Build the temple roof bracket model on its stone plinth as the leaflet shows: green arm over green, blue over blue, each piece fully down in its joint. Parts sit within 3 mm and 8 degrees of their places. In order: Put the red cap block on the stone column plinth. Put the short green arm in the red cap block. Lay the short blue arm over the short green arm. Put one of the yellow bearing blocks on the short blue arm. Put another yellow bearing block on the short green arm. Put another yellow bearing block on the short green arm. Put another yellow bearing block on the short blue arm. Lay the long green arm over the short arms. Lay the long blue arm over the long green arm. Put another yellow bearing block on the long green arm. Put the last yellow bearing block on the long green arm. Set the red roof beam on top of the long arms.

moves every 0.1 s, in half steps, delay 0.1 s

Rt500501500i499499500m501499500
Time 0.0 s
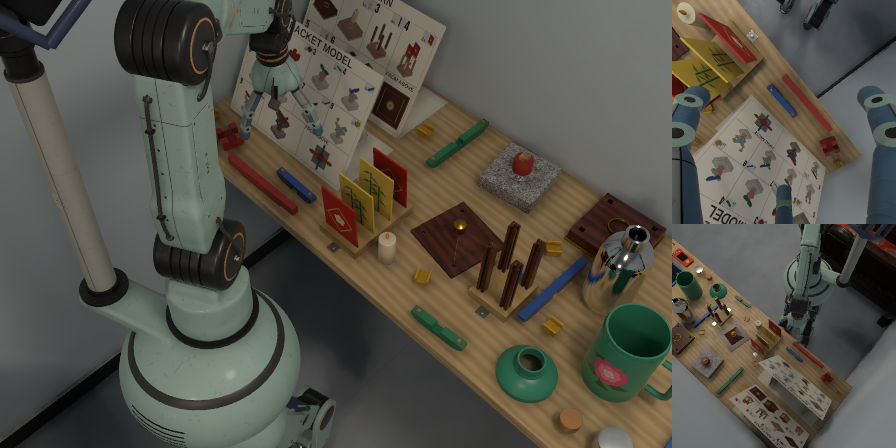C552 R466731504500600501411500546142t500418647i571541647m429541647e445627430

Rt500502499i496498501m504498501
Rt500502499i482490505m518490505
Rt500504500i482490505m518490505
Rt500506501i482490504m518490504
Rt500506501i482490502m518490502
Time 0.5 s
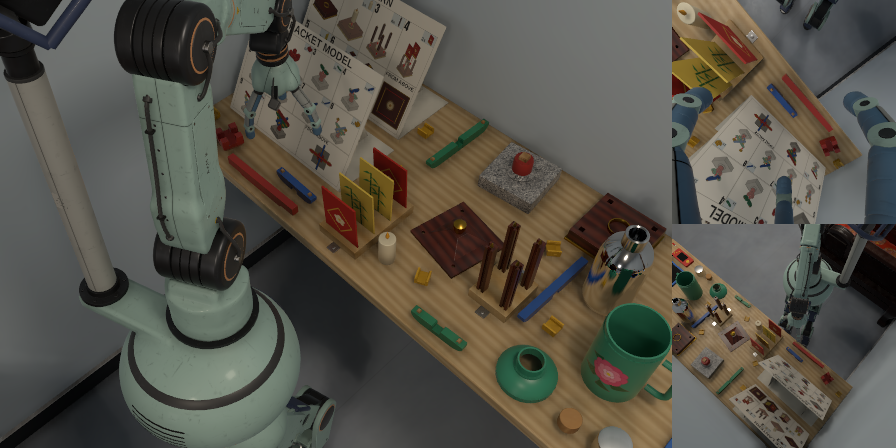C552 R466731504500600501411500546125t500421646i557533651m443533651e445627430

Rt500504500i482490501m518490501
Ri482490499m518490499
Ri482490498m518490498
Ri483490497m517490497
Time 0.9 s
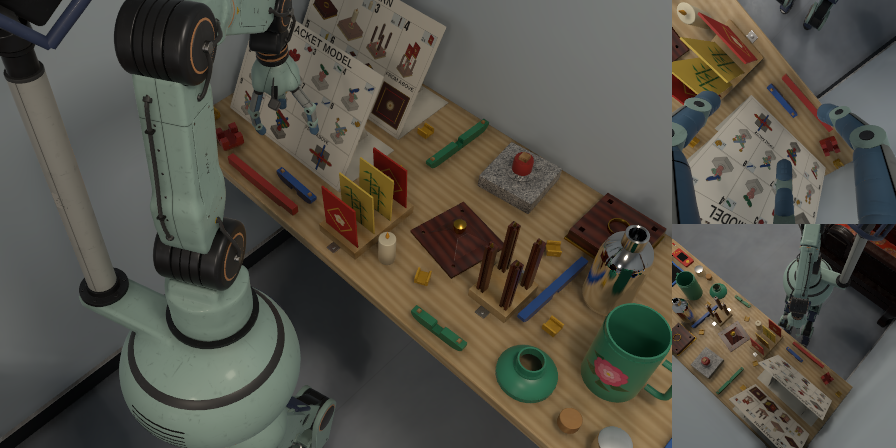C552 R466731504500600501411500546088t500427647i536521653m464521653e445627430

Rt500499500i483490495m517490495
Rt500498500i488492496m512492496
Rt500498500
Rt500498500m503498499
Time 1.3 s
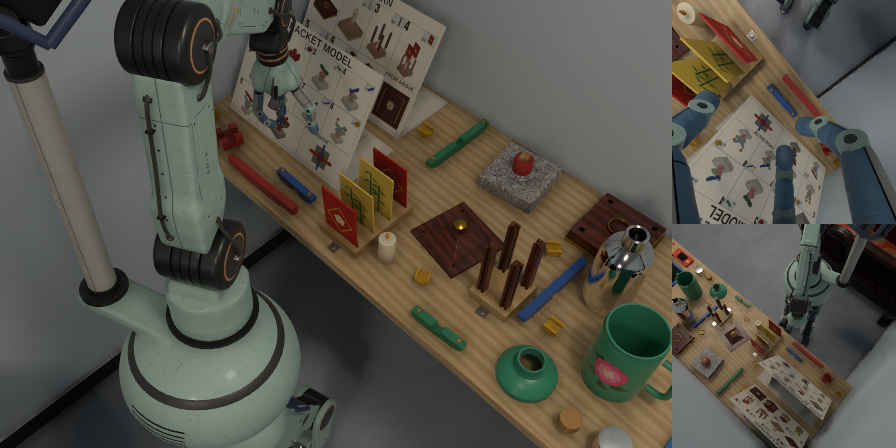C552 R466731504500600501411500546058t500426647i516510648m484510648e445627430

R493508509500502500500t500497500
R482522524500506500500
R470540543500512500500
R459554558500516500500
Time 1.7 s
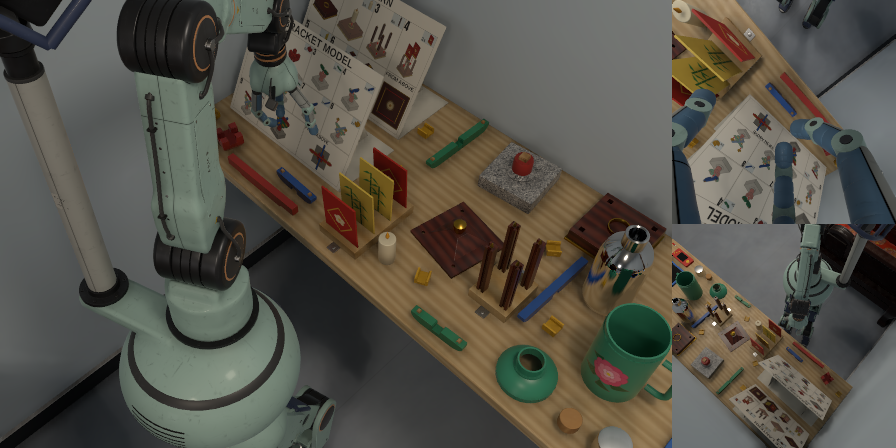C552 R464733506500600501412500548056t500423646i514508647m486508647e445627433

R450564569500518500500
R446570575500520500500
R445572577502520500500
R443572577502520500500
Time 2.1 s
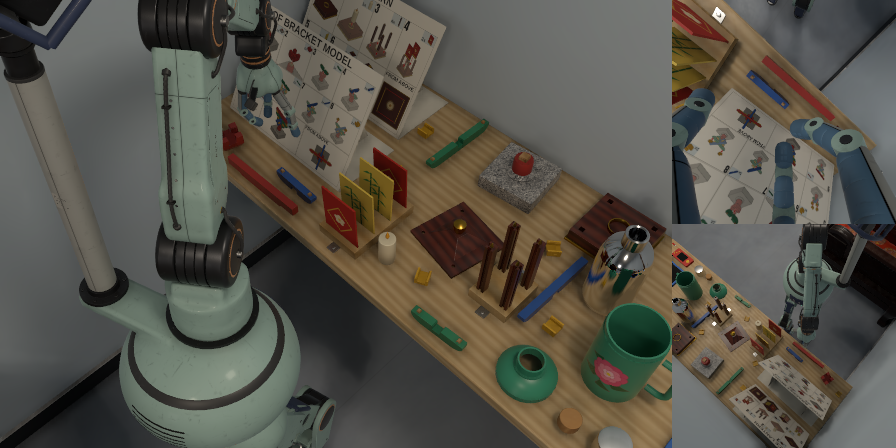C552 R454746521501600499420501559056t500422646i514507647m486508647e446632451

R443574579502522502500
R445572577502522502500
R443574577502520500500
R443574579502520500500
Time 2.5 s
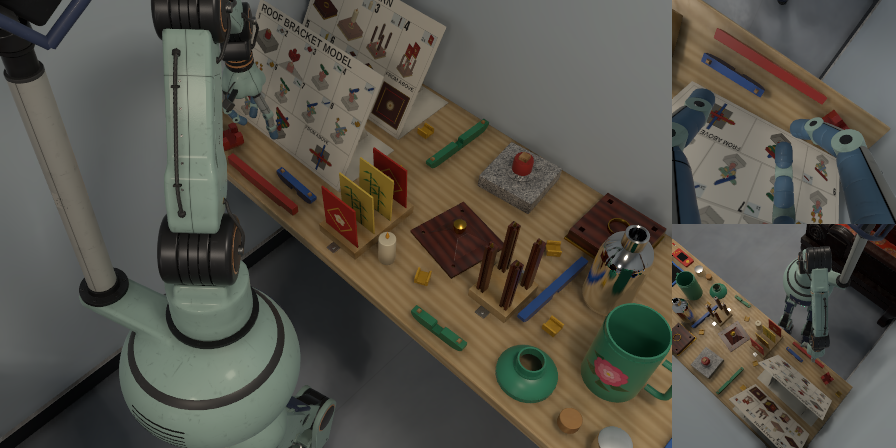C552 R442762537500600499430501571056t500422646i514507647m486508647e443643471

R443572579502522502500
R443572579502522502500
R445572577502520500500
R448570573502520500500
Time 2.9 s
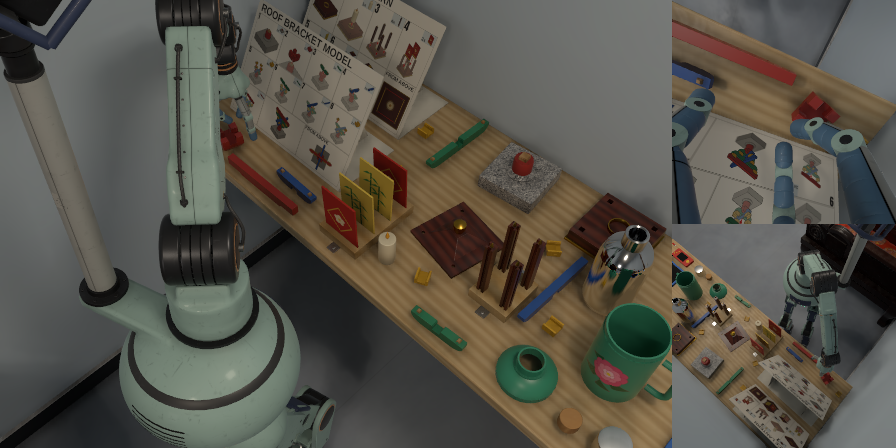C552 R429778554500600499442501582056t500422646i514507647m486508647e437659489

R454560564504518502500
R463548554504514502500
R477528534502508500500
R491512515502504500500
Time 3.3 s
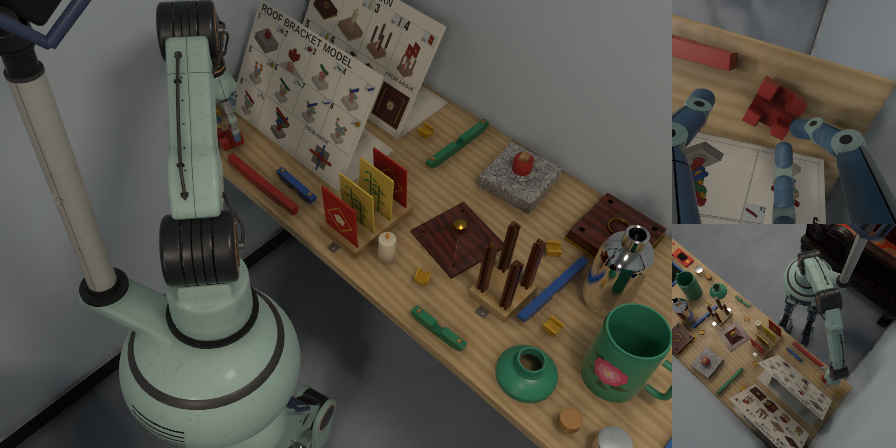C552 R419791568500600499453501588056t500423646i514507647m486508647e431676499

R498502502
hold
hold
R500512500
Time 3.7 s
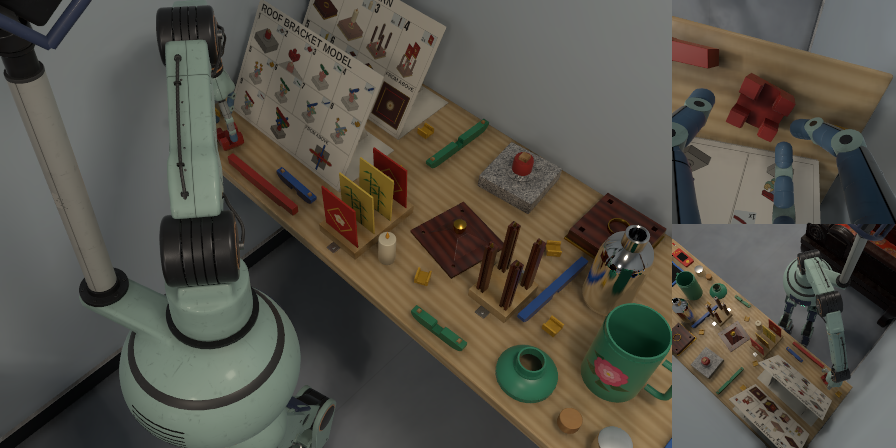C552 R418792570500600500455500589056t500423646i514507647m486508647e430678500

R498530500
R496538500
R498534502
R500526500
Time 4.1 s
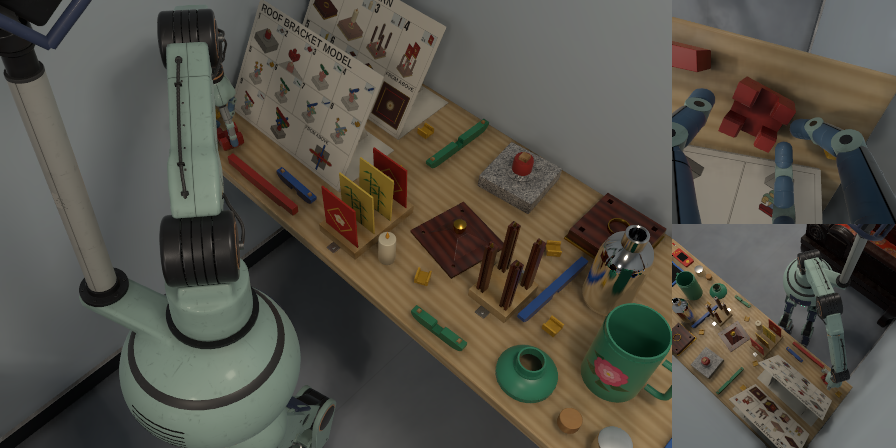C552 R418797570500600500455500589056t500423646i514507647m486508647e430682502

R502520500
R502512498
R502506498
R502502498
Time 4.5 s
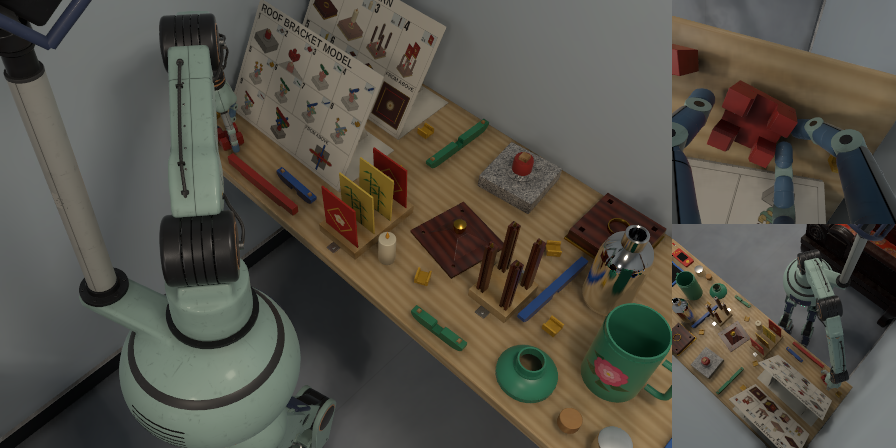C552 R418802570500600500454500589056t500423647i514507647m486508647e430684503

R500502498
hold
hold
Rt500502500
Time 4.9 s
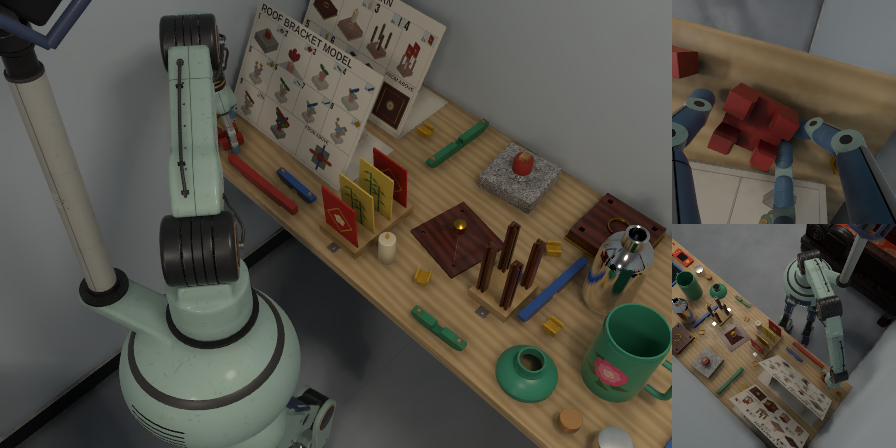C552 R418802569500600500454500589056t500423647i514507647m486508647e430684503

Rt500507501i497499500m503498500
Rt500508501
Rt500508501i496498500m503498500
Rt500507500i496498499m503498499
Rt500506500
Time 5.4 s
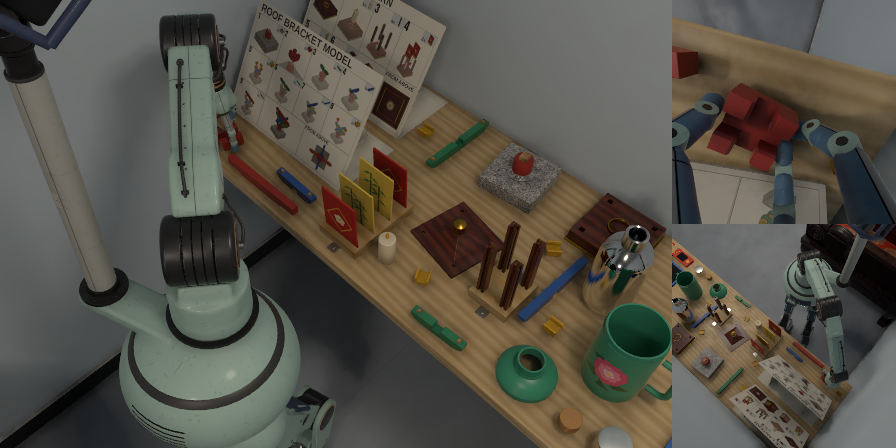C552 R418802569500600500454500589046t500432648i511506647m489506647e430684503

Rt500506500
Rt500508500m502499500
Rt500509500i499499500m503499500
Rt500510500i499497500m503497500
Rt500511500m504495499
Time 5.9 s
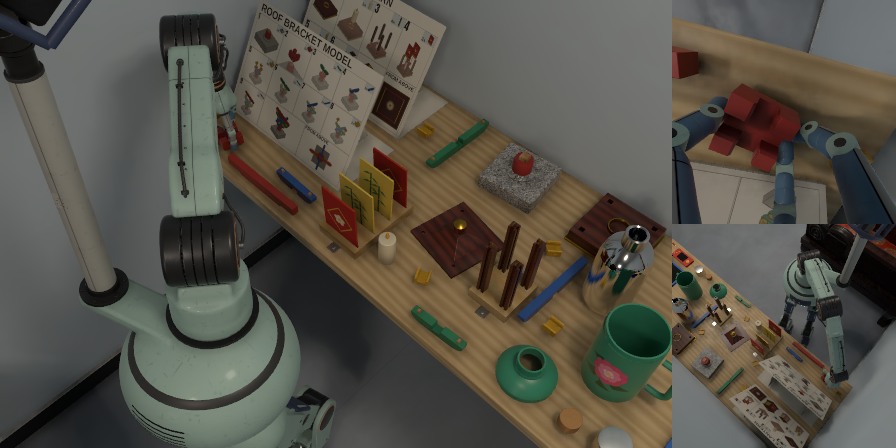C552 R418802569500600500454500589040t500438647i509507647m491507647e430684503

Rt500512500i498494498m503493497
Rt500513500i497492497m501493498
R500498500
R504480498
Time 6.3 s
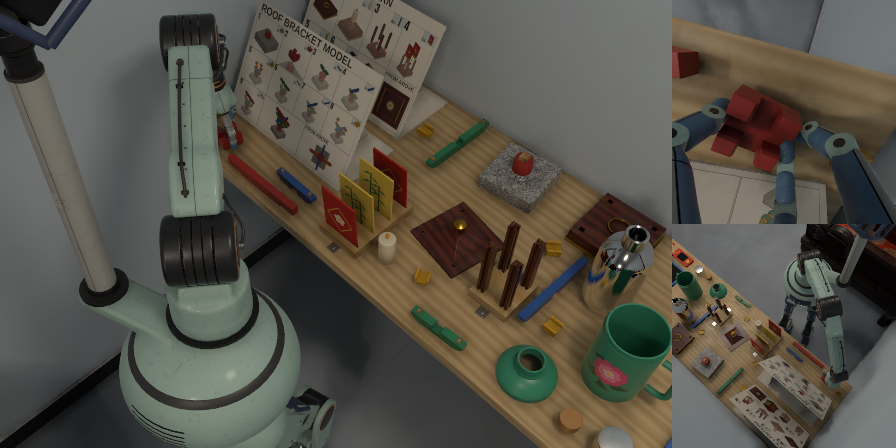C552 R418802569500600500454500589039t500440647i509507648m492507648e430684503

R511460489
R529448469500498500500
R550446449500496500500
R566444434500494500500
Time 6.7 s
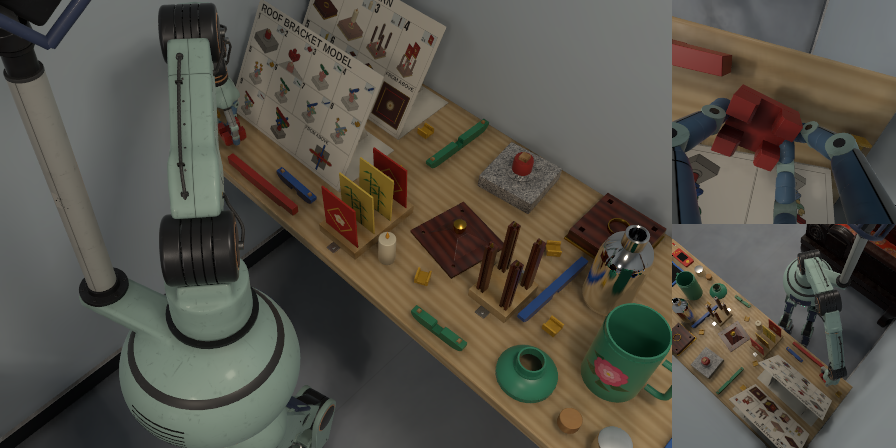C552 R422794565500600501454500589039t500440647i509507648m491507648e432677500

R577440423498492500500
R579442421498492500500
R583442418498494500500
R583442416498494500500
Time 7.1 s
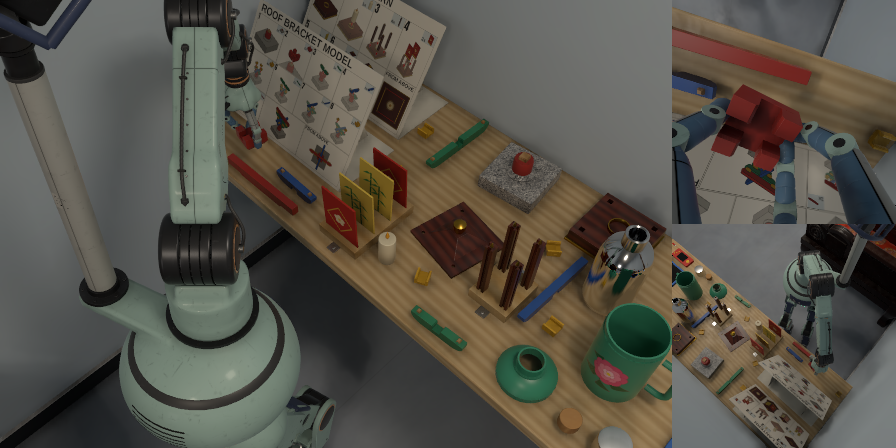C552 R439781548500600501449499586039t500440647i509507648m491507648e441659488

R581444418498494500500
R581444418498494498500
R583442418498492498500
R583442418498492500500
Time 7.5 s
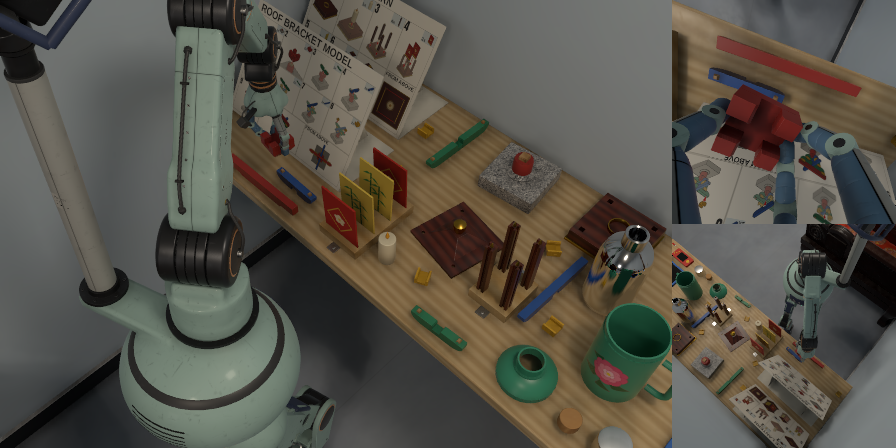C552 R456769531500600501445499583039t500440647i509507648m491507648e449645472

R583444418498494500500
R581450420498494498500
R579456421498494498500
R568470434498494498500
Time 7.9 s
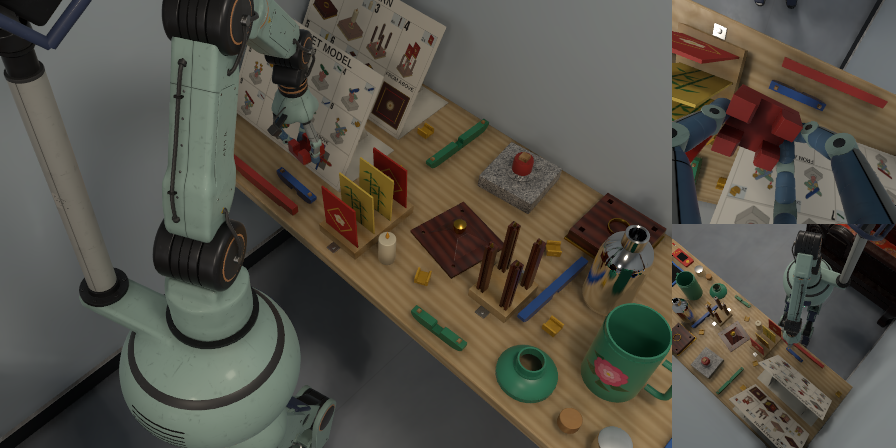C552 R474758513500600501441499581039t500440647i509507648m491507648e453635455

R552482449
R528492473498498500500
hold
R502498500498500498500
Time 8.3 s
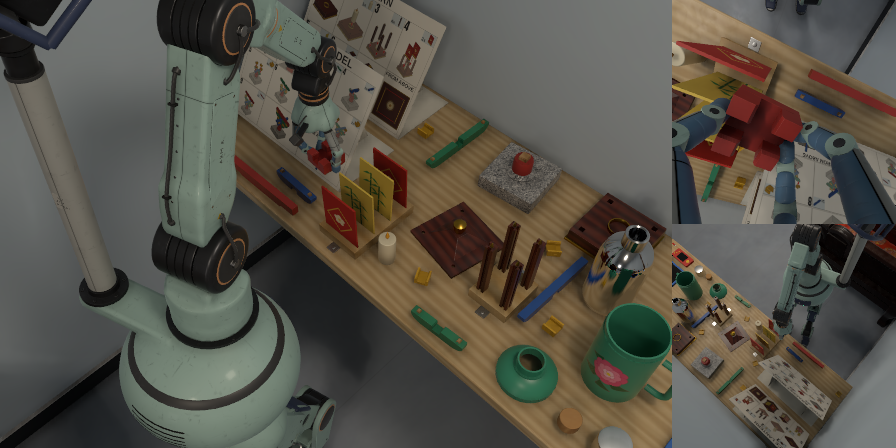C552 R483754504499600501439499579039t500440647i509507648m491507648e454632447

hold
hold
B501500500
B510500500
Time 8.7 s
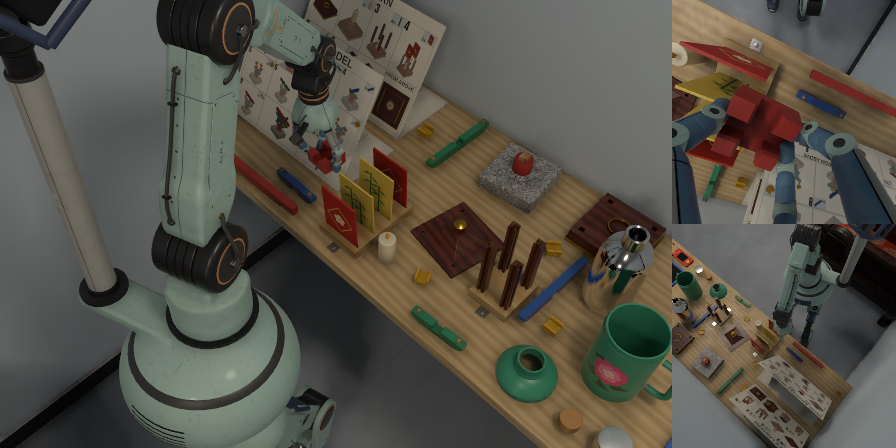C552 R483754504500600500439500579039t500440647i509507648m491507648e454632447

B525500500
B538500499
B544500499
B540500499
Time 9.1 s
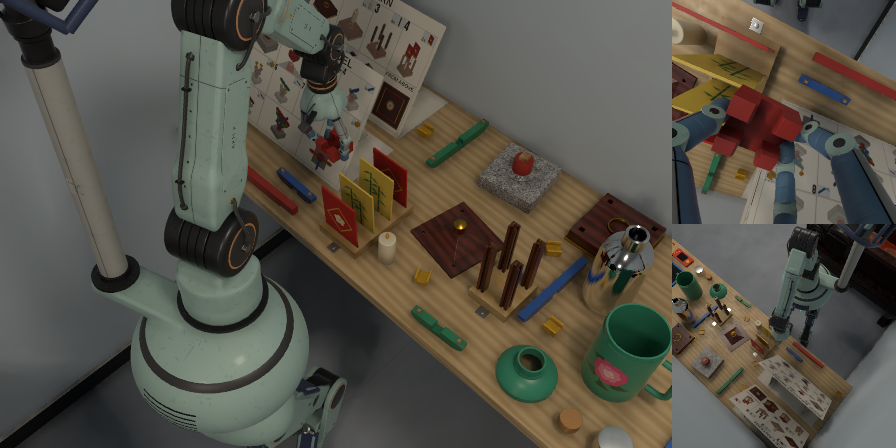C552 R488754514500600500439500579039t500440647i509507648m491507648e458632455

B526500500
R497498494
hold
hold
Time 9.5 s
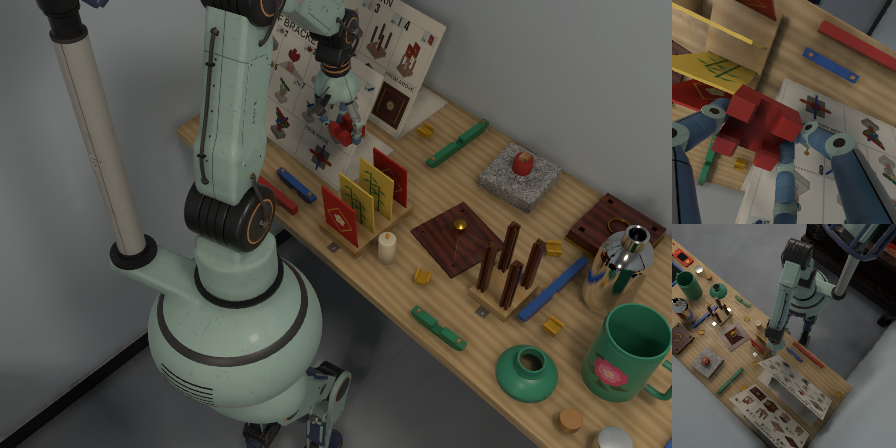C552 R493755523500600500439500579039t500440647i509507648m491507648e464632466

hold
hold
hold
hold
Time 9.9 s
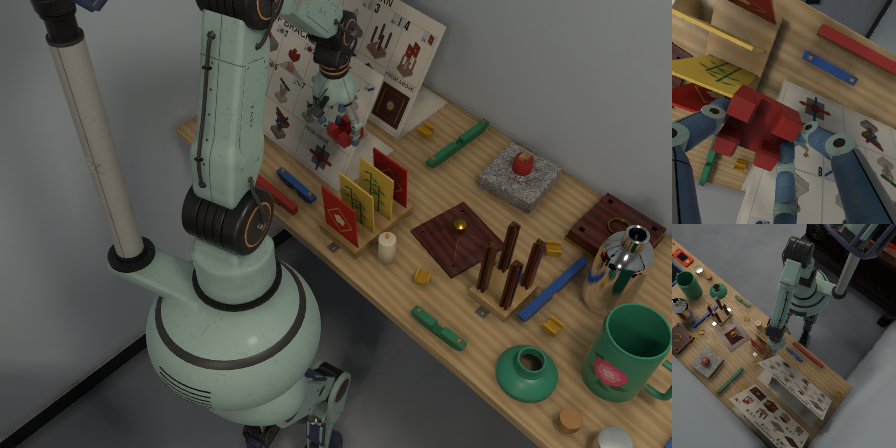C552 R492754522500600500439500579039t500440647i509507648m491507648e464632465

R522490500
R549480504500498500500
R575474505500496500500
R597474507500494500500
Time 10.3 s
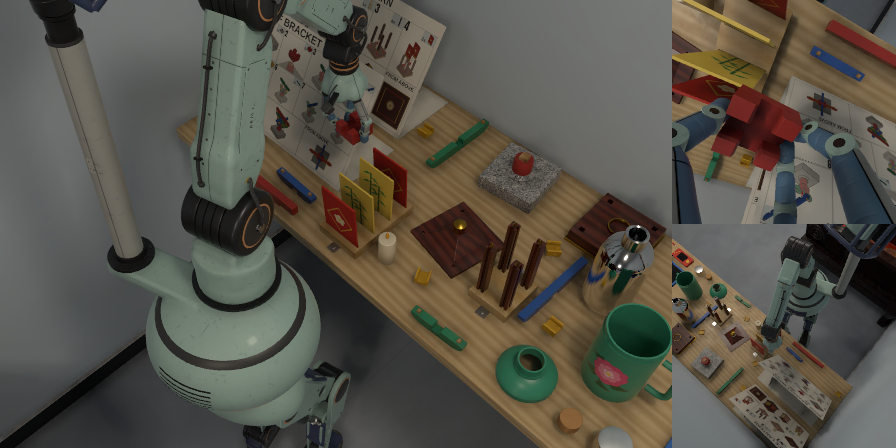C552 R499752522500600500438500579039t500440647i509507648m491507648e465632465

R613488508500494500500
R619506507502494500500
R621524507502492500500
R619536507500492498500
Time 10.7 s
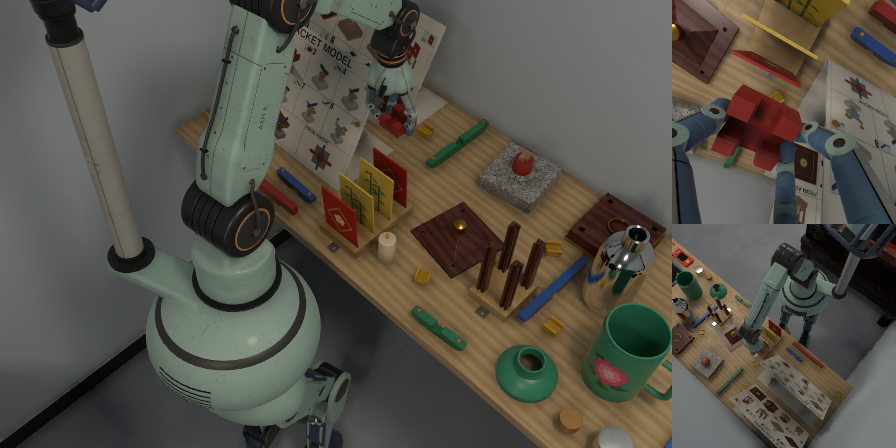C552 R524750524499600501434498575039t500440647i509507648m491507648e474636469

R619542507500494498500
R619542507502494498500
R617542508502494498500
R617542508502494498500
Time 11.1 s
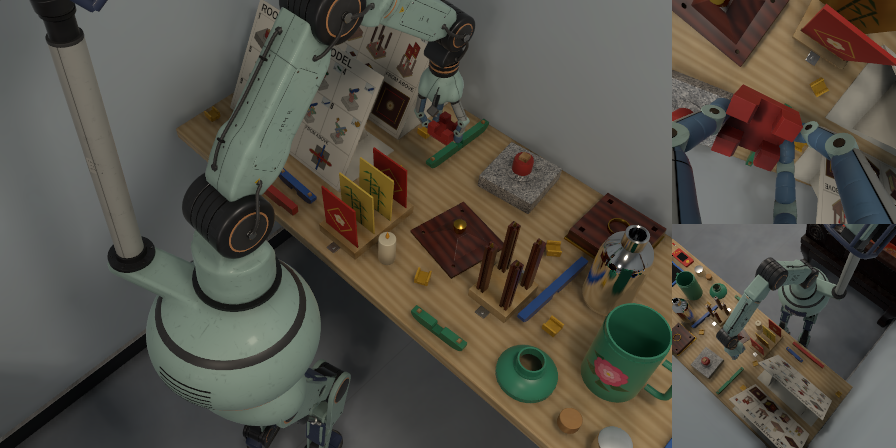C552 R549759525498600501431498572039t500440647i509507648m491507648e491648477

R617544508502494500500
R617544508502494500500
R615542508502494498500
R609540508502494498500
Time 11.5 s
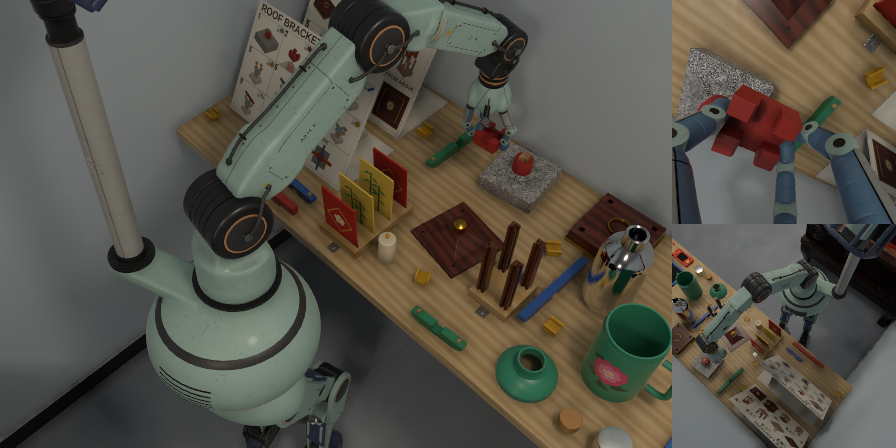C552 R575768526497600502427497569039t500440647i509507648m491507648e509665481

R591534506502494498500
R567526506
R537514505
hold
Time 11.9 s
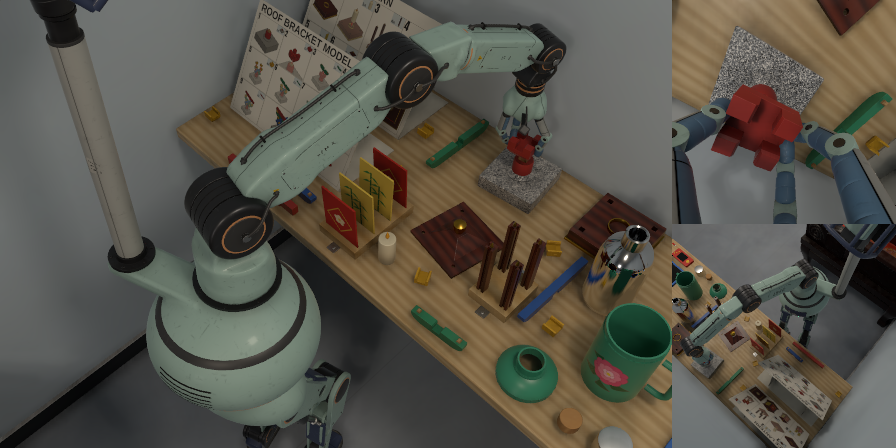C552 R592774527498600502425497566039t500440647i509507648m491507648e521686483

hold
hold
R502512502502500498500
R504522504
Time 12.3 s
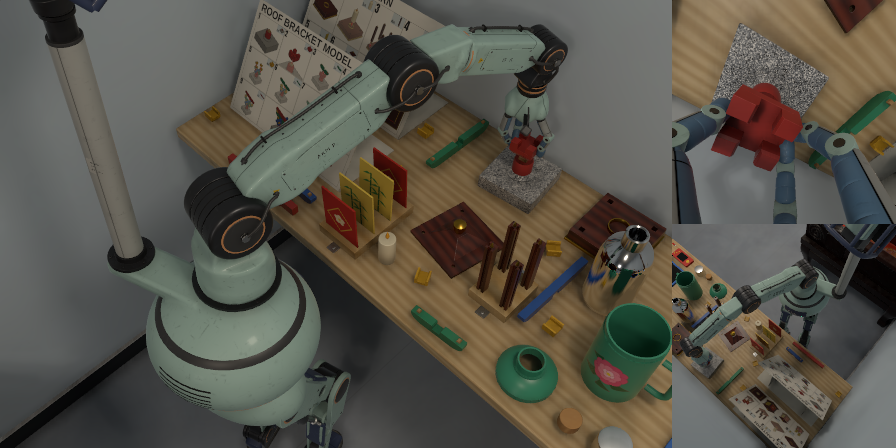C552 R593775527498600503425497566039t500440647i509507648m491507648e522688483

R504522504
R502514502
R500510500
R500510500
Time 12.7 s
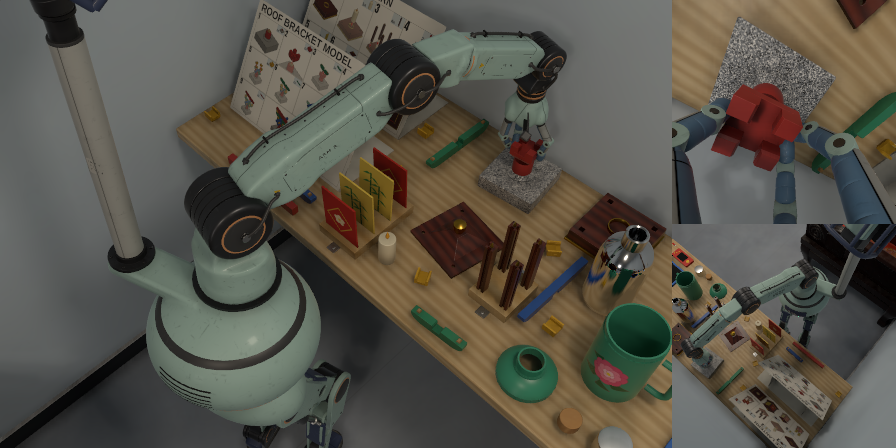C552 R593779528499600503425497566039t500440647i509507648m491507648e523690483

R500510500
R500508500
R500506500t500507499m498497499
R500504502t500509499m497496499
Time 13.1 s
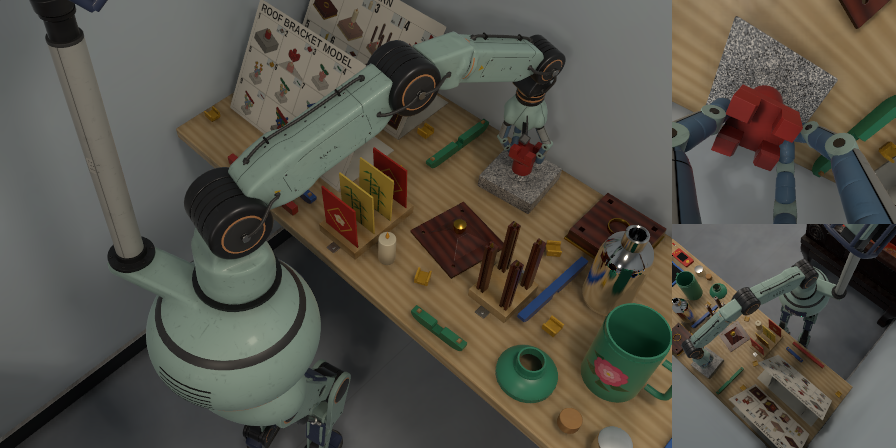C552 R593781528499600503425497566039t500440647i509507648m491507648e523691483

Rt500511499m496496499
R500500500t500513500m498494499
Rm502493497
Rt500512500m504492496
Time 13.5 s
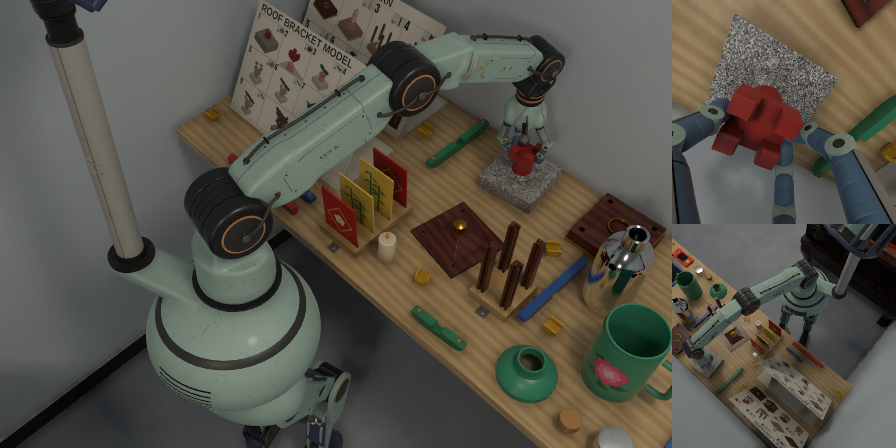C552 R593781528499600503425497566041t500440646i508507647m487507648e523691483

hold
Rt500492499i503502500m497502500
Rt500490498m497501500
Rt500490498i503502500m496501500
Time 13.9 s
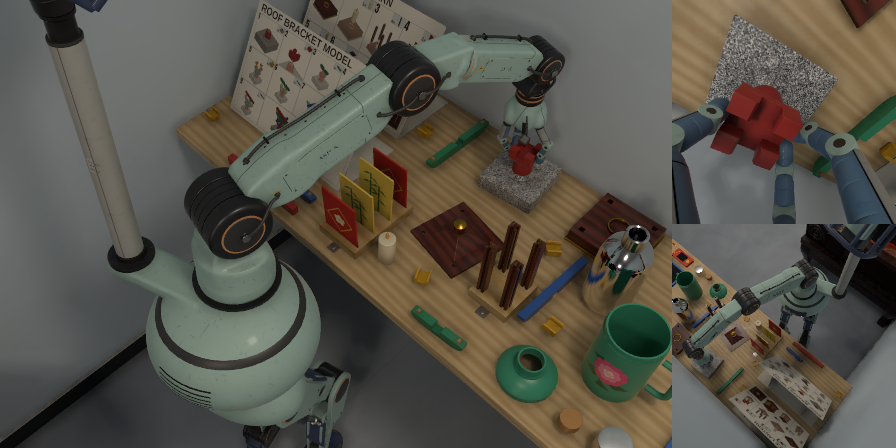C552 R593781528499600503425497566044t500436645i509507647m488507647e523691483

Rt500494499i503502500m496501500
Rt500498500i501501500
Rt500500501m499500499
Rt500500501i500499500m502499499
Rm502499500
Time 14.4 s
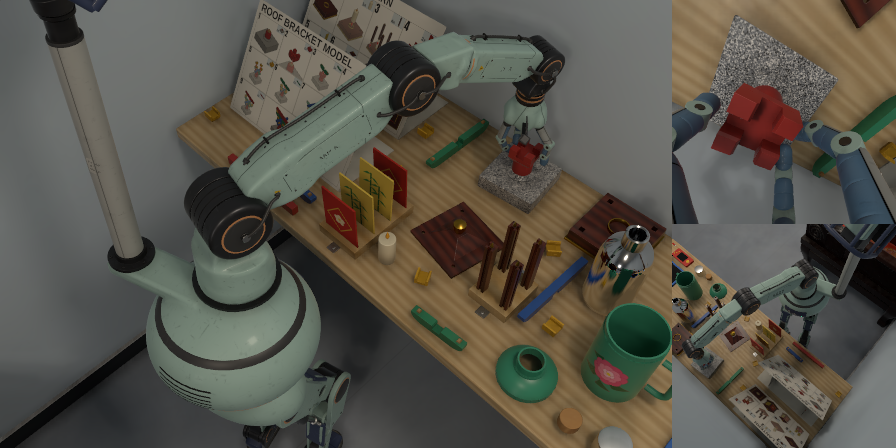C552 R593781528499600503425497566053t500429645i512509647m485509646e523691483

Rt500498500
Rt500498500i499500500
Rt500498500m502499500
Rt500498500m503499500
Rt500498500m503498499
R500496500t500498500m503498499
R500474500t500498500m502498499
R500450498t500498500m501498499
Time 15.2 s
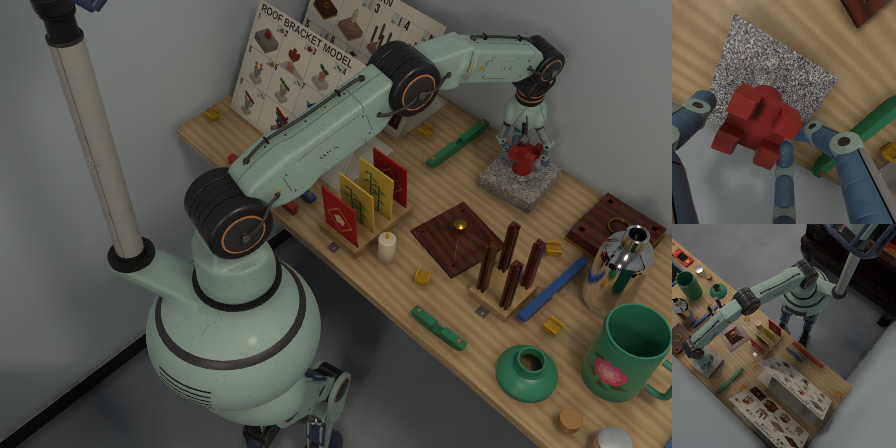C552 R593781528499600503425497566053t500424645i511509647m488508647e523691483

R497442488500504500500t500497500m498499499
R490446475500510500500m497499500
R479450448500522500500t500499501i501500500m498501501
R471450420500534500500i502499500
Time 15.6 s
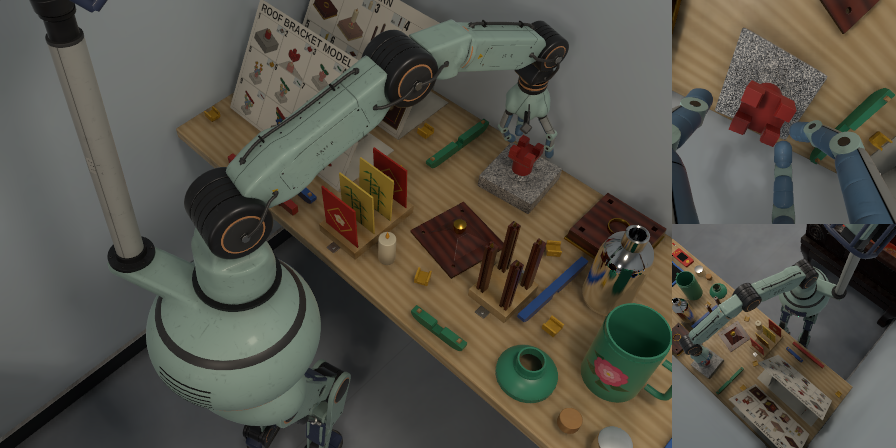C552 R592770525500600504427497569055t500421645i511509647m487506646e520682481

R463450401498540500500
R460448389498544502500t500501501m500501500
R458448387498548502500
R458450387496548502500
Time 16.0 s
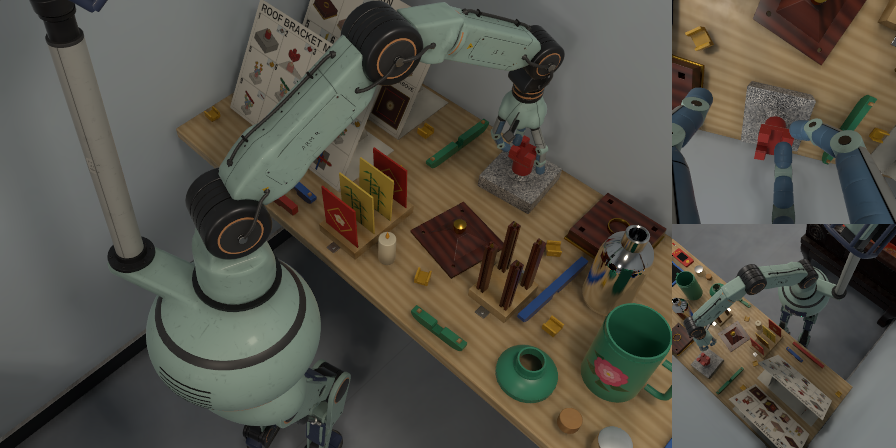C552 R585759505501600504450497586057t500421646i513508647m486507647e512661470

R458456385496548502500
R457466383498548502500
R455478382498550502500
R455490378496552502500
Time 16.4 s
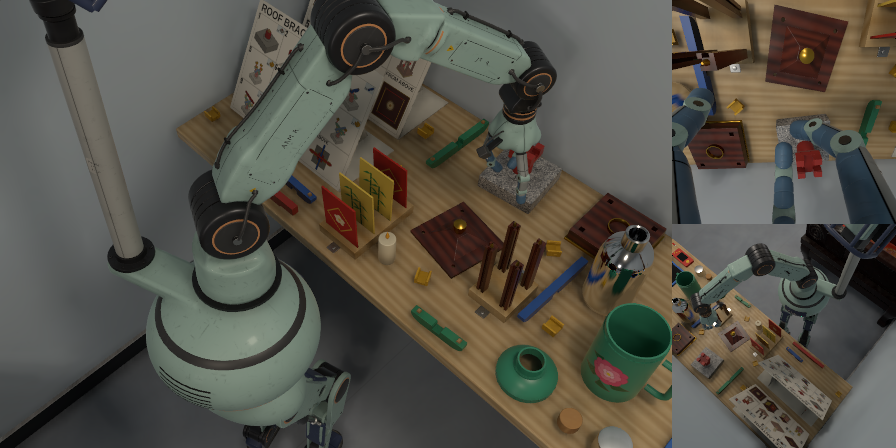C552 R576750481502600503483497599057t500422646i513508647m486508647e501646458

R457496377496552502500
R457500379496550502500
R457508377496552502500
R457522381498550502500
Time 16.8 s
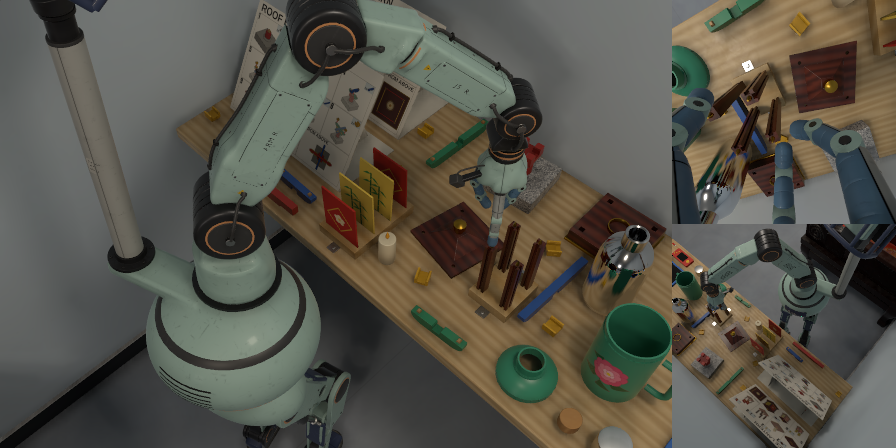C552 R566748454502600501522498598057t500422646i513508647m486508647e492638449

R460546393498544502500
R468572409498538502500
R475596428498530502500
R481612443498524502500
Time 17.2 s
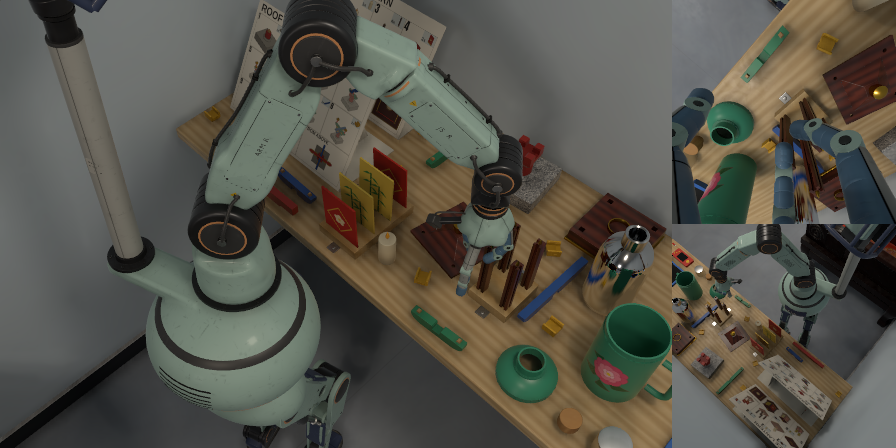C552 R557758431501600501553499585057t500422646i513508647m486508647e493637441

R484616455498520500500
R484612461498516500500
R487594469498514500500
R492568479498510498500
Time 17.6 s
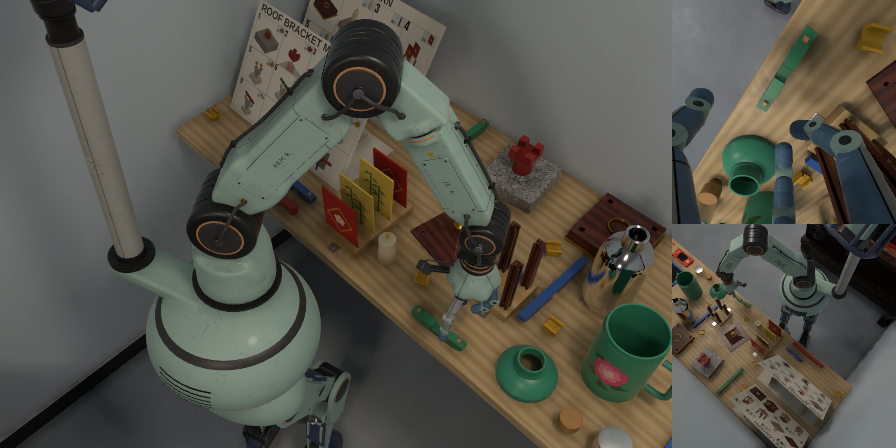C552 R553782421500600500565500576057t500422646i513508647m486508647e508647435

R495534488
R498510496
R500500500500500500500
hold
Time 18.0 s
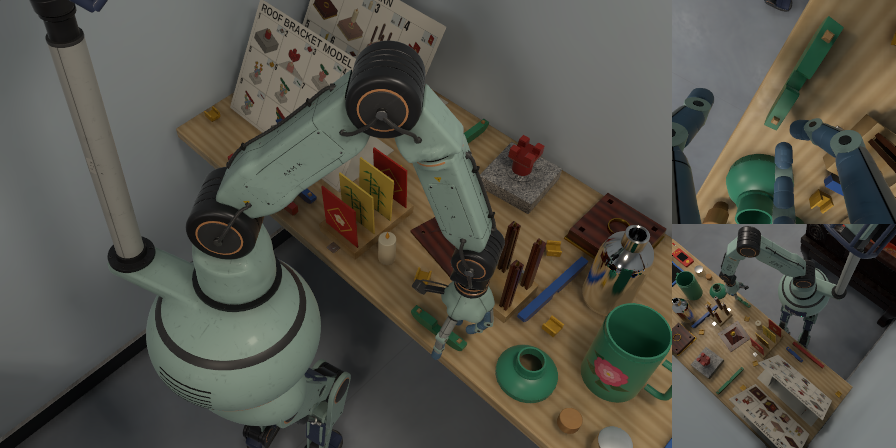C552 R552791417500600500569500573057t500422646i513508647m486508647e513652432

hold
Rt500507501
Rt500512503
Rt500512503
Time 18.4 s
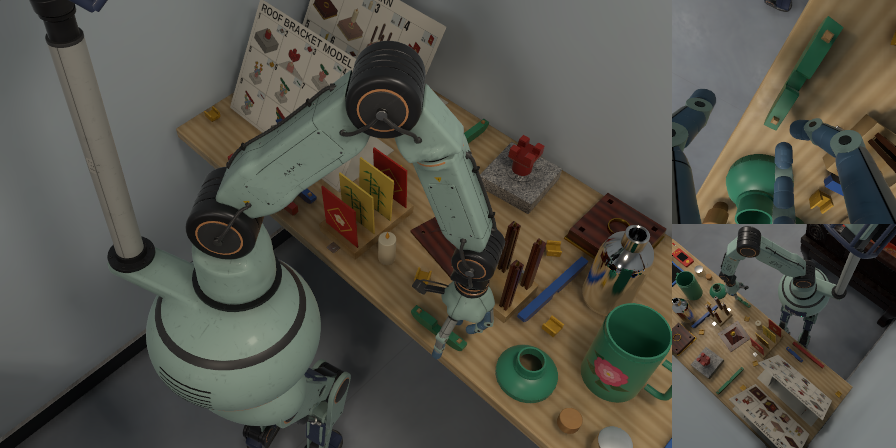C552 R552791418500600500569500573054t500426647i513508647m486508647e513652432

Rt500513502
Rt500513502
Rt500513501
Rt500513500
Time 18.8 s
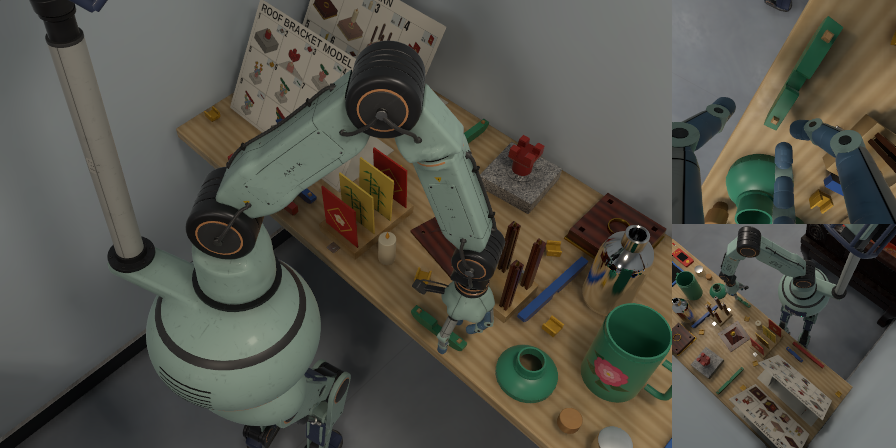C552 R552791418500600500569500573043t500442650i513508647m486508647e513652432

Rt500511500
Rt500509499
Rt500507499
Rt500505498
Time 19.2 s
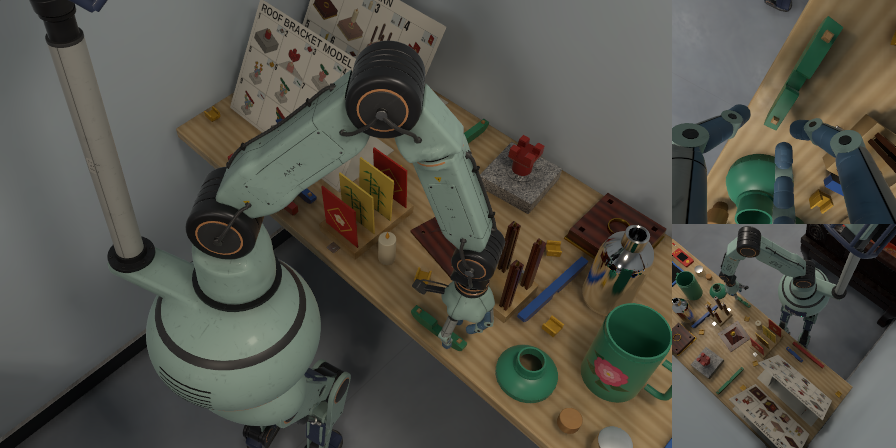C552 R552791418500600500569500573034t500456650i513508647m486508647e513652432

Rt500504498
R500504500t500504498
R504520500t500504498
R510536499
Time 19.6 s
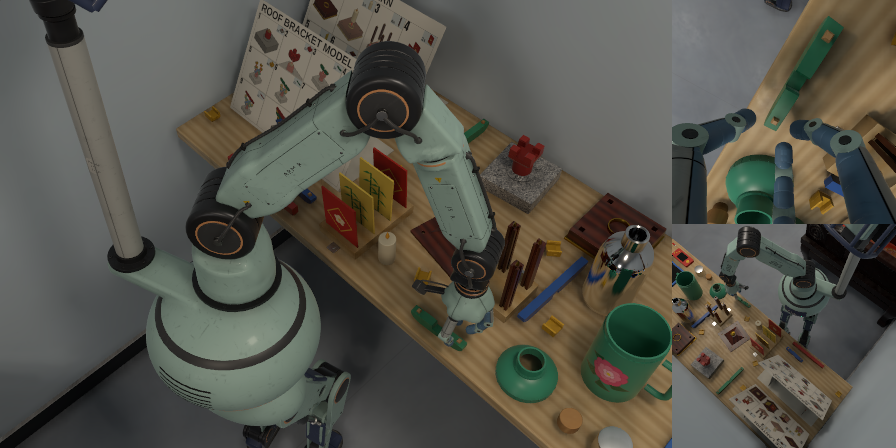C552 R552792418500600500569500573030t500462647i513508647m486508647e513652432

R508538499
R502530500
R500522500
R498516500
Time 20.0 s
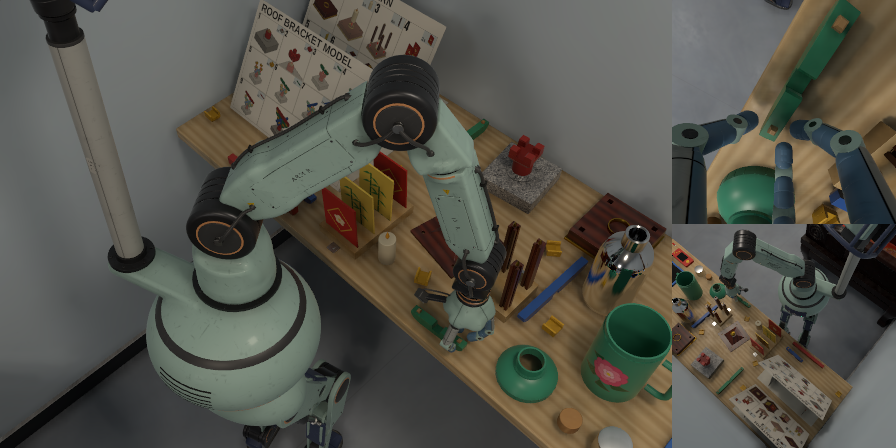C552 R553799417500600500569500573028t500464646i513508647m486508647e518657432

R498510498
hold
R498502498
hold
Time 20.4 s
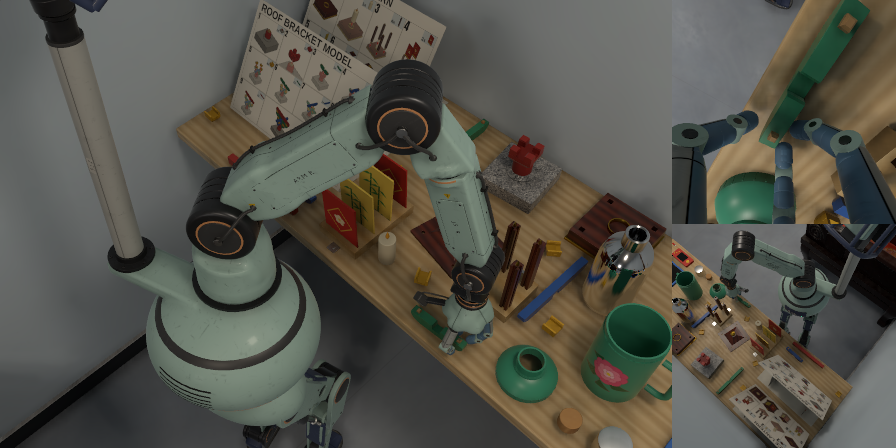C552 R553801417500600500569500573028t500464646i513508647m486508647e520659431

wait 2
Rt500503502i497498500m503498500
hold
Rt500504501i496498499m503498500
Rt500507500m503498500
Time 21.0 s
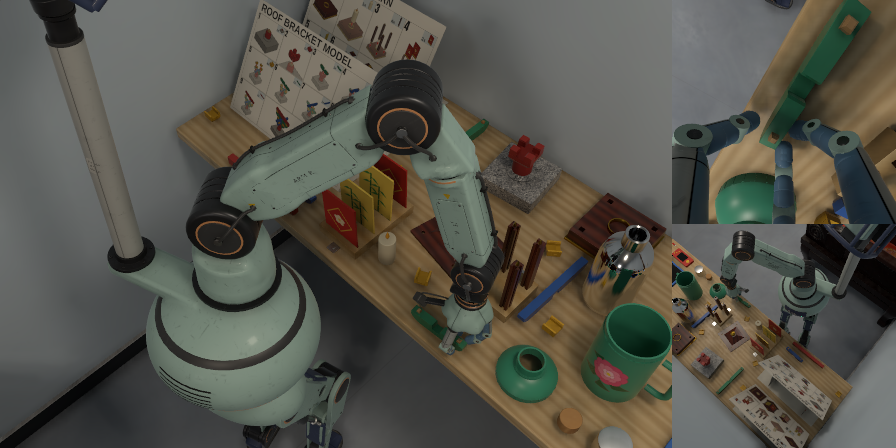C552 R553801417500600500569500573024t500466648i511507647m488507647e520659431

Rt500507500
Rt500507499i499499500m502499500
Rt500508499
Rt500508498
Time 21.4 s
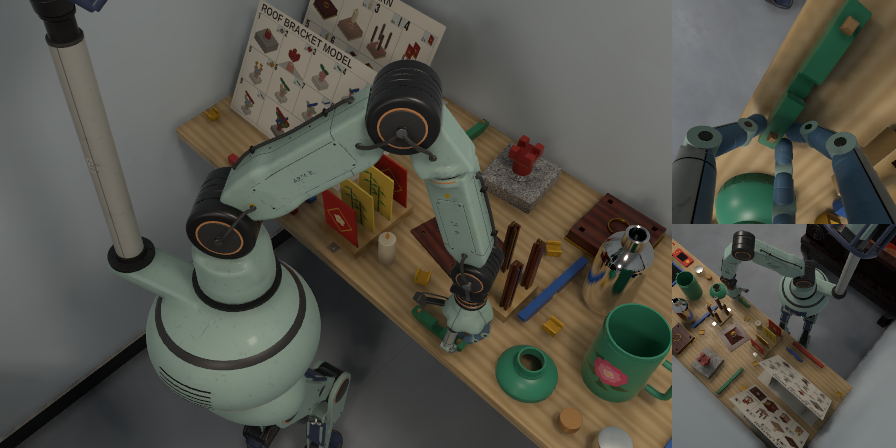C552 R553801417500600500569500573016t500473648i509506647m491505647e520659431

Rt500509498i499498500m502499499
Rt500510497i498497499m502497498
Rt500511496i498495498m502495498
Rt500512495i497493497m502493497
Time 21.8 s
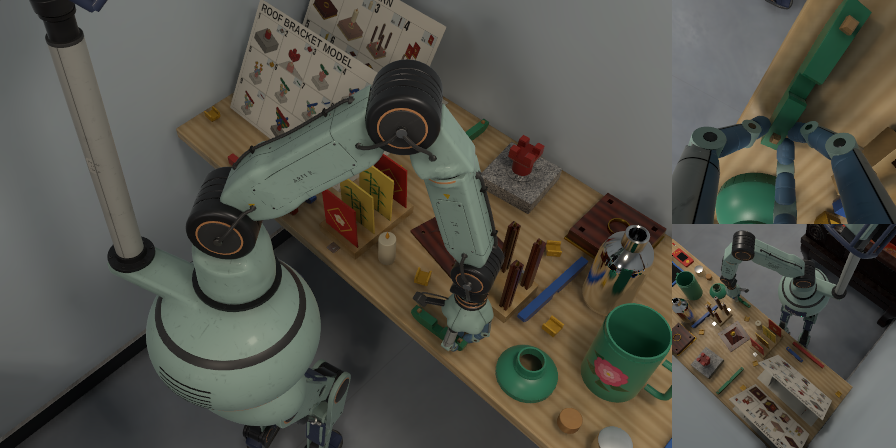C552 R553801417500600500569500573014t500477648i509507647m491507647e520659431

R502498500t500512495i497492497m502492497
R502480502
R500458504500504500500
R503436514500512500500
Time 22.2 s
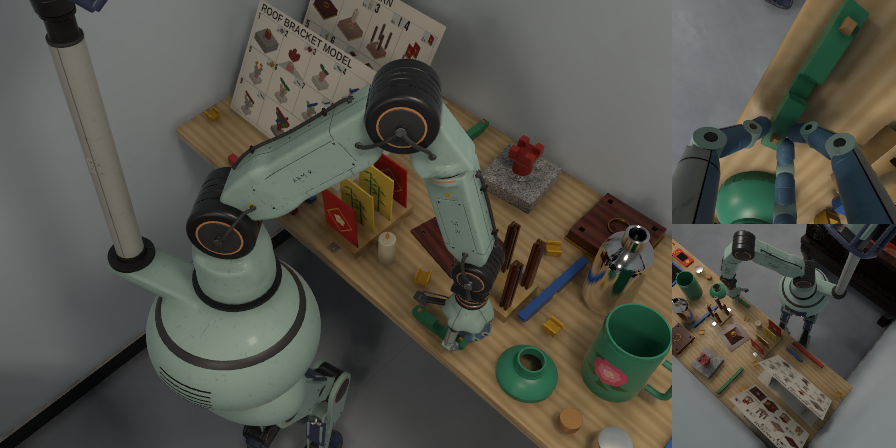C552 R553800417500600500569500573013t500477648i509507647m492507647e519658431

R506422524500518500500
R508420527500522500500
R508428525500520500500
R505456516500512502500
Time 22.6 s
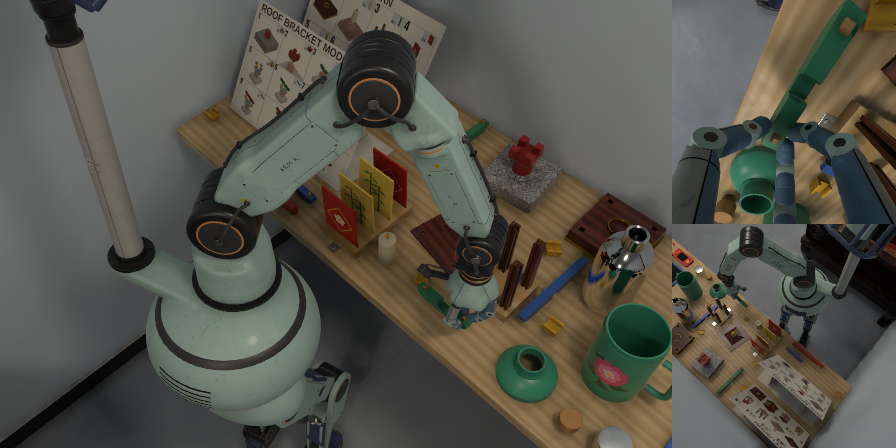C552 R554784421501600500577500564013t500477648i509507647m492507646e509648435

hold
R502500500
hold
R500494502500502500500
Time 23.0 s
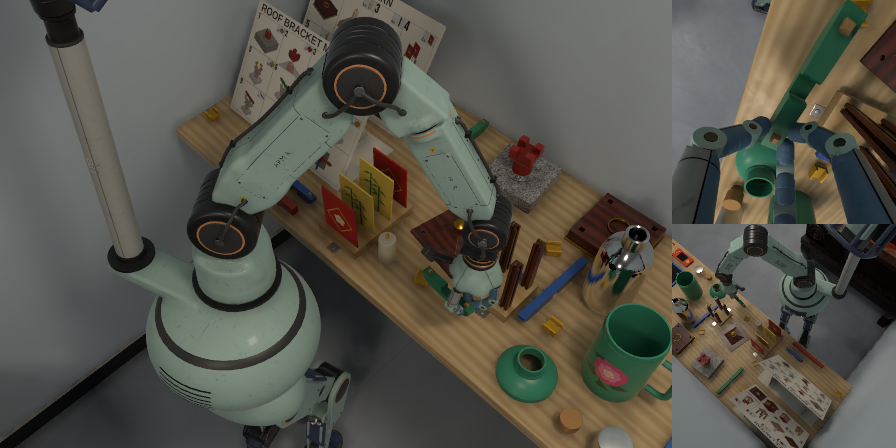C552 R555779423500600500580500560013t500477648i509507647m492507646e506645437

R503468512500510500500
R506436524500518500500
R511408535500528500500
R514396543500534500500
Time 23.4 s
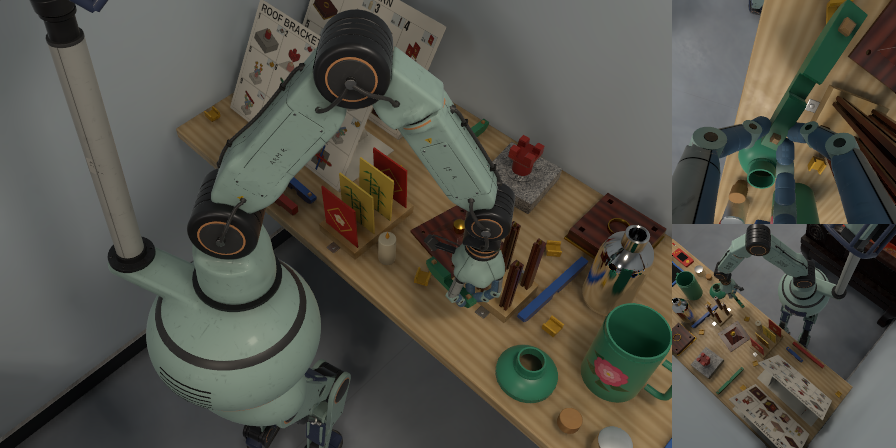C552 R556771426500600500584500554013t500477648i509507647m492507646e501642438

R517398553500542500500
R519412561502548500500
R520438570502556500500
R523464578500562500500
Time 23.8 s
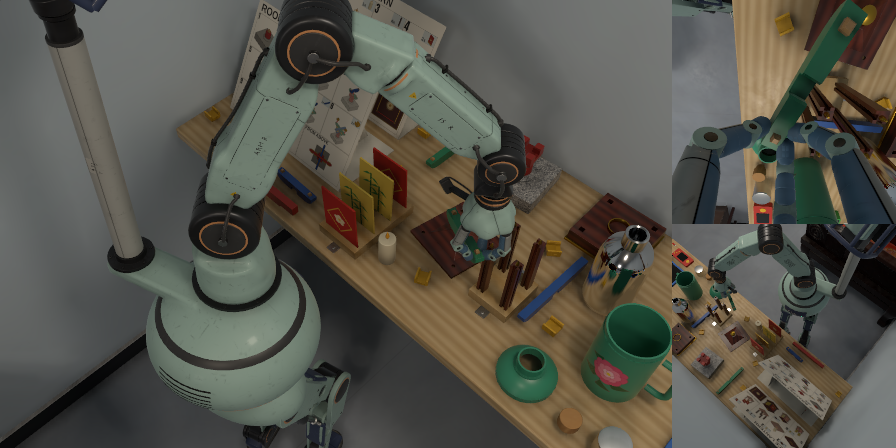C552 R559750437501600500597499526013t500477648i509507647m492507646e489635443

R525486582500564500500
R525504582502564500500
R523514578502564500500
R523518580500564500500
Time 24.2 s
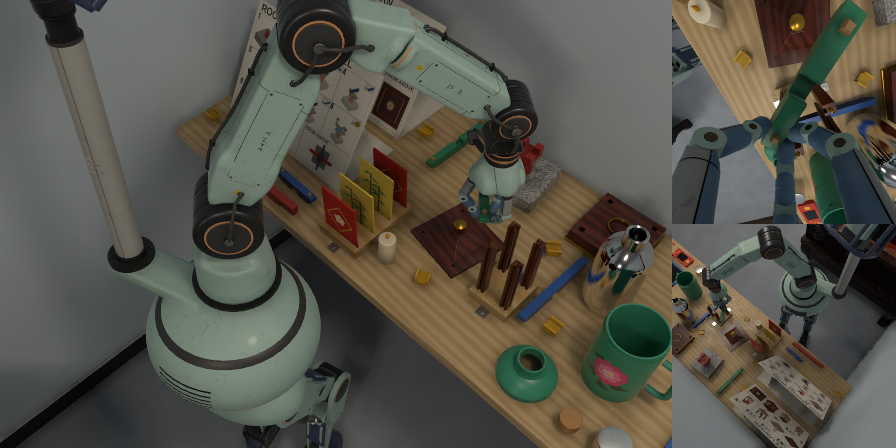C552 R564746454501600499598499480013t500477648i509507647m492507646e490637449

R523520580500564498500
R525522580500566498500
R525522580502564498500
R525524580502564498500
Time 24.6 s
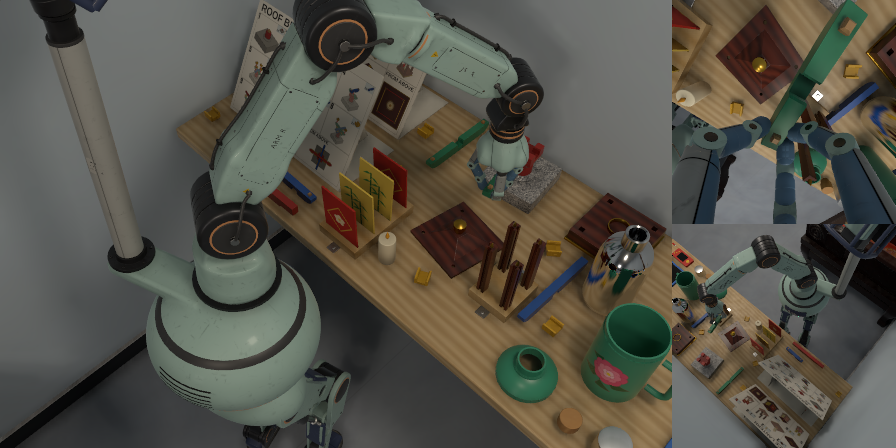C552 R570750472500600498577499436013t500477648i509507647m492507646e497642456

R523524580500564498500
R523524582500564500500
R523524580502564498500
R523524580502566498500
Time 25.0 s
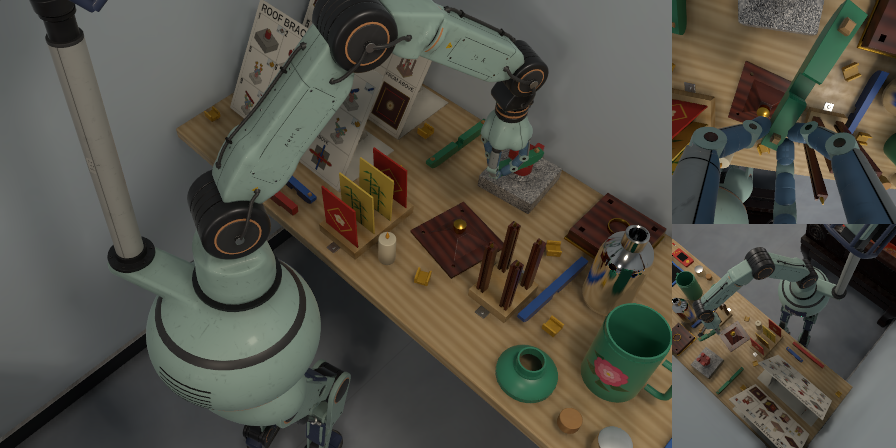C552 R575755489500600498539498408013t500477648i509507647m492507646e504650464

R523524580500564498500
R525524580500564500500
R525524580500564500500
R525522580500564498500
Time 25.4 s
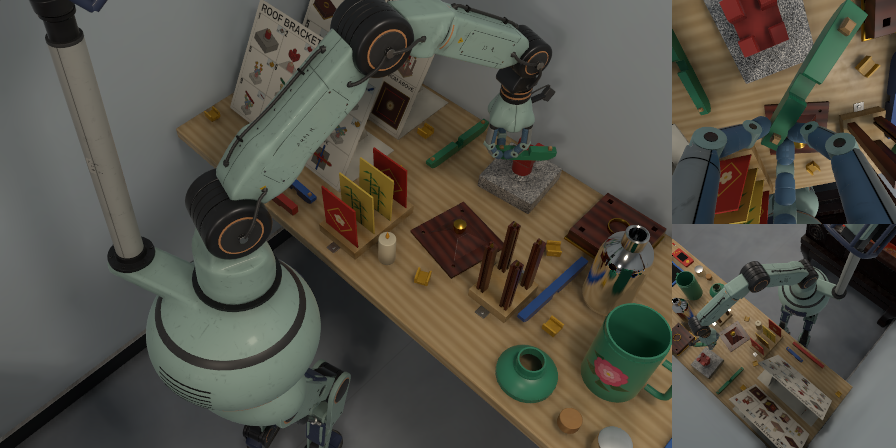C552 R580760507499600498492498400013t500477648i509507647m492507646e510661473

R523522578500562498500
R521522574500558498500
R517520561500550498500
R514514545502538498500
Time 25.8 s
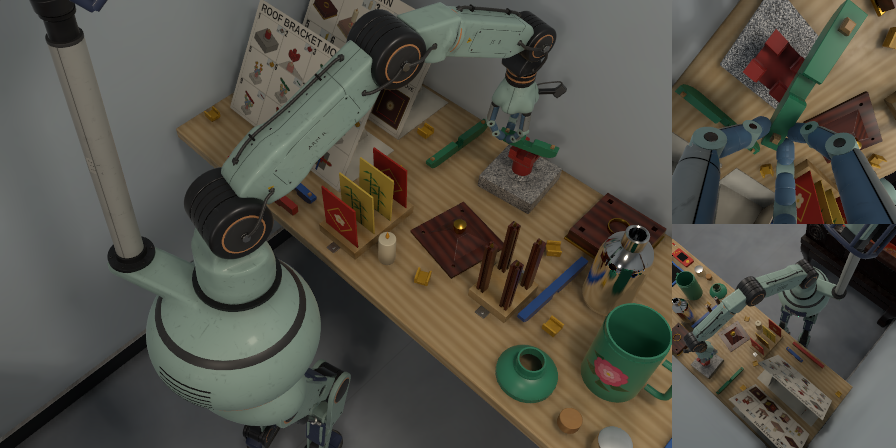C552 R585765524498600497449497414013t500477648i509507647m492507646e516675482

R508506525502520500500
R503502508
hold
hold
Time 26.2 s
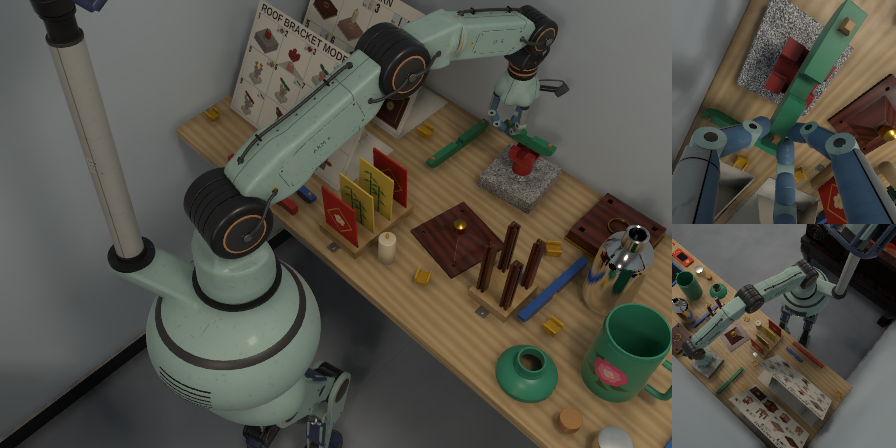C552 R587767530498600498434497425013t500477648i509507647m492507646e518683485

R502506500499500492500
R502514500497500488500
R500514498497498490500
R500510500
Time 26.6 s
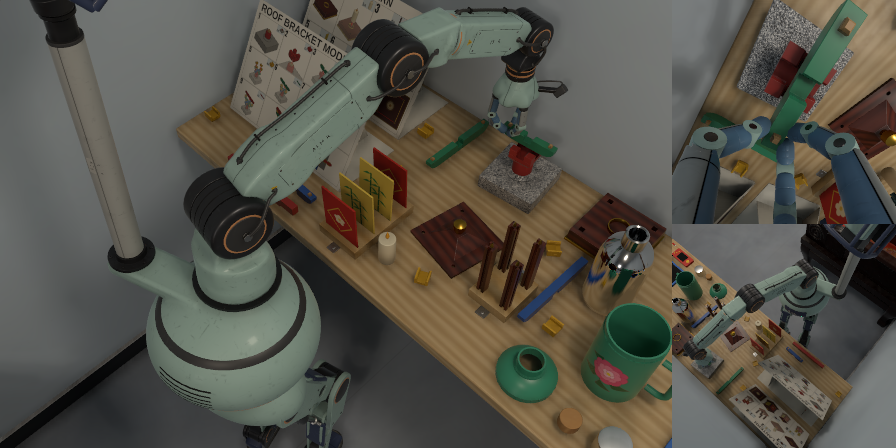C552 R588769530502600497434499425013t500477648i509507647m492507646e517681485

R500510500
R500512500
R500510500
R500508500
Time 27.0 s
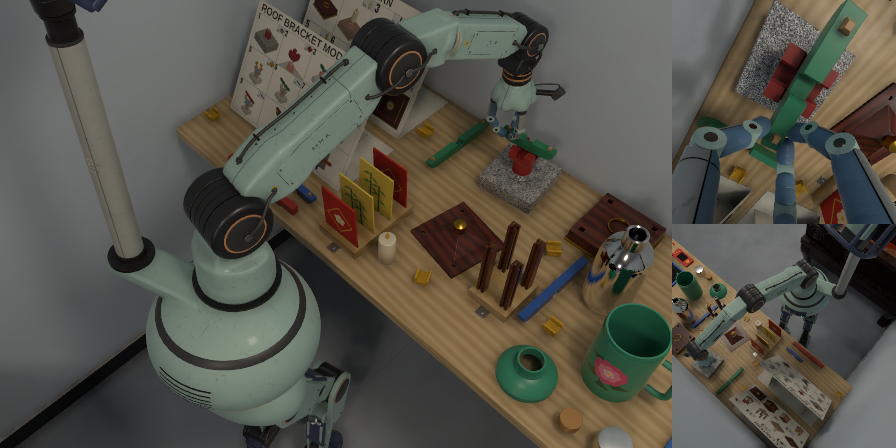C552 R588771530504600497435500424013t500477648i509507647m492507646e517681485

R500508500
R500510500
R500510500
R498510500
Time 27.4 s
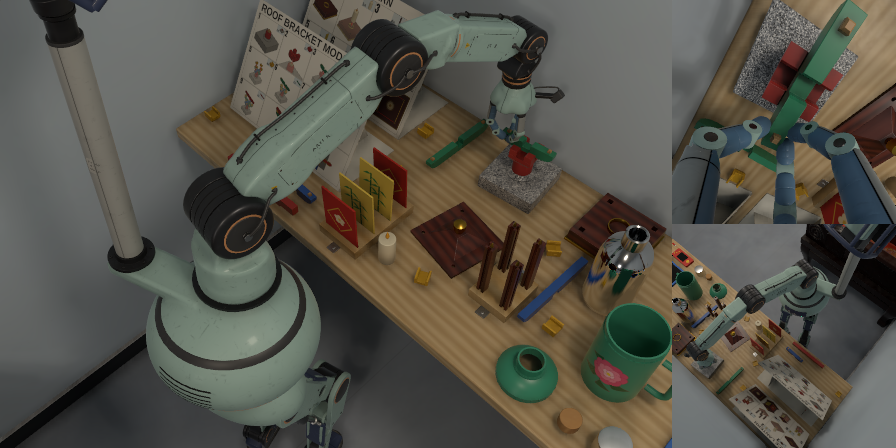C552 R588773530504600497435500424013t500477648i509507647m492507646e517682486

hold
R500504500
hold
hold
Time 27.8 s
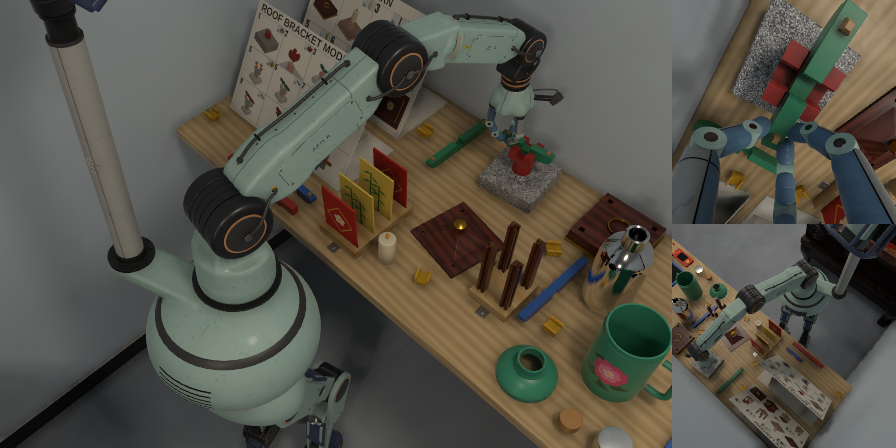C552 R588775530504600497435501424013t500477648i509507647m492507646e517682486

hold
Rt500496499i503502500m497502500
hold
Rt500496499
Rt500496499i504502500m497502500
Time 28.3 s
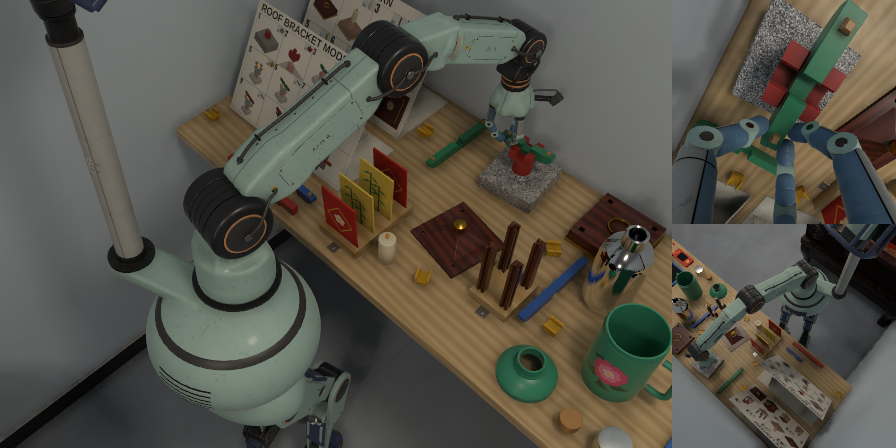C552 R588775530504600497435501424018t500474647i510508647m490508646e517682486

Rt500494500i502500500m498500500
Rt500493500
Rt500493500
Rt500496500
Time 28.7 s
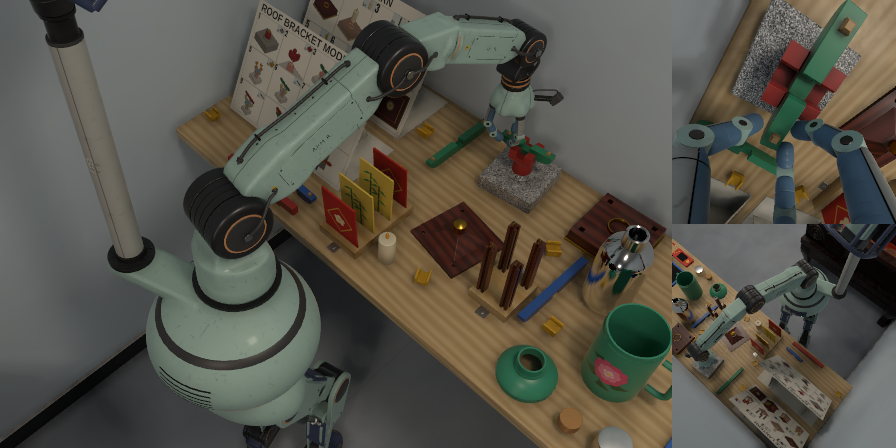C552 R588775530504600497435501424026t500468647i513508647m488508646e517682486

hold
hold
R500478500
R496456500500498500500
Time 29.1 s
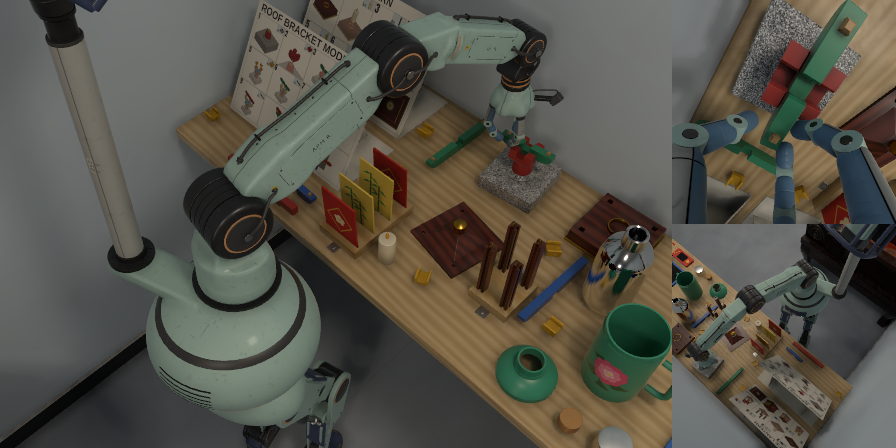C552 R588774530504600497435500424028t500464646i513508647m487508646e517682486

R480450500500486500500
R458454500500472500500
R436452502500456500500m499500500
R418448501500444502500
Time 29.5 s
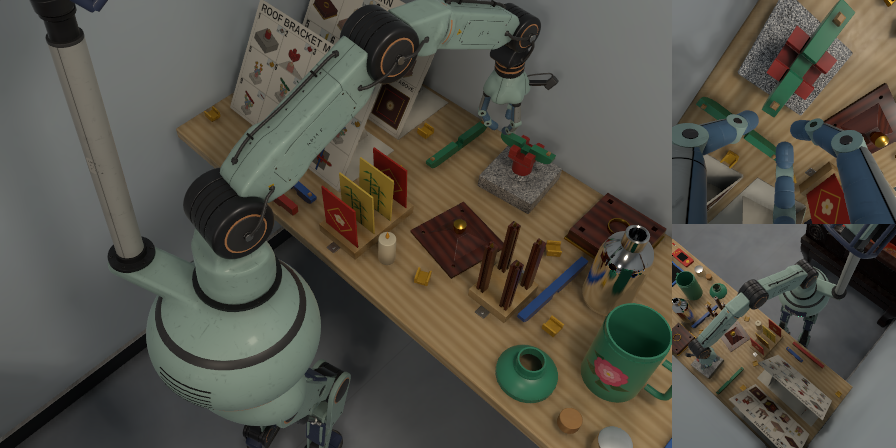C552 R581764530505600498446501416028t500464646i513508647m487508646e513673484

R408446500500438502500
R406448500500438502500
R406448502498436502500
R406448502498436502500
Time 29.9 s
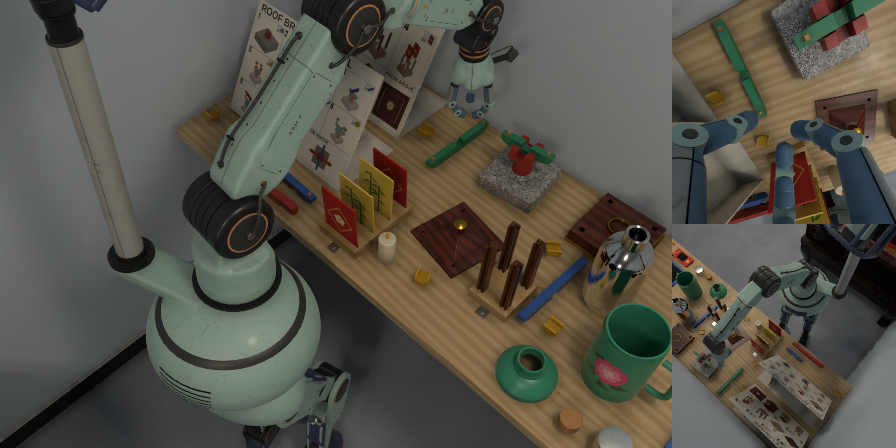C552 R562753530506600500490501401029t500464646i513508647m487508646e499655481

R406448502498436504500
R406446500498436504500
R408448500498436504500
R406450502500434504500
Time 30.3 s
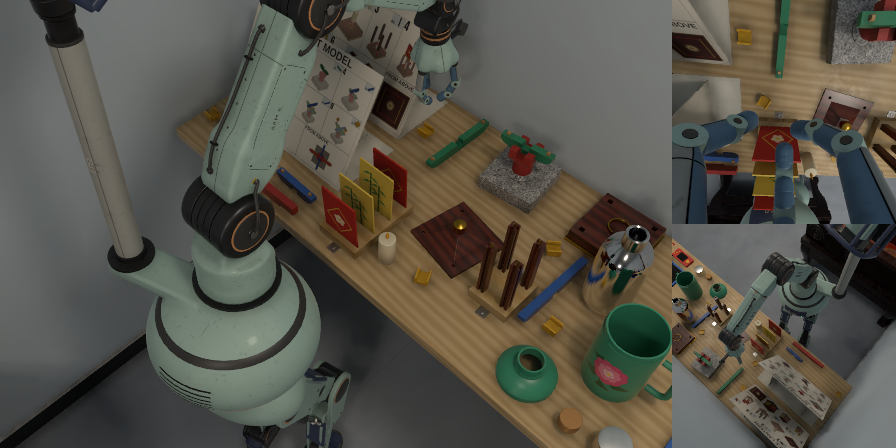C552 R541741531504600502537500407029t500464646i513508647m487508646e484643475

R406464504498436502500
R406480502498436502500
R406506502498436504500
R406528502498436504500
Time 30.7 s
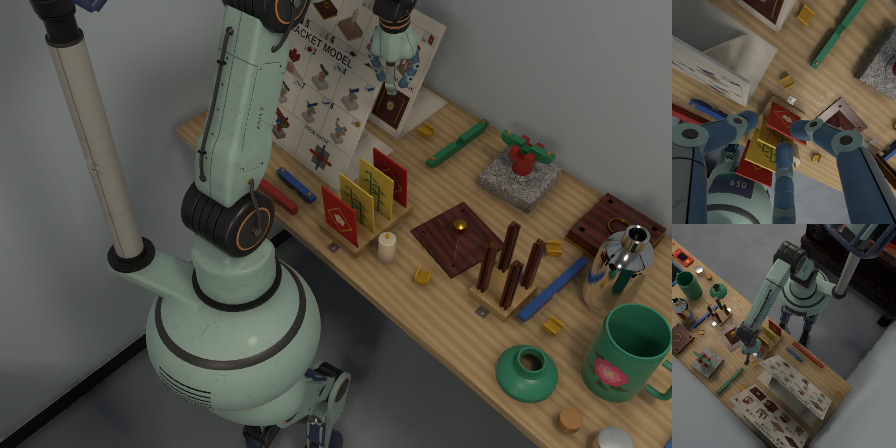C552 R521735531503600503576500435029t500464646i513508647m487508646e472635468

R408552502498436502500
R408570502500436502500
R410582502498438502500
R414588504498442502500
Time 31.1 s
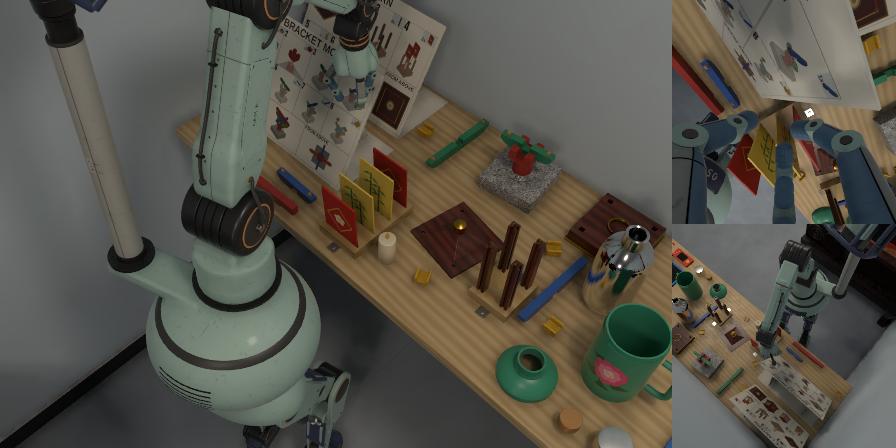C552 R500747532501600502597500478029t500464646i513508647m487508646e467634468

R416592503500444502500
R416592502500444502500
R416590500500442502500
R416590502500442500500
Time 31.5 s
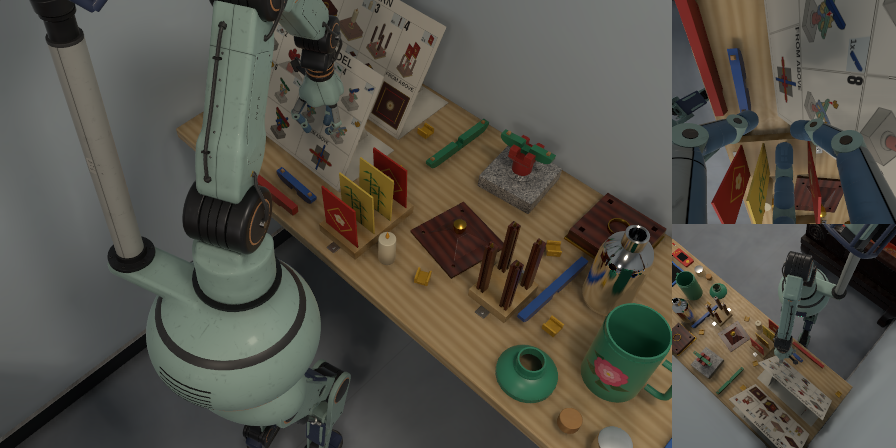C552 R482767533500600501598500521029t500464646i513508647m487508646e465637477

R420588503500446500500
R424584501500448502500
R436570500500456502500
R452552500500468502500
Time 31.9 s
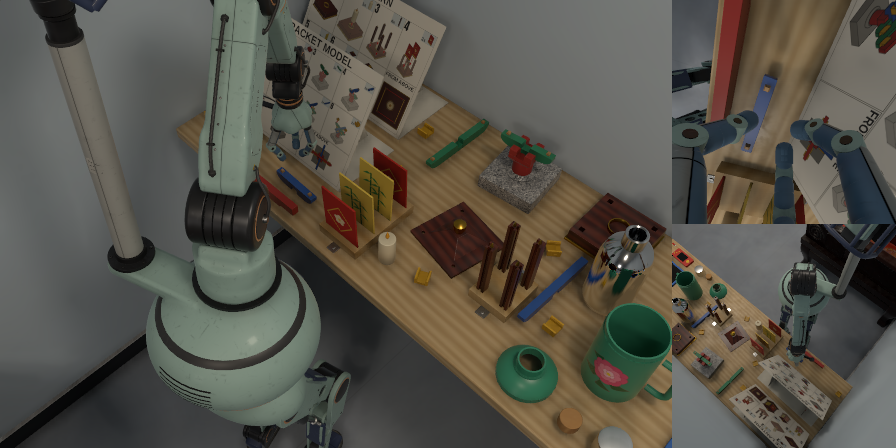C552 R465786533500600499582500558029t500464646i513508647m486508646e461646491

R474528500502482500500
R492510501502494500500
hold
hold
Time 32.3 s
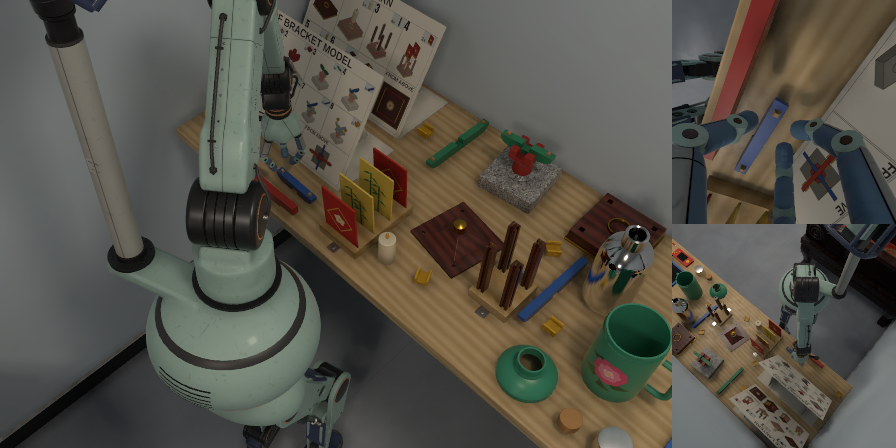C552 R460791533500600500575500567029t500464646i513508647m487508646e459650496

R498520502
R496538504
R498540504
R500530500
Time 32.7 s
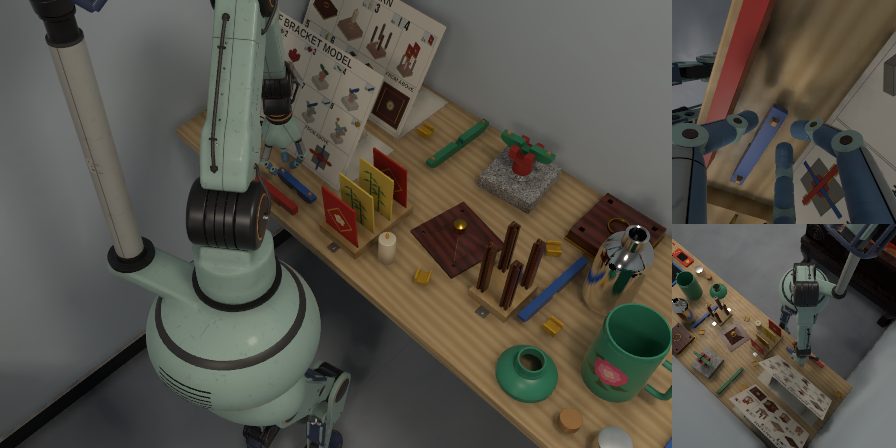C552 R460797534500600500575500566029t500464646i513508647m487508646e459653500

R500522498
R500516500
R498510498
R498504498
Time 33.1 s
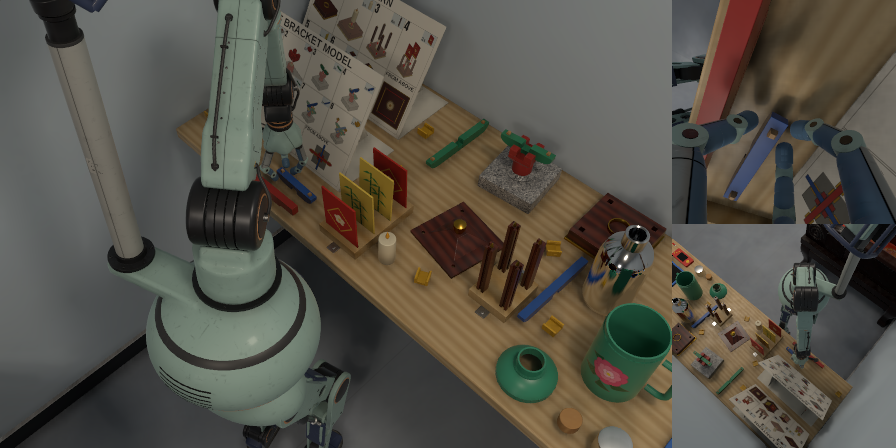C552 R460801534500600500575500566029t500464646i513508647m487508646e459657503

R498502498
hold
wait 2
Rt500503502i497498500m503498500
hold
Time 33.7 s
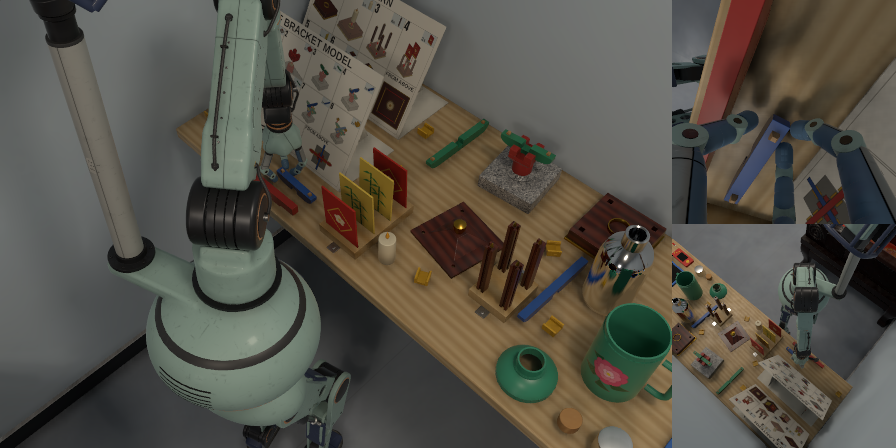C552 R459802533500600500575500566029t500464646i513508647m486508646e459657504

Rt500504501i497498500m503498500
Rt500507500i497498500m503498500
Rt500508499
Rt500508499
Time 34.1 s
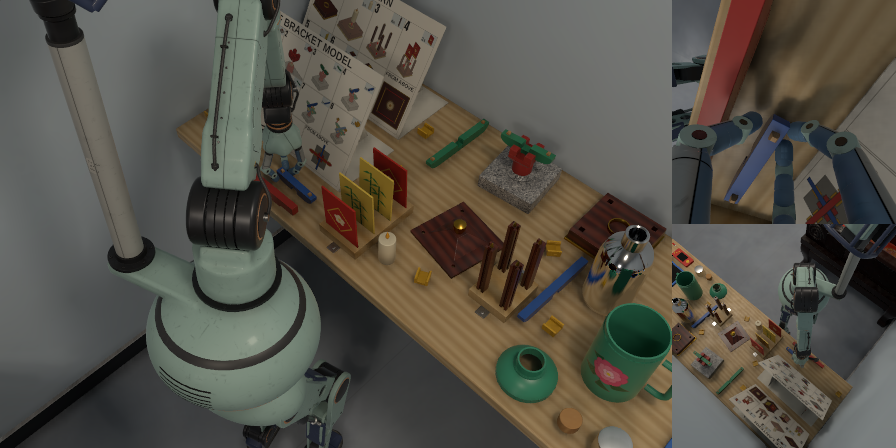C552 R459802533500600500575500566020t500469648i510506647m490506647e459657504

Rt500508499
Rt500508499i500499499m501499500
Rt500508498i500498498m502497499
Rt500510497i500496498m503496499
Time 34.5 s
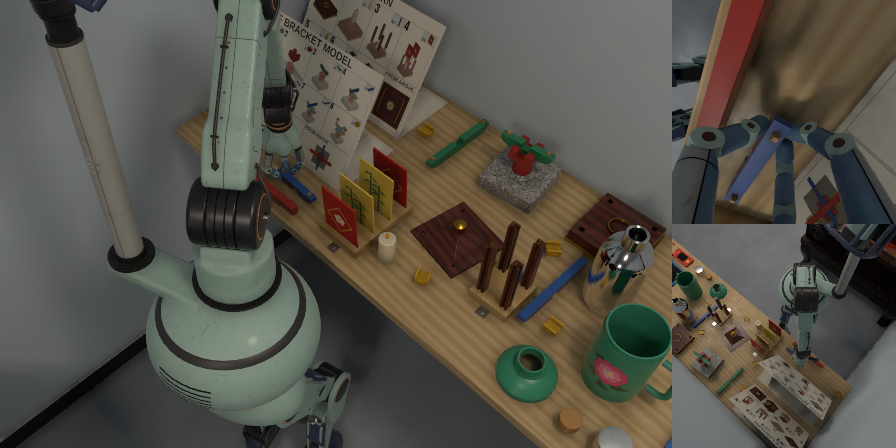C552 R459802533500600500575500566015t500476648i509507647m491506647e459657504

Rt500512496i500494498m503494499
Rt500512495i499493498m502493498
R500496500t500512495i498492499
R502480500
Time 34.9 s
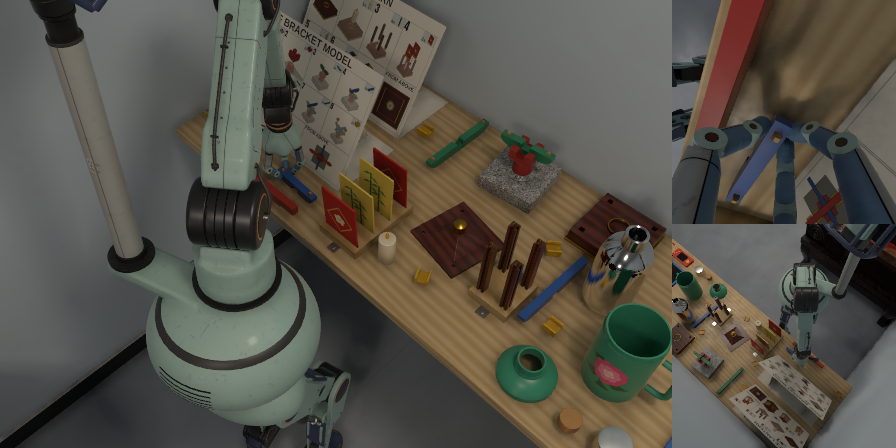C552 R459802533500600500575500566014t500477648i509507647m492507648e459657504

R504460500
R512438497500496500500
R520422496500492500500
R524420498500490500500
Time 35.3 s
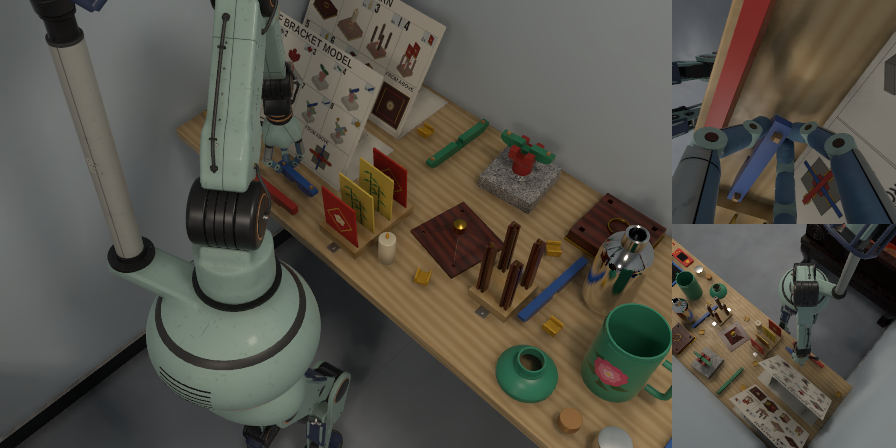C552 R460793533500600500574500567013t500478648i509507648m491507648e459651498

R522428498498492500500
R514458499498496500500
R504486500
hold
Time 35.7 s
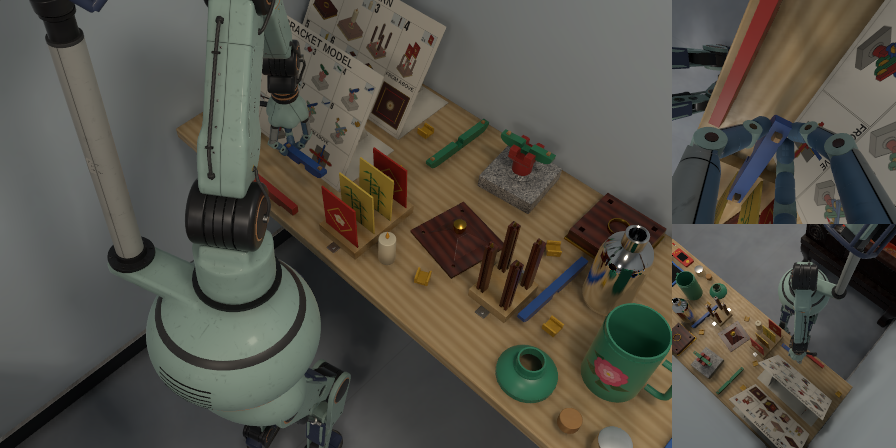C552 R465779532500600500570500571013t500478648i509507648m491507648e460642487

hold
R510468499500496500500
R522434498500492500500
R532408495500488500500
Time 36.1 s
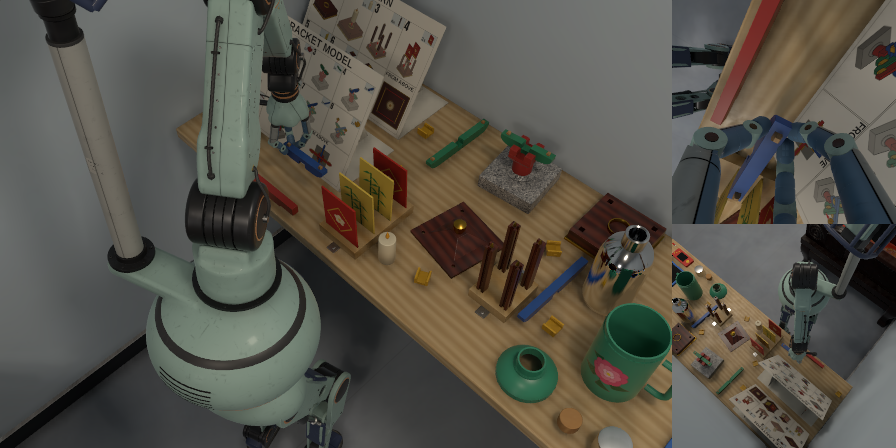C552 R465777532500600500569500572013t500478648i509507648m491507648e460641485

R542400494498484500500
R560412493498476500500
R580434491498470500500
R599456487498464500500
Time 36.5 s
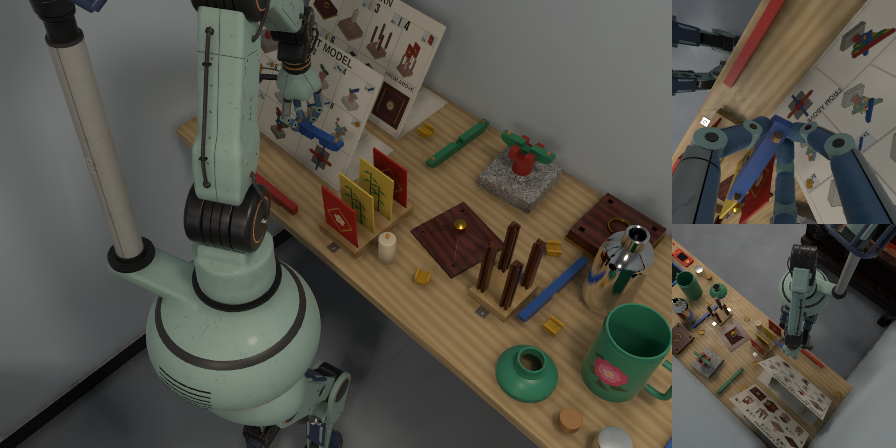C552 R475757531499600500560500580013t500478648i509507648m491507648e460633470

R613474486500458500500
R619486485500454498500
R621490485498454498500
R619494485498454498500
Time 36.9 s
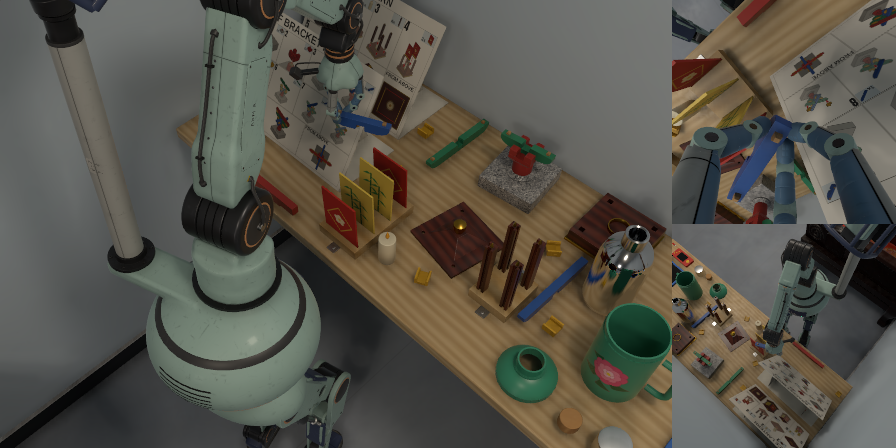C552 R498750528499600500533500594013t500478648i509507648m491507648e466633468

R619502485500454498500
R621512485500454498500
R619520485500456498500
R619526485500454498500
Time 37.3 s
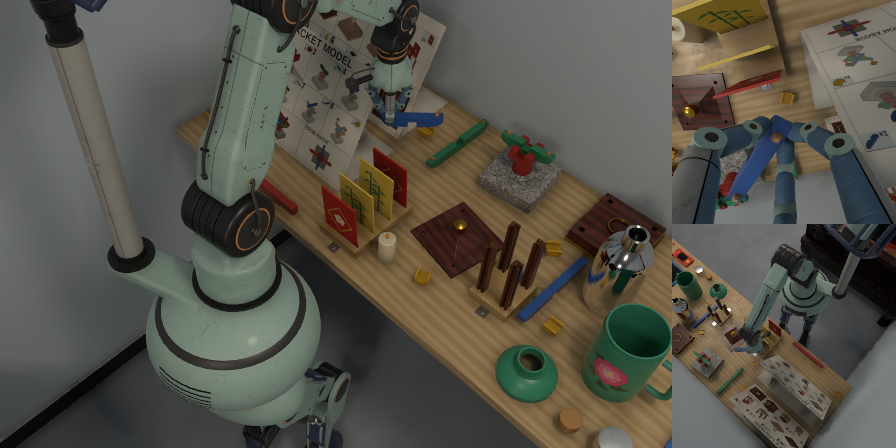C552 R524749524499600500499500600013t500478648i509507648m491507648e476638471

R621528485500454498500
R621530483500456498500
R619530483500456498500
R619530485500454498500
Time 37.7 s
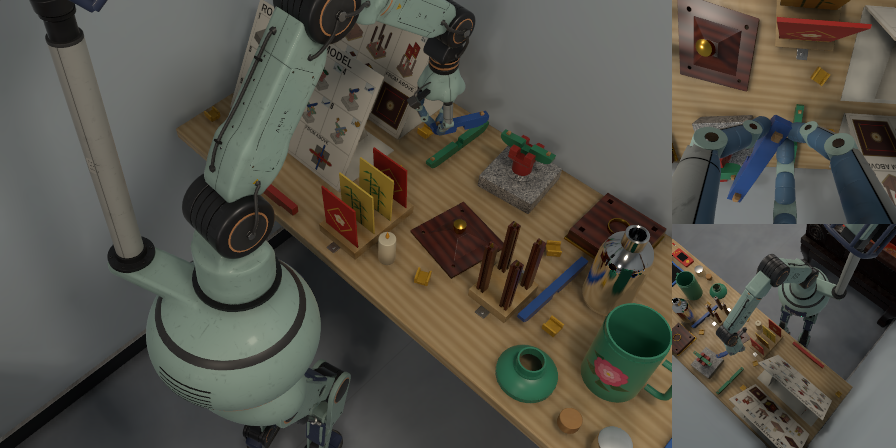C552 R549755521499600499466500594013t500478648i509507648m491507648e491647475

R619530485502454498500
R615530486502456498500
R607530486500460498500
R589528490500466498500
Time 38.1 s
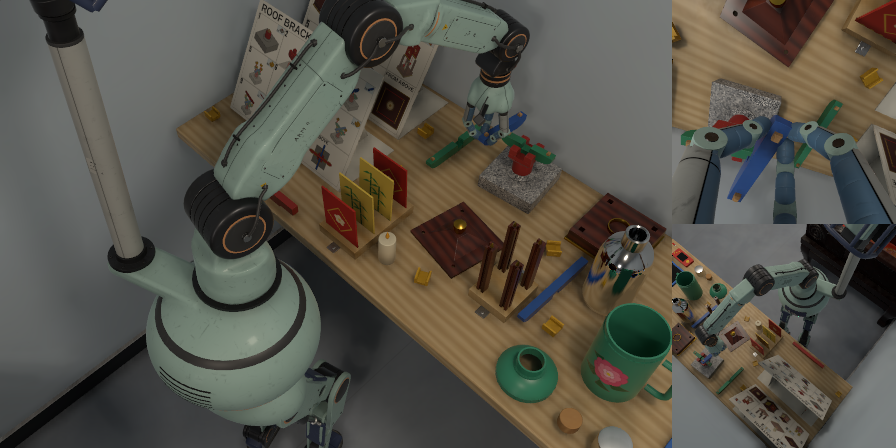C552 R574760517499600499437500578013t500478648i509507648m491507648e507660477

R566522492502474498500
R538514495502486498500
hold
R500502500500500498500
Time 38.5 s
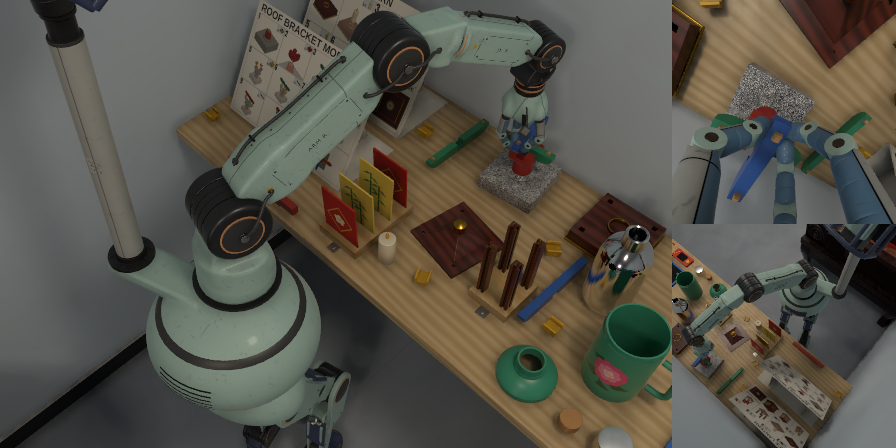C552 R589764515500600500423500564013t500478648i509507648m491507648e517672477

hold
R500502502
R500512500504502500500
R500520500508504499500
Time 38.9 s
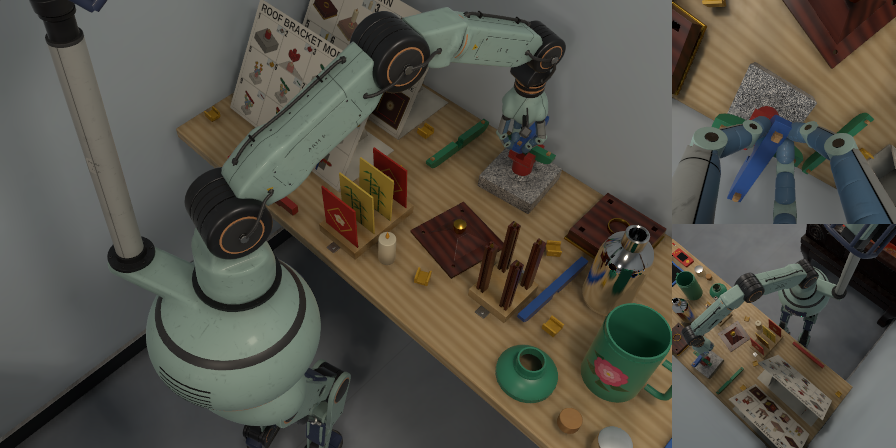C552 R589765515500600500423501564013t500478648i509507648m491507648e517672477

R500520498506504499500
R500516500
R500512500
R500510500
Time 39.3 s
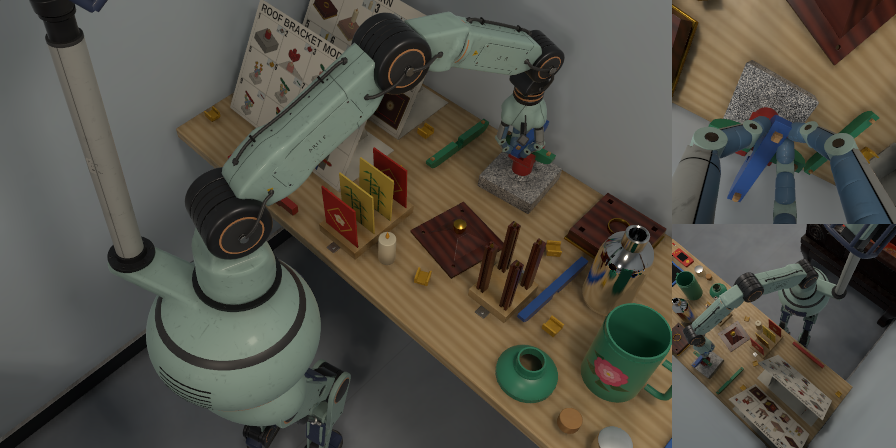C552 R589769515501600503425498566013t500478648i509507648m491507648e517672476

R500510500
R500510500
R500508500
R500508500
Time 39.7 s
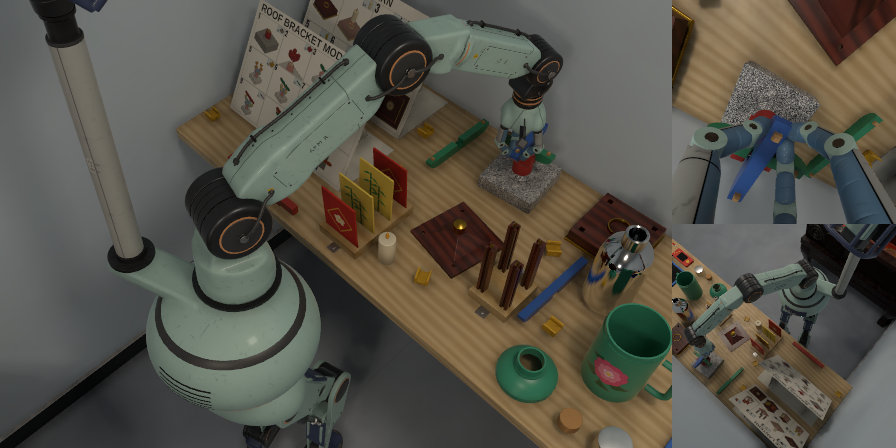C552 R589771515501600503425498566013t500478648i509507648m491507648e518673477

R500508500
R500510500
R500510500
R500510500
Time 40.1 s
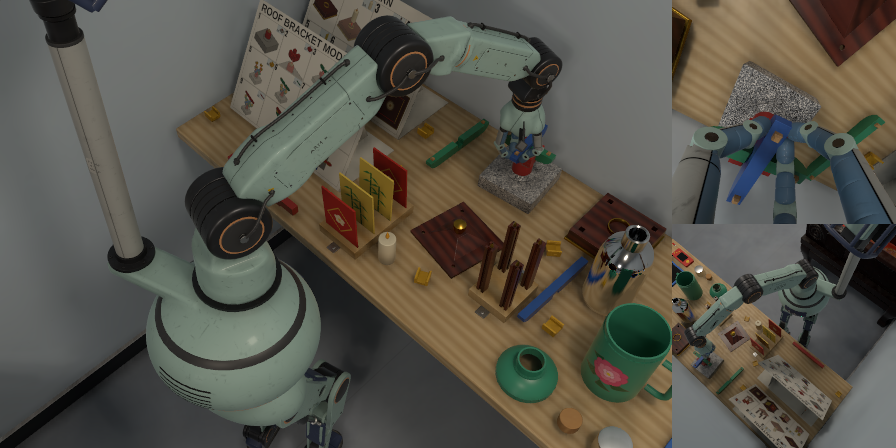C552 R589773515501600503425498566013t500478648i509507648m492507647e518674477

R500510502
R500508502
hold
hold
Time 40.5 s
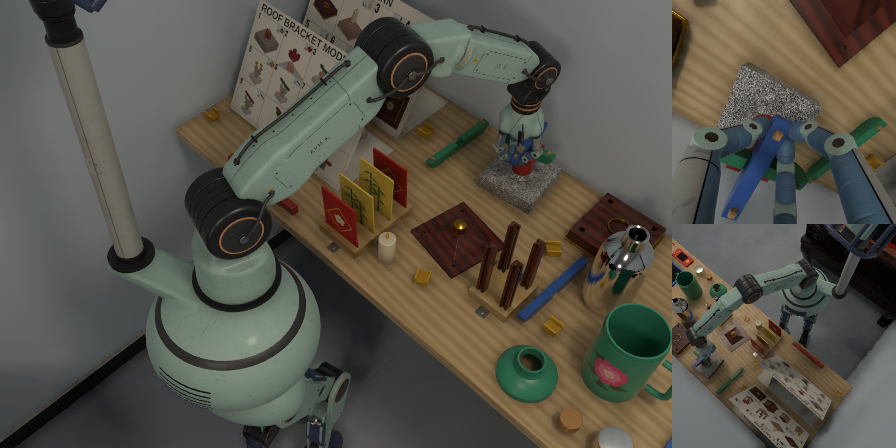C552 R589774515501600503425498566013t500477648i510506648m492507647e518674477

hold
Rt500496499i503502500m497502500
hold
Rt500496499i503502500
Rt500496499m496501500
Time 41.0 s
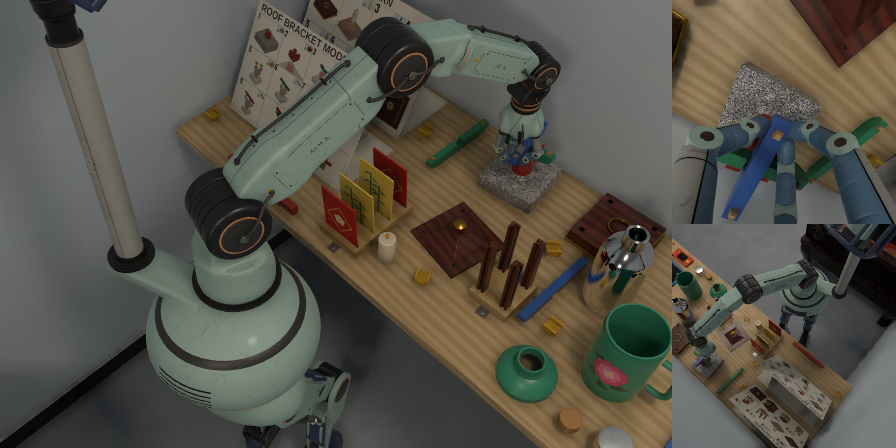C552 R589775515501600503425498566018t500474647i511508648m491508647e518675477

Rt500494500i501500500
Rt500492500i500499499m498500500
Rt500492501i500499499m499499500
Rt500492500
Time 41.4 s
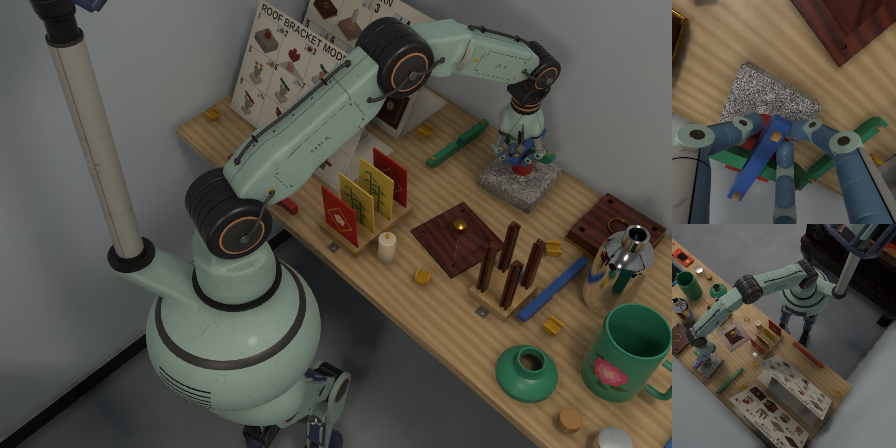C552 R589775515501600503425498566025t500468647i513508648m488509647e518675477

Rt500492500
Rt500492500
Rt500493500i501500500
hold
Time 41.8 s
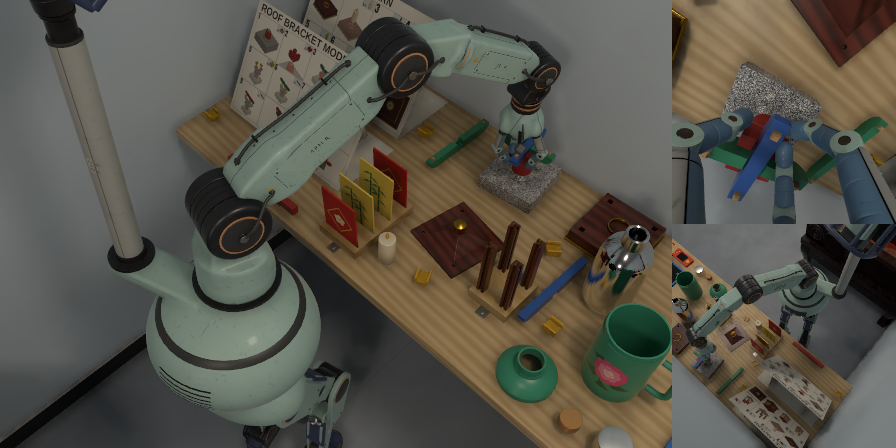C552 R589775515501600503425498566032t500458647i512507647m487508647e518675477

R500498500
R500478500
R498458502500502502500
R489458515496514504500
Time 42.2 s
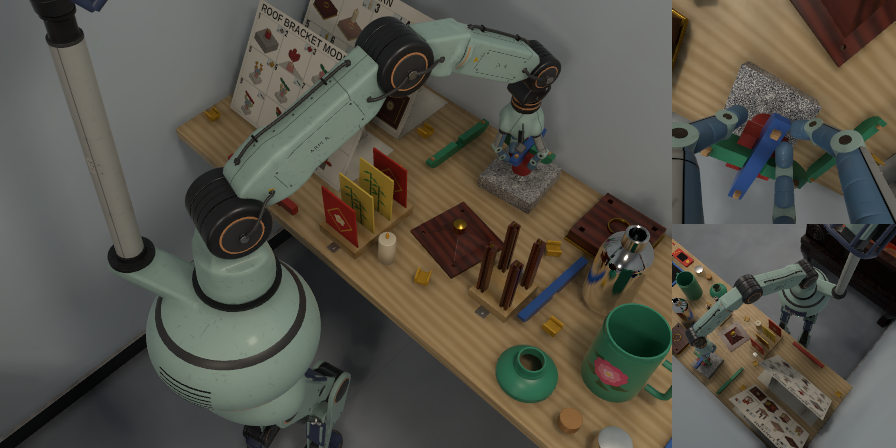C552 R589773515501600503425498566035t500453647i513508647m487508647e518674477

R477468532493528507500
R464484551491544509500
R456498564489556513500
R452516569489562515500
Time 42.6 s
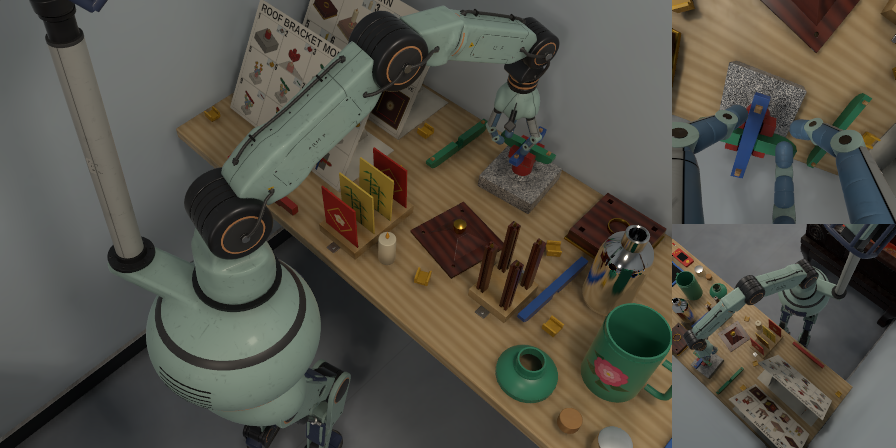C552 R584766522496600500439498580035t500453647i513508647m487508647e516674480

R450530569491564517500
R450540567494564519500
R450546567496564520500
R450550569500564520500
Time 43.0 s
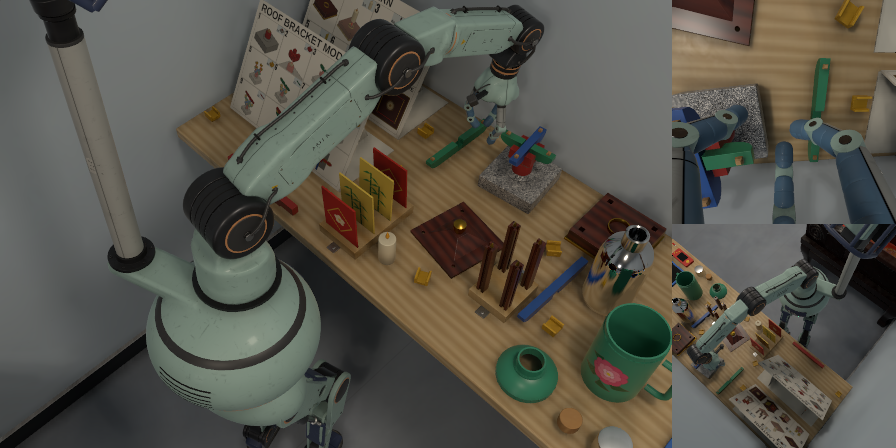C552 R573771536483599497482500598035t500453647i513508647m487508647e516685489

R450550569502564518500
R450550567504564518500
R450550567508564517500
R451550563510562517500
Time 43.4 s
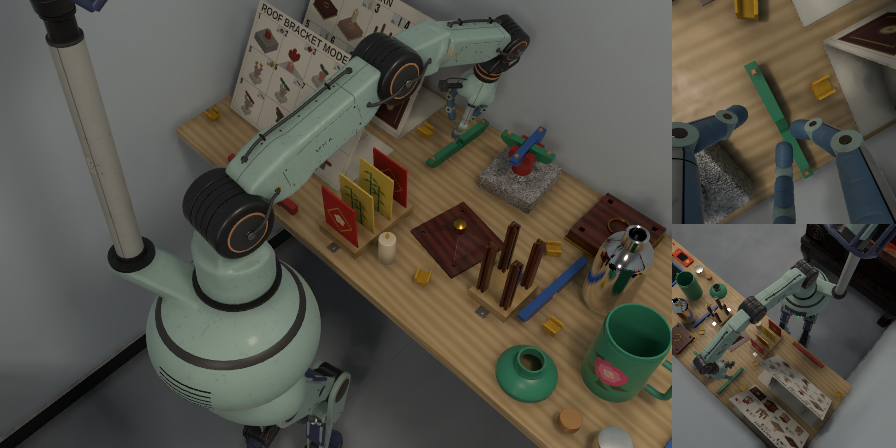C552 R562782552471595509530501595035t500453647i513507647m487508647e516695494

R453546560509560515500
R460538552509552513500
R471528539509538509500
R486516519506522503500
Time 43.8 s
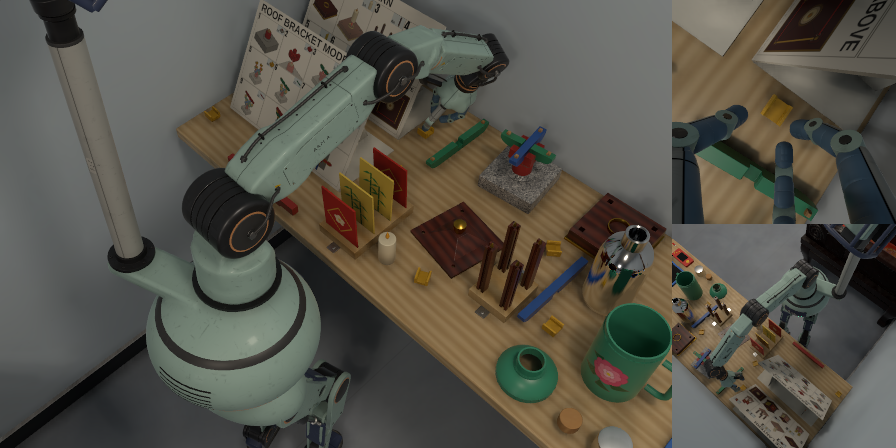C552 R552791565468591527567502574035t500453647i513507647m487508647e514695497

R497504506
hold
hold
R502520500
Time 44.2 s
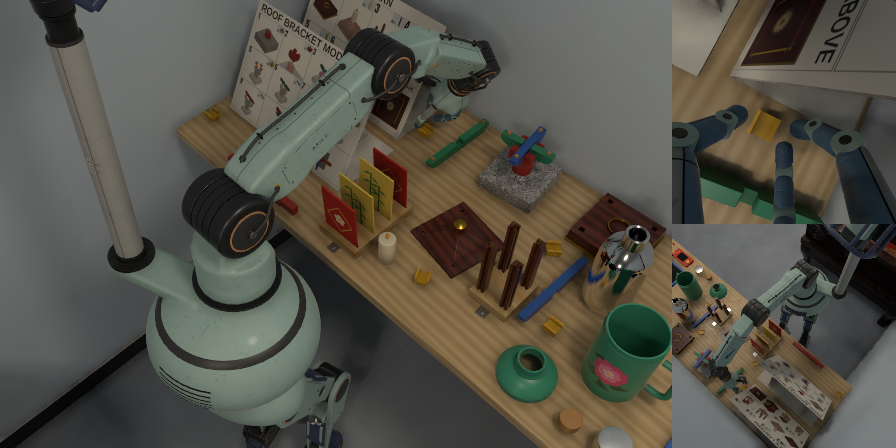C552 R550793568469589533574501568035t500453647i513507647m487508647e513694497

R504536500502500500500
R502538500
R502530500
R500524500
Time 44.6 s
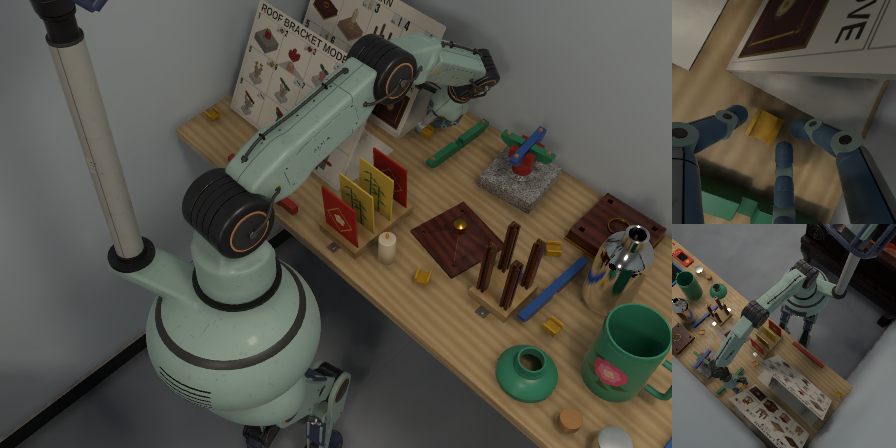C552 R550799568469589533574500568035t500453647i513507647m487508647e514698497

R498516500
R498510498
R498506498
R498502498
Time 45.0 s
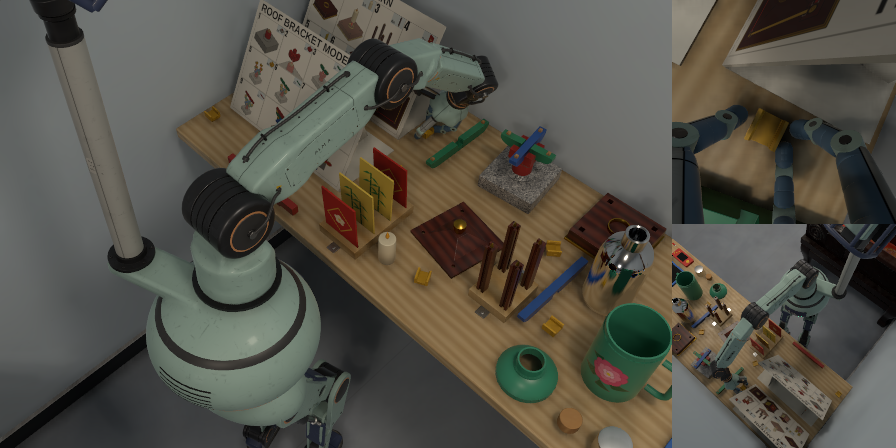C552 R550803568469589533574500568035t500453647i513507647m487508647e514701498

hold
hold
hold
Rt500506500i498499500m502499500
hold
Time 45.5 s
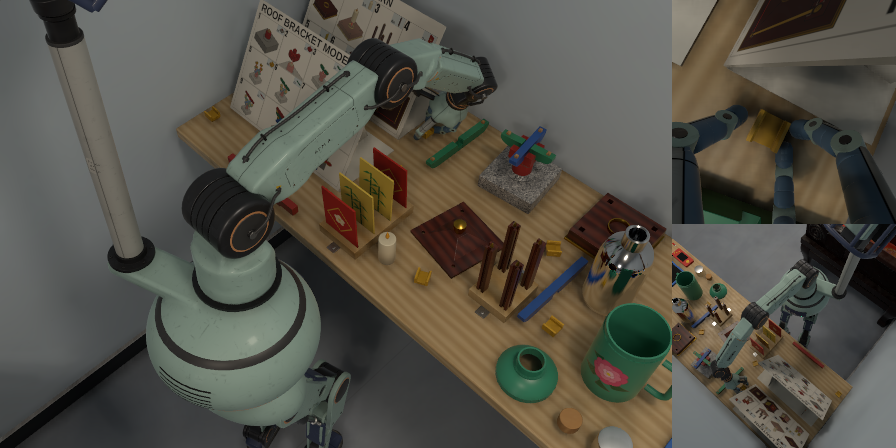C552 R550803568469589533574500568035t500453647i513507647m487508647e514700498

Rt500506500i498499500m502499500
Rt500506500i498499500m502499500
Rt500506500i497499500m502499500
Rt500505499i497499499m502499500
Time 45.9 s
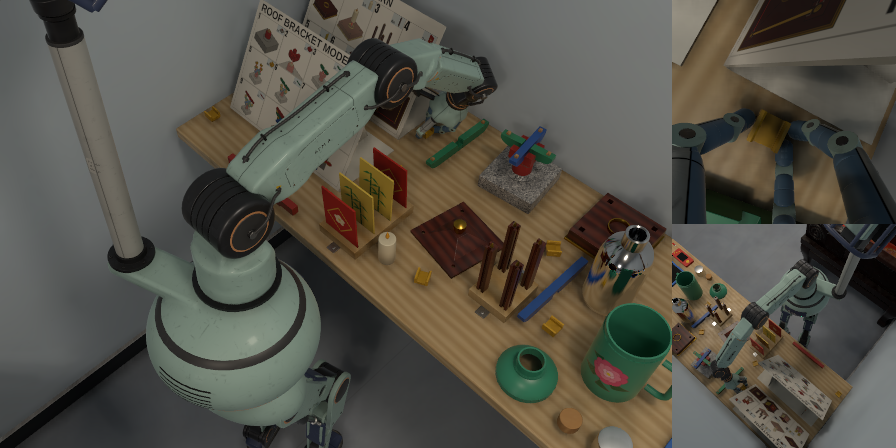C552 R550803568469589534574500568026t500462647i511506647m489506647e514700498

Rt500506499i497498499m502498500
Rt500507499i497497499
Rt500507499i497496499m501497500
Rt500507498i497495498m502495499
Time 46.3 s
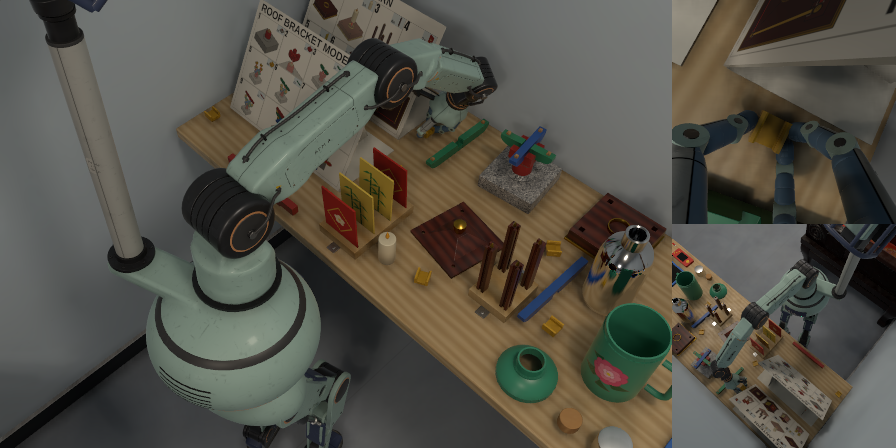C552 R550803568469589534574500568023t500464647i509507648m490507648e514700498

Ri498494498m502494498
hold
R502498500
R504480498500502500500
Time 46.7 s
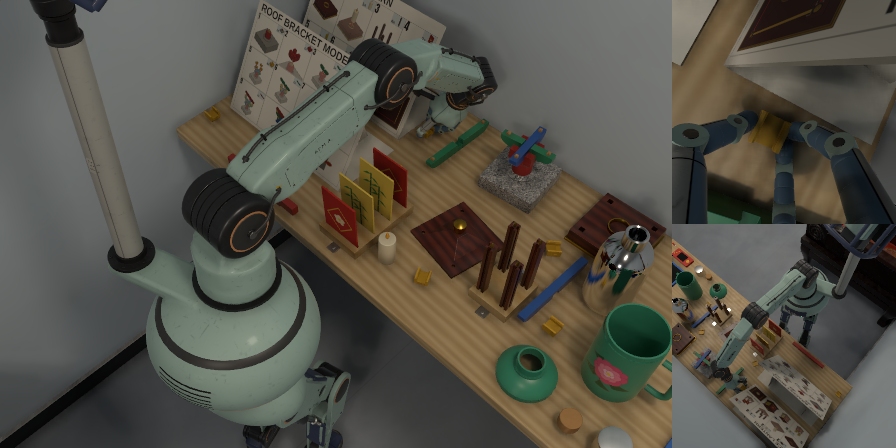C552 R550803568469589533574500568023t500464647i510506648m490506648e514700498

R509460493500508500500
R530446479500522500500
R551438465500538500500
R568430456500548498500
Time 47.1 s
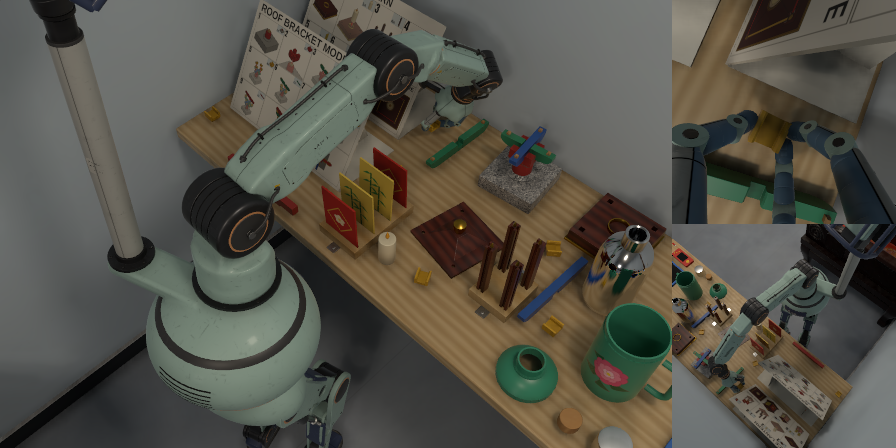C552 R555794565473589537581500558023t500464647i509506648m490506648e514694495

R576426451500554498500
R580422447500558500500
R580424447500560500500
R582430447498560498500
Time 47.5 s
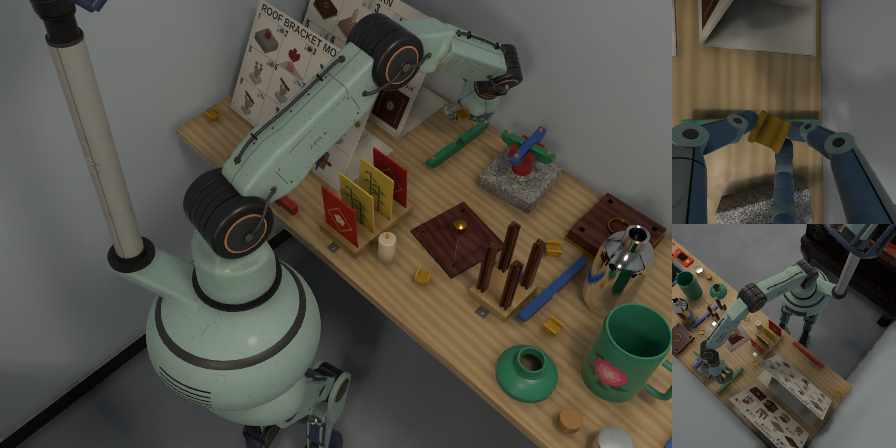C552 R571778554491589545598499521023t500464647i509506648m490506648e515679486

R586436446498560498500
R586452446500562498500
R586468446500564498500
R586484448498562498500
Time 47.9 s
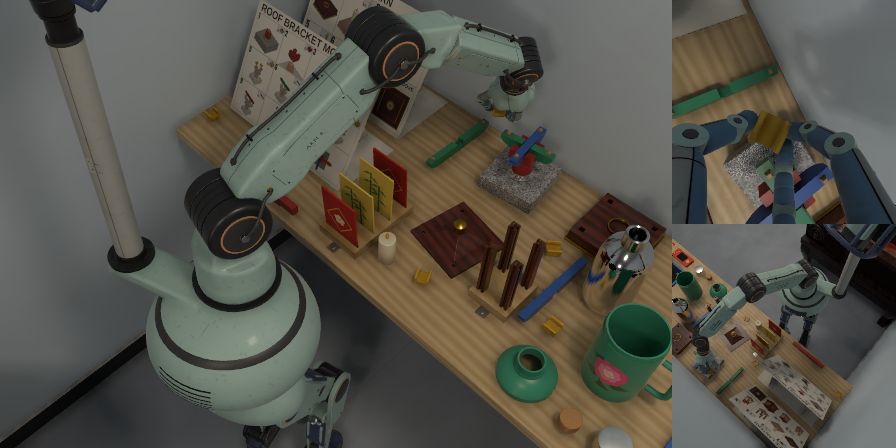C552 R590766542512589544597499475023t500464647i509506648m490506648e515670478

R584498450498560498500
R569508458498550498500
R549512469498536498500
R527510484498520498500
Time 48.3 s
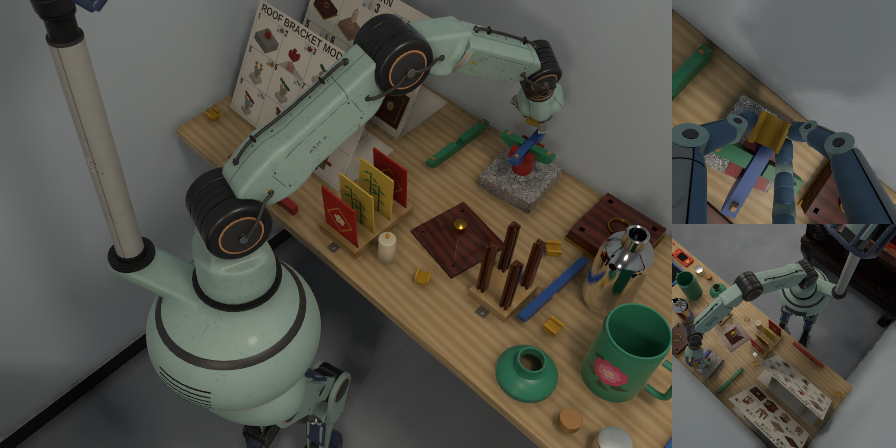C552 R607765531529589535579498439023t500464647i509506648m490506648e518672475

hold
R500500500500502498500
hold
hold
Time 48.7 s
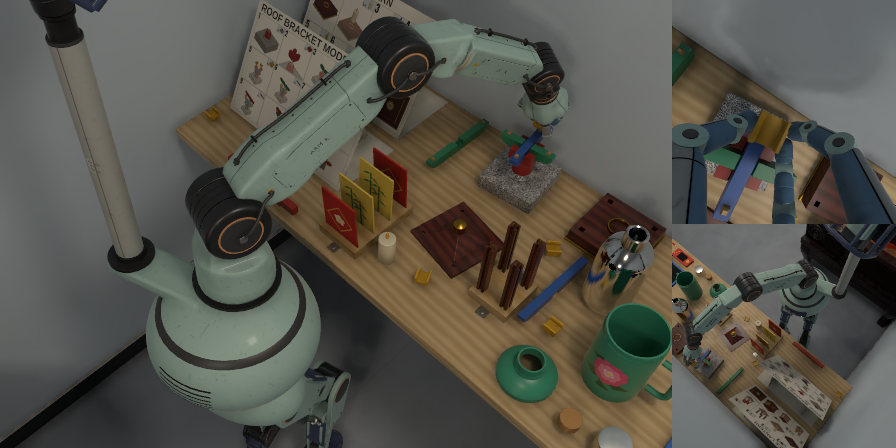C552 R609766530531589533575497434023t500464647i509506648m490506648e519673475

R500506500
R500512500500500498500
R500514500
R500510502
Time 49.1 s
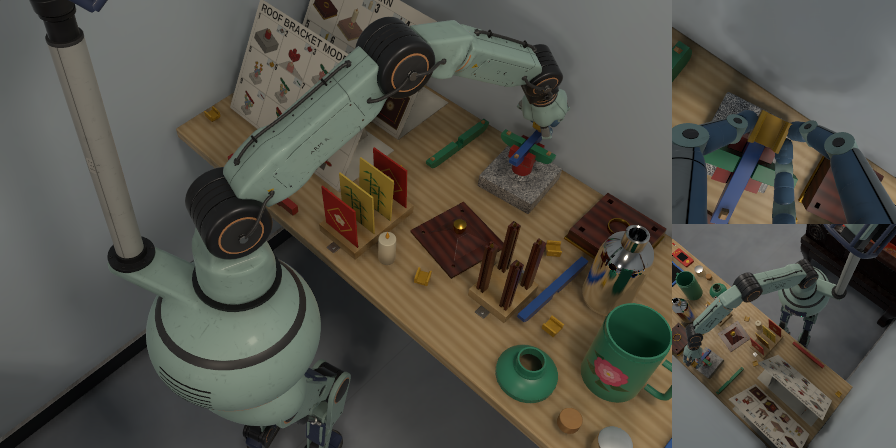C552 R609768530532589532575497434023t500464647i509506648m490506648e519673475

R500510500502502500500
R500510500
R500506500500500500500
R500502500
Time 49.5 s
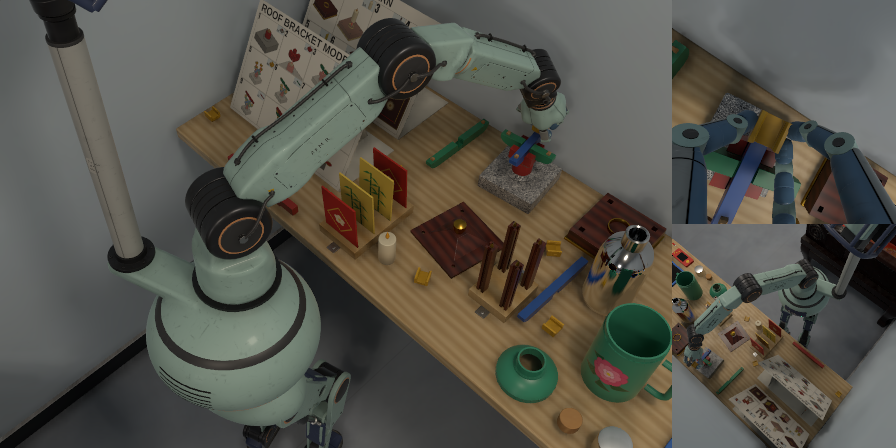C552 R609770530533589533575497434023t500464647i509506648m490506648e519674476

hold
hold
Rt500494501i502501500m498501500
Rt500493501
Rt500492501
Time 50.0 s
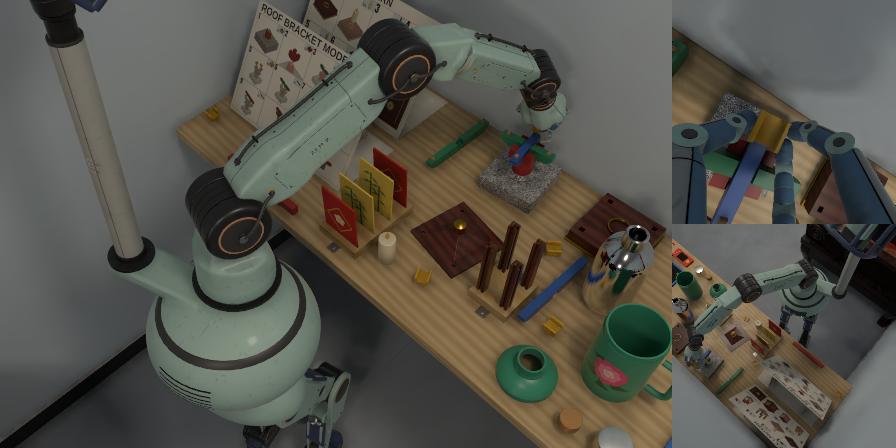C552 R609770530533589533575497434026t500461647i510506647m490506647e519674476

Rt500495500
Rt500496499
Rt500497499
hold
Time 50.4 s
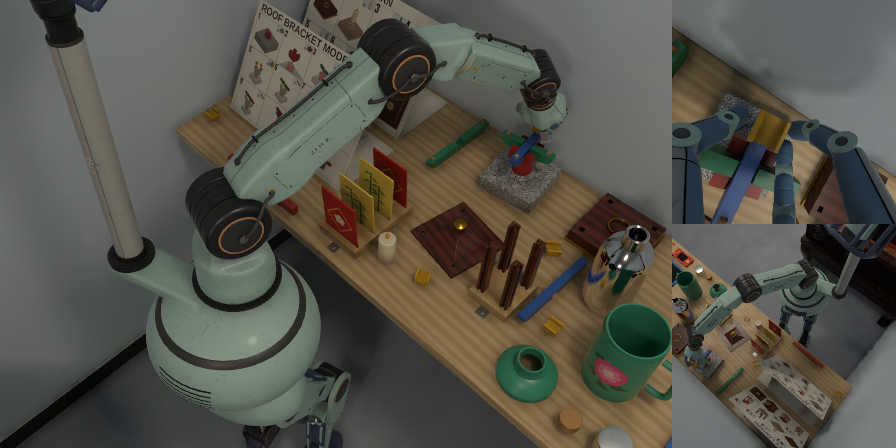C552 R609770530533589533575497434032t500454647i511507648m489507648e519674476

hold
hold
R500480500
R498460500
R484460499498504502500
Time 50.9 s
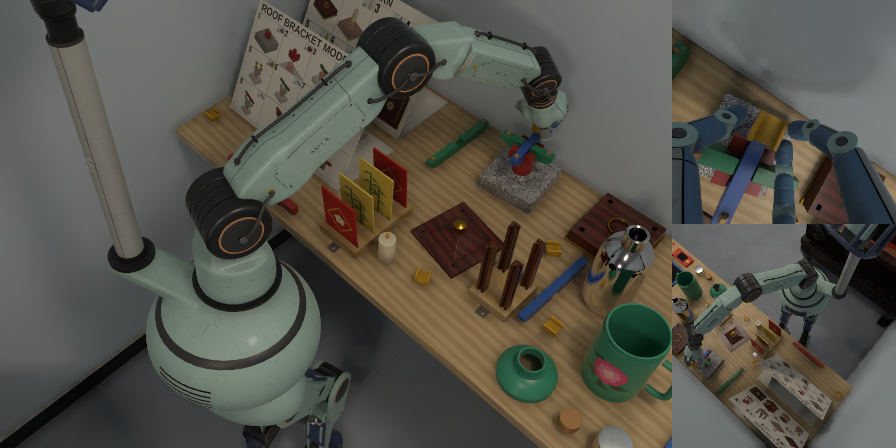C552 R609767530533589533575497434033t500452647i511507648m489507648e519674476

R464472497495508507500i501501500m499500500
R434488498489514511500i502501500m498501500
R409498496485520515500t500501500
R393508495484522520500
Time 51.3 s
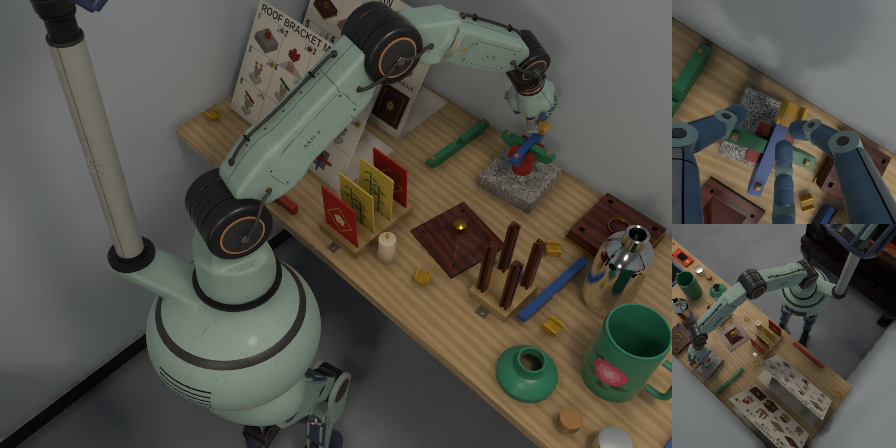C552 R599762530530592526570497428035t500452647i512507648m487507648e513666476

R385516494482524522500
R381522495482526524500
R383524496484526524500m500500499
R383526496486526525500
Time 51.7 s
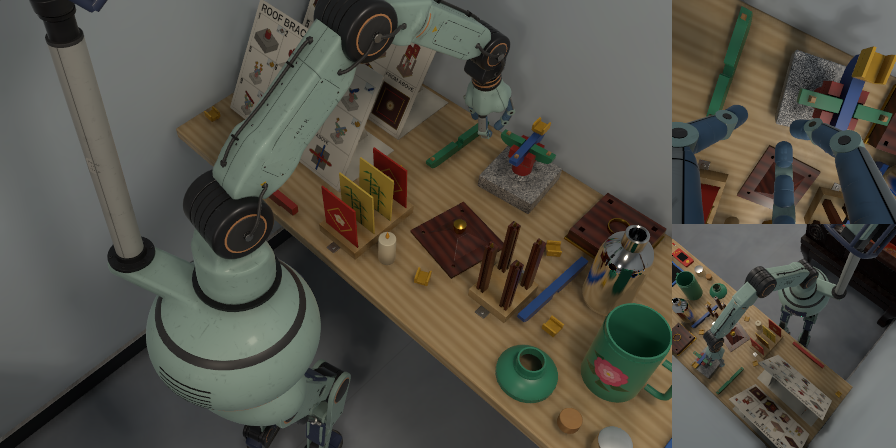C552 R574766528518598510556498417035t500453647i513508648m487508648e503658479

R381528495486526527500
R383526492488526527500
R381528493488526527500i500500499
R391534496490524525500
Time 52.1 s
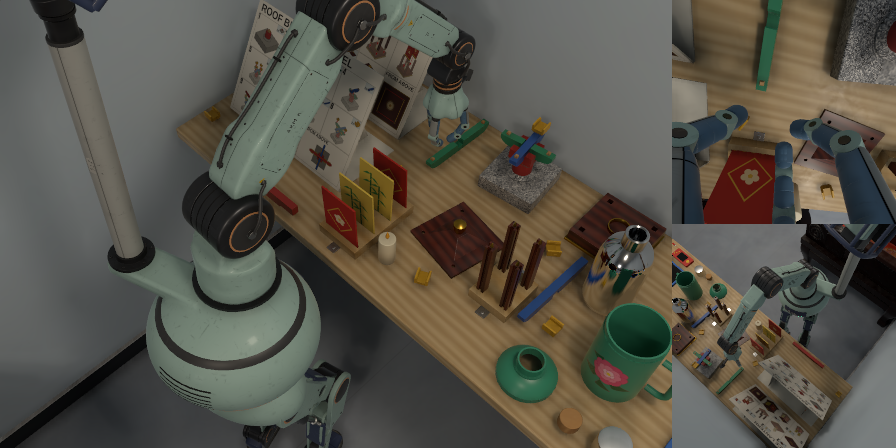C552 R548772527501600500539500408035t500453647i513508648m487507647e497655482

R405542496494520523500
R429558496496514518500
R460568498497508510500
R482572500499504506500
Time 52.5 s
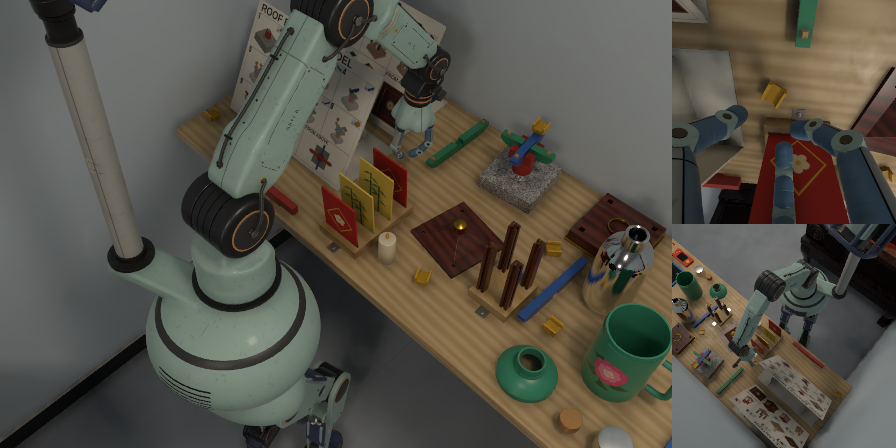C552 R530780526488599496528500404035t500453647i513507647m487507647e494656486

R494562501
R500536500
hold
R500500498
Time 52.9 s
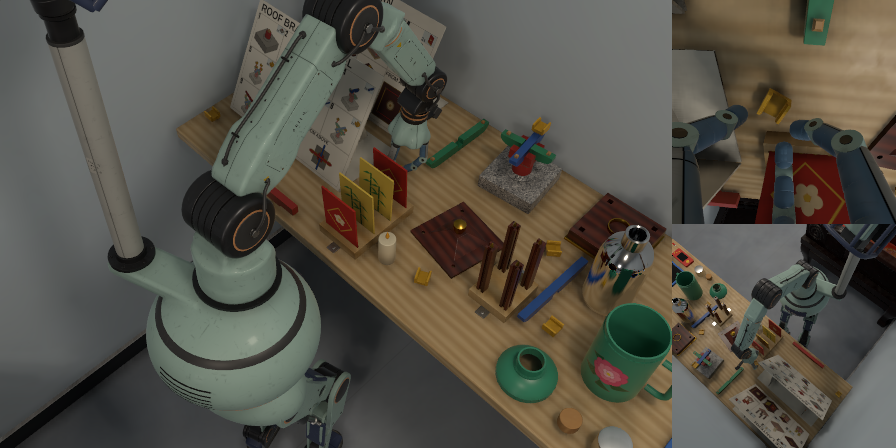C552 R528793526485599496526500403035t500453647i513507647m487507647e498663490

hold
hold
hold
R502520500
R502538500500502500500
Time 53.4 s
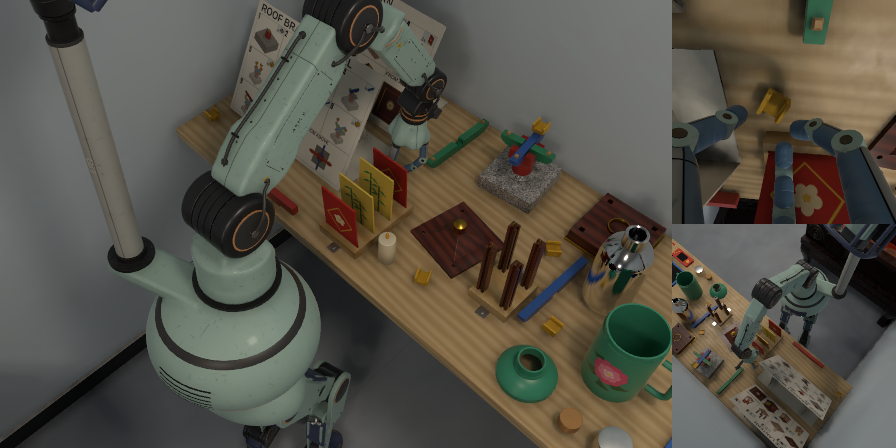C552 R528793526485599496526500403035t500453647i513507647m487507647e498663490

R502538500
R500530500
R500522500
R500516502
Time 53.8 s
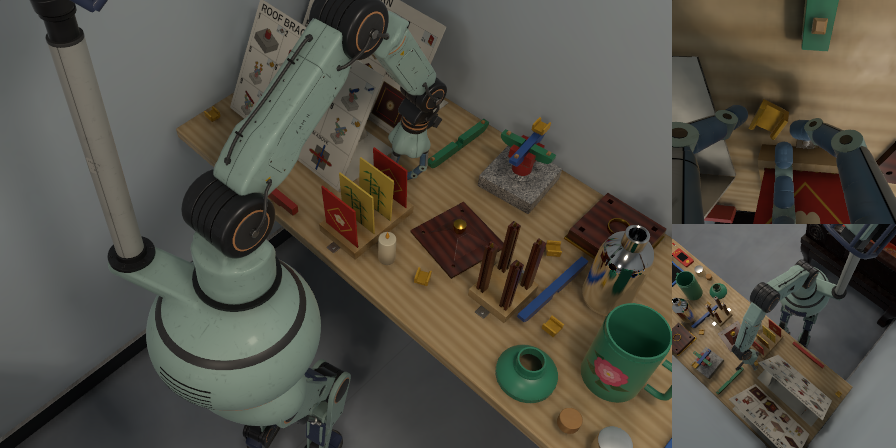C552 R528800526485599496525500403035t500453647i513507647m487507647e501668493

R500510504
R498506504
hold
hold
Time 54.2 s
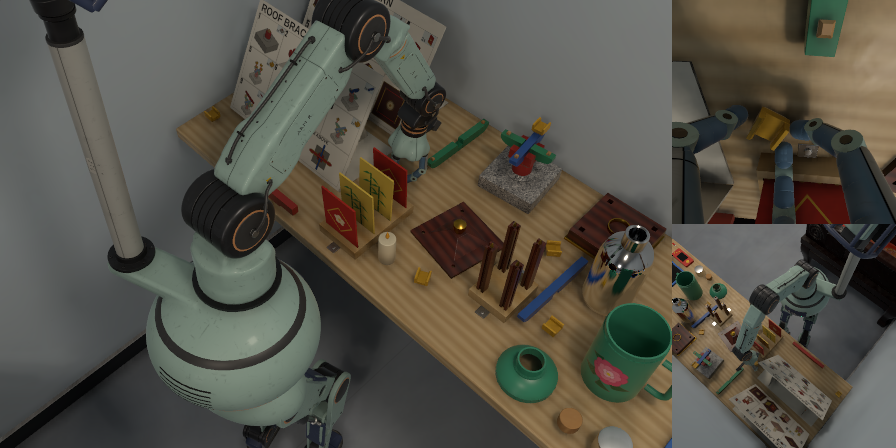C552 R528803526485599496525500403035t500453647i513507647m487507647e501670494

hold
Rt500506500i498499500m502499500
hold
Rt500506500i498499500m502499500
Rt500506500i498499500m502499500
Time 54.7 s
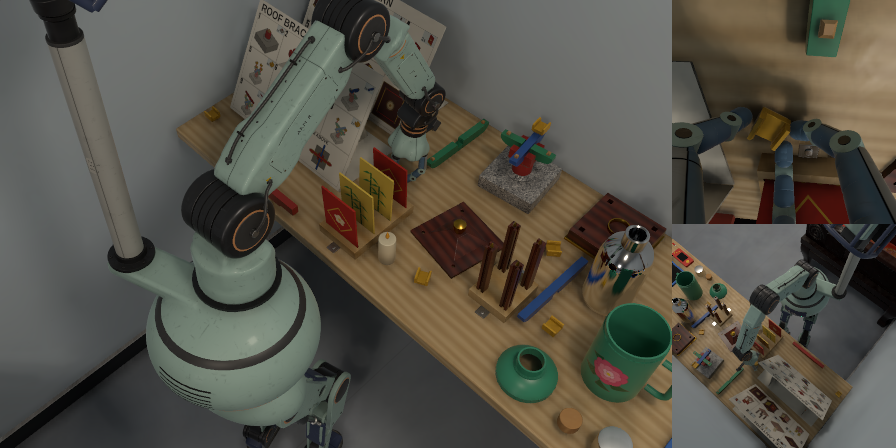C552 R528803526485599496525500403030t500458647i512507647m488507647e501670494

Rt500506500i498499500m502499500
Rt500505500i498499500m502499500
Rt500506499
Rt500507498i498498500m502498500
Rt500507498
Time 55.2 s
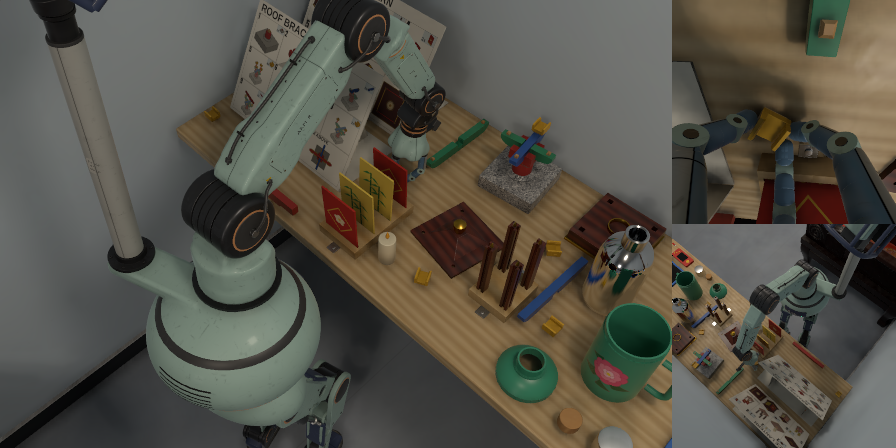C552 R528803526485599496525500403025t500463647i510507647m490507647e501670494

Rt500507499i499496500m501497500
Rt500507499i498494499m502495499
Ri497494498m503494498
R500498500
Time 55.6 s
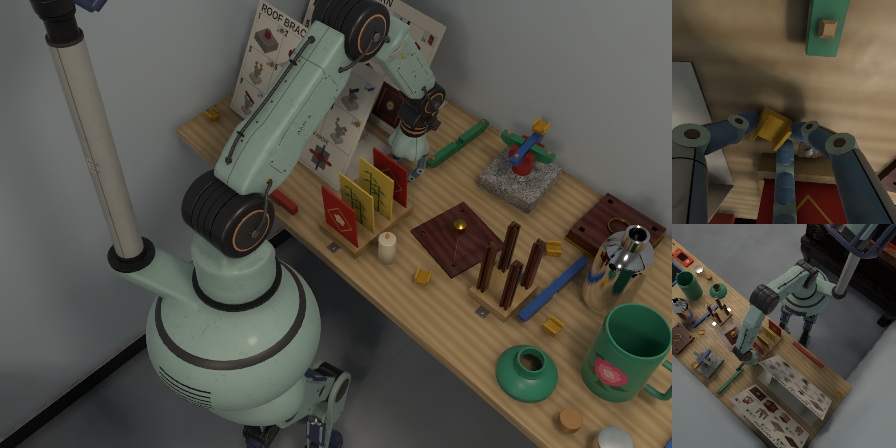C552 R528802526485599496525500403024t500465647i510507648m490507648e501670494

R504482500500502500500
R512462501500506500500
R538448503500516500500
R563442504498528500500
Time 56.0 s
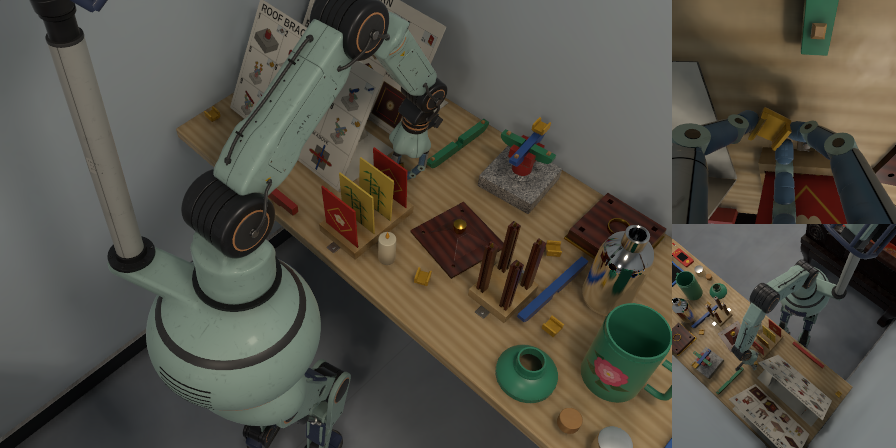C552 R529798527485599497523500403023t500464647i510506648m490506648e501667492

R583436505496540500500
R595432504496544500500
R601430503498546500500
R601428505498548500500
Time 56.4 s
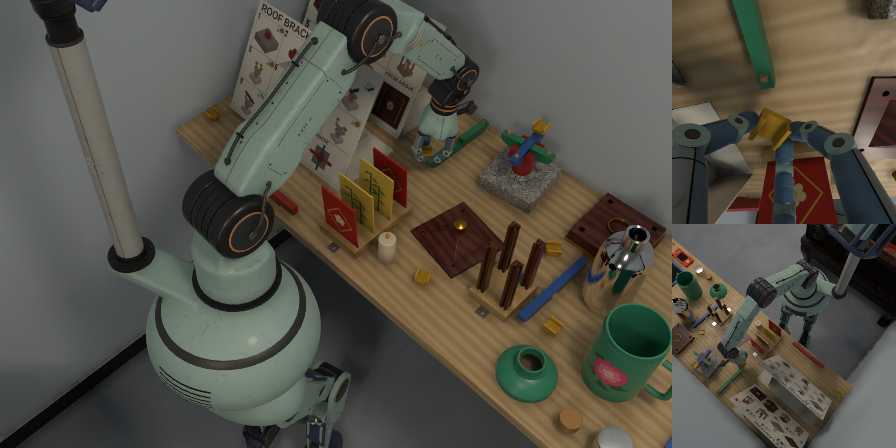C552 R546785527484599499497498400023t500464647i510506648m490506648e505666487

R601430505496548500500
R601434505496546500500
R599446505498546500500
R593464504498544500500
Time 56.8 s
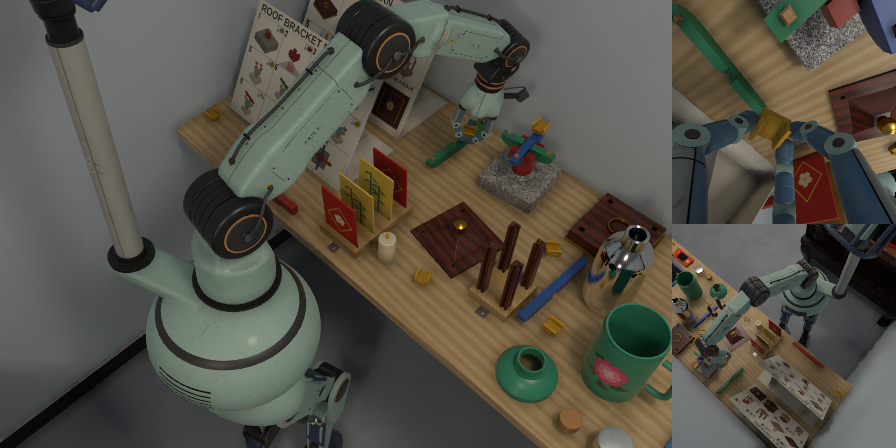C552 R565771528484599502466496406023t500464647i510506648m490506648e512671483

R581486503498538500500
R565504504498530500500
R537510505500516500500
R512506503
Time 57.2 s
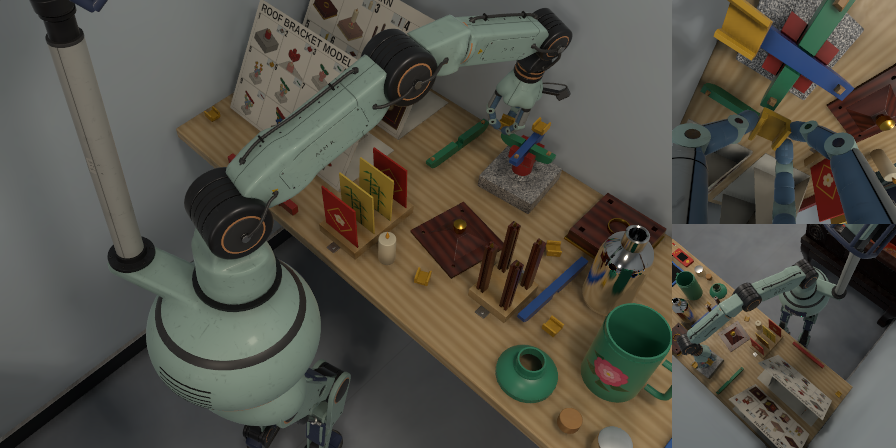C552 R585765529484599506438495422023t500464647i510506648m490506648e522686482

hold
hold
R500506498502500498500
R500514496
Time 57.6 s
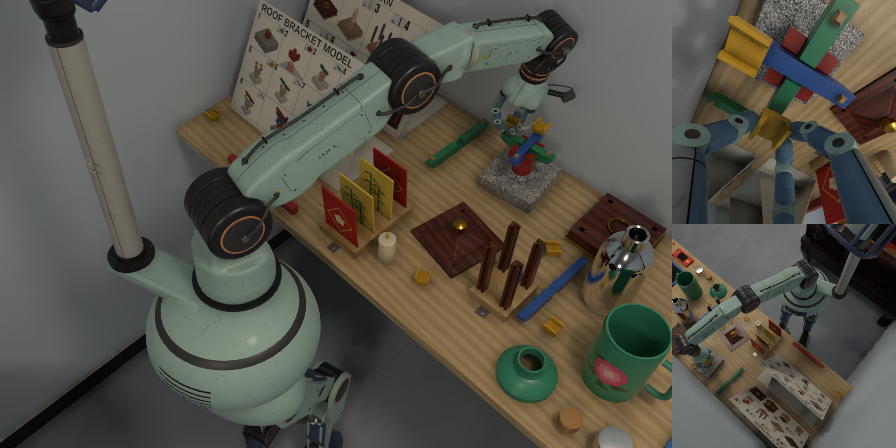C552 R587765529484599506436495423023t500464647i510506648m490506648e523688482

R500514496502500498500
R500512498
R500508500
R500508500
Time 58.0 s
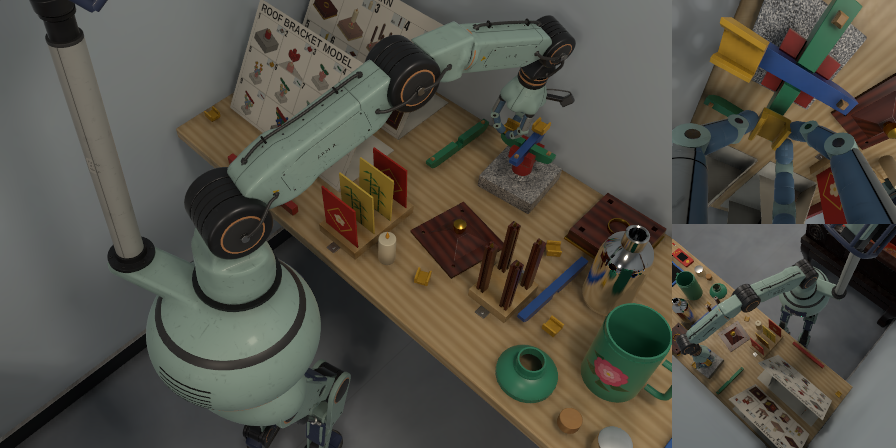C552 R587768528486599508436497423023t500464647i510506648m490506648e522687481

R500506500
R498504500
hold
R500500500
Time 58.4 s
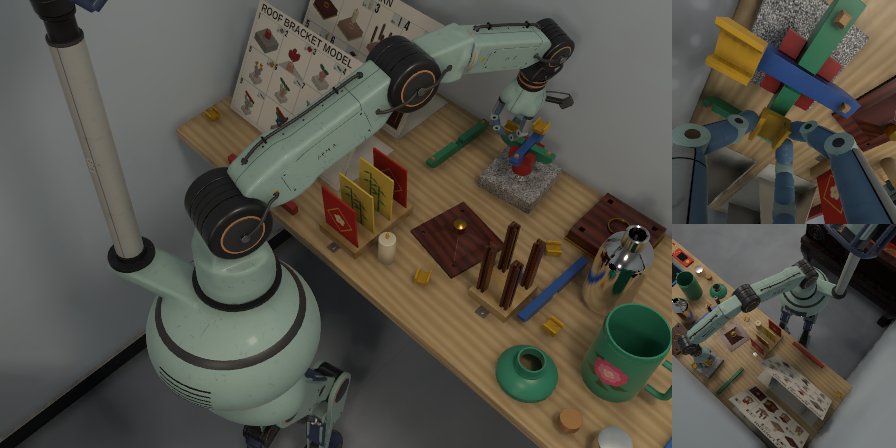C552 R587769528486599508436497423023t500464647i510506648m490506648e522687481

hold
hold
Rt500494500i502501500m498501500
Rt500493501
Rt500493501
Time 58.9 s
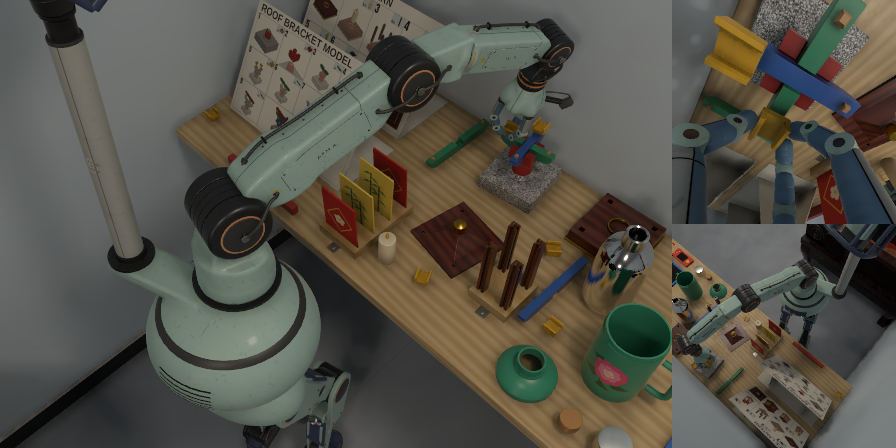C552 R587769528486599508436497423026t500461647i510507648m490506648e522687481

Rt500494500i502501500
hold
Rt500497499i502501500m498501500
Rt500498499
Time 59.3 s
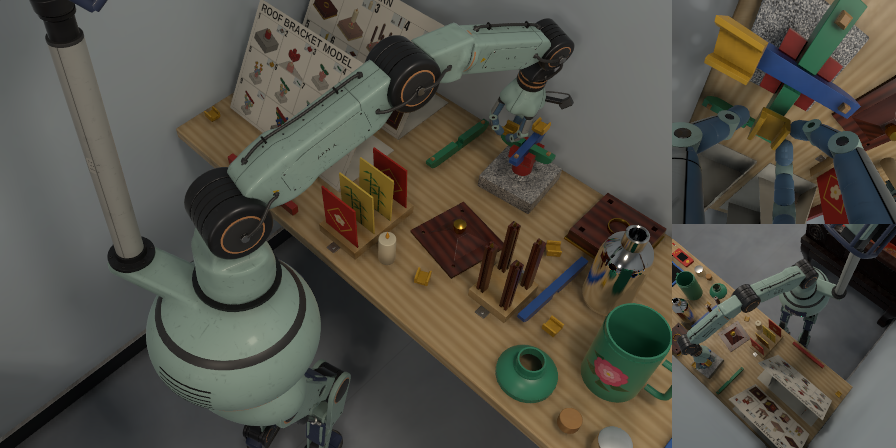C552 R587769528486599508436497423034t500454647i512508648m488507648e522687481

Rm498501500
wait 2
R500480500i501500499m500500499
R502462498m500500499
R505462484500496498500i500500499
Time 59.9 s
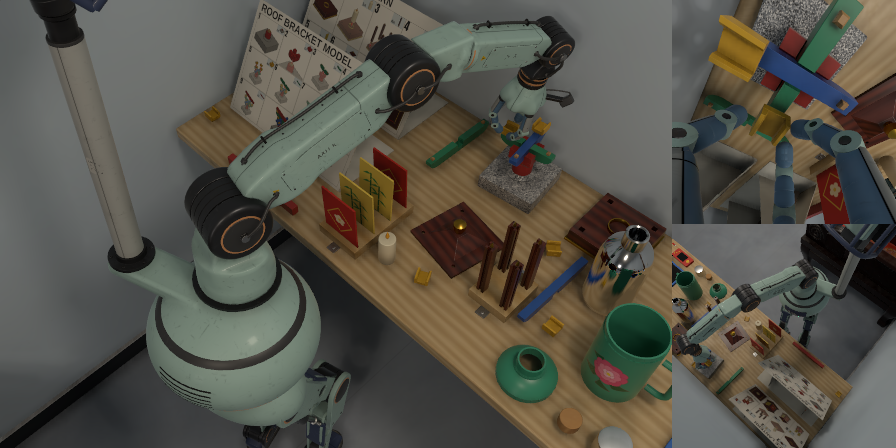C552 R587766528486599508436497423036t500453647i514508647m487508647e522686481

R511476467498492498500
R521492440498484496500
R529508419497478494500m500499500
R535520400497474494500
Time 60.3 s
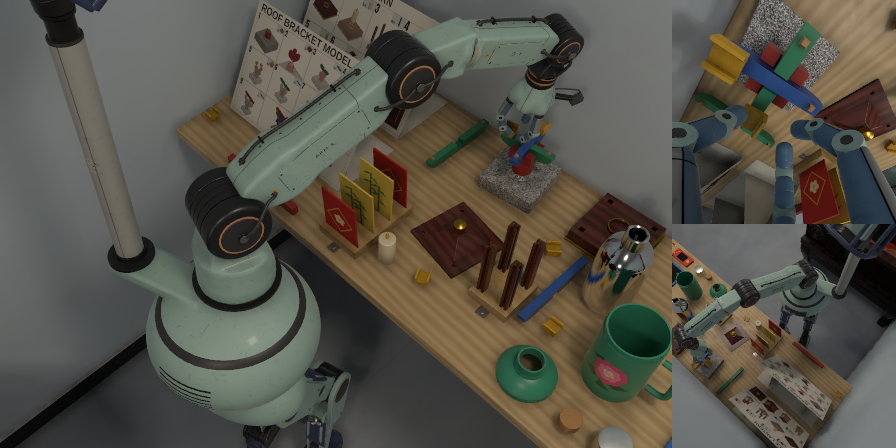C552 R590763519488599505443497418036t500453647i514508647m486508647e522682478

R537528394497472492500
R537542396497472492500
R535554400497472492500
R534564405497474492500
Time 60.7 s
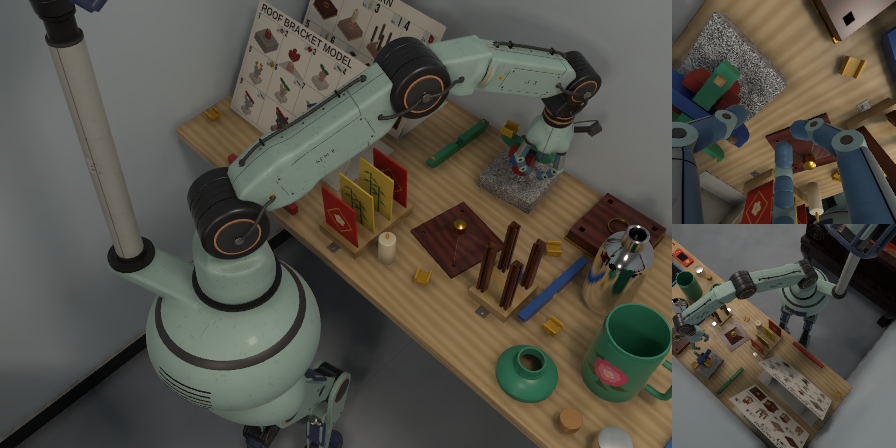C552 R598770496492600502461499408036t500453647i514508647m486507647e525678469

R532568409499476492500
R530570413499478492500
R529568417499478492500
R524556434499482494500
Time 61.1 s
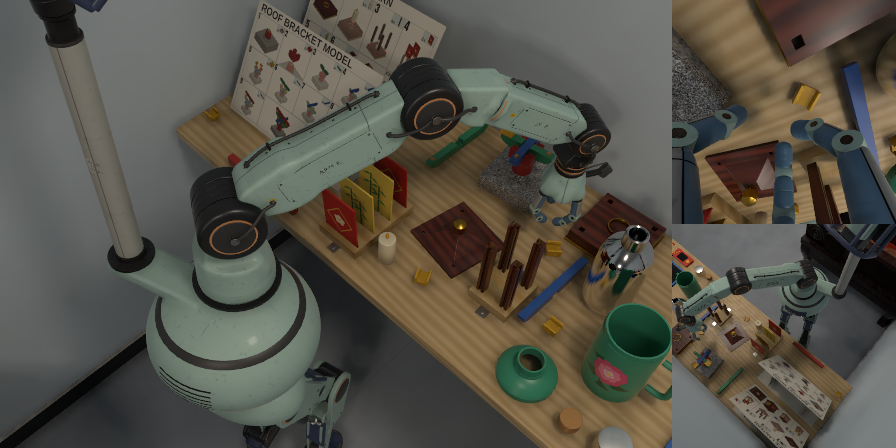C552 R605785476497600500478500403036t500453647i514508647m486507647e530682461

R517544448500486496500
R510522473
R503506492500498498500
hold
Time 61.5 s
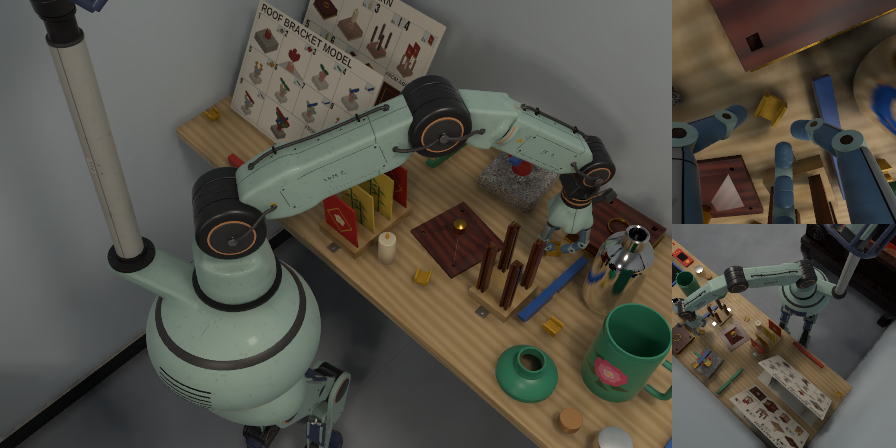C552 R608793467500600500486500401036t500453647i514508647m486507647e533687456

hold
R502518502
R502536502
R502540500
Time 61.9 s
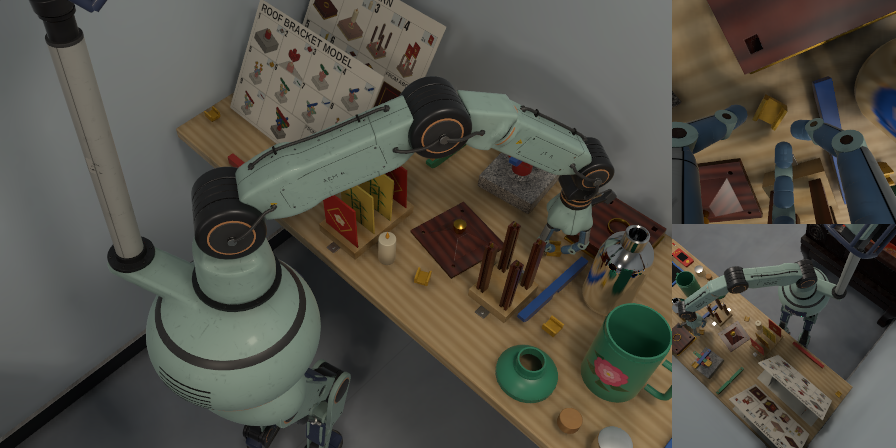C552 R609795467500600500486500401036t500453647i514508647m486507647e534688456

R502530500
R500522500
R500516502
R500510504
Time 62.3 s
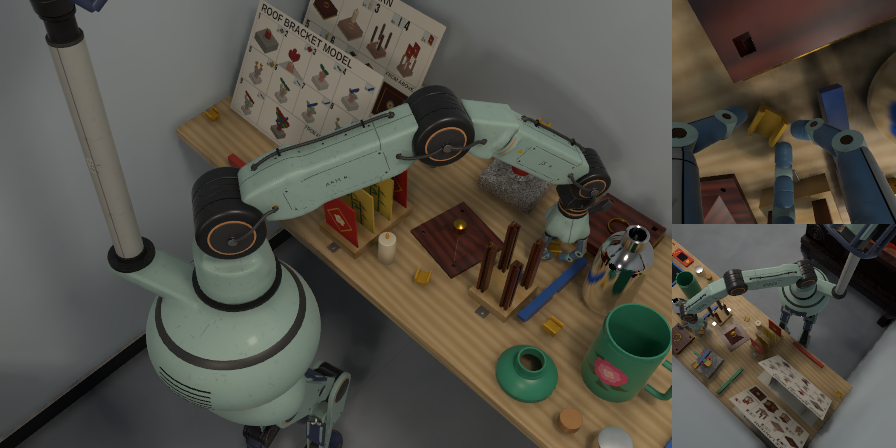C552 R609801467500600500486500401036t500453647i514508647m486507647e535693456

R500506504
hold
hold
hold
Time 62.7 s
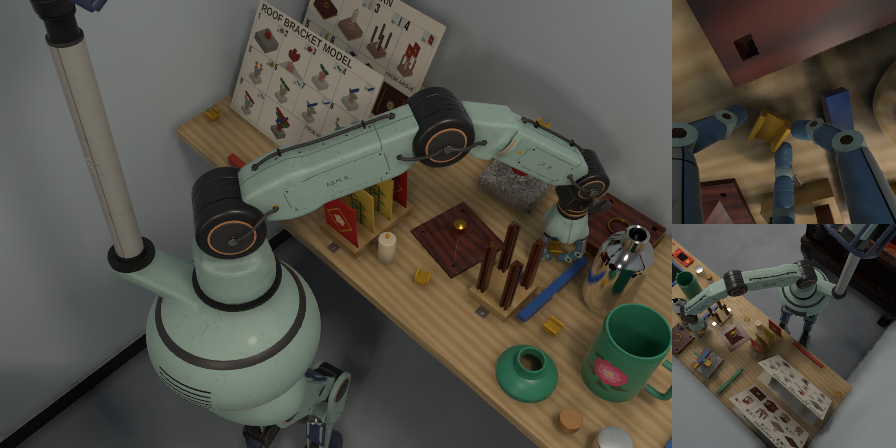C552 R609802468500600500486500401036t500453647i514508647m486507647e536694456

Rt500506500i498499500m502499500
hold
Rt500506500i498499500m502499500
Rt500505500i498499500m502499500
Rt500505500i498499500m502499500
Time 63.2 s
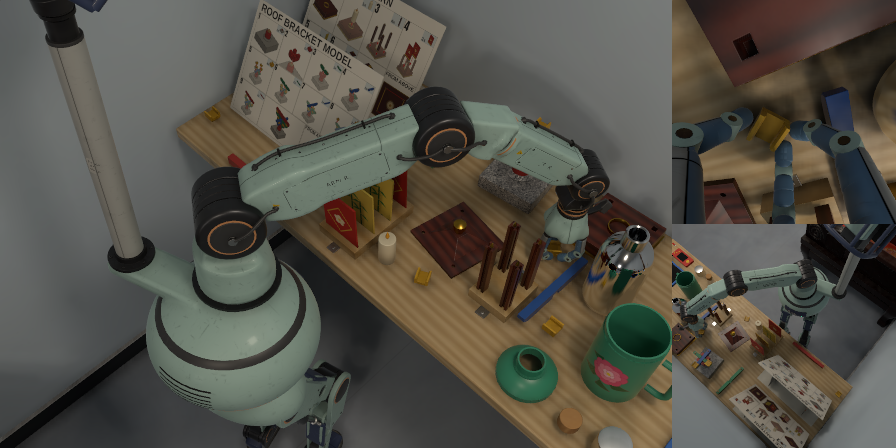C552 R609802468500600500486500401029t500459647i512507647m488506647e536694456

Rt500505500i498499500m503499500
Rt500505500i498498500
Rt500506499m503498499
Rt500507498i498497499m504497498
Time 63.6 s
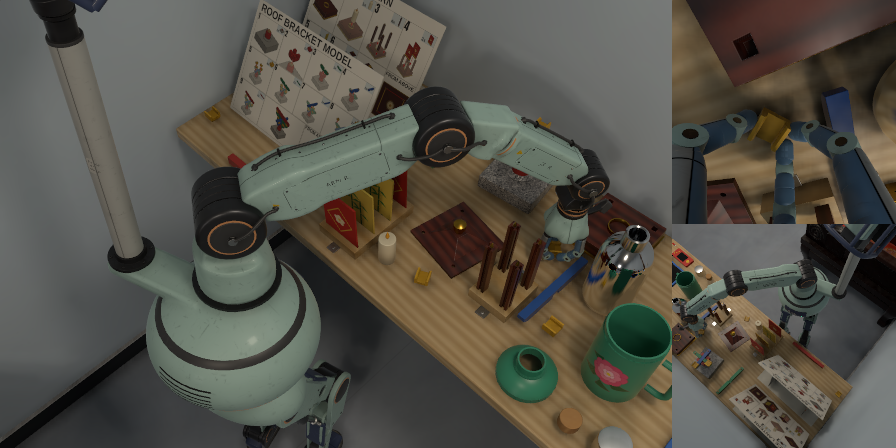C552 R609802468500600500486500401024t500463647i510507647m490507648e536694456

Rt500507499i498496499m504496498
Rt500507499m503495498
Ri497495498m502494498
R500496500i497494498
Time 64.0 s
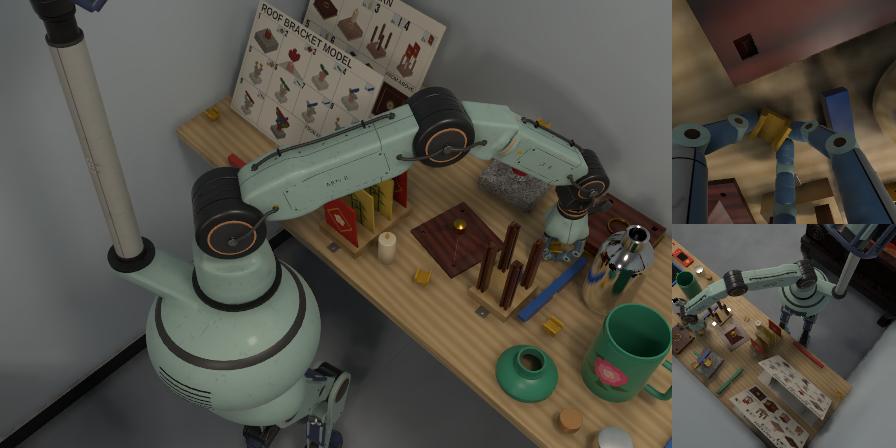C552 R609802468500600500486500401023t500464647i510506648m491506647e536694456

R500476502
R499452510500504500500
R497426534500514500500
R495412559500522500500
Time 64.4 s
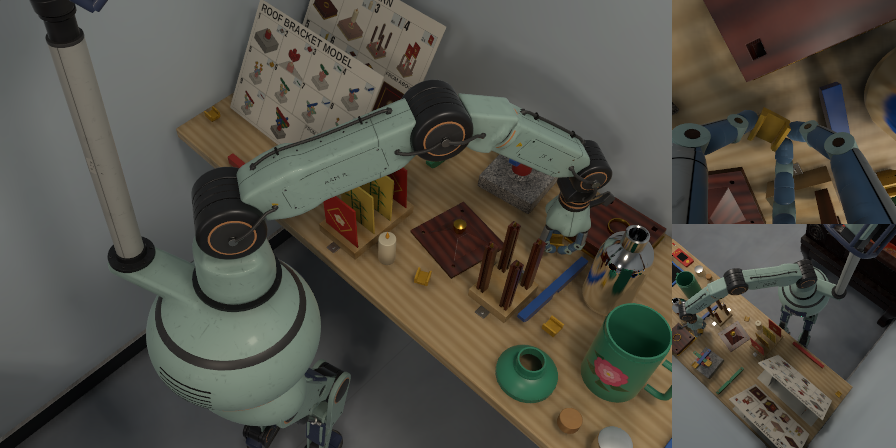C552 R609795470500600500484500401023t500464647i510506648m491506647e534690456

R495408579498530500500
R494412589498534500500
R494414595500536500500
R492418595500536502500
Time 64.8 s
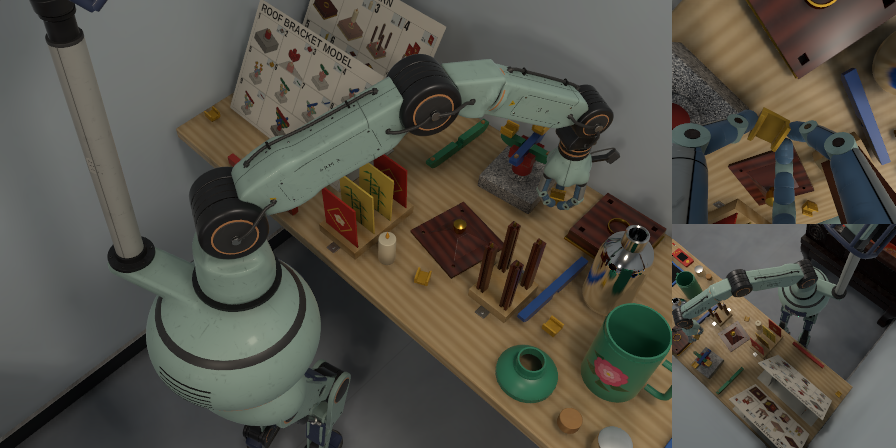C552 R608776487501600499462500408023t500464647i510506648m491506647e529683463

R492436593500536502500
R494460587500534500500
R496490571498528500500
R497510554500520502500
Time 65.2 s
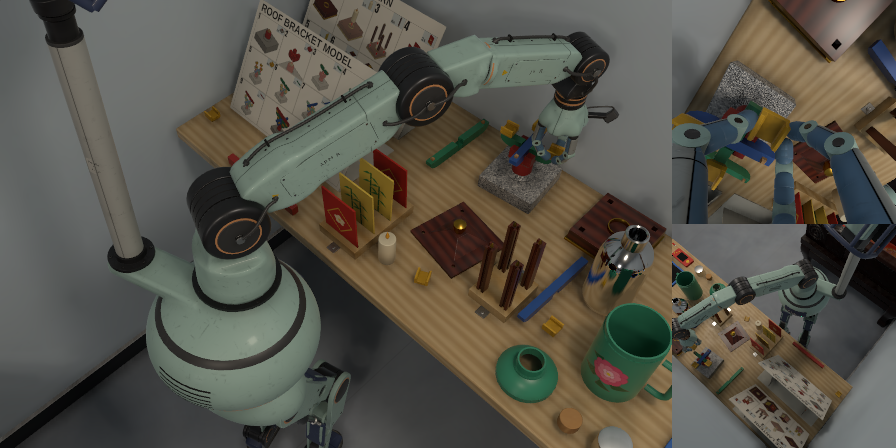C552 R606763507500600499439499421023t500464647i510506648m491505647e527686472

R497514530500510502500
R499506508500504500500
R500500500
hold
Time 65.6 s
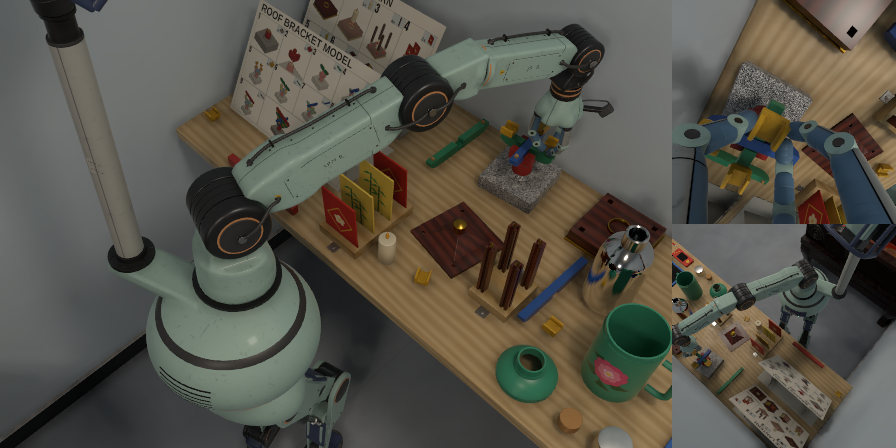C552 R606765512499600499433499425023t500464647i510506648m491505647e528693476

R500502500
R500506498502498498500
R500510498501496494500
R498512498
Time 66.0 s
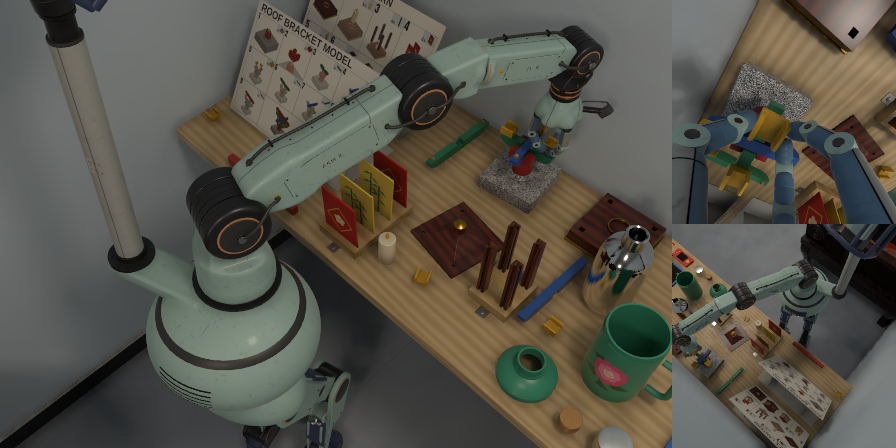C552 R606766512501600499434500425023t500464647i510506648m491505647e528692475

R500510500
R500510500
R500508500500498500500
R500506500
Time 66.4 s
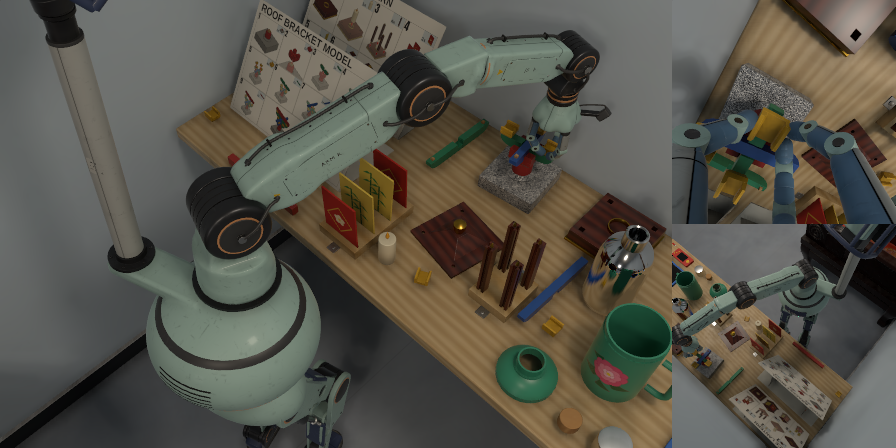C552 R606768512502600499435501424023t500464647i510506648m491505647e527690475

R500504500
hold
hold
Rt500495500i502501500m498501500
Rt500494501
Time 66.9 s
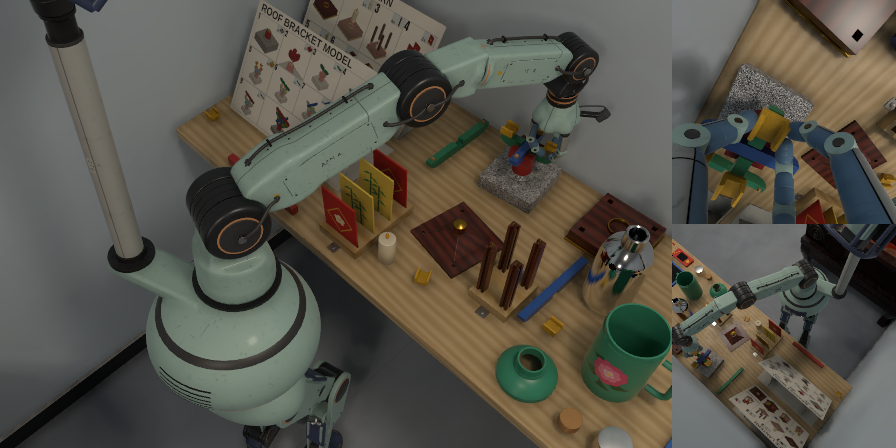C552 R606769512502600499436501424023t500464648i510506648m491506647e527690476

Rt500493501
Rt500494500i502501500m498501500
Rt500497499m498501500
Rt500498499i502501500m498501500
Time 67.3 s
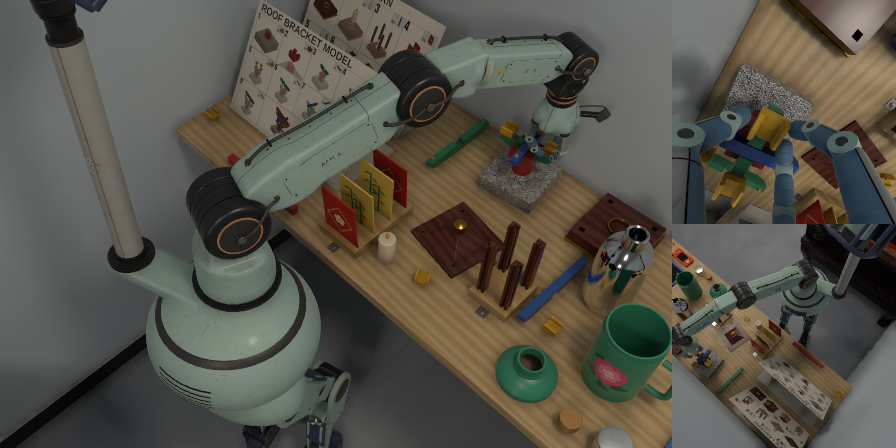C552 R606769512502600499436501424031t500455648i512507648m489507647e527690476

Rt500498499
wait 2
Ri501500499
hold
Ri500500499
R500496500
R500478500
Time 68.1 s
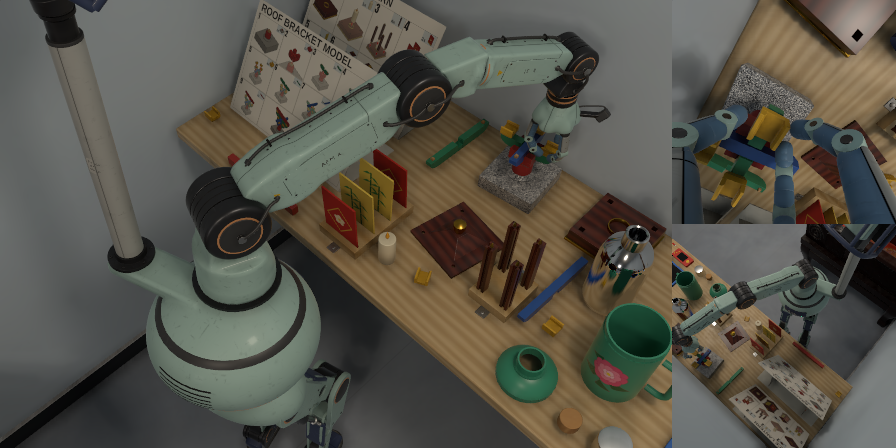C552 R606769512502600499436501424035t500453647i513507646m487508647e527690476

R498460498500498500500
R487462487500488500500
R472472474500476500500
R452486456500460500500
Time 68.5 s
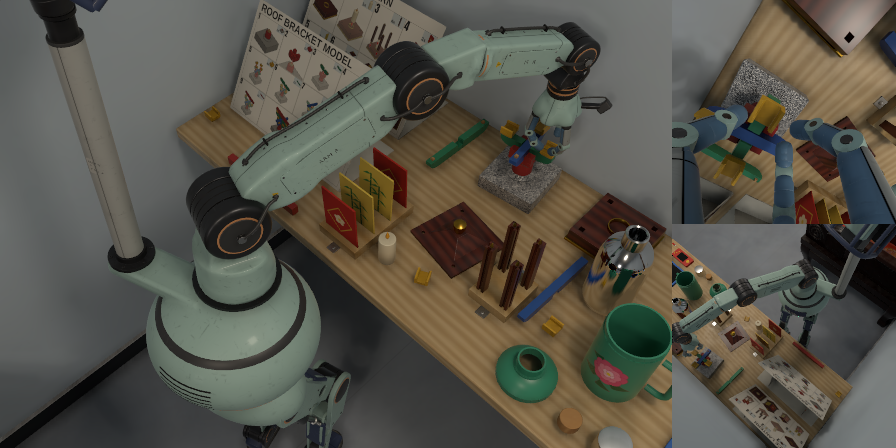C552 R604762510502600499441501420035t500453647i513507646m487508647e525685475

R437500441500446502500
R426516434500438502500
R424528433500436502500
R424538431500436502500
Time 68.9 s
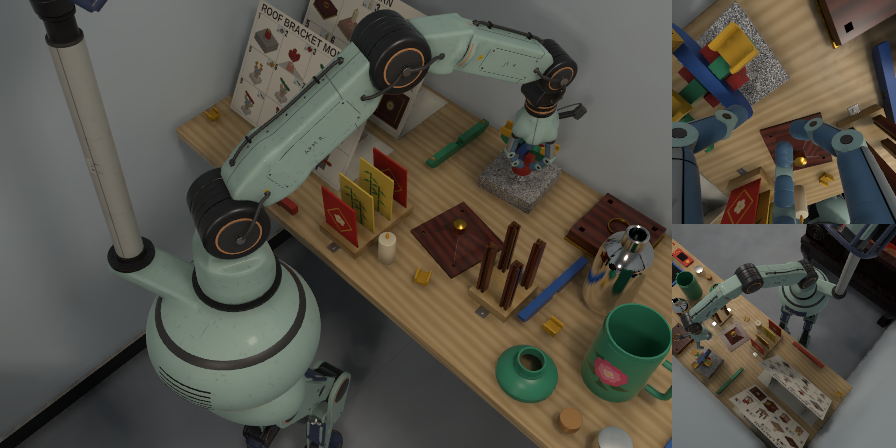C552 R590764498502600501477501403035t500453647i513507646m487508647e516666469

R423544429498436502500
R424546431498434502500
R424544433500434502500
R424544433500436502500
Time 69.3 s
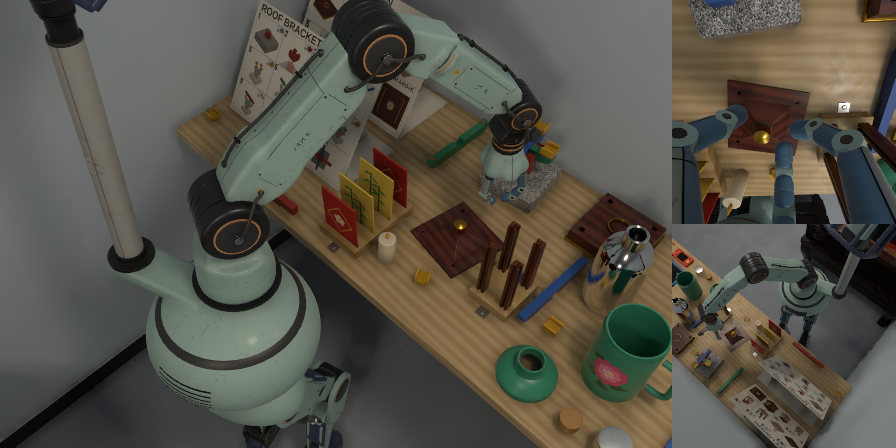C552 R573773483501600501525501403035t500453647i513507646m487508647e509655464

R424546431498436502500
R424546431498434502500
R426544432498434502500
R426544434498436500500
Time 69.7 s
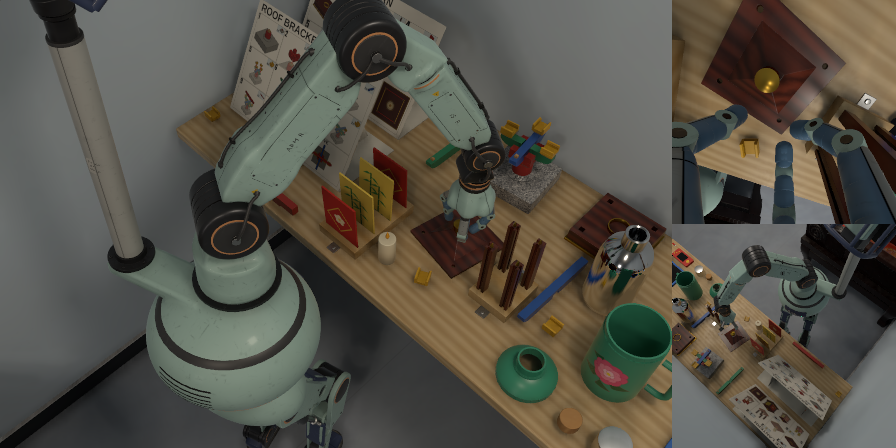C552 R557783468500600501567501426035t500453647i513507646m487508647e506650459

R428544436500440500500
R441534447500450502500m500500499
R458526460498462502500
R476514480498478500500
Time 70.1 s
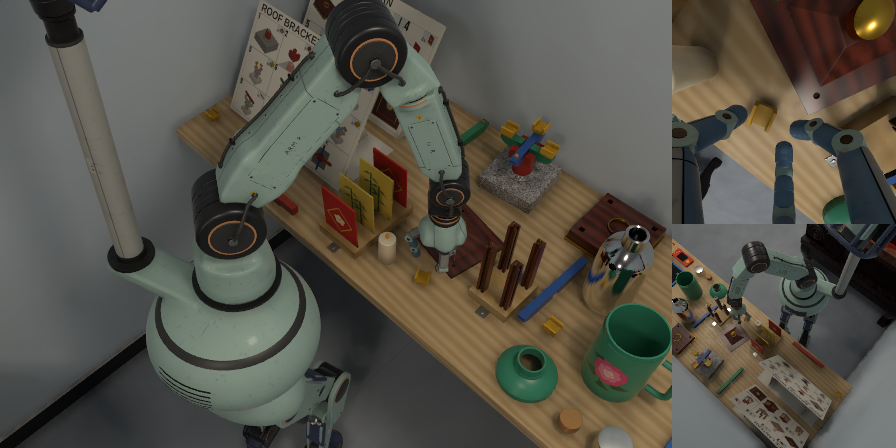C552 R543791455500600501591500459035t500453647i513507646m487507647e507649455

hold
R500500500
hold
R500504500
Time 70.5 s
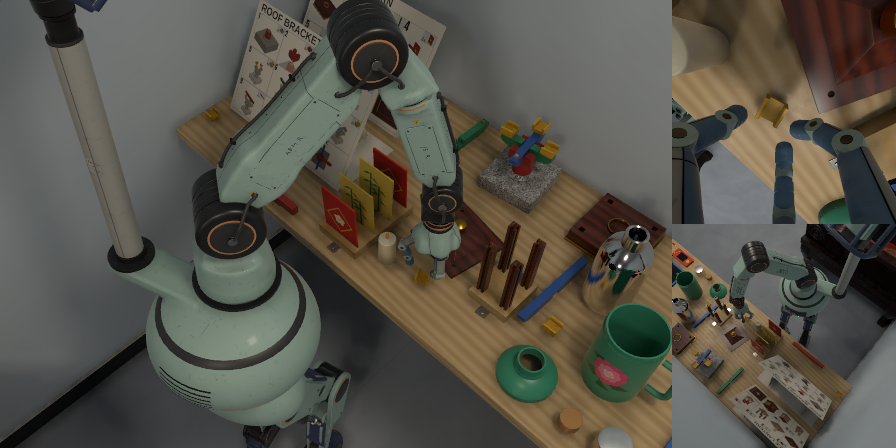C552 R541792454500600500594500465035t500453647i513507646m487507646e507649454

R502520500
R504536500
R504538500
R500532500
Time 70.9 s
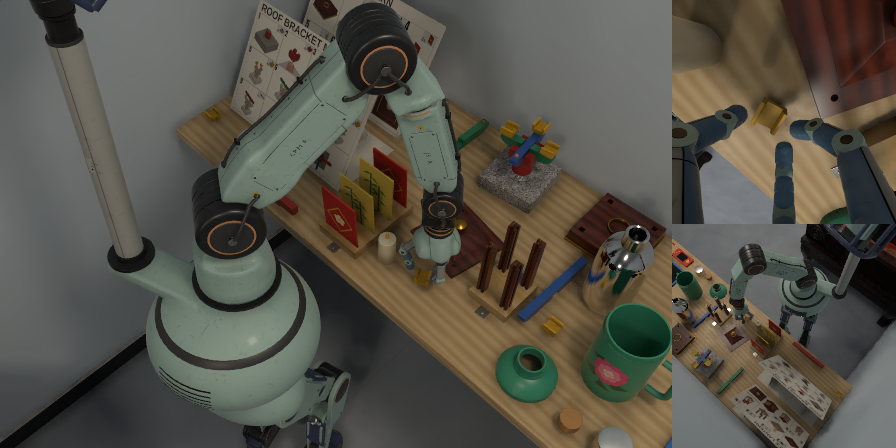C552 R541798454500600500594500465035t500453647i513507646m487507646e510652455

R498522500500502500500
R498516500
R498510502
R498504502
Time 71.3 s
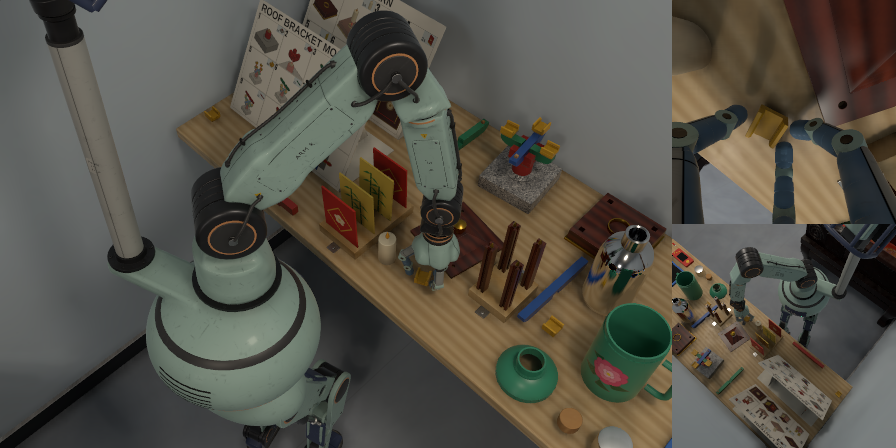C552 R541802454500600500593500464035t500453647i513507646m487507646e514656456

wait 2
R500500500
hold
Rt500506500i498499500m502499500
hold
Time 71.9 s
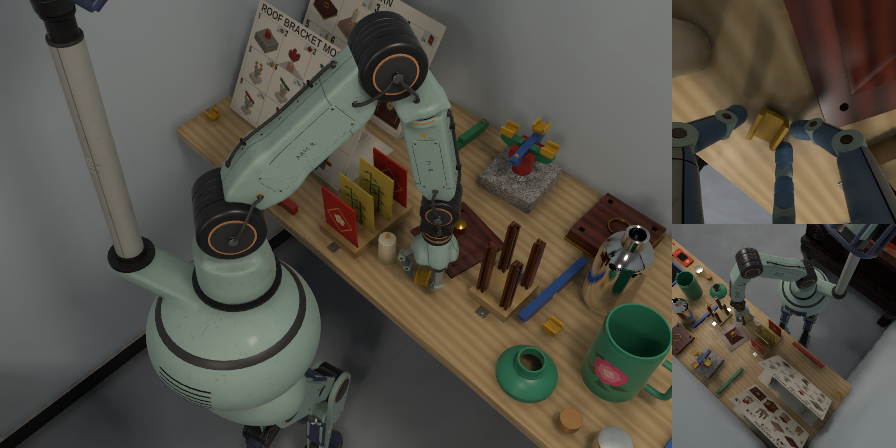C552 R541802454500600500593500464035t500453647i513507646m487507646e515657456

Rt500506500i498499500
Rt500506500i498499500m502499500
Rt500506500i498499500m502499500
Rt500505500i498499500m502499500
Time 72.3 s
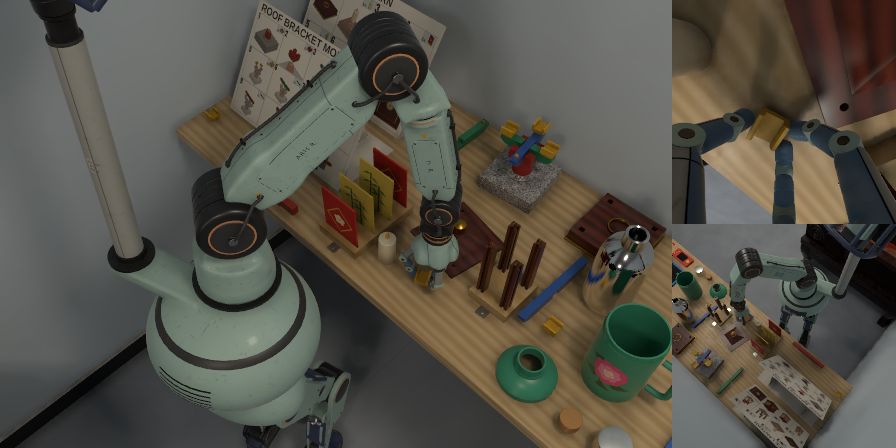C552 R541802454500600500593500464026t500461647i511506646m489506646e515657456

Rt500506499i498499500
Rt500507499m502498500
Rt500507498i498498500m501497500
Rt500507498i499497500
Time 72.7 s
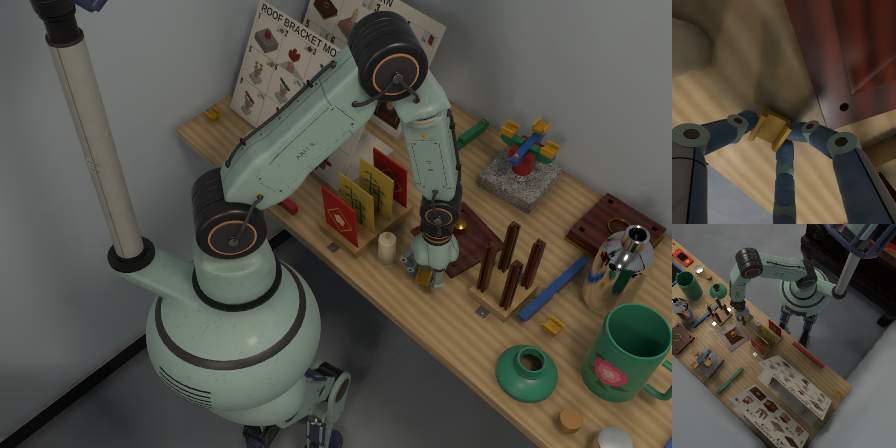C552 R541802454500600500593500464024t500464647i510507647m490507647e515657456

Rt500507498i499496499m501495499
R500502500i498495499
Ri497494498m502494498
R500498500
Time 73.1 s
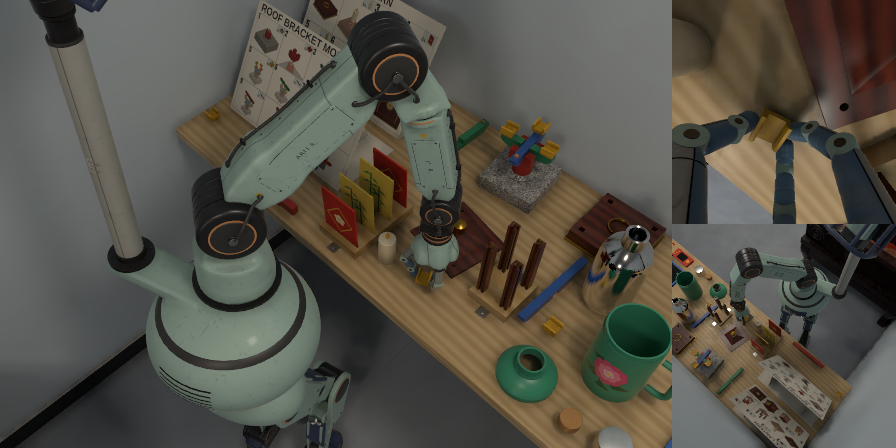C552 R541802454500600500593500464023t500465647i510507648m490507648e515657456

R502482502
R507464507
R520452524500504500500
R538448541500508500500
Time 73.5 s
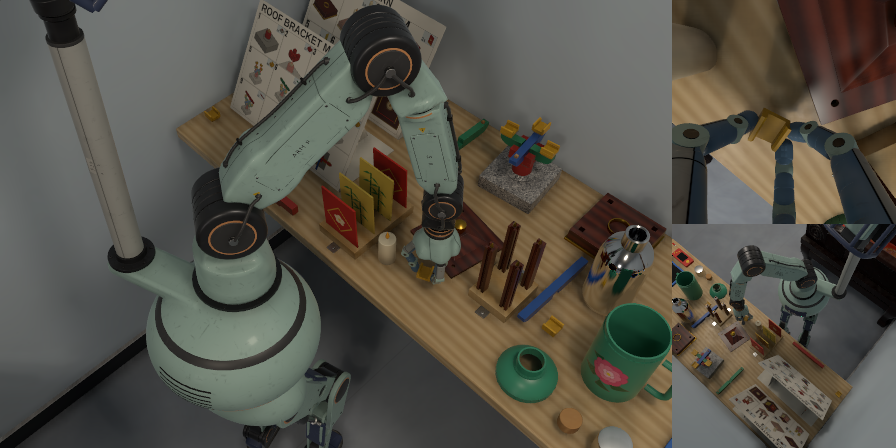C552 R542797455500600500593500464023t500464647i509506648m490506647e512654456

R551442558500510500500
R560438565500510498500
R558444563498510498500
R549456554498510500500
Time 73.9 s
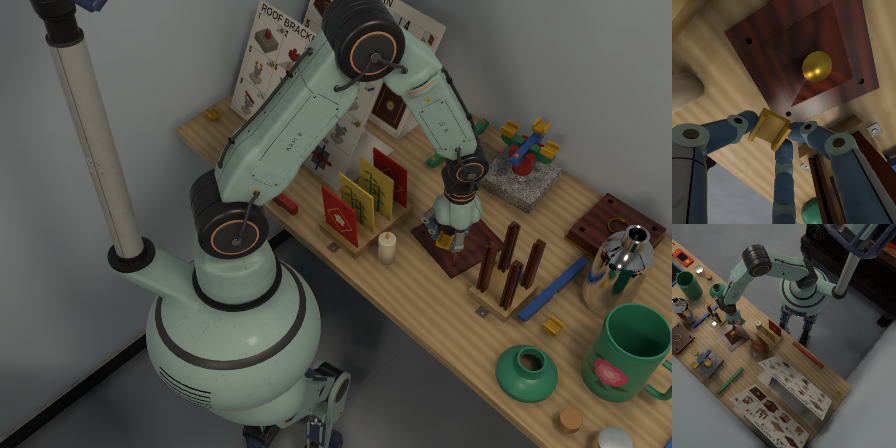C552 R553784468501600500590499457023t500464647i509506648m490506647e506649459

R529476532500506500500
R509492511
hold
hold
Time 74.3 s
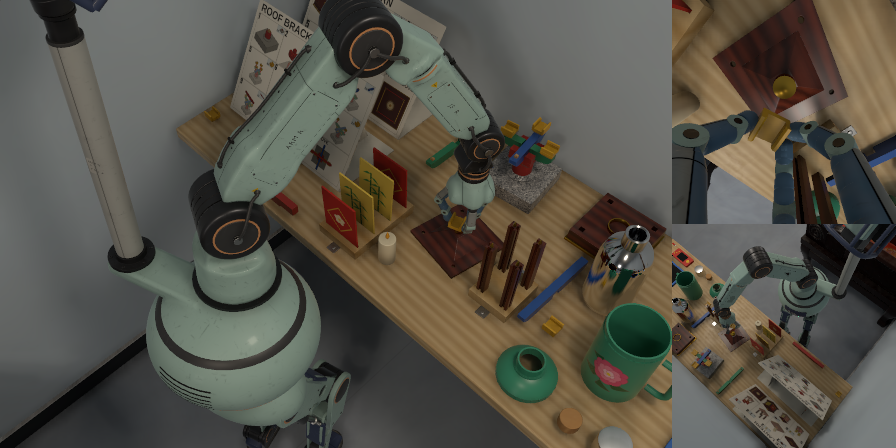C552 R558780473501600499589499454023t500464647i509506648m490506647e505650461

R522488522500504500500
R544474548500508498500
R560466567500512498500
R569462578500512500500
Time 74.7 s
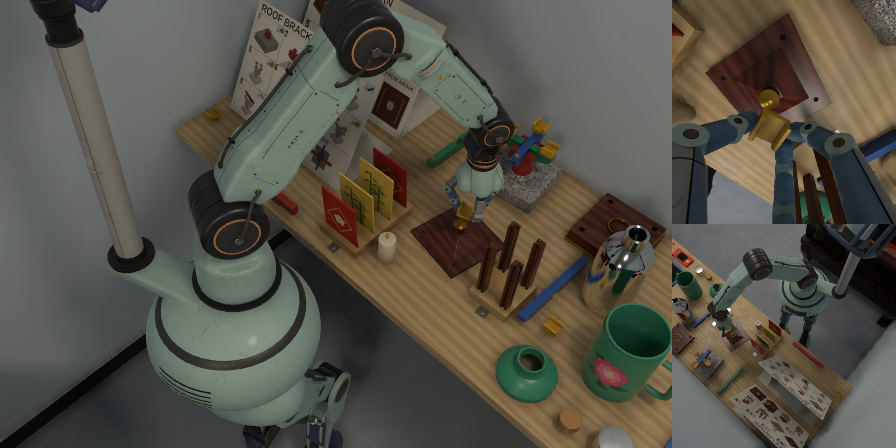C552 R565776480501600499587498450023t500464647i509506648m490506647e505651463

R578458585498514500500
R576462586498514498500
R576466584500514496500
R571472580500514498500
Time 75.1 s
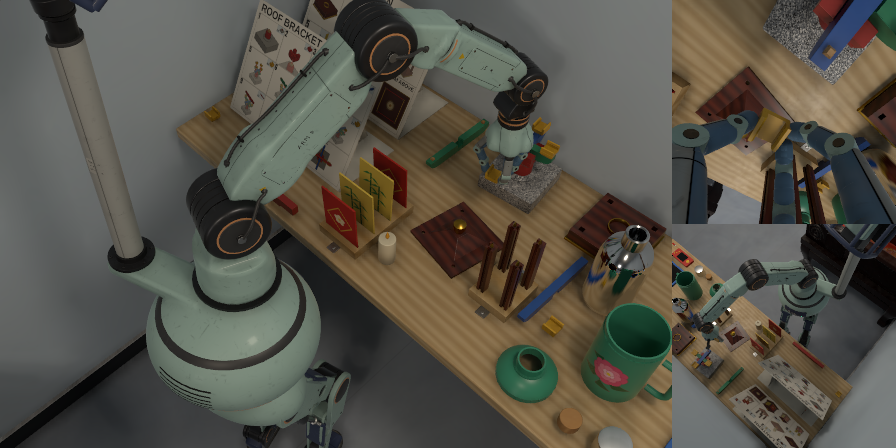C552 R581767498501600497581497441023t500464647i509506648m490506647e511659469

R560486567500512498500
R547500550500508498500
R527504528
hold
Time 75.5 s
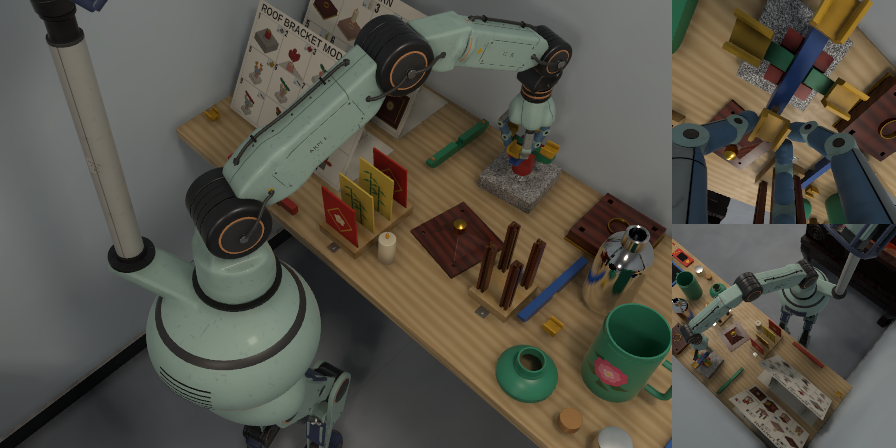C552 R593765511501600496576496435023t500464647i509506648m490506647e518672476

hold
hold
R502506502
R502510502
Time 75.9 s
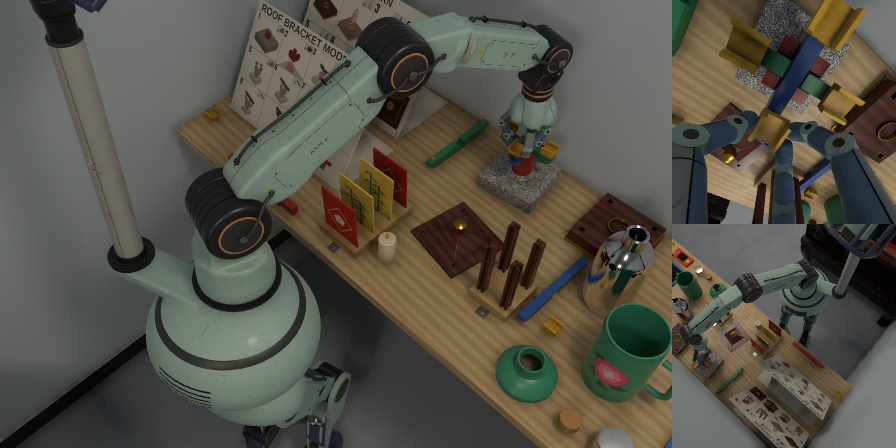C552 R593765511502600497576496435023t500464647i509506648m490506647e519674476

R500512502
R500510500
R500510500
R500508500
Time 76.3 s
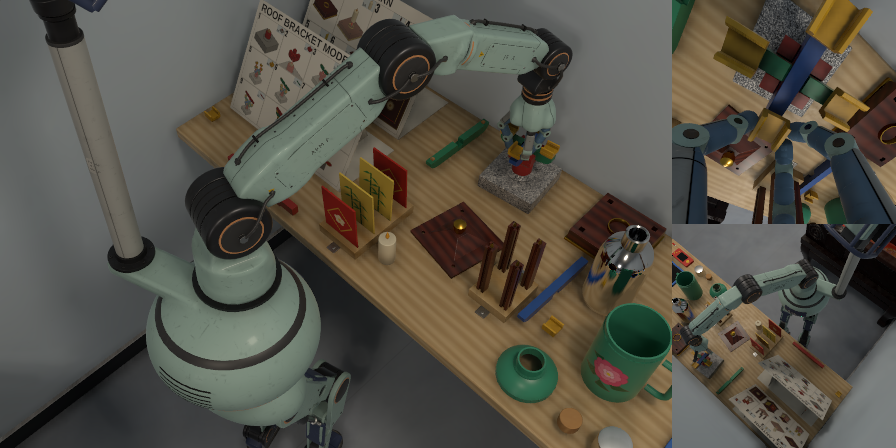C552 R593768511502600497576496435023t500464647i509506648m490506647e519675476

R500506500
R502504500
hold
R500500500
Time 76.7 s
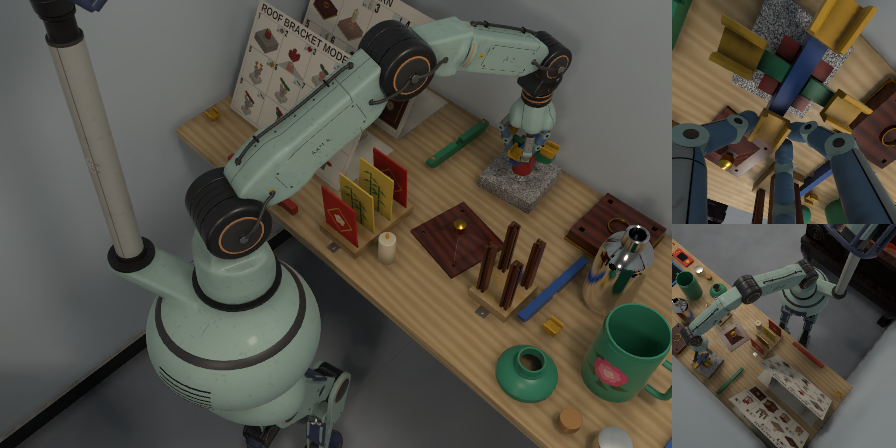C552 R593769511502600497576496435023t500464647i509506648m490506647e520676477

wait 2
Rt500494501i502501500m498501500
Rt500493501
Rt500493501
Rt500495500i502501500m498501500
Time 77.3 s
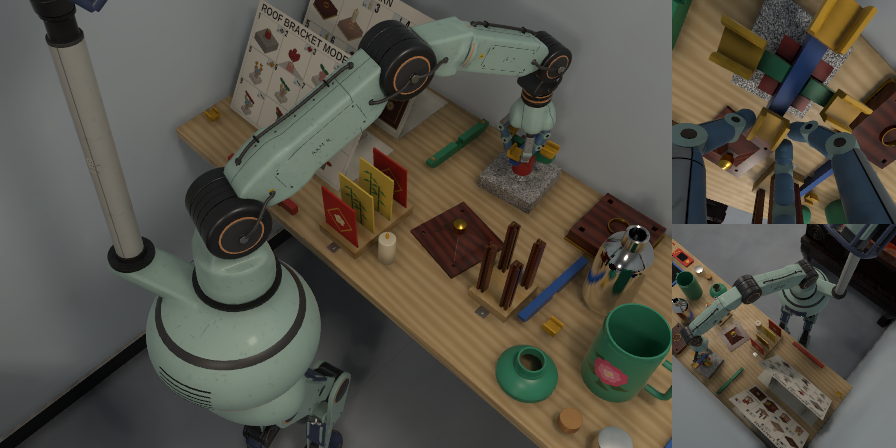C552 R593769511502600497576496435027t500460648i510507647m489506647e519676477

Rt500496499i502501500
Rt500497499i502501500
Rt500498499
hold
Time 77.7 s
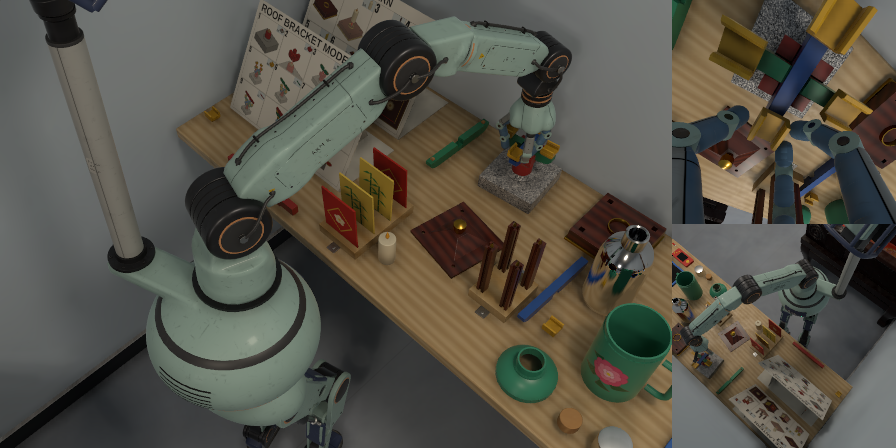C552 R593769511502600497576496435034t500454647i512508648m487507647e519676477

hold
R500478500i500500499m500500499
R498458502
R487458513500502502500
R470474529500504502500i501500500
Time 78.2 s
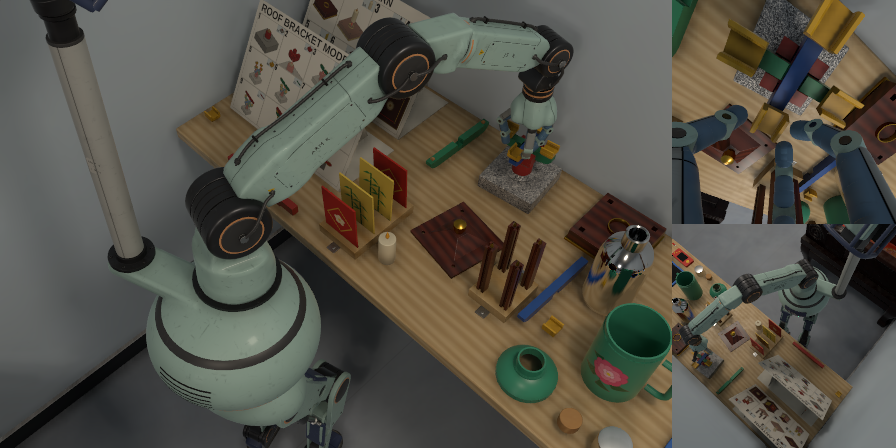C552 R593764512502600497576496435035t500453646i513508647m487507647e519674476

R452482552500506500500
R434488572502508500500
R425508581502510502500
R427532579502510502500
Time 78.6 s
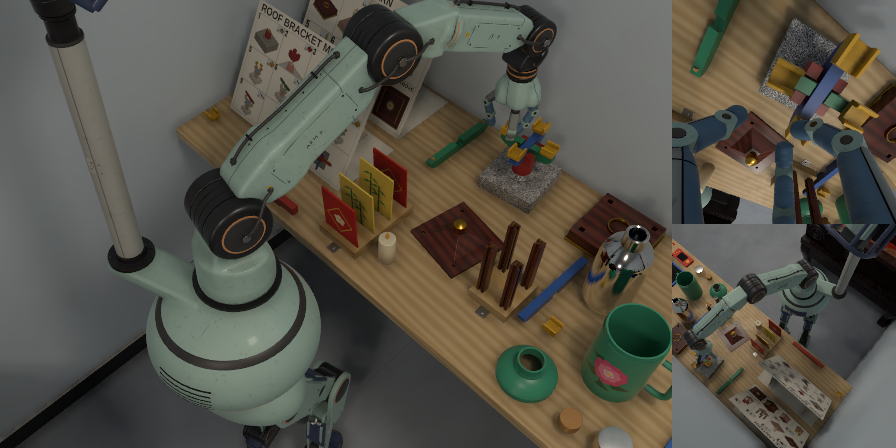C552 R584760522502600498573497432035t500453646i513508647m487507646e513669480

R438564568502508502500
R449588555502506502500
R456600548502506502500
R460598544504506500500
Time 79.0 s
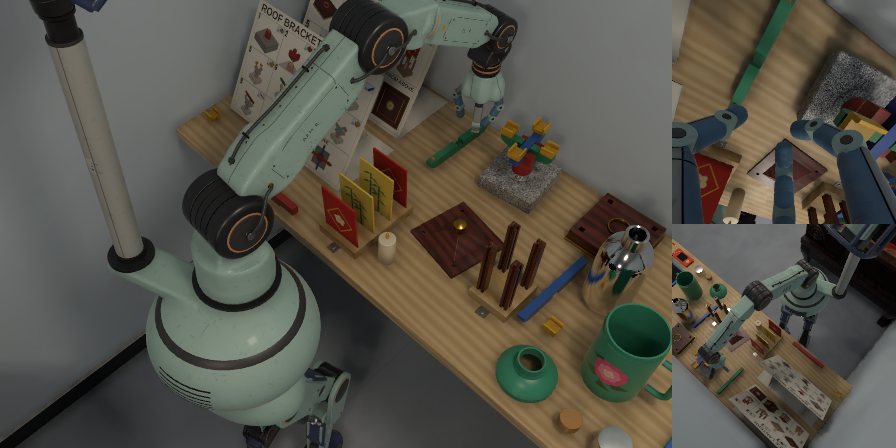C552 R570772537500600499569499428035t500453646i513508647m487507646e509673489

R467582535
R474562526502502500500
R487532513
hold
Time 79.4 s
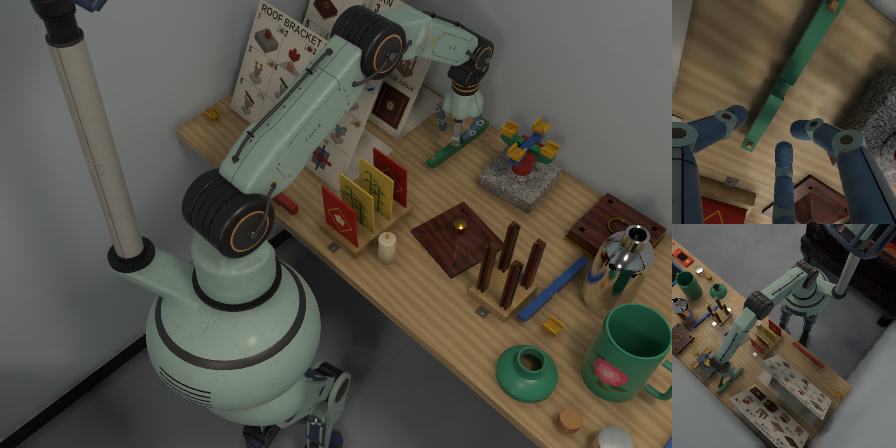C552 R563790545500600500567500425035t500453646i513508647m487507646e508681495

R500500500
hold
R500504500
R502518500500502500500
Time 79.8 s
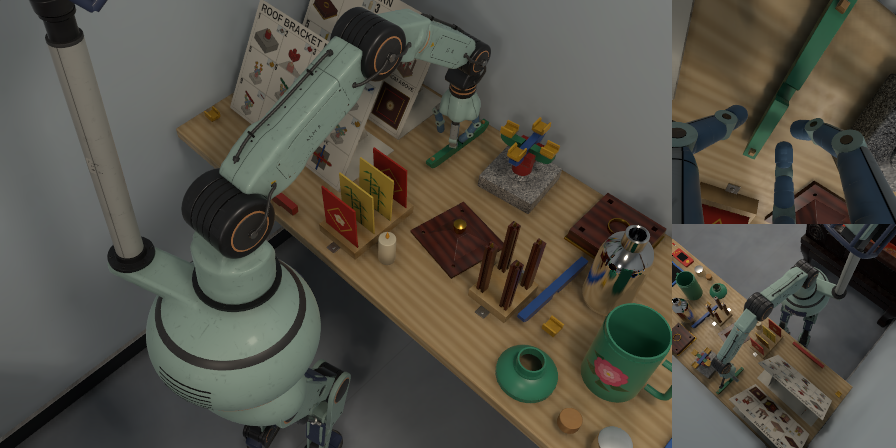C552 R562792546500600500567500425035t500453646i513508647m487507646e508682496

R502534500
R500536500
R500528502
R500522502
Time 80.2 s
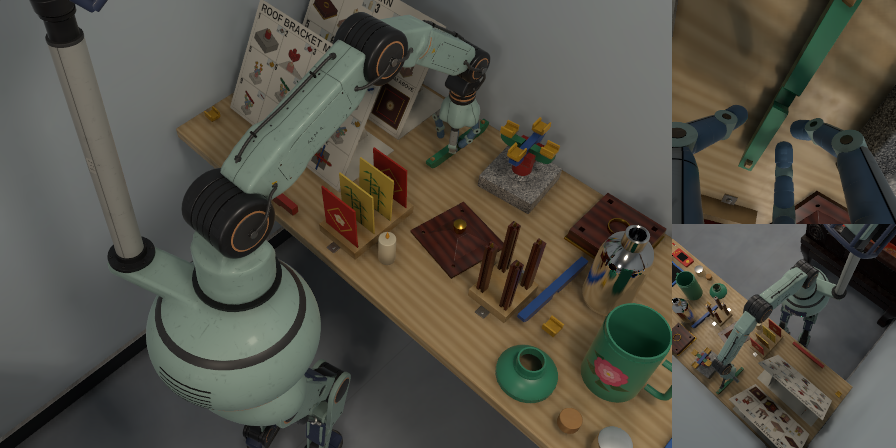C552 R562797546500600500566500425035t500453646i513508647m487507646e509686497

R498518500
R498510502
R498506502
hold
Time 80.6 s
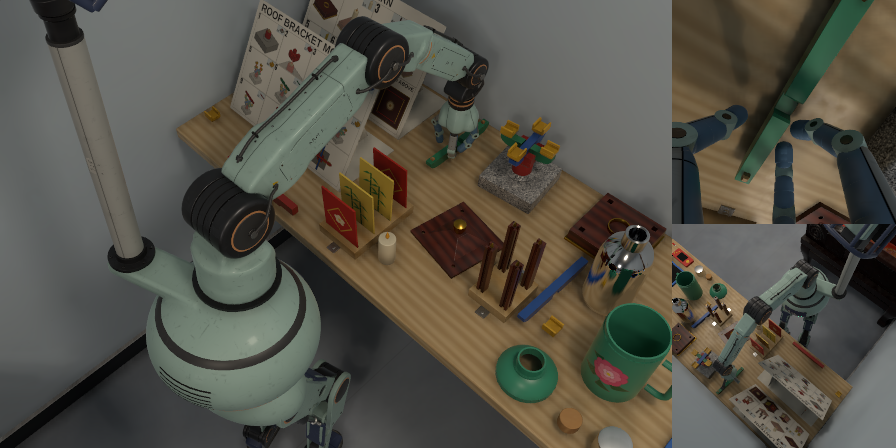C552 R562801546500600500566500425035t500453646i513508647m487507646e510688497

hold
hold
Rt500507501i496498500m504498500
Rt500505502
Rt500506502i496498500
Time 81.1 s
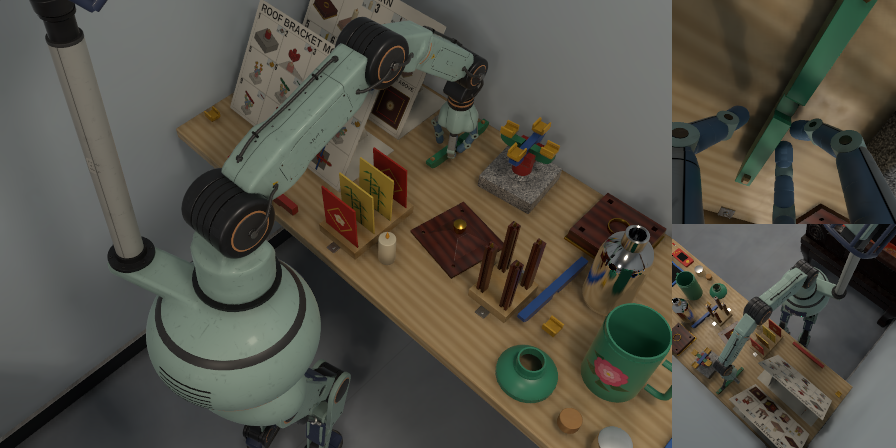C552 R562801546500600500566500425031t500457647i512507647m489507647e510688498

Rt500507501i497498500m502499500
Rt500509500
Rt500509500
Rt500509499
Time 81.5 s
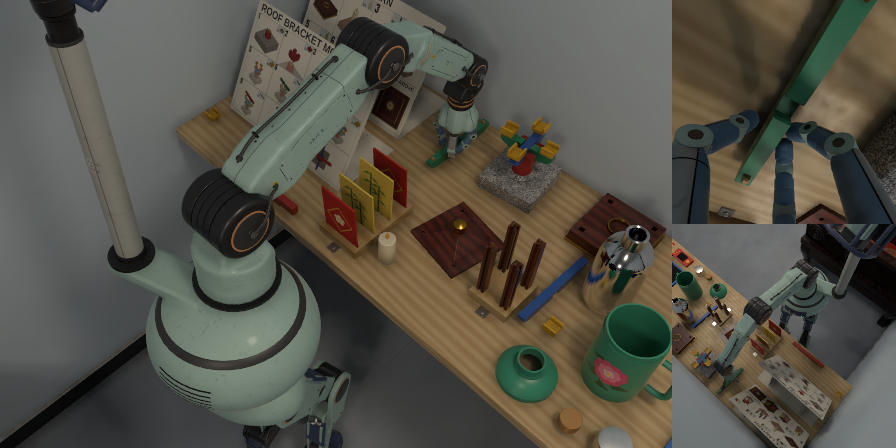C552 R562801546500600500566500425020t500466648i509505647m491505647e510688498

Rt500509499
Rt500509499
Rt500509499
Rt500510498i500499499m500499500
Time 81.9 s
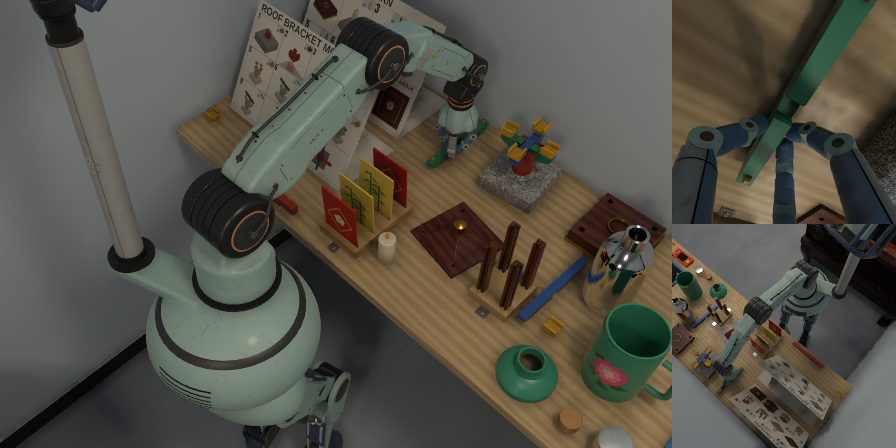C552 R562801546500600500566500425014t500475648i508506647m492506647e510688498

Rt500511497i501498499m500497500
R500496500t500513495i502496499m500495499
R500476496500496500500t500514494i501494498m500492498
R497452490500490500500t500514494i500492498m501492498
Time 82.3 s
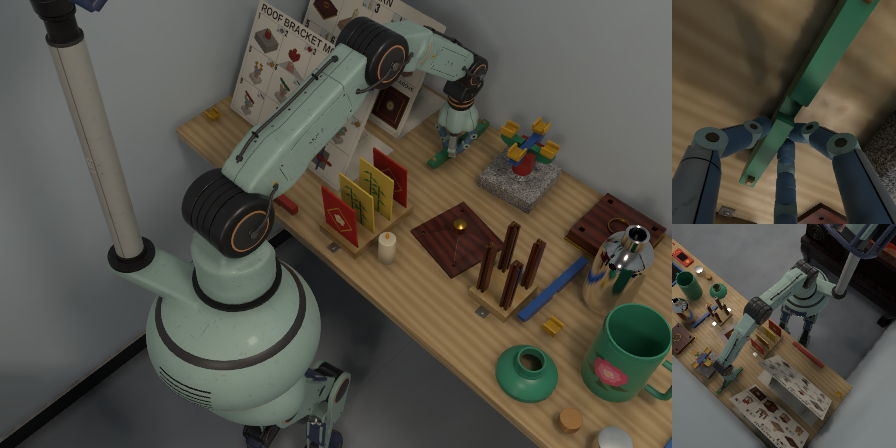C552 R562801546500600500566500425014t500478648i509507647m492508647e510688498

R496428474500472500500t500514493i498491497m501492497
R494412456500452500500
R493400446500440500500
R493400442500438500500
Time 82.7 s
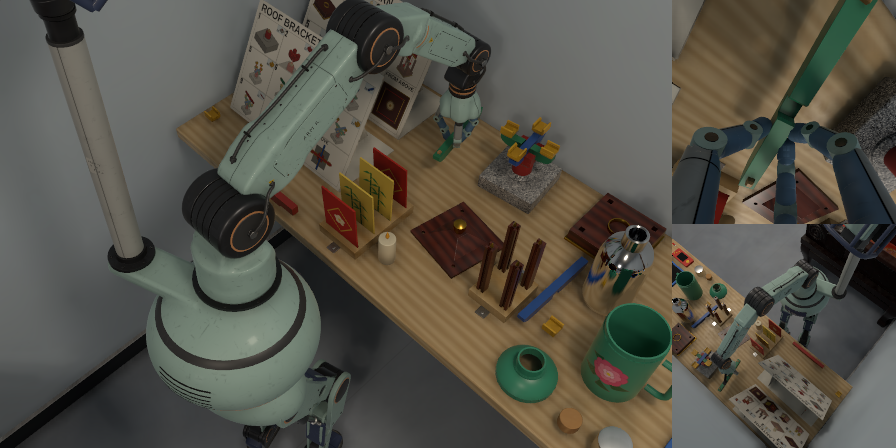C552 R561784539501600501583500444013t500478647i509507647m492507646e507675493

R493400442500436502500
R493406446498440502500
R494422456498450502500
R495442466498462502500
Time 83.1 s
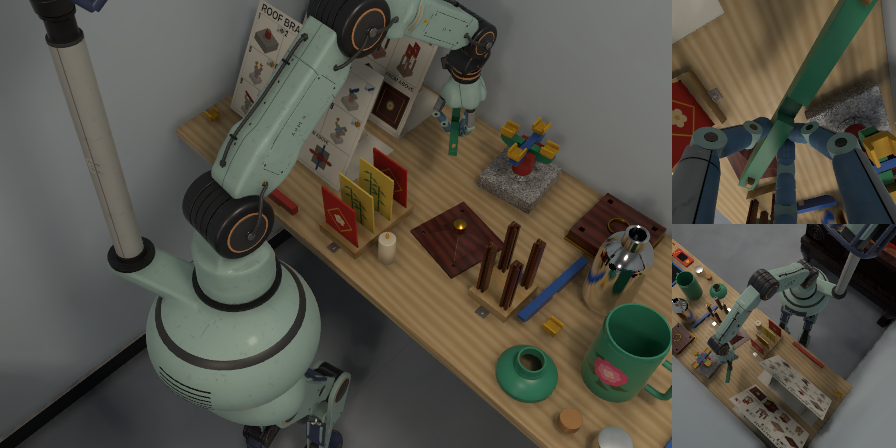C552 R559764528500600501599500486013t500478647i509507647m492507646e501658482

R498468480498478500500
hold
hold
hold
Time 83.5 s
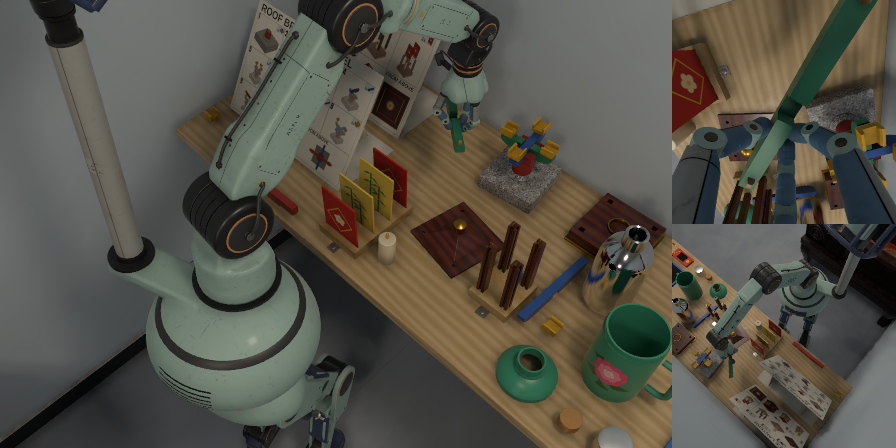C552 R559758524500600500600500500013t500478647i509507647m492507646e498653478

hold
B500495500
B501488500
B503480500
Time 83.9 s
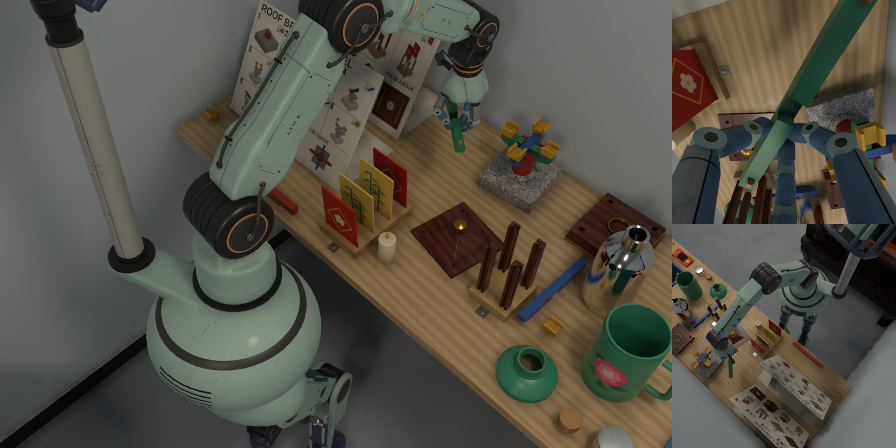C552 R559758524500600500600500500013t500478647i509507647m492507646e498653478

B504473500
B505470500
B505471500
B504475500
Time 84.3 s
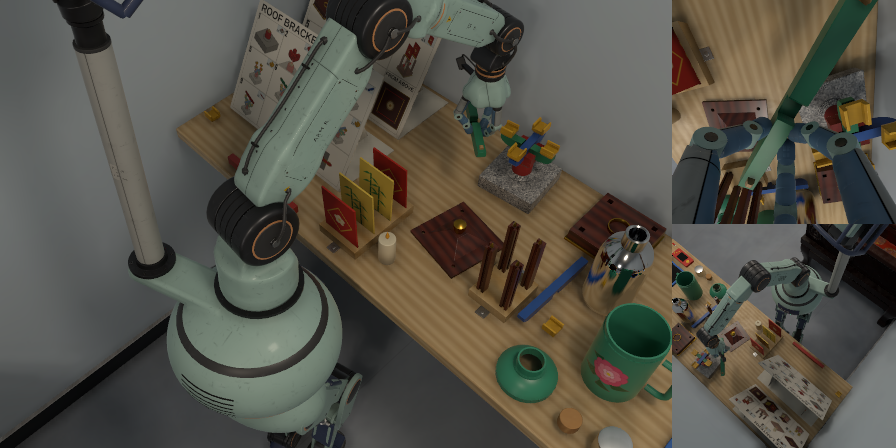C552 R571758520500600500600500500013t500478647i509507647m492507646e508653475

B503480500
B501488500
hold
hold
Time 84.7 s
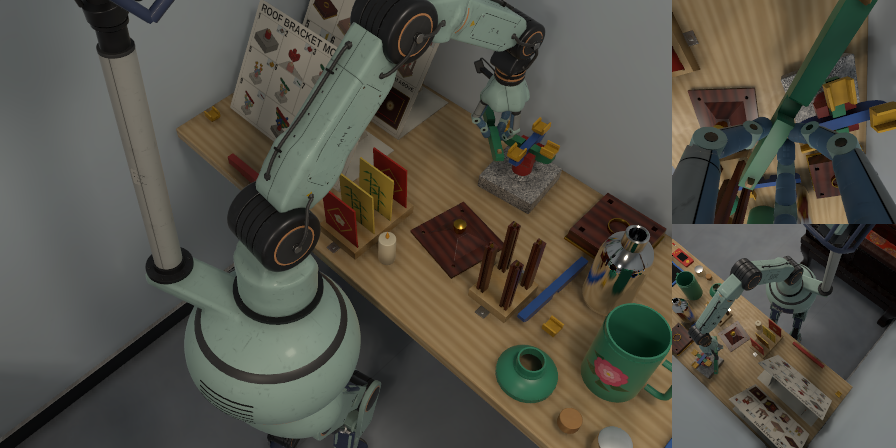C552 R578759517500600500600500500013t500478647i509507647m492507646e517653472

hold
hold
hold
hold
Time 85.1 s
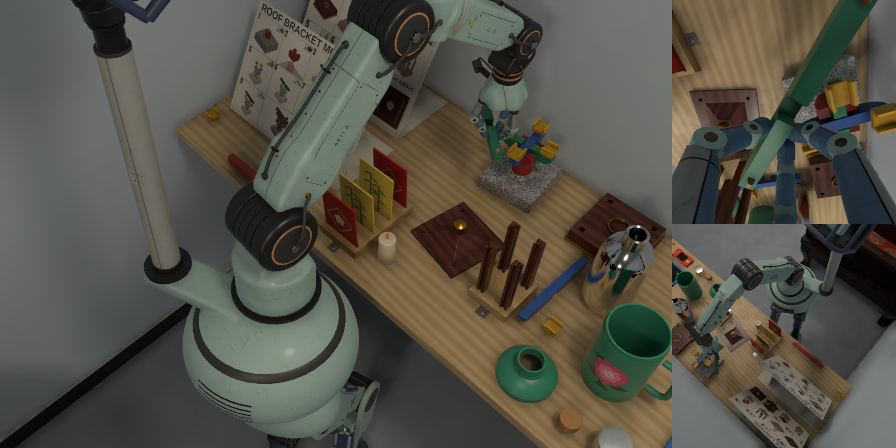C552 R578758518500600500600500500013t500478647i509507647m492507646e517653472

hold
R512498501500488500500
R528496503500476500500
R543494504500464500500
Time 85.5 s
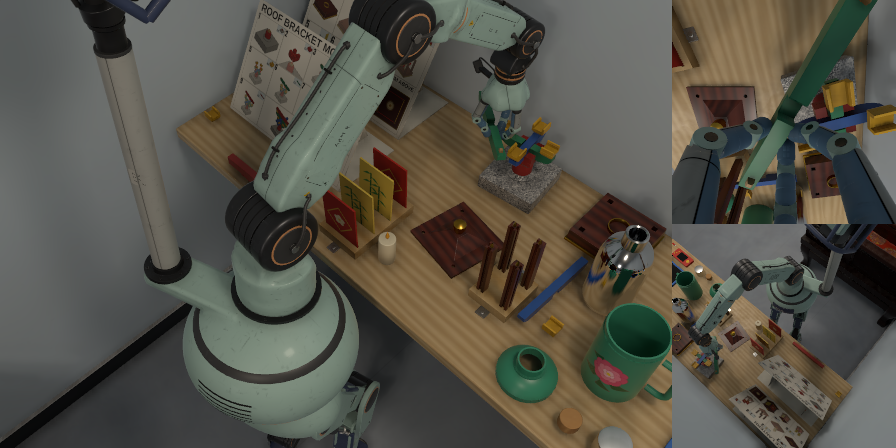C552 R579758518500600500600500506013t500478647i509507647m492507646e517654472

R555492507502454500500
R563494506502444500500
R567498508500440500500
R567500508500442498500
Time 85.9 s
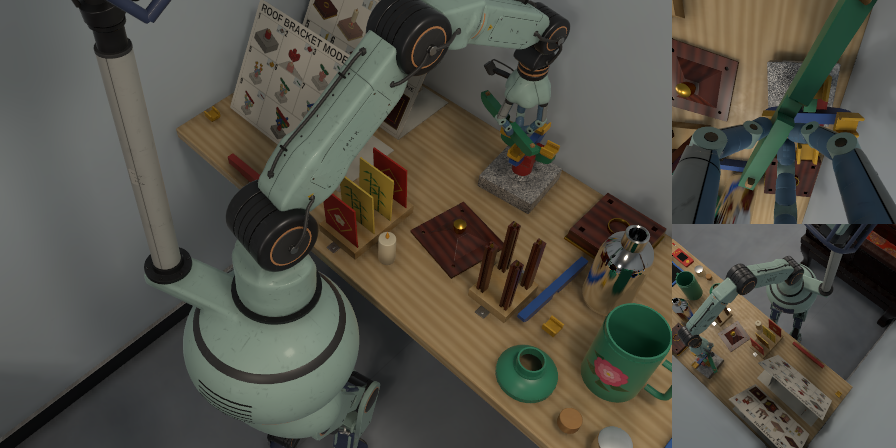C552 R591757519500600500591500541013t500478647i509507647m492507646e524660473

R561504509502446498500
R551506506502456500500
R538506503502468500500
R520502502500482500500
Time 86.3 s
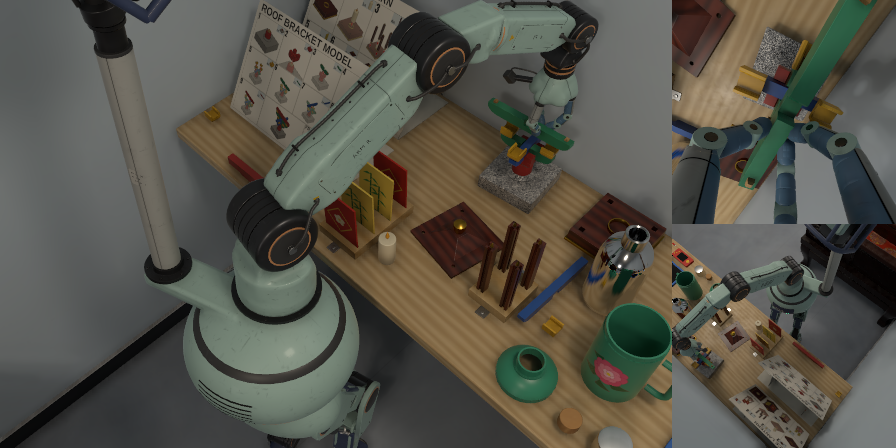C552 R604758520500600501571499571013t500478647i509507647m492507646e532671475

R506500501500494498500
hold
hold
R498516498504500502500
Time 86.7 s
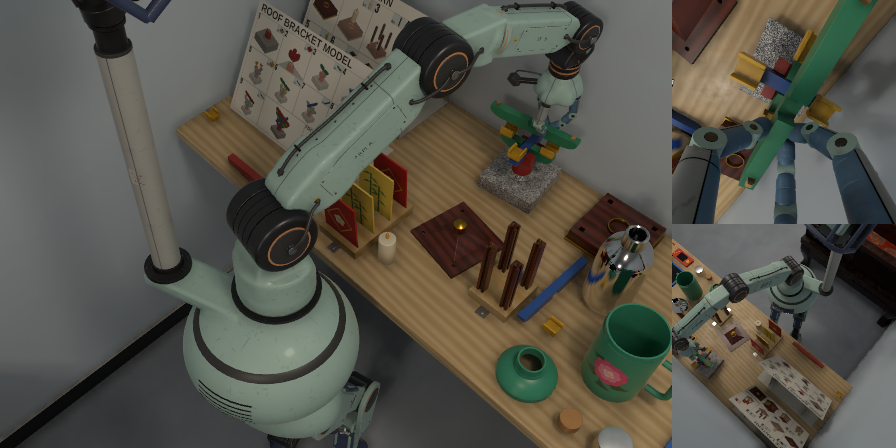C552 R605758520501600501567499575013t500478647i509507647m492507646e534673475

R496528498507500505500
R498526498
R500514500
R500510498
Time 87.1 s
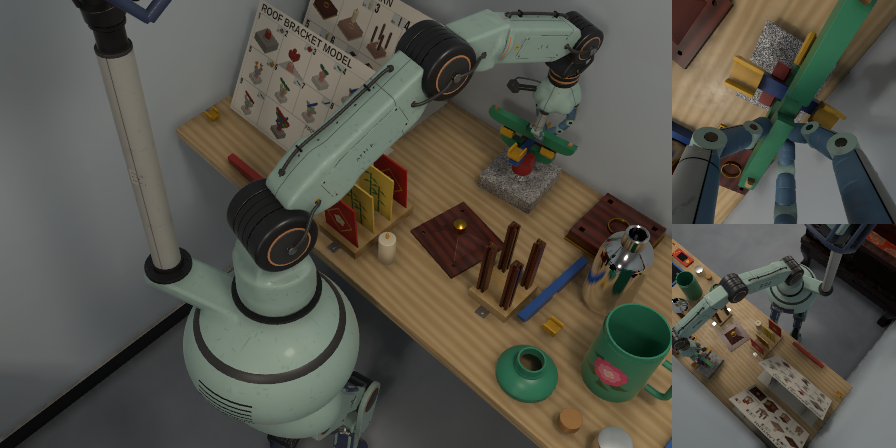C552 R605762520499600504567498575013t500478647i509507647m492507646e535675474

R500508498
R500508500
R500508500
R500506500
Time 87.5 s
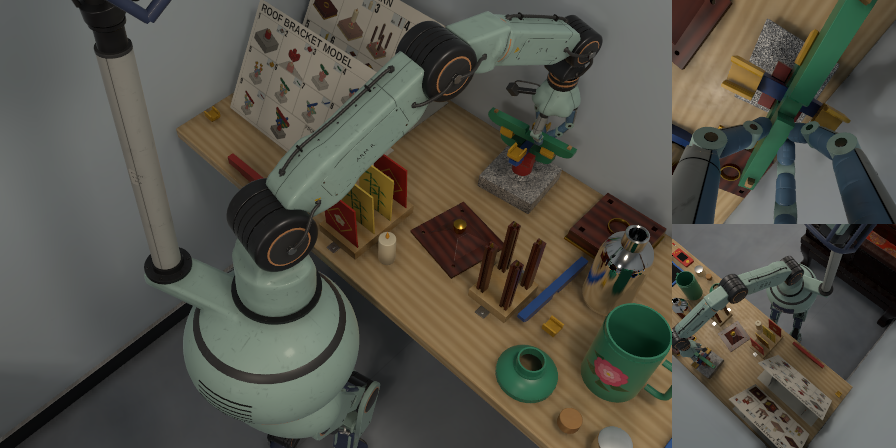C552 R605764520499600504567498574013t500478647i509507647m492507646e535675475

hold
R500500500
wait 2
Rt500495499i504502500m496502500
hold
Rt500496499
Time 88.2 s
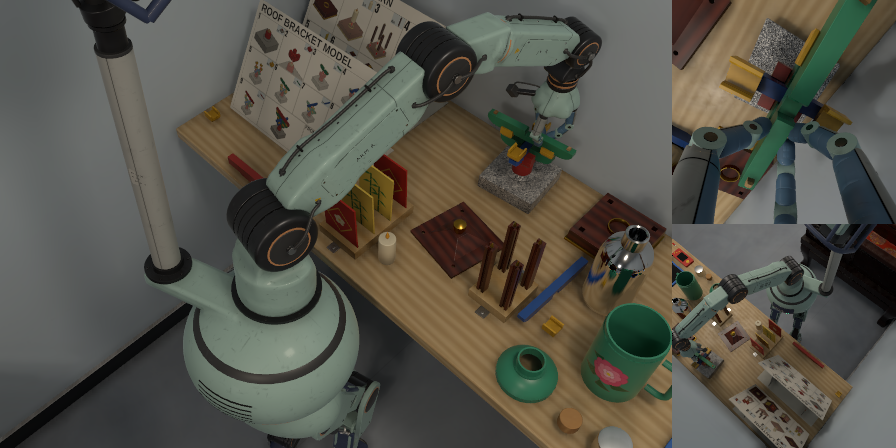C552 R605765520499600504567498574014t500477647i509507646m492508646e535676475

Rt500495499i503502500m497502500
Rt500492500i501500500m498500500
Rt500491500m499499500
Rt500494501i500499500
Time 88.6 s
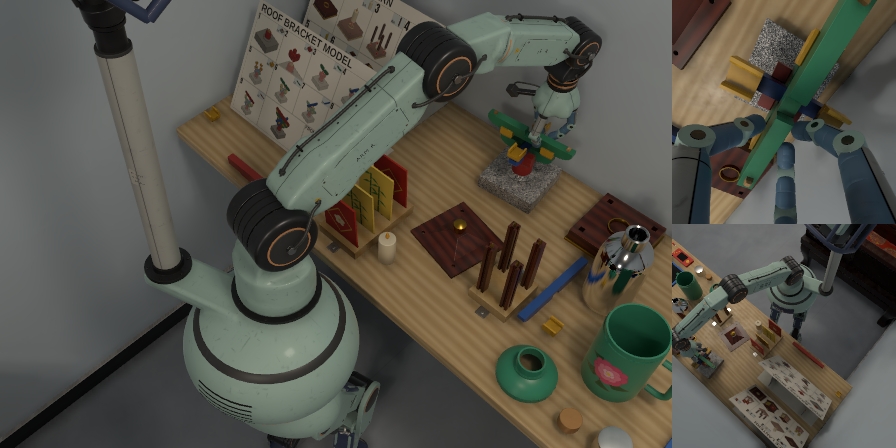C552 R605765520499600504567498574025t500470646i513509646m487510646e535675475

Ri500499500
Ri500499500m500499500
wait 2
R500478500
R502458498500502500500
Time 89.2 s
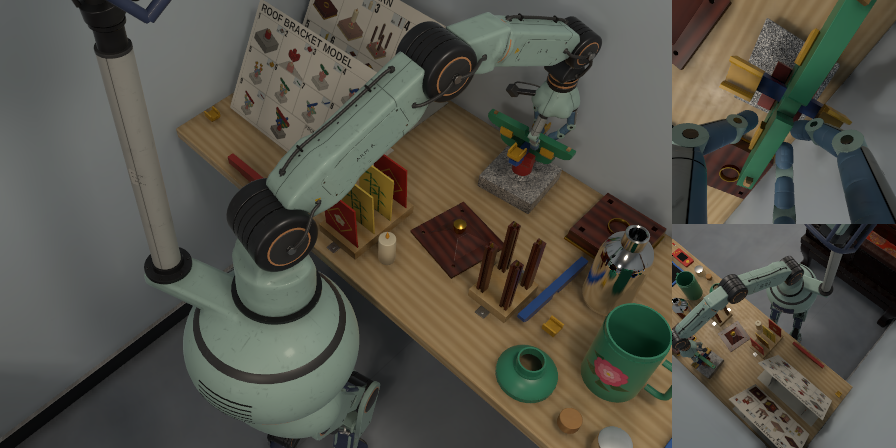C552 R605765520499600504567498574029t500464647i513508646m487508646e535676475

R502458482500514498500
R507476463502528498500
R511486441504542496500
R513498425503554494500
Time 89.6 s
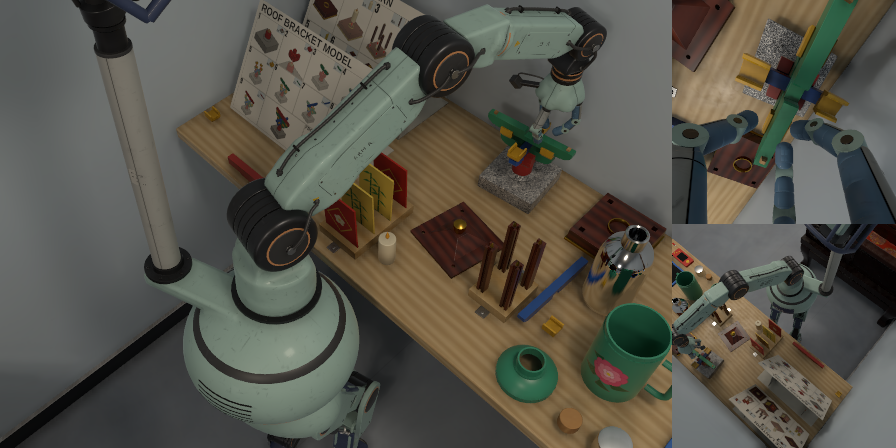C552 R606757516500600505574497567029t500464647i513508646m487508646e533670472

R514510414501562492500
R514524410501566492500
R514540412499564492500
R514552412499564492500
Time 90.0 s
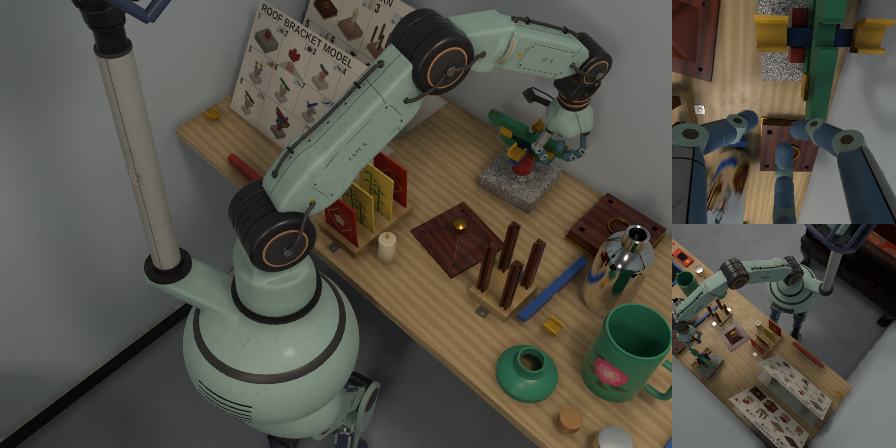C552 R609759499508600505595491528029t500464647i513508646m487508646e531661463

R516560414499564492500
R516564412497566492500
R516566412495566492500
R514568414495566492500
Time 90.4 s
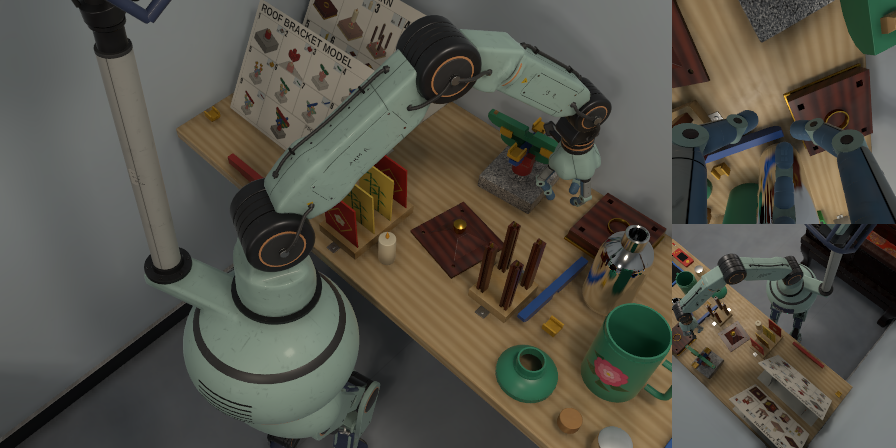C552 R612772480514599499597486481029t500464647i513508646m487508646e534662458

R515566416493564493500
R515562418493560493500
R514552432493550495500
R510538451496538496500
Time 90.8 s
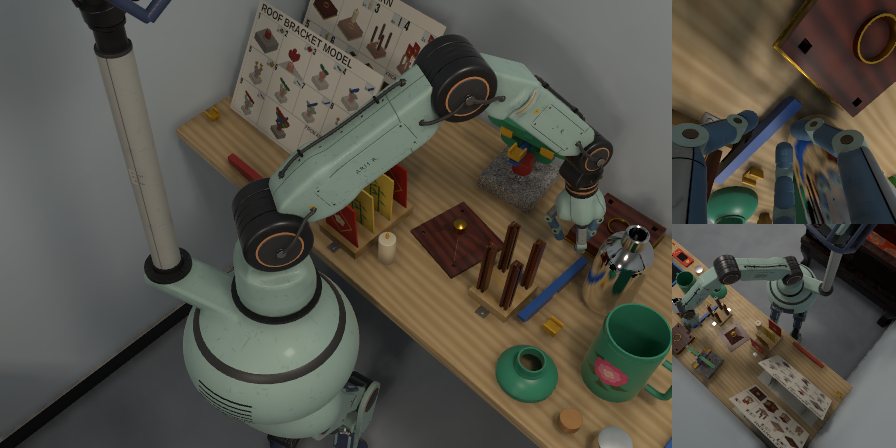C552 R616786461516598488577480439029t500464647i513508646m487508646e541668454

R506520473498520498500
R501506492498506498500
hold
R498500500500500500500
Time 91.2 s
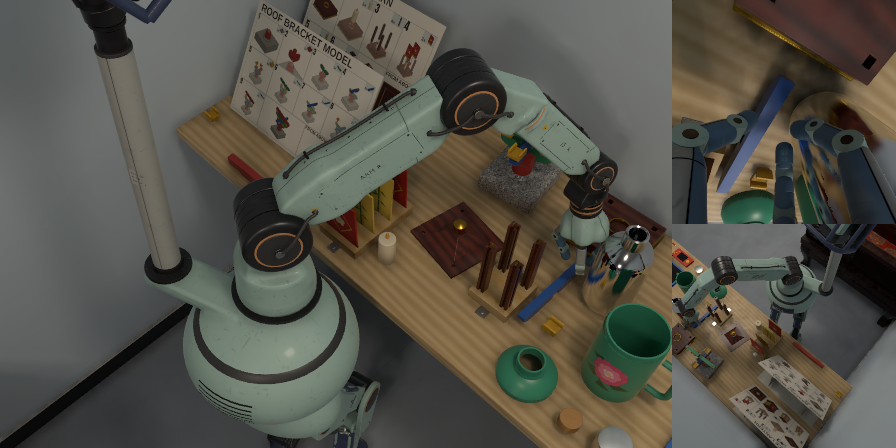C552 R617791454515597483564478427029t500464647i513508646m487508646e544672453

hold
hold
R502520502
R504538502
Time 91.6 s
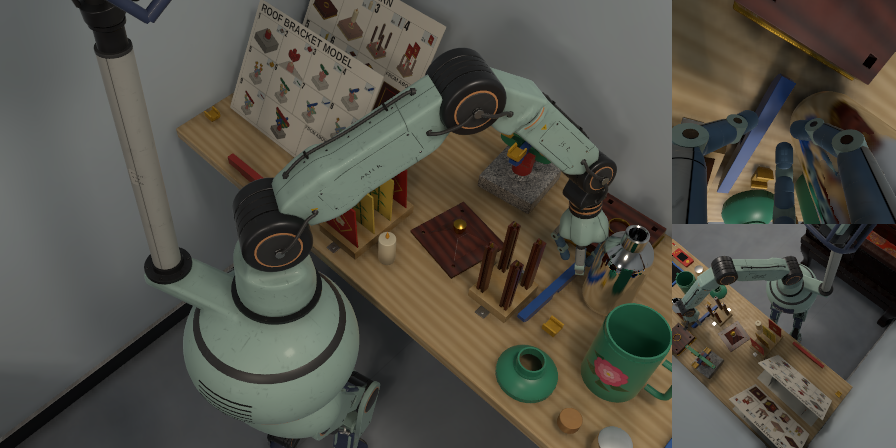C552 R617791454515597483564478427029t500464647i513508646m487508646e544672453

R502542500
R502530500
R500524500
R500518502
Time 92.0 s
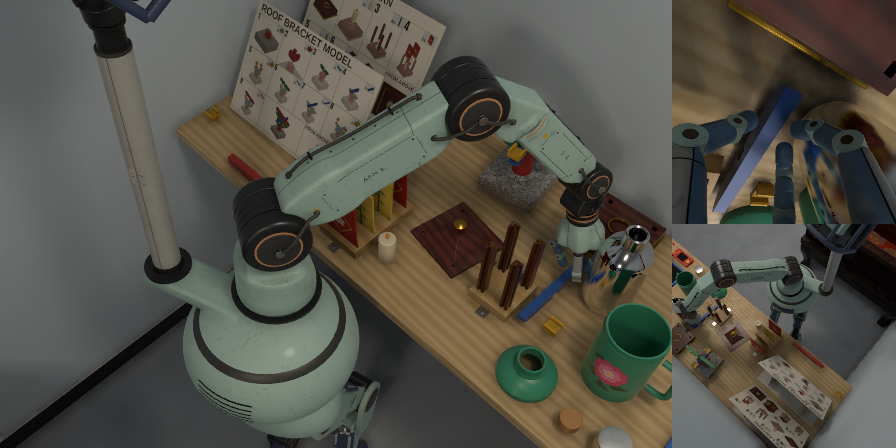C552 R617799454515597483564477427029t500464647i513508646m487508646e546677453

R498514502
hold
R498502500
hold
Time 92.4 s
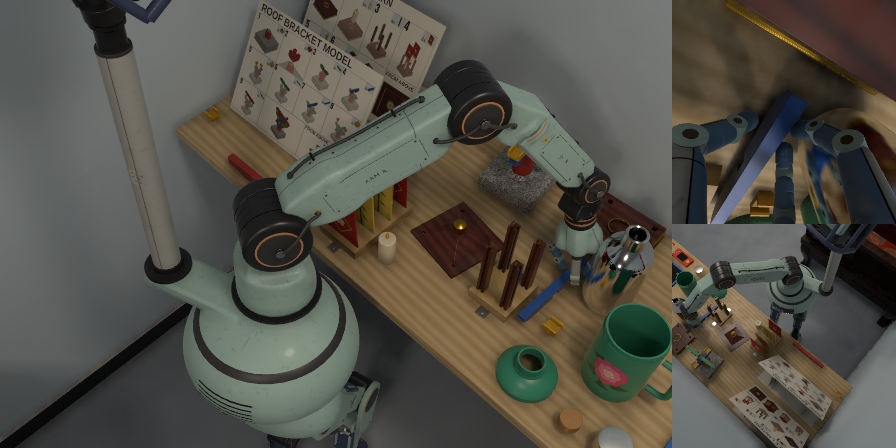C552 R617802454515597483564477427029t500464647i513508646m487508646e547679454

hold
hold
Rt500505501i496498500m503498500
hold
Rt500506501m503498500
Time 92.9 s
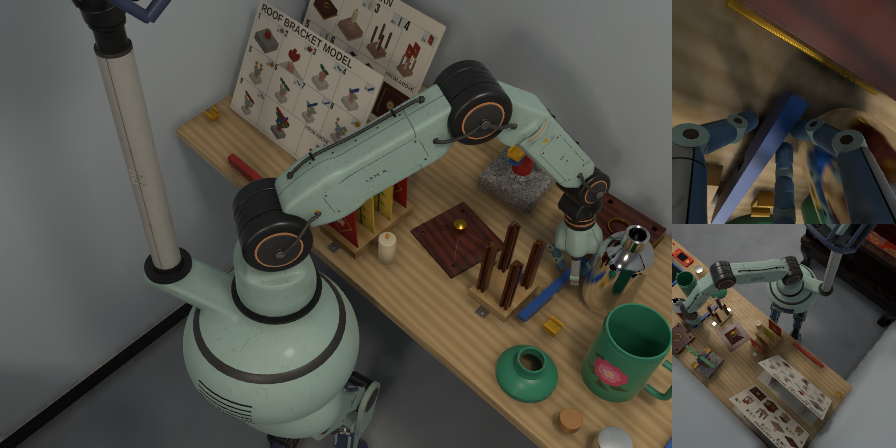C552 R617802454515597483564478427027t500465647i513508647m487508646e547679454

Rt500507500i498498500m503498500
Rt500508499
Rt500509499i499499500
Rt500508499i498499500
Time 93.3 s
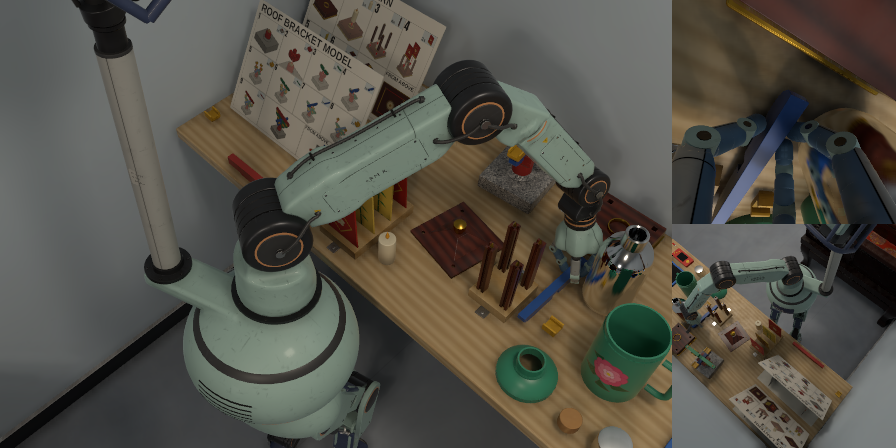C552 R617802454515597483564478427017t500473648i510506647m491506647e547679454

Rt500509499i498497499m502497500
Rt500510497i497495498m503495499
Rt500513496i497493498m503494499
Rt500514494i496491496m503492497
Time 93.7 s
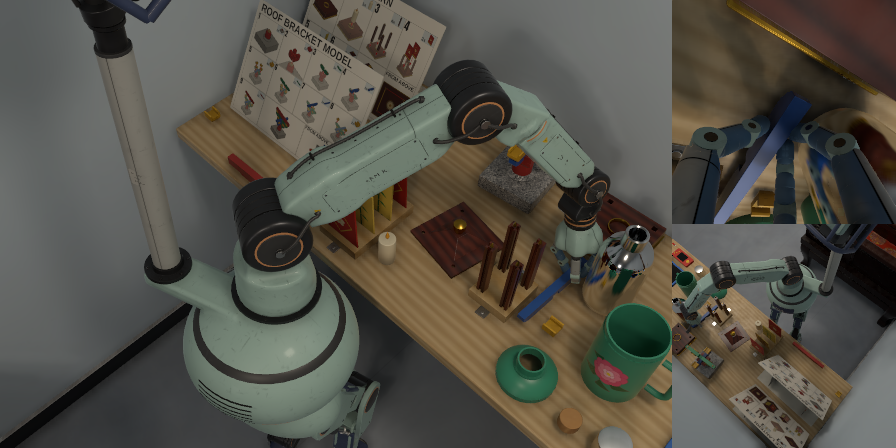C552 R617802454515597483564478427015t500476649i509507647m491507648e547679454

Rt500515494i496490496m503491496
R500496500
R498476502500496500500
R497452506500490500500
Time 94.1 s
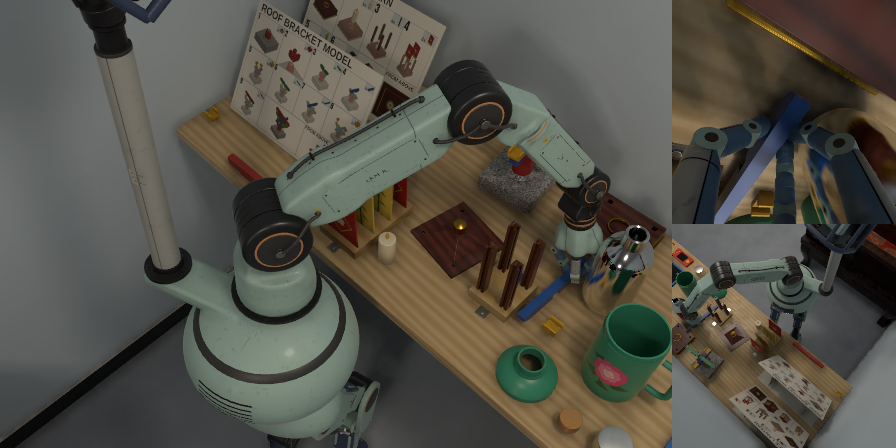C552 R617801454515597483564478427014t500477648i508506647m491506647e547679454

R490424519500472500500
R483404530500452500500
R479392536500440500500
R479392538500436502500
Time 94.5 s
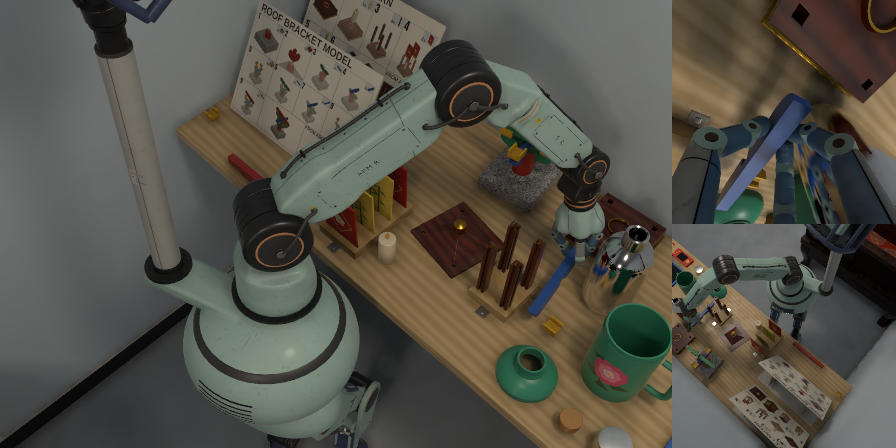C552 R616789457518597486575477438013t500477648i508506647m491506647e540667454

R479390538500434502500
R479392538498434502500
R479390540500434502500
R479392540500434502500
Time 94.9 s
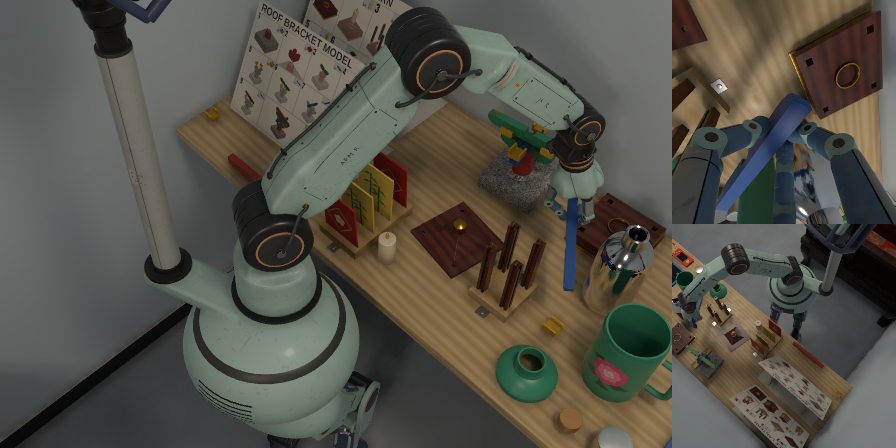C552 R611763467523597496596477485013t500477648i508506647m491506647e527652452

R481400538500436502500
R481416538500438502500
R481442538500436500500
R481470538500436500500
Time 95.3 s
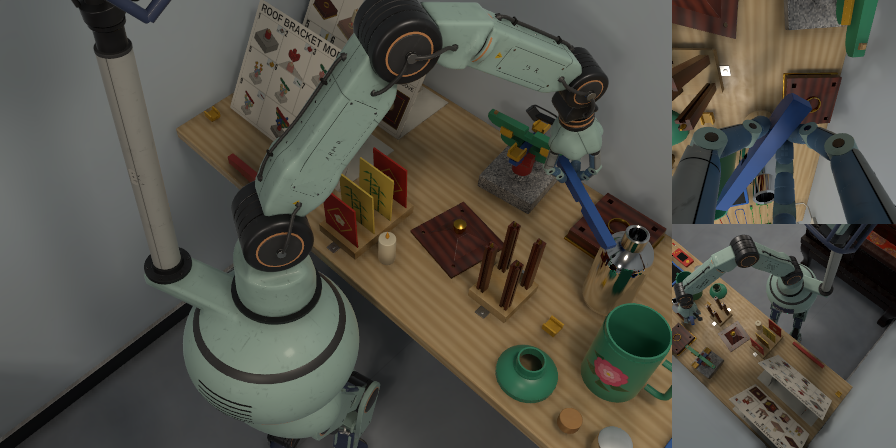C552 R606741475521597507592477531013t500477648i508506647m491506647e517643450

R481494538500434502500
R481508538500434502500
R481516540500436500500
R481520540500436500500
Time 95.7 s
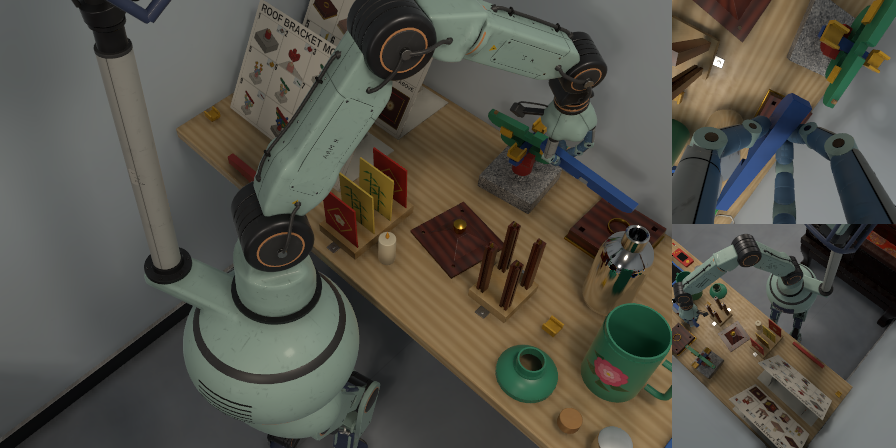C552 R602739484515598516567478571013t500477648i508506647m491506647e516643451

R479522540500434500500
R481522538502434500500
R481522538502434502500
R481520540500436500500
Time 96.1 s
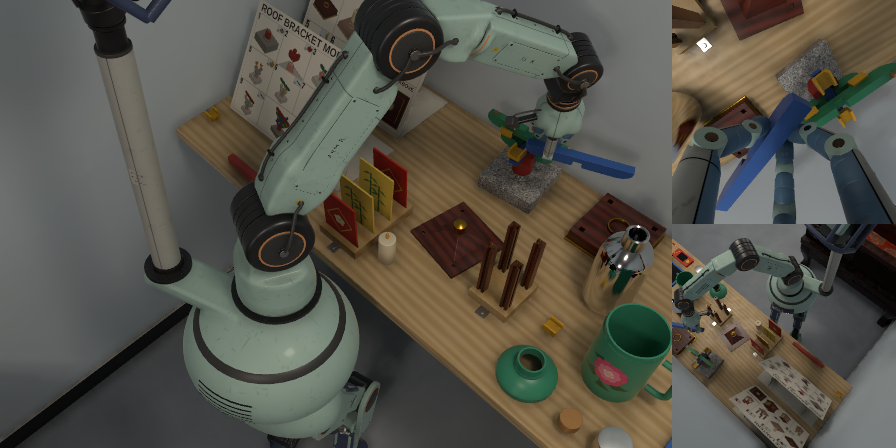C552 R597743493506597521525478594013t500477648i508506647m491506647e519646454

R479522540500436500500
R481520540500436500500
R481522540500434500500
R481522540502436500500
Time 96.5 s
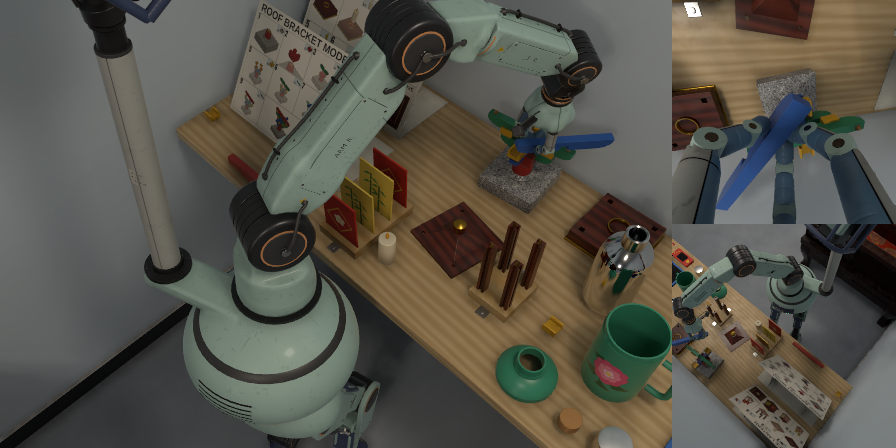C552 R593748502495598521478478595013t500477648i508506647m491506647e523650458

R481520540502438500500
R483520538500440500500
R485516531500450500500
R490512525502462500500
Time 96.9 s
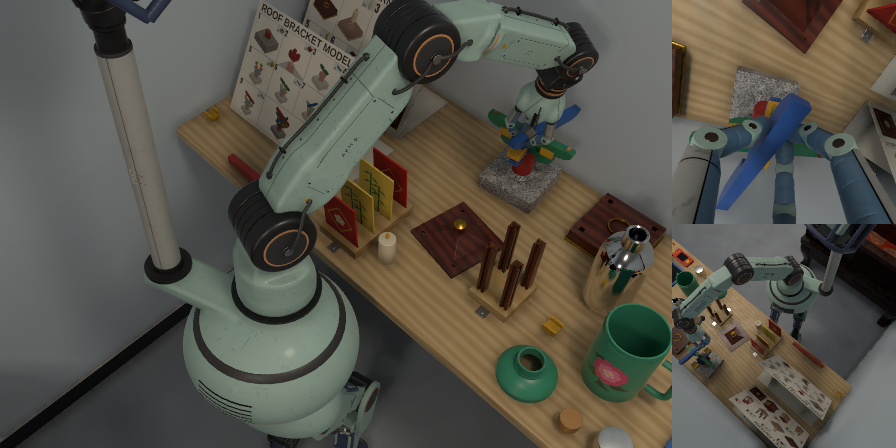C552 R589753510486598517437478575013t500477648i508506647m491506647e526656464

R495506512502480500500
hold
hold
R498506500501500492500
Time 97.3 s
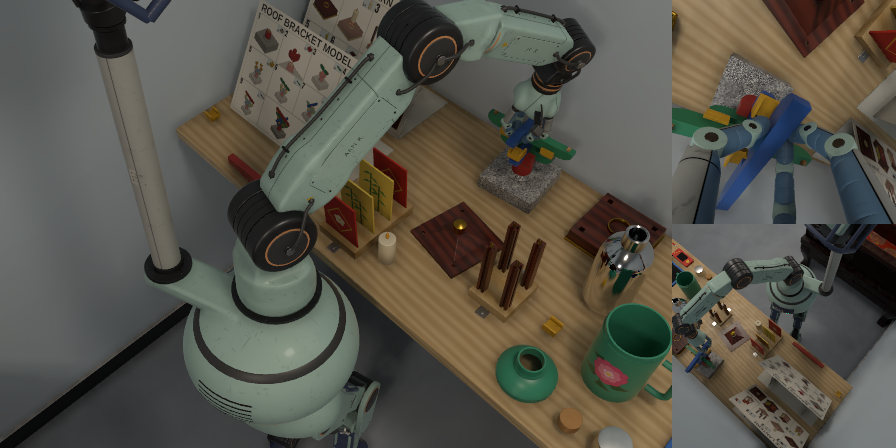C552 R587754513483597515425478562013t500477648i508506647m491506647e527659467

R496510498501502486500
R494510499501502484500
R496512498503502484500
R498512498503500486500
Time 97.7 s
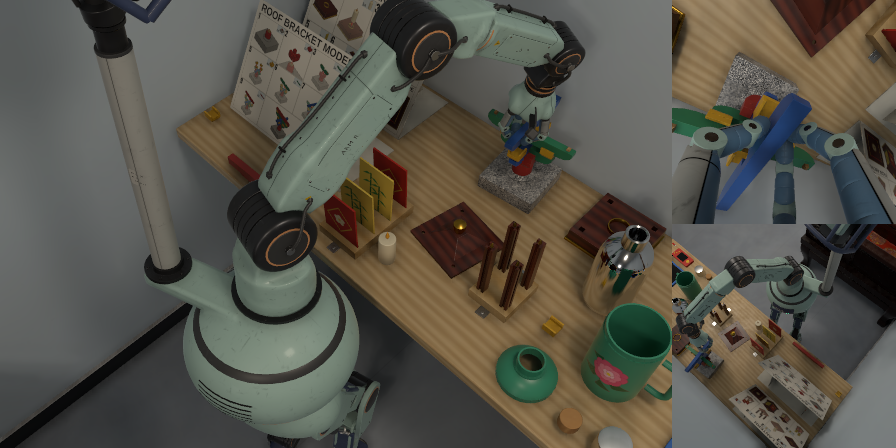C552 R587756513491598515424483563013t500477648i508506647m491506647e524656466

R498512498501500490500
R498512500
R500512500
R500512500500500498500
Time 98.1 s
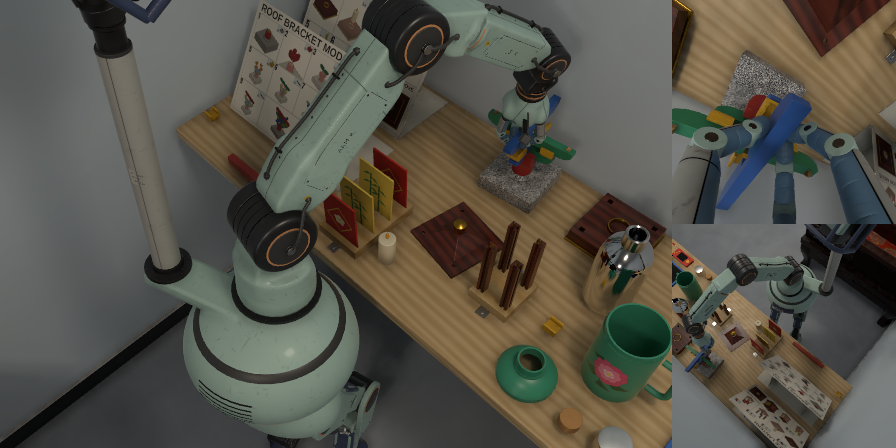C552 R586759513498599516423488563013t500477648i508506647m491506647e522654466

R500510500
R498508500
R500510500
R500510500
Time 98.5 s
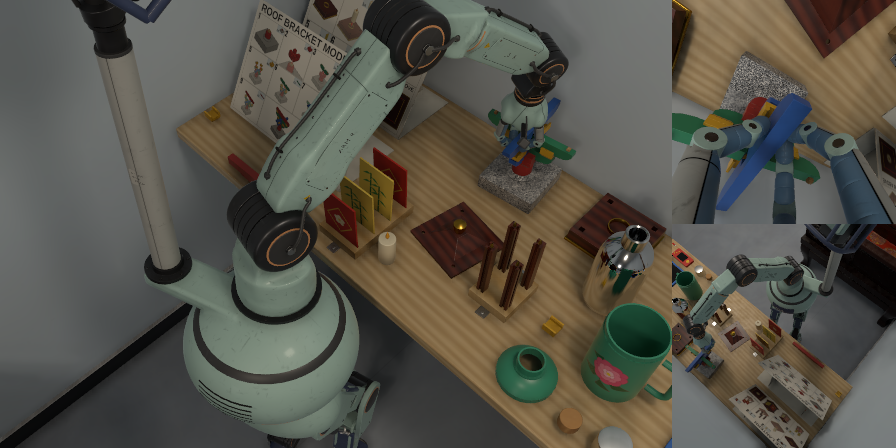C552 R586761513499599516423489563013t500477648i508506647m491506647e522654466

R500508500
R500508500
R500508500
R500506500
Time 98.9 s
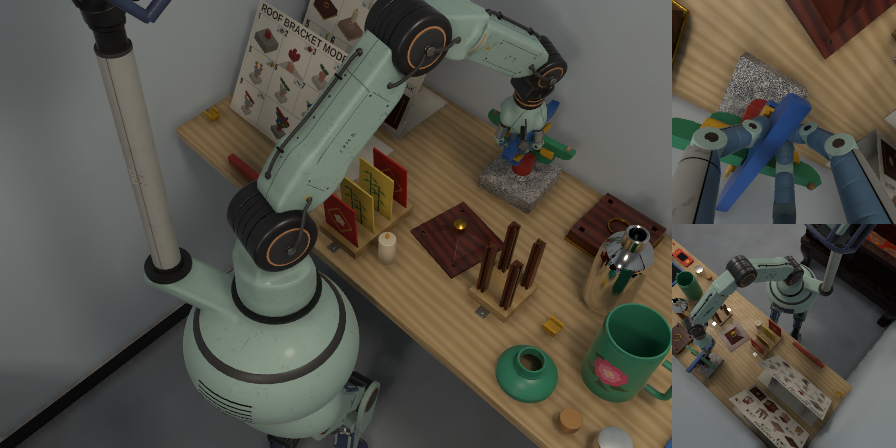C552 R586763513499599516423489563013t500477648i508506647m491506647e523655467

R500506502500502500500
hold
hold
hold
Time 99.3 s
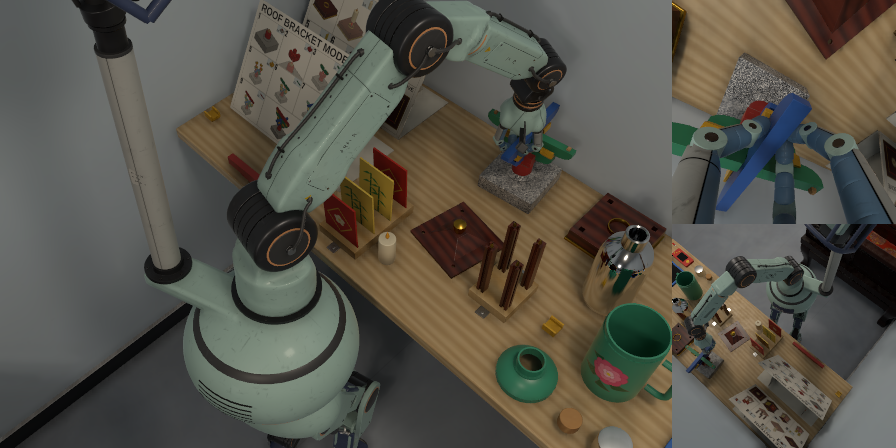C552 R586765513499599516423489563013t500477648i508506647m491506647e523656467

Rt500495499i504502500m496502500
hold
Rt500496498
Rt500495499i504502500m497502500
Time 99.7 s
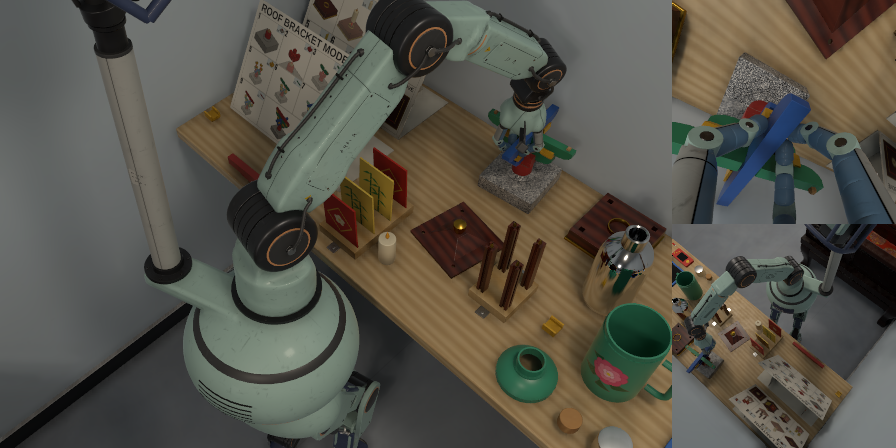C552 R587764513499599516423489563018t500473648i509507646m489507647e523656467

Rt500492500m499501500
Rt500491501i502500500
Rt500490500m500499500
Rt500491500
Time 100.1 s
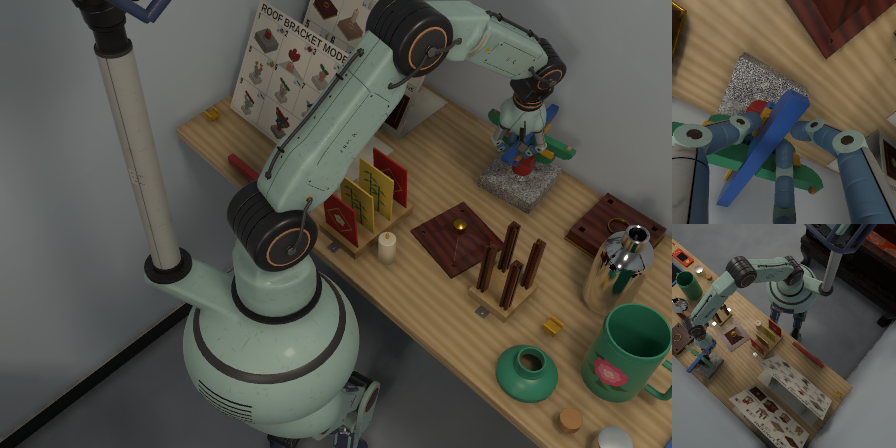C552 R586764513499599516423489563028t500465647i513509646m487508647e523656467

Rt500491499
hold
hold
Rt500499500
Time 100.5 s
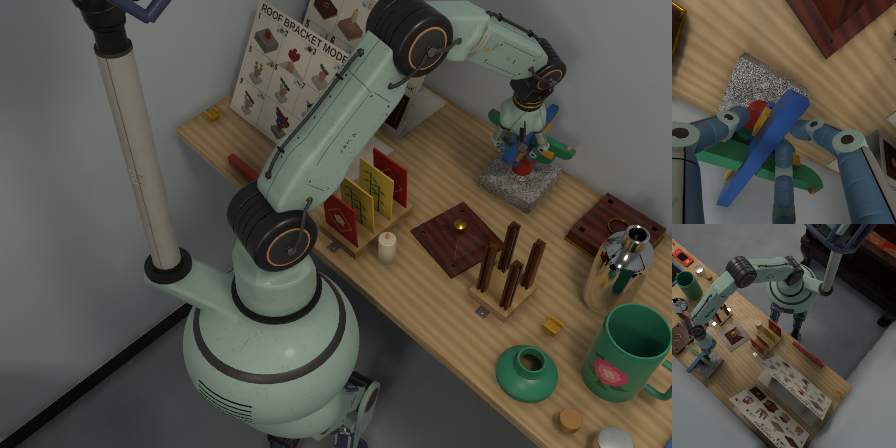C552 R586764513499599516423489563035t500454647i513508646m487507647e523656467

R500496500
R500478500
R500460496500502500500
R502458480498512502500
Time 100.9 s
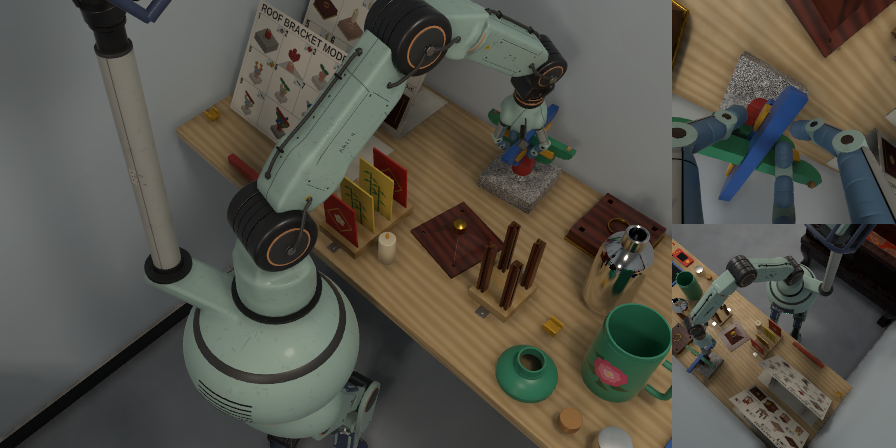C552 R586761513499599516423489563036t500453646i513508646m487507647e523655467

R508468457496524502500
R516476428492540503500
R520478408490552505500
R521480394491560507500
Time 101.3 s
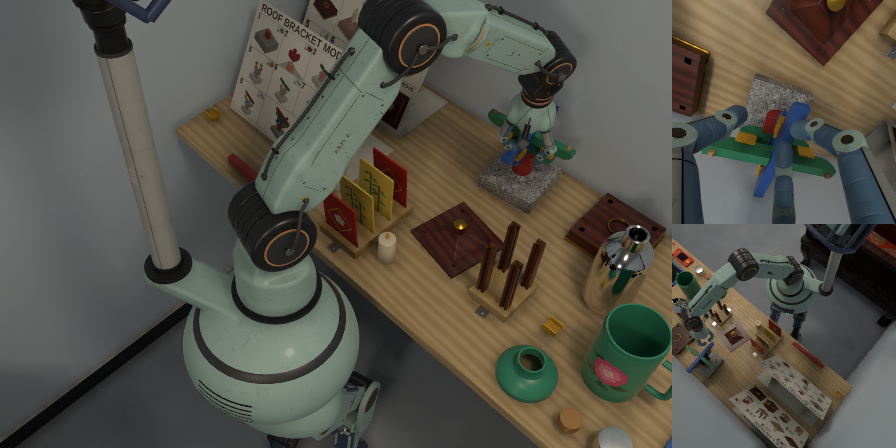C552 R589754501501599513440490580036t500453646i513508646m487507647e520650462

R522482388491564507500
R524482387491564509500
R524482387493564511500
R524486387493564511500
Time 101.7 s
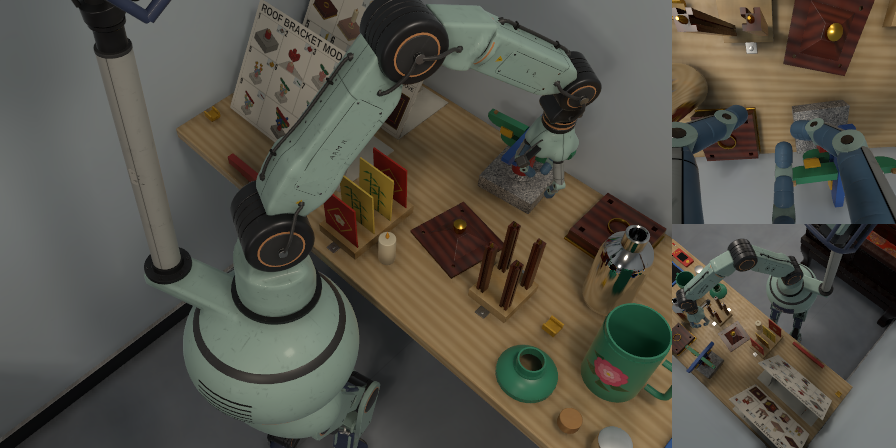C552 R593750477499600507484493598036t500453646i513508646m487507647e520646453

R522492388495564510500
R522506386495564510500
R524520387497562510500
R523546398499558510500
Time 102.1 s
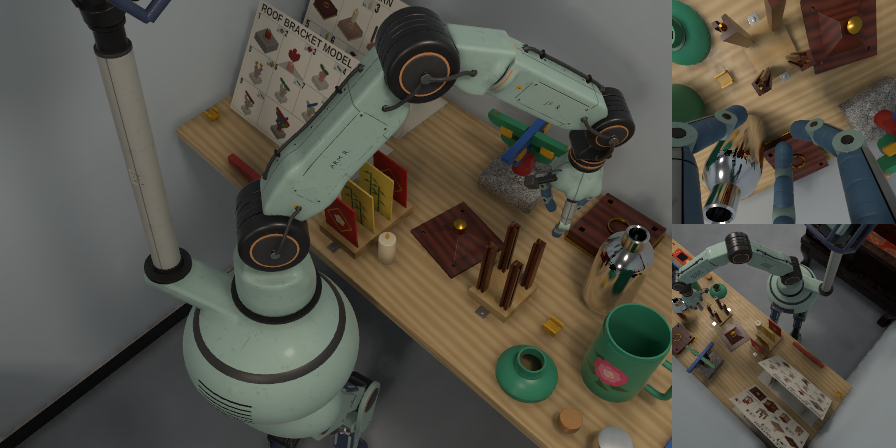C552 R598750452494600506532496595036t500453646i513508646m487507647e524647444

R520574406499554510500
R516596426501542508500
R511610445500530504500
R508616457500524502500
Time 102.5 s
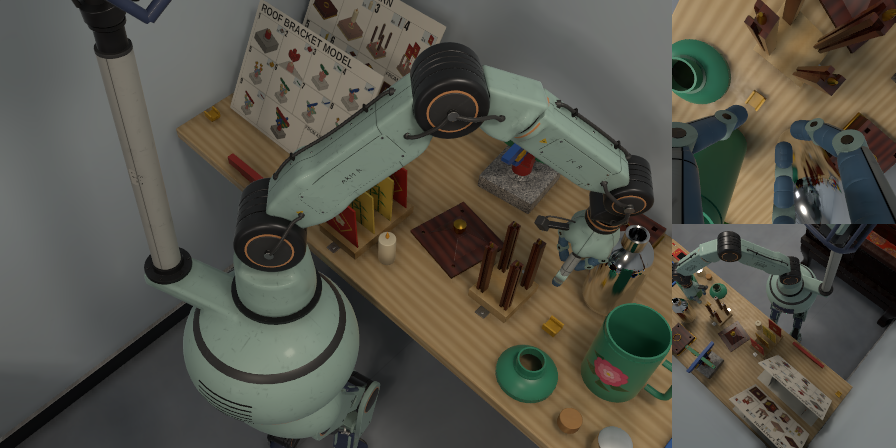C552 R602767434490599510564499577036t500453646i513508646m487507647e535655434

R507612465500520502500
R504596476500514502500
R503572486500508500500
R501540494
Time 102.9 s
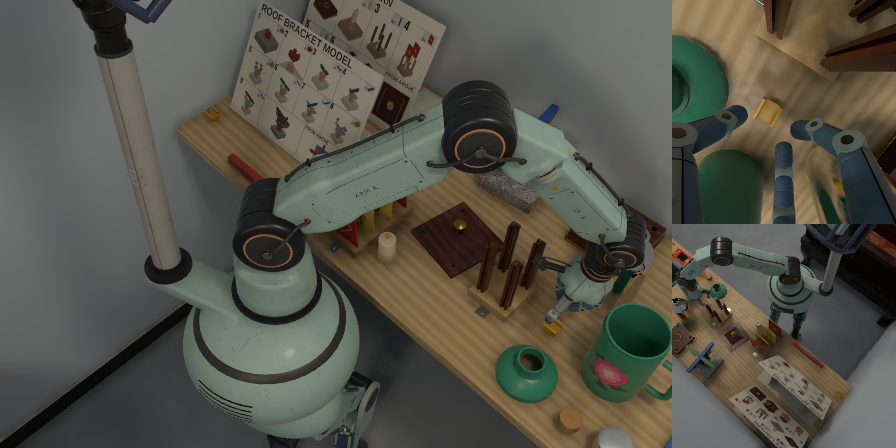C552 R603789427489599512573500568036t500453646i513508646m487507647e545668430

hold
hold
hold
R500518502
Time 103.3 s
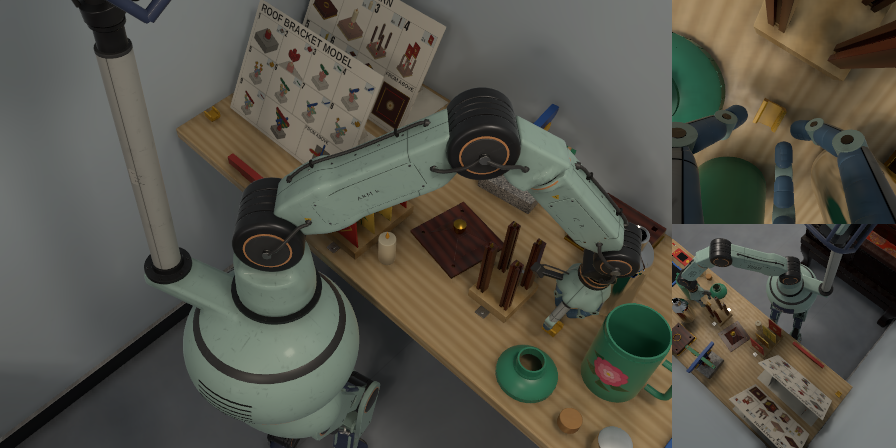C552 R603793426489599512574500567036t500453646i513508646m487507647e547671429

R500536504
R500538504
R500530502
R500522500
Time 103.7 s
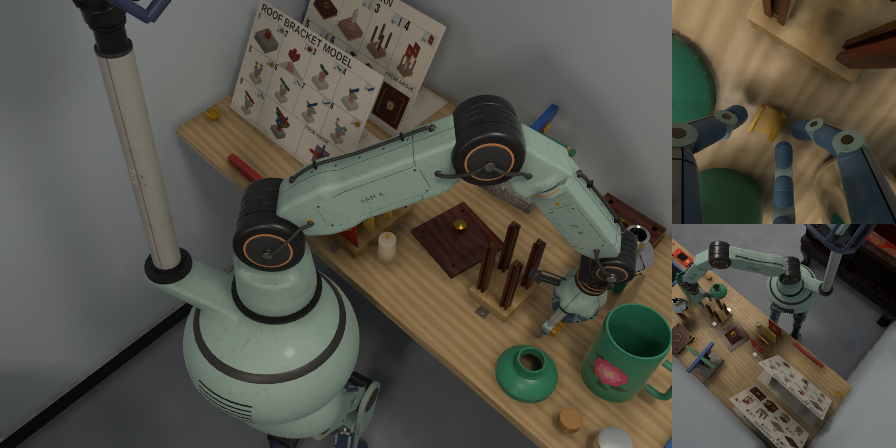C552 R603799427489599512574500568036t500453646i513508646m487507647e549675429

R498518498
R498510498
R498504498
R498502498
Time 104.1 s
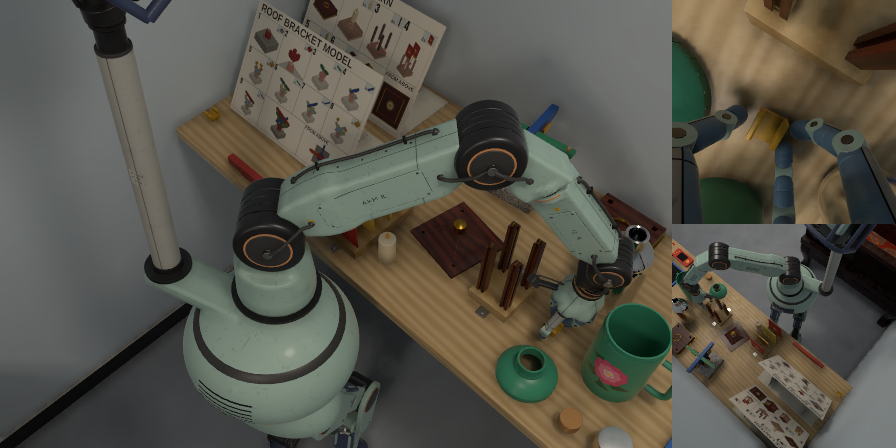C552 R603802427489599512574500567036t500453646i513508646m487507647e551677429

hold
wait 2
Rt500505500i498499500m502499500
hold
Rt500505500m502499500
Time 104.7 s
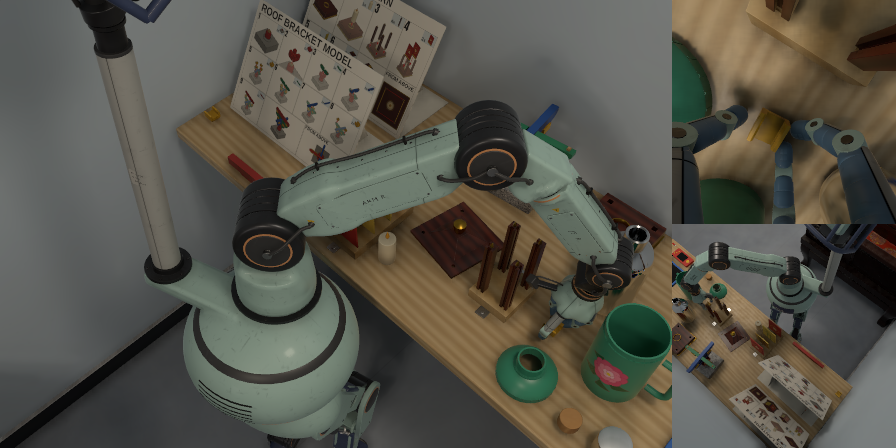C552 R603802427489599512574500567035t500454647i513508646m487507647e551677429

Rt500505500i498498500m502499500
Rt500505500m502499500
Rt500505500i498499500m503499500
Rt500505500i498499500
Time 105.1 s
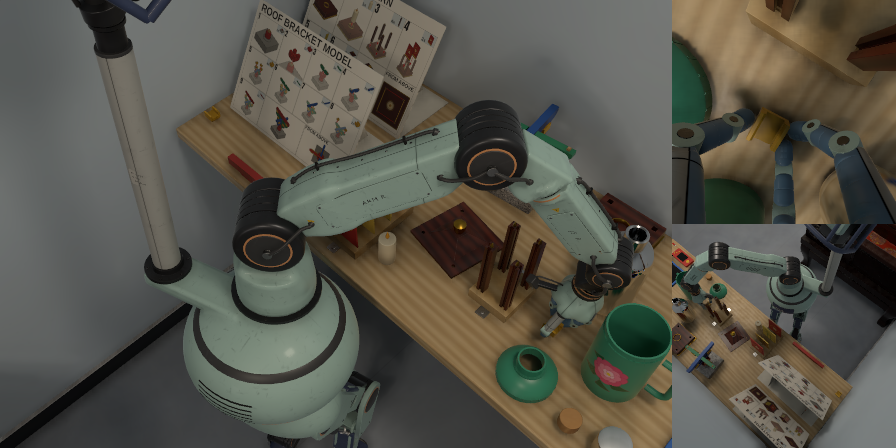C552 R603802427489599512574500567026t500461647i511506647m489506647e550677429

Rm503498499
Rt500505500i498498500m503497498
Rt500506499m503495498
Rt500507499i499497500
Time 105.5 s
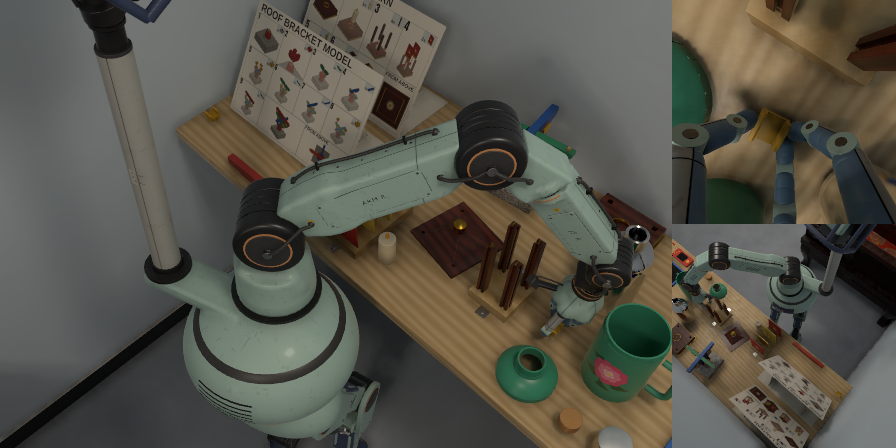C552 R603802427489599512574500567024t500463647i510506647m491506647e550677429

Ri498496499m502494498
R500498500t500507498i498495498
R500482500
R500460500
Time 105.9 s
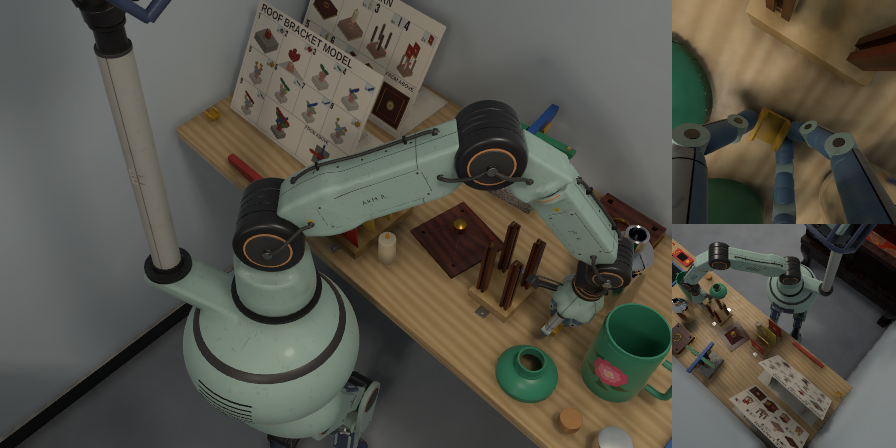C552 R603802427489599512574500567022t500464647i509506648m491506647e550677429

R500436504
R499422508
R497418512
R497428512
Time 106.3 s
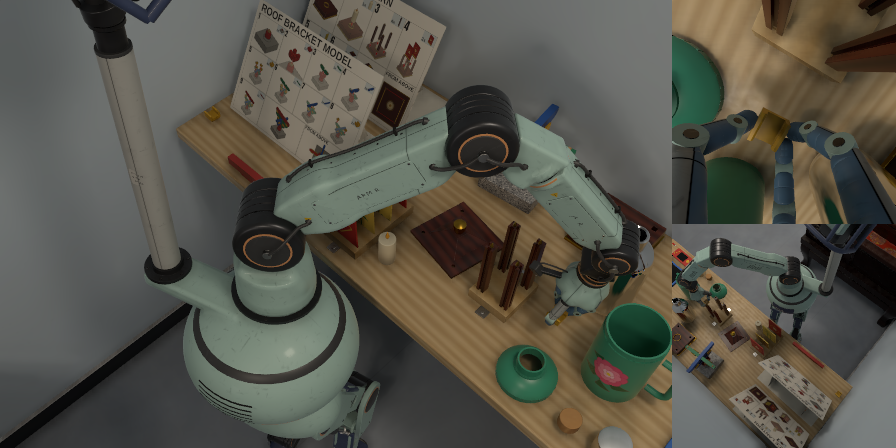C552 R603790427490599512574500567022t500464647i509505647m491505647e546669430

R499458508
R500486504
hold
hold
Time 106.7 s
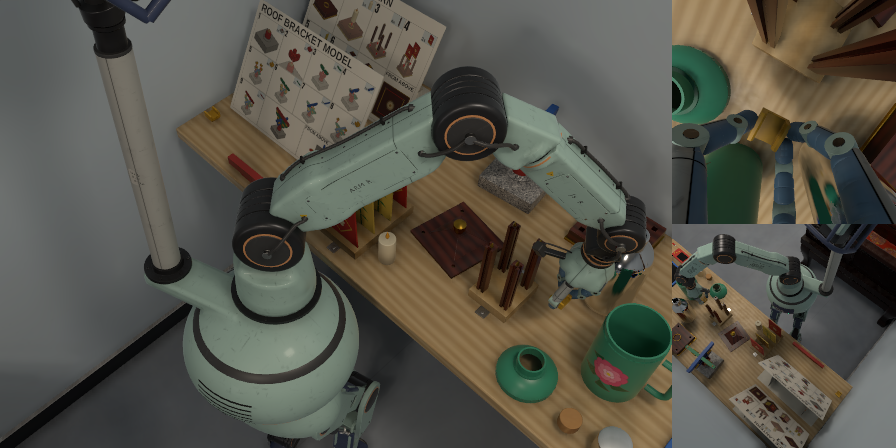C552 R602780429490599511574500567022t500464647i509505647m491505647e542663431

R499468510
R496432522500498500500
R493406535
R492396543
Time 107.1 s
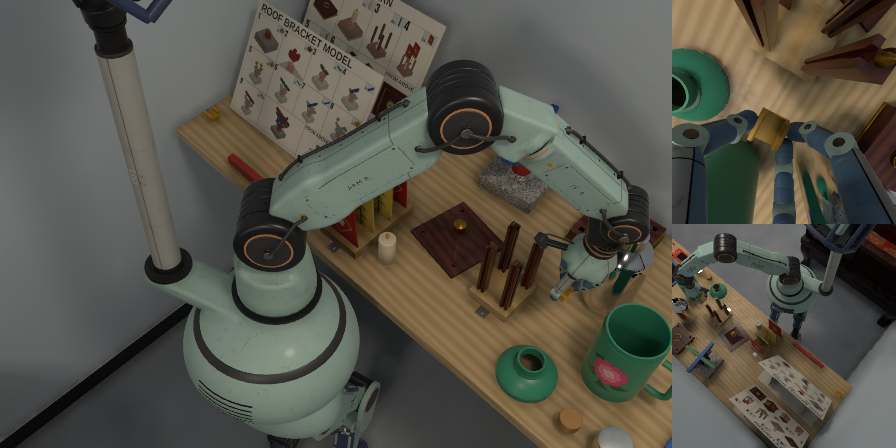C552 R602773432490599512573500568022t500464647i509505647m491505647e539659432

R493396553
R490406563500498502500
R485436582
R483466600500496502500
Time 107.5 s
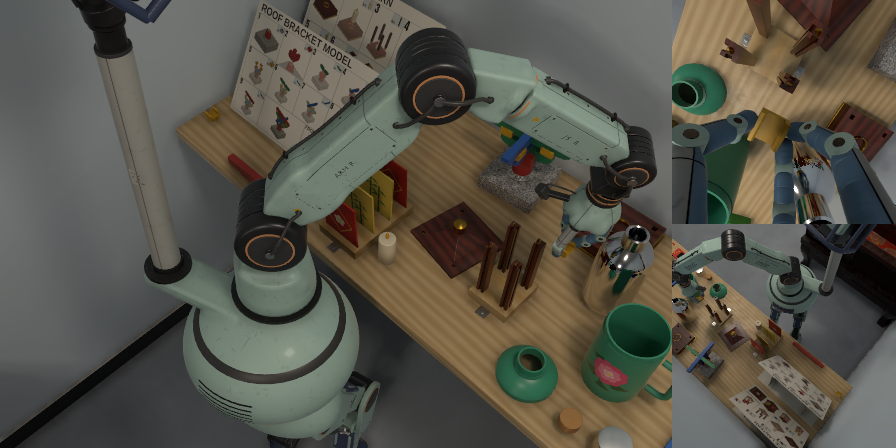C552 R600751443490599511573500568022t500464647i509505647m491505647e529650437

R482492612
R482504618502496500500
R481510622
R479512622502498500500
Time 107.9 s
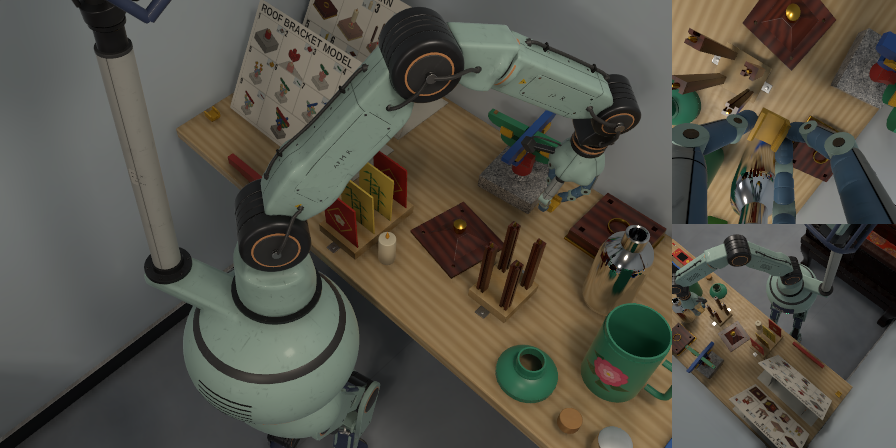C552 R596747466489599511571500570022t500464647i509505647m491505647e525648447

R479512622500496500500
R479512620
R479512622502496502500
R481510622
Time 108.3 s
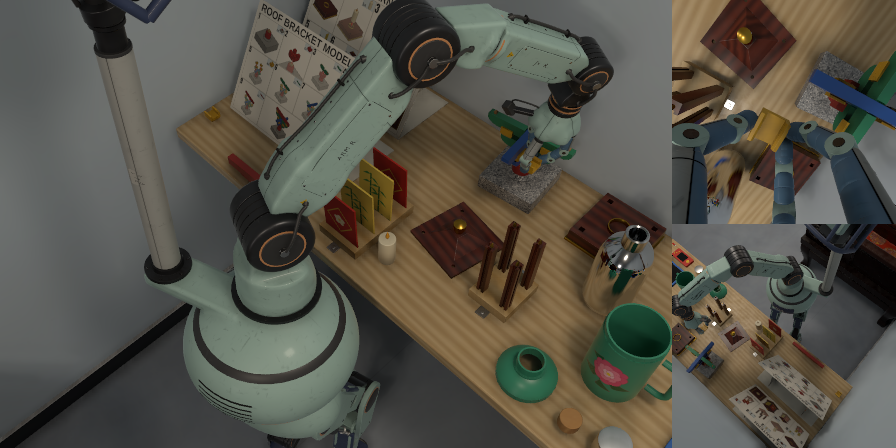C552 R592750493489599510570501572022t500464647i509505647m491505647e525652458

R481510620502498500500
R480512618502496500500
R480514616
R482514610502498500500
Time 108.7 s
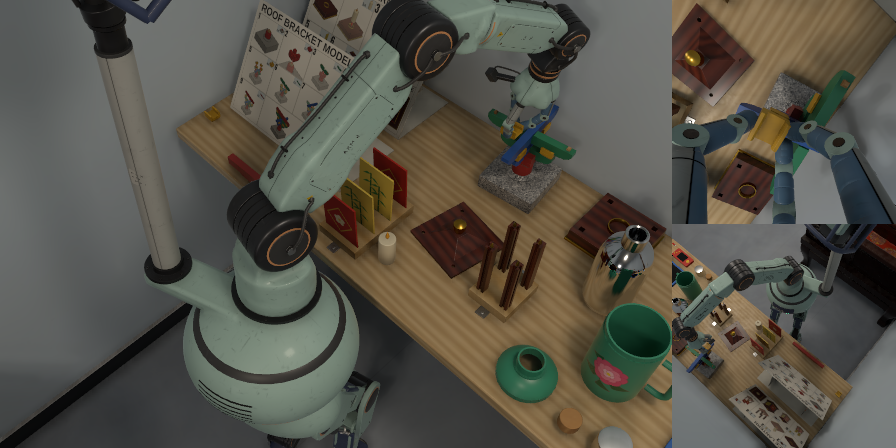C552 R587752519487599510568501574022t500464647i509505647m491505647e526660470

R484514592502498500500
R488514569
R495510535
R499504510
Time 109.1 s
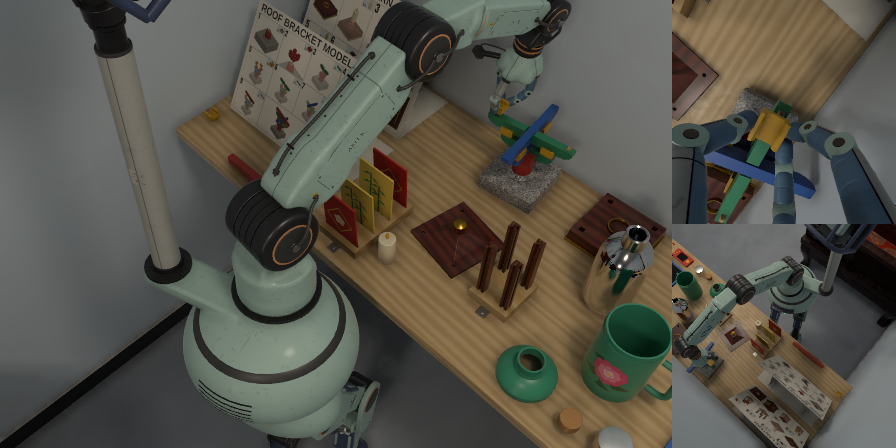C552 R584755539487599510567501575022t500464647i509505647m491505647e527670480

hold
hold
R500504502502498500500
R500510502502496500500
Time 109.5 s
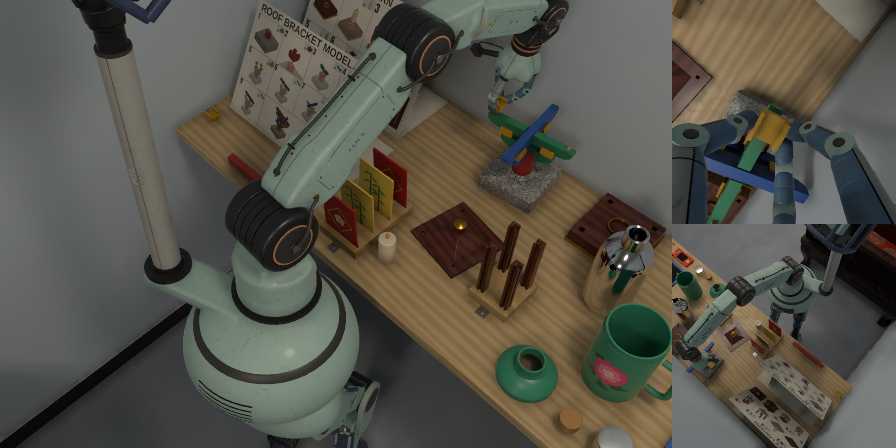C552 R584755541487599511567500575022t500464647i509505647m491505647e527671481

R500512502
R500510500
R500510500
R500510500
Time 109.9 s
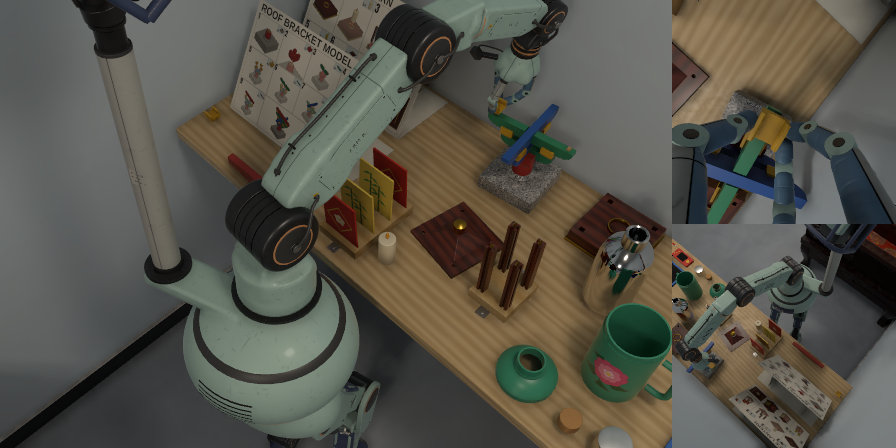C552 R584757541487598511565500576022t500464647i509505647m491505647e527672481

R500506500
R500504500
hold
hold
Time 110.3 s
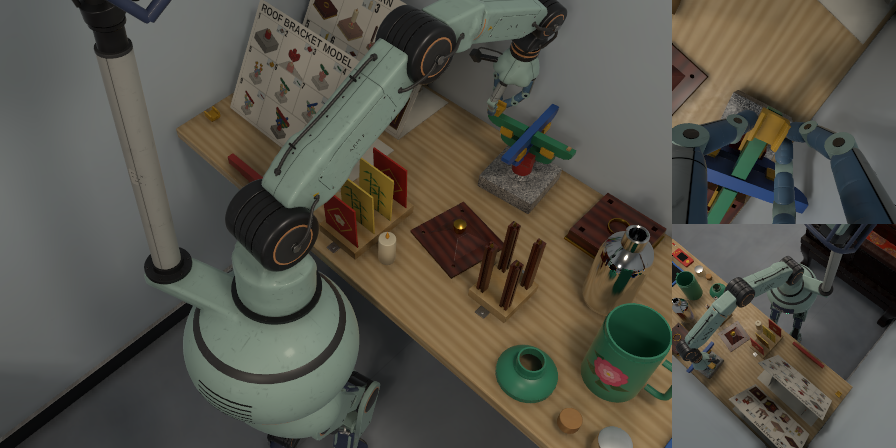C552 R584759541487598511565500576022t500464647i509505647m491505647e527672481

hold
Rt500494501i502501500m498501500
Rt500493501
Rt500492501
Rt500495500i502501500m498501500
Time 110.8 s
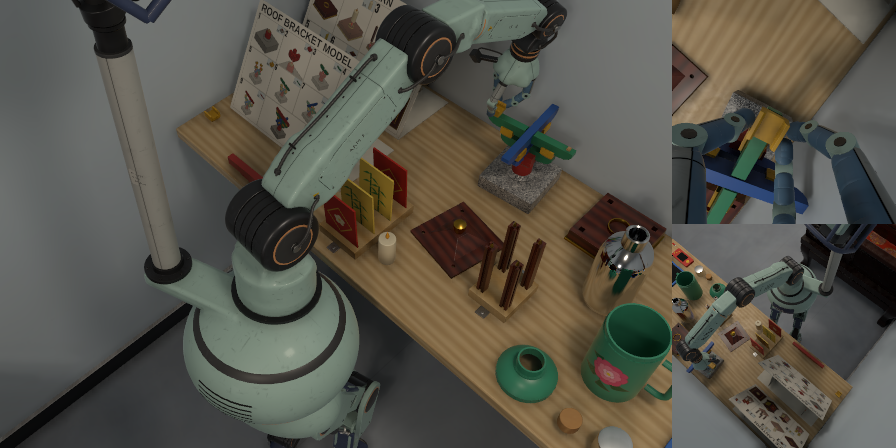C552 R584759541487598511565500576027t500459648i510506647m490506647e527672481

Rt500497499i502501500m498501500
Rt500498499i502501500m498501500
hold
hold
hold
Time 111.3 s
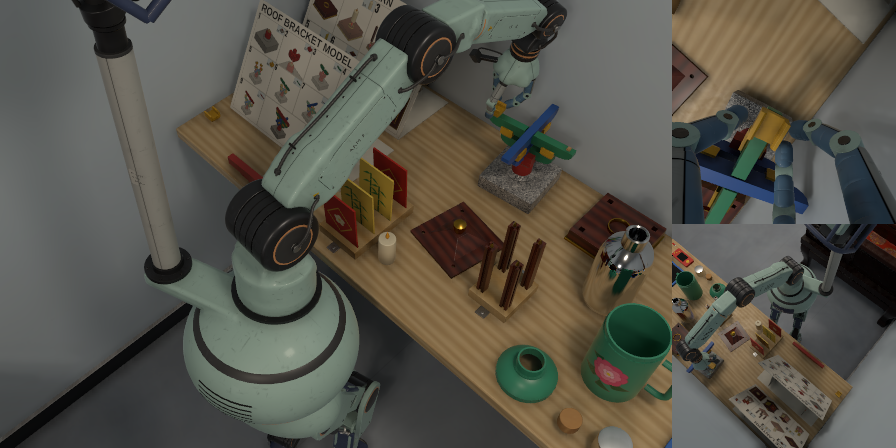C552 R584759541487599511565500576034t500453647i513507647m487507647e527672481

R500476500
R496456500500498498500
R478452504500488498500
R455460510498478498500
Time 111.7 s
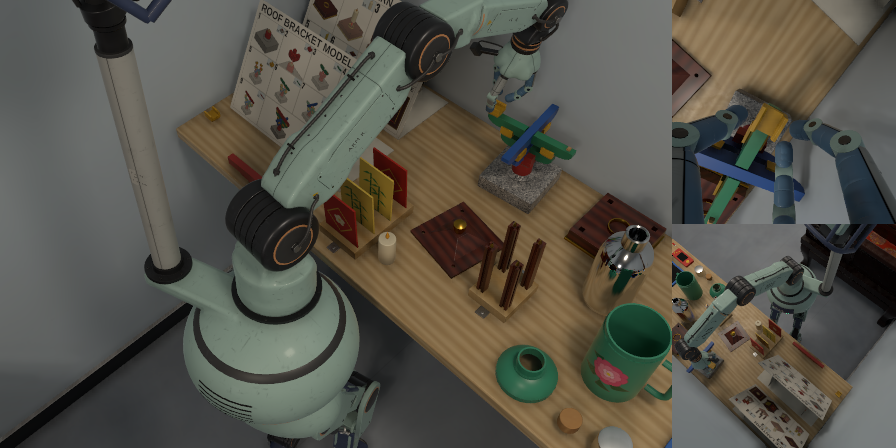C552 R583753541488599511564499577035t500453647i513507647m487507647e526670481

R425464519496464496500
R400462525495452492500
R384460526495446492500
R382460527497444492500
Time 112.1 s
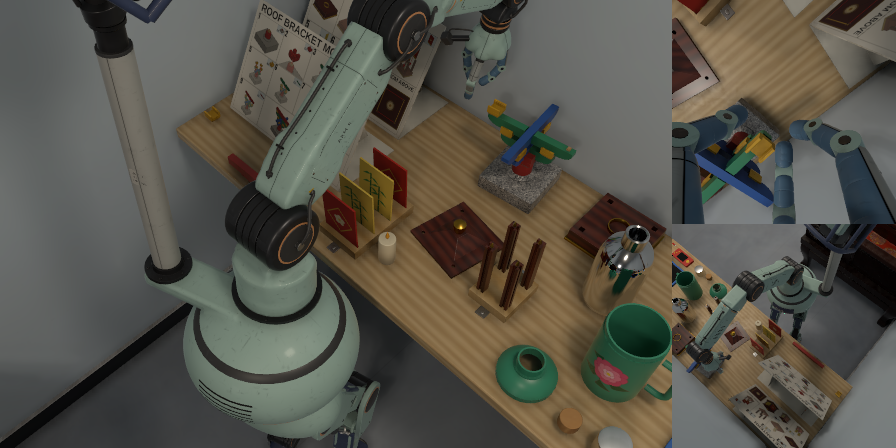C552 R566745546490599505539499592035t500453647i513507647m487507647e516660481

R380462527497442492500
R382462527497444492500
R380460527499444492500
R382462527501444492500
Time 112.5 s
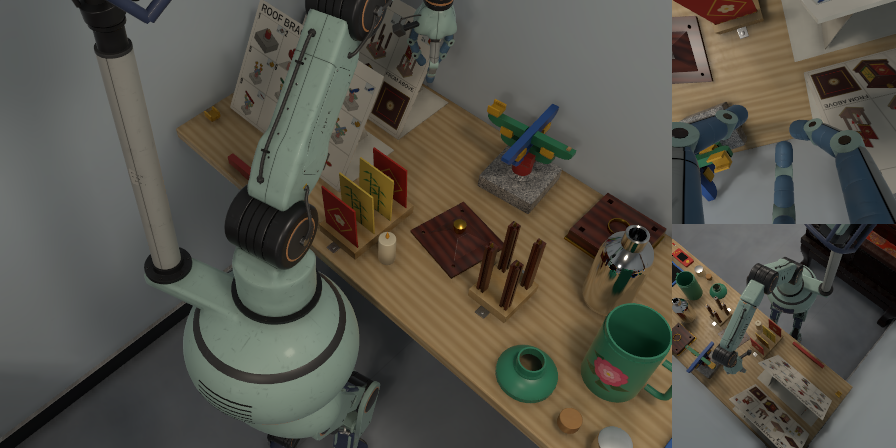C552 R540737552496600501497499600035t500453647i513507647m487507647e500650481

R380470527501442492500
R378478529501442492500
R374488529503440494500
R374496527505440493500
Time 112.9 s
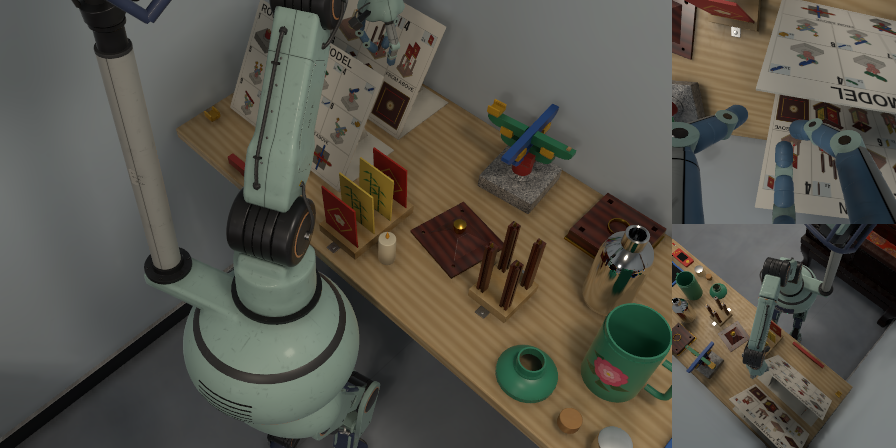C552 R514731558502600501455500589035t500453647i513507647m487507647e487643478

R378510527505442493500
R378522527506442495500
R386542524506444495500
R392558524508448497500
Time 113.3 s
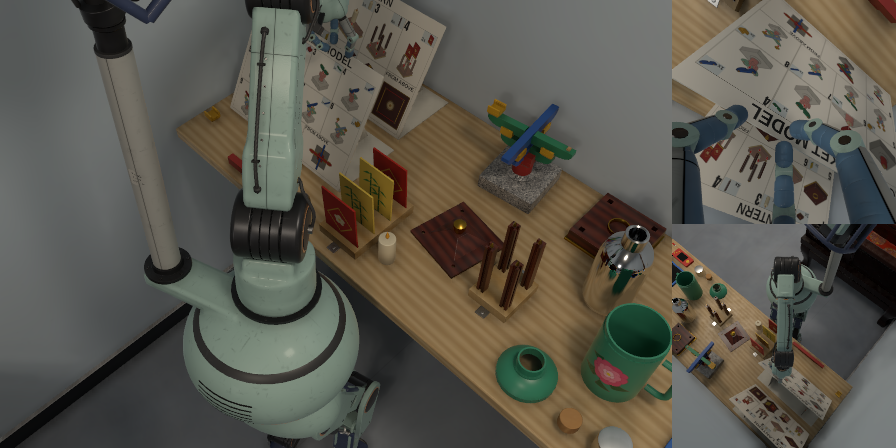C552 R487734564506600507421500561035t500453647i513507647m487507647e477641478

R396570523508450499500
R398574523508450499500
R399576521508452499500
R399574521510452499500
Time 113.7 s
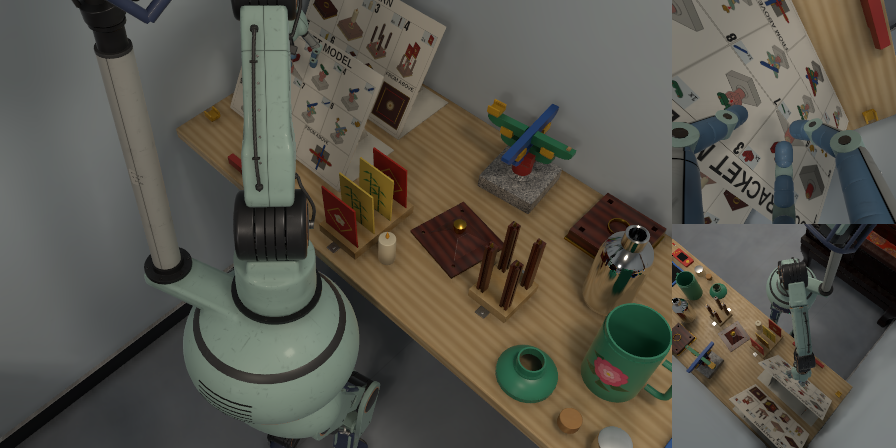C552 R464749569504599514404500527035t500453647i513507647m487507647e469644484

R401574521510452501500
R402576523508452501500
R402576525508452501500
R400576525508452503500
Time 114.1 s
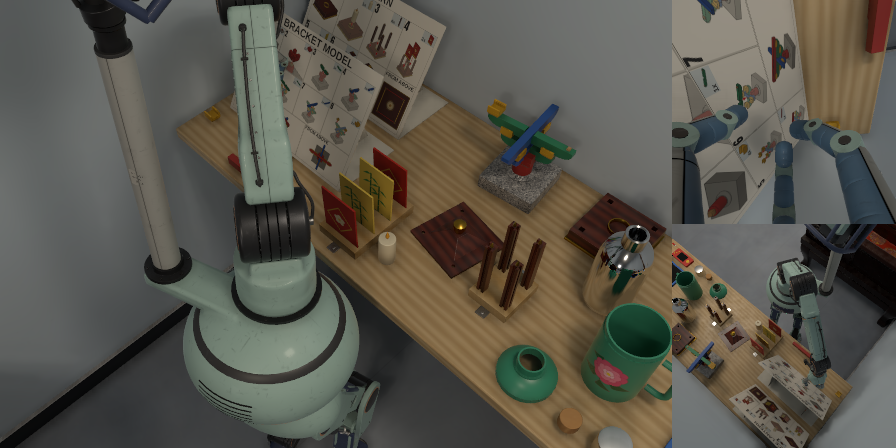C552 R442765574499598520400500491035t500453647i513507647m487507647e461651492

R402576523509452505500
R404574523509454505500
R406574522509454505500
R408572522509456505500
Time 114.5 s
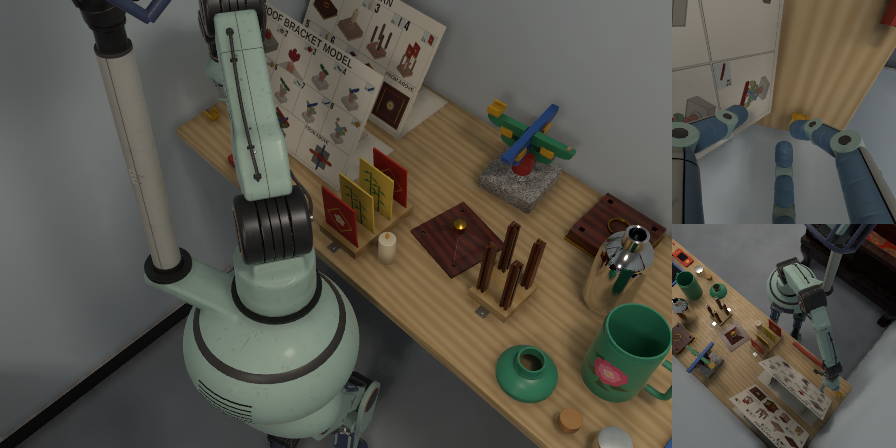C552 R420781579489597523410500457035t500453647i513507647m487507647e451663501

R424560521507462505500
R443544517505472506500
R473524508504486504500
R492508503502496502500
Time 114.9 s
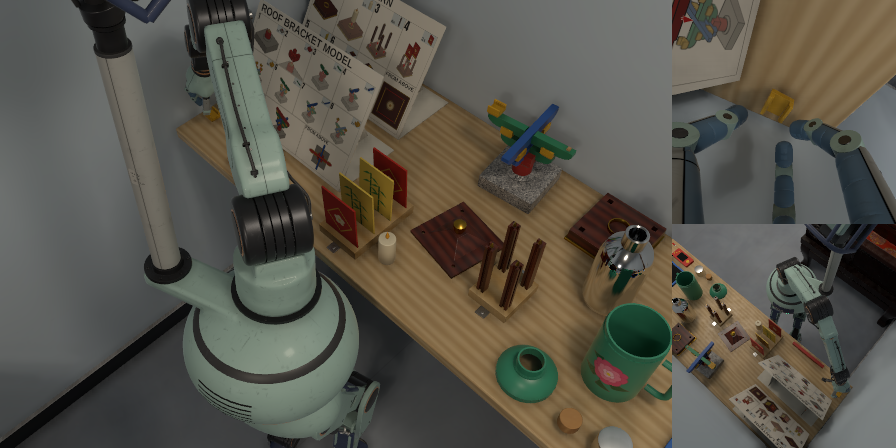C552 R405792583480595523424500435035t500453647i513507647m487507647e444675507

hold
hold
hold
hold
R498520500
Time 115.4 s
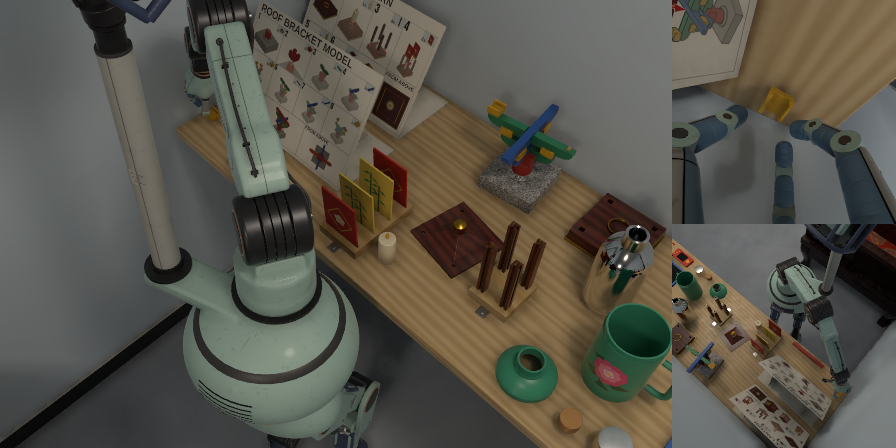C552 R405793583480595523424500435035t500453647i513507647m487507647e443676508

R496538500
R496540500
R498530500
R500522500
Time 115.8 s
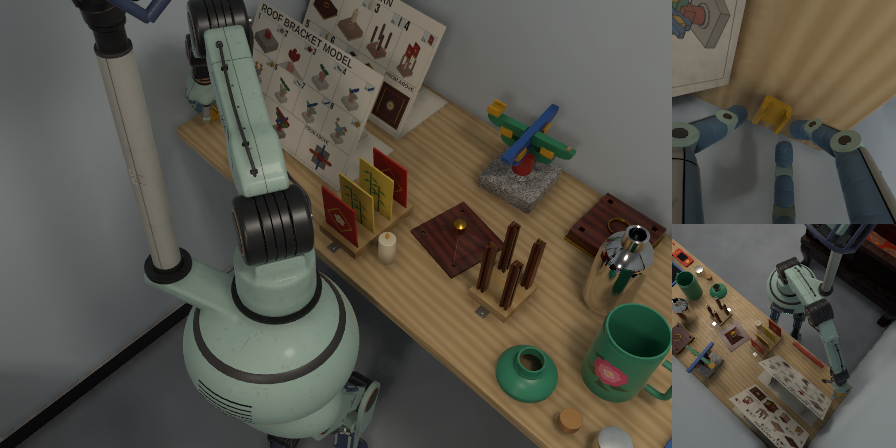C552 R404799583480595523424500435035t500453647i513507647m487507647e442680510

R502516500
R502510502
R502506502
R502502502
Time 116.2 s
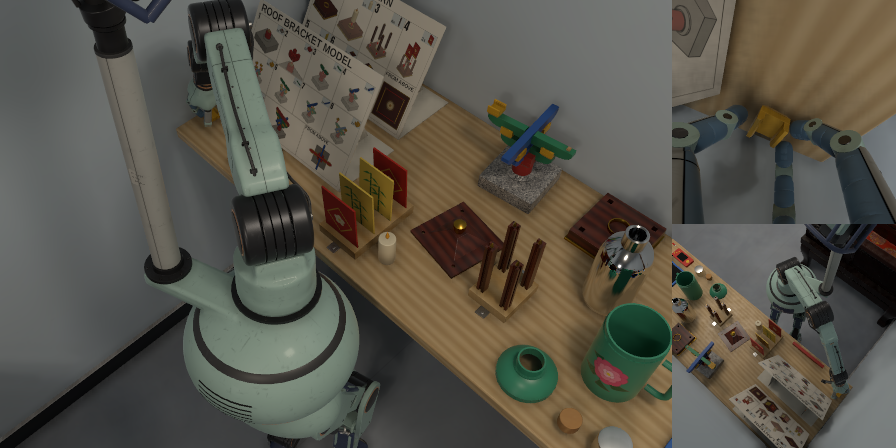C552 R404802583480595523424500435035t500453647i513507647m487507647e442683511

hold
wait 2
Rt500507499i498499500m502499500
hold
Rt500506500
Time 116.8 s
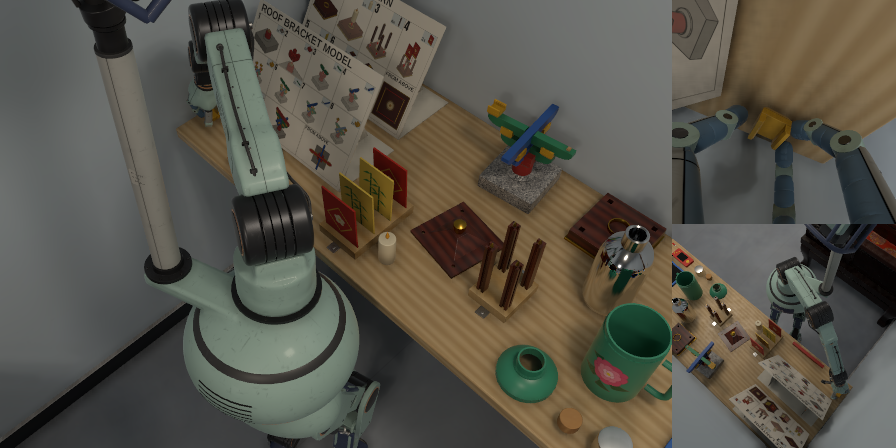C552 R405803584480595523424500435033t500455647i513507647m487507647e442683511

Rt500504501i498499500m502499500
Rt500504500i497498499m503498499
Rt500505500
Rt500506499
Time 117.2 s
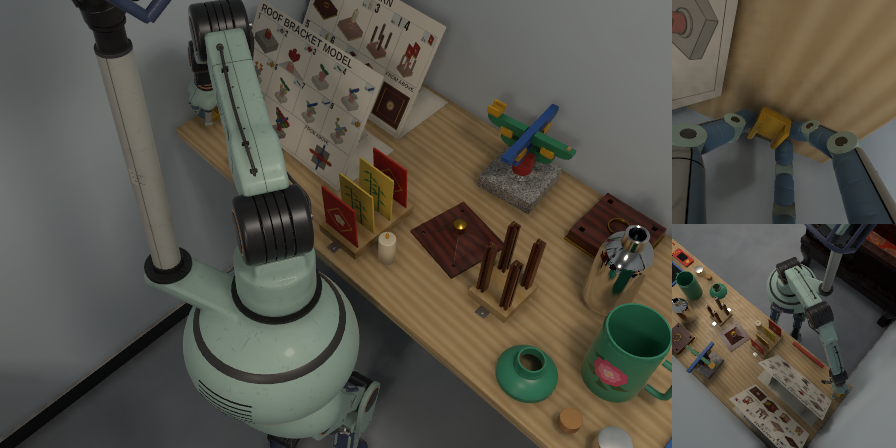C552 R405803584480595523424500435025t500462647i510506647m490506647e442683511

Rt500507499i497498499m503498499
Rt500507499m502497500
Rt500507499i498497500
Rt500507498i499496499m502495499
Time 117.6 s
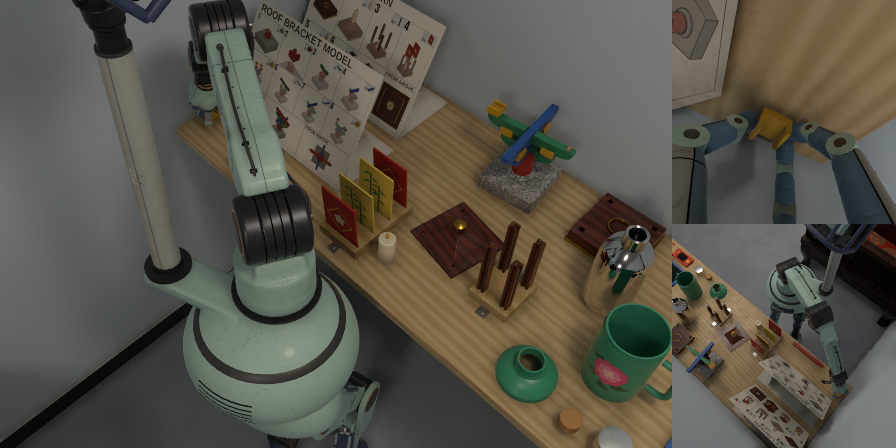C552 R405803584480595523424500435023t500464647i509507647m491507648e442683511

Ri498495498
R500498500m501495498
R502482500500502500500
R510464497500504500500
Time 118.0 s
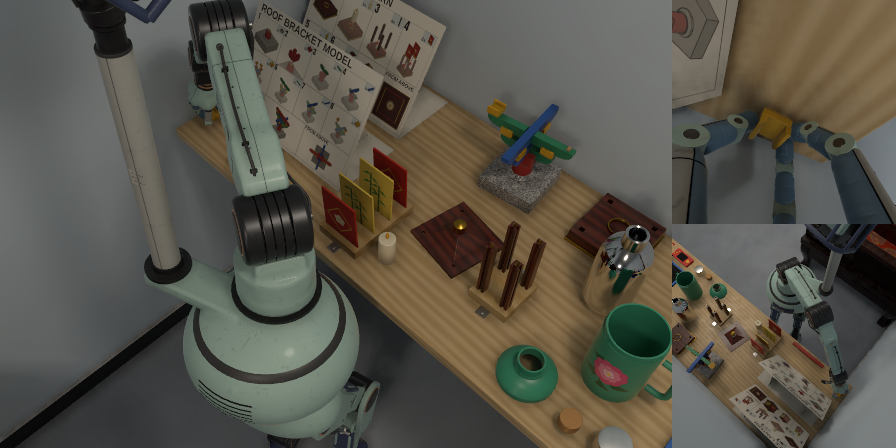C552 R405802584480595523424500435022t500464647i509506647m491506648e442683511

R529454489500512500500
R553450481500520500500
R572442475500528500500
R580438473500532500500
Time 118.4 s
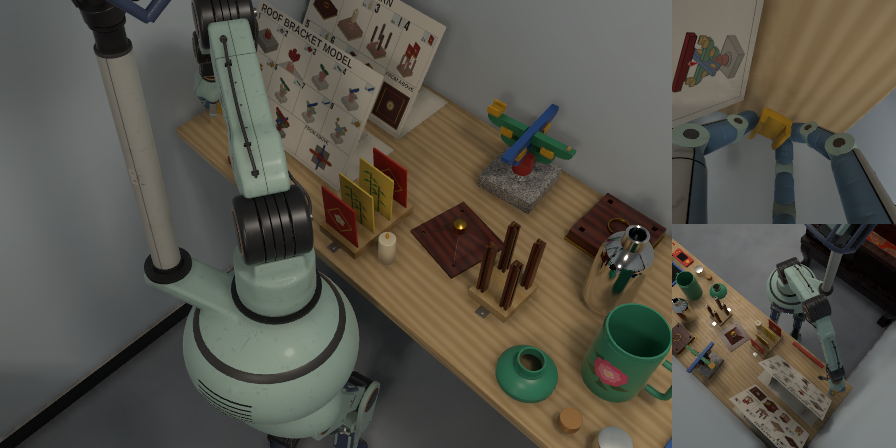C552 R413792581482595526417500444022t500464647i509506647m490506648e446674507

R578442475498532500500
R564452478498526498500
R537472487498516498500
hold
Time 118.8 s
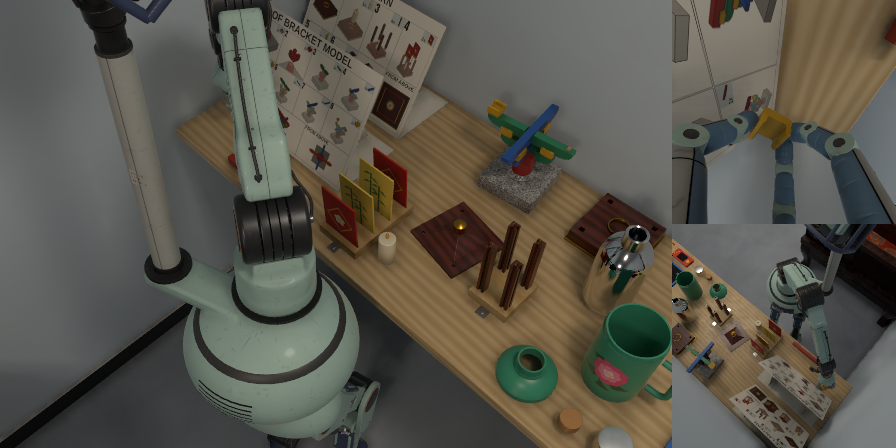C552 R428780576488595529407500463022t500464647i509506647m490506648e454660499

R502500500
hold
R506498499500502500500
R527480492500510500500
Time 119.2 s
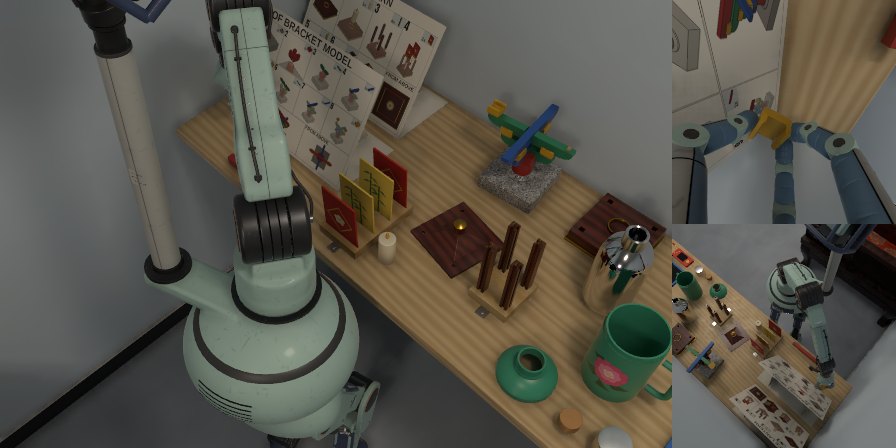C552 R429780575488595529407499464022t500464647i509506647m490506648e455659499

R553460481500522500500
R576442475500532500500
R590432470500536498500
R595428467500538498500
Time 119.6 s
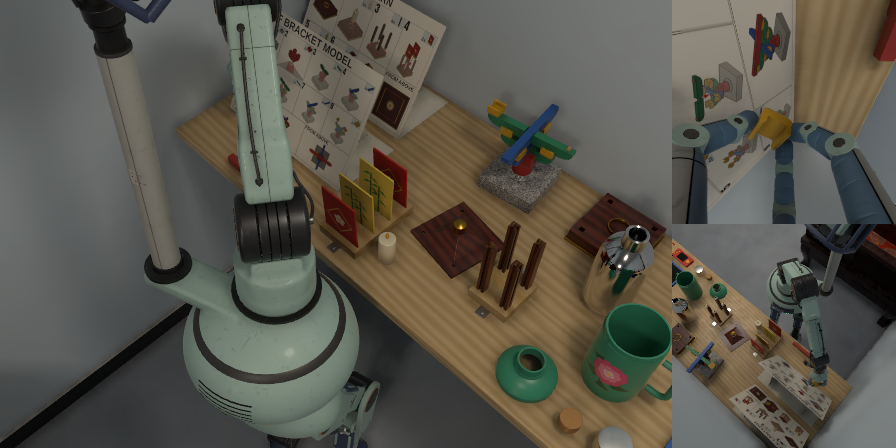C552 R442771571493595531402499481022t500464647i509506647m490506648e460652493

R595428467500540500500
R596430469500540500500
R598428469498540498500
R598428469498540498500
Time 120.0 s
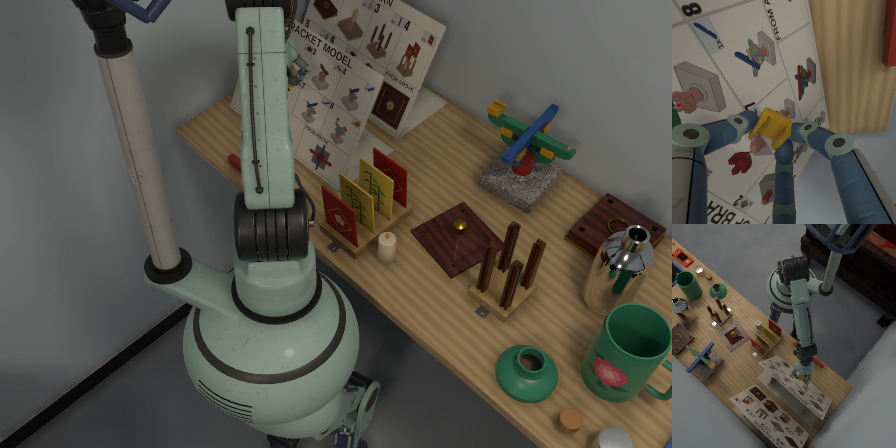C552 R462755564502595532401499510022t500464647i509506647m490506648e468641479

R596428469500538498500
R598428469500540498500
R596430469498540500500
R600434469498542500500
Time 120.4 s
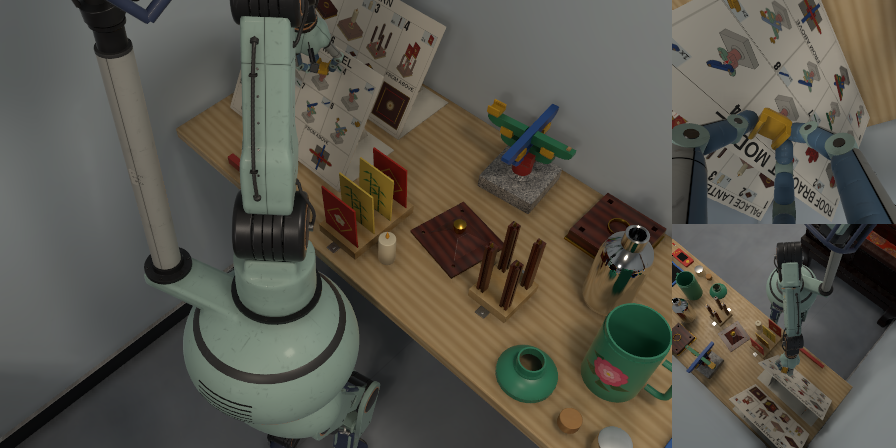C552 R483740557511595530408499538022t500464647i509506647m490506648e473634466

R605444466500542498500
R609464464500544498500
R615480464498548498500
R617496465498548498500
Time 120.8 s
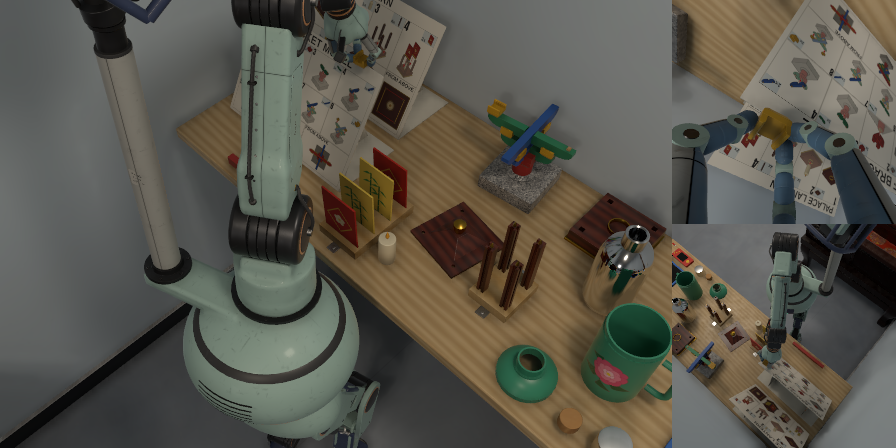C552 R507730549520595525425499566022t500464647i509506647m490506648e476631458

R617510465500548498500
R617520463500548498500
R617526463500548498500
R617530463500548498500
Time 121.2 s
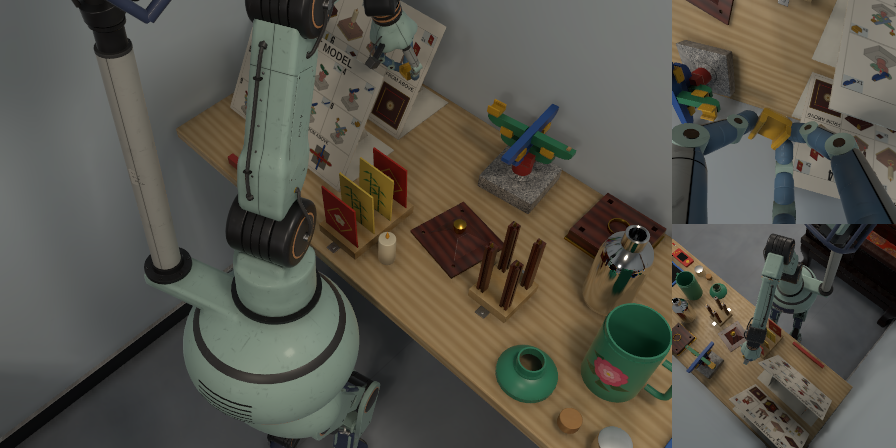C552 R532732541527595516452499588022t500464647i509506647m490506648e482632460

R615532464500546498500
R615534464500546498500
R615532464500546498500
R615532466500548498500
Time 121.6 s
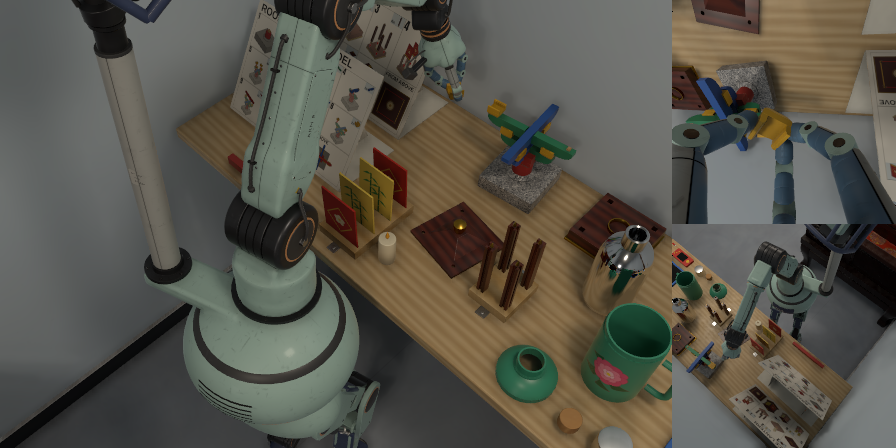C552 R554738533530595507480499598022t500464647i509506647m490506648e491637466

R615532466500546498500
R615534464500546498500
R617532463500546498500
R617532463500546498500
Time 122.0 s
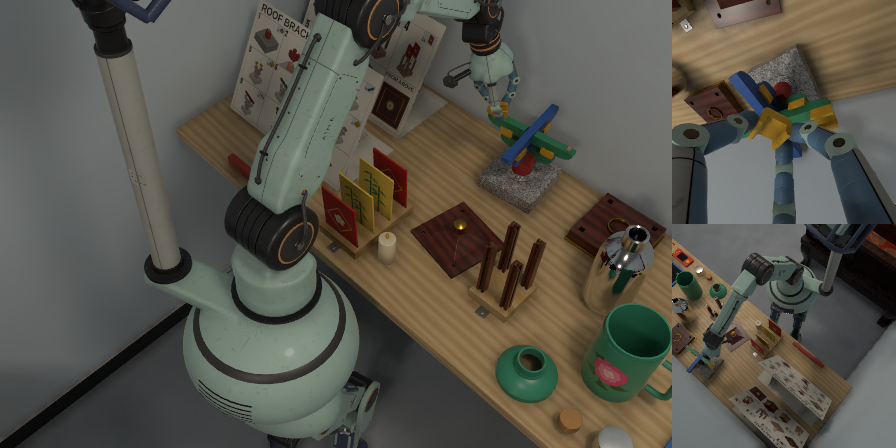C552 R582746524531595495520499598022t500464647i509506647m490506648e505646472

R615532466500546498500
R613532466500546498500
R607532466500542498500
R588526472500534498500
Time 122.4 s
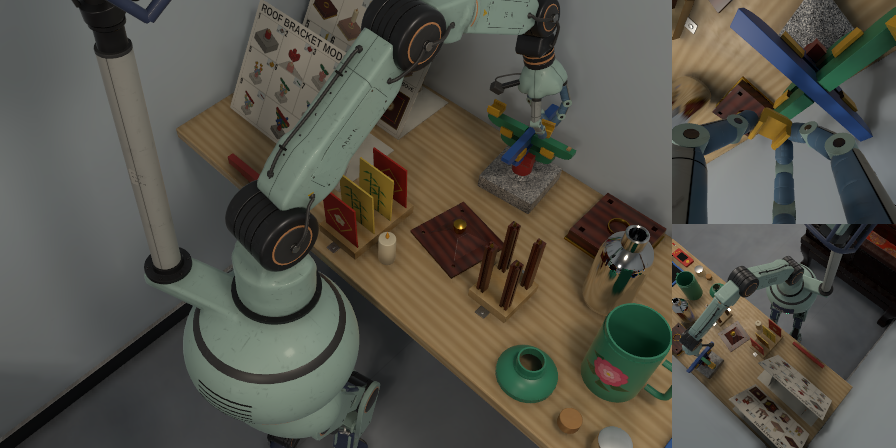C552 R606752515527595485552499586022t500464647i509506647m490506648e522660476

R564520480500526498500
R535510489500514498500
hold
R500498500500500498500
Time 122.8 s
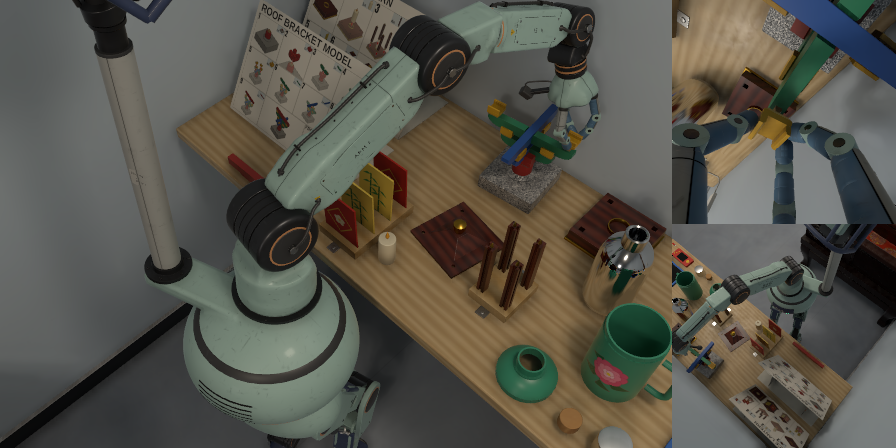C552 R618756511524595480565499576022t500464647i509506647m490506648e533674477

hold
hold
R500506502500498498500
R498512502
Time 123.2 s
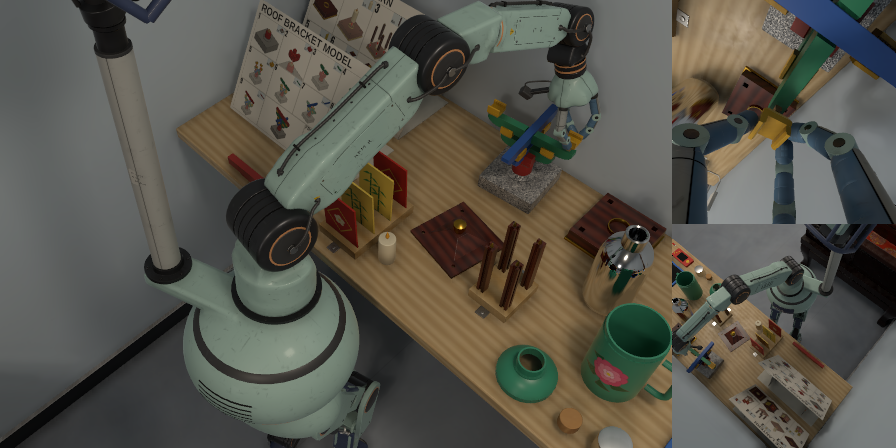C552 R618756511525595480565499576022t500464647i509506647m490506648e532674477

R498512502
R500510502
R500510500
R500510500
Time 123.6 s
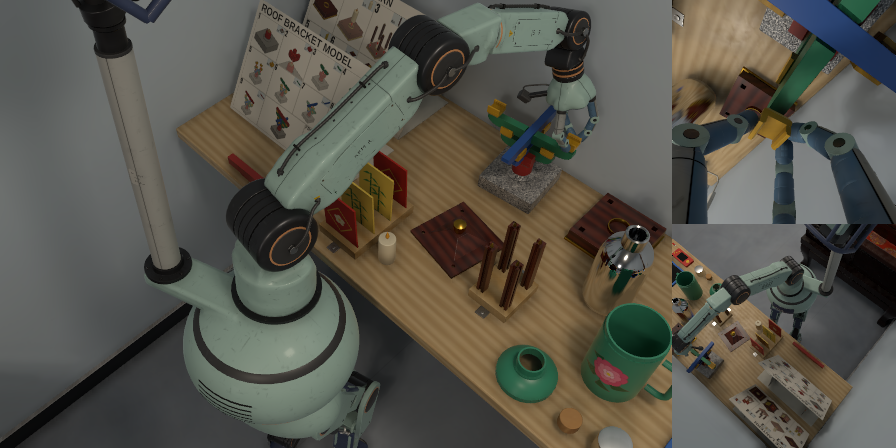C552 R618758512526595480564498577022t500464647i509506647m490506648e532674477

hold
R500504500
hold
hold
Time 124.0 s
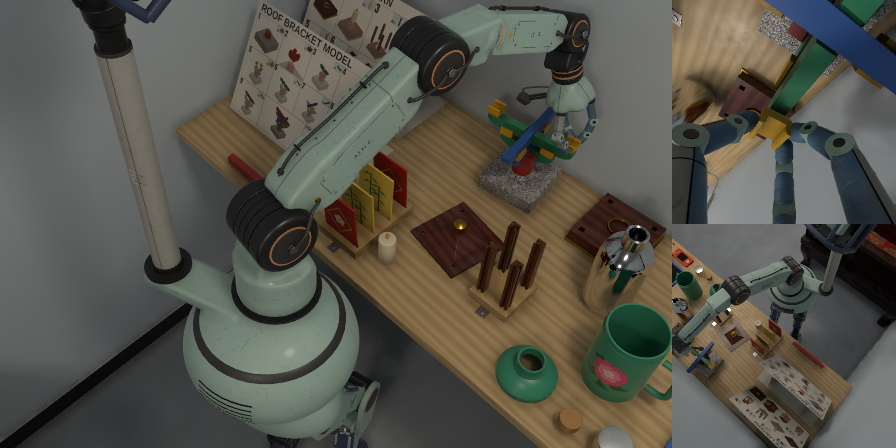C552 R618759512526595480564498577022t500464647i509506647m490506648e533675477

hold
Rt500494501i502501500m498501500
Rt500493501
Rt500492501
Rt500495500i502501500m498501500
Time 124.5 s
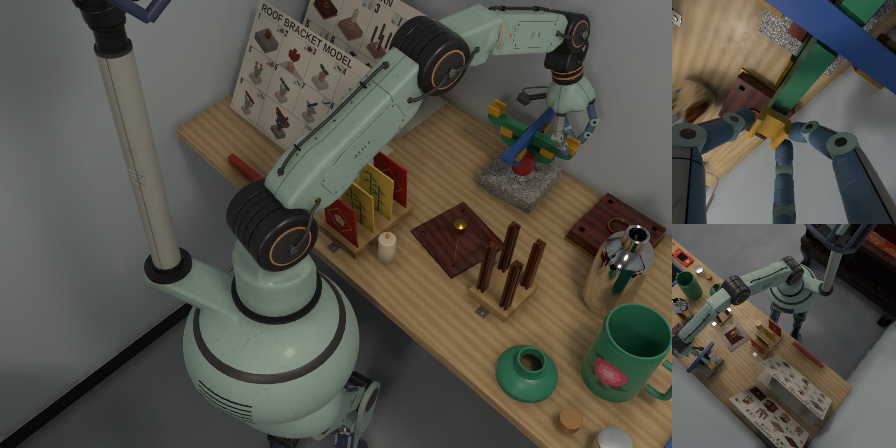C552 R618759512526595480564498577028t500459648i510507647m489507647e533675477

Rt500497499i502501500
Rt500497499i502501500m498501500
Ri502500500
hold
hold
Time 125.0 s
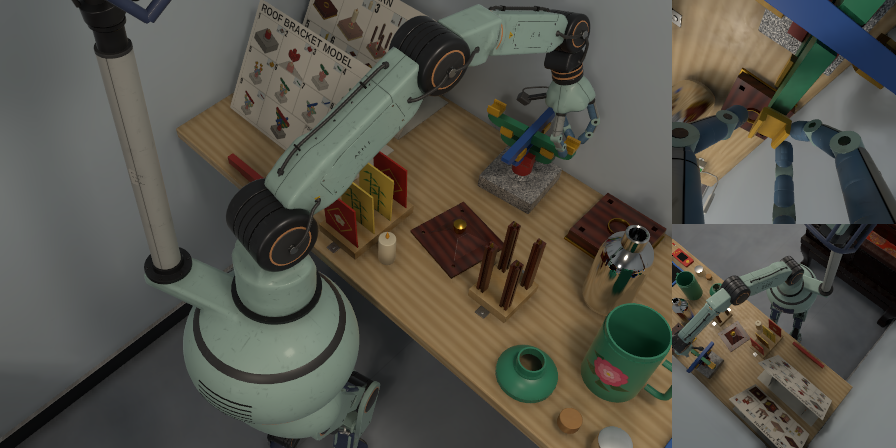C552 R618759512526595480564498577035t500453647i513508647m487508647e533675477

Rm500500499
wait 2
R500478500
R498460500
R482462502502500502500
R462474503
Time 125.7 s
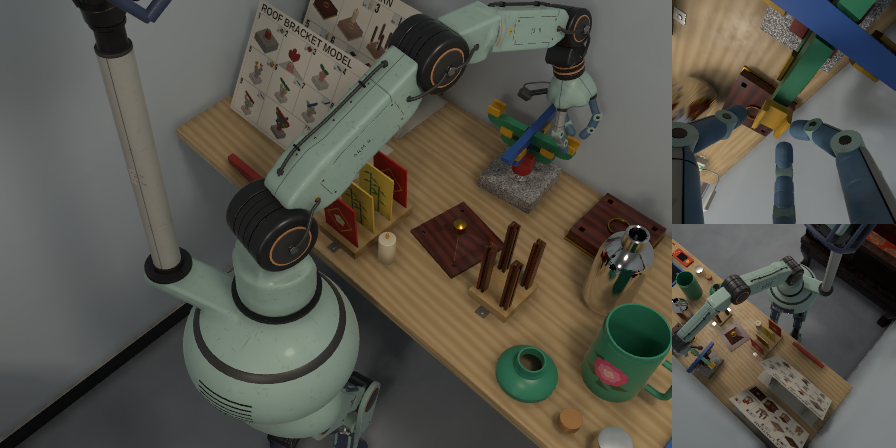C552 R617755512526595480564498577035t500453647i513507647m487508646e532673477

R432484506502500504500
R404490507502502504500
R388492508503504506500
R382494509503504506500
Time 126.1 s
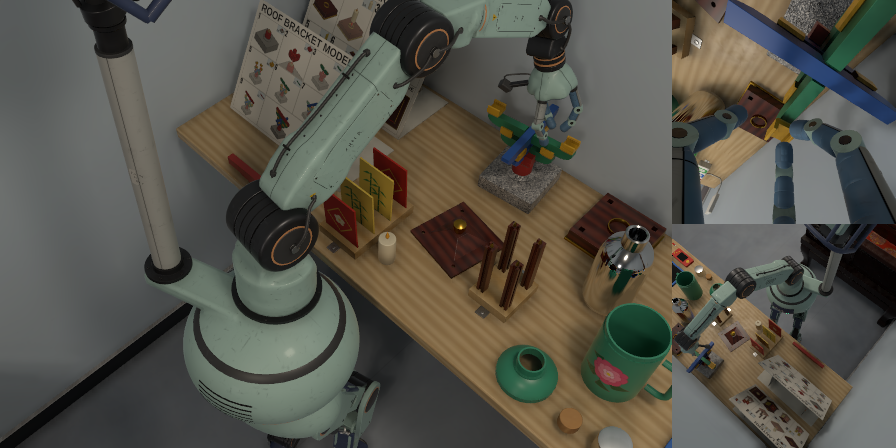C552 R604751513524595482564498577035t500453647i513507647m487508647e523661475

R378496509505502508500
R376496509505502508500
R378496509503502508500
R376496509503502508500
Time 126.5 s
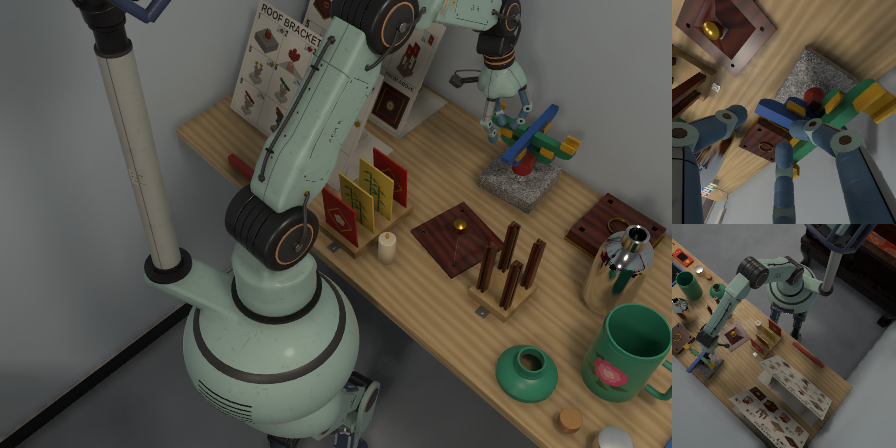C552 R578750515520597485566498575035t500453647i513507647m487508647e509648472

R376496509505504508500
R376496509505504508500
R376496509505502508500
R378496511503502508500
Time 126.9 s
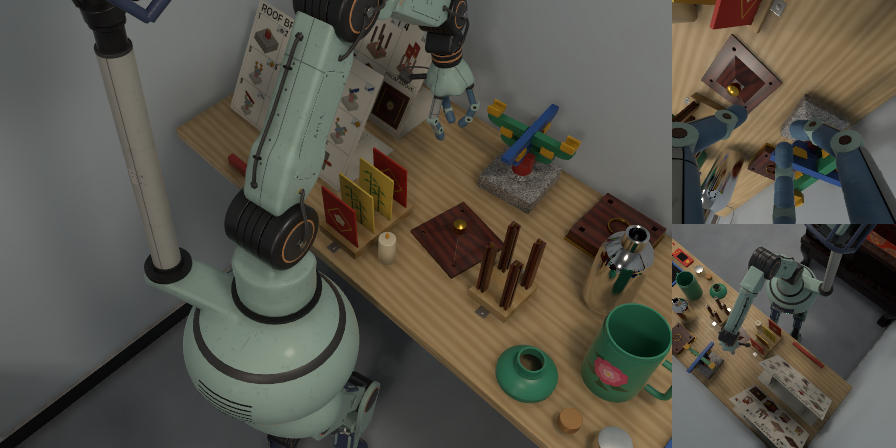C552 R551750517516598488567498574035t500453647i513507647m487508647e496640468

R378498511503504508500
R378504511505504508500
R380516509505502508500
R384528508505502506500
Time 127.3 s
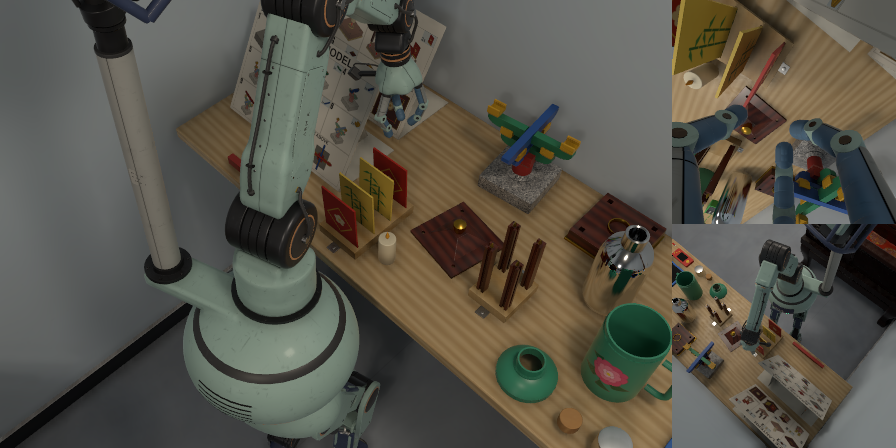C552 R524749520512599491569498573035t500453647i513507647m487508647e485635464

R386544510505502506500
R390554510503502508500
R394562509503502508500
R394564509505502506500
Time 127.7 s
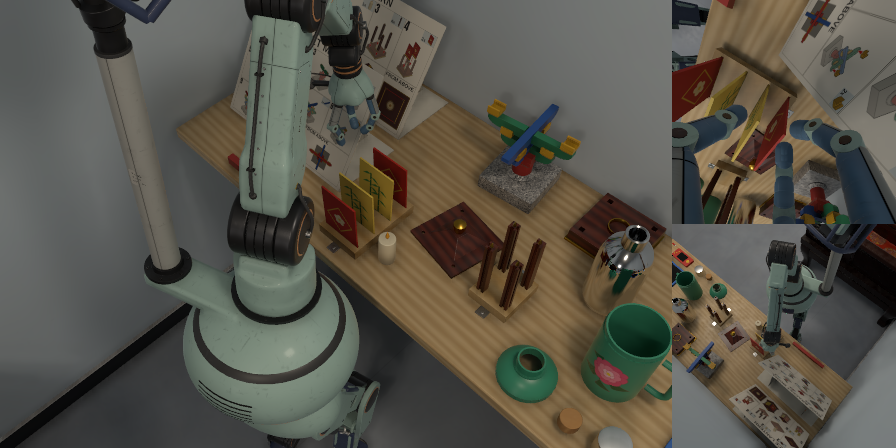C552 R500758522509599493570499572035t500453647i513507647m487508647e479635466

R396566509505502506500
R396568509505502508500
R396570509505502508500
R399568511505502506500
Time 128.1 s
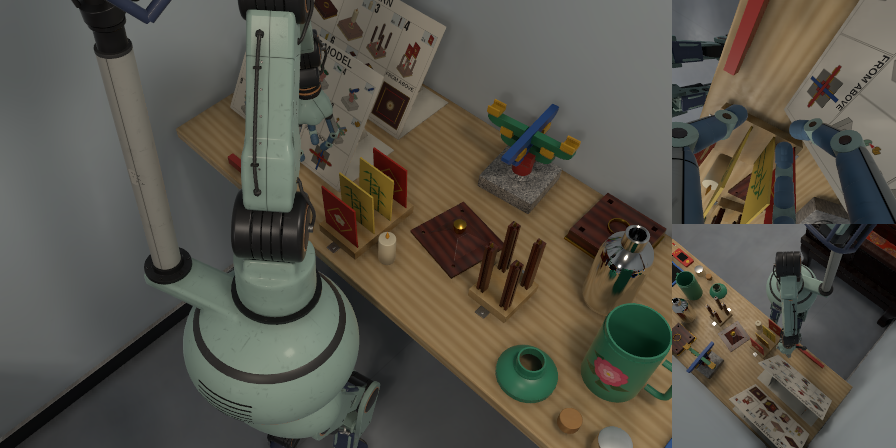C552 R477772523505600496571499570035t500453647i513507647m487508647e474639476

R400566509505502506500
R404564509505502506500
R418554507505502506500
R438540508
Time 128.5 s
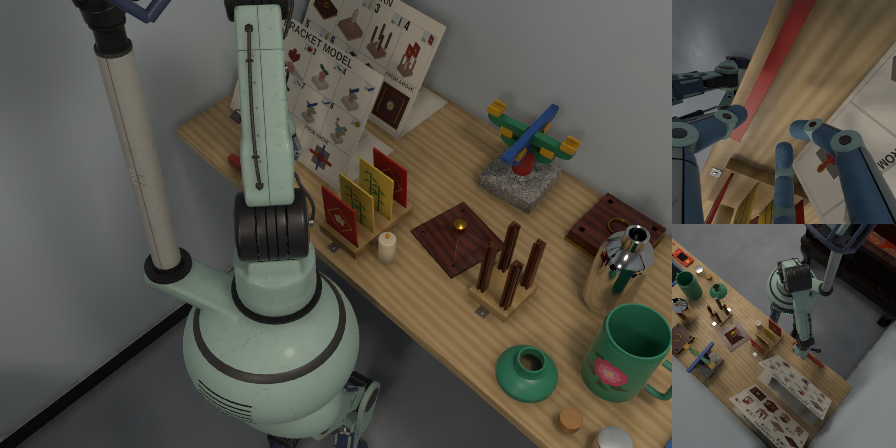C552 R456786525502600498572500569035t500453647i513507647m487508647e465647487

R466522505
R490508501502500502500
R500502500
hold
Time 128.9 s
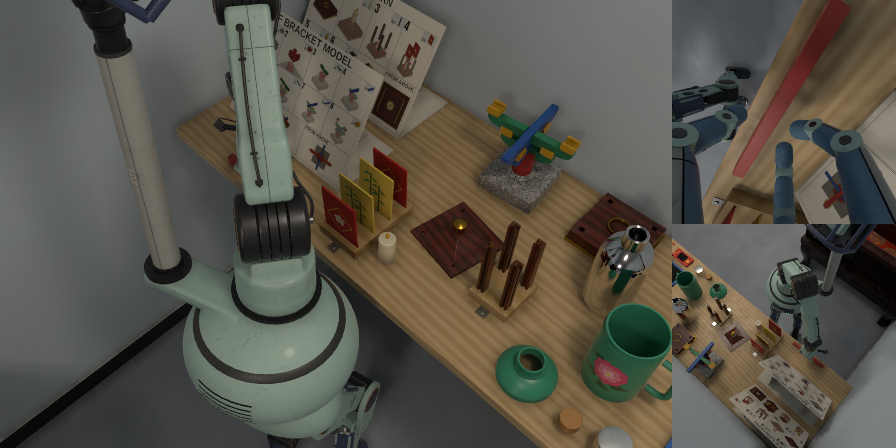C552 R447792526501600500572500569035t500453647i513507647m487508647e460650491

R500504500
R498522502
R496538504
R496540504500500502500
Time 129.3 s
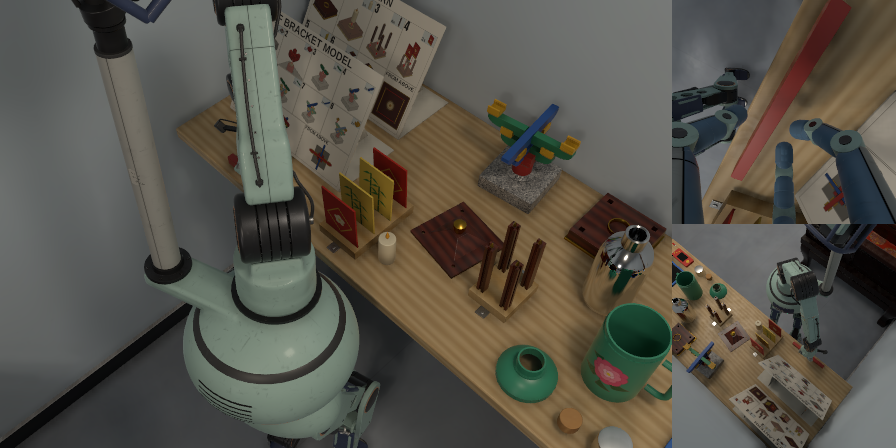C552 R447793526501600500572500569035t500453647i513507647m487508647e460652492

R498530502
R500522500
R500516498
R498512498
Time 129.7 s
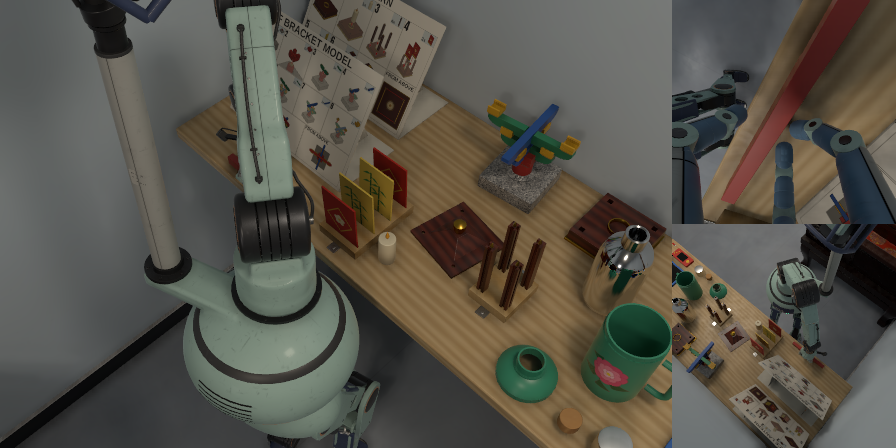C552 R447800527500600500572500569035t500453647i513507647m487508647e459657497

R498506498
R498502498
hold
hold
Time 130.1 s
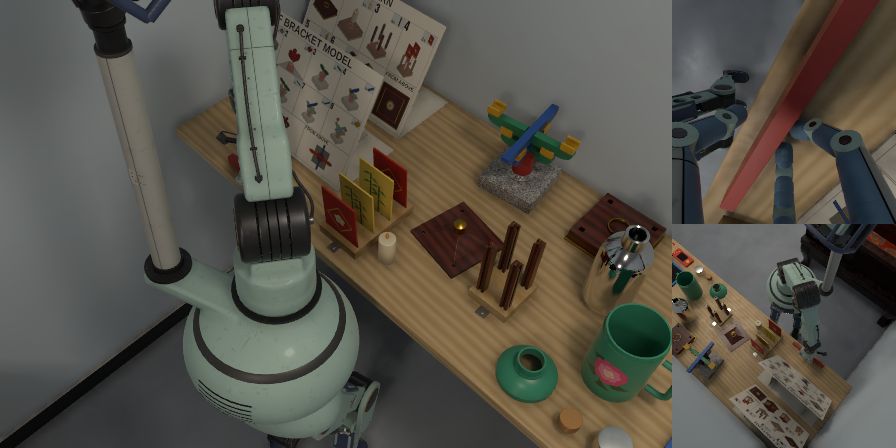C552 R446802526500600500572500569035t500453647i513507647m487508647e458658498

hold
Rt500509501i496498500m504498500
Rt500506502
Rt500507501
Rt500508500m502498500
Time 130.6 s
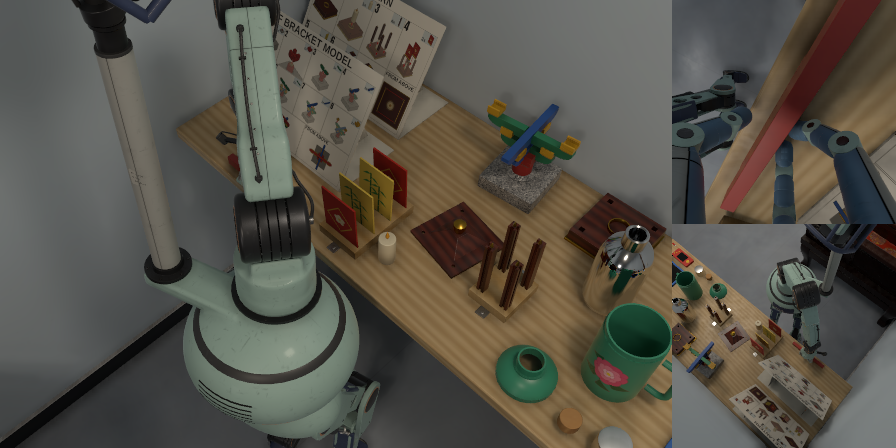C552 R446802526500600500572500569028t500459648i511506647m489507647e458658498

Rt500509500
Rt500509500i499499500m501499500
Rt500509500
Rt500509499
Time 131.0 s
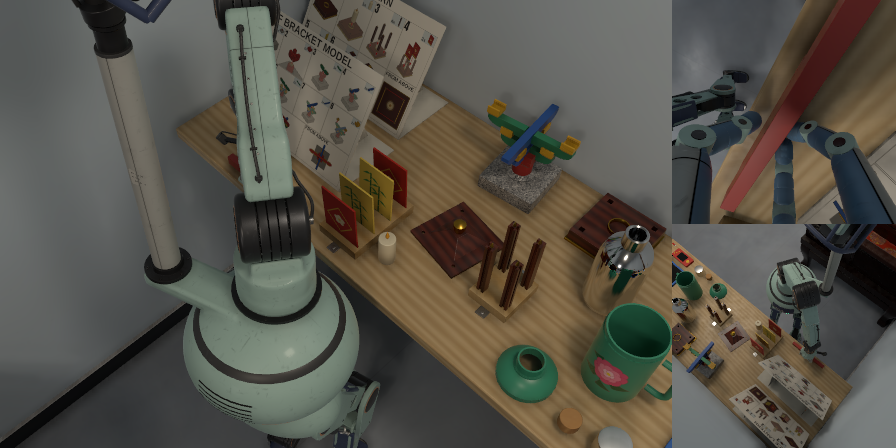C552 R446802526500600500572500569019t500468648i509505647m491505647e458658498

Rt500510499
Rt500511497
Rt500512496i500499498
Rt500514494i500497498m501497499
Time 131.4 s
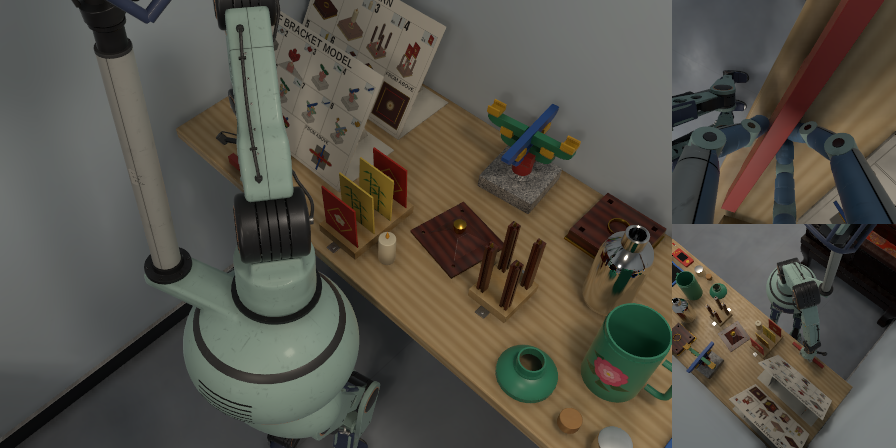C552 R446802526500600500572500569014t500476648i509506647m491507647e458658498

R500496500t500514494i500495498m501494498
R502478500t500514494i500492498m501491498
R506458499t500514494i498491498m503491497
R518436500
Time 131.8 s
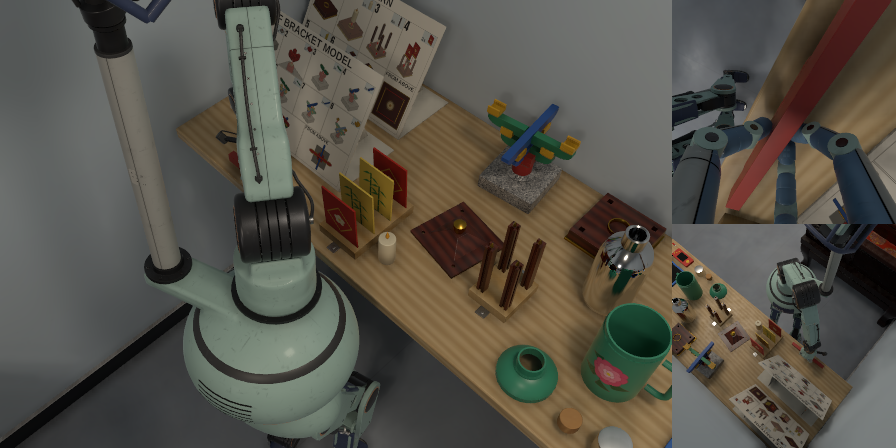C552 R447800526500600500572500569014t500479647i509508647m492508647e458656497

R530422499
R536420499
R532430499
R520456500
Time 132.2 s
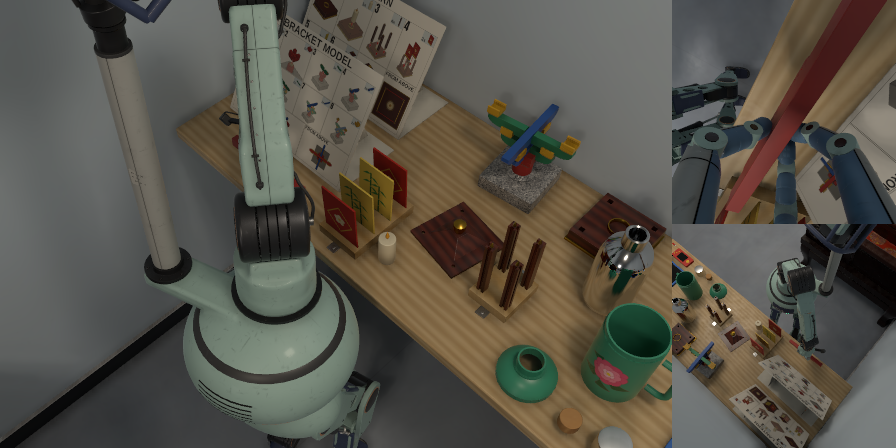C552 R452785526500600501572500569013t500479647i509507647m492508647e464646486

hold
hold
hold
R516468501500498500500
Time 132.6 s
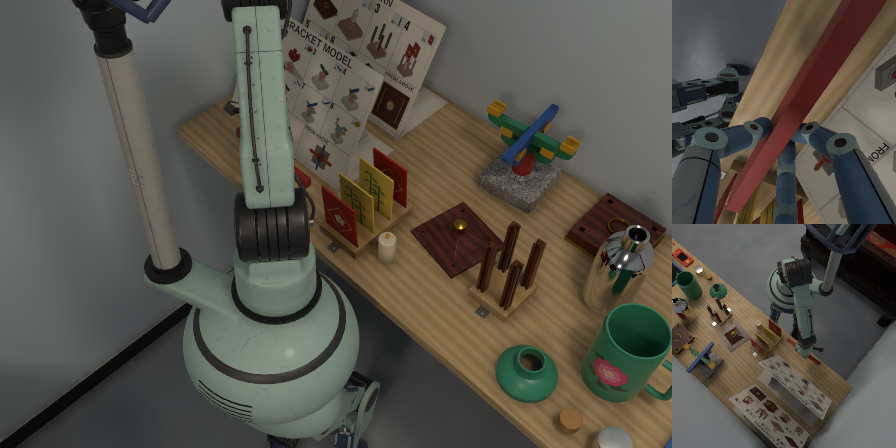C552 R455779526500600500572500569013t500479647i509507647m492508647e465643482

R532432501
R548406500
R560400499
R576406501
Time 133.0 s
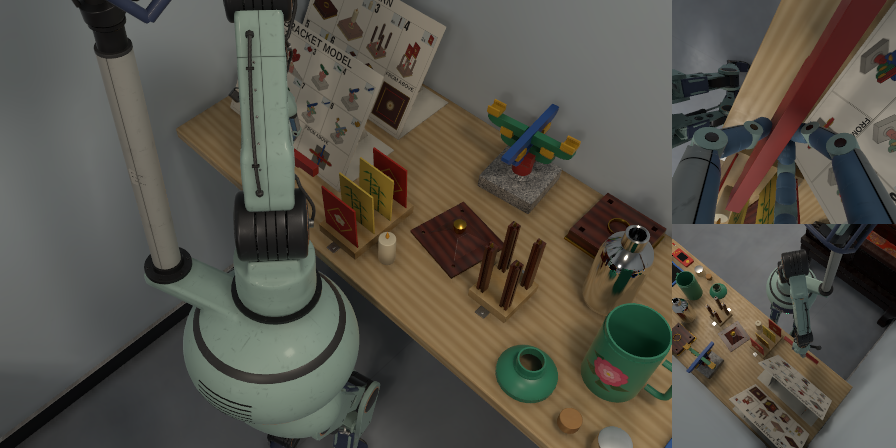C552 R461767526499600501572500570013t500479647i509507647m492508647e469637472

R595420502498498498500
R608438500
R617448502498498500500
R619454501500498500500
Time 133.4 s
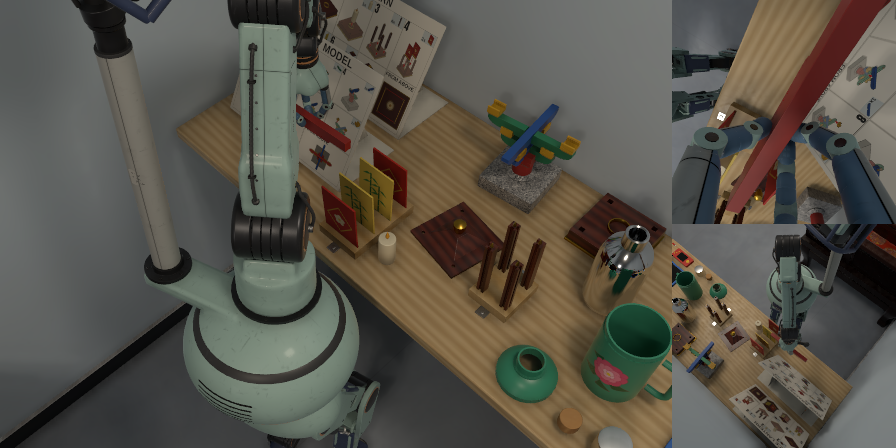C552 R480749526500600500571500570013t500479647i509507647m492508647e474631459

R619454501500498498500
R621452501
R621454501498498498500
R621456501
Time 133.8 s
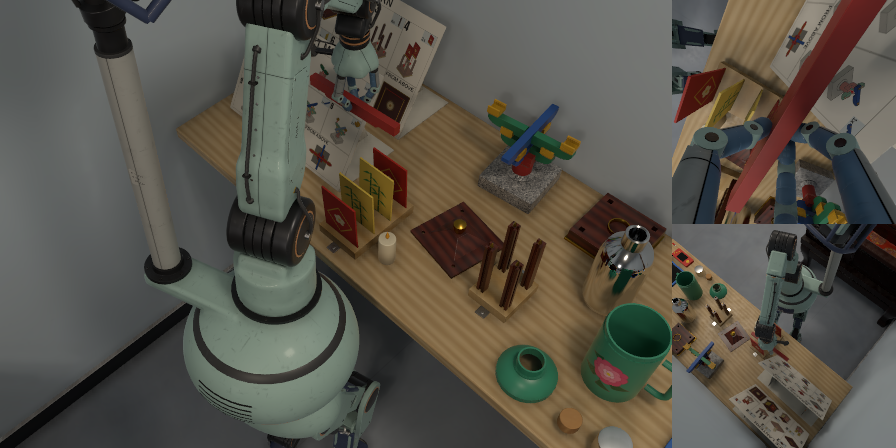C552 R506739526499600500570500571013t500479647i509507647m492508647e479631457

R623458501500498498500
R623468501
R627482501500498498500
R625504503
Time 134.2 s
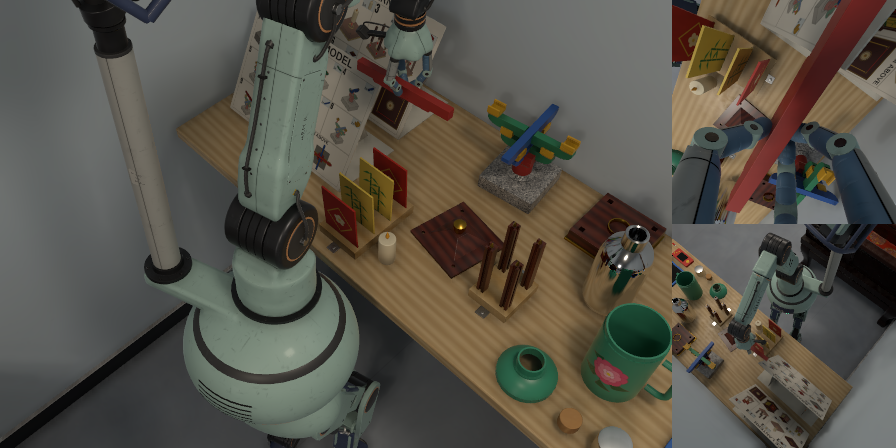C552 R532730526499600500569501572013t500479647i509507647m492508647e487633460

R625522503500498498500
R625536501500496498500
R624544499
R623546501
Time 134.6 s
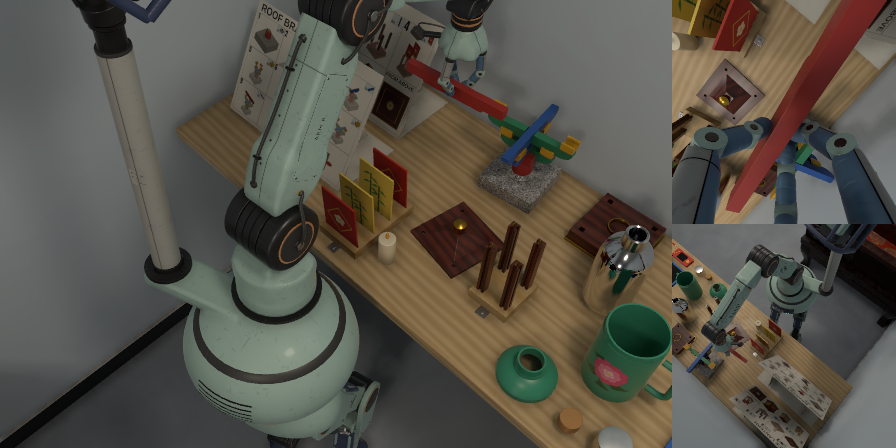C552 R558733526499600500567501574013t500479647i509507647m492508647e501642467

R621546501500498498500
R617546502
R612546500500498498500
R594538500
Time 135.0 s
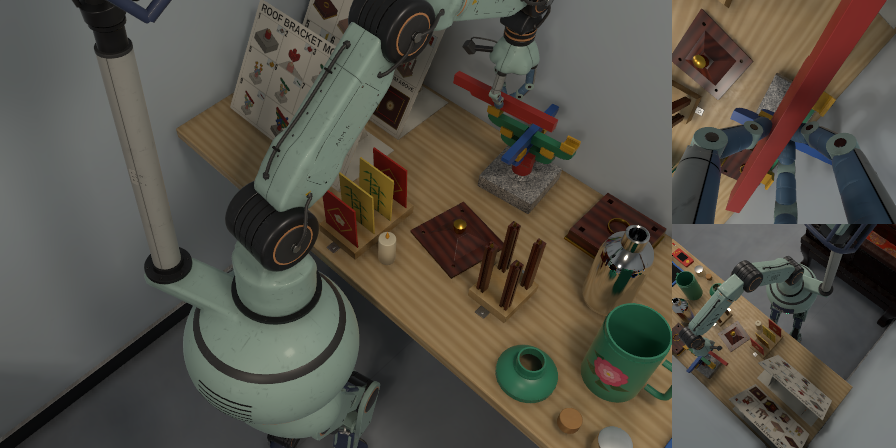C552 R584743526498600499566501575013t500479647i509507647m492508647e519657474

R570530502
R538516503
hold
hold
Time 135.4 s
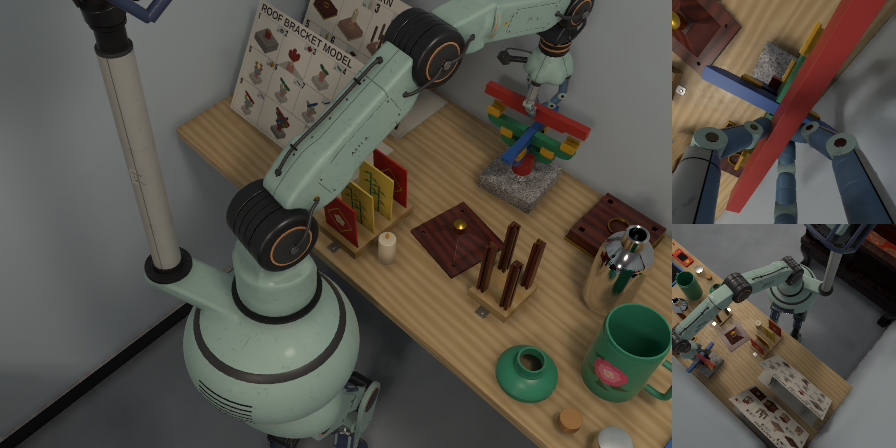C552 R599749526499600499566501575013t500479647i509507647m492508647e530671477

hold
R500510498503500494500
R497518494507502491500
R495516494505504493500
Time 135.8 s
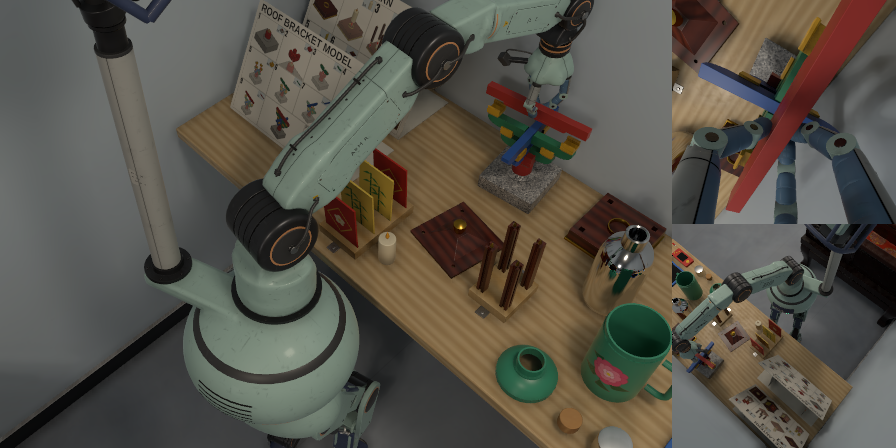C552 R600750526501600500566499575013t500479647i509507647m492508647e529669476

R498512498504502496500
R500512500
R500510500
R500510500
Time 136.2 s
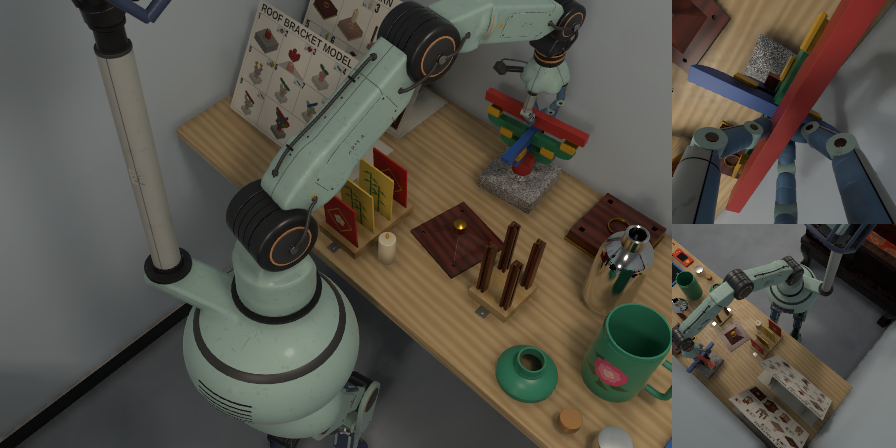C552 R599753525505600503567494574013t500479647i509507647m492508647e528666475

R498510500
R500510500
R500508500
R500508500
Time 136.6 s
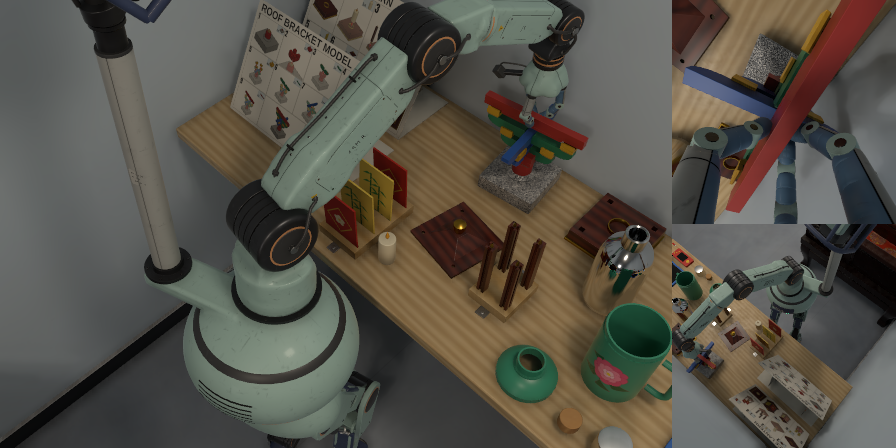C552 R599755525505600503567494574013t500479647i509507647m492508647e528667475

R500510500
hold
R500504500
hold
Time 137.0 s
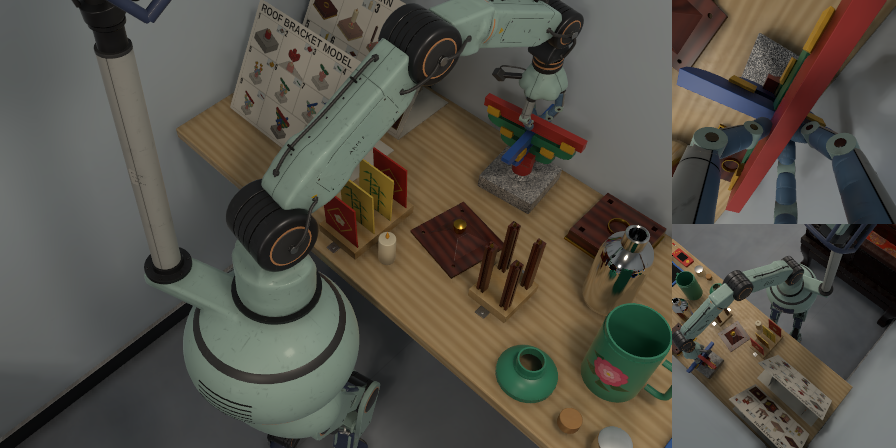C552 R599757525505600503567494574013t500479647i509507647m492508647e529667476

hold
Rt500495499i502501500m496502500
Rt500496498i504502500
Rt500496499
Rt500495498i504502500m497502500
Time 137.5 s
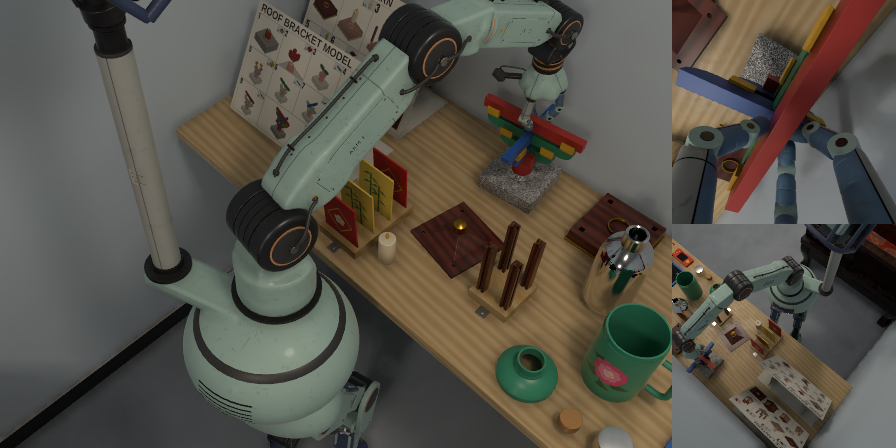C552 R599757525505600503567494574018t500475646i510508647m490509647e529668476

Rt500492500i500500501m499501500
Rt500490501i498499500
Ri499498500m500499500
Rm500498500
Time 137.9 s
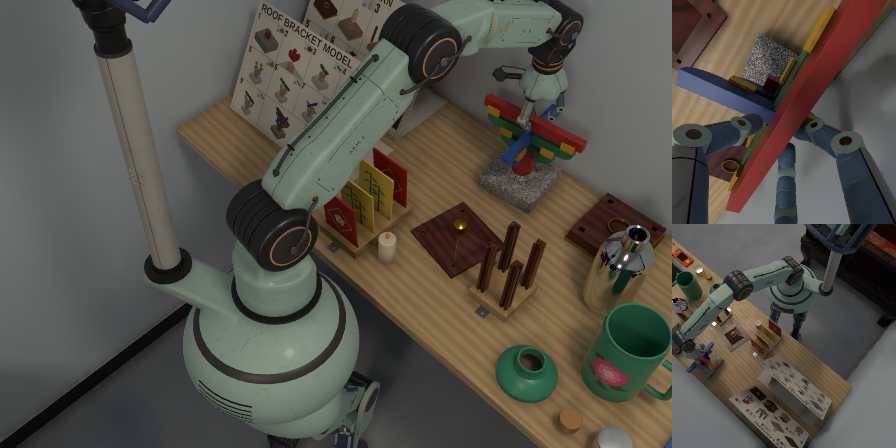C552 R599757525505600503567494574027t500467646i512509648m488510647e529668476

hold
hold
R500476500i520510499m480509500
R498454500t500488500i530516499m470516500
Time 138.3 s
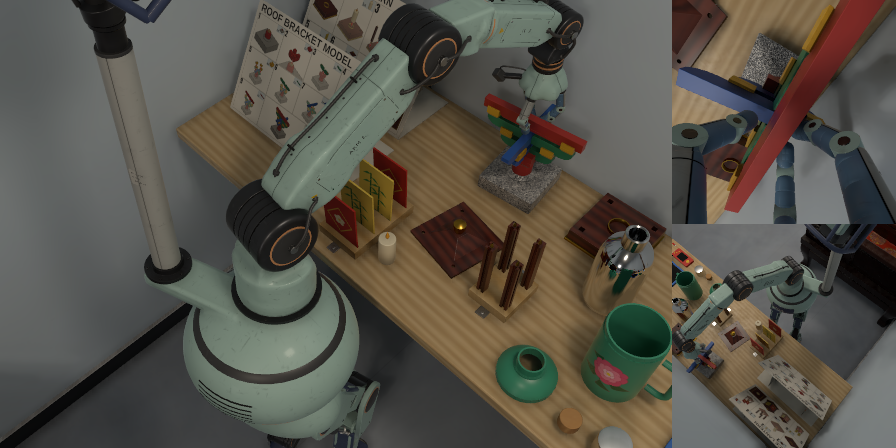C552 R599757525504600503567495574029t500464647i513508647m487509647e529668476

R491446493t500476500i537521499m463520499
R480450484t500467500i536521499m464520499
R459452470t500467500i533519499m467519499
R436454454t500480500m479512499
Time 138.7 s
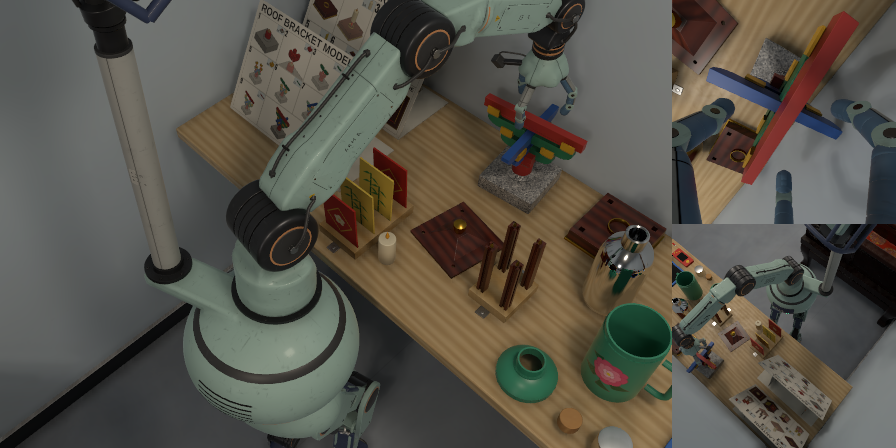C552 R596746523505600504567494574113t500434647i555532648m445532648e525662473

R420452441
R412448436t500495499
R412448434
R418452439t500499500
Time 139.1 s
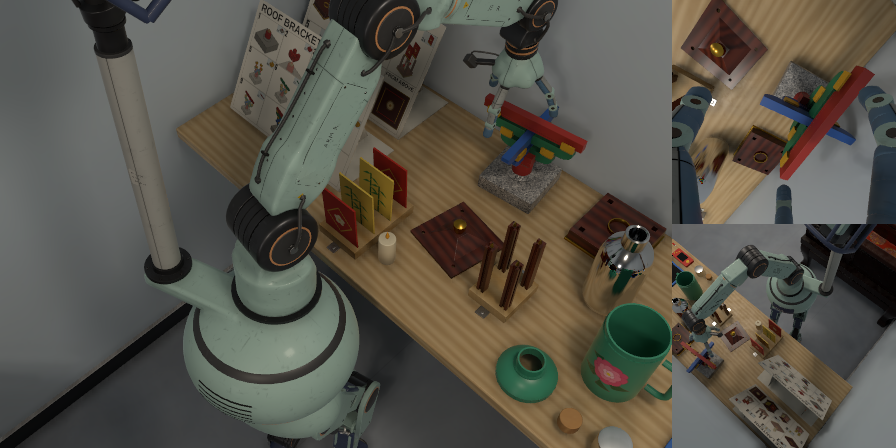C552 R579735510505600504567493574142t500418647i571541646m429541647e510644463

R431460448t500501500
R448472460
R472486480
R491494495
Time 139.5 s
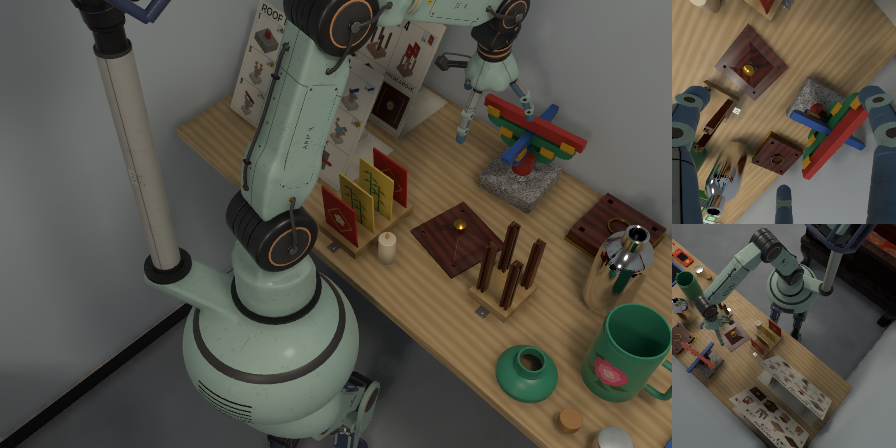C552 R565727500505600504567493574142t500418647i571541646m429541647e495634453

R500500500498500502500
hold
hold
hold
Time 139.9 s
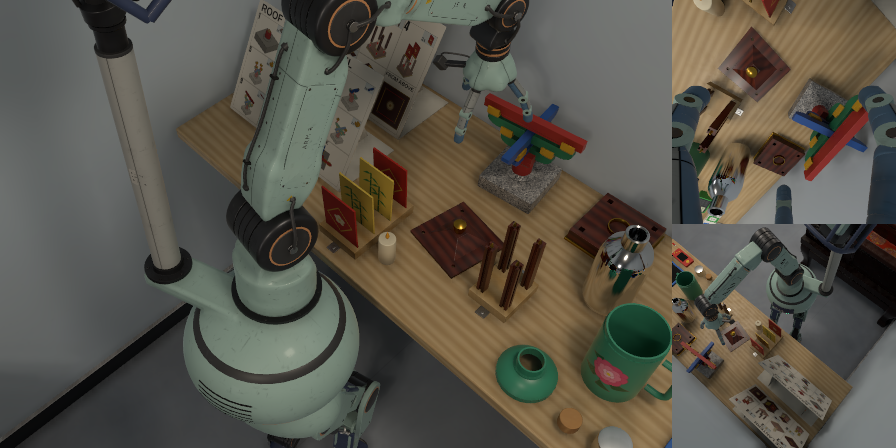C552 R565727500504600503567495574142t500418647i571541646m429541647e495633453

hold
hold
hold
hold
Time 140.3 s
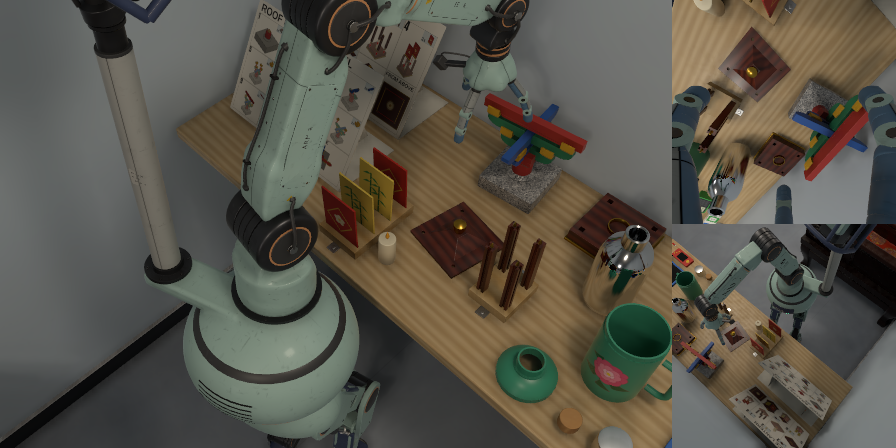C552 R565727500504600503567495574142t500418647i571541646m429541647e495633453

hold
hold
hold
hold
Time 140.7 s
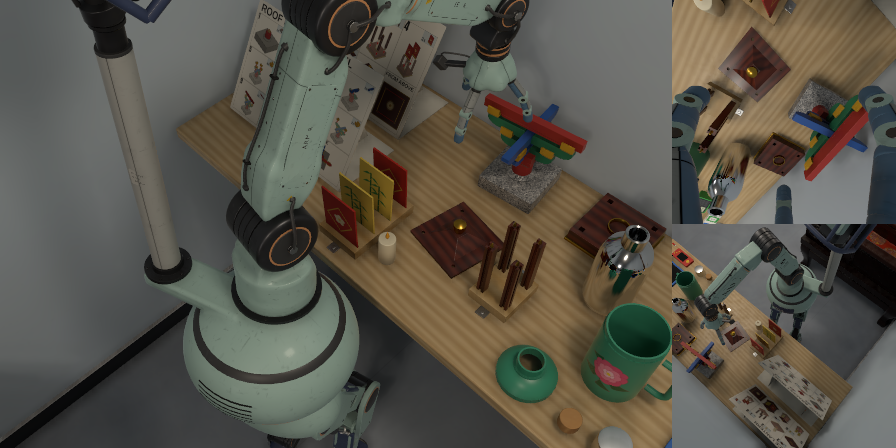C552 R565727500504600503567495574142t500418647i571541646m429541647e495633453

done
